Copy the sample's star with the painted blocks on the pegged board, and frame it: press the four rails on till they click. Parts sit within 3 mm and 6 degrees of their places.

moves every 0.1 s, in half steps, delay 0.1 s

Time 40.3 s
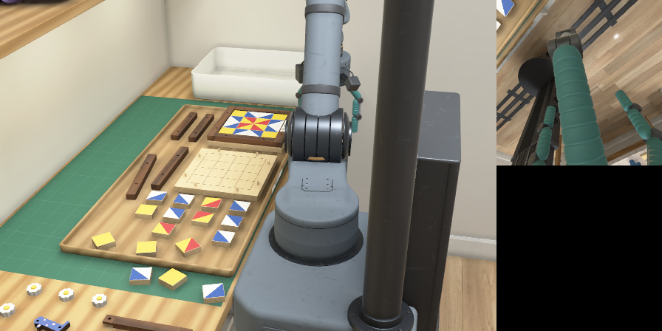C529 R538674599500600500526500597128e532570548

hold
B500497499
B500491498
B500482496
B500472493
B500463491
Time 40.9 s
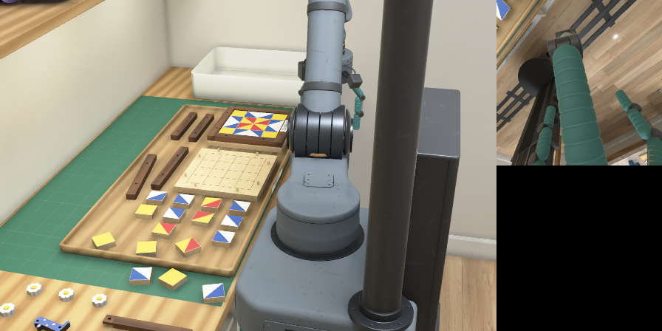C529 R541673603500600500526500596128e533569552

B501456489
B501449487
B501443486
B503439485
B504436484
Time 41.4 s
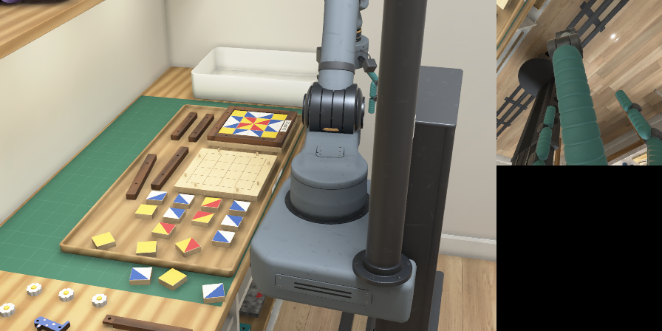C529 R554674630500600500531500595128e544570576

B504433483
B505432483
B506432483
B507434484
B508438485
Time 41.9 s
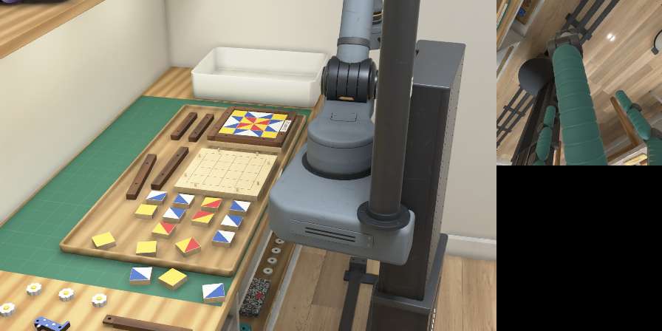C529 R572674665500600499537500593128e558570612

B507442486
B507447487
B507453488
B506460490
B506468492
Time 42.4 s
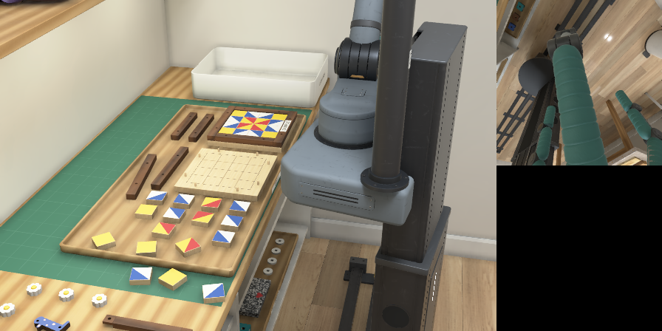C529 R587674693500600499542501591128e571570642

B505477494
B502486496
B500494498
hold
hold
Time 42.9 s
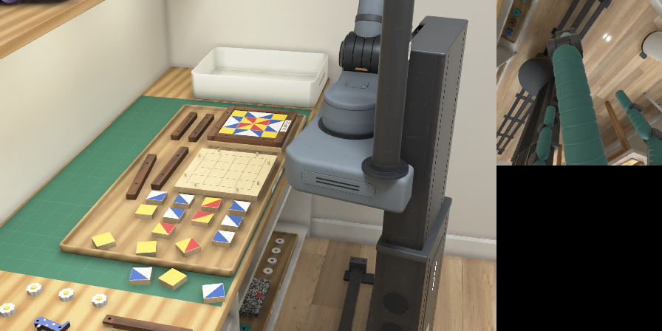C529 R592674701500600499543501590128e576570653

hold
hold
hold
hold
hold
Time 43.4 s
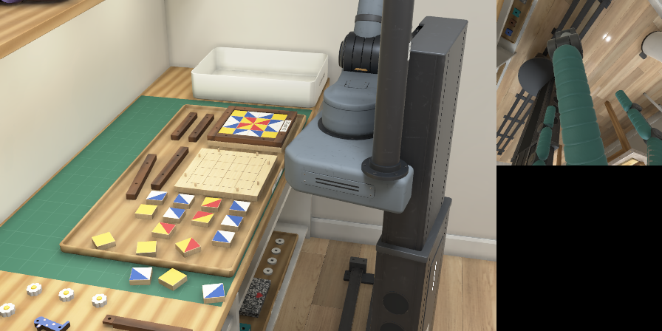C529 R591674701500600499543500590128e575570653

R500502500
R500512500e500512500
R500524500e500526500
R500536500e500536500
R500544500e501540502
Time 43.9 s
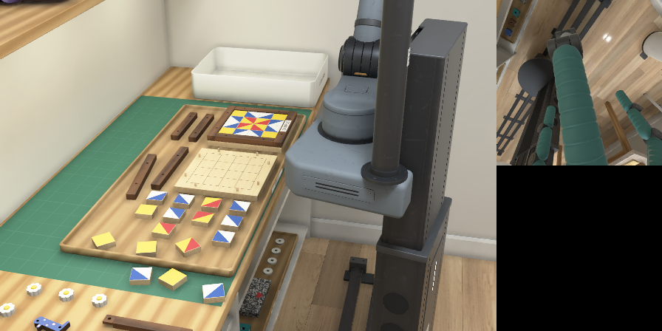C529 R591678701500600499543500590128e575572653

R500550500e501542504
R500546500e500542503
R500540500e500540500
R500538500e499538498
R500540500e500540500
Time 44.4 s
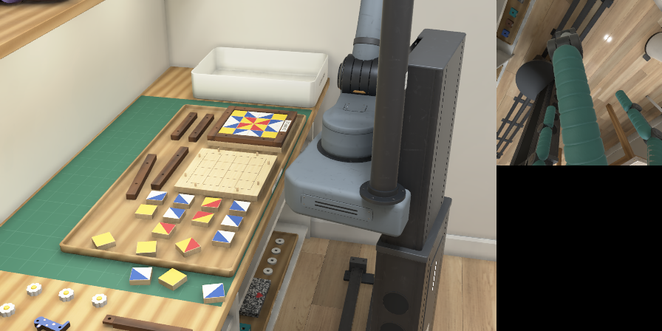C529 R591690701500600499543500590128e576584654

R500542500e500540500
R500538500e499538498
R500536500e499538498
R500536500e502540499
R500540500e502540499
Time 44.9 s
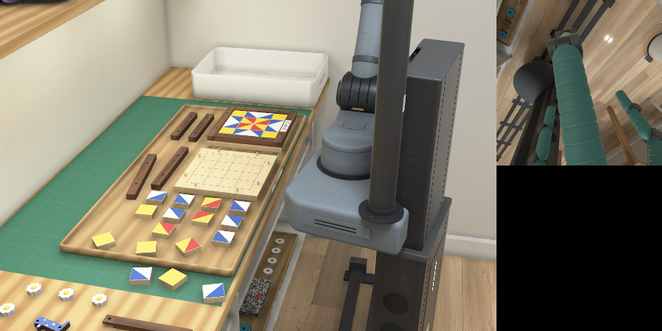C529 R591701701500600499543500590128e575595654

R501540502e500540500
R500540500e500540500
R500540500e500540500
R500534500e499538498
R500524500e498534494
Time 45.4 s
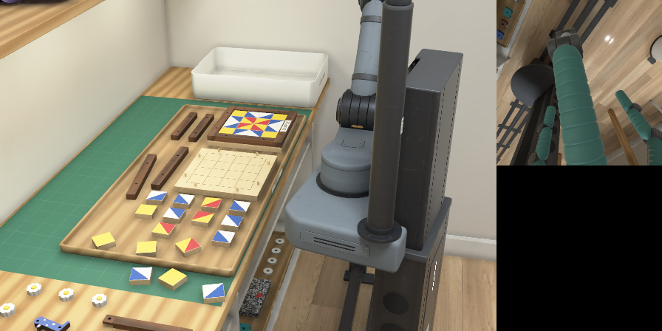C529 R591712701500600499543500590128e576606654

R500512500e499520496
hold
hold
hold
hold
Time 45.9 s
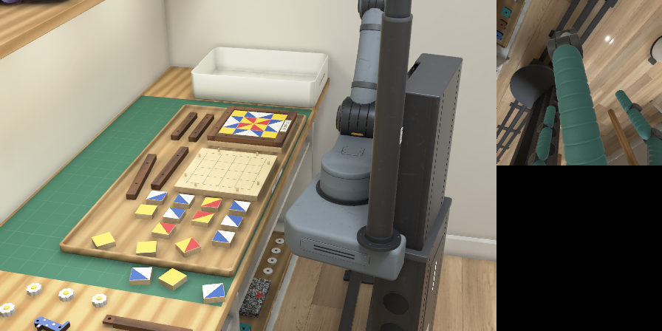C529 R591714701500600499543500590128e575610653

R489500491500498500460
R476500481498496501460
R455500465497494503460
R436500449496492501460
R423500437497492500460
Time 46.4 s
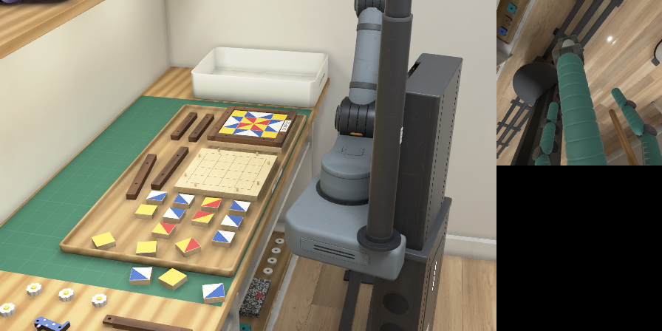C529 R584714696499600498540502592111e573608650

R416500432496492501460
R415500431494492502468
R416500432494492502500
R413500432494492502500
R413500432496492501500
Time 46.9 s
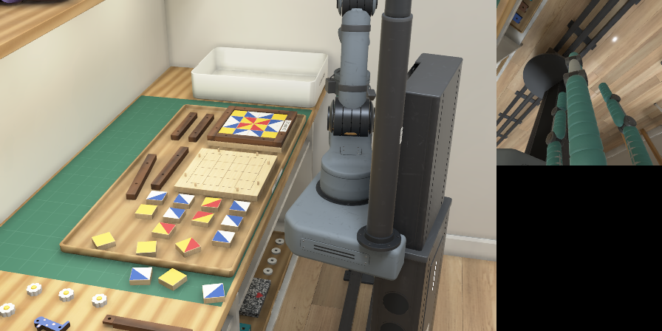C529 R562714677499600495533505594066e559602637

R413500432494494502500
R419500435495494504500
R440500451497494503500
R459500467496496501500
R468500478e499500493
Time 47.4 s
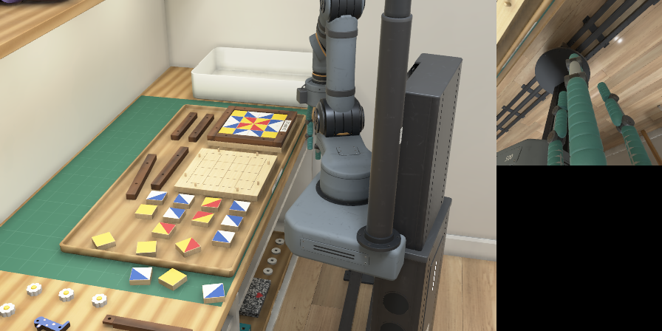C529 R542714660499600493527507596065e549600623

R468502478497498503500e523500496
R471500475497496503500e536500499
R461500467497496503500e533500498
R441500456497494503500e521500497
R427500442497494503500e506500498
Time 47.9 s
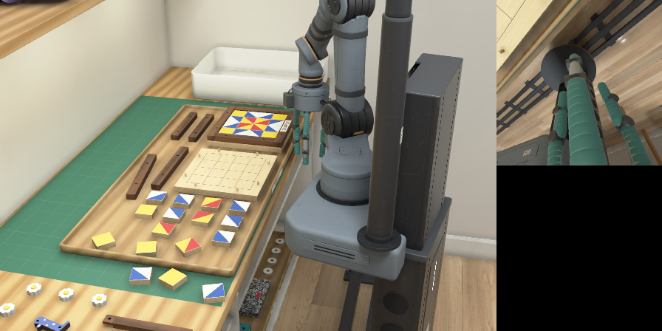C529 R532714652499600491524509597065e554600621

R419498435495494504500e493500501
R415498434495492504500e481500506
R413498432494492502500e472502511
R413500432494492502500e464504513
R413500432493492504500e455504509
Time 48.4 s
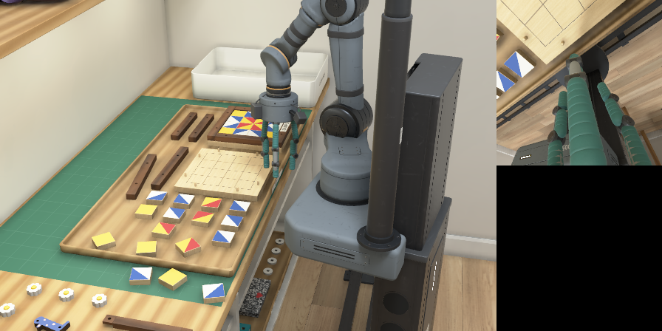C529 R510714634500599489517511598065e550600621

R413498432493492504500e449506504
R412498431495492504500
R413498432495492504500
R412498433494494502500
R413500432494494502500
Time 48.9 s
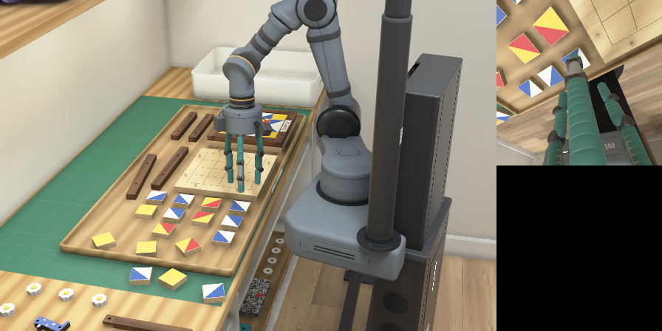C529 R487714615499599485510515598065e534602621

R413500432494492502500
R413498432494492502500
R413498432494492502500
R412500433497492503500
R413500432497492503500
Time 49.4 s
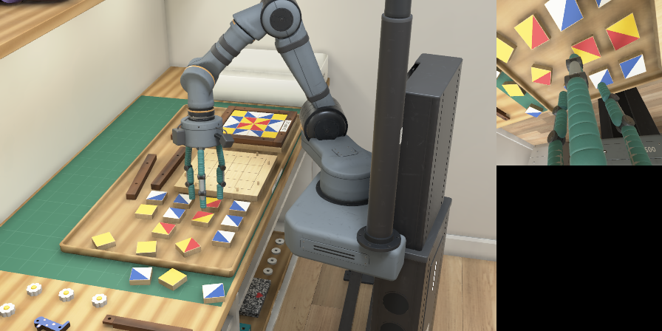C529 R464714596501598481503519598065e513605616

R413500432497494503500
R415506434494494502500
R416514435494492502500
R421526438497492503500
R432532448497492503500e436544471
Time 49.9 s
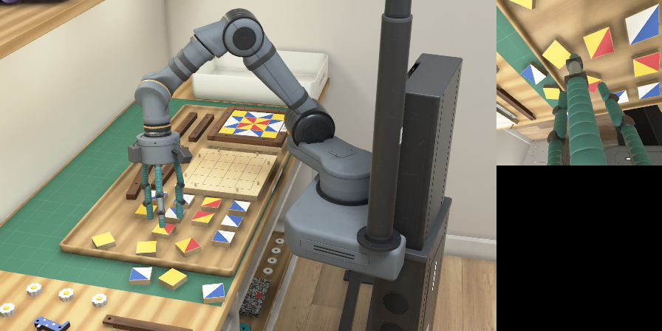C529 R441716577502597477495523597065e491612606

R452526465497494503500
R473516481497496503500
R488508492
hold
hold
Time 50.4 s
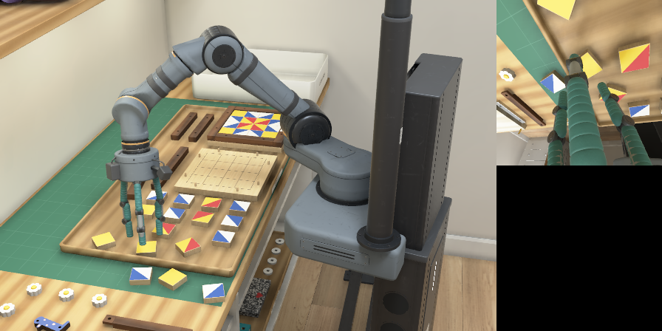C529 R432721569503597476491524597065e480620600

R501510502
R501520502498500501500
R503528503
R503528503
R501522502
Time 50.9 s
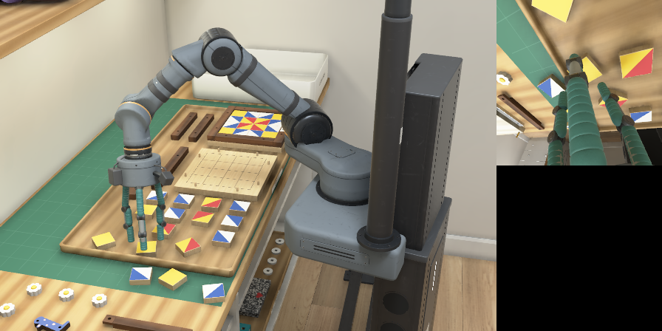C529 R432726570502597475491525596065e479621600

R499514498500502500485
R499506498
R500502500
hold
hold
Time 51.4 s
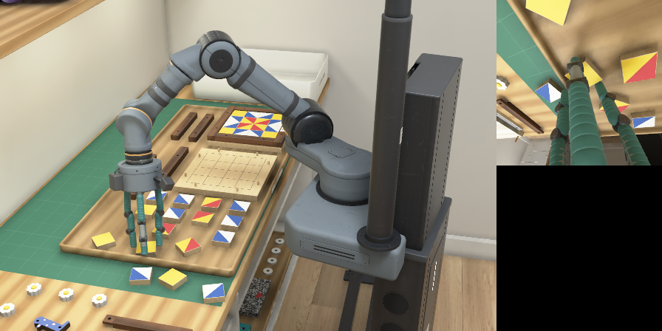C529 R432728570502597475492525596054e478623600

R500488500
R501474502
R503456503500500500506
R502446509500502500500
R507456530500506500500
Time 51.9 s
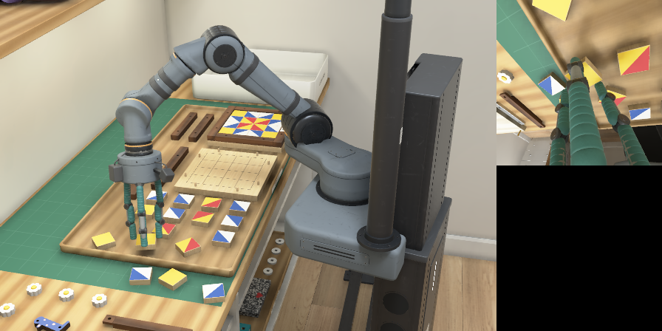C529 R433721570501597475492525597054e480620601

R516472552500508500500
R524488577500508500500
R529496596500508500500
R532500602499508498500
R533502603500508497500
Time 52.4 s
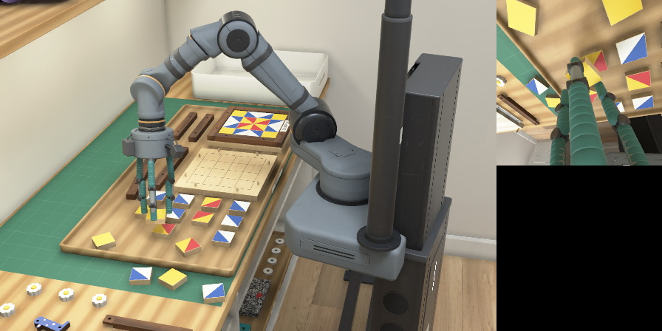C529 R438716589499597475499525597054e489615610

R531502605502508499500
R532500602502508499500
R532500602502508499500
R531500605502508499500
R531500605500508500500
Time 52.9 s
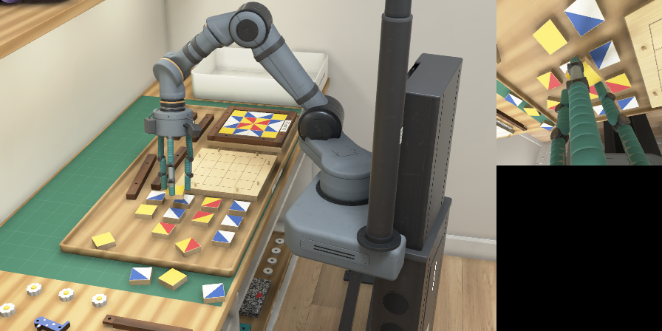C529 R446716618498597475507525597054e497614625

R532500602500508500500
R532500602502508499500
R531500605503508500500
R533502603503508500500
R532502602502508499500
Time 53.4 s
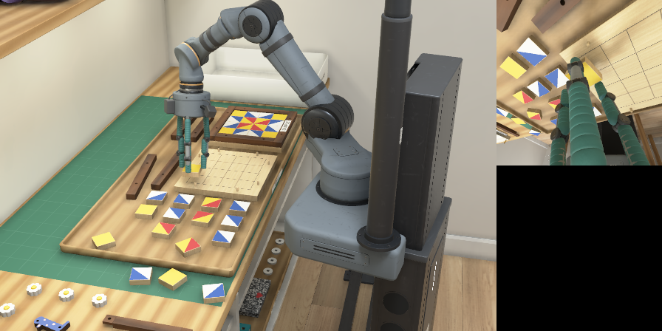C529 R455716647496597475514525596054e503616639

R530500603502508499500
R530502603502508499500e517528554
R529506596501508502500
R527510584501508502500
R519512563502508499500
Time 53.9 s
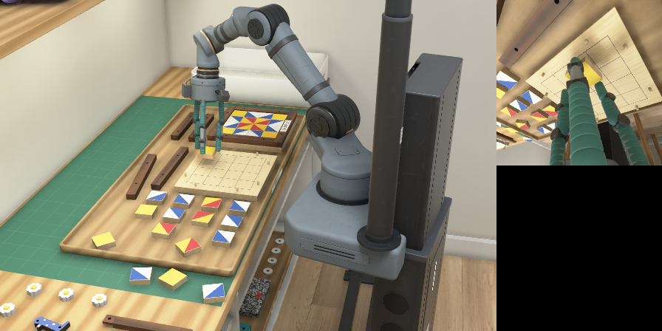C529 R463717674494597475521525594054e507622654

R510510539502506499500
R503504516
R501500504
hold
hold
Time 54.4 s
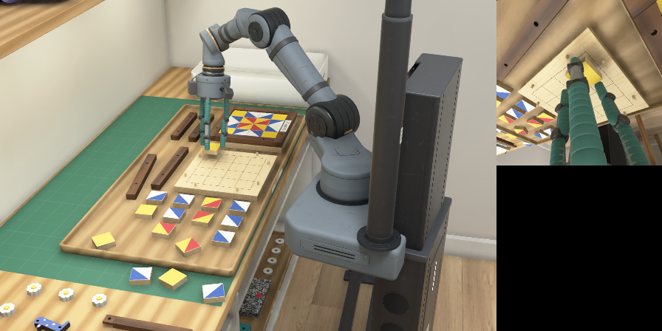C529 R465718682494597476525525594054e508626660

R499508498
R499516498
R500524500
R500526500
R500518500
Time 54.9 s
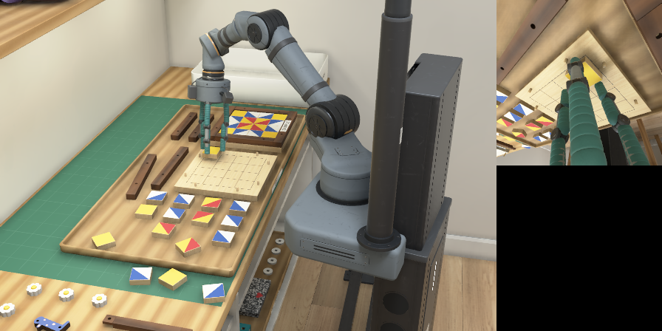C529 R464723682494597476525525594054e507627660

R500506500500500500510
R500504500500500500506
hold
hold
hold
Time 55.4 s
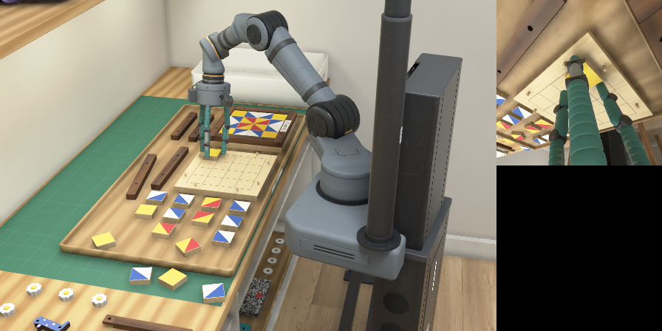C529 R464724682494597476525525594060e507628661

R500500500
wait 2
R500490500
R500478500
R498468494
R496464483500500500505
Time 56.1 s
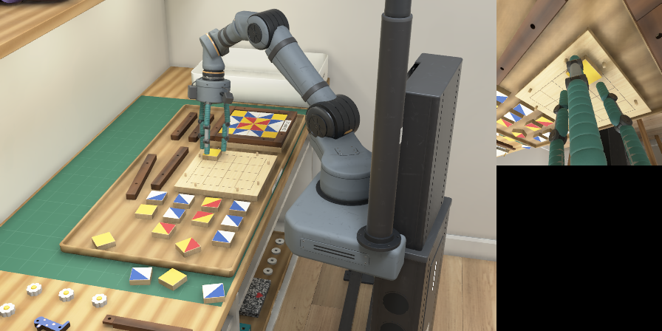C529 R464721681494597476525525594060e507627660

R489476462500498500500
R482490439
R475498419
R472500406499498498500
R471500401
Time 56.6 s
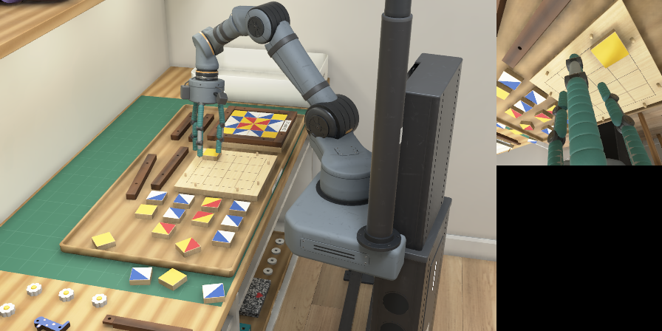C529 R460717666494597476524524594065e507620652

R471500401
R471500398500498500500e493488451
R471500398e491490452
R473498400498498501500
R470500402
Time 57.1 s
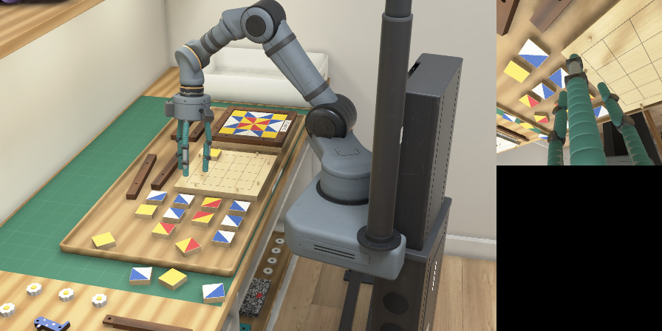C529 R453717638495597477522524595065e504615637

R468502401
R471504401
R473512407498498501500
R477518420
R482518442
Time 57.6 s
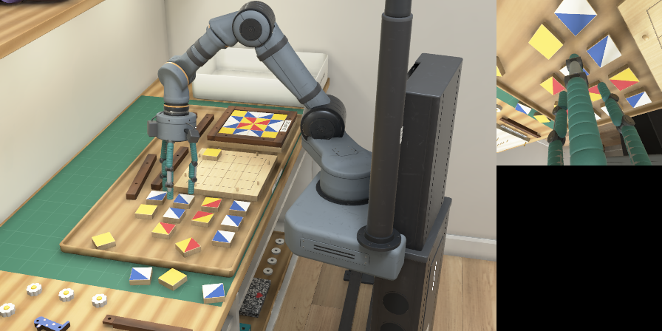C529 R445719612495597476521524595065e499613624

R490514464
R496508483
R499502496
R498500501500498500500
hold
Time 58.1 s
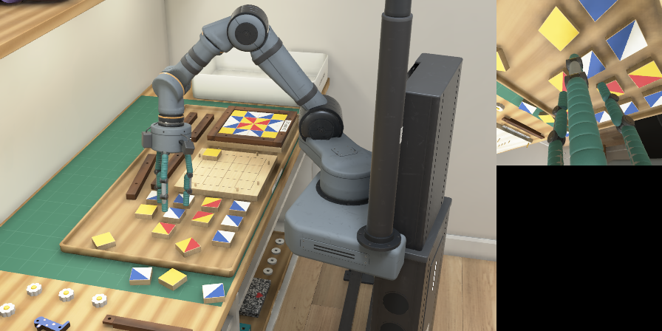C529 R444721605495597476521524595065e495614620

R500500500
hold
R503508500500504500500
R503520500499508498500
R502528499497508500500
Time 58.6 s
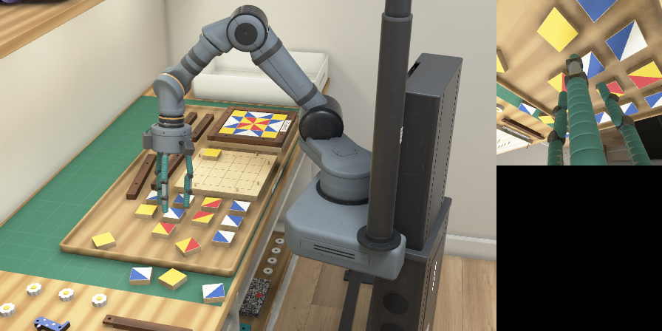C529 R444723605494597476522524594065e495614620

R503532500500506500500
R503524500
R500512500500502500485
R500506500
R500504500
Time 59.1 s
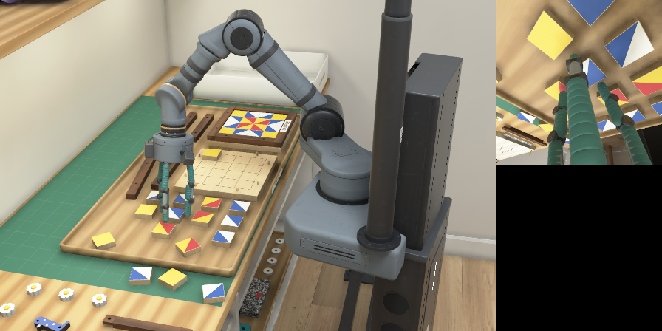C529 R444728605494597476526525593063e492617620

hold
R500498500
R500488500
R500474500
R500456503500500500506
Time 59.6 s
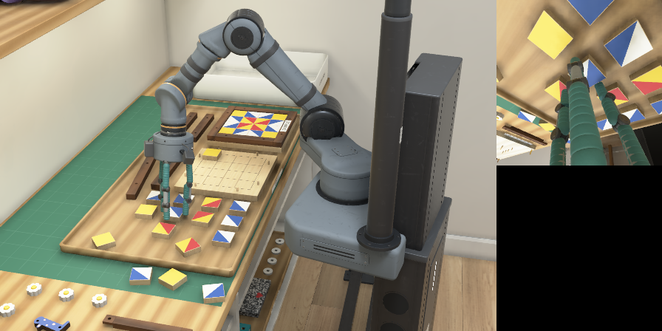C529 R444727605494597476526525593054e493616620

R502446509
R508454528500498500500
R515470548
R521488574
R524498590
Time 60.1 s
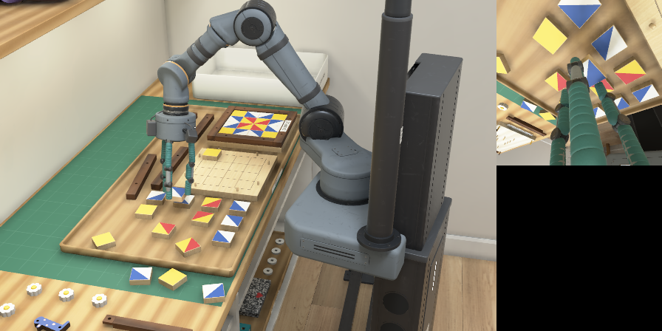C529 R446716613494597476525525594054e499612622

R528500597
R529500596
R529500596
R528502597
R528502597502500499500
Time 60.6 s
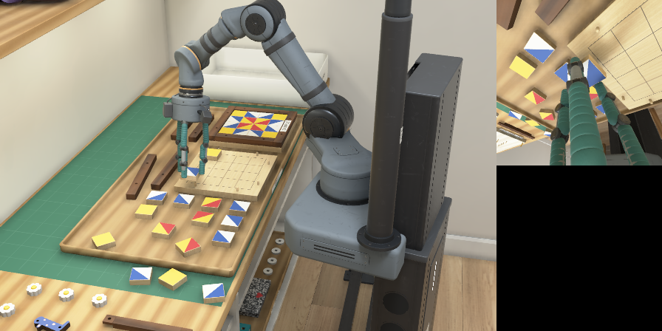C529 R453716639494597475525526593054e504613635

R528502597
R527506590
R523512580503500500500
R515512558
R510508536
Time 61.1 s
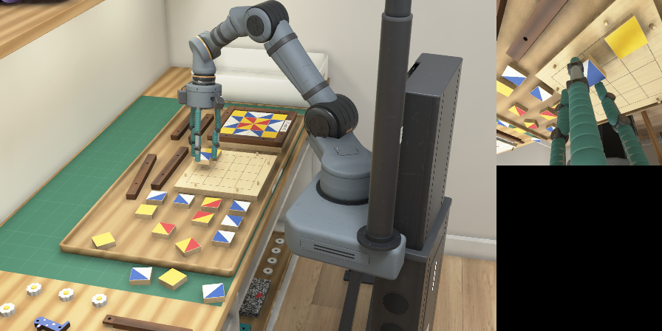C529 R460718664494597476525525594054e506619648

R503504516
R500502503
hold
hold
hold
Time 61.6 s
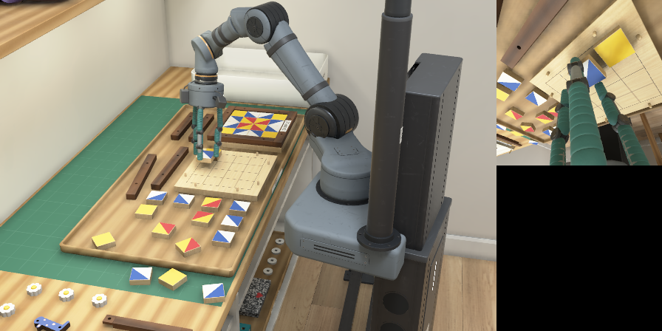C529 R461719667494597476525524594054e506620651

R500500500
R501504502
R502510506502500499500
R502516509
R502522509e501516510
R502522506
R503512503
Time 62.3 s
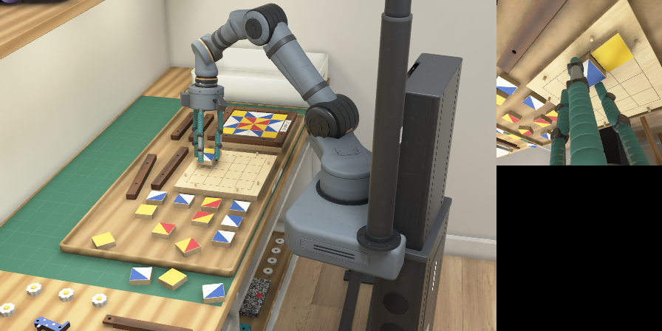C529 R461722668495597477525523594054e506622652

R500504500500500500510
R500502500500500500506
hold
hold
hold
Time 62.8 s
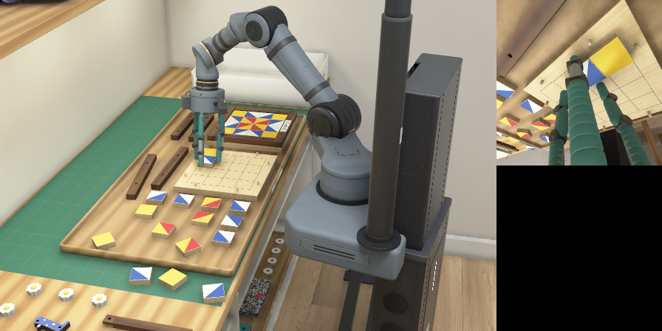C529 R461724669495597477525524594060e506623653

hold
R500488500
R499478498
R496468495500498500500
R491466487500498500505
R478478471500498500500
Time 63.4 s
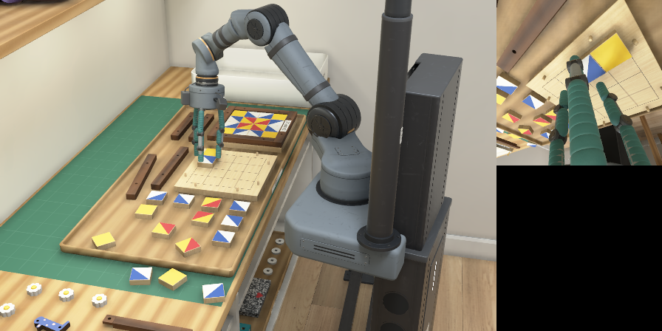C529 R461719668495597477525524594060e507621652

R464492455
R450498438500498500500
R443500427500496500500
R442500423
R441500424498498501500
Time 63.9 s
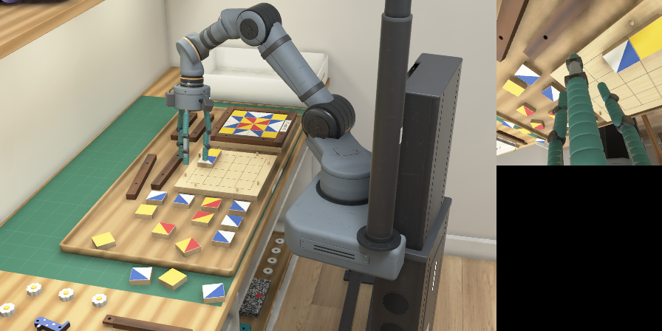C529 R451716654495597477523524595065e501619644

R441502424498498501500
R442504426498498501500
R443510430498498501500
R451516439
R465516456498498501500
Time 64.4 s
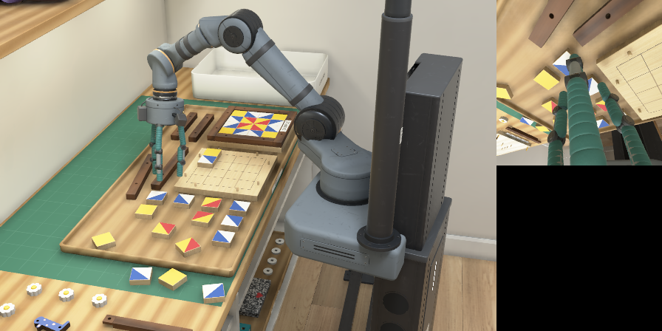C529 R435718634495597476521524595065e489621634

R479512473
R490506488
R497502497
hold
hold
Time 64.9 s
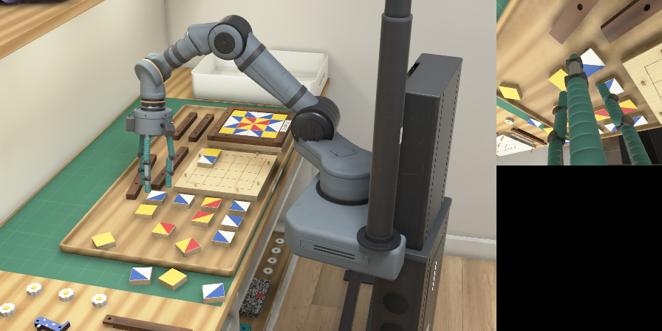C529 R430720627495597475520525595065e485623631

R501512502501498502500
R501524502
R501532502
R501534502
R500526500e497518505
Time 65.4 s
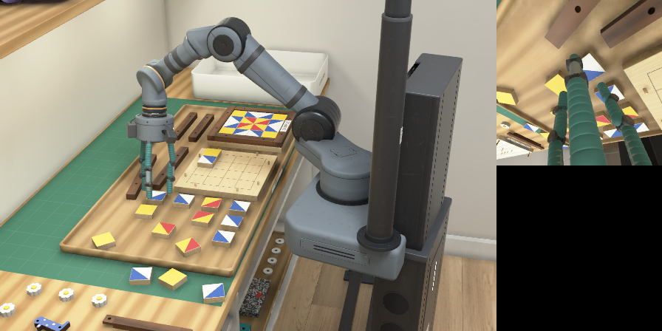C529 R430726627495597476519525595065e484624631

R500516500500500500485
hold
R500504500
R500502500
R500500500
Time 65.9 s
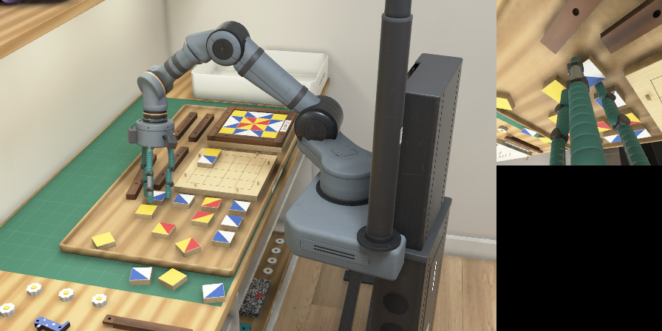C529 R430729627495597476519525595054e483627632

R500490500
R500474500
R503454500500500500506
R507444505
R520452520499502498500
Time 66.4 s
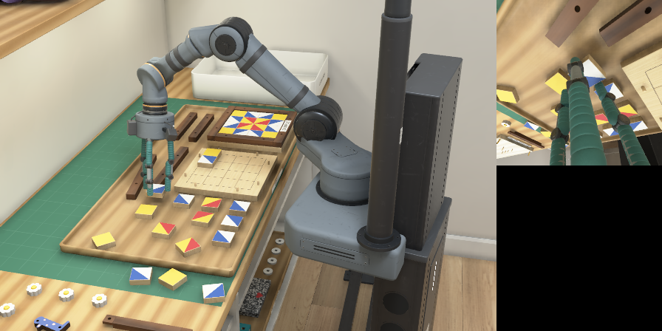C529 R430722627495597476519525595054e485624631

R535470535500504497500
R551486551
R563496562500502500500
R568500568500504500500
R568502568
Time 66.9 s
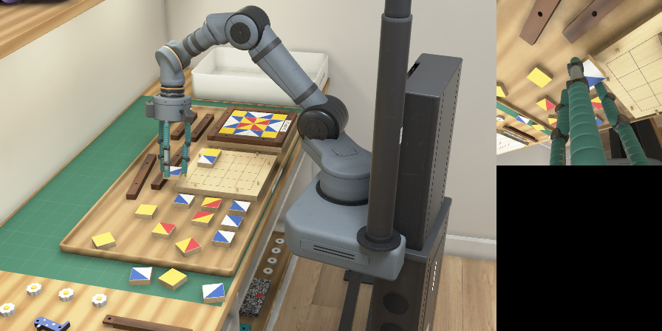C529 R443716640494597476522524595054e495619636

R563508562500502497500
R555510555500502497500
R541512542
R525510526500502500500
R510504512
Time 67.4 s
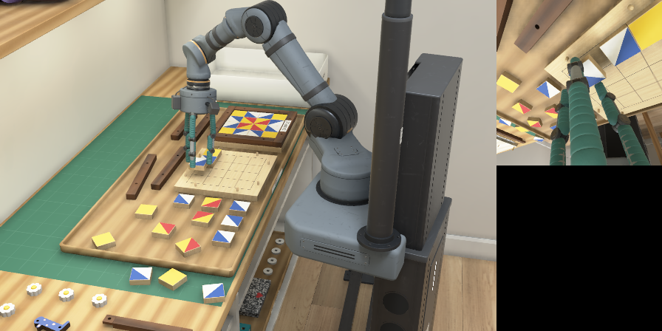C529 R457718655495597476524525594054e505618644

R503500503502502499500
hold
hold
hold
R500500500
R501504502
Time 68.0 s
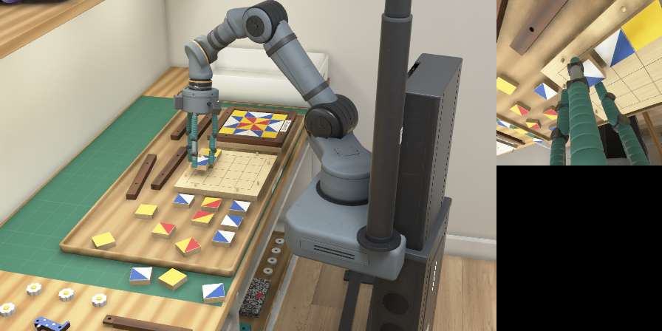C529 R458718656495597477525524594054e505618645

R502510506
R502518509498502501500
R501526510
R501524507
R500512503
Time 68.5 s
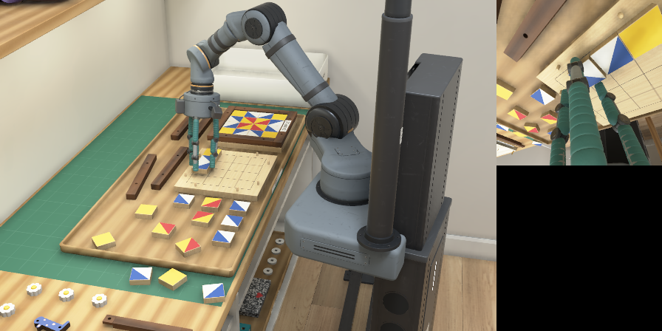C529 R458723657494597476526525593054e505620647

R501504502501500502510
R500500500500500500506
hold
R500500500
hold
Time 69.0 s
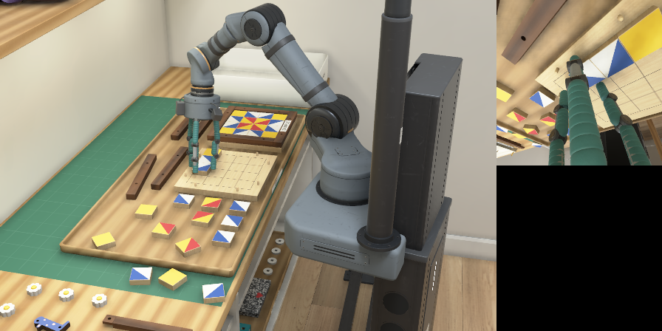C529 R458724658494597476526525593060e504620648

hold
hold
R500490500
R499478498
R496468493501498502500
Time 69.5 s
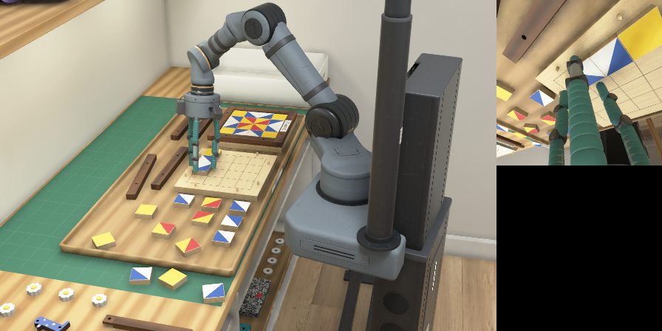C529 R458722658494597476526525593060e505620647

R490464485500498500505
R477476467500498500500
R462492446500498500500
R449498425500496500500
R440500414
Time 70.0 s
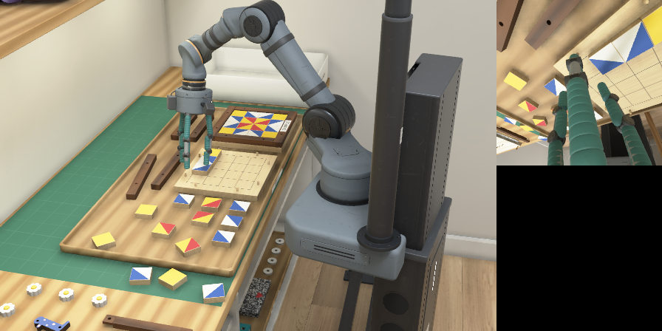C529 R452716648494597476524525594065e504617642

R438500408500498500500e461506457
R438500408500498500500
R438500408500496500500
R436504410
R440512414498498501500
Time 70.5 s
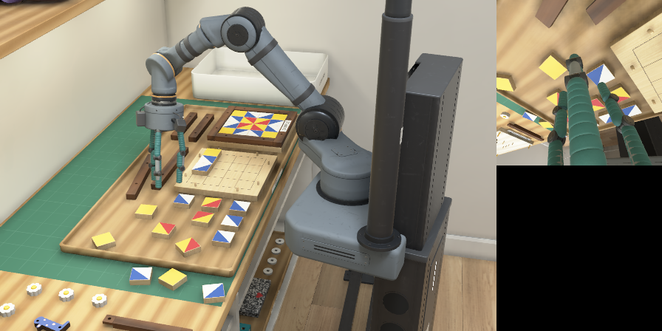C529 R435716623495597477521524595065e492618630

R449520425498498501500
R463518447498498501500
R477514467498498501500
R490506485
hold
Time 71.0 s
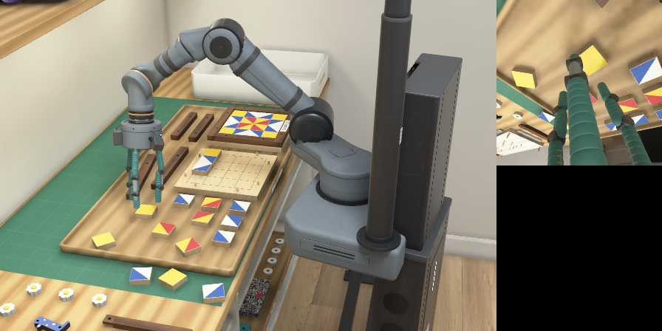C529 R425721607496597476519525595065e481622620

hold
hold
R500510503
R500522503
R500530503
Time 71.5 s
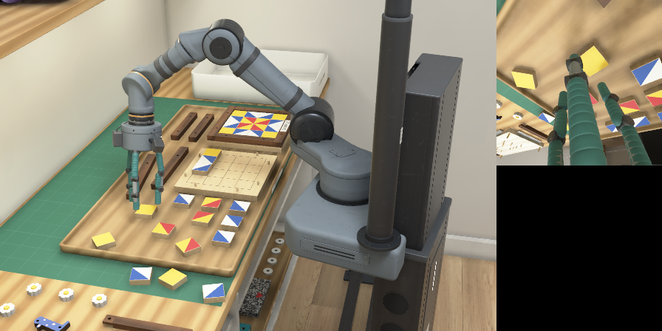C529 R425722607495597476519525595065e481622620

R498532501
R500524500
R500514500501498502485
R500506500
hold
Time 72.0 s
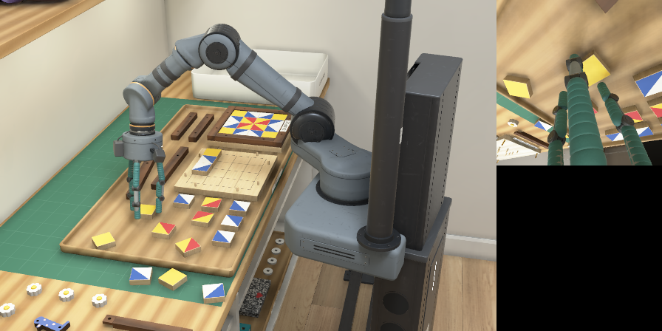C529 R425728607495597476518525595063e479625621

hold
hold
R500488500
R501474502
R503456503500502500506
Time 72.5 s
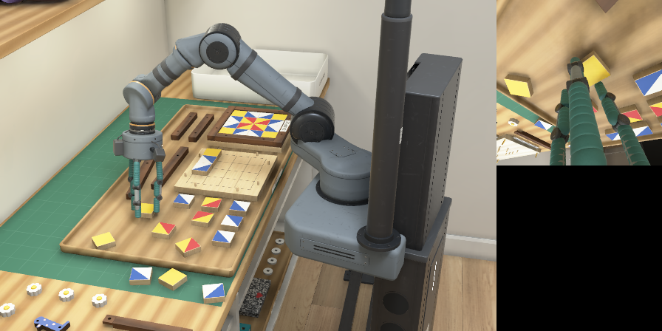C529 R425727608495597476518525595054e479625621

R506444508
R521454522
R538472541499502498500
R556488563499504498500
R566496578500504500500
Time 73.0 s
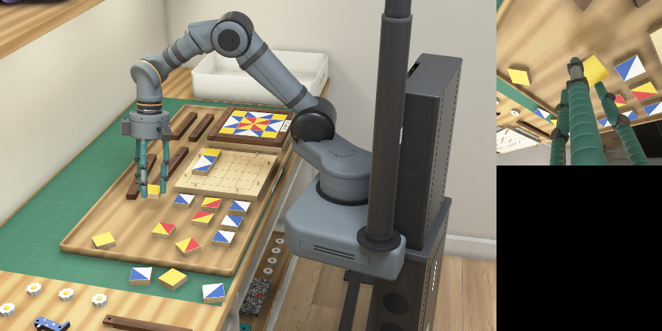C529 R431716615494597476520525595054e486618623

R572500581502504499500
R572502581
R568506576500502497500e546500542
R561512569500504497500
R544512552
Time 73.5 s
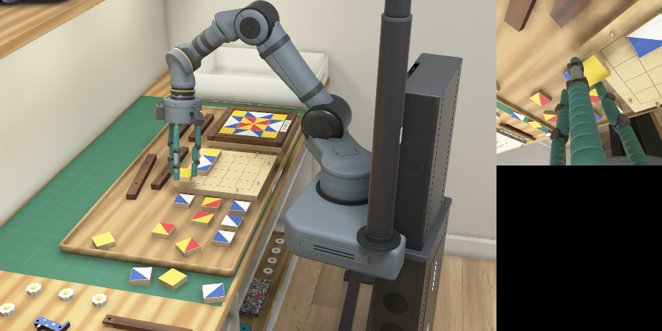C529 R449717637494597476523524594054e501615634

R526510530
R510506512
hold
hold
hold
R500500500
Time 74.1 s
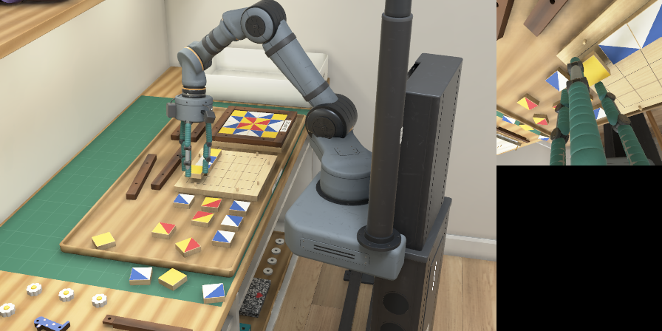C529 R454718642495597477524524594054e504615638

hold
R501506504
R501516507
R501524510
R502524509
R502518506
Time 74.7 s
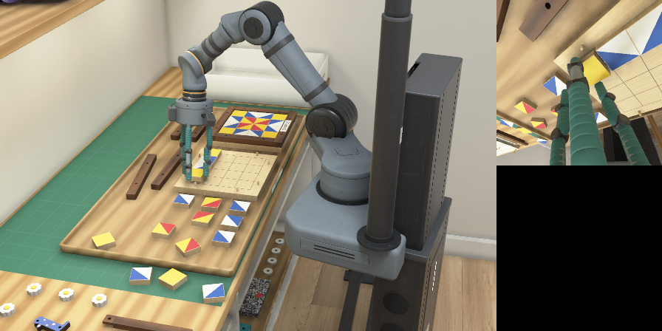C529 R455722644495597476524524594054e503617640

R501508502501500502510
R500502500501500502506
hold
hold
R500500500
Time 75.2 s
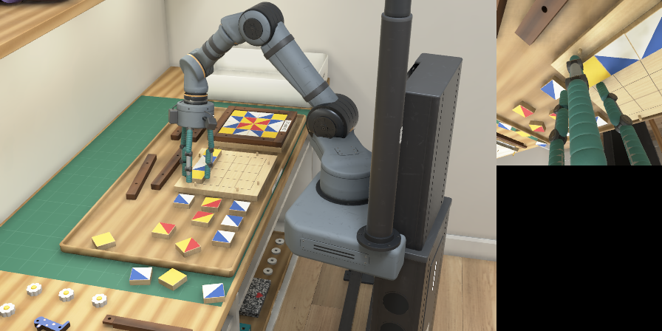C529 R455724644494597477524524594060e503618640

hold
hold
R500490500
R502478499
R499466493
R494464484499500498505
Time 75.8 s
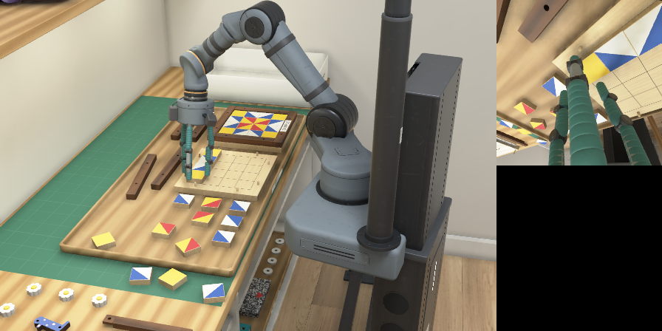C529 R455721644494597477524524594060e504617640

R488478461
R481494437
R477508420
R475518419498500501500
R481518437
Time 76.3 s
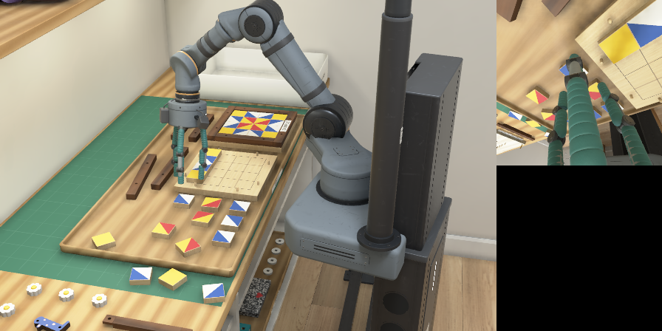C529 R451718629494597476524524594065e503614633

R489512462
R496506483
hold
hold
hold
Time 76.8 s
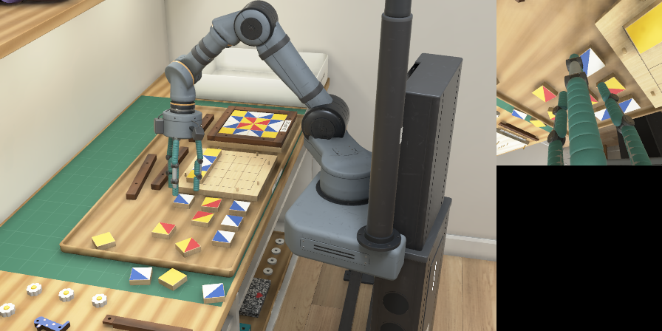C529 R449720622494597476524525594065e500614628

R500512500
R500524500
R500532503
R500534503
R500526500
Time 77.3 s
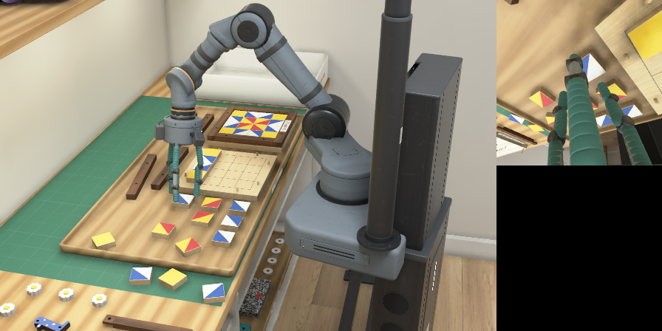C529 R449726622494597476524525594065e498616629

R500516500501502502485
R500508500
R500502500500500500500
R500500500
R500498500
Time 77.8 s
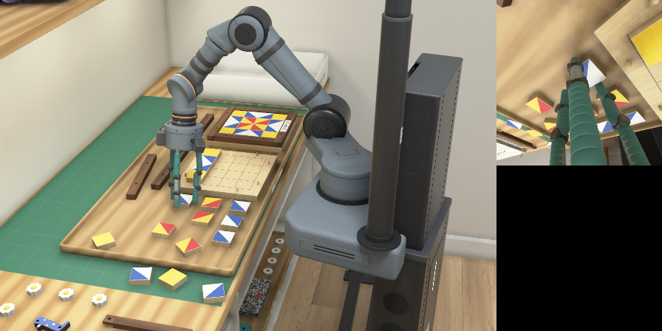C529 R449729622493597476525525594054e496617630

R500488500
R500474500
R503456503500500500506
R506444508
R515450524
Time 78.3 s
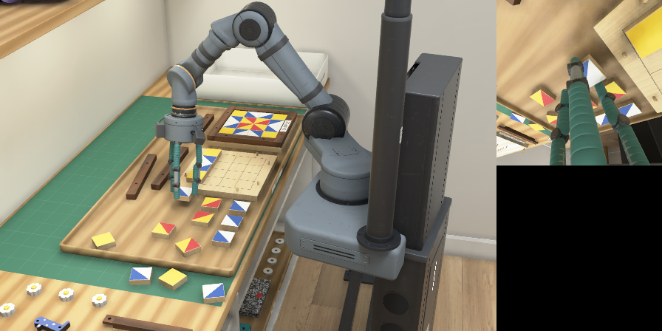C529 R449722623493597476525525594054e499615629

R525466542
R538484563
R546496576
R552502582
R552502582502500499500
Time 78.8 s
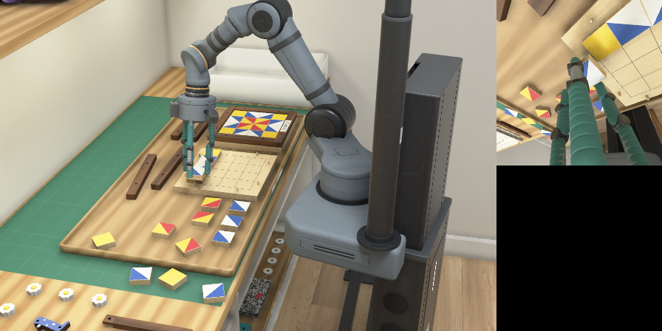C529 R458715638493597476524525594054e508611634

R552500582
R552500582
R550500581e529516541
R549502582502500499500
R548506578
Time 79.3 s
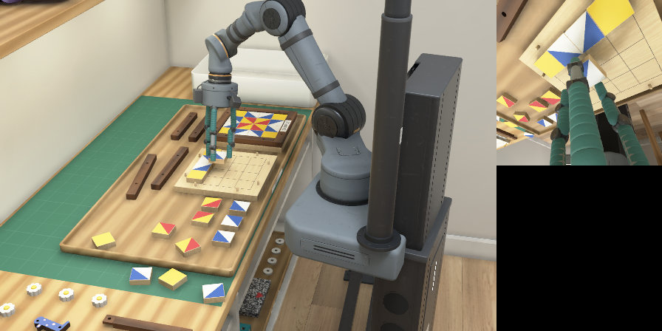C529 R472715661494597476525525594054e516614645

R543512569
R530512551502500499500
R517508530
R508506512
hold
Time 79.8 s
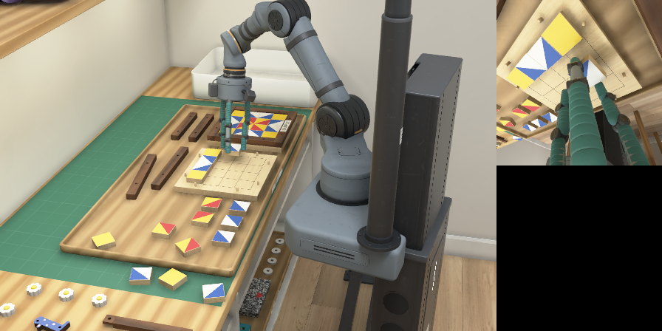C529 R480718675494597476525525594054e520618654

R500500500
hold
R500500500
R498510501
R500520503
R500526503
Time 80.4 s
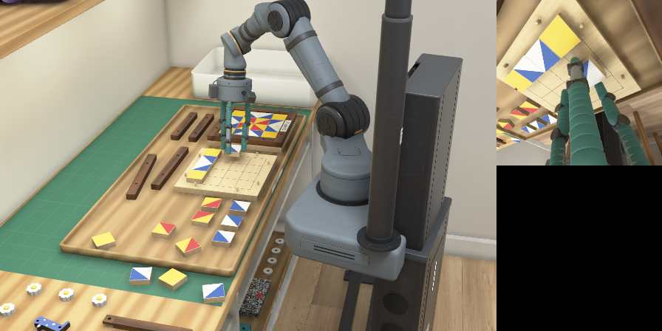C529 R480719675494597477525524594054e520618655

R500526500
R499518498
R500508500500502500510
R501502502500502500506
hold
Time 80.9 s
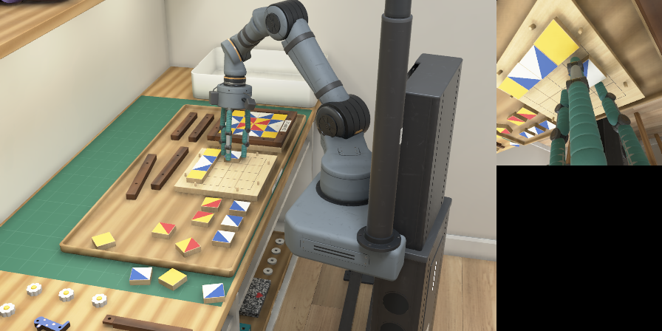C529 R480724675494597476525524594058e519620656

R500500500
R499500498501500502500
R502494496505498515500
R502490493508498528500
R494490500508500525500
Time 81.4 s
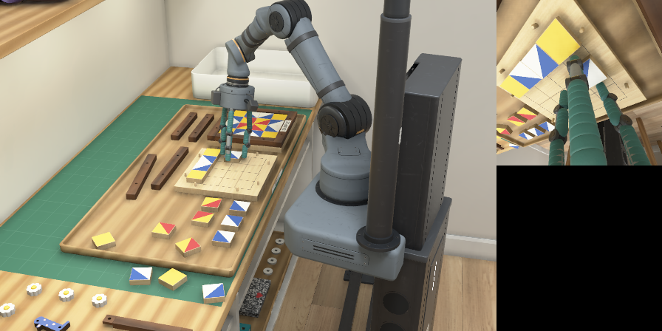C529 R480724675487597478523524594060e521619655

R480494507505502515500
R472498508
R478500505
R490500503
hold
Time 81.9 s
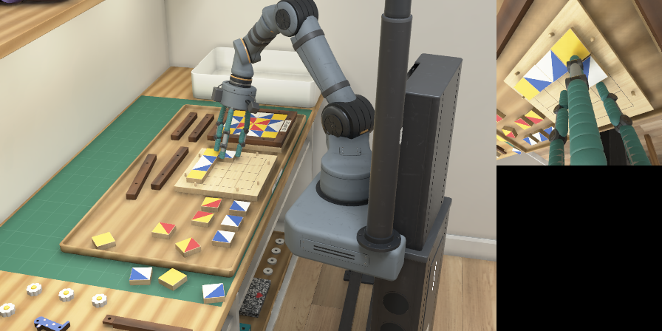C529 R475722676478596481521524595060e525617654

hold
R502490499
R505480496500498500500
R503474495500490500500
R498474488499482498505
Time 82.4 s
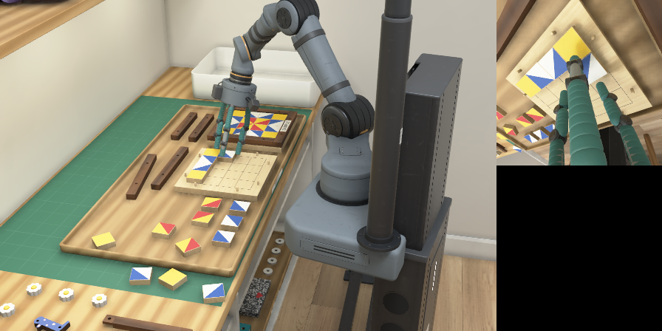C529 R476720675478596481520524595060e525616653

R490484469500474497500
R481496450499468496500
R475500434499464496500
R471500425499464496500
R471500420500464494500
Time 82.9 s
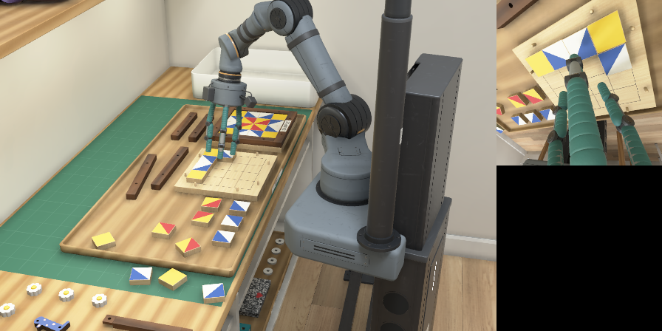C529 R472717663487596476493524597065e521615649

R468500419500464494500
R468500419500464497500
R469500421500466497500
R471500422499466496500
R468500422500464494500
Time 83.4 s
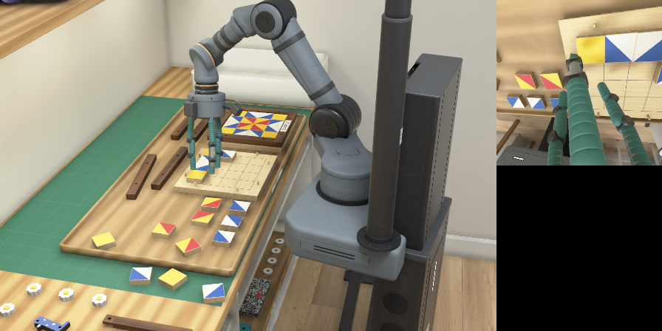C529 R464717641500597474462524589065e511613639

R468500422502464496500e460510463
R469500421500466497500e465508462
R471500422502466499500
R465500422503466497500
R467500421502464496500
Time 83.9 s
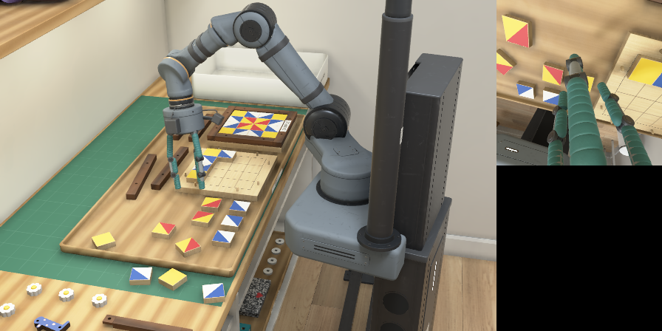C529 R456717620511597478435524572065e499615628

R469500421502464496500
R469502424503466497500
R468504425502466499500
R470510428502464499500
R475516437503466497500
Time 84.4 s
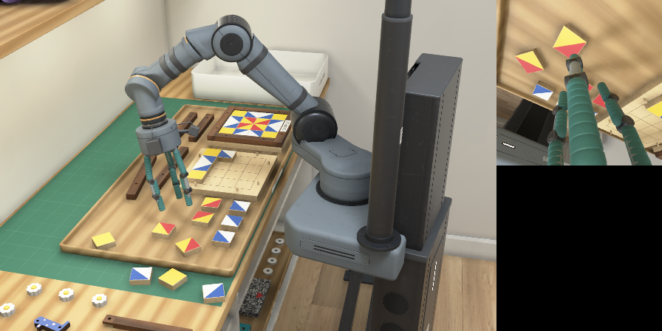C529 R447717598521597486415525547065e486618614

R481516453503472500500
R487512472503478500500
R495504488500488500500
R499502498500496500500
hold
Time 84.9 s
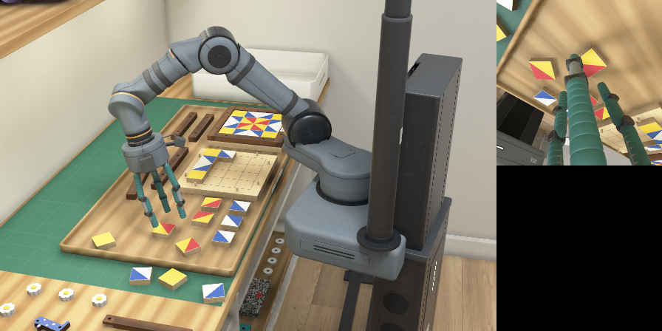C529 R444720589524597493408525529065e478621604

hold
R498510501
R498522504498500501500
R498532504
R500534503
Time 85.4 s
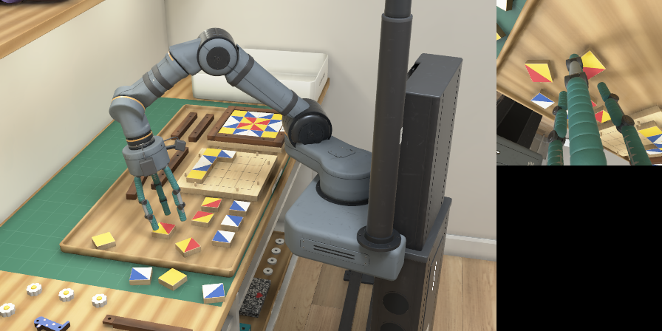C529 R443724590523597492408525529065e477622604

R500526500500498500500
R500514500500498500485
R500506500
R500504500
hold
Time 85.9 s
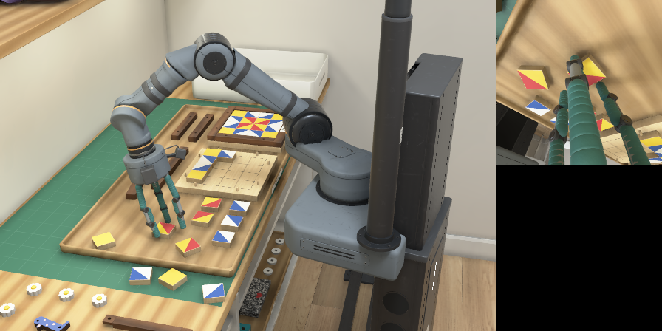C529 R443729590524597492407525528057e475625604

R500498500
R500488500
R500474500
R503456503500500500506
R505446509
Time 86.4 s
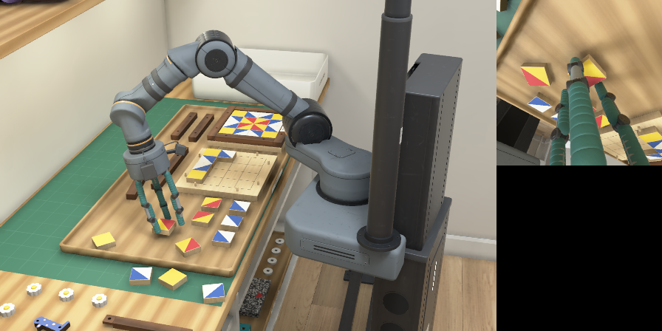C529 R443725590523597492407525528054e476624604

R513454528
R523472549
R535488572502498499500
R541496588
R545500593
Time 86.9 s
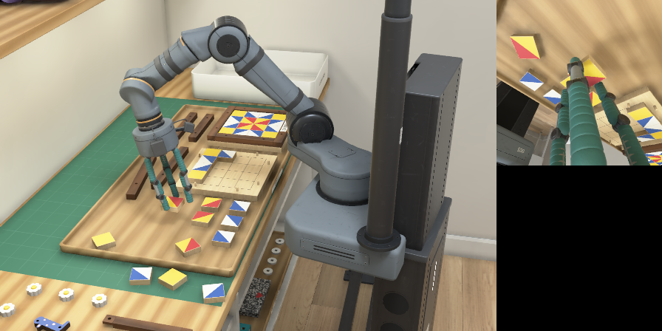C529 R449716603523597493407524527054e484617610

R545500596e538500554
R545500596e537500553
R548500596500498500500
R546500595
R545500596502498499500
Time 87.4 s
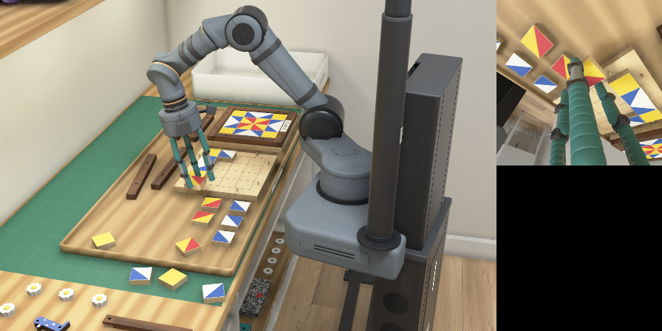C529 R461716630523597493407524527054e494616625

R546500597
R546502595502498499500
R542506590
R537510581
R526512559502498499500
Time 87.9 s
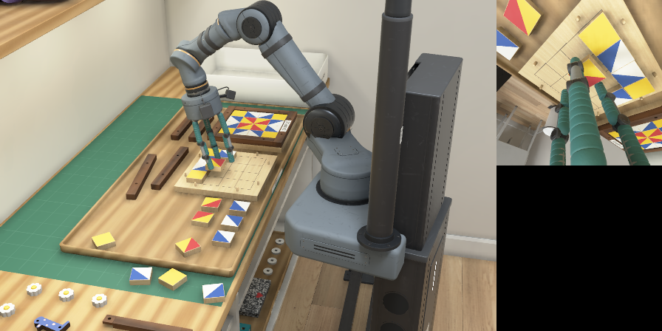C529 R473717655524597493407525525054e502616637

R517510535
R507504515
hold
hold
hold
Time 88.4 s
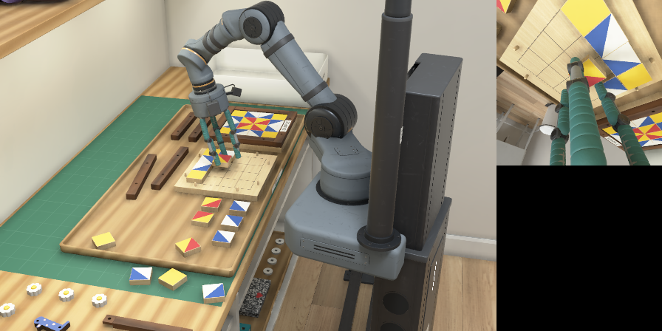C529 R476718662525597494406525525054e503617642

hold
R497506503501500502500
R495514504501502504500
R493522504
R491524502
R494518502
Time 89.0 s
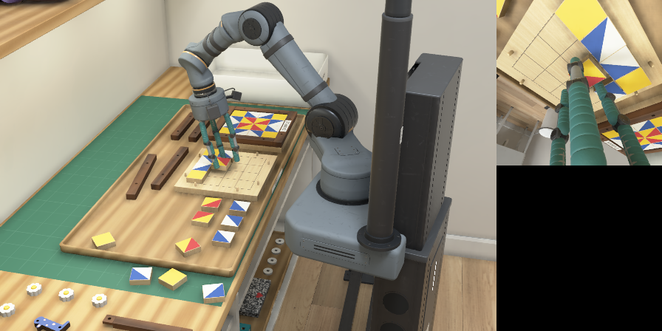C529 R475722663523597494406524526054e503618643

R498508501500500500510
R500502500500500500506
hold
hold
R502498499503500500500
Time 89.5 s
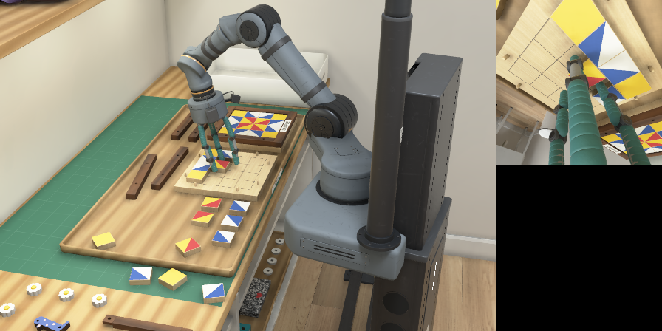C529 R474724663523597494406524525060e501620644

R505494496515500495500
R507490496526500491500
R505492503525500492500
R506496519515500495500
R508498525506500498500
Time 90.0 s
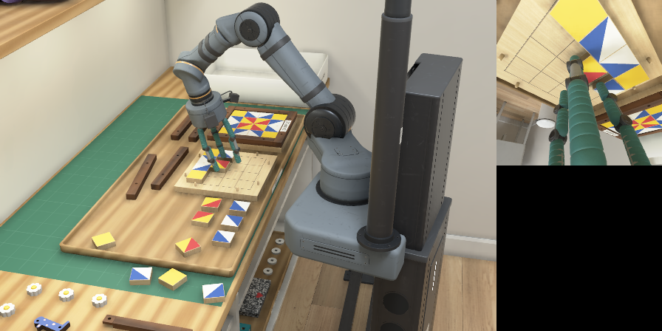C529 R476722663527596509407523529060e501617638

R507500520
R503500510
hold
hold
R499490498
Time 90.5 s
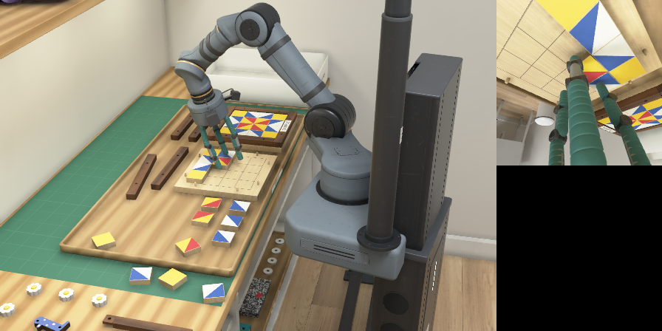C529 R477722667528595511407524530060e501618639

R498480494
R497474490498500501500
R497476484496500501505
R496486464496500501500
R491496440496502501500
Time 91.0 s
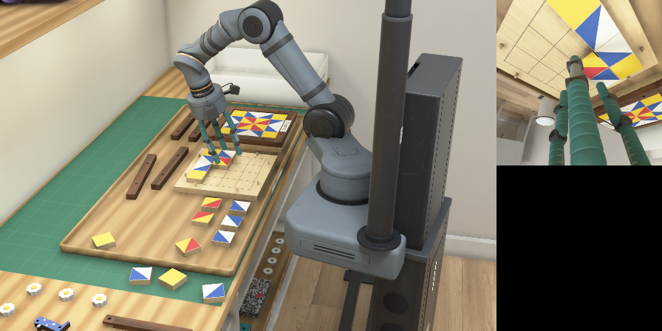C529 R476717664527596509407523529061e503615637

R485498418493502501500e501496470
R482498408493502501500
R484500404493502501500
R484502401493502501500
R484500401491502502500
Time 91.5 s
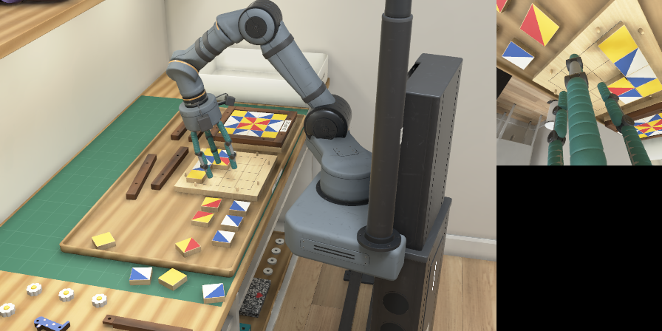C529 R473716640526596504407524529065e502613628

R485500402491502502500
R484500404491502502500
R482504402493502501500
R485510408493502501500
R487516419491502502500
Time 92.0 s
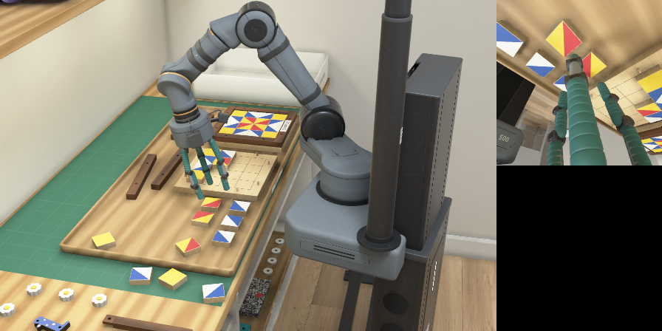C529 R469717613525597498408524529065e500611618

R490516442
R494512465494500502500
R497506484496500501500
hold
R498500501
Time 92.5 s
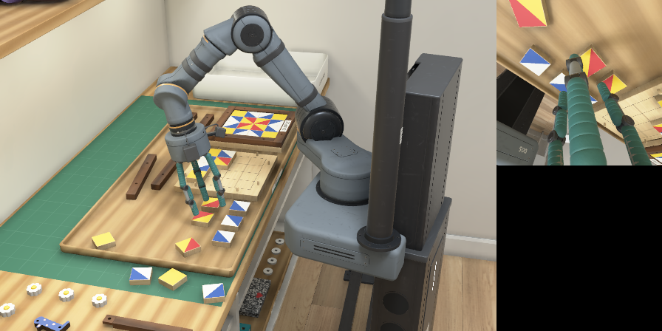C529 R467720602524597493408525529065e497612612

hold
R500502500
R498512501
R497524503
R498532504
R498532501
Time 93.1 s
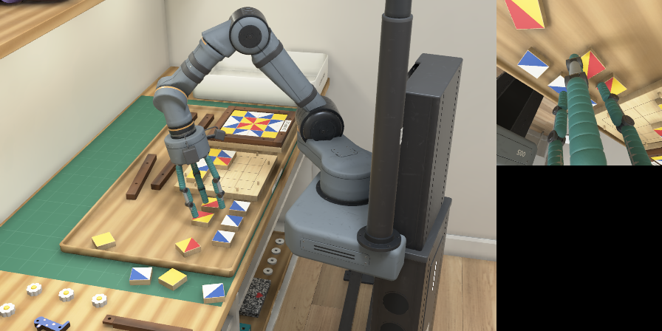C529 R467723602524597493408525529065e495614612

R500524500
R500516500498500501485
R500508500
hold
R500500500
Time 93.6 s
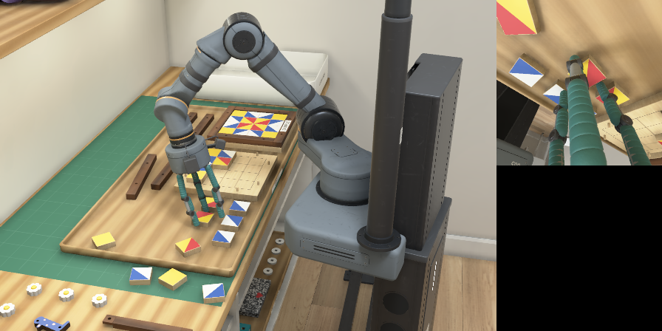C529 R467729602524597492408525529057e492616613

R500498500
R500488500
R500474500
R500456503500500500506
R502444509
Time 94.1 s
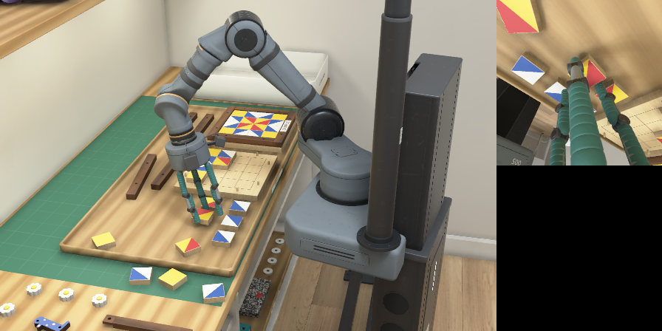C529 R467726602523597492407525529054e494615613

R505454527502498499500
R509470548
R510486570
R513496586500498500500
R515502592500496500500
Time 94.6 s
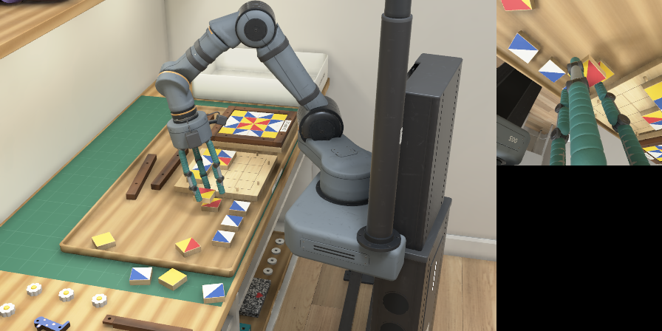C529 R468716612523597493407525528054e500611618

R514502593e515510545
R514500593503498500500
R515502592
R514506588503498500500
R511510577
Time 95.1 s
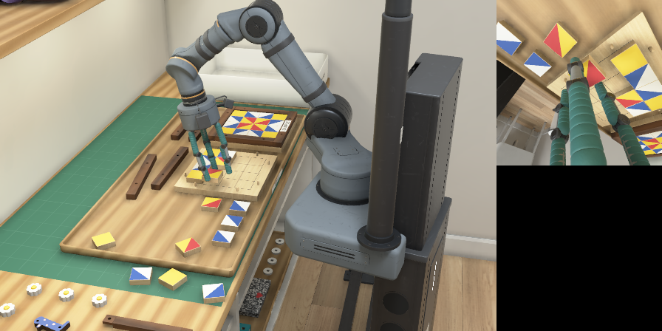C529 R472716638523597493407525526054e503613630

R508512556501498502500
R506510535
R503504516
R501500504502498499500
hold
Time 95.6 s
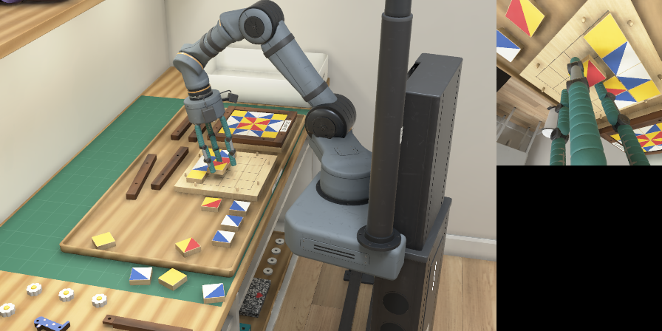C529 R473718651523597494406524525054e503615637

R499500498
hold
hold
hold
R499500498
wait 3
R497508500
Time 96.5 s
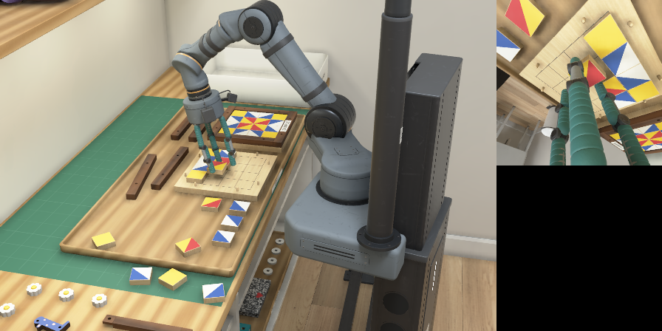C529 R473718651524597494406524524054e503616636

R494516502
R493524504
R493526504
R496518501
R497508500500500503510
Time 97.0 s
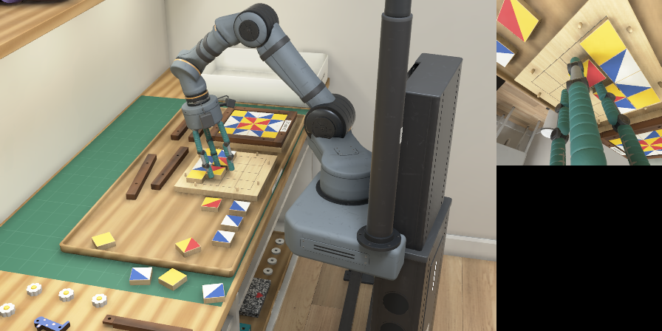C529 R472723652524597494406525524054e500618638

R500502500500500503506
R500500500500500500500
hold
R500500500503500500500
R505496496515500495500
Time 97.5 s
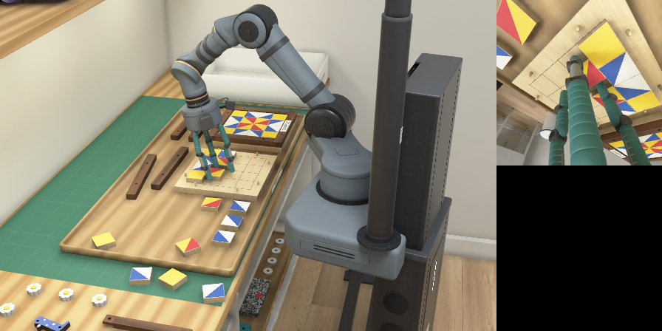C529 R471724652523597494406524524060e500618638

R506490495526500491500
R505490503525500492500
R507494520515500495500
R509500526506500498500
R507502520
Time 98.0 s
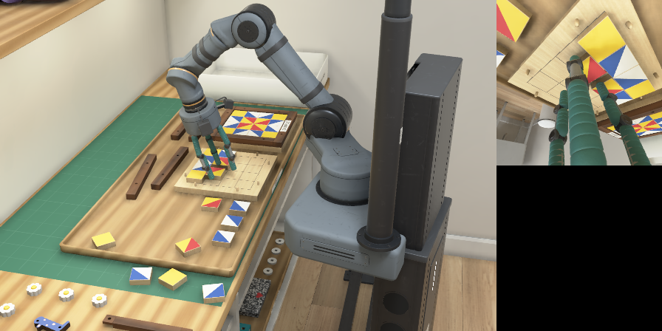C529 R473722653527596510407524528060e499616632

R503500510
hold
hold
hold
R497490497
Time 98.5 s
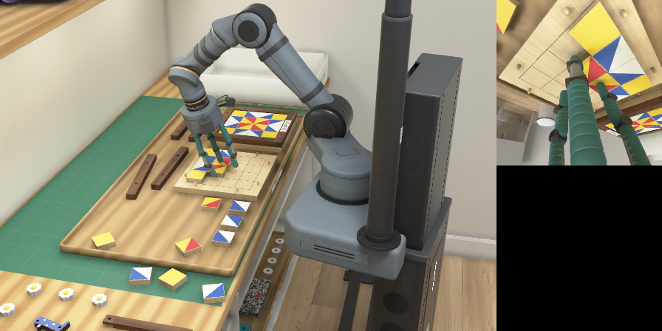C529 R474722656528595511407524528060e499617633

R498480494
R499474490
R501474483497500500505
R503484463496500501500
R505494441494500502500
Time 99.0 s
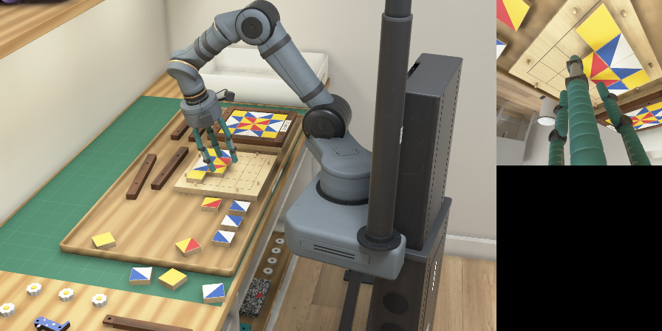C529 R474717653527596510407524528063e501614632

R507498418494500502500
R507500407493500501500
R508500401494500500500e513494463
R507500400493502501500e509494464
R507500400493502501500e509492464
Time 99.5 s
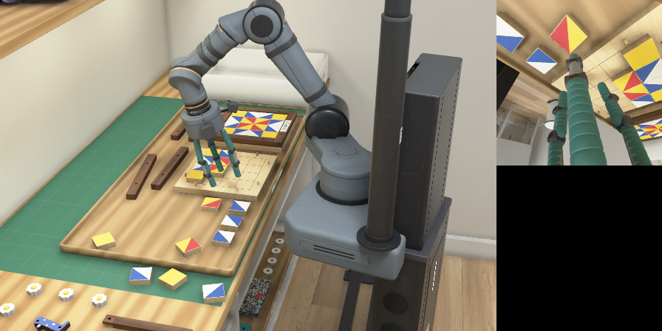C529 R476716629526596505407524527065e505611623

R507500400493500501500e506492464
R508500401493500501500
R508500401493502501500
R508502401493502501500
R508504401490500501500
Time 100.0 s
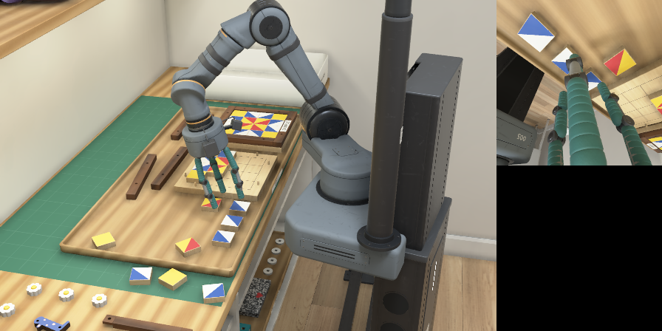C529 R479716602525597500407524526065e506608612

R506512408
R505520417493500501500
R503520439493502501500
R503514463494502502500
R500508484496500501500
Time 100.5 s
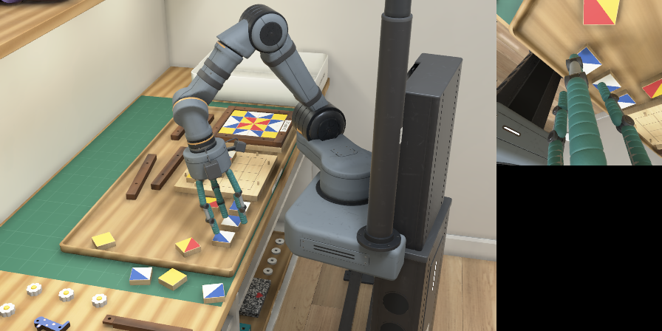C529 R481720581524597495406525525065e504609603

hold
hold
hold
hold
hold
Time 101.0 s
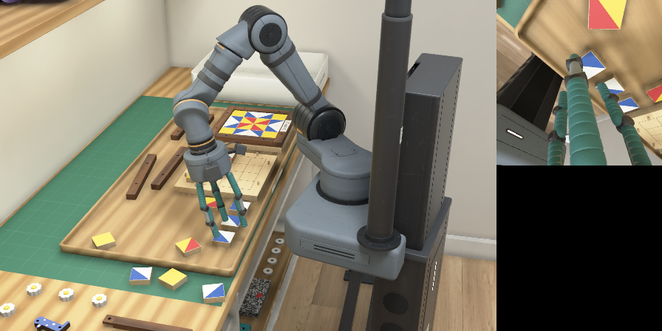C529 R481721579524597494406525525065e503609602

R501510502
R503522503
R501530502
R498532501
R498524501
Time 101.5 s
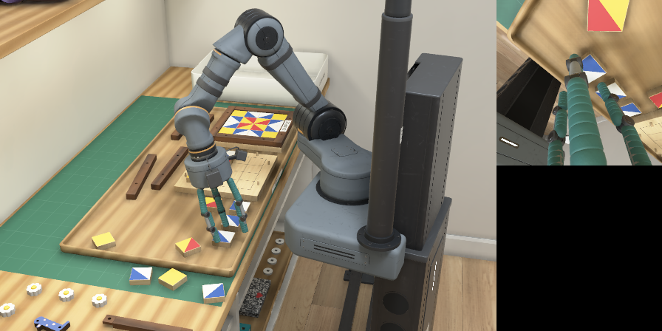C529 R481726580524597494406525525065e501611601

R500514500498502501485
hold
R501502502
hold
R500498500
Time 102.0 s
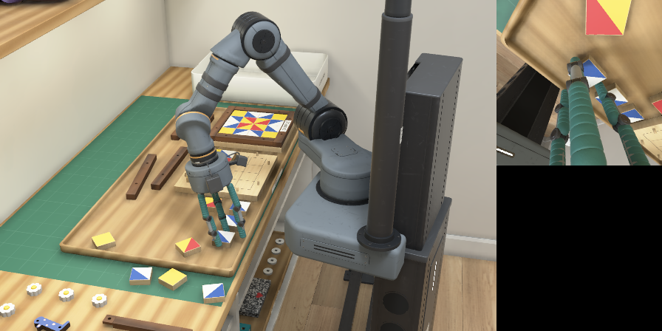C529 R481729580524597493406525525055e500613601

R500488500
R500476500
R500456500500506500506
R500444503502514499500
R497452515502524499500
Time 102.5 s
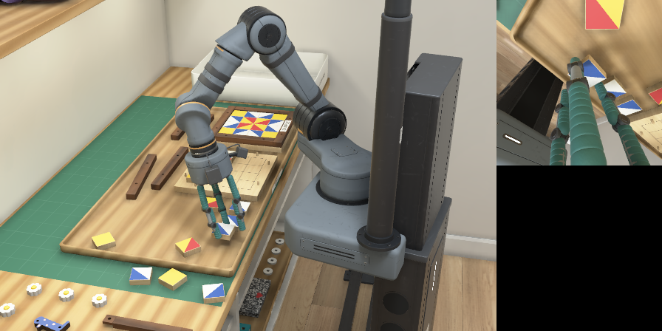C529 R481721580523597492407524529054e503610602

R496468527500532500500
R494484539500536500500
R493496551500538500500
R493500553499538498500
R493500556500536500500
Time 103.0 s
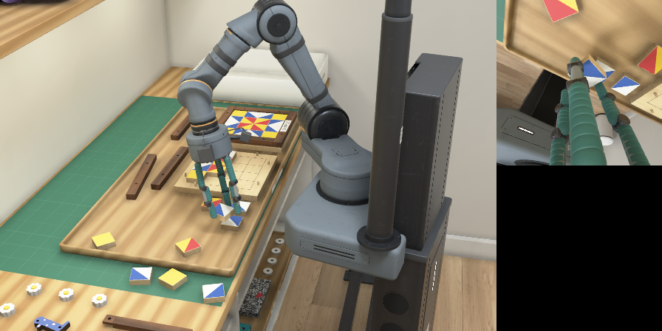C529 R479716590520597485421525556054e510607610

R493500556501536502500
R493500556500536500500
R491500555500536500500
R491500555502536499500
R493500556502536499500
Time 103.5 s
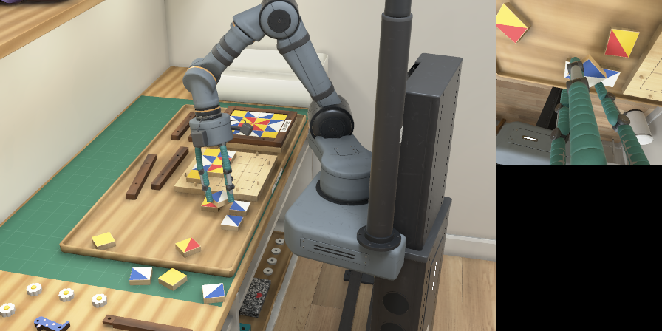C529 R477716605514597479445525580054e513607619

R491500557501536502500
R491500557501536502500
R491500557500538500500
R490500556500536500500e513510528
R491500557501536502500
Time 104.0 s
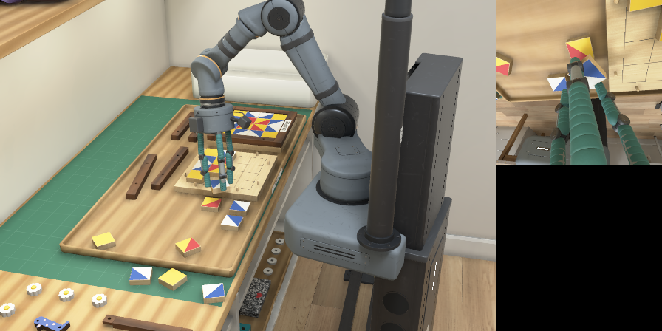C529 R474716621506597475477525594054e516608627

R494500558501536502500
R491502557501536502500
R490506556502536499500
R492510549500536500500
R493510535501530502500
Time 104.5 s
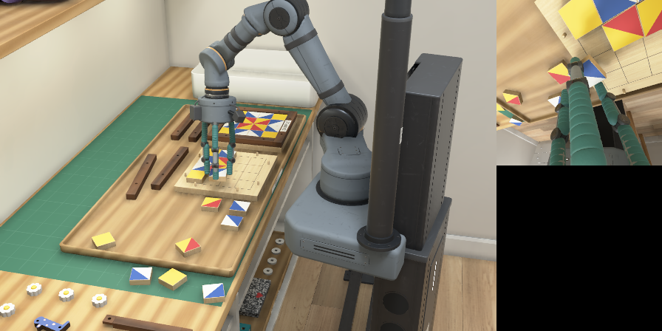C529 R472716636497597475510525596054e518610634

R495510522501524502500
R498504510502514499500
hold
hold
hold
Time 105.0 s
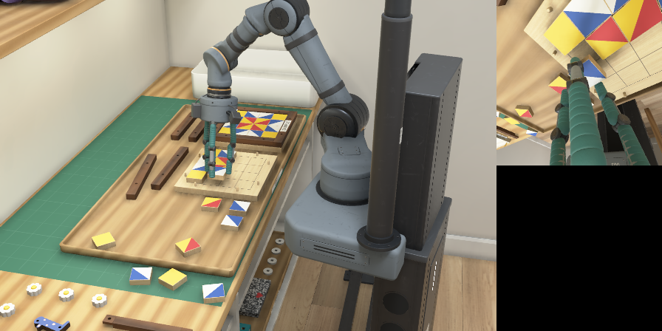C529 R471718640494597476525524594054e518611637

R501508502
R502518506502502499500
R504526507
R504526507
R502516506
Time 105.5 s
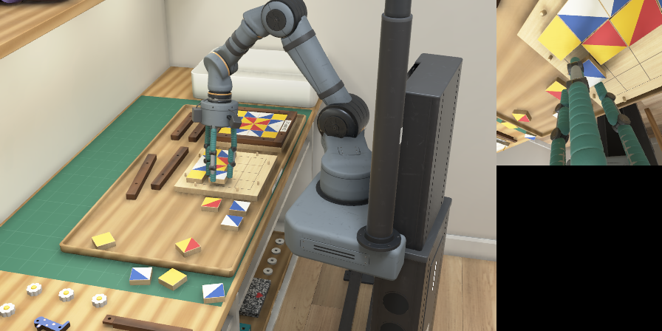C529 R471722641494597477526524594054e517612638

R500508503500500500510
R500502500500500500506
hold
hold
R499500498501498502500
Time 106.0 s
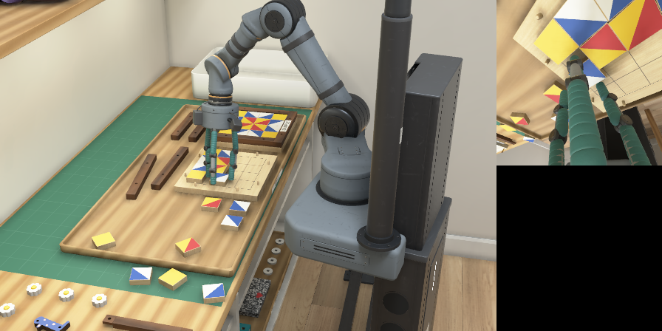C529 R471724642494597477526524594060e516613639

R499496496505498515500
R502490493508500525500
R494490500507502523500
R481494506505500515500
R472500508
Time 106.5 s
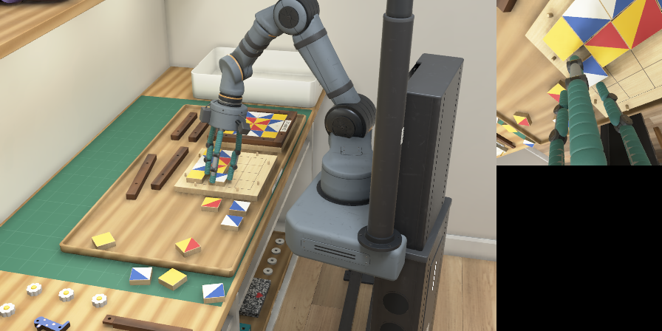C529 R470722641479596481522523595060e523610636

R477500507500500503500
hold
hold
hold
R502490499
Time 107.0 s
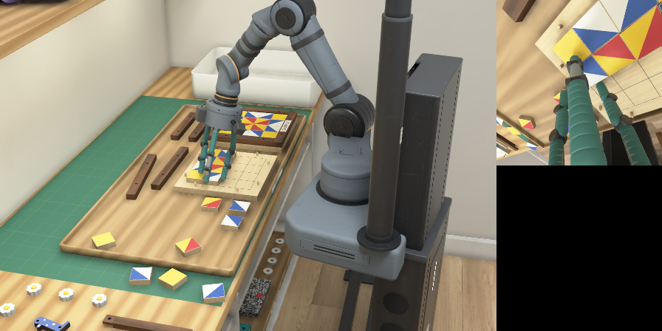C529 R467722642478596482521523595060e522611637

R503480497
R502474493499498498500
R497474484500496497505
R486484465499494496500
R477494439499494496500
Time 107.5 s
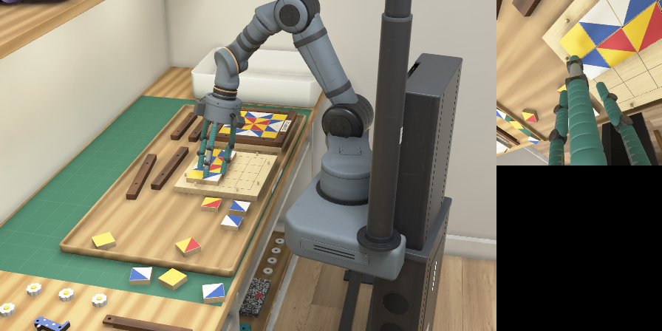C529 R466716640479596481519523595062e524609634

R468500419499494496500
R465500406499492496500
R464500402498492494500
R464500402497492497500
R463500401497492497500
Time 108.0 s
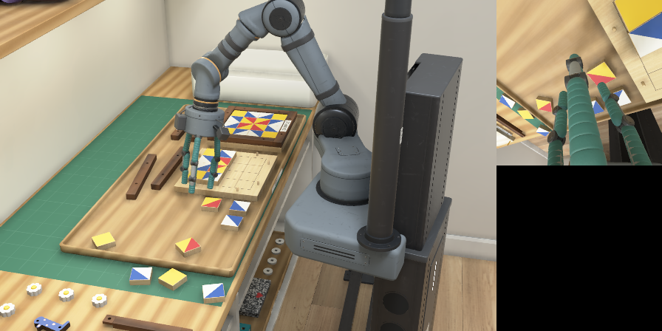C529 R458716616485597479514523596065e516608625

R464500402499494496500
R463500401499494496500e459514458
R463500401497492497500e459514458
R465498404497492497500
R462500403497492497500
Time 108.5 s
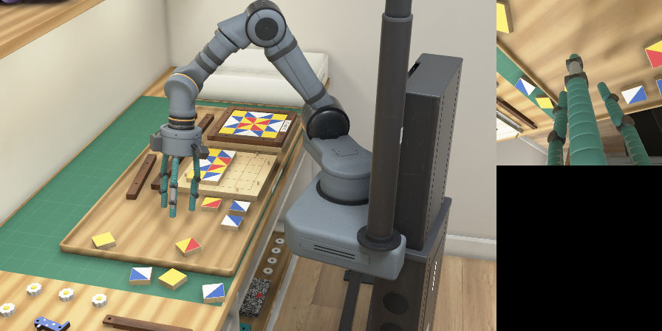C529 R448716588490597477508523597065e504610614

R463500401497494497500
R463500401497494497500
R462502403499492496500
R462508403499492496500
R465518409497494497500
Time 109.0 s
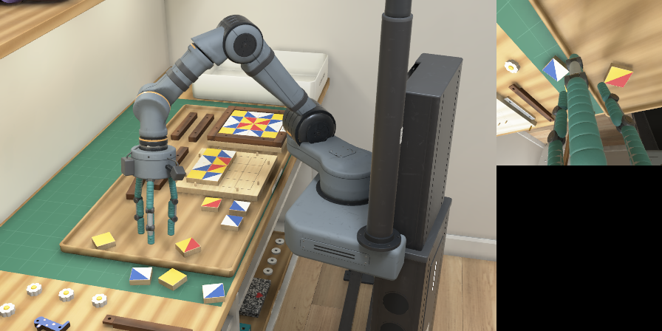C529 R438717561496597476503524597065e490614599

R470524418497494497500
R479522442499494498500
R486516465499496498500
R493508485
R497502497498498501500
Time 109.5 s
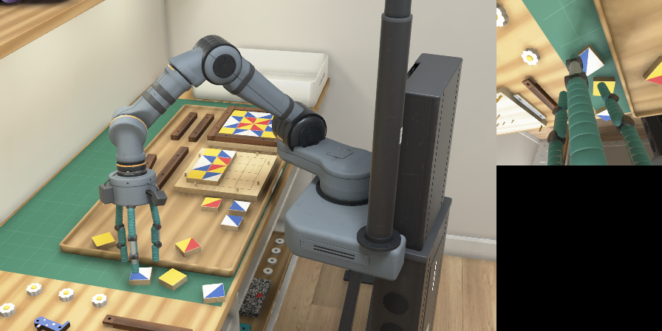C529 R433722544501597476499524597065e478621586

hold
hold
hold
hold
R500512500
R500524500
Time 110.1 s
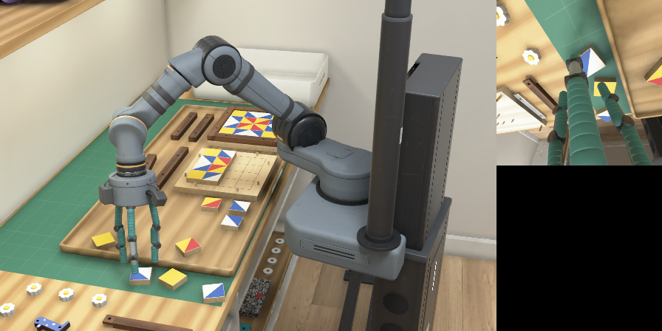C529 R432722544501597475498525597065e478621586

R498534501
R500536503
R501528502
R500514500501500502485
R500506500
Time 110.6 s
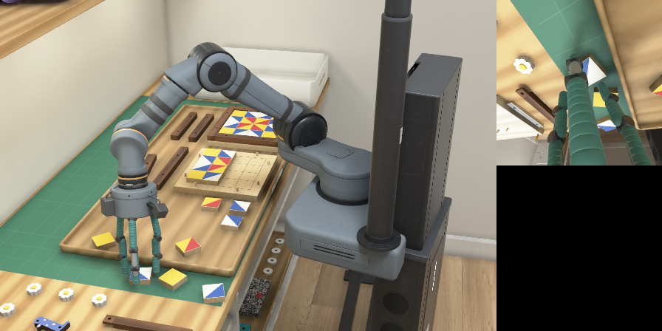C529 R432730545501597475498525597065e476625585

R500504500
R500502500
R500498500
R500488500
R500474500
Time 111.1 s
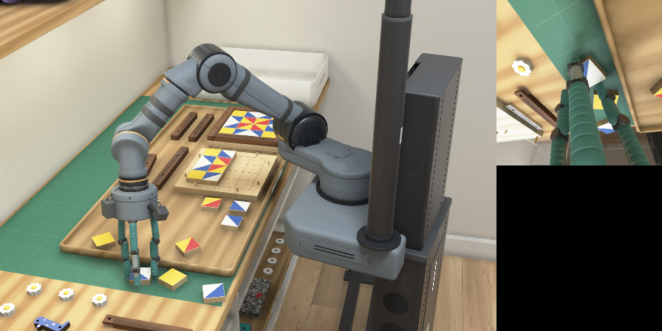C529 R432731545500597476498524597054e476625585

R501454502500494500506
R505438509500490500500
R516442528499484498500
R527456550499476498500
R537478574500474500500
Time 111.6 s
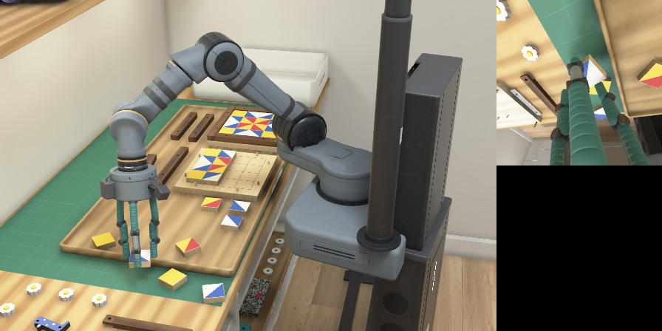C529 R434718547502597475491525596054e480619588

R544494591502474499500
R549500598500474497500
R547500599500474497500
R547500599502474499500e534492552
R550502599502474499500e534498552
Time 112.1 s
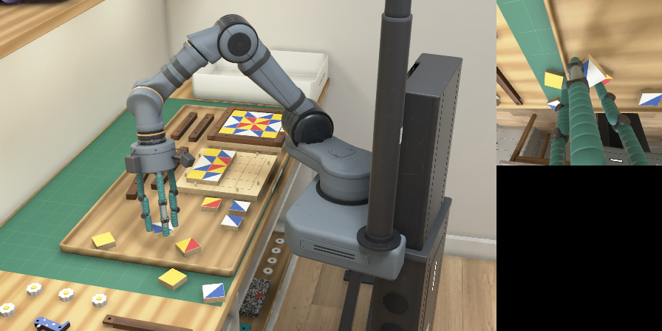C529 R445715572508597476467525591054e489614602

R549502600502474499500
R547500599502474499500
R546500600502474499500
R549502600502474499500
R547502599502474499500
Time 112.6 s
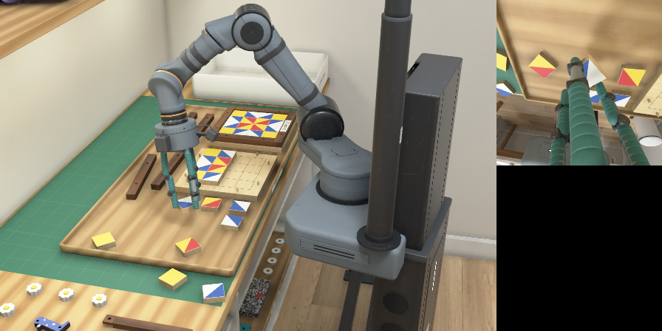C529 R458715599514597479446525580054e498612616

R547500599502476499500
R546500600502474499500
R547500602502474499500
R547500602502474499500
R546500600503474500500
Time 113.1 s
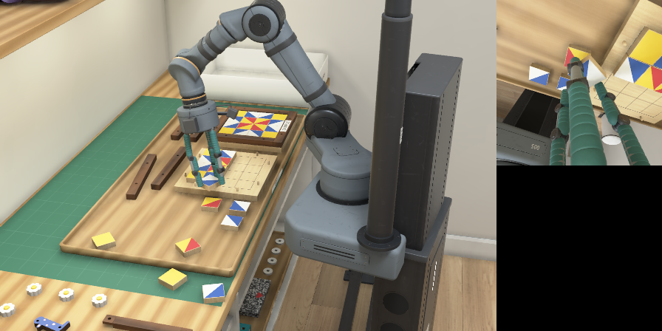C529 R471715627519597483428525565054e505611628

R546502600503474500500
R546500600502474499500
R546500600502474499500
R545502599502474499500
R542506593503474500500
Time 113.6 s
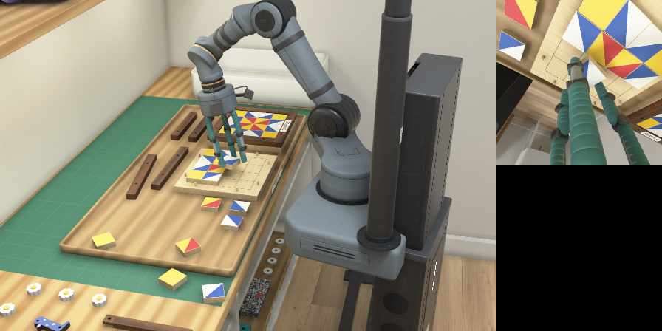C529 R483715655522597488414526545054e511613640

R537510584503474500500
R528512560503478500500
R517510538503484500500
R507504518502490499500
R501500504
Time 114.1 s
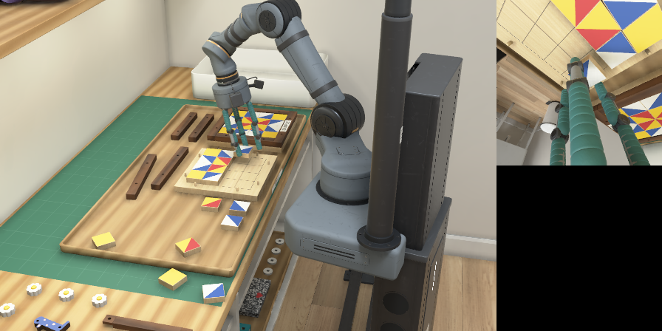C529 R492718675524597493407525526054e514616648

hold
hold
hold
R496510501501500502500
R493518504500500503500
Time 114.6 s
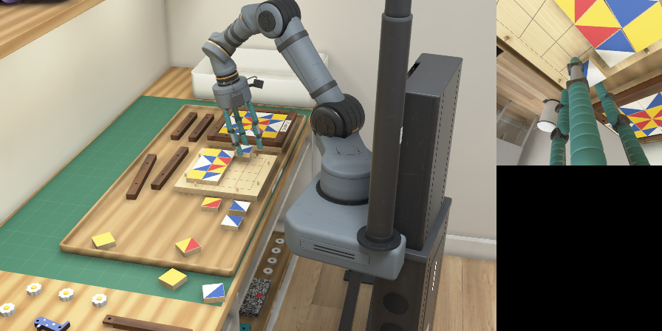C529 R492718675525597494406526524054e513616648

R491524505
R493526504
R493518501
R497508500501500502510
R500502500501500502506
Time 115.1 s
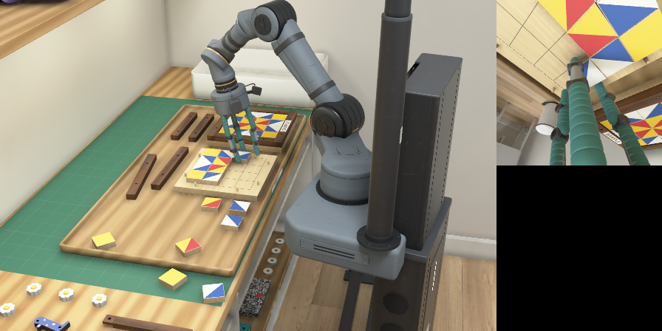C529 R490724676524597494406525524054e511619650

hold
hold
hold
hold
R500488500
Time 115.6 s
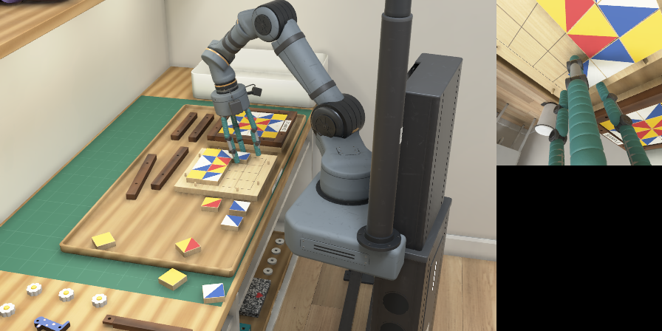C529 R490724676523597494406524524060e511619650

R500478500
R498468494500496500500
R495466485500488500505
R489476462500484500500e507486471
R481490437499480498500e499488462
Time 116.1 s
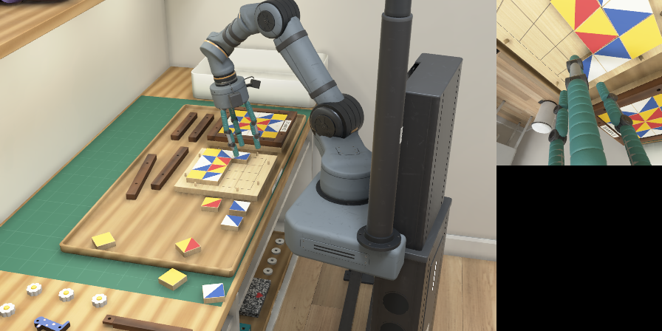C529 R489717674523597496405523519063e513615647

R476498416499478498500
R468500401500478500500
R467500397500480500500
R468500398499480498500
R468500398499478498500
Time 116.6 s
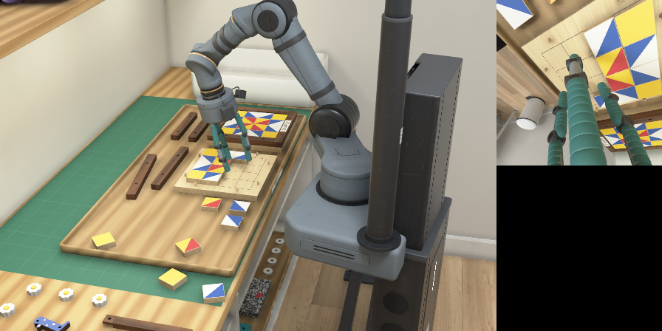C529 R482716649524597501403524500065e511611633

R469500395499478498500
R469500395497478500500
R467500397497480500500
R467500397497480500500
R467500397500478500500
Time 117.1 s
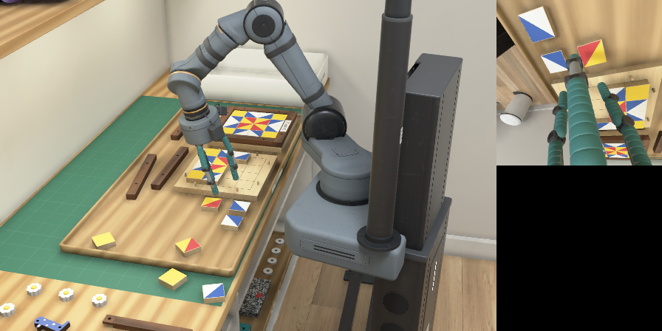C529 R473716620524597506405525480065e504609618

R467500399500478500500
R468502398497480500500e469514448
R467502397497480500500
R468504398497478500500
R468512404498478501500
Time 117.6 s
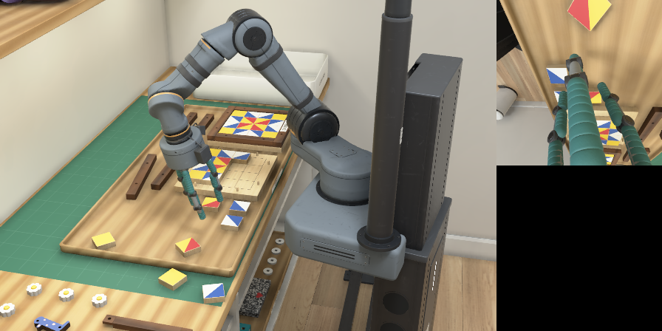C529 R465716592523597511412525460065e496611602

R470518415498480501500
R479516439498482501500
R487512464500486500500
R495506485
R499502496497498500500
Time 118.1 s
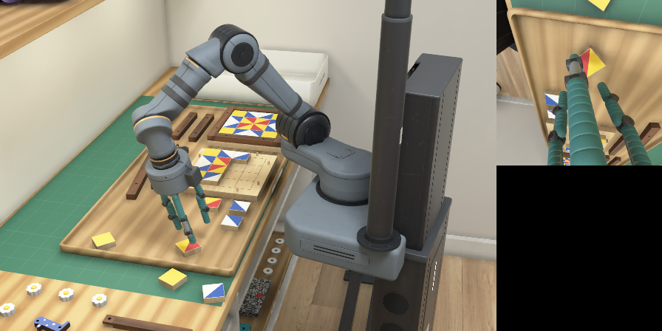C529 R460720574521597515419526447065e487616588

R500500500
hold
hold
hold
R500512503
R500526503501500502500
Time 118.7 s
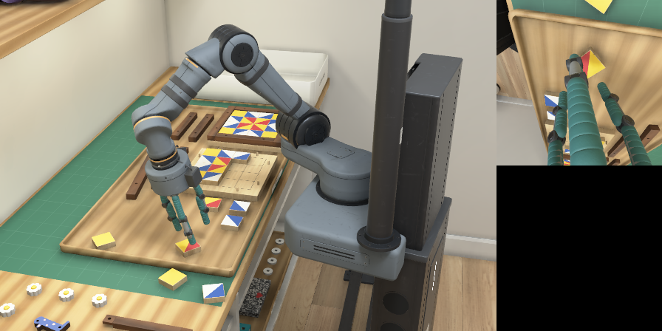C529 R460720574521597514420525446065e487616588

R498534501
R500536500
R500526500
R500516500500500500485
R500508500
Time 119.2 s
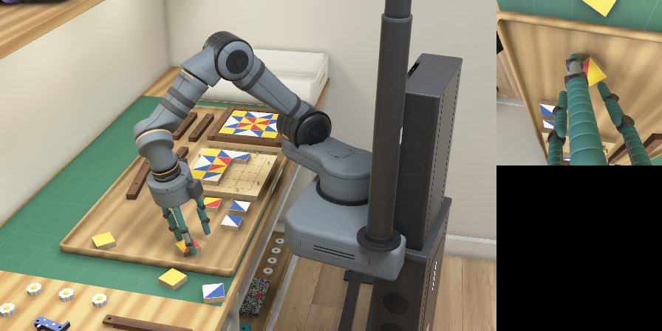C529 R460728574520597514420525446065e484619587

hold
hold
R500498500
R500488500
R500474500500502500500
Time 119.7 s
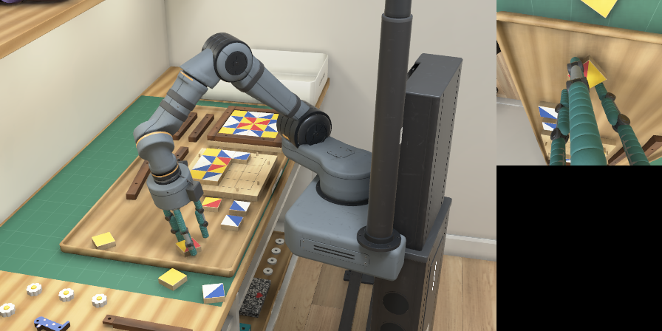C529 R460729574520597514420525446054e484620587

R501454502500506500506
R504442507500510500500
R511450528500516500500
R519466550499520498500
R527484574499524498500
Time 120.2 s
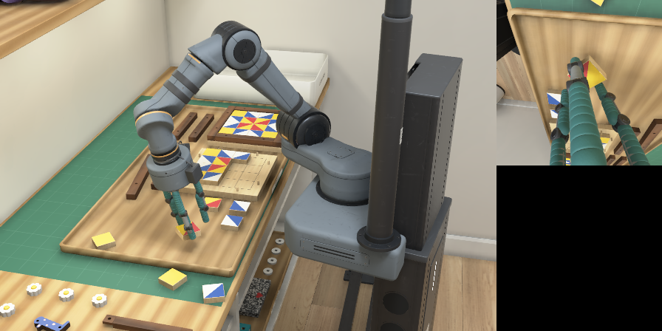C529 R460718577521597512415524452054e489614591

R532496591502524499500
R535500599502524499500
R535500599502524499500e536496561
R535500599502524499500
R535500599500524500500
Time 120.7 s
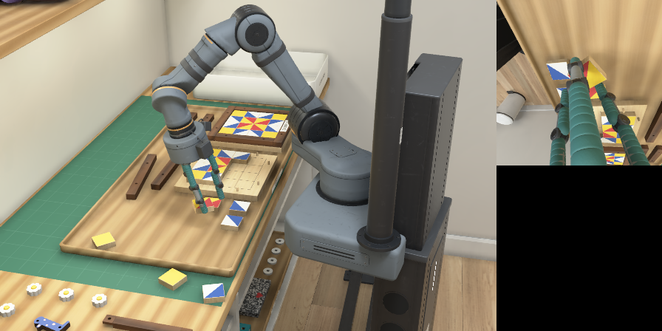C529 R468716601524597507407525473054e499610608

R535500599500524500500
R533500598503524500500
R532500599503524500500
R533500601502524499500
R533500598502524499500
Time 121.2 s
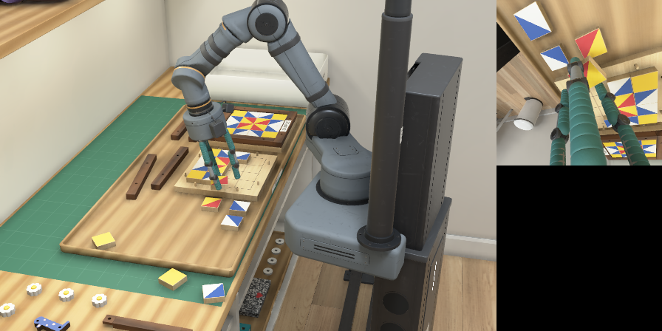C529 R477716629524597501403524495054e507609623

R532502596503524500500
R531506592503524500500
R527510582500524500500
R519510560500520500500
R511508535503514500500
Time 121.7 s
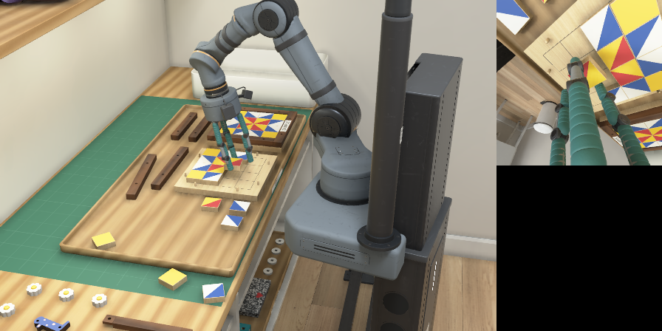C529 R486717654524597495405525518054e512612637

R505504515503508500500
hold
hold
hold
R497512503
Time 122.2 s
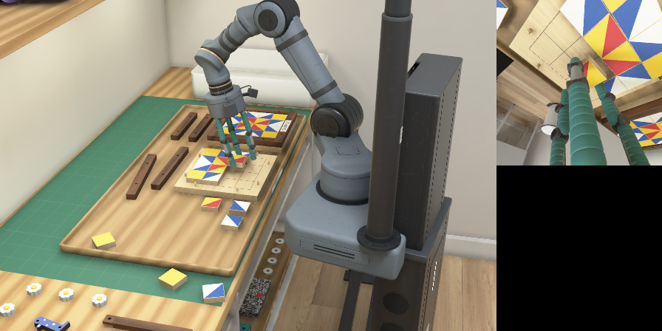C529 R487718659524597494406525525054e513613640

R497522505500498500500
R492528506
R493526504
R494518502
R497508500501500502510
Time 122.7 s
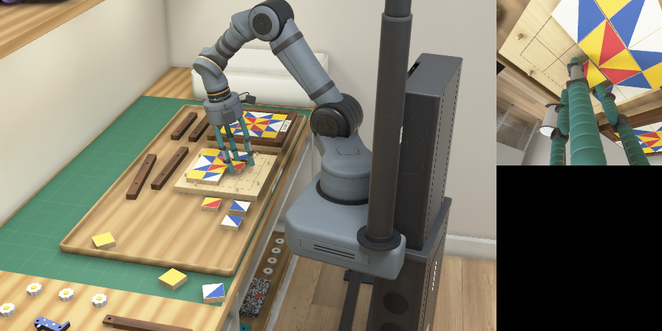C529 R486724660524597494406525524054e509615642

R500502500501500502506
hold
hold
R500498500502500499500
R503494495515500495500
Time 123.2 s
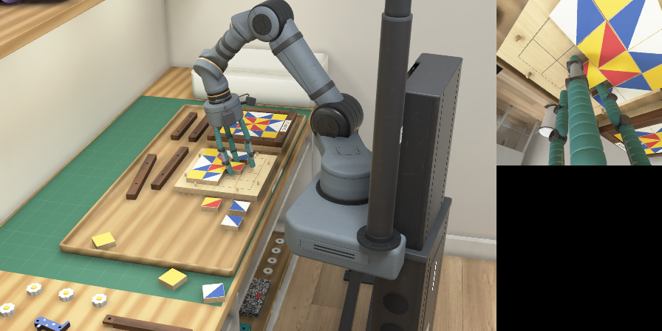C529 R486725660524597495406524524060e509616642

R505490493526500491500e499492462
R505492506525500492500
R507496520515500495500
R508498525
R507500520
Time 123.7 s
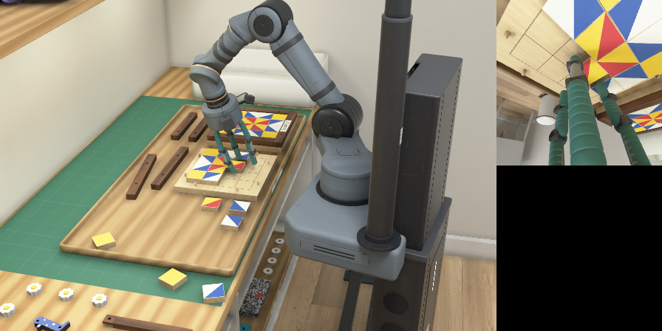C529 R487723662528595511407524528060e509615637

R503500510
hold
hold
R499490498
R498478494
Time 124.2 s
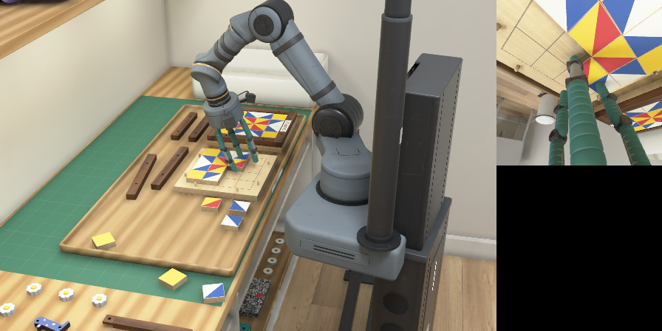C529 R488723664528595510407525528060e509615638

R497470490498500501500
R494470484496498501505
R486480462493498501500
R477494439493498501500
R467500418491496502500
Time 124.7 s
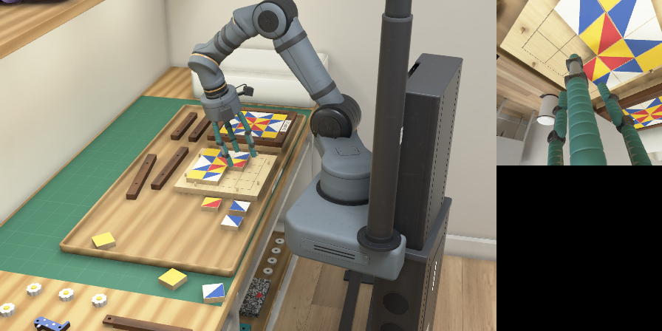C529 R485716658527596507407524526065e511612635

R462500403491498502500
R461500399491498502500
R460504400490498501500
R462512406488496502500
R467518418488496502500
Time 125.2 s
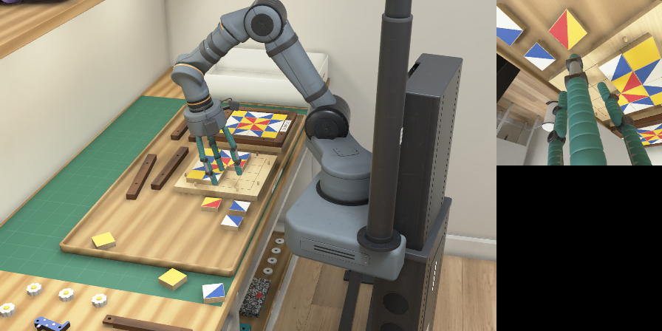C529 R475717631526597501406525522065e505611625

R478516440491498502500
R485512463494500502500
R493506485494500502500
R499502496
hold
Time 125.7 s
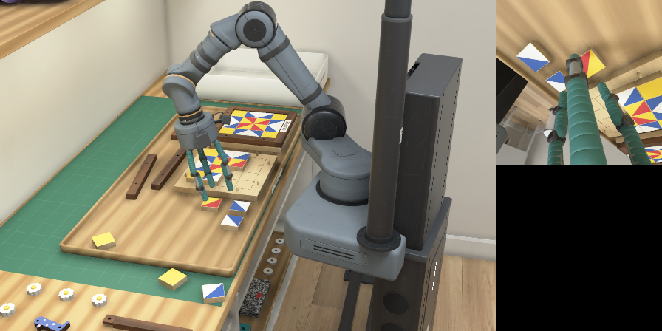C529 R471720619524597495405525518065e500612620

R500500500500500500500
hold
R501510502
R501522502
R501532502
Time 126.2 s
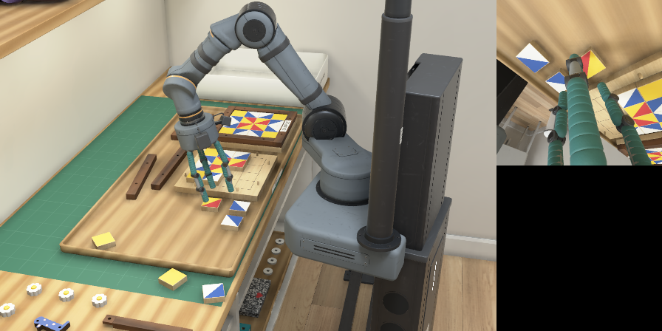C529 R471722620524597495405525519065e500612621

R501536502
R500526500
R500514500501502502500
R500506500
R500502500500500500500
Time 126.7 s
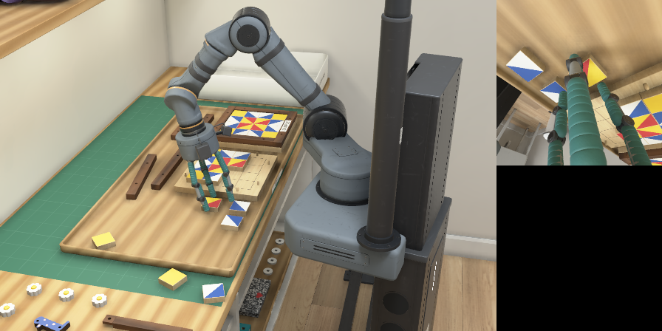C529 R471728620524597495405525519065e496615621

hold
R498500501500500500485
hold
R500502500
hold
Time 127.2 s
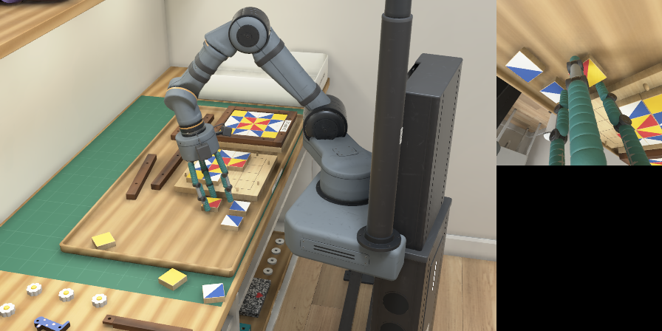C529 R471729620524597495405525519055e496616621

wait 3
R500502500500500500506
R500500500
R502490499
R502474499
R500454500500506500500
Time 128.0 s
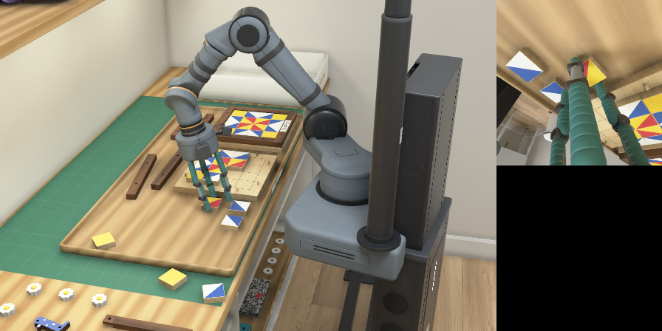C529 R471728620524597495405524519054e497615621

R501444502500516500500
R504454505499526498500
R508470512499534498500
R510486518499538498500
R514496522500538500500e525504523
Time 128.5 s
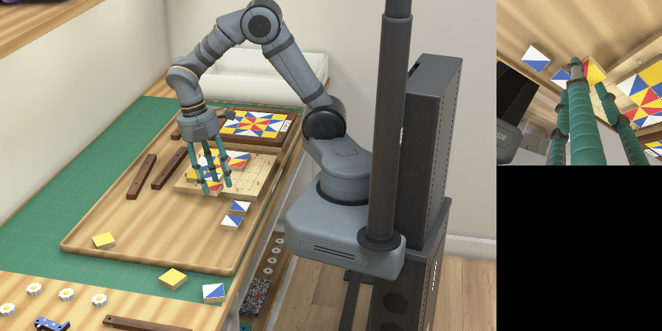C529 R472716621523597491410524536054e504610622

R515500524500538500500e525502523
R515500524500538500500e522498520
R512500527500538500500
R514500525500538500500
R515500527500538500500
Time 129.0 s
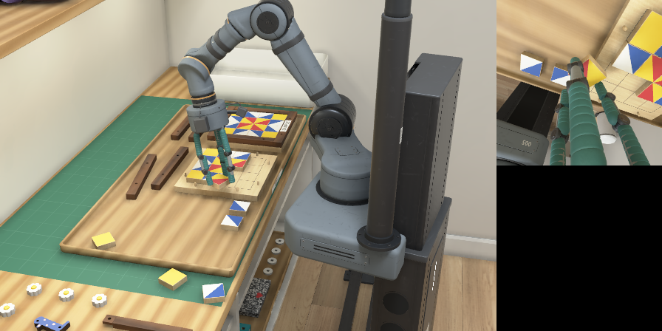C529 R476716628518597483429525566054e510610628

R512500527500538500500
R512500527500538500500
R514500525500538500500
R513498528500538500500
R512498527500538500500
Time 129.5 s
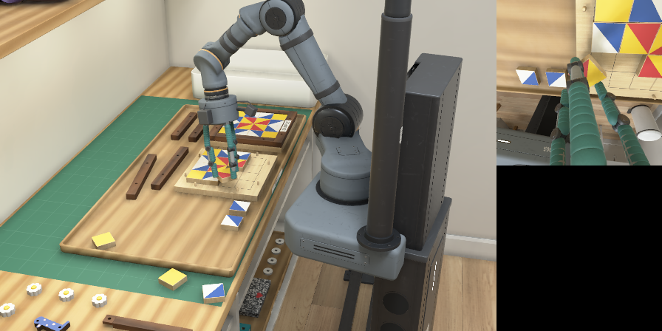C529 R479716635511597478458525587054e516609633

R512500527500538500500
R513502528500538500500
R512500529500538500500
R511500528501538502500
R512506527501536502500
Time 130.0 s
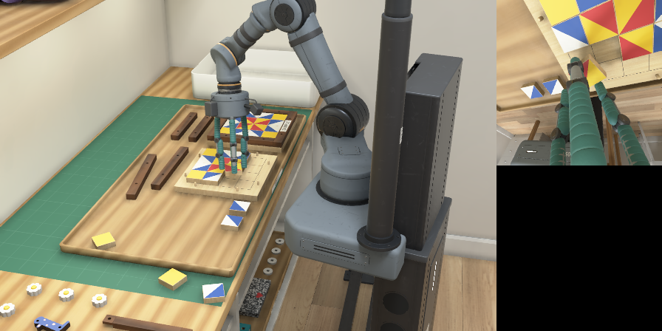C529 R483716642502597475493525597054e523609637

R511510525500536500500
R506512519500532500500
R503510510500524500500
R501504504500514500500
hold
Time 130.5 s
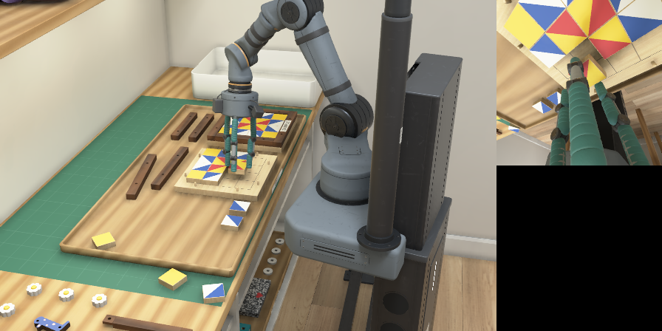C529 R485718648494597476522525594054e527608639

hold
R500500500
R500502500
R503508503
R504516507500502497500
R502524509
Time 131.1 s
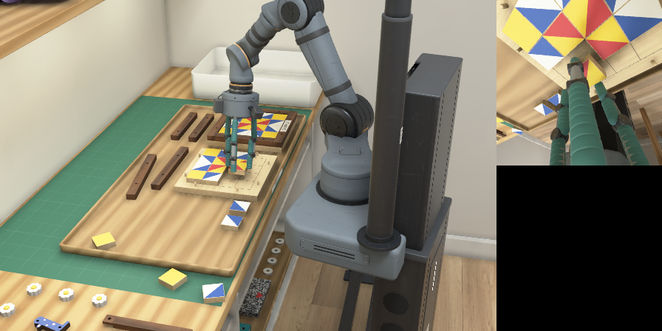C529 R485719649493597476524525594054e527609640

R501526507
R502518506
R503508503501500502510
R501502502500500500506
R500502500
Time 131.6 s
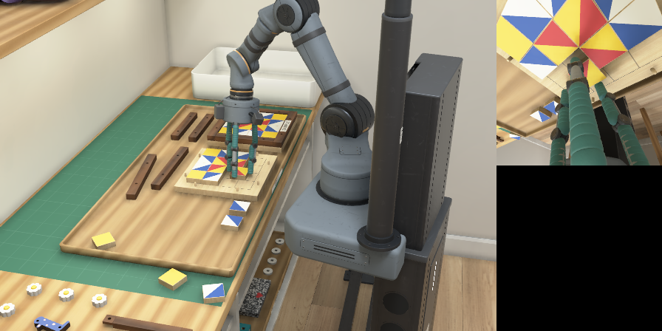C529 R485724650494597476525524594055e524611642

hold
R500498497503500503500
R500494494505500515500
R500490494506500526500
R493492501507500523500
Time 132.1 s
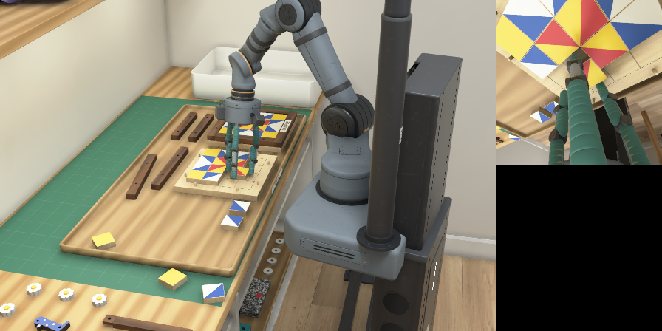C529 R485724650490597478524524594060e527610641

R481494506505500515500
R474498506501500507500
R478500505
R488500505
hold
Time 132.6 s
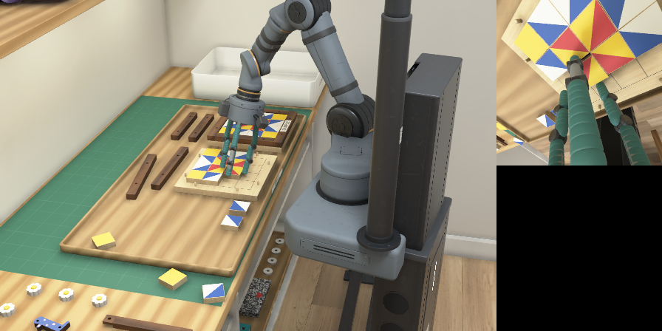C529 R481722650478595480521524595060e531609640

hold
hold
R504490499
R506480498500498500500
R506474495500490500500
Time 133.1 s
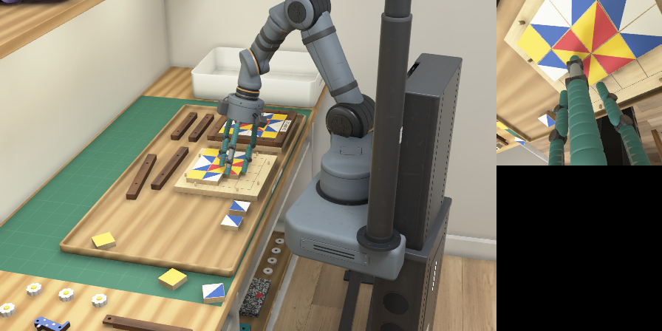C529 R481721650478595480521525595060e531609640

R503474492500482497505
R502484480500472497500
R502494469499466496500
R502500459499464496500
R502500453499464496500
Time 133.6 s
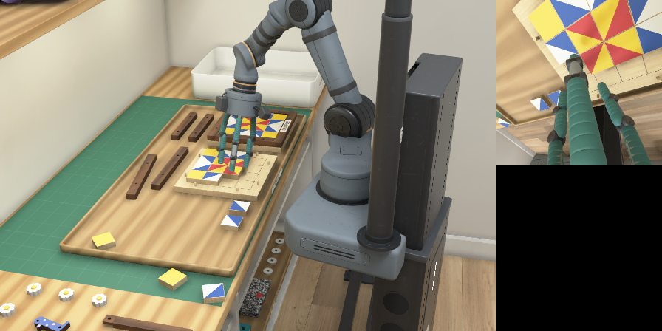C529 R482716645485596476499524597065e531607638

R504500449500464494500
R504500449502464496500
R503502448500464497500
R503500451499464496500
R503500451500464494500
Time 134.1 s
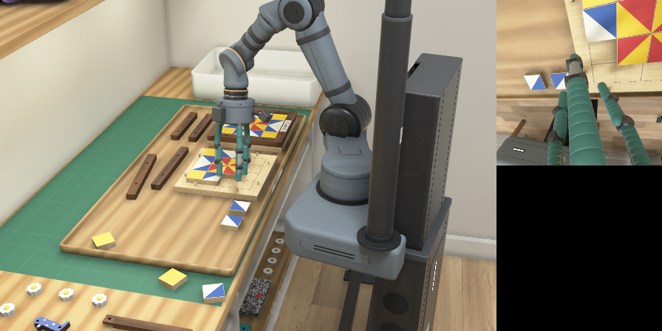C529 R483716631497596473467524591065e527606633

R503500451502464496500
R503500451502464496500
R504500452502464496500
R503500451502464496500
R503500451502464496500e486504475
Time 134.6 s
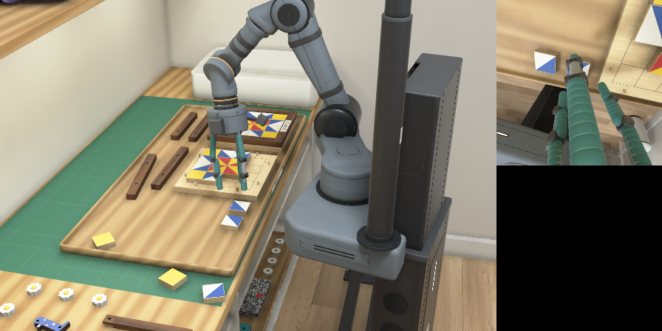C529 R484716618510597477439524575065e521606626

R503500451502464499500
R504500452502464499500
R501502452503464497500
R501506452502464496500
R502512456503464497500
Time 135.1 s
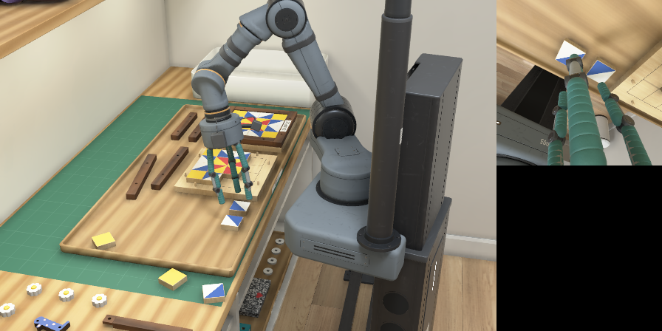C529 R485717605519597485417524550065e517606619

R502520462503466497500
R502520472502470499500
R500514484502478499500
R502506493500488500500
hold
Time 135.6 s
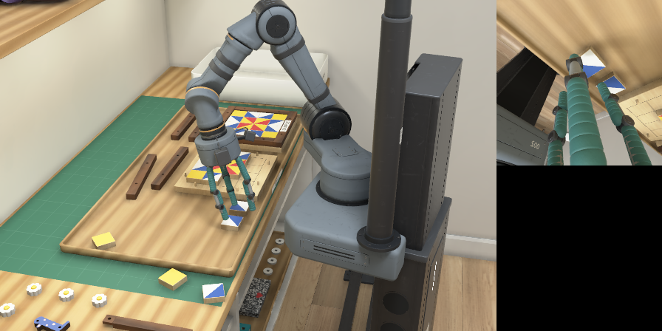C529 R486721597524597493407525526065e510608611

hold
hold
hold
R498510501
R497522503
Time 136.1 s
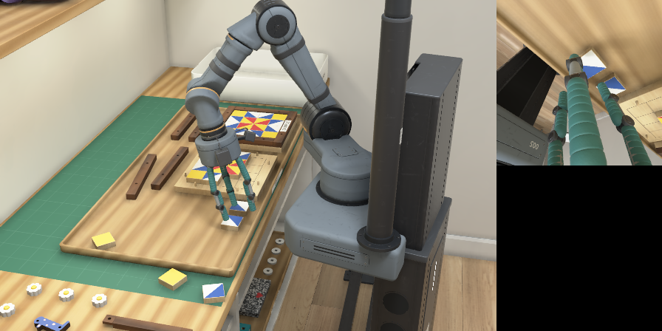C529 R486721597524597493407525526065e510608611

R500530503
R498532501
R500526500501500502500
R500514500
R500506500
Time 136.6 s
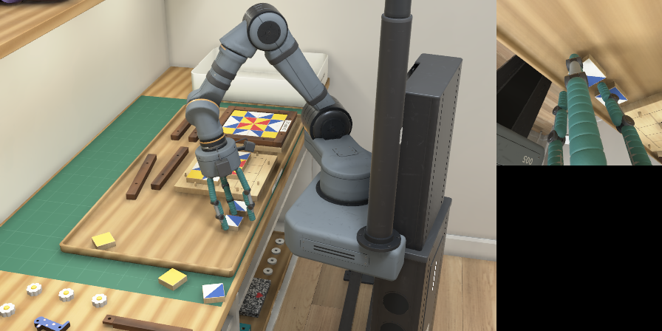C529 R485729597524597494407525526065e505611610

hold
hold
R500498500500500500485
R500500500
R500502500
hold
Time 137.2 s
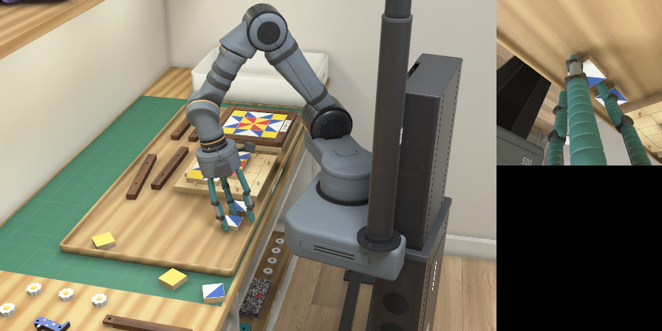C529 R485729597523597494407524526060e504611610

hold
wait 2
R500500500500500500506
R500498500
R500488500
R500474500
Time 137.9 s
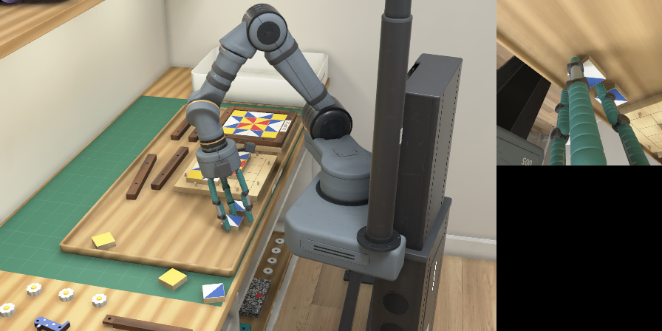C529 R485729597523597494407524526054e504611610

R500456503
R499444508
R499452527
R497470549500500497500
R494486573
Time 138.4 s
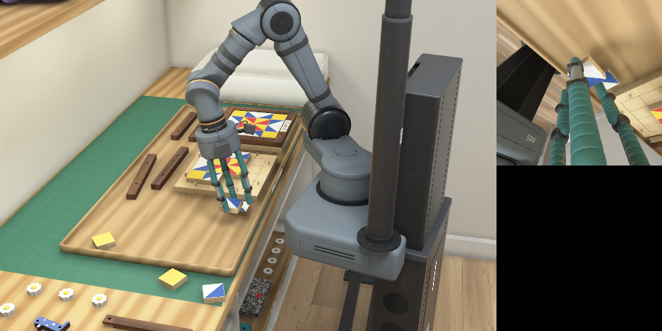C529 R485717601523597493406524526054e512606613

R493496587502498499500
R493500593
R492502596
R493508590
R494512579502498499500
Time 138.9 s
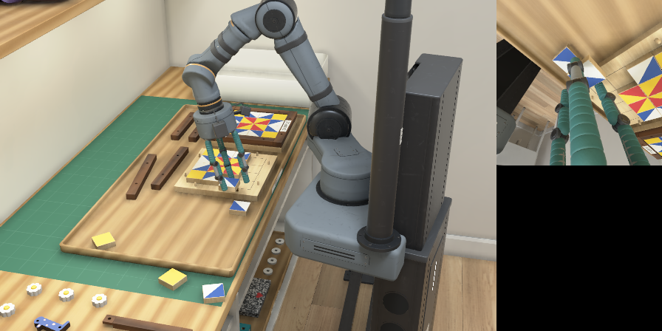C529 R483716626524597493407525525054e512608623

R494512558
R496508535
R499504517
hold
hold
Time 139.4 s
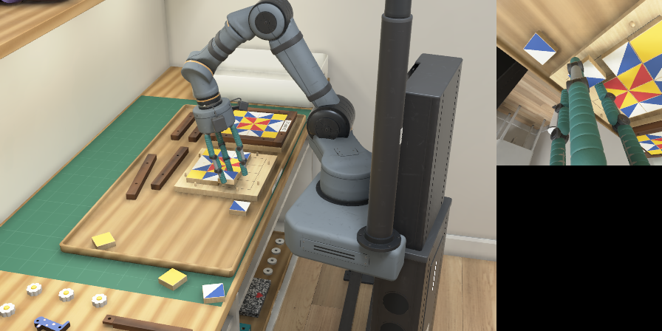C529 R482718637525597494407526525054e509611629

hold
R497504503501500502500
R495508507500500503500
R497512505
R497514503
R494518500
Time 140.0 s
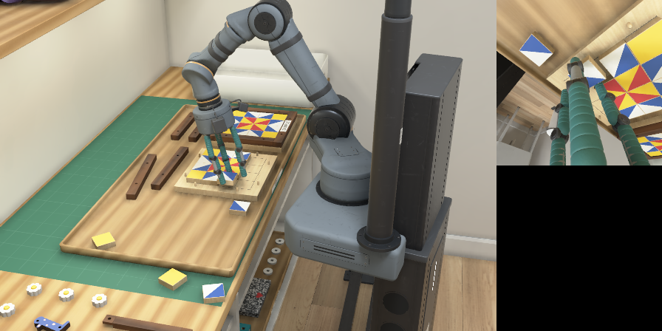C529 R481720638524597494406525524054e508611630

R493522501
R494516502
R497508500501500502510
R500502500501500502506
hold
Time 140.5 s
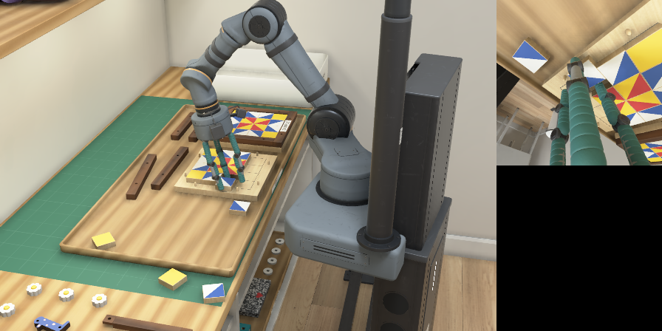C529 R480724638524597494406524525056e505613630

hold
R502498499502500499500
R503494495515500495500
R508492494526500491500
R507492505525500492500
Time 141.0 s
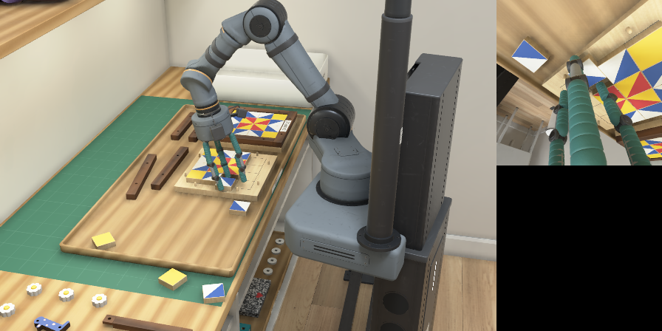C529 R480724638525597498406524526060e505612629

R507494520515500495500
R508498525506500498500
R507500520
R502500512
hold
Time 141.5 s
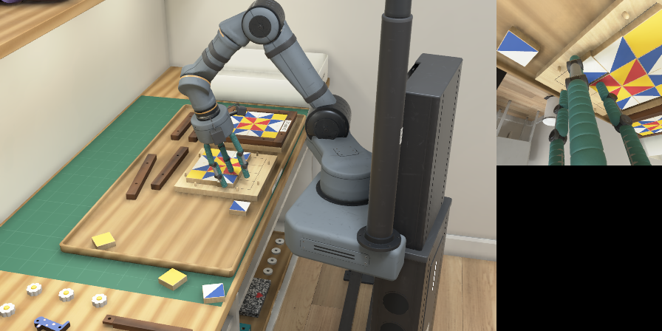C529 R482722642528595511407524529060e504612626

hold
hold
R500490497
R498480494500498500500
R494474492498494501500
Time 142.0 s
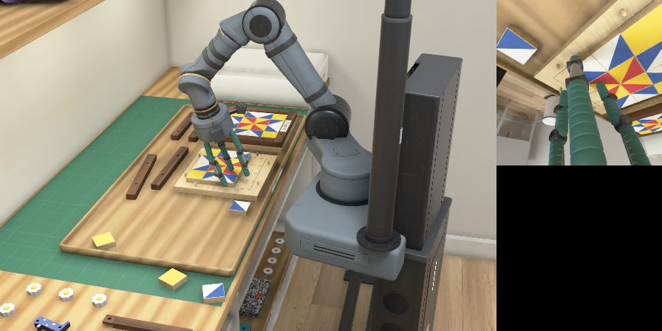C529 R482721642528595511407524529060e505612626

R488472489498490501505
R472482476496484501500
R451494461494480500500
R431500446494480500500e454518476
R423502437496480501500
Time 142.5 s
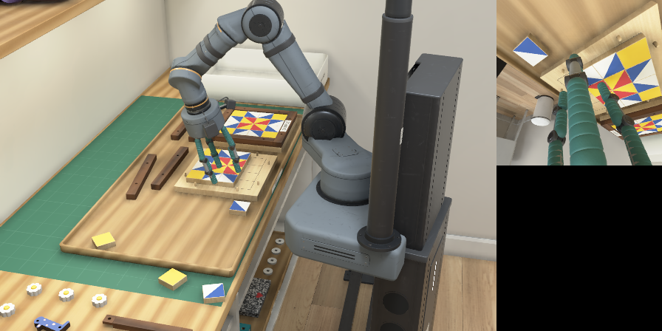C529 R473716635526596511404524515065e504610622

R420500434496478501500
R417500434494478500500
R416500432494478500500
R417500434494480502500
R417500434494480502500
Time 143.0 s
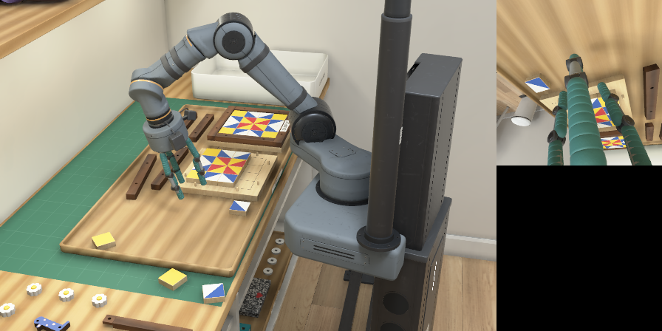C529 R451716616524596512403525494065e487616612

R417502434494478500500
R417502434494478500500
R416500435496478501500
R417500434496480501500
R417504434496480501500
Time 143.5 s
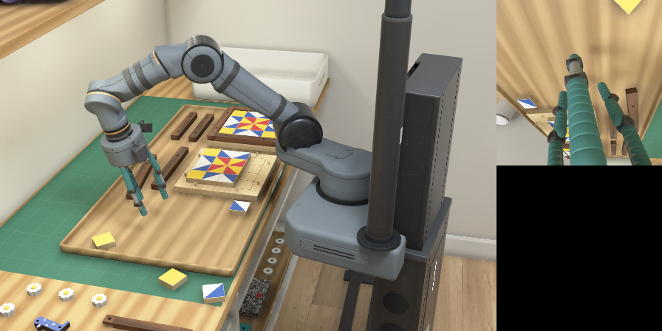C529 R429716597523597512407525473065e469625599

R421512438496478501500
R429518447496478501500
R448518463497482500500
R468514478497486500500
R485506492
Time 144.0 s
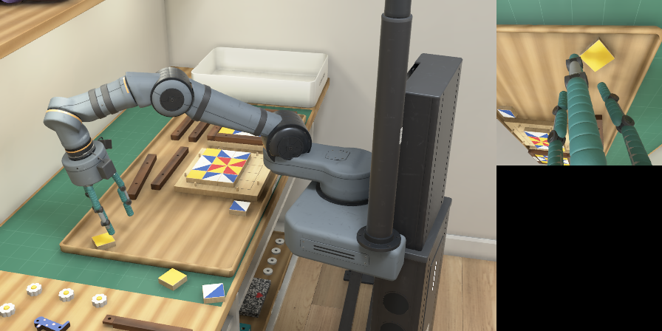C529 R411720583523597512414526456065e453638585

R496500498
hold
hold
R497512500500498500500
R494524502
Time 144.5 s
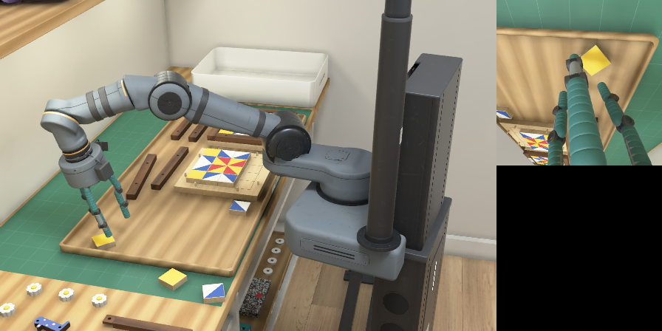C529 R410720582522597512415525454065e451640584

R494532502
R496532501
R498524501
R500514500498500501485
R500508500
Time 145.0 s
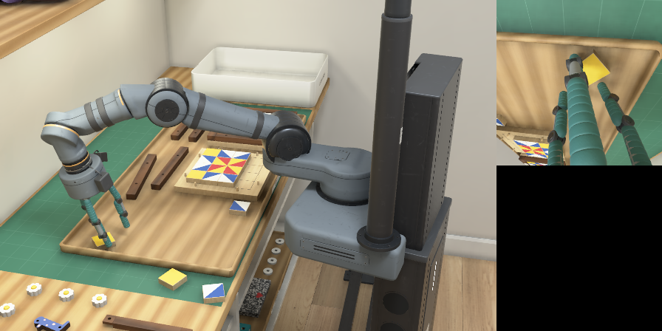C529 R409728582522597512415525453065e450644584

R500504500
hold
R500498500
R500486500
R500474500
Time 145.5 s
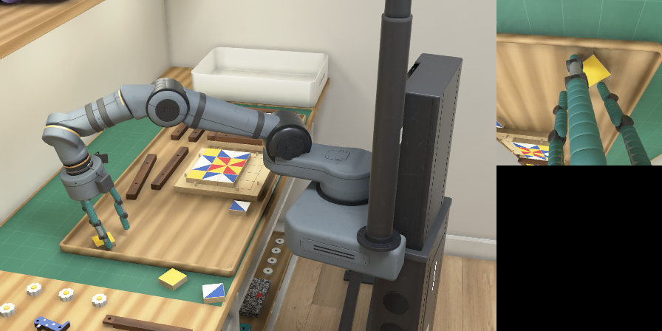C529 R409728582522597512415524453060e450644584

R504456502500502500500
R508444506500506500500
R525454520502512499500e521472522
R544470539502514499500
R562486557500516500500
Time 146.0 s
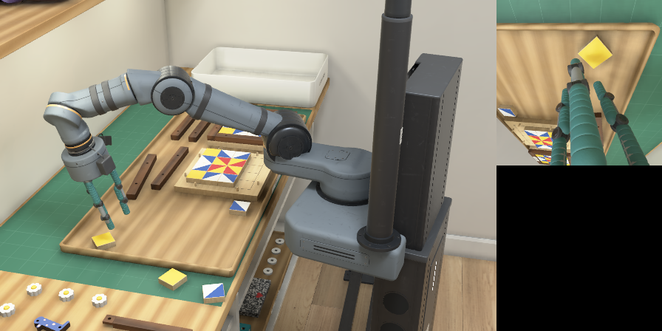C529 R413717585522597511412525459050e453638586

R575496570499518498500
R582500572499518498500
R582500575499516498500
R582498575499516498500
R582498575502516499500
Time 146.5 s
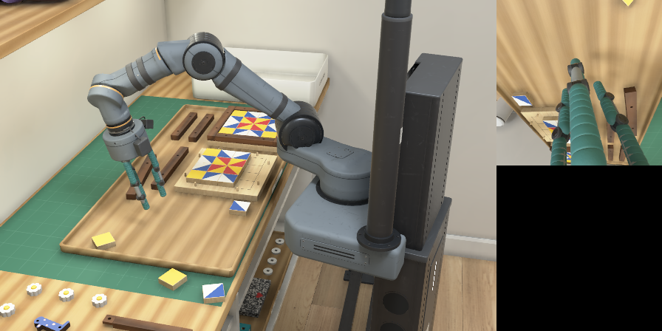C529 R433716605523597507407524473050e470624603

R582500575502516499500
R582500575499516498500
R582500575499516498500
R582500575500516497500
R581500573500518497500e563486546
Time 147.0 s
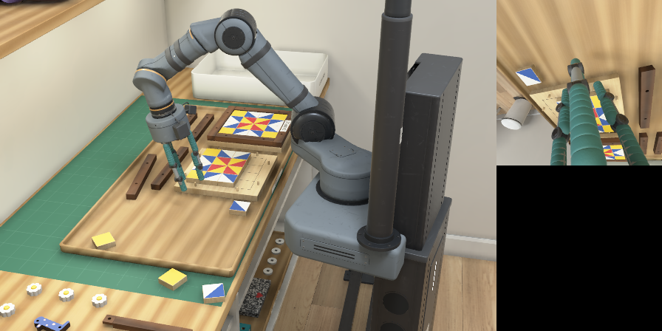C529 R456716626524597503404524487050e488616618

R582500575502518499500e567488545
R582500575500516500500
R581498573500516500500
R581500573500516497500
R582500575500516497500
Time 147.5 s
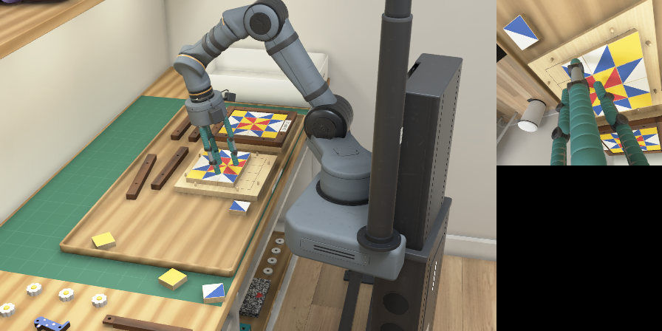C529 R478716647524597499403524503050e506612631

R582500577502516499500
R580500576502516499500
R574506568500516500500
R567512561500516500500
R549512545502514499500
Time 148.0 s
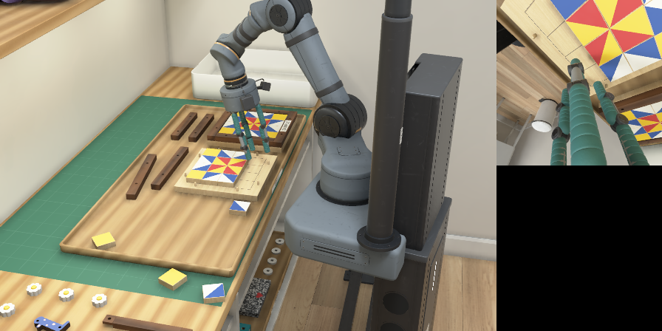C529 R499717667523597495405524518050e520610641

R529508528502510499500
R512504511
R503502503502502499500
hold
hold
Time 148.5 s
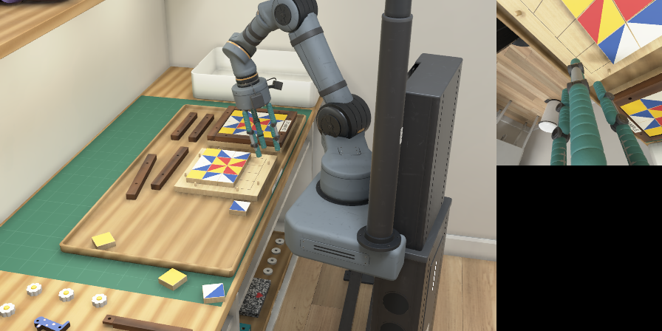C529 R505718673524597494406524525050e523611646

R489490491500496500515
R478478480500490500500
R459472461500486500500
R442470444500484500500
R430482436500484500500
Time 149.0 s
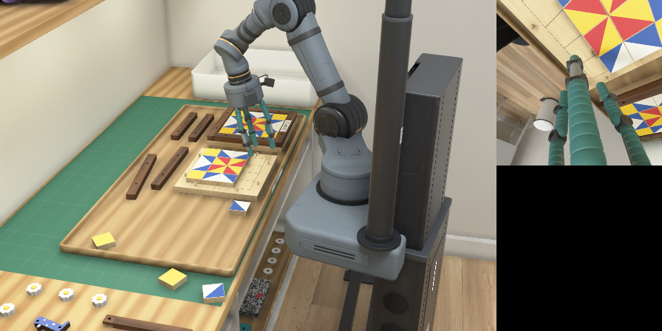C529 R498713667524597496405524517065e522610642

R423494431500484500500
R422500427499484498500
R422500427499484498500
R421500428498484501500
R421500428498484501500e449514468
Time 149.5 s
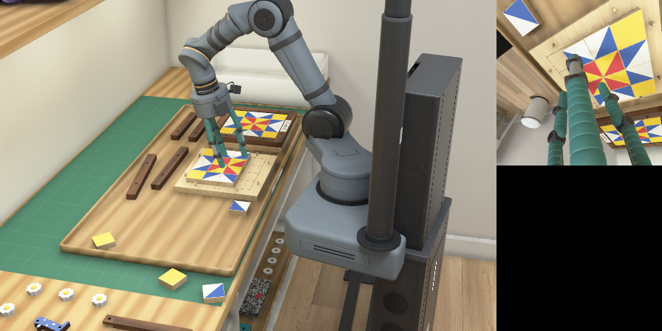C529 R477712647525597500403525502065e509610631

R423500429500484500500
R423500429500484500500
R421500428498484501500
R422500430498484501500
R423500429498484501500
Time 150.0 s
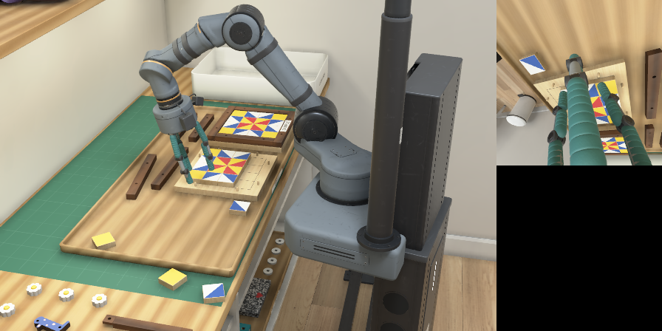C529 R456712627525597504404525487065e493614621

R422500430500484503500
R421502428500484503500
R421502428500484500500
R421500428500484500500
R421502428500484503500
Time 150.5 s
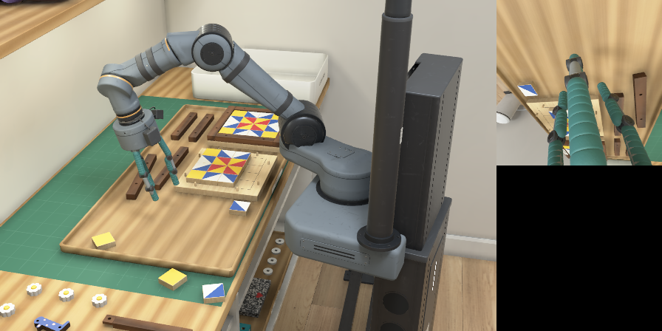C529 R435712606525597507407526472065e475621607

R423508429500484503500
R425516430500484500500
R426528434501484502500
R432536442500484503500
R452530459500486503500
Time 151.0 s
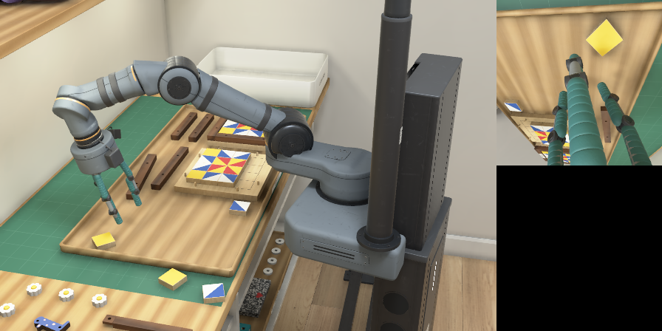C529 R415716587523597511413526459065e457633590

R469520476500490503500
R485510489500494503500
hold
hold
R498498501500500500500
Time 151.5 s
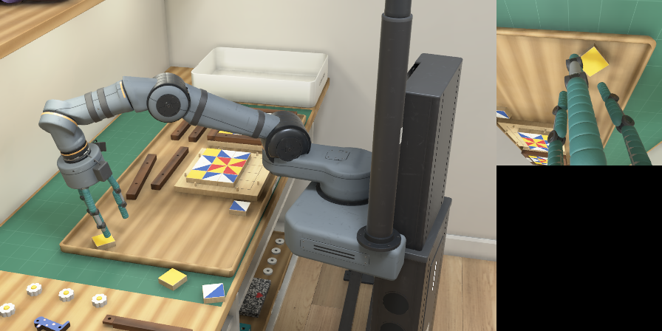C529 R409720582522597512415525453065e451641583

hold
R500500500
R501502502
R500510503
R500522503
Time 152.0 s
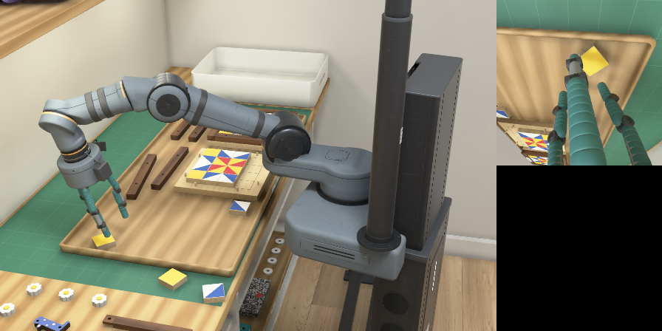C529 R409720582522597512415525453065e451641584

R500530503500502500500
R500532503
R501524502e501516507
R500514500500500500485
R500506500
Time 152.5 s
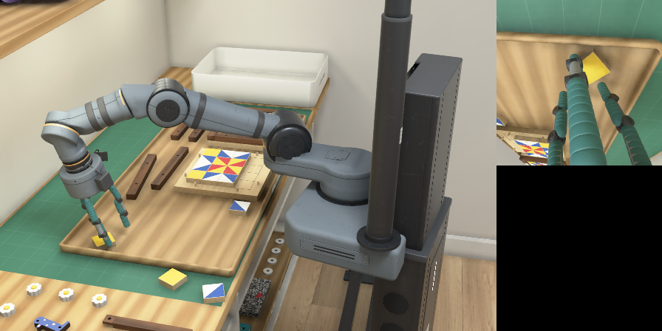C529 R409727583522597512415525454065e450644585

R499502498
hold
R500498500
R500488500
R501474502
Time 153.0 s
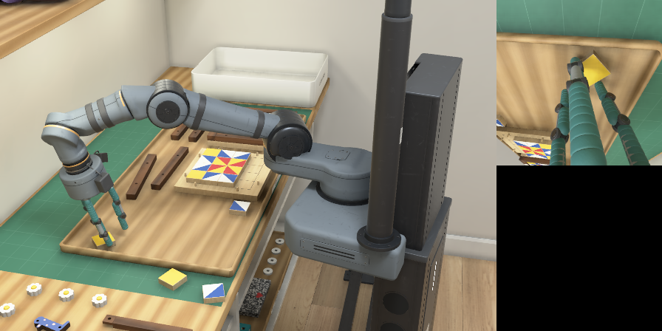C529 R409728583522597512415525454054e450645585

R503456503500502500506
R509446508500506500500
R524456519500512500500
R542474537500516500500
R562488557499516498500
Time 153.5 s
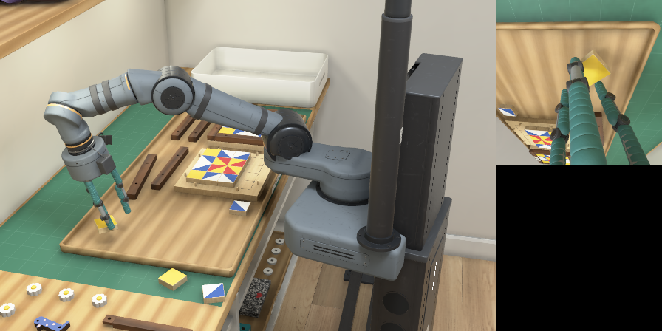C529 R412717586522597511412524459054e453638587

R575496570499516498500
R583498573499516498500
R583498573499516498500
R582500575500516497500e565468561
R582500575502516499500e568474558
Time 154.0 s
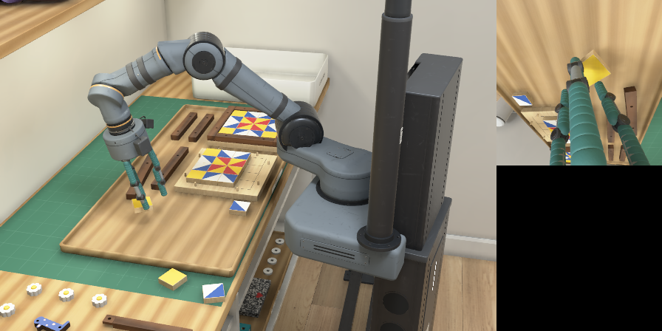C529 R433716605523597507407524473054e470624604

R582500575500516500500
R582500575499518498500
R581500573500518497500
R581500573500516497500
R582498575500516500500
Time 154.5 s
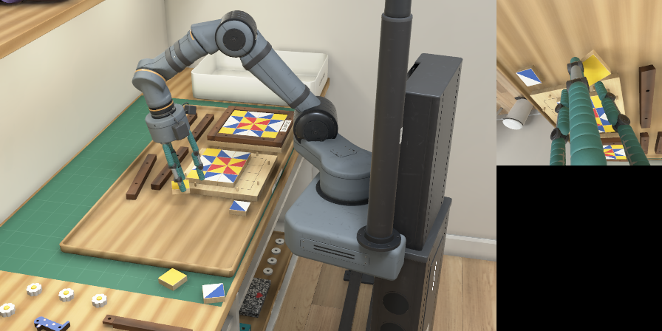C529 R455716626524597503404524488054e488617619

R582498575500516500500
R582500575502516499500
R582500575500516497500
R582500575500516497500
R582500575502516499500
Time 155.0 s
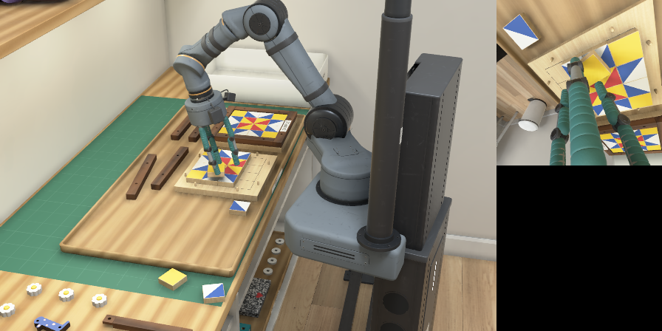C529 R478716647524597499403524503054e506612631

R580500576502516499500
R579500574500516500500
R574506568500516500500
R567510561502516499500
R548510544502514499500
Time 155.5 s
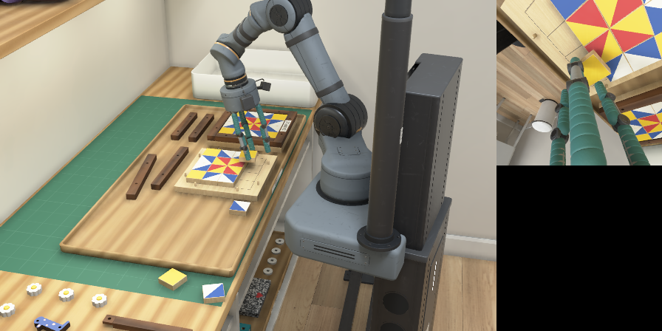C529 R499717667524597495405524518054e520611641

R528508526502510499500
R513506512
hold
hold
hold
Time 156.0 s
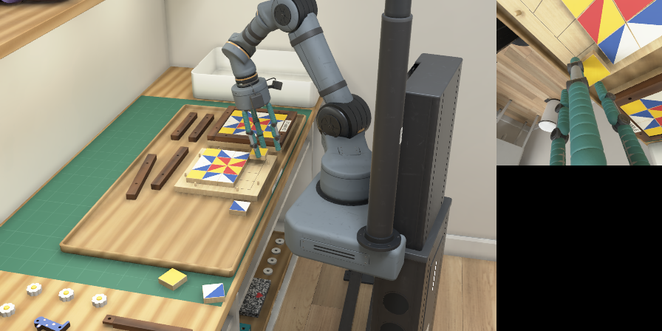C529 R505718673524597494406525524054e523612646

R497506500501502502500
R496512501501504502500
R496520501e497512508
R491524502e493516511
R496518501
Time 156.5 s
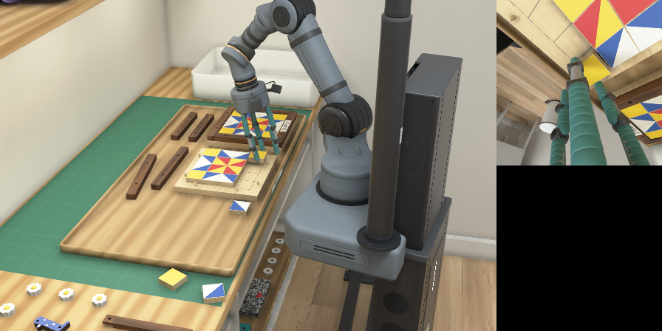C529 R504722673524597494407525526054e523613647

R497508500500500500510
R500502500500500500506
hold
hold
R500500500
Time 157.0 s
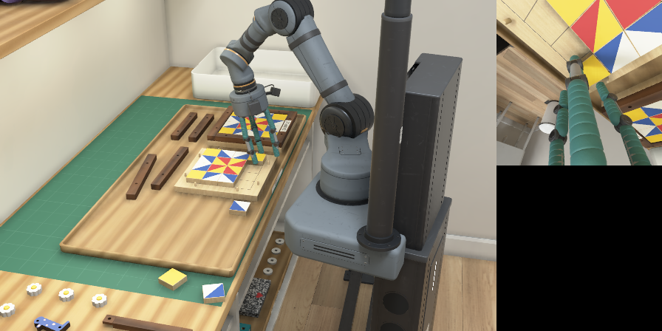C529 R503723673524597494407524526060e521614648

hold
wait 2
R500490500
R500478500
R499470493
R496468483500500500505
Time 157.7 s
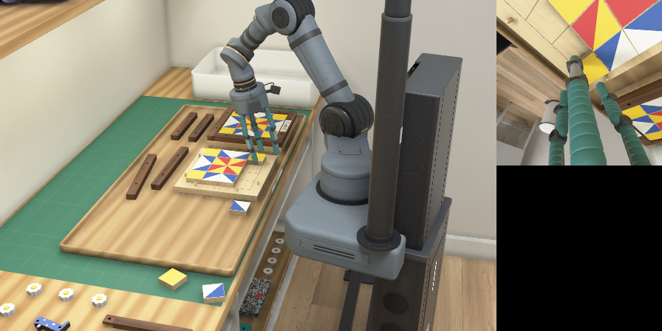C529 R503721673524597494407524526060e522613647

R489478459
R484492435
R479500413
R477500399
R475500393
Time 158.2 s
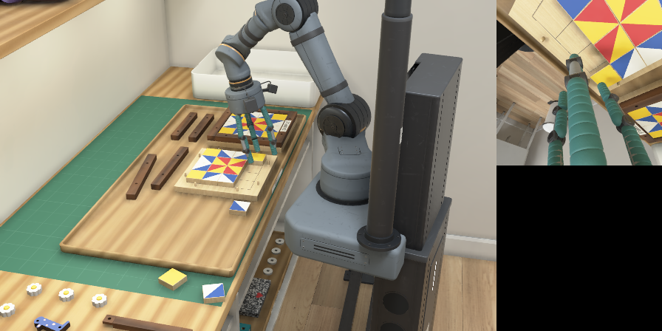C529 R500716659523597495406524526065e523609638

R475500393497500500500
R473502391
R475504393497500500500
R475512400
R477518412497500500500
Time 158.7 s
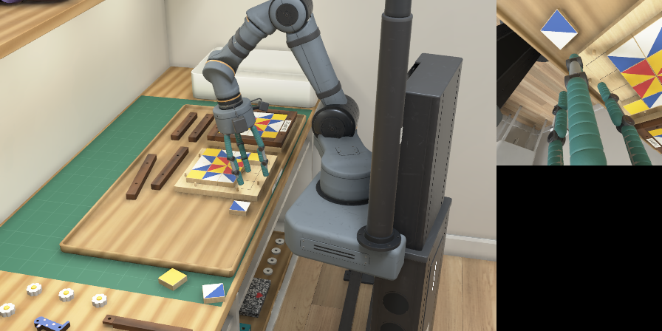C529 R494717630524597495406524526065e520605625

R482518436
R490514461
R496508483497500500500
R499502496
hold
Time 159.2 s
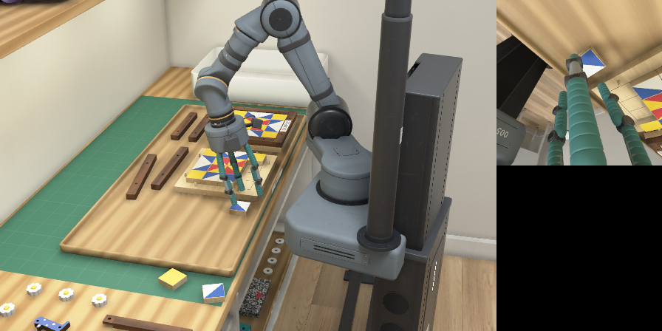C529 R490721614524597494406525525065e514606619

hold
R498510501
R498524501e493514504
R498532501e487518503
R500532500e480514501
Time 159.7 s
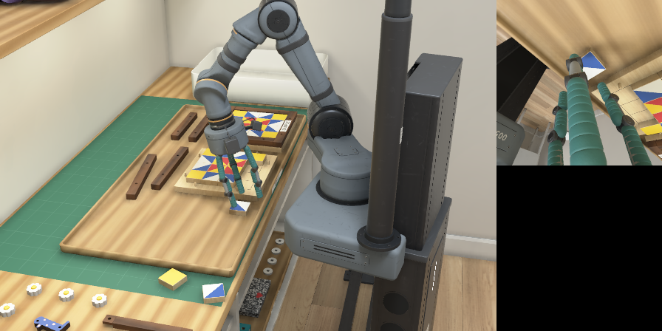C529 R490723614524597494406525525065e512608619

R497526500
R500516500500500503485
R501506502
R501502502500500500500
hold
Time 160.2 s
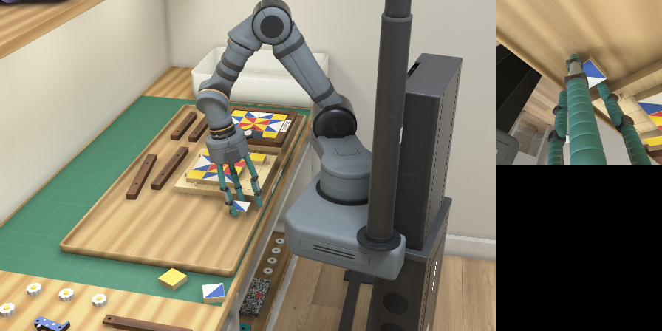C529 R490729615523597494406524525061e509610619

R499498498
R500488500
R500476500
R500456500500506500506
R501444502500514500500
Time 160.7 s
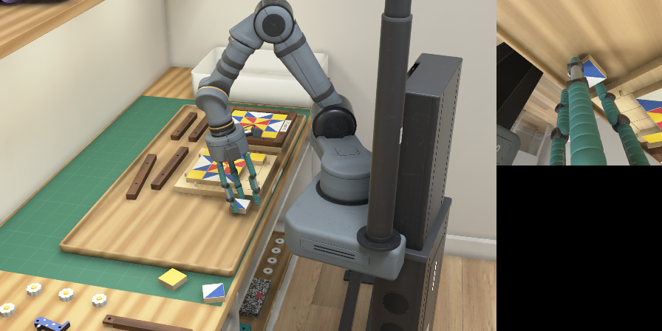C529 R490726615524597494406524525054e511609619

R502452509500524500500
R506468519499534498500
R508484528499538498500
R510496533500536500500
R511500538502536499500
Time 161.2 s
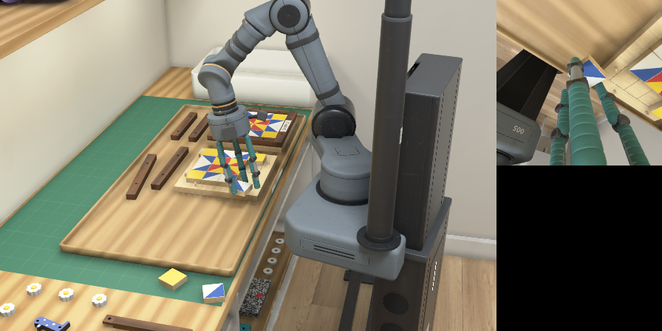C529 R491715618521597488415525547054e520605622

R511500538502538499500
R510500539500538500500
R510500539500536500500
R510500539500536500500
R508500538500536500500
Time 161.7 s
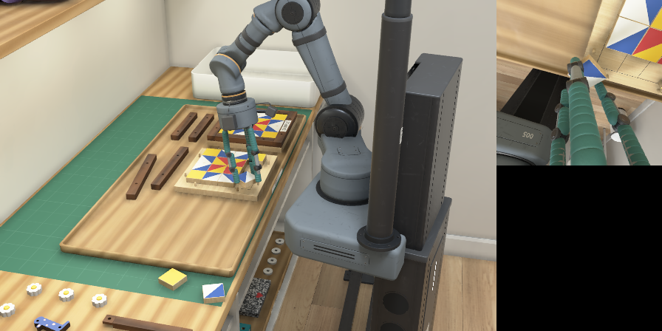C529 R494715629516597481437525574054e525605628

R508500540501536502500
R508500540503536500500
R510500539502536499500
R508500540500536500500
R508500540500536500500
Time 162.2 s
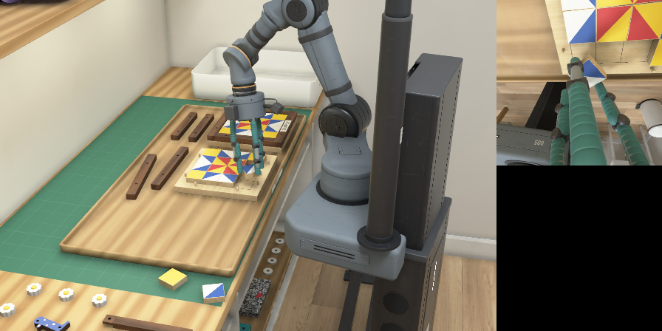C529 R496716640509597477467525591054e529606634

R508500540500536500500
R509500542500538500500
R508502540500538500500
R507506539503536500500
R507510536503534500500
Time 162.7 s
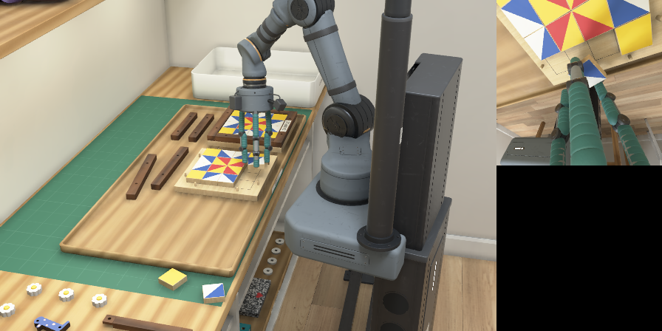C529 R498716651500597475501525597054e533607639

R505510525500530500500
R503510516500524500500
R501506507500514500500
hold
hold
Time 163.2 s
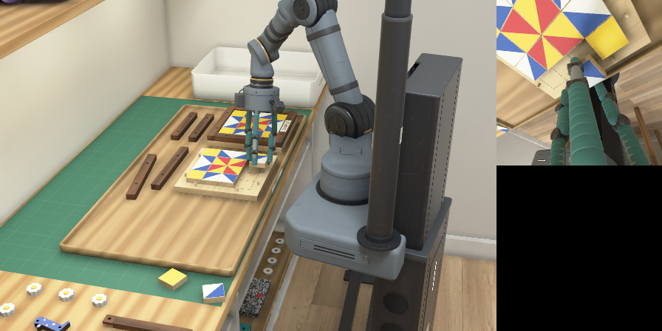C529 R499718657494597476525525594054e535608643

R501508502502500499500
R502518506502502499500
R502526509
R503526510
R502518506
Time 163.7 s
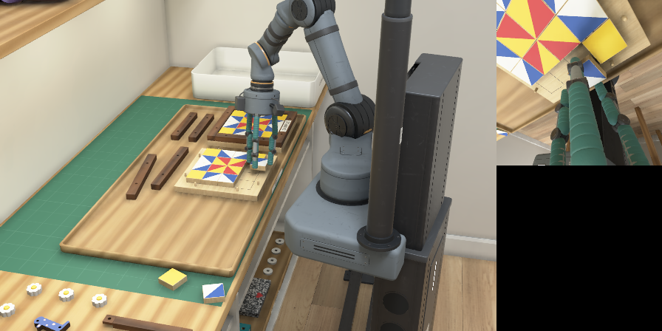C529 R499722658494597476526524594054e534609645

R500508503500500500510
R500502500500500500506
hold
hold
R499498498501500502500
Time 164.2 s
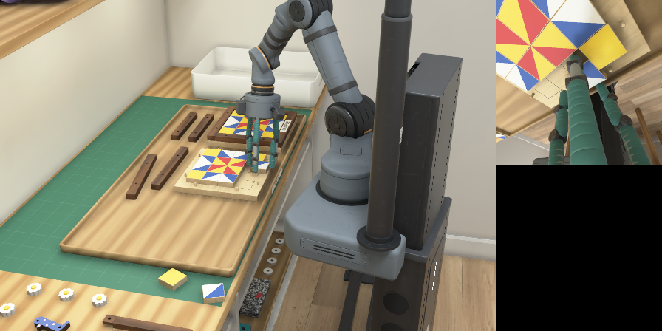C529 R500724659494597476526524593060e533610646

R500494494505500515500
R502490493508500528500
R494490500508500525500
R481494506505500515500
R474500509
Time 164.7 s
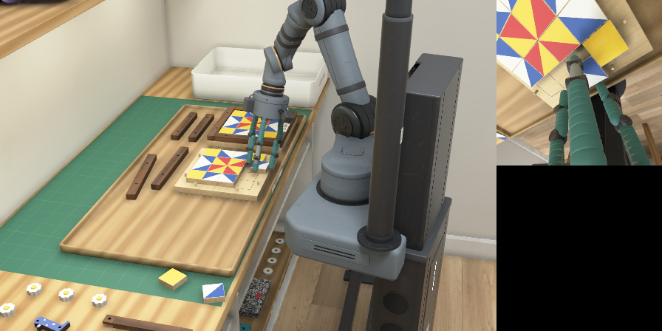C529 R499723658480596481522524595060e540608643

R478500508
R490500503
hold
hold
hold
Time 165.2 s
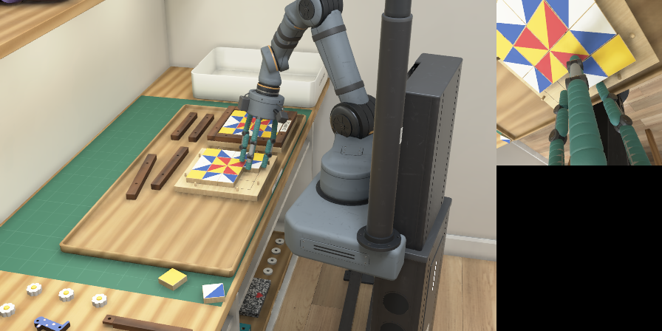C529 R495723659478596481522524595060e538608644

hold
R502490499
R505480496
R503474492500494500500
R497472484499486498505
R486482465500480497500
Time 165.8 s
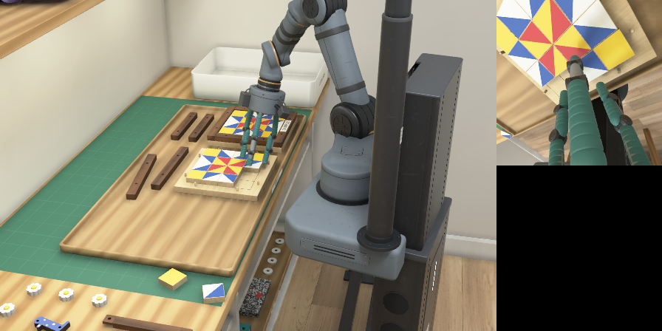C529 R495718658478596480519524595060e540607641

R478494440499476496500e486498478
R470500418499476496500
R468500407499476496500
R464500402499476496500
R464502402497474497500
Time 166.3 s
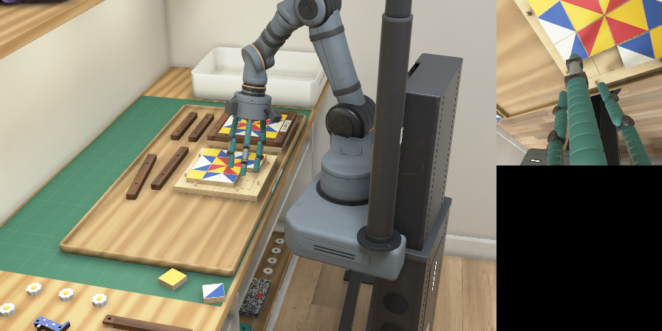C529 R488716638487596477498523597065e536605634

R465500401497474497500
R465500401500476497500
R464500402500476497500
R464500402497474497500
R464498402497474497500
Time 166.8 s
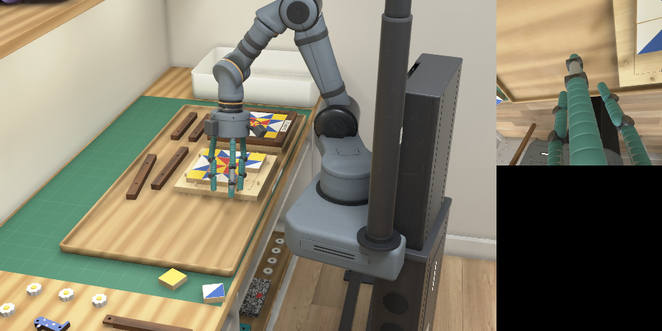C529 R479717611496597475476523594065e526604624

R464498402499476496500
R464500402500476497500
R464500402500476497500
R464500402500476497500
R464500402499474498500
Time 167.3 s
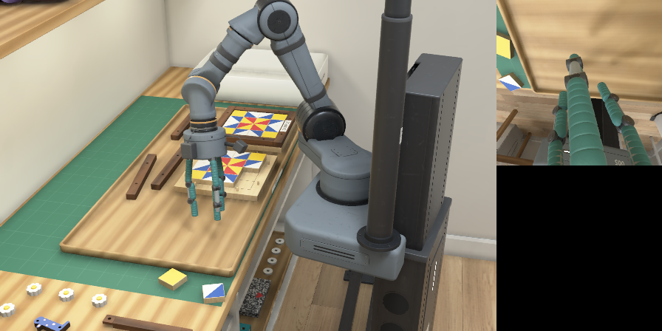C529 R470716584506597476455524586065e511605612

R462500403499474498500
R464500405500476497500
R464504405500476497500
R464510402502476499500e448532436
R465520409502476499500e447534435
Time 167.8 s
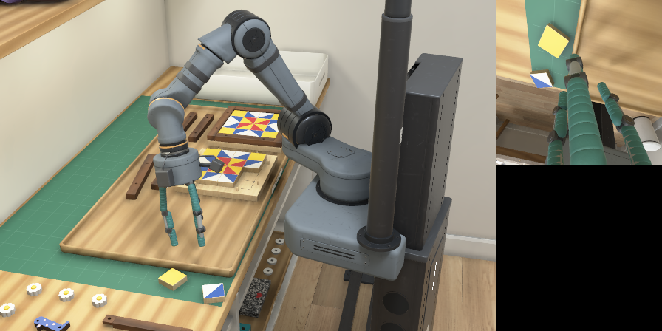C529 R460717557515597480437525573065e494610595

R471528420502476499500e446536433
R478526443502480499500
R487518466500484500500
R495508485
R497502497498498501500
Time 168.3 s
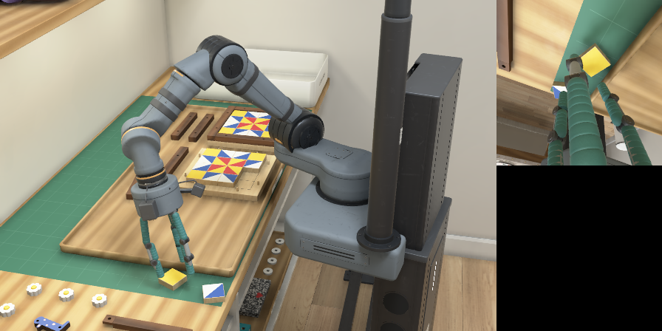C529 R455723540520597485424525560065e482619580

hold
hold
hold
hold
R500490500
R500478500
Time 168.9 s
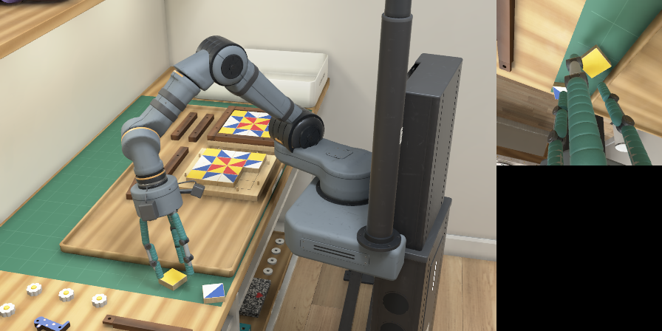C529 R454723540520597485424525560065e481619580

R500470500500508500500
R499470498500518500500
R496480498500528500500
R496494498500534500500
R496500498500536500500
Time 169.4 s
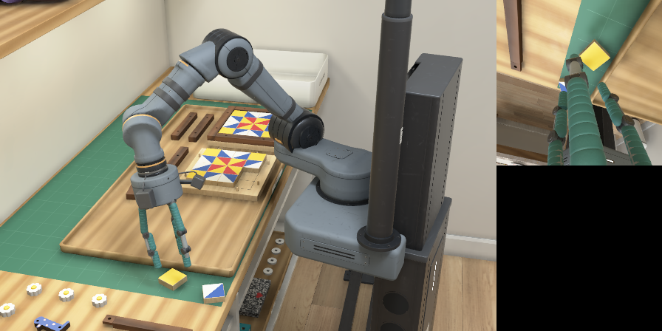C529 R454717540517597482432525569065e484616582

R495500497499536498500
R493500498499536498500
R493498498500536500500
R494498500500536500500
R494500500500536500500
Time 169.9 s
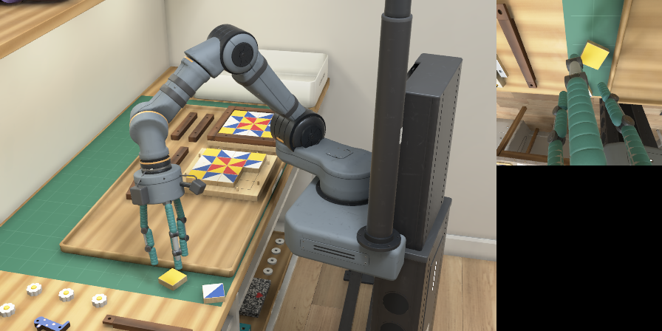C529 R452716539510597477460525588065e487614584

R494502500500536500500
R494500500500536500500
R494498500500536500500
R493500501500536500500
R493500501500536500500
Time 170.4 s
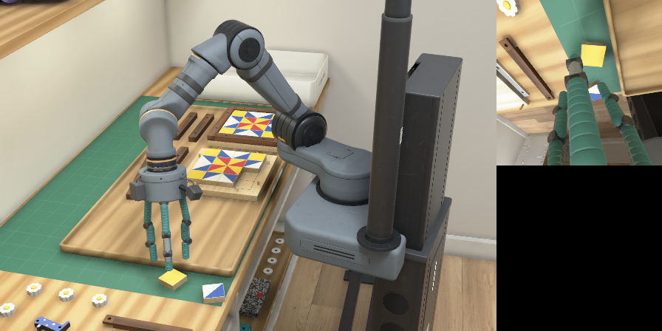C529 R451716539502597475493525597065e490612586

R493500501500536500500
R494500502500536500500
R496500501500536500500
R493504501500536500500
R494510502500536500500
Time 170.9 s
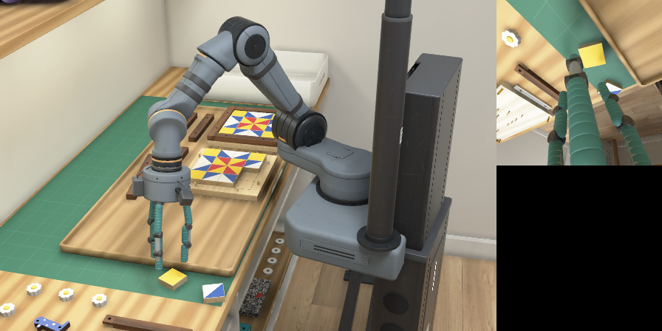C529 R449716540493597476527525593065e493611586

R494520502500536500500
R496526501500536500500
R496524501500530500500
R497518503500524500500
R498508501500514500500
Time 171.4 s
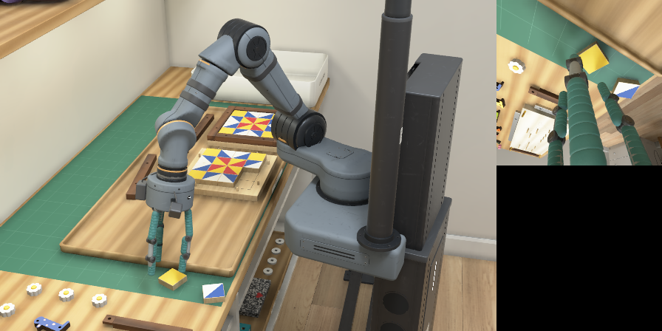C529 R447722540486597479555525580065e493611584

hold
R500500500
hold
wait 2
R501512502
R503522503e497512500
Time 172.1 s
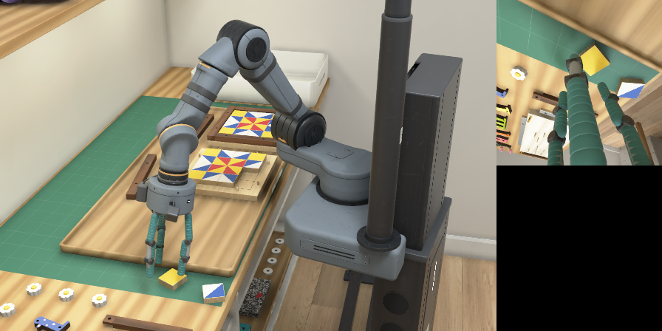C529 R447723540485597480560525576065e493612583

R501530502
R501532502
R500526500
R500516500501498502485
hold
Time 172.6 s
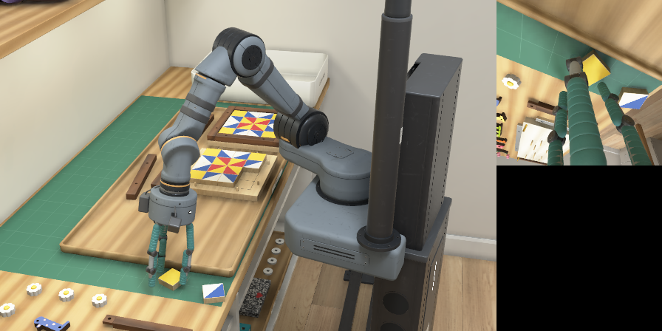C529 R448730540485597480560525576065e490615581

R500502500500500500500
hold
R500498500
R500488500
R500474500
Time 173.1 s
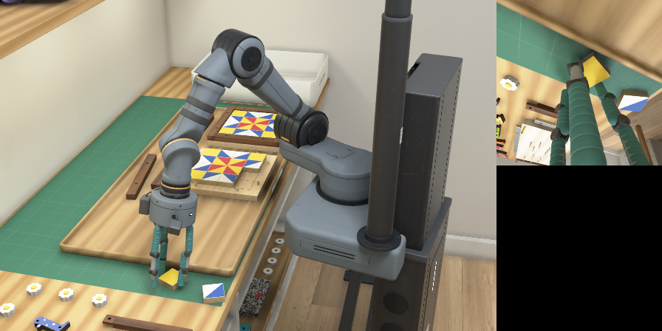C529 R448731541485597481559525577054e490616581

R501454502500494500506
R504440505500486500500
R511444517500476500500
R519458531500466500500
R527478548500464500500
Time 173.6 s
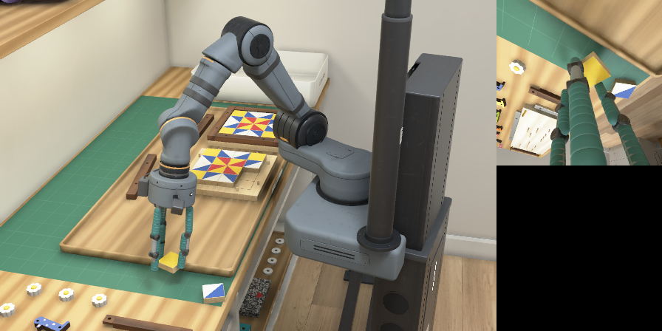C529 R449719542486597479551525582054e496610587

R533494561499464498500
R536500564500464497500
R536500567502462499500
R536500567502462499500
R536500567500464500500
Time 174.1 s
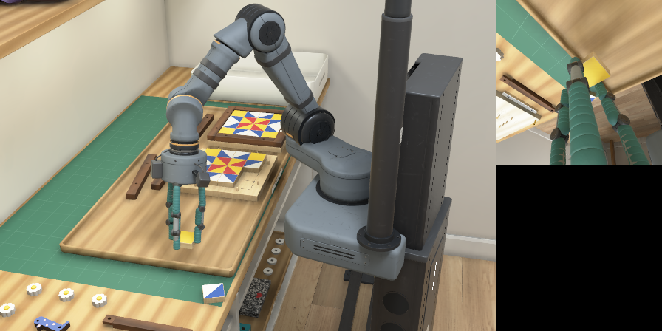C529 R457716558495597475520525595054e502607598

R536502567500464500500
R536502567502462499500
R536502567502462499500
R534500568502462499500
R534500568502462499500
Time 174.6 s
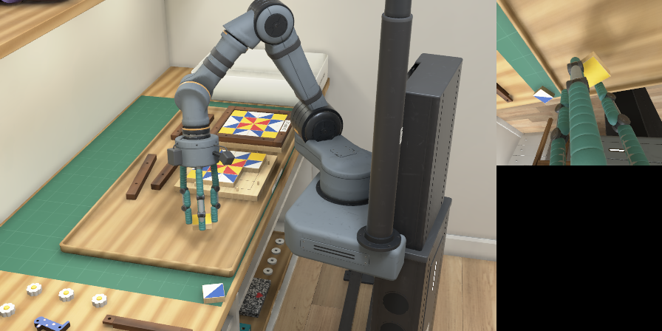C529 R467716577504597475486526596054e508606608

R536500570503464500500
R537502568501464502500
R536500567500464500500
R534500568502462499500
R533502569502462499500
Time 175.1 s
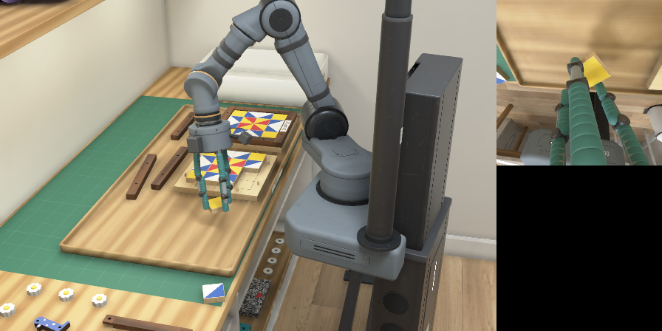C529 R477716596511597477454526585054e513605616

R534502571502464499500
R536500570502464499500
R536500570503462500500
R534500571503462500500
R533500569502464499500
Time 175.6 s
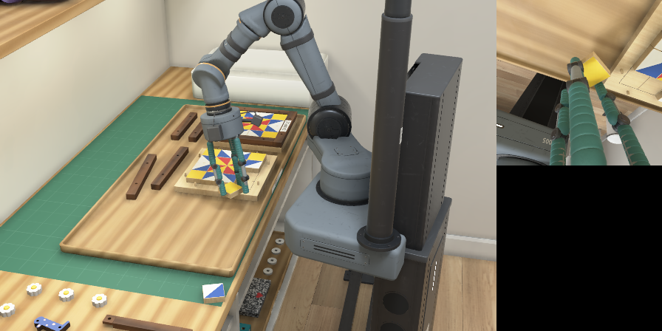C529 R486716616519597483427525564054e517605622

R533502569502464499500
R530506566502462499500
R528510560502464499500
R519512544503470500500
R512510527503476500500
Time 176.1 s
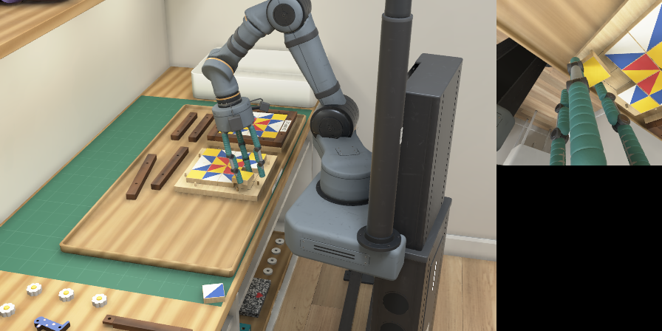C529 R494717634524597490410526535054e519606628

R506504510
R501500502500496500500
hold
hold
R497504505
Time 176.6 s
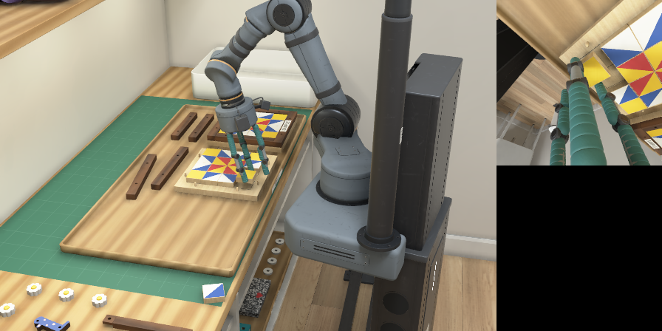C529 R496718638525597494406525524054e519606629

R495508507501498502500
R497510505
R497514503
R496520501
R493522501
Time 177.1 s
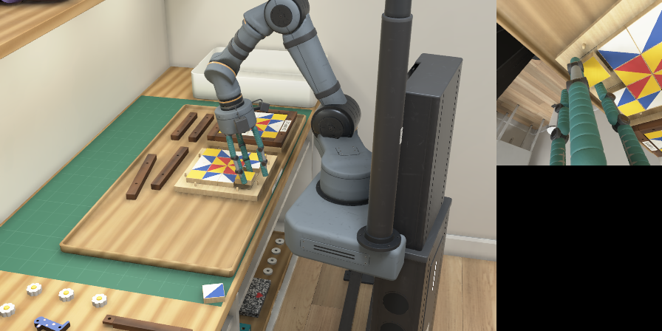C529 R495720639524597494406525524054e518607630

R494516502
R496508501498500501510
R500502500498500501506
hold
hold
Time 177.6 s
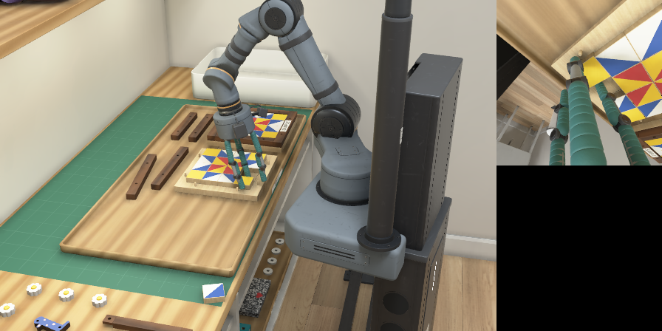C529 R494724639524597494406525524059e515609631

hold
hold
R500488500
R499476498
R499468493500498500500
R499466483500494500505
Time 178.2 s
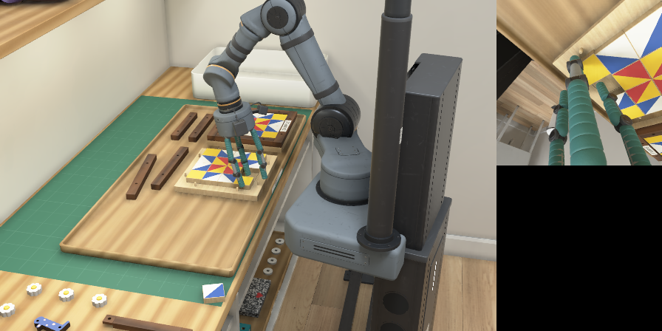C529 R494721639524597494406524524060e517608630

R493476461500492500500
R490490435502492499500
R484498411500490497500
R483500396499490498500
R482500392497490500500e489500459
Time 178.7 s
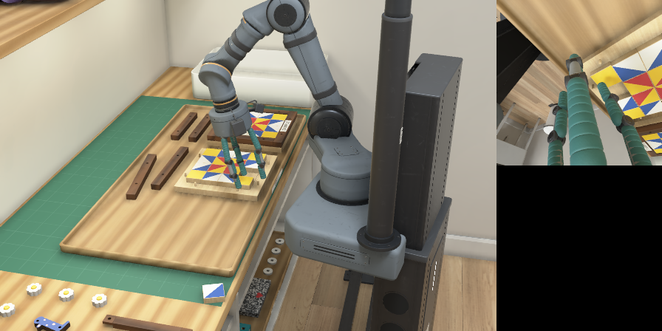C529 R492716625524597496405525517065e518605622

R482500392498490501500
R483500391497492500500
R482500389497492500500
R480500391499490498500
R482500392497490500500
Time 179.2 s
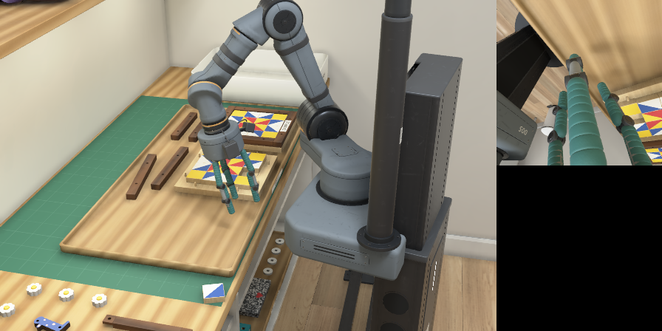C529 R487716595525597499403525508065e512605609

R482500392497490500500
R482500392498490501500
R480500391498492501500
R480500391497492500500
R482502392497490500500
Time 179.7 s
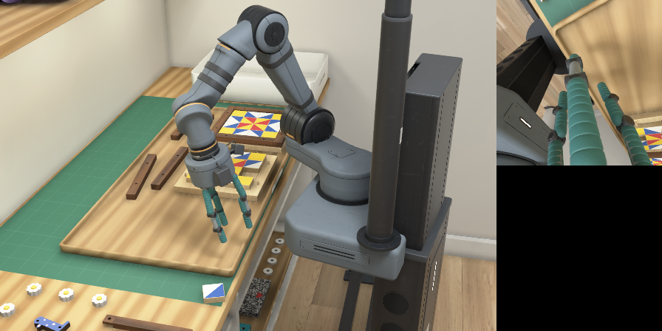C529 R483716565525597501403525499065e502608592

R482508392497490500500
R483520399498490501500
R484528411498490501500
R488526437498492501500
R492518462497494500500
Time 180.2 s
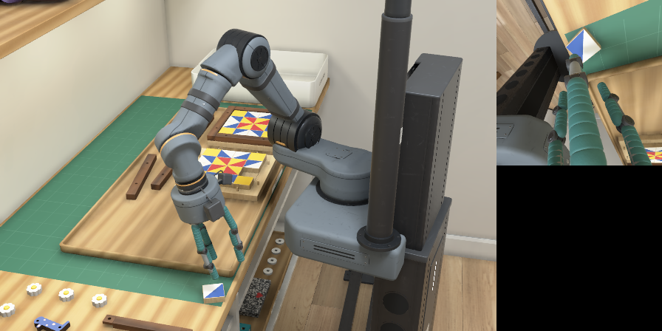C529 R479720537525597504404525489065e492614572

R497508484
R497502497498500501500
hold
hold
hold
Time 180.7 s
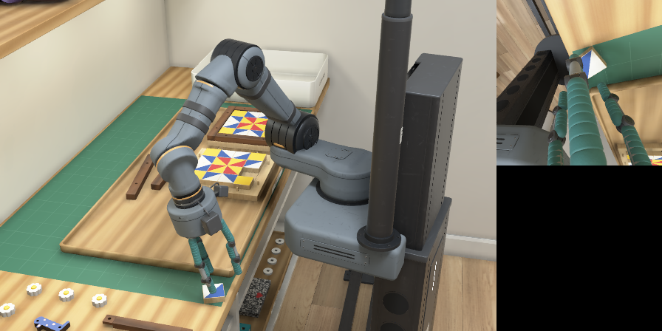C529 R478722532525597504404525487065e490617567

hold
hold
R501500502
hold
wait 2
R498510501
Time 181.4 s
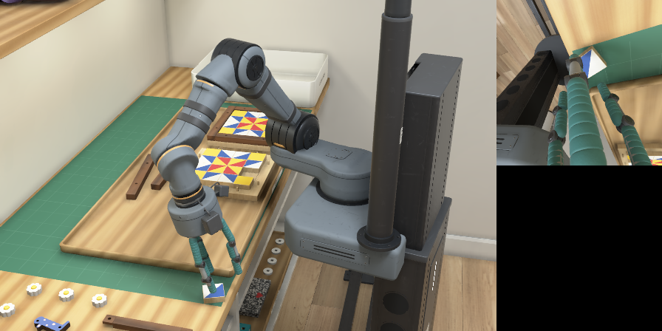C529 R478722532524597504404525487065e490616567

R498522504
R498530504
R497532503e493522498
R498524501e497518500
R500514500498502501485e499506498
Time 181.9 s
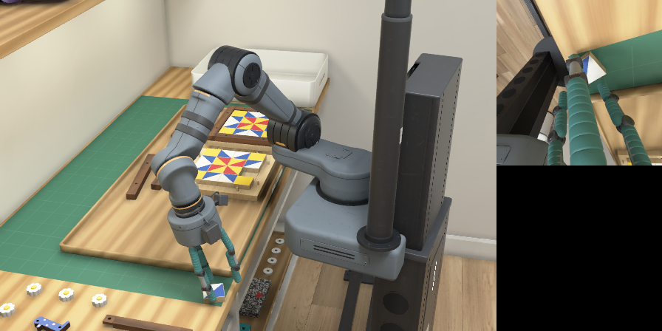C529 R478729533525597504404525487065e489620566

Re499500498
R500502500500500500500
hold
R500498500
R500488500
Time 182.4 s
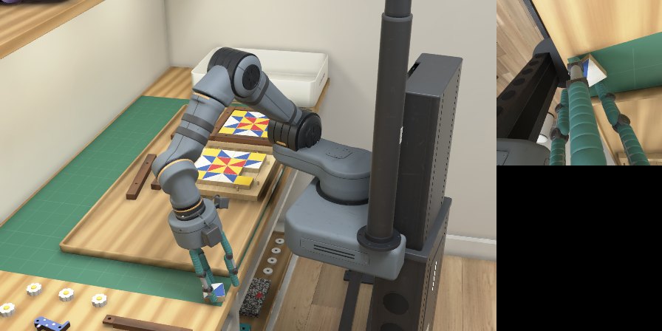C529 R478730533525597503404525487054e488621566

R500474500
R501454502500506500506
R502442506500514500500
R505446522500524500500
R510460539502532499500
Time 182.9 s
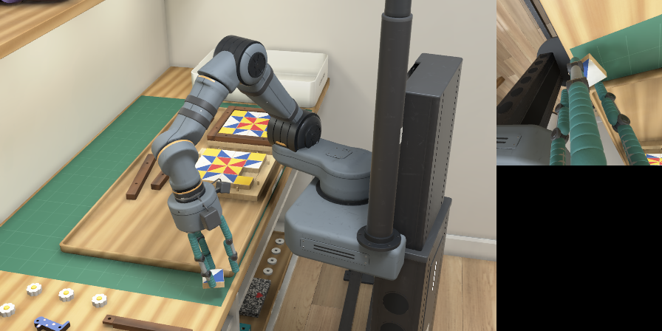C529 R478719534524597501403524494054e491616570

R514478559500536497500
R517494572500536497500
R516500578500536500500
R516500578500536500500
R518500579502536499500
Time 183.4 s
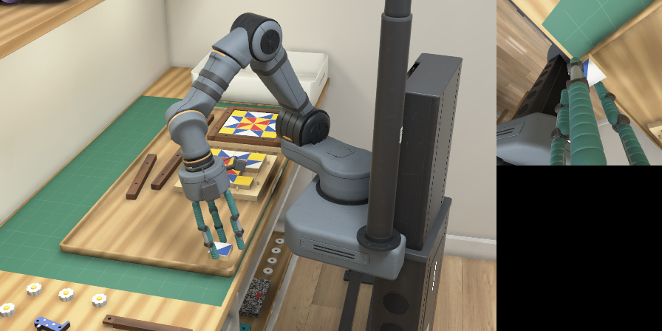C529 R481716552523597492407524527054e500609587

R516500581502536499500
R515500579502536499500
R515500579502536499500
R515500579500536500500
R515500582500536500500
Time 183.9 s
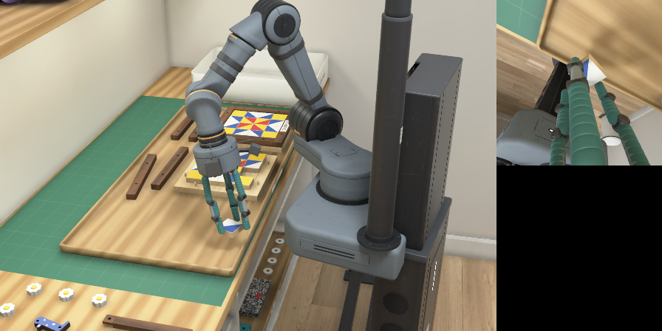C529 R486715574520597485422525558054e510605603

R515500582502536499500
R513500581502536499500
R513500581503534500500
R515500579503534500500
R513500581502536499500
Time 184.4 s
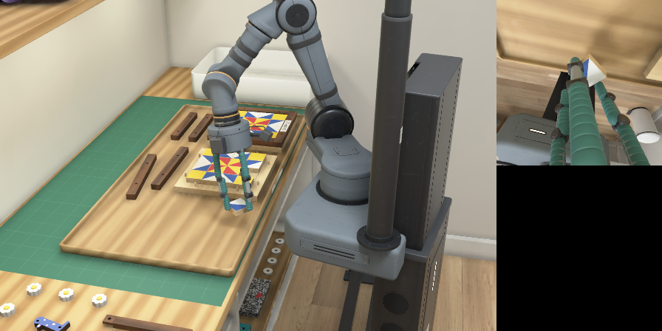C529 R489715596513597479446525580054e521603616

R515500582502536499500
R515500582502536499500
R515500582503536500500
R512500582503536500500
R512500582500536500500e527508532
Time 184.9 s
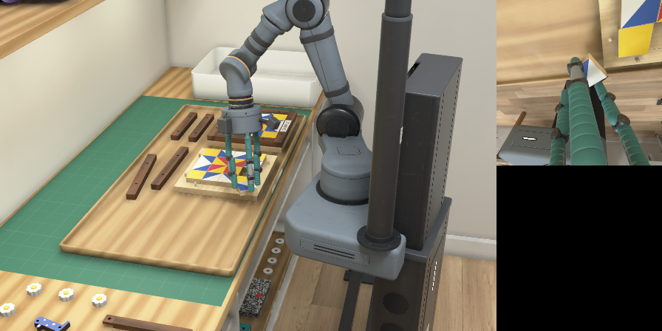C529 R493715619506597475477525594054e530603625

R513502583500536500500
R515502582503536500500
R511506577503536500500
R510510570502534499500
R507512552502530499500
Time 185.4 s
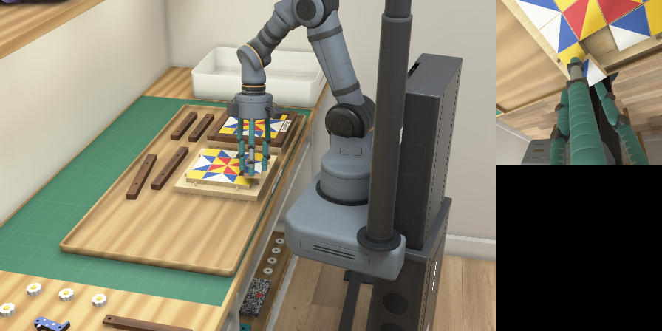C529 R496716641497597475511526596054e535605634

R503510531503524500500
R500504513501512502500
hold
hold
hold
hold
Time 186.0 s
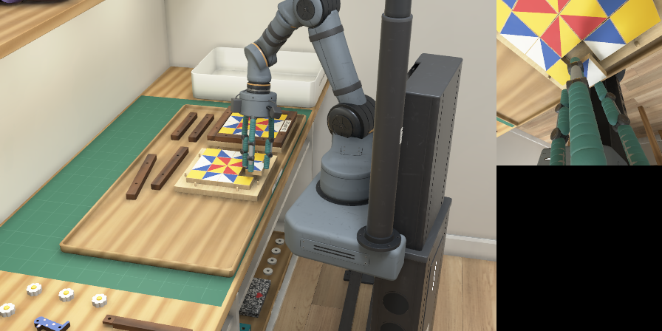C529 R496718647493597476524525594054e536606638

hold
hold
R499500498
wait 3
R501502502502504499500
R501504502503506497500
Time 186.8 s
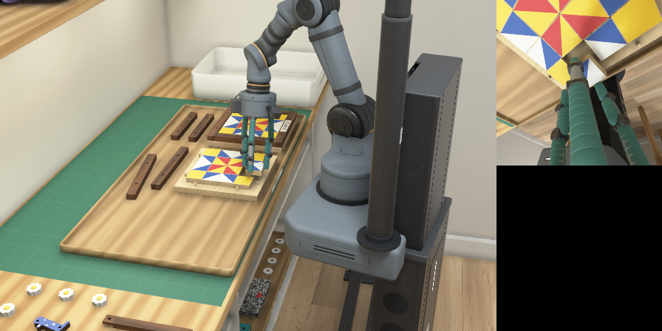C529 R496718647493597476524525594054e536606638

R501508502
R500514500
R500520500
R503522500
R502516499
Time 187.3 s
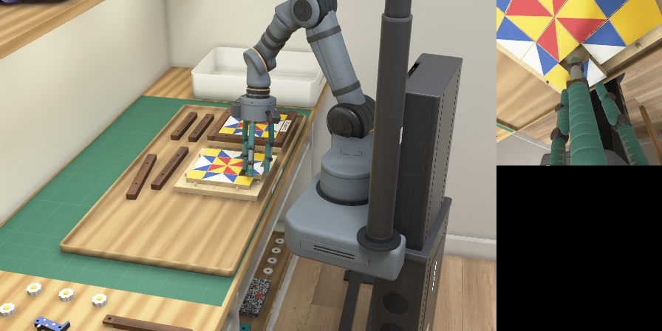C529 R496722647494597477527524593054e534607638

R500508500500500500510
R500502500500500500506
hold
hold
R500500500500500503500
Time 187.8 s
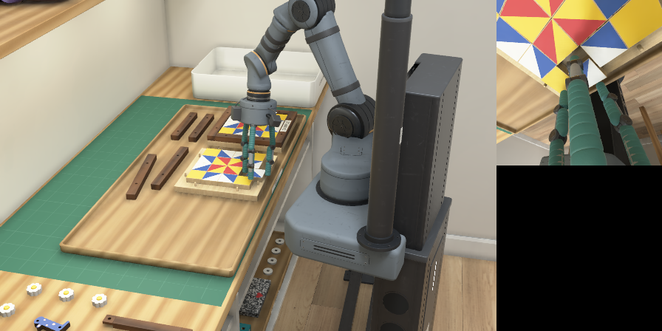C529 R497723647494597477527524593060e533608639

R500494497505500515500
R502490496506500526500
R494490500507500523500
R480494507505500515500
R472500508
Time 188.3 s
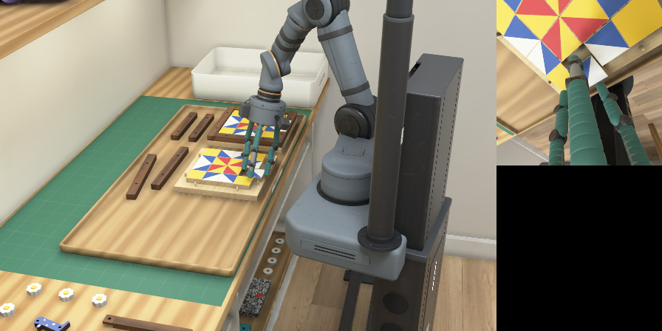C529 R496722647479596481523524594060e541606636

R480500507
R490500503
hold
hold
hold
R503488500
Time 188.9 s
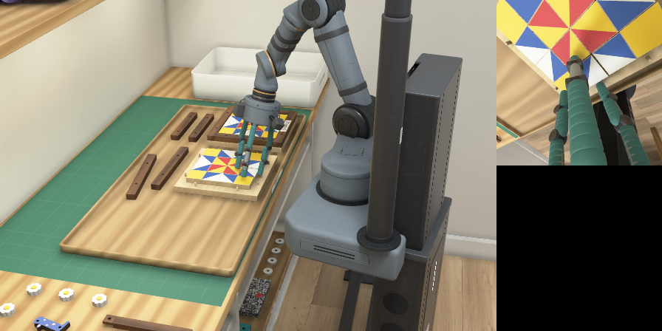C529 R492722648478596481523524594060e539607637

R504474499
R502458496506498495500
R499450496511498485500
R498462494516498479500
R497480497520498475500
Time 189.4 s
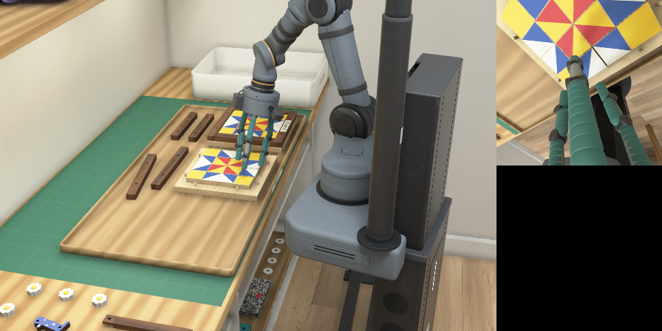C529 R492713647482597485523519596060e542603631

R497494497519498476500
R497500500514498480500
R498502501508498488500
R500500500
hold
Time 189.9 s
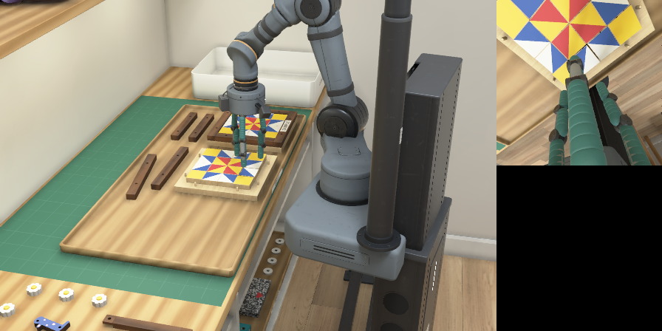C529 R492711647500600500523500597060e536602627

hold
hold
B501495504
B503487511
B505476518
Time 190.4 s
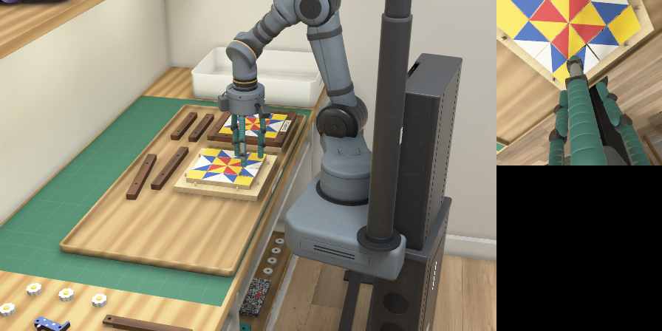C529 R492711647500600500522500597060e535602627

B506466525
B507458532
B507451538
B506444542
B505439546
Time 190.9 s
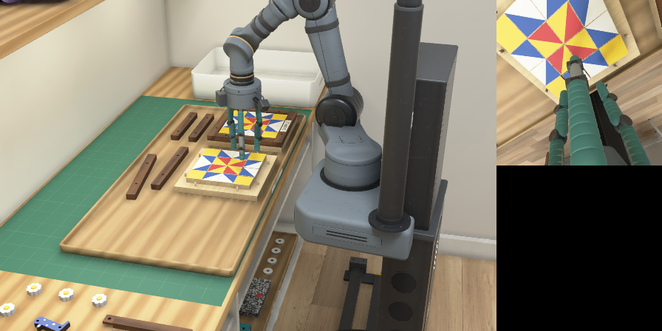C529 R489711658501600500512500599060e535602643

B503436548
B500434549
B498434549
R500500500 B496435549
B494439546
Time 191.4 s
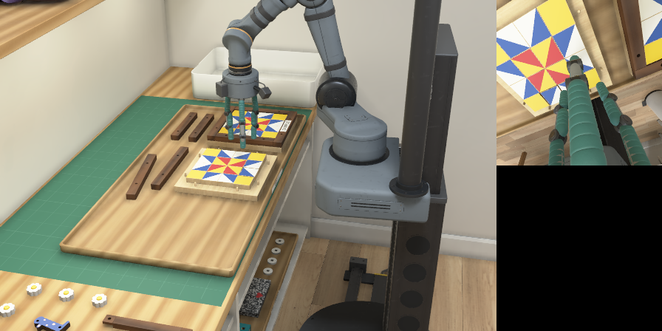C529 R488711676501600500494500600060e536602670

B492444543
B491450538
B491458533
B492467526
B494475520
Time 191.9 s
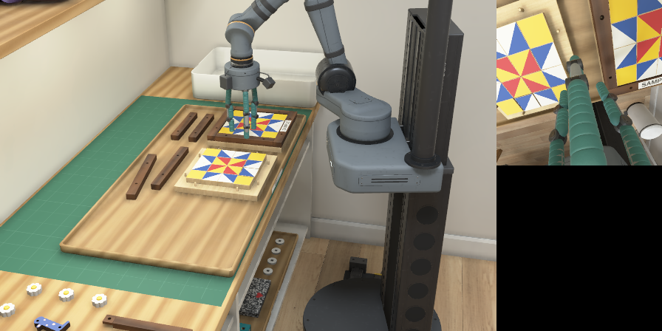C529 R489711691500600500478500598060e537602691

B496485512
B498494505
hold
hold
hold
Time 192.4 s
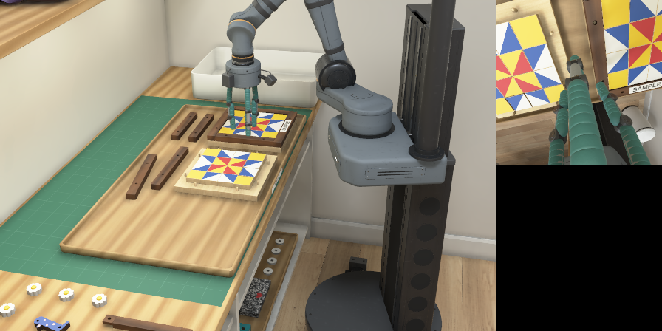C529 R490711694500600500474500597060e538602697

hold
hold
hold
R492500509500490500493
R481500521500478500500
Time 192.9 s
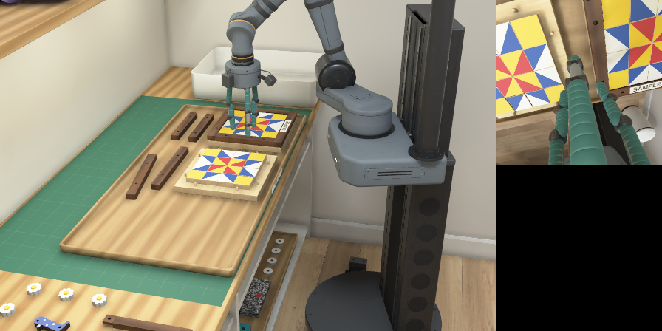C529 R490711694500600500473500596060e538602697

R463500540500470500500
R443500556500466500500
R431500567500464500500
R425500572501462502500
R423500573501462502500
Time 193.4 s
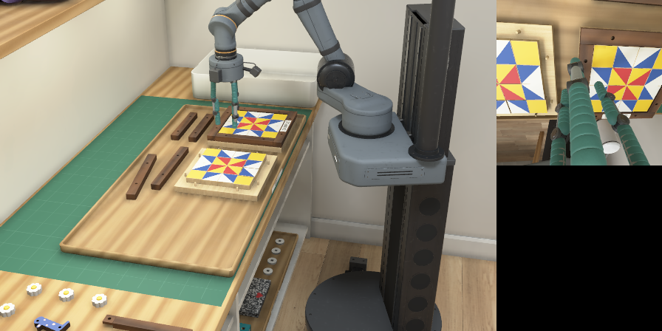C529 R476711707501600499445501584053e528606701

R423500573501462502500
R423500576503462503500
R423502576503462503500
R422512575501462502500
R422522575501462502500
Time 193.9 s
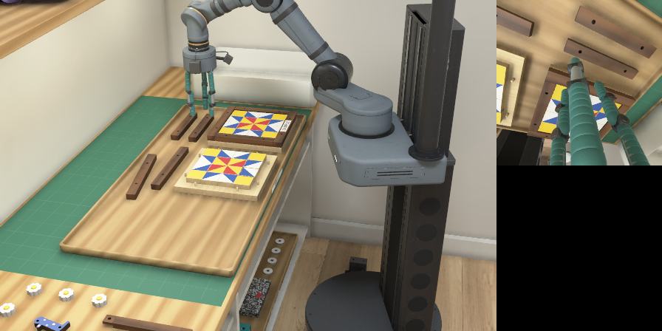C529 R454711728501600499419501559053e509617710

R426534571503462503500
R434540564503462503500
R451534547503468503500
R468524530503476503500
R485510513503486503500
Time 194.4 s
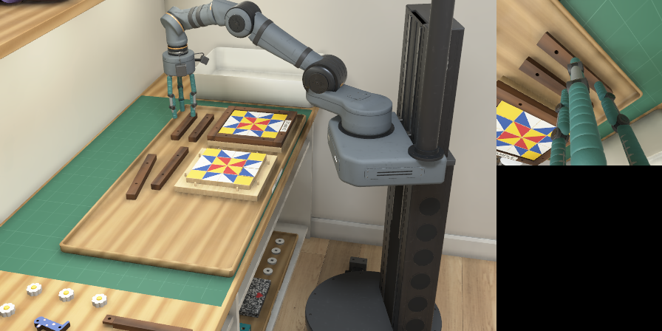C529 R438720743501600499405501530053e491637719

hold
hold
hold
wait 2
R498500501
R497500503
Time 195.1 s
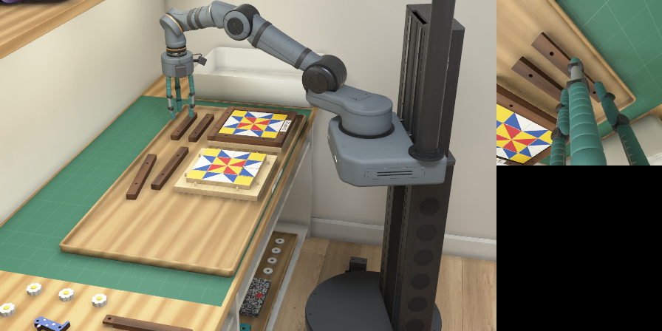C529 R437721744500600500403500526053e490639720

hold
R500500500
R500498500500498500500
hold
R502506499
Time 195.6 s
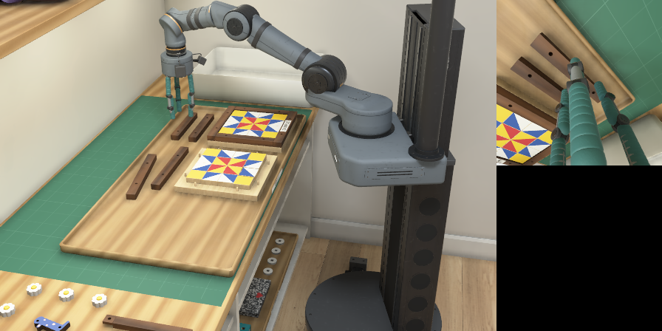C529 R436721745500600500403500526053e490640720

R502518499
R502528499
R502534499
R500530500
R500520500
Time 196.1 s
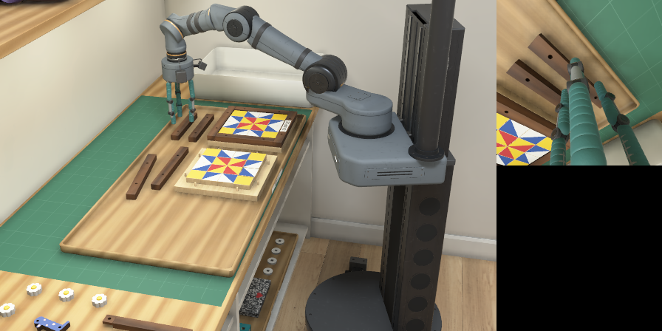C529 R437726744500600500403500525053e489641720

R500510500500500500480
R500504500
hold
hold
hold
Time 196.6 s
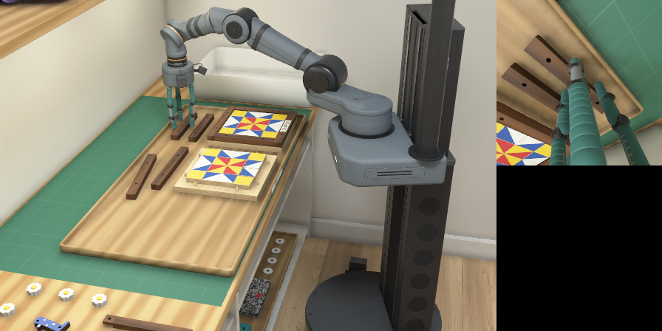C529 R437729745500600500403500525053e489642721

hold
R500494500
R500482500
R500464500
R500444500
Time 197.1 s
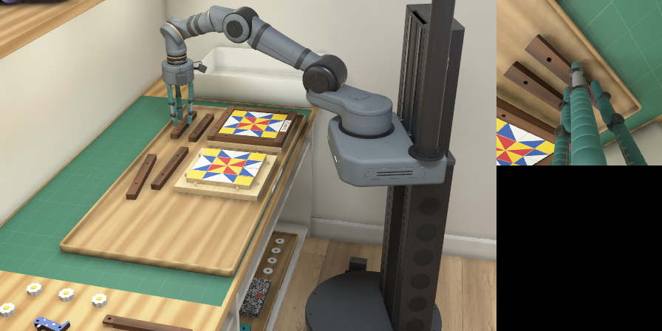C529 R437727744500600500403500525039e489641721

R502440496500506500493
R504454486500518500500
R508472469500528500500
R516488445499534498500
R523498422499536498500e528456465
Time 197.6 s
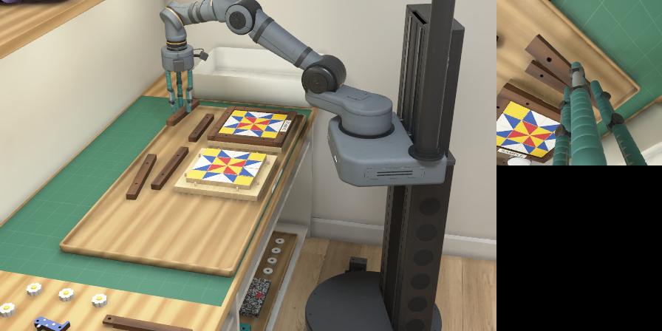C529 R438715740500600500408500540038e492634717

R527500409500536500500
R532500402499536498500
R532500399499536498500
R529500399499536498500
R529500399499536498500
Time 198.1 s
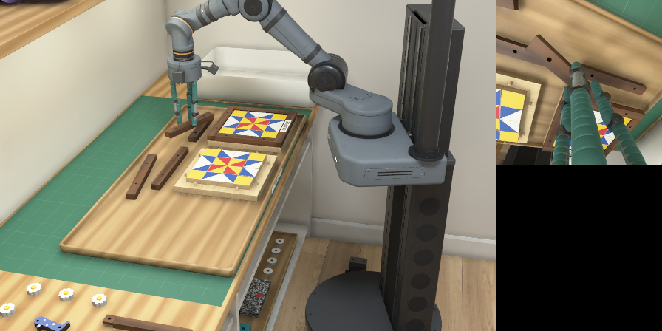C529 R446715714500600501427499569038e500621705

R531500400497536497500
R529500402499536498500
R528500403499536498500e520486459
R529500402499536498500
R530500403497536500500
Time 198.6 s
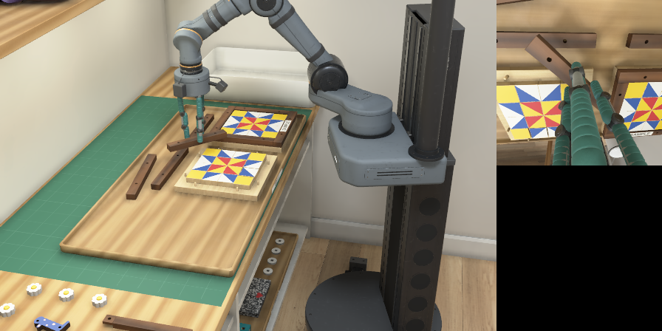C529 R455715687501600501454499589038e507614692

R529500402497536500500
R528498403499536498500
R528500403499536498500
R528500403499536498500
R529500404499536498500
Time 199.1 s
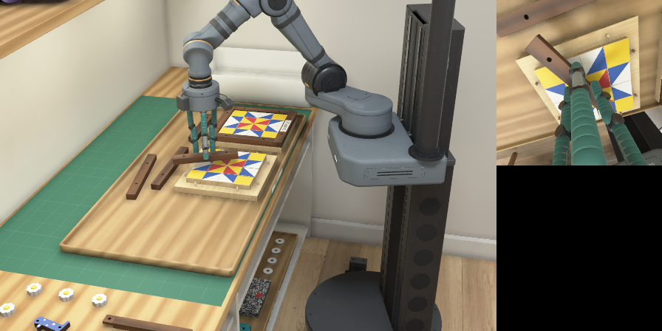C529 R463715660501600500487500599038e510611679

R527502409499536498500
R525510415499536498500
R520512431499532498500
R512510453499528498500
R505506475498520501500
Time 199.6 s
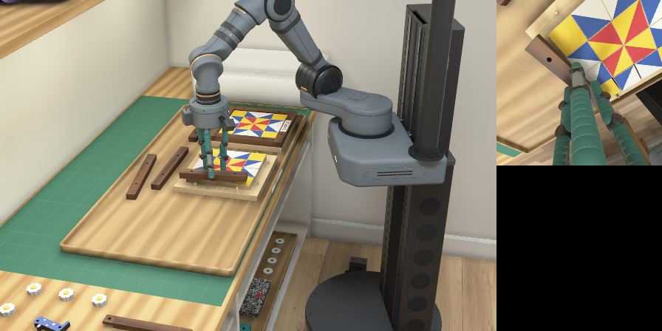C529 R470717638502600500519499598038e511611667

hold
hold
hold
R500500500
R503502500
R504508502497500500500
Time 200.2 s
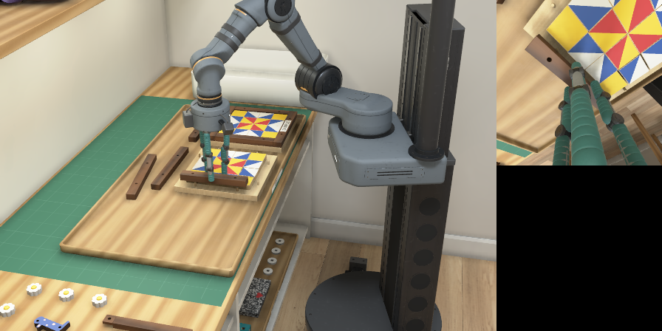C529 R470717636501600500525500597038e511611665

R504512502
R503514503
R503512503
R501510504
R502506506
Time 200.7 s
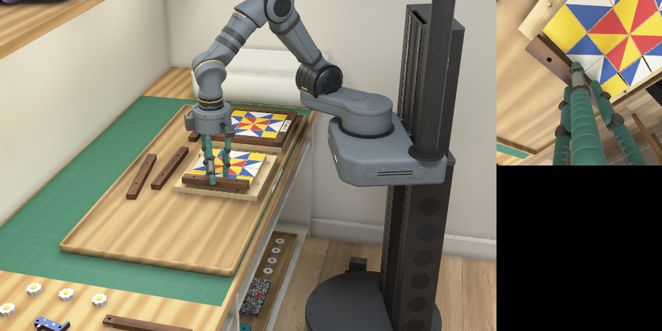C529 R471720637501600498525501597038e510612665

R501504507
R501504507
R501502504
R500502503501500502500
R500506500
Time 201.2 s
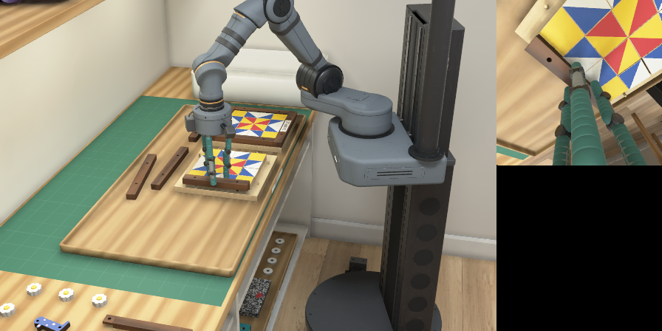C529 R471721638501600498525502597038e510612666

hold
R500504500
hold
hold
R500500500500500500510
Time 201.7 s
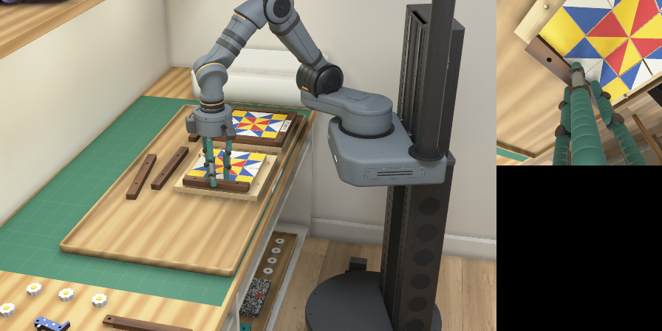C529 R471722638501600498525501597038e510612666

R500500500500500500509
hold
hold
R500498500
R500492500
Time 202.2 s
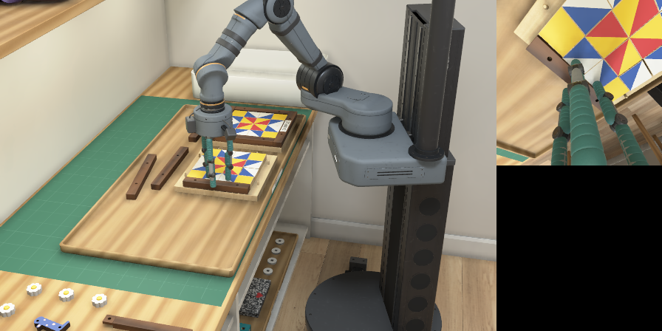C529 R472722638501600498526501597048e510612666

R499486498
R498490491503500500500
R496498483504500499500
R493504477
R493506477
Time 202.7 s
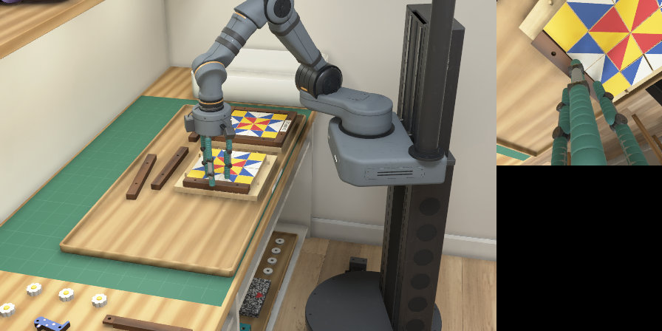C529 R471720635501600500526500597048e510612664

R495510485
R498514494
R499516498
R500518500
R500524500
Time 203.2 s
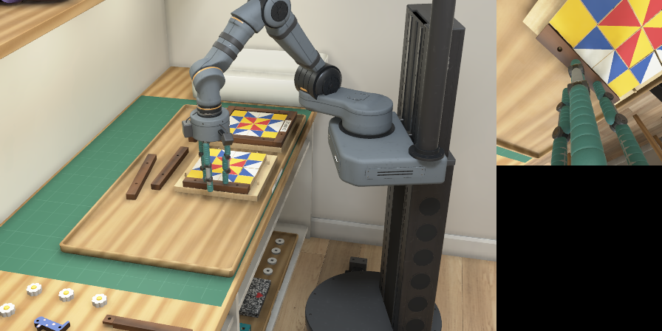C529 R470722633500600500526499597048e508613661

R500528500
R500530500
hold
hold
R500518500
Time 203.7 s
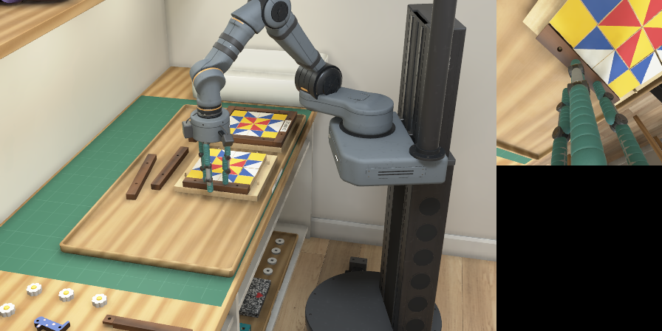C529 R470723633500600501526499597048e507614660

R500504500
R500484500
R501464502497504500506
R498466510498516501500
R494482524500528500500e508498522
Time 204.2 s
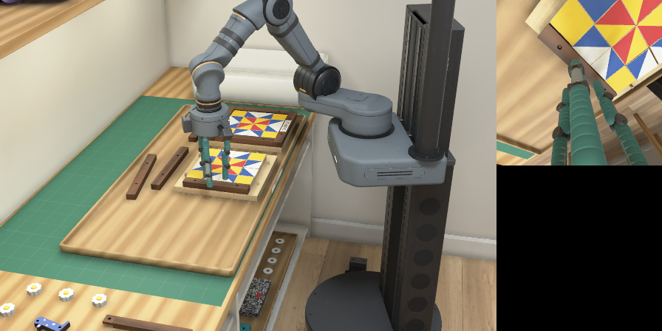C529 R470718633501600500528499596049e509612662

R489496552500536500500
R487500577500538500500
R487500593499538498500
R485500600500538500500
R483500604500538500500
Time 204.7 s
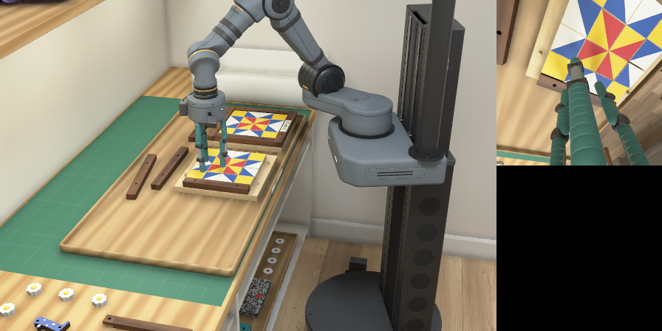C529 R466717651501600500559499581053e511611672

R486500607500538500500
R486500607500538500500
R487500605501538502500
R487500605501538502500
R486500607501538502500
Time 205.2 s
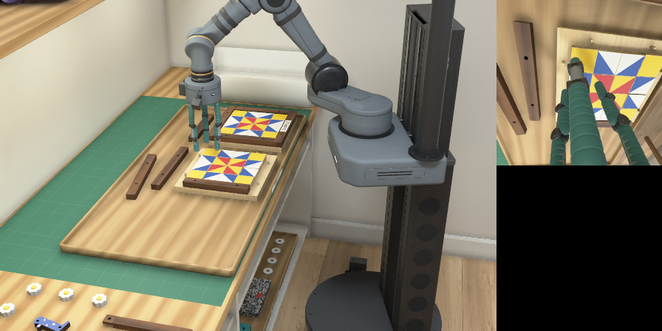C529 R462717680500600499584500554054e511611687

R486500607502538499500
R487500605502538499500
R487500605501538502500
R489502607501538502500
R489502607501538502500e493524556
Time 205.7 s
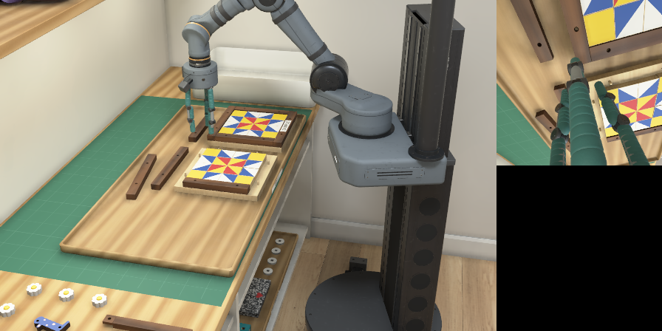C529 R458716710500600499598500520053e510614701

R489504604503540500500
R491512600501538502500
R491518589501536502500
R493518566501532502500
R495514541501524502500
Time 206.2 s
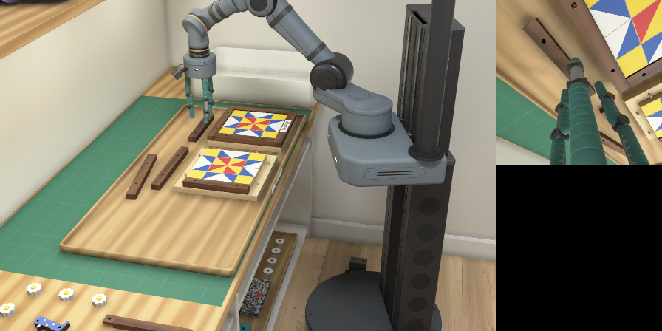C529 R455719736500600499599500484053e506621716

R497506518503514500500
hold
hold
hold
R502512499
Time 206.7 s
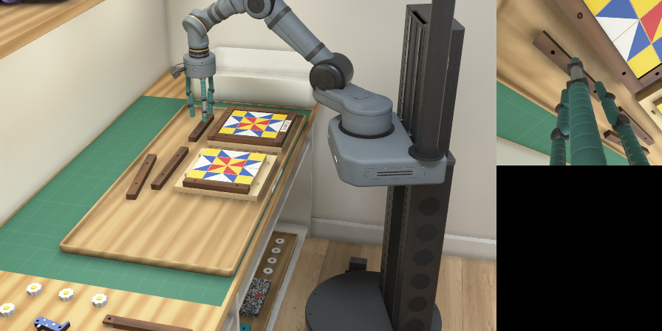C529 R454721740500600500597500475053e505623718

R503524497
R503534497
R503536497500502500500
R502526499
R500514500500500500480
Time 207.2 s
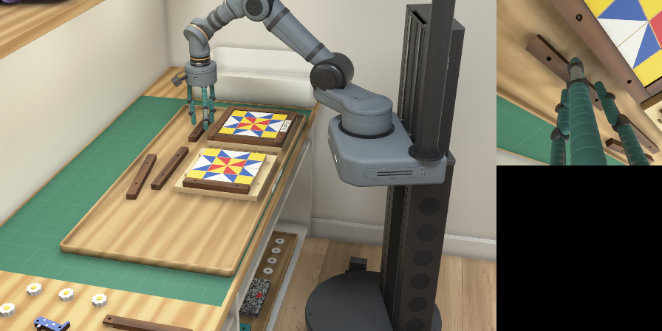C529 R455728739500600500597500474053e503625719

R500506500
R500504500
hold
hold
hold
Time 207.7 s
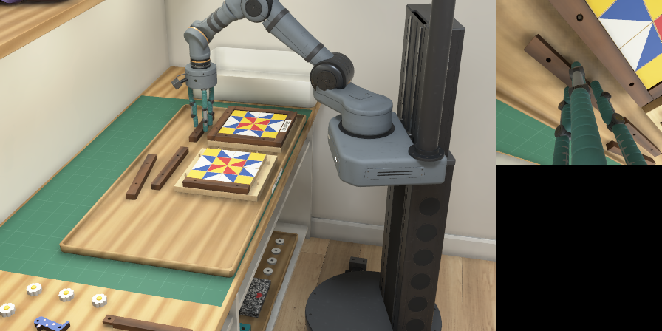C529 R455729739500600500597500475039e503626719

R500498500500500500493
R500488500500500500504
R500474500
R500454500
R502438499500498500500
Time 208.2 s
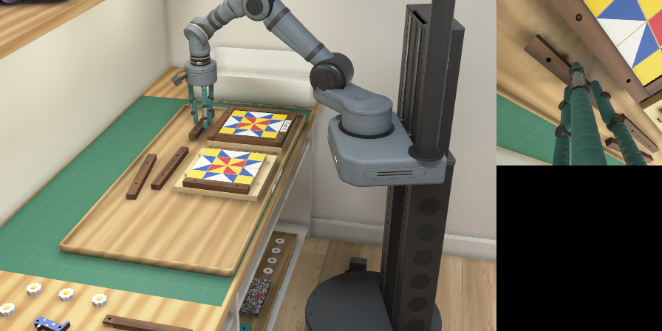C529 R455725739500600500597500474038e504625719

R503442495500486500500
R504456489500476500500
R507476481499470498500
R514490470500466497500
R520498462502464499500
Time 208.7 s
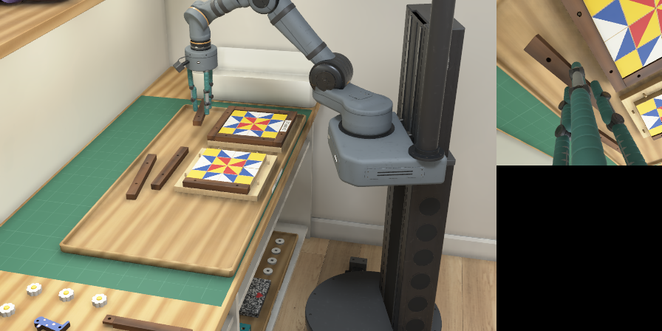C529 R457714736500600500600500493038e508619716

R523500456500464500500
R525500455499464498500
R524500454499464498500e523488483
R525502452499466498500
R526500454499466498500
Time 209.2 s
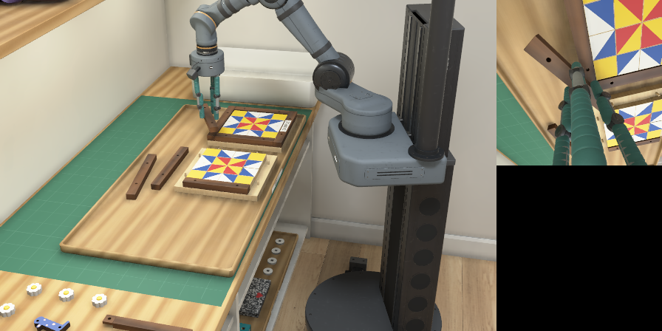C529 R463714724500600501596500528038e514614710

R525500455499464498500
R525500455499464498500
R528500455500466500500
R528500455500466500500
R528500455499464498500
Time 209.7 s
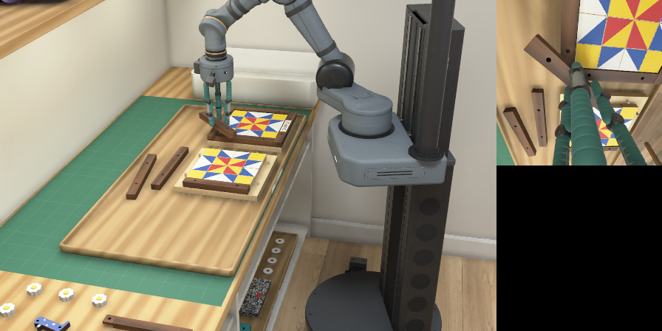C529 R471714712500600501581499558038e520610704

R526500457499464498500
R526500457499466498500
R529500457499466498500
R528500455500464500500
R529502457500464500500
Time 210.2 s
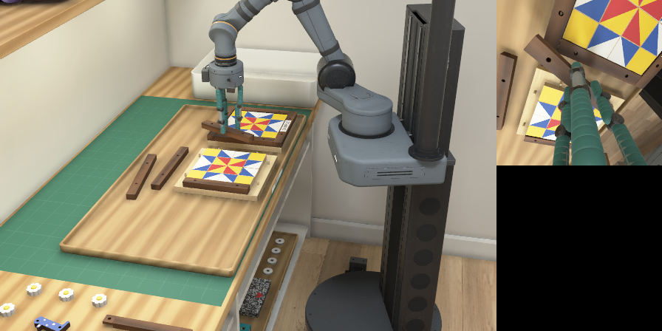C529 R478714700500600501557499582038e526606699

R526506460500464497500
R523510465500466497500
R518510474500470500500
R513508484498478501500
R508504494499488498500
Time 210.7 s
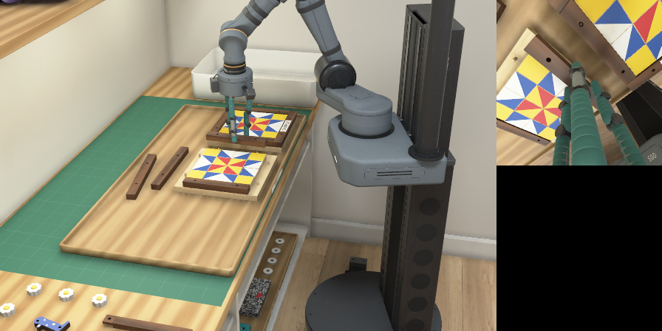C529 R485716691500600502528498596038e530605695

R502502499
hold
hold
R499510498498500501500
R497522497496500501500
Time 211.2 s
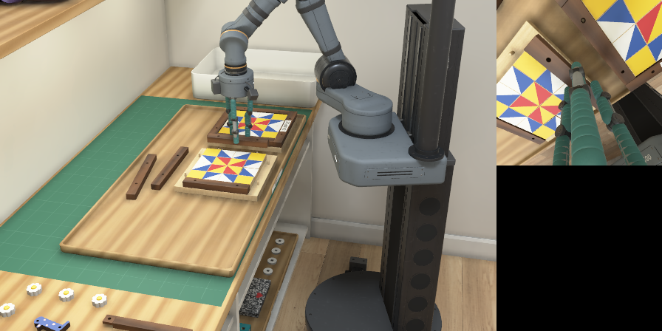C529 R485716690501600501525499597038e530605695

R500522497
R502516499
R500510497
R498508494
R496504493
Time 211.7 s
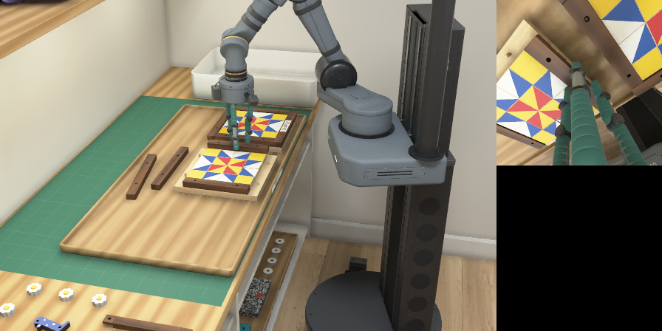C529 R485721689501600499525500597038e527606695

R496504493
R499504496
hold
R499506498
R500508500
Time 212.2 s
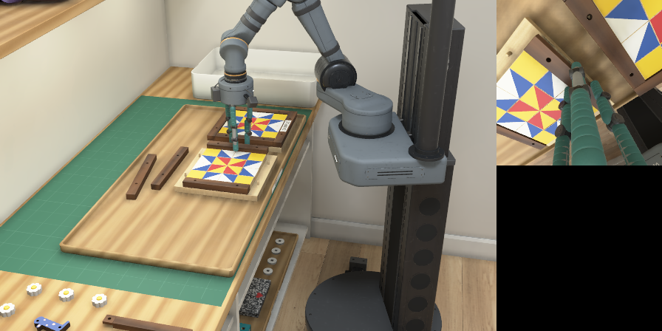C529 R485722689501600500525500597038e526606694

hold
hold
hold
R500500500500500500510
R500500500500500500509
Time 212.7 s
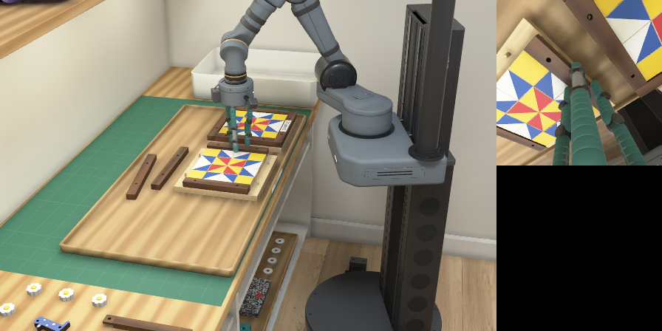C529 R485723689501600500525500597039e526607694

hold
hold
R500496500
R500488500
R498486494
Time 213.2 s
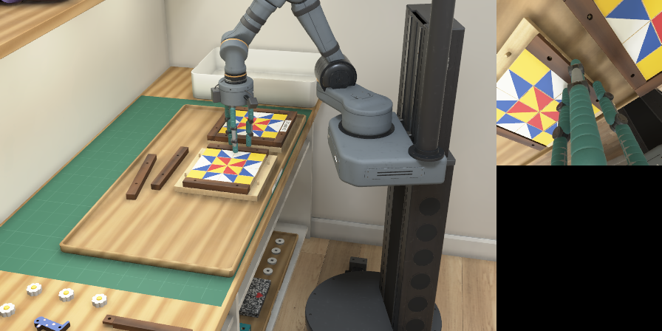C529 R485722689501600500525500597048e526606694

R497492487503500500500
R493498480
R492502475
R493508480
R497512490
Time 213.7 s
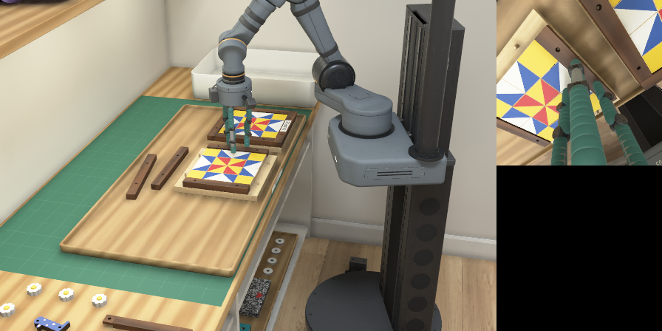C529 R483721684501600501525499597048e526606692

R499516498
R500518500
R500522500
R500528500
R500530500499500498500
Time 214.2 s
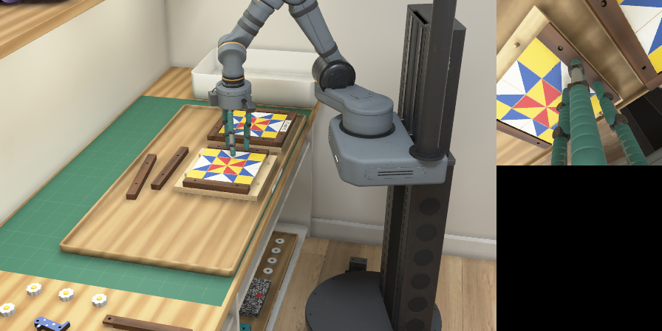C529 R483723683500600502525498597048e523607691

hold
R496502501500500500500
hold
hold
hold
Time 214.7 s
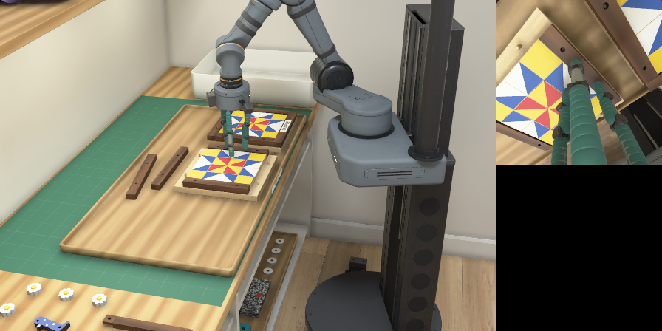C529 R482723683501600503525497597048e523607690

hold
hold
R500494500
R502484499
R500476500
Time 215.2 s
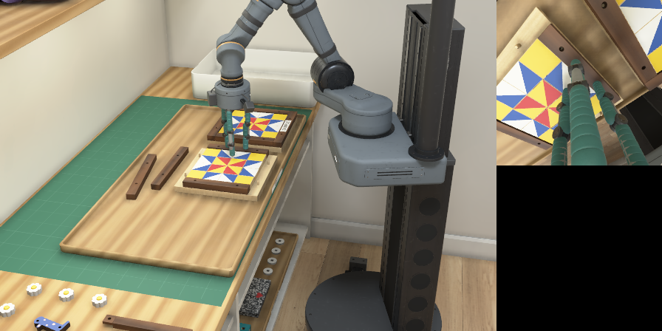C529 R483722683501600502525497597048e524607690

R500476500500496500506
R496486498500484500500
R488496495500472500500
R474500488499464498500
R459500483499462498500
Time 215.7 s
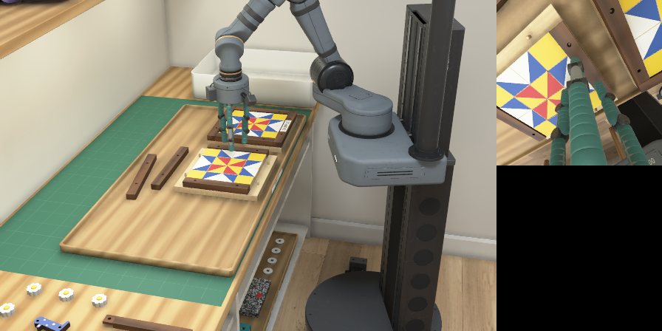C529 R481718682500600502510498599054e526605691

R446500480500462500500
R441502480500462500500
R441502480498462501500
R439500481500462503500
R439498481500462503500
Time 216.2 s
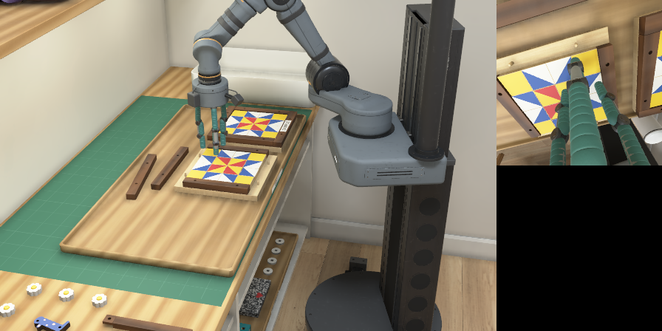C529 R466718677501600501474499597054e515610687

R438500479500460500500
R438500479500460500500
R439500481498462501500
R439500484500462503500
R438500482501462502500
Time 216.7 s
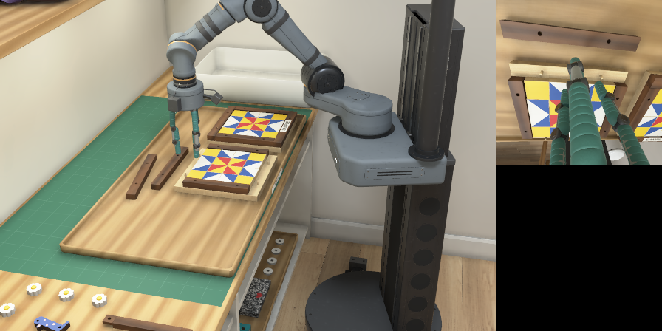C529 R449718671500600501441500580054e502616682

R436500481500462500500
R438502482498462501500
R437502485500462503500
R436500484501462502500
R435500482500462500500
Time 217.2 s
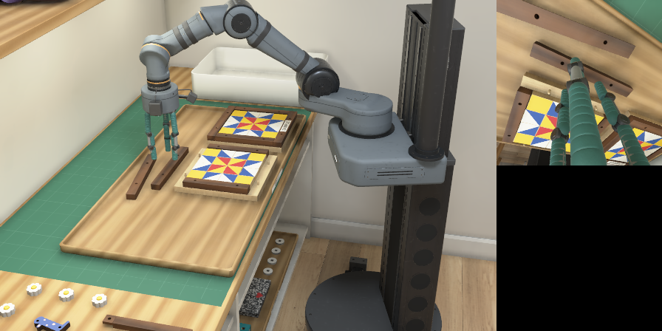C529 R432718666500600500416500554054e489624676

R436504484498460501500
R440510485500460503500
R447516487501462502500
R458516491501468502500
R473512496501476502500
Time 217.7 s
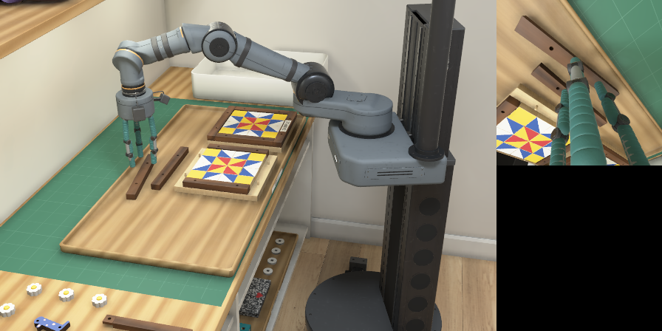C529 R416720661501600500402501520054e475638670

R489504499500486503500
hold
R500500500500500500500
hold
hold
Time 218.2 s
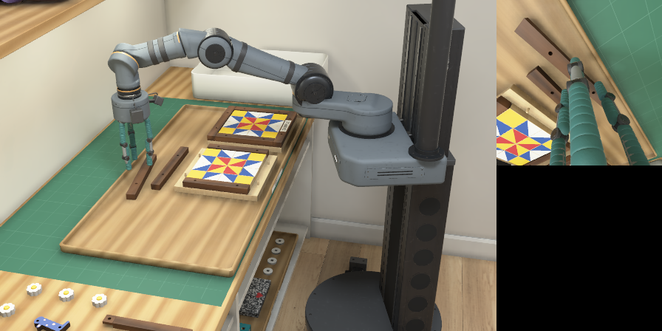C529 R414721661501600500401500511054e472641668

R500510500
R502522499
R502532499
R500532500
R500524500498500501500
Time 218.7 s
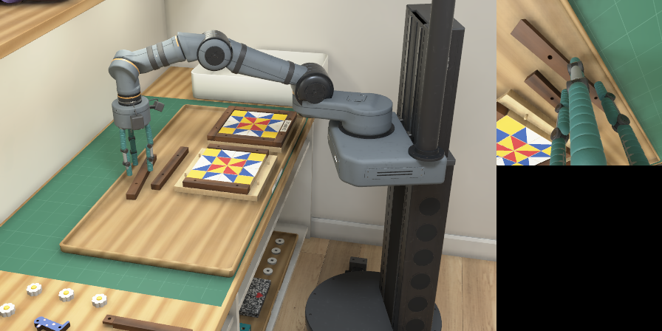C529 R414726661501600501401501511054e472643668

R500514500498500501480
R500506500
R500504500
hold
hold
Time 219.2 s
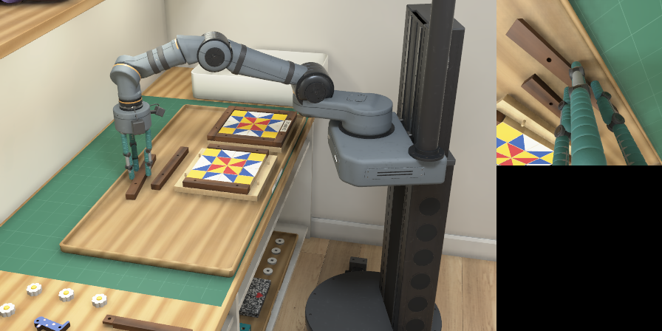C529 R414729661500600500401500511040e472644669

hold
R500498500500500500493
R500488500500500500504
R500474500
R500454500
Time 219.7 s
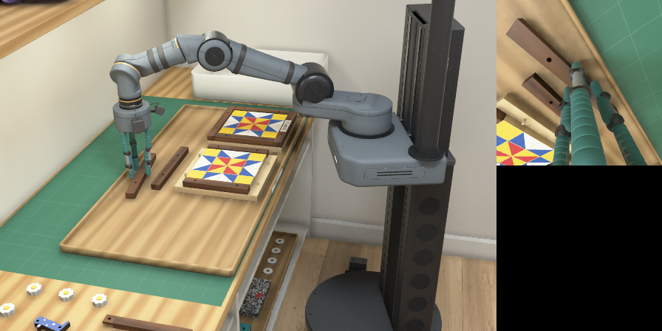C529 R414728661500600500401500511039e472643669

R502440499
R508448501500502500500
R518464503502506499500
R542482509502508499500
R567494514502508499500e557446530
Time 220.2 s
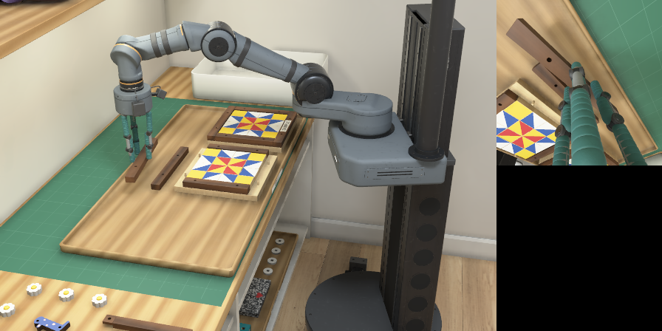C529 R417715661500600500401500514039e474637669

R591500520500508500500e573438540
R604502524499510498500
R602506521500510497500
R591510517499508496500
R566512512499506496500
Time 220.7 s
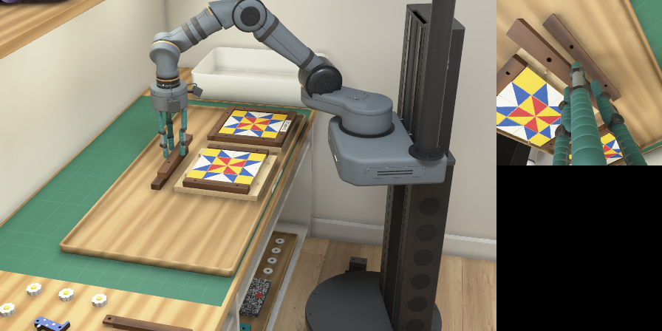C529 R442716667499600501403499522039e494620678

R540510510500506497500
R517506504
hold
hold
R500500500
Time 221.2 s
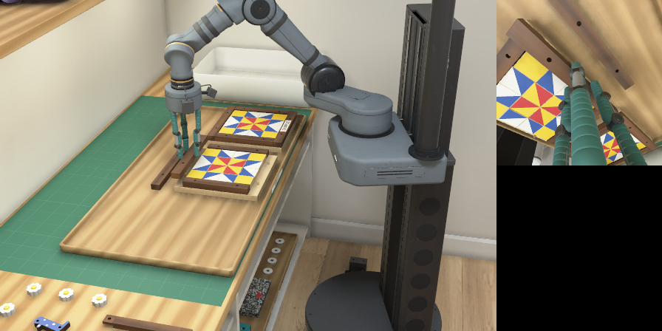C529 R449718669500600501403500525039e500617680

hold
R500504500499500498500
R499510498497500497500
R500514500
R500514500
R504512499
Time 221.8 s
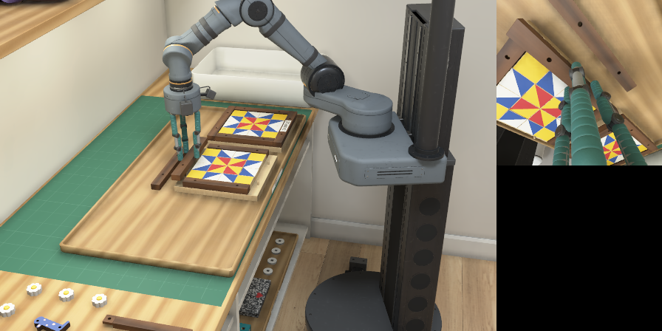C529 R449720669502600500403502525039e499618680

R506508498
R507504499
R507504499
R504504499
R503502497
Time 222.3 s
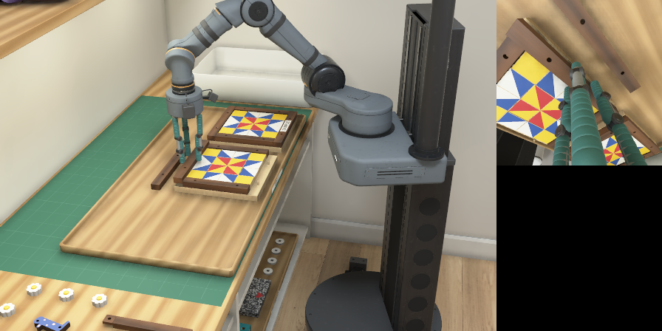C529 R450722669502600500403502525039e499618680

R502504499
R500506500
hold
R500502500
hold
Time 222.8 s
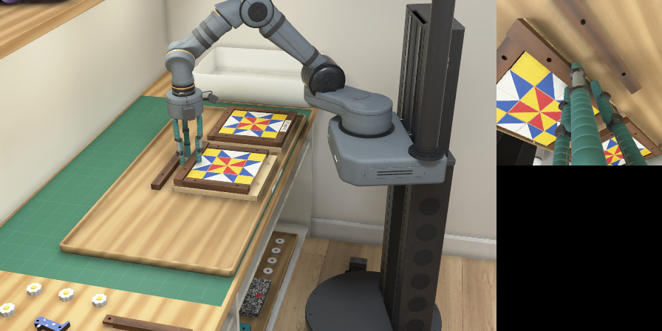C529 R450723669502600500403502525038e499618680

hold
R500500500500500500510
R500500500500500500509
hold
hold
R500498500
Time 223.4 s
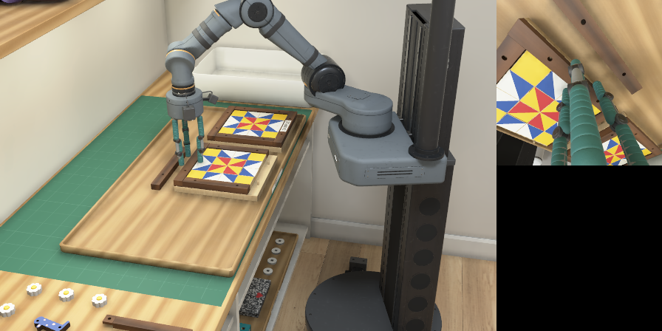C529 R451723669502600500403502525048e499618680

R500492500
R502486499
R509490498501500502500
R517498496503500503500
R523502493
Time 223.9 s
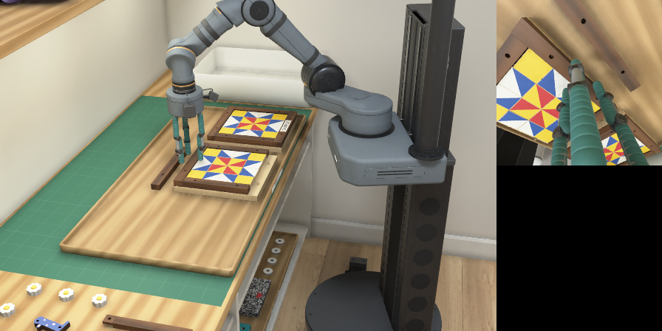C529 R451721668501600500403501525048e500617680

R523504493
R515508495
R506514498
R503518500
R503522503
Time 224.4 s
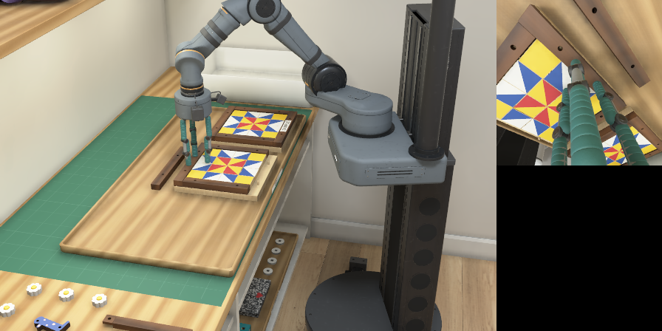C529 R456722667500600501403500525048e503616680

R501528502
R501530502
R501530502
hold
hold
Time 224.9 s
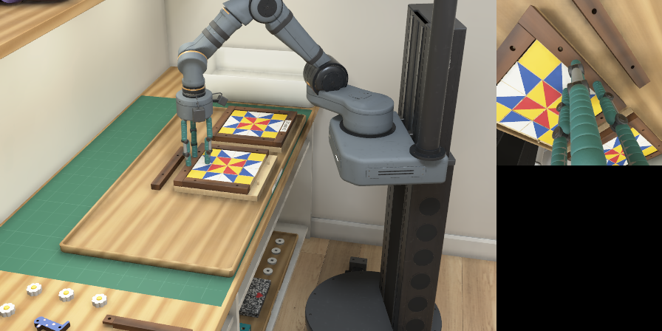C529 R456723667498600501403498525048e503616680

R501518502
R501506502
R503486500
R501468502500500497506
R493470504
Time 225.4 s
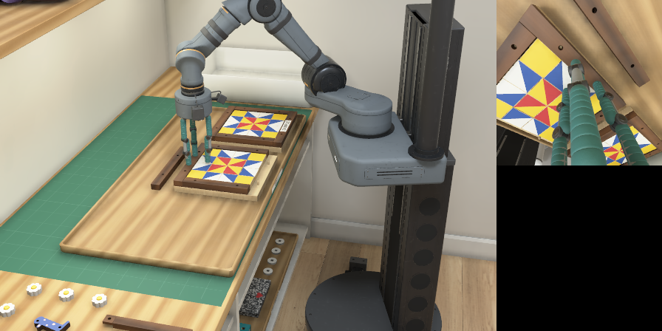C529 R456721667500600501403500525048e504615680

R478486508
R454498513499500498500
R433502520
R423510524
R424518522
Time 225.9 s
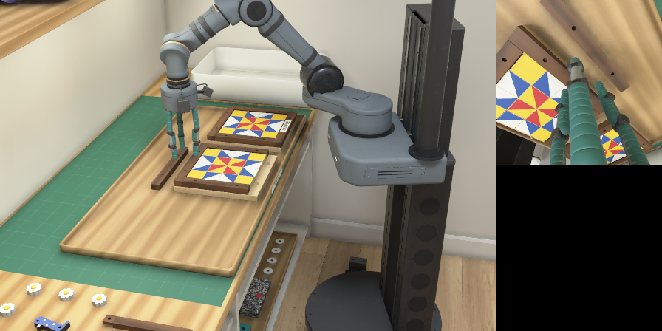C529 R444718671501600501403501525054e498618680

R442518515
R464512510
R484506506
hold
R500500500
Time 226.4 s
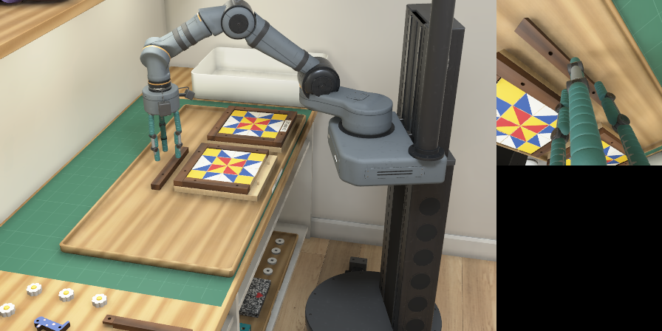C529 R433721674501600501403501525054e487626680

hold
R500502500
R500510500
R500520497498500501500
R500530497
R502532499
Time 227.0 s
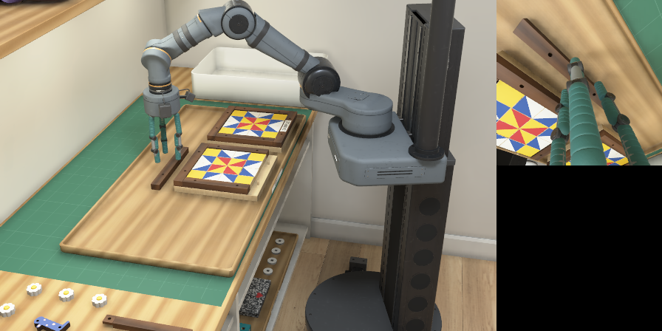C529 R433723673500600500403500525054e487626680

R502524499
R500514500500500500480
R500506500
R500504500
hold
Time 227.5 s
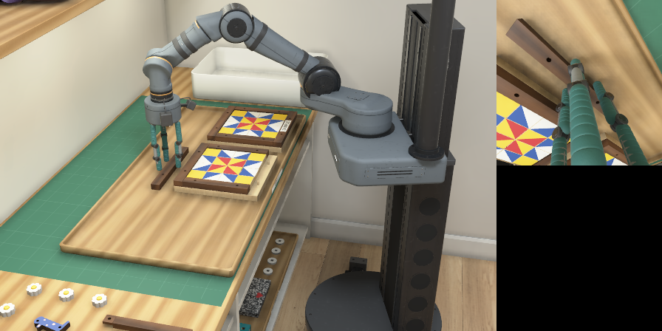C529 R434729673500600500403500525045e486628680

R498500501
hold
R500498500500500500493
R500488500500500500504
R500474500
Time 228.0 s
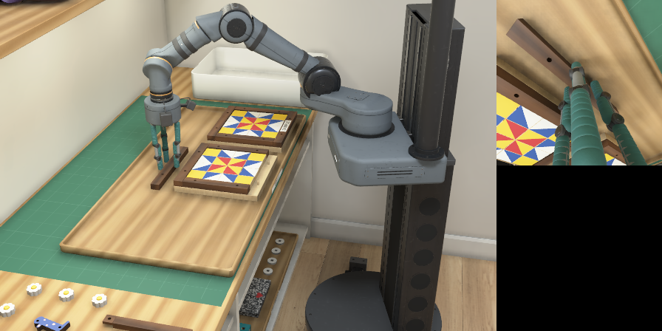C529 R434729673500600500403500525039e486628680

R500454500
R502442499
R509448498
R519466494
R542484488e537478503
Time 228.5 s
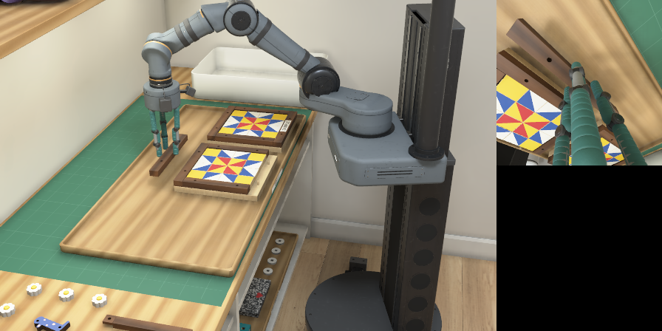C529 R434717673500600500403500525039e490623680

R565496481
R587498476
R600498473
R606500470
R606500470500500497500
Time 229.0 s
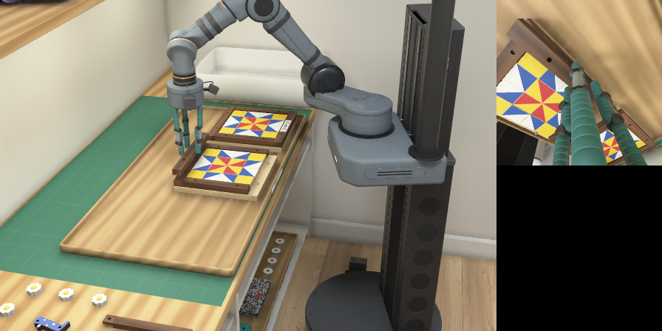C529 R453715668499600500403499525039e505614681

R606500470
R606500470
R604502471
R603502470
R597506472
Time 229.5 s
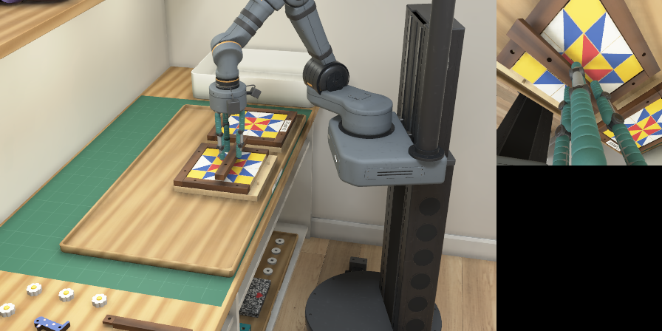C529 R482715660499600501403499525039e525605681

R589510474
R563512481
R536510487
R518504493
R505500496500500497500
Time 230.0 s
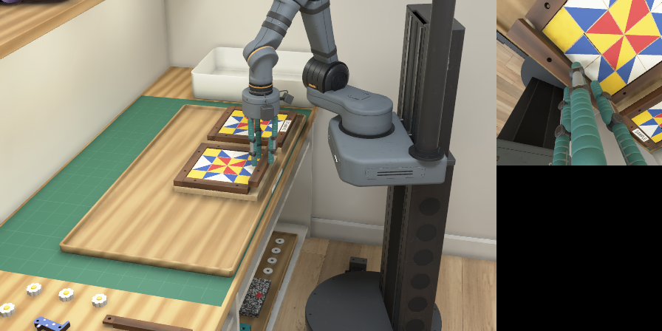C529 R503718655499600501403499525039e535602682

R500500500
hold
hold
R498504501499500498500
R496508501
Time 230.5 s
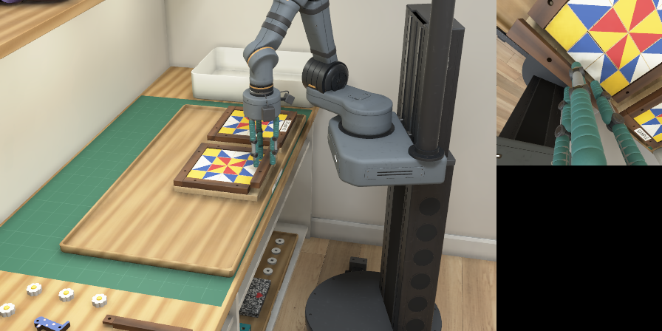C529 R503718655501600501403501525039e535602681

R496512501499500498500
R497514500
R496510501
R494506502
R494504502
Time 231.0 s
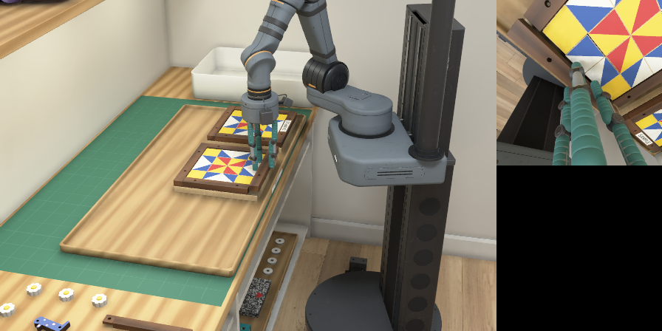C529 R502721655502600500403502525039e532603680

R494502502
R496502501
hold
R497504500
R499506498
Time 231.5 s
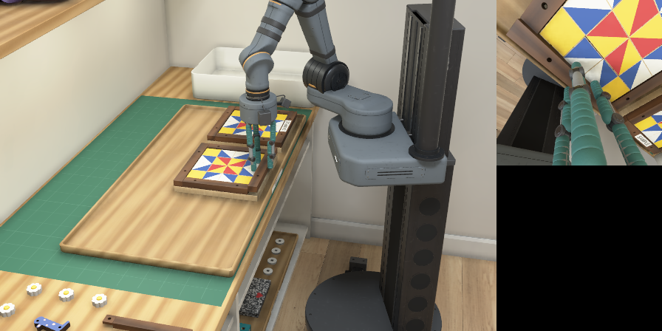C529 R501721655502600500403502525038e531603680

R500506500
hold
hold
hold
hold
R500500500500500500510
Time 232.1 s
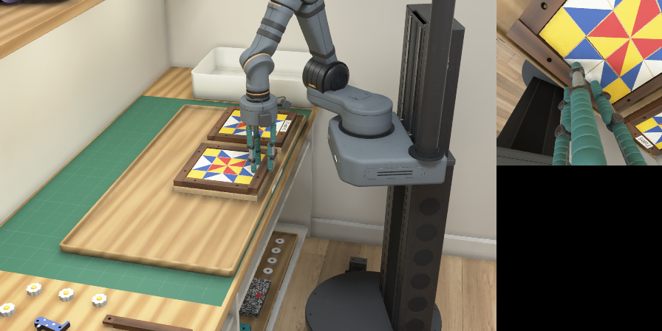C529 R501722655502600500403502525038e531603679

R500500500500500500509
hold
hold
R500498500
R500492500
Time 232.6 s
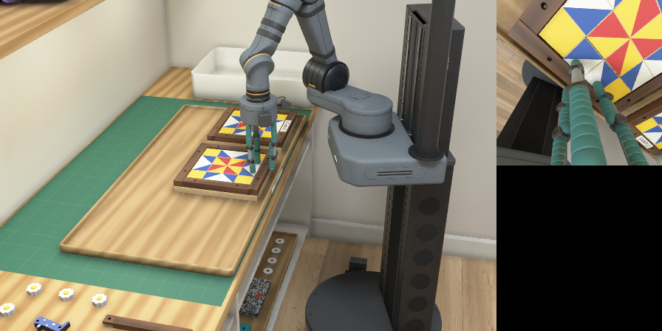C529 R501722655502600500403502525048e531603679

R500486500
R507490496501500502500
R517498496503500503500
R525504492
R525504492
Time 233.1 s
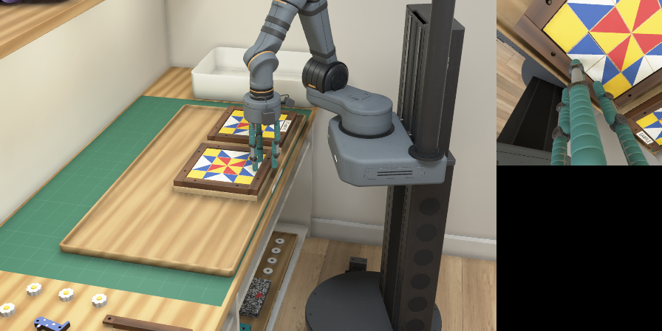C529 R504721655500600501403500525048e533602680

R517508496
R507514499
R503518500
R500520500
R500524500e495518491
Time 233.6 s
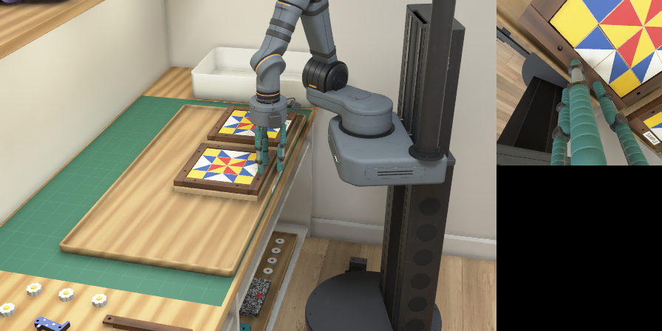C529 R507722654499600501403499526048e534602679

R500530500e494522492
Re488516489
hold
hold
R501516502
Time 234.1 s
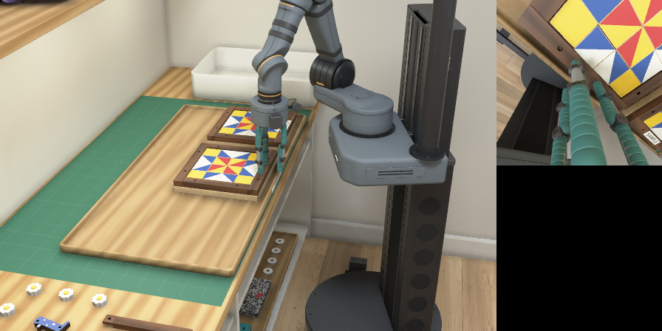C529 R507723654498600501403498526048e536604679

R501500502
R501472502
R500440500500500497540
R500422500499500498540
R497422500499500498540
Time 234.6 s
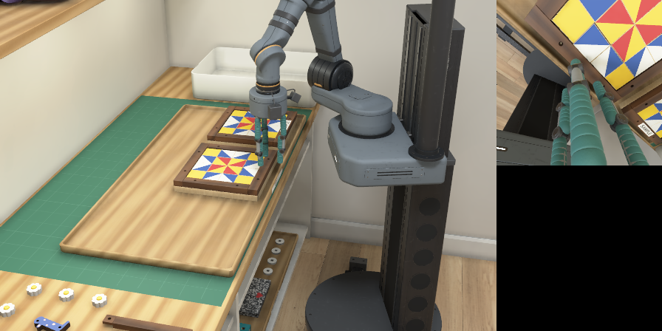C529 R507714654500600501403500525051e539602683

R491424502500500500540
R485424505502500499540
R483434504502500499540
R483448504502500499540
R485468505500500500539
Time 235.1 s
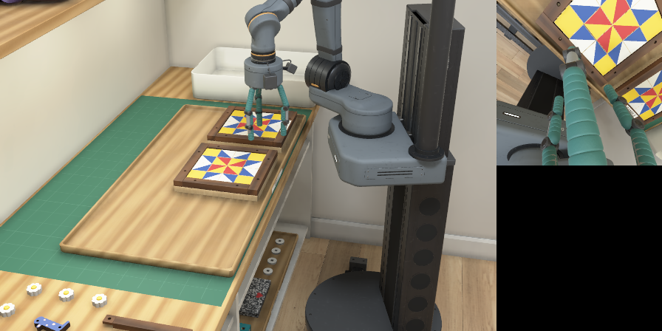C529 R504694655500600500403500525093e546600690

R490486503
hold
hold
hold
hold
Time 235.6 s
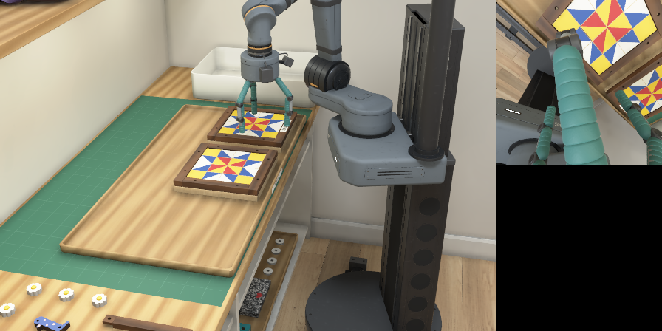C529 R502691655501600500403500526128e546600691

hold
hold
hold
hold
hold
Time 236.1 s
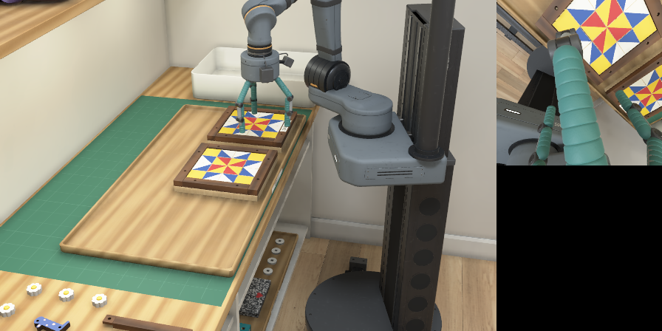C529 R502691655500600500403500526128e546600691

hold
hold
hold
hold
hold
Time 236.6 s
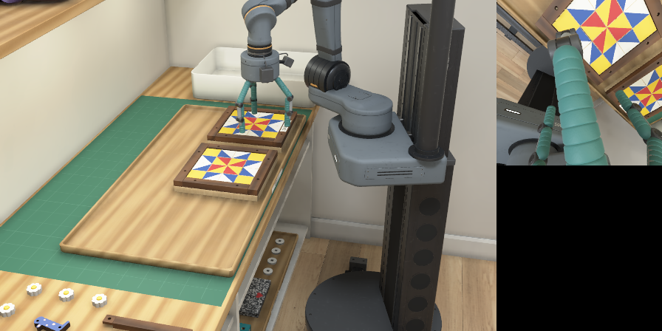C529 R502691655500600500403500526128e546600691

done
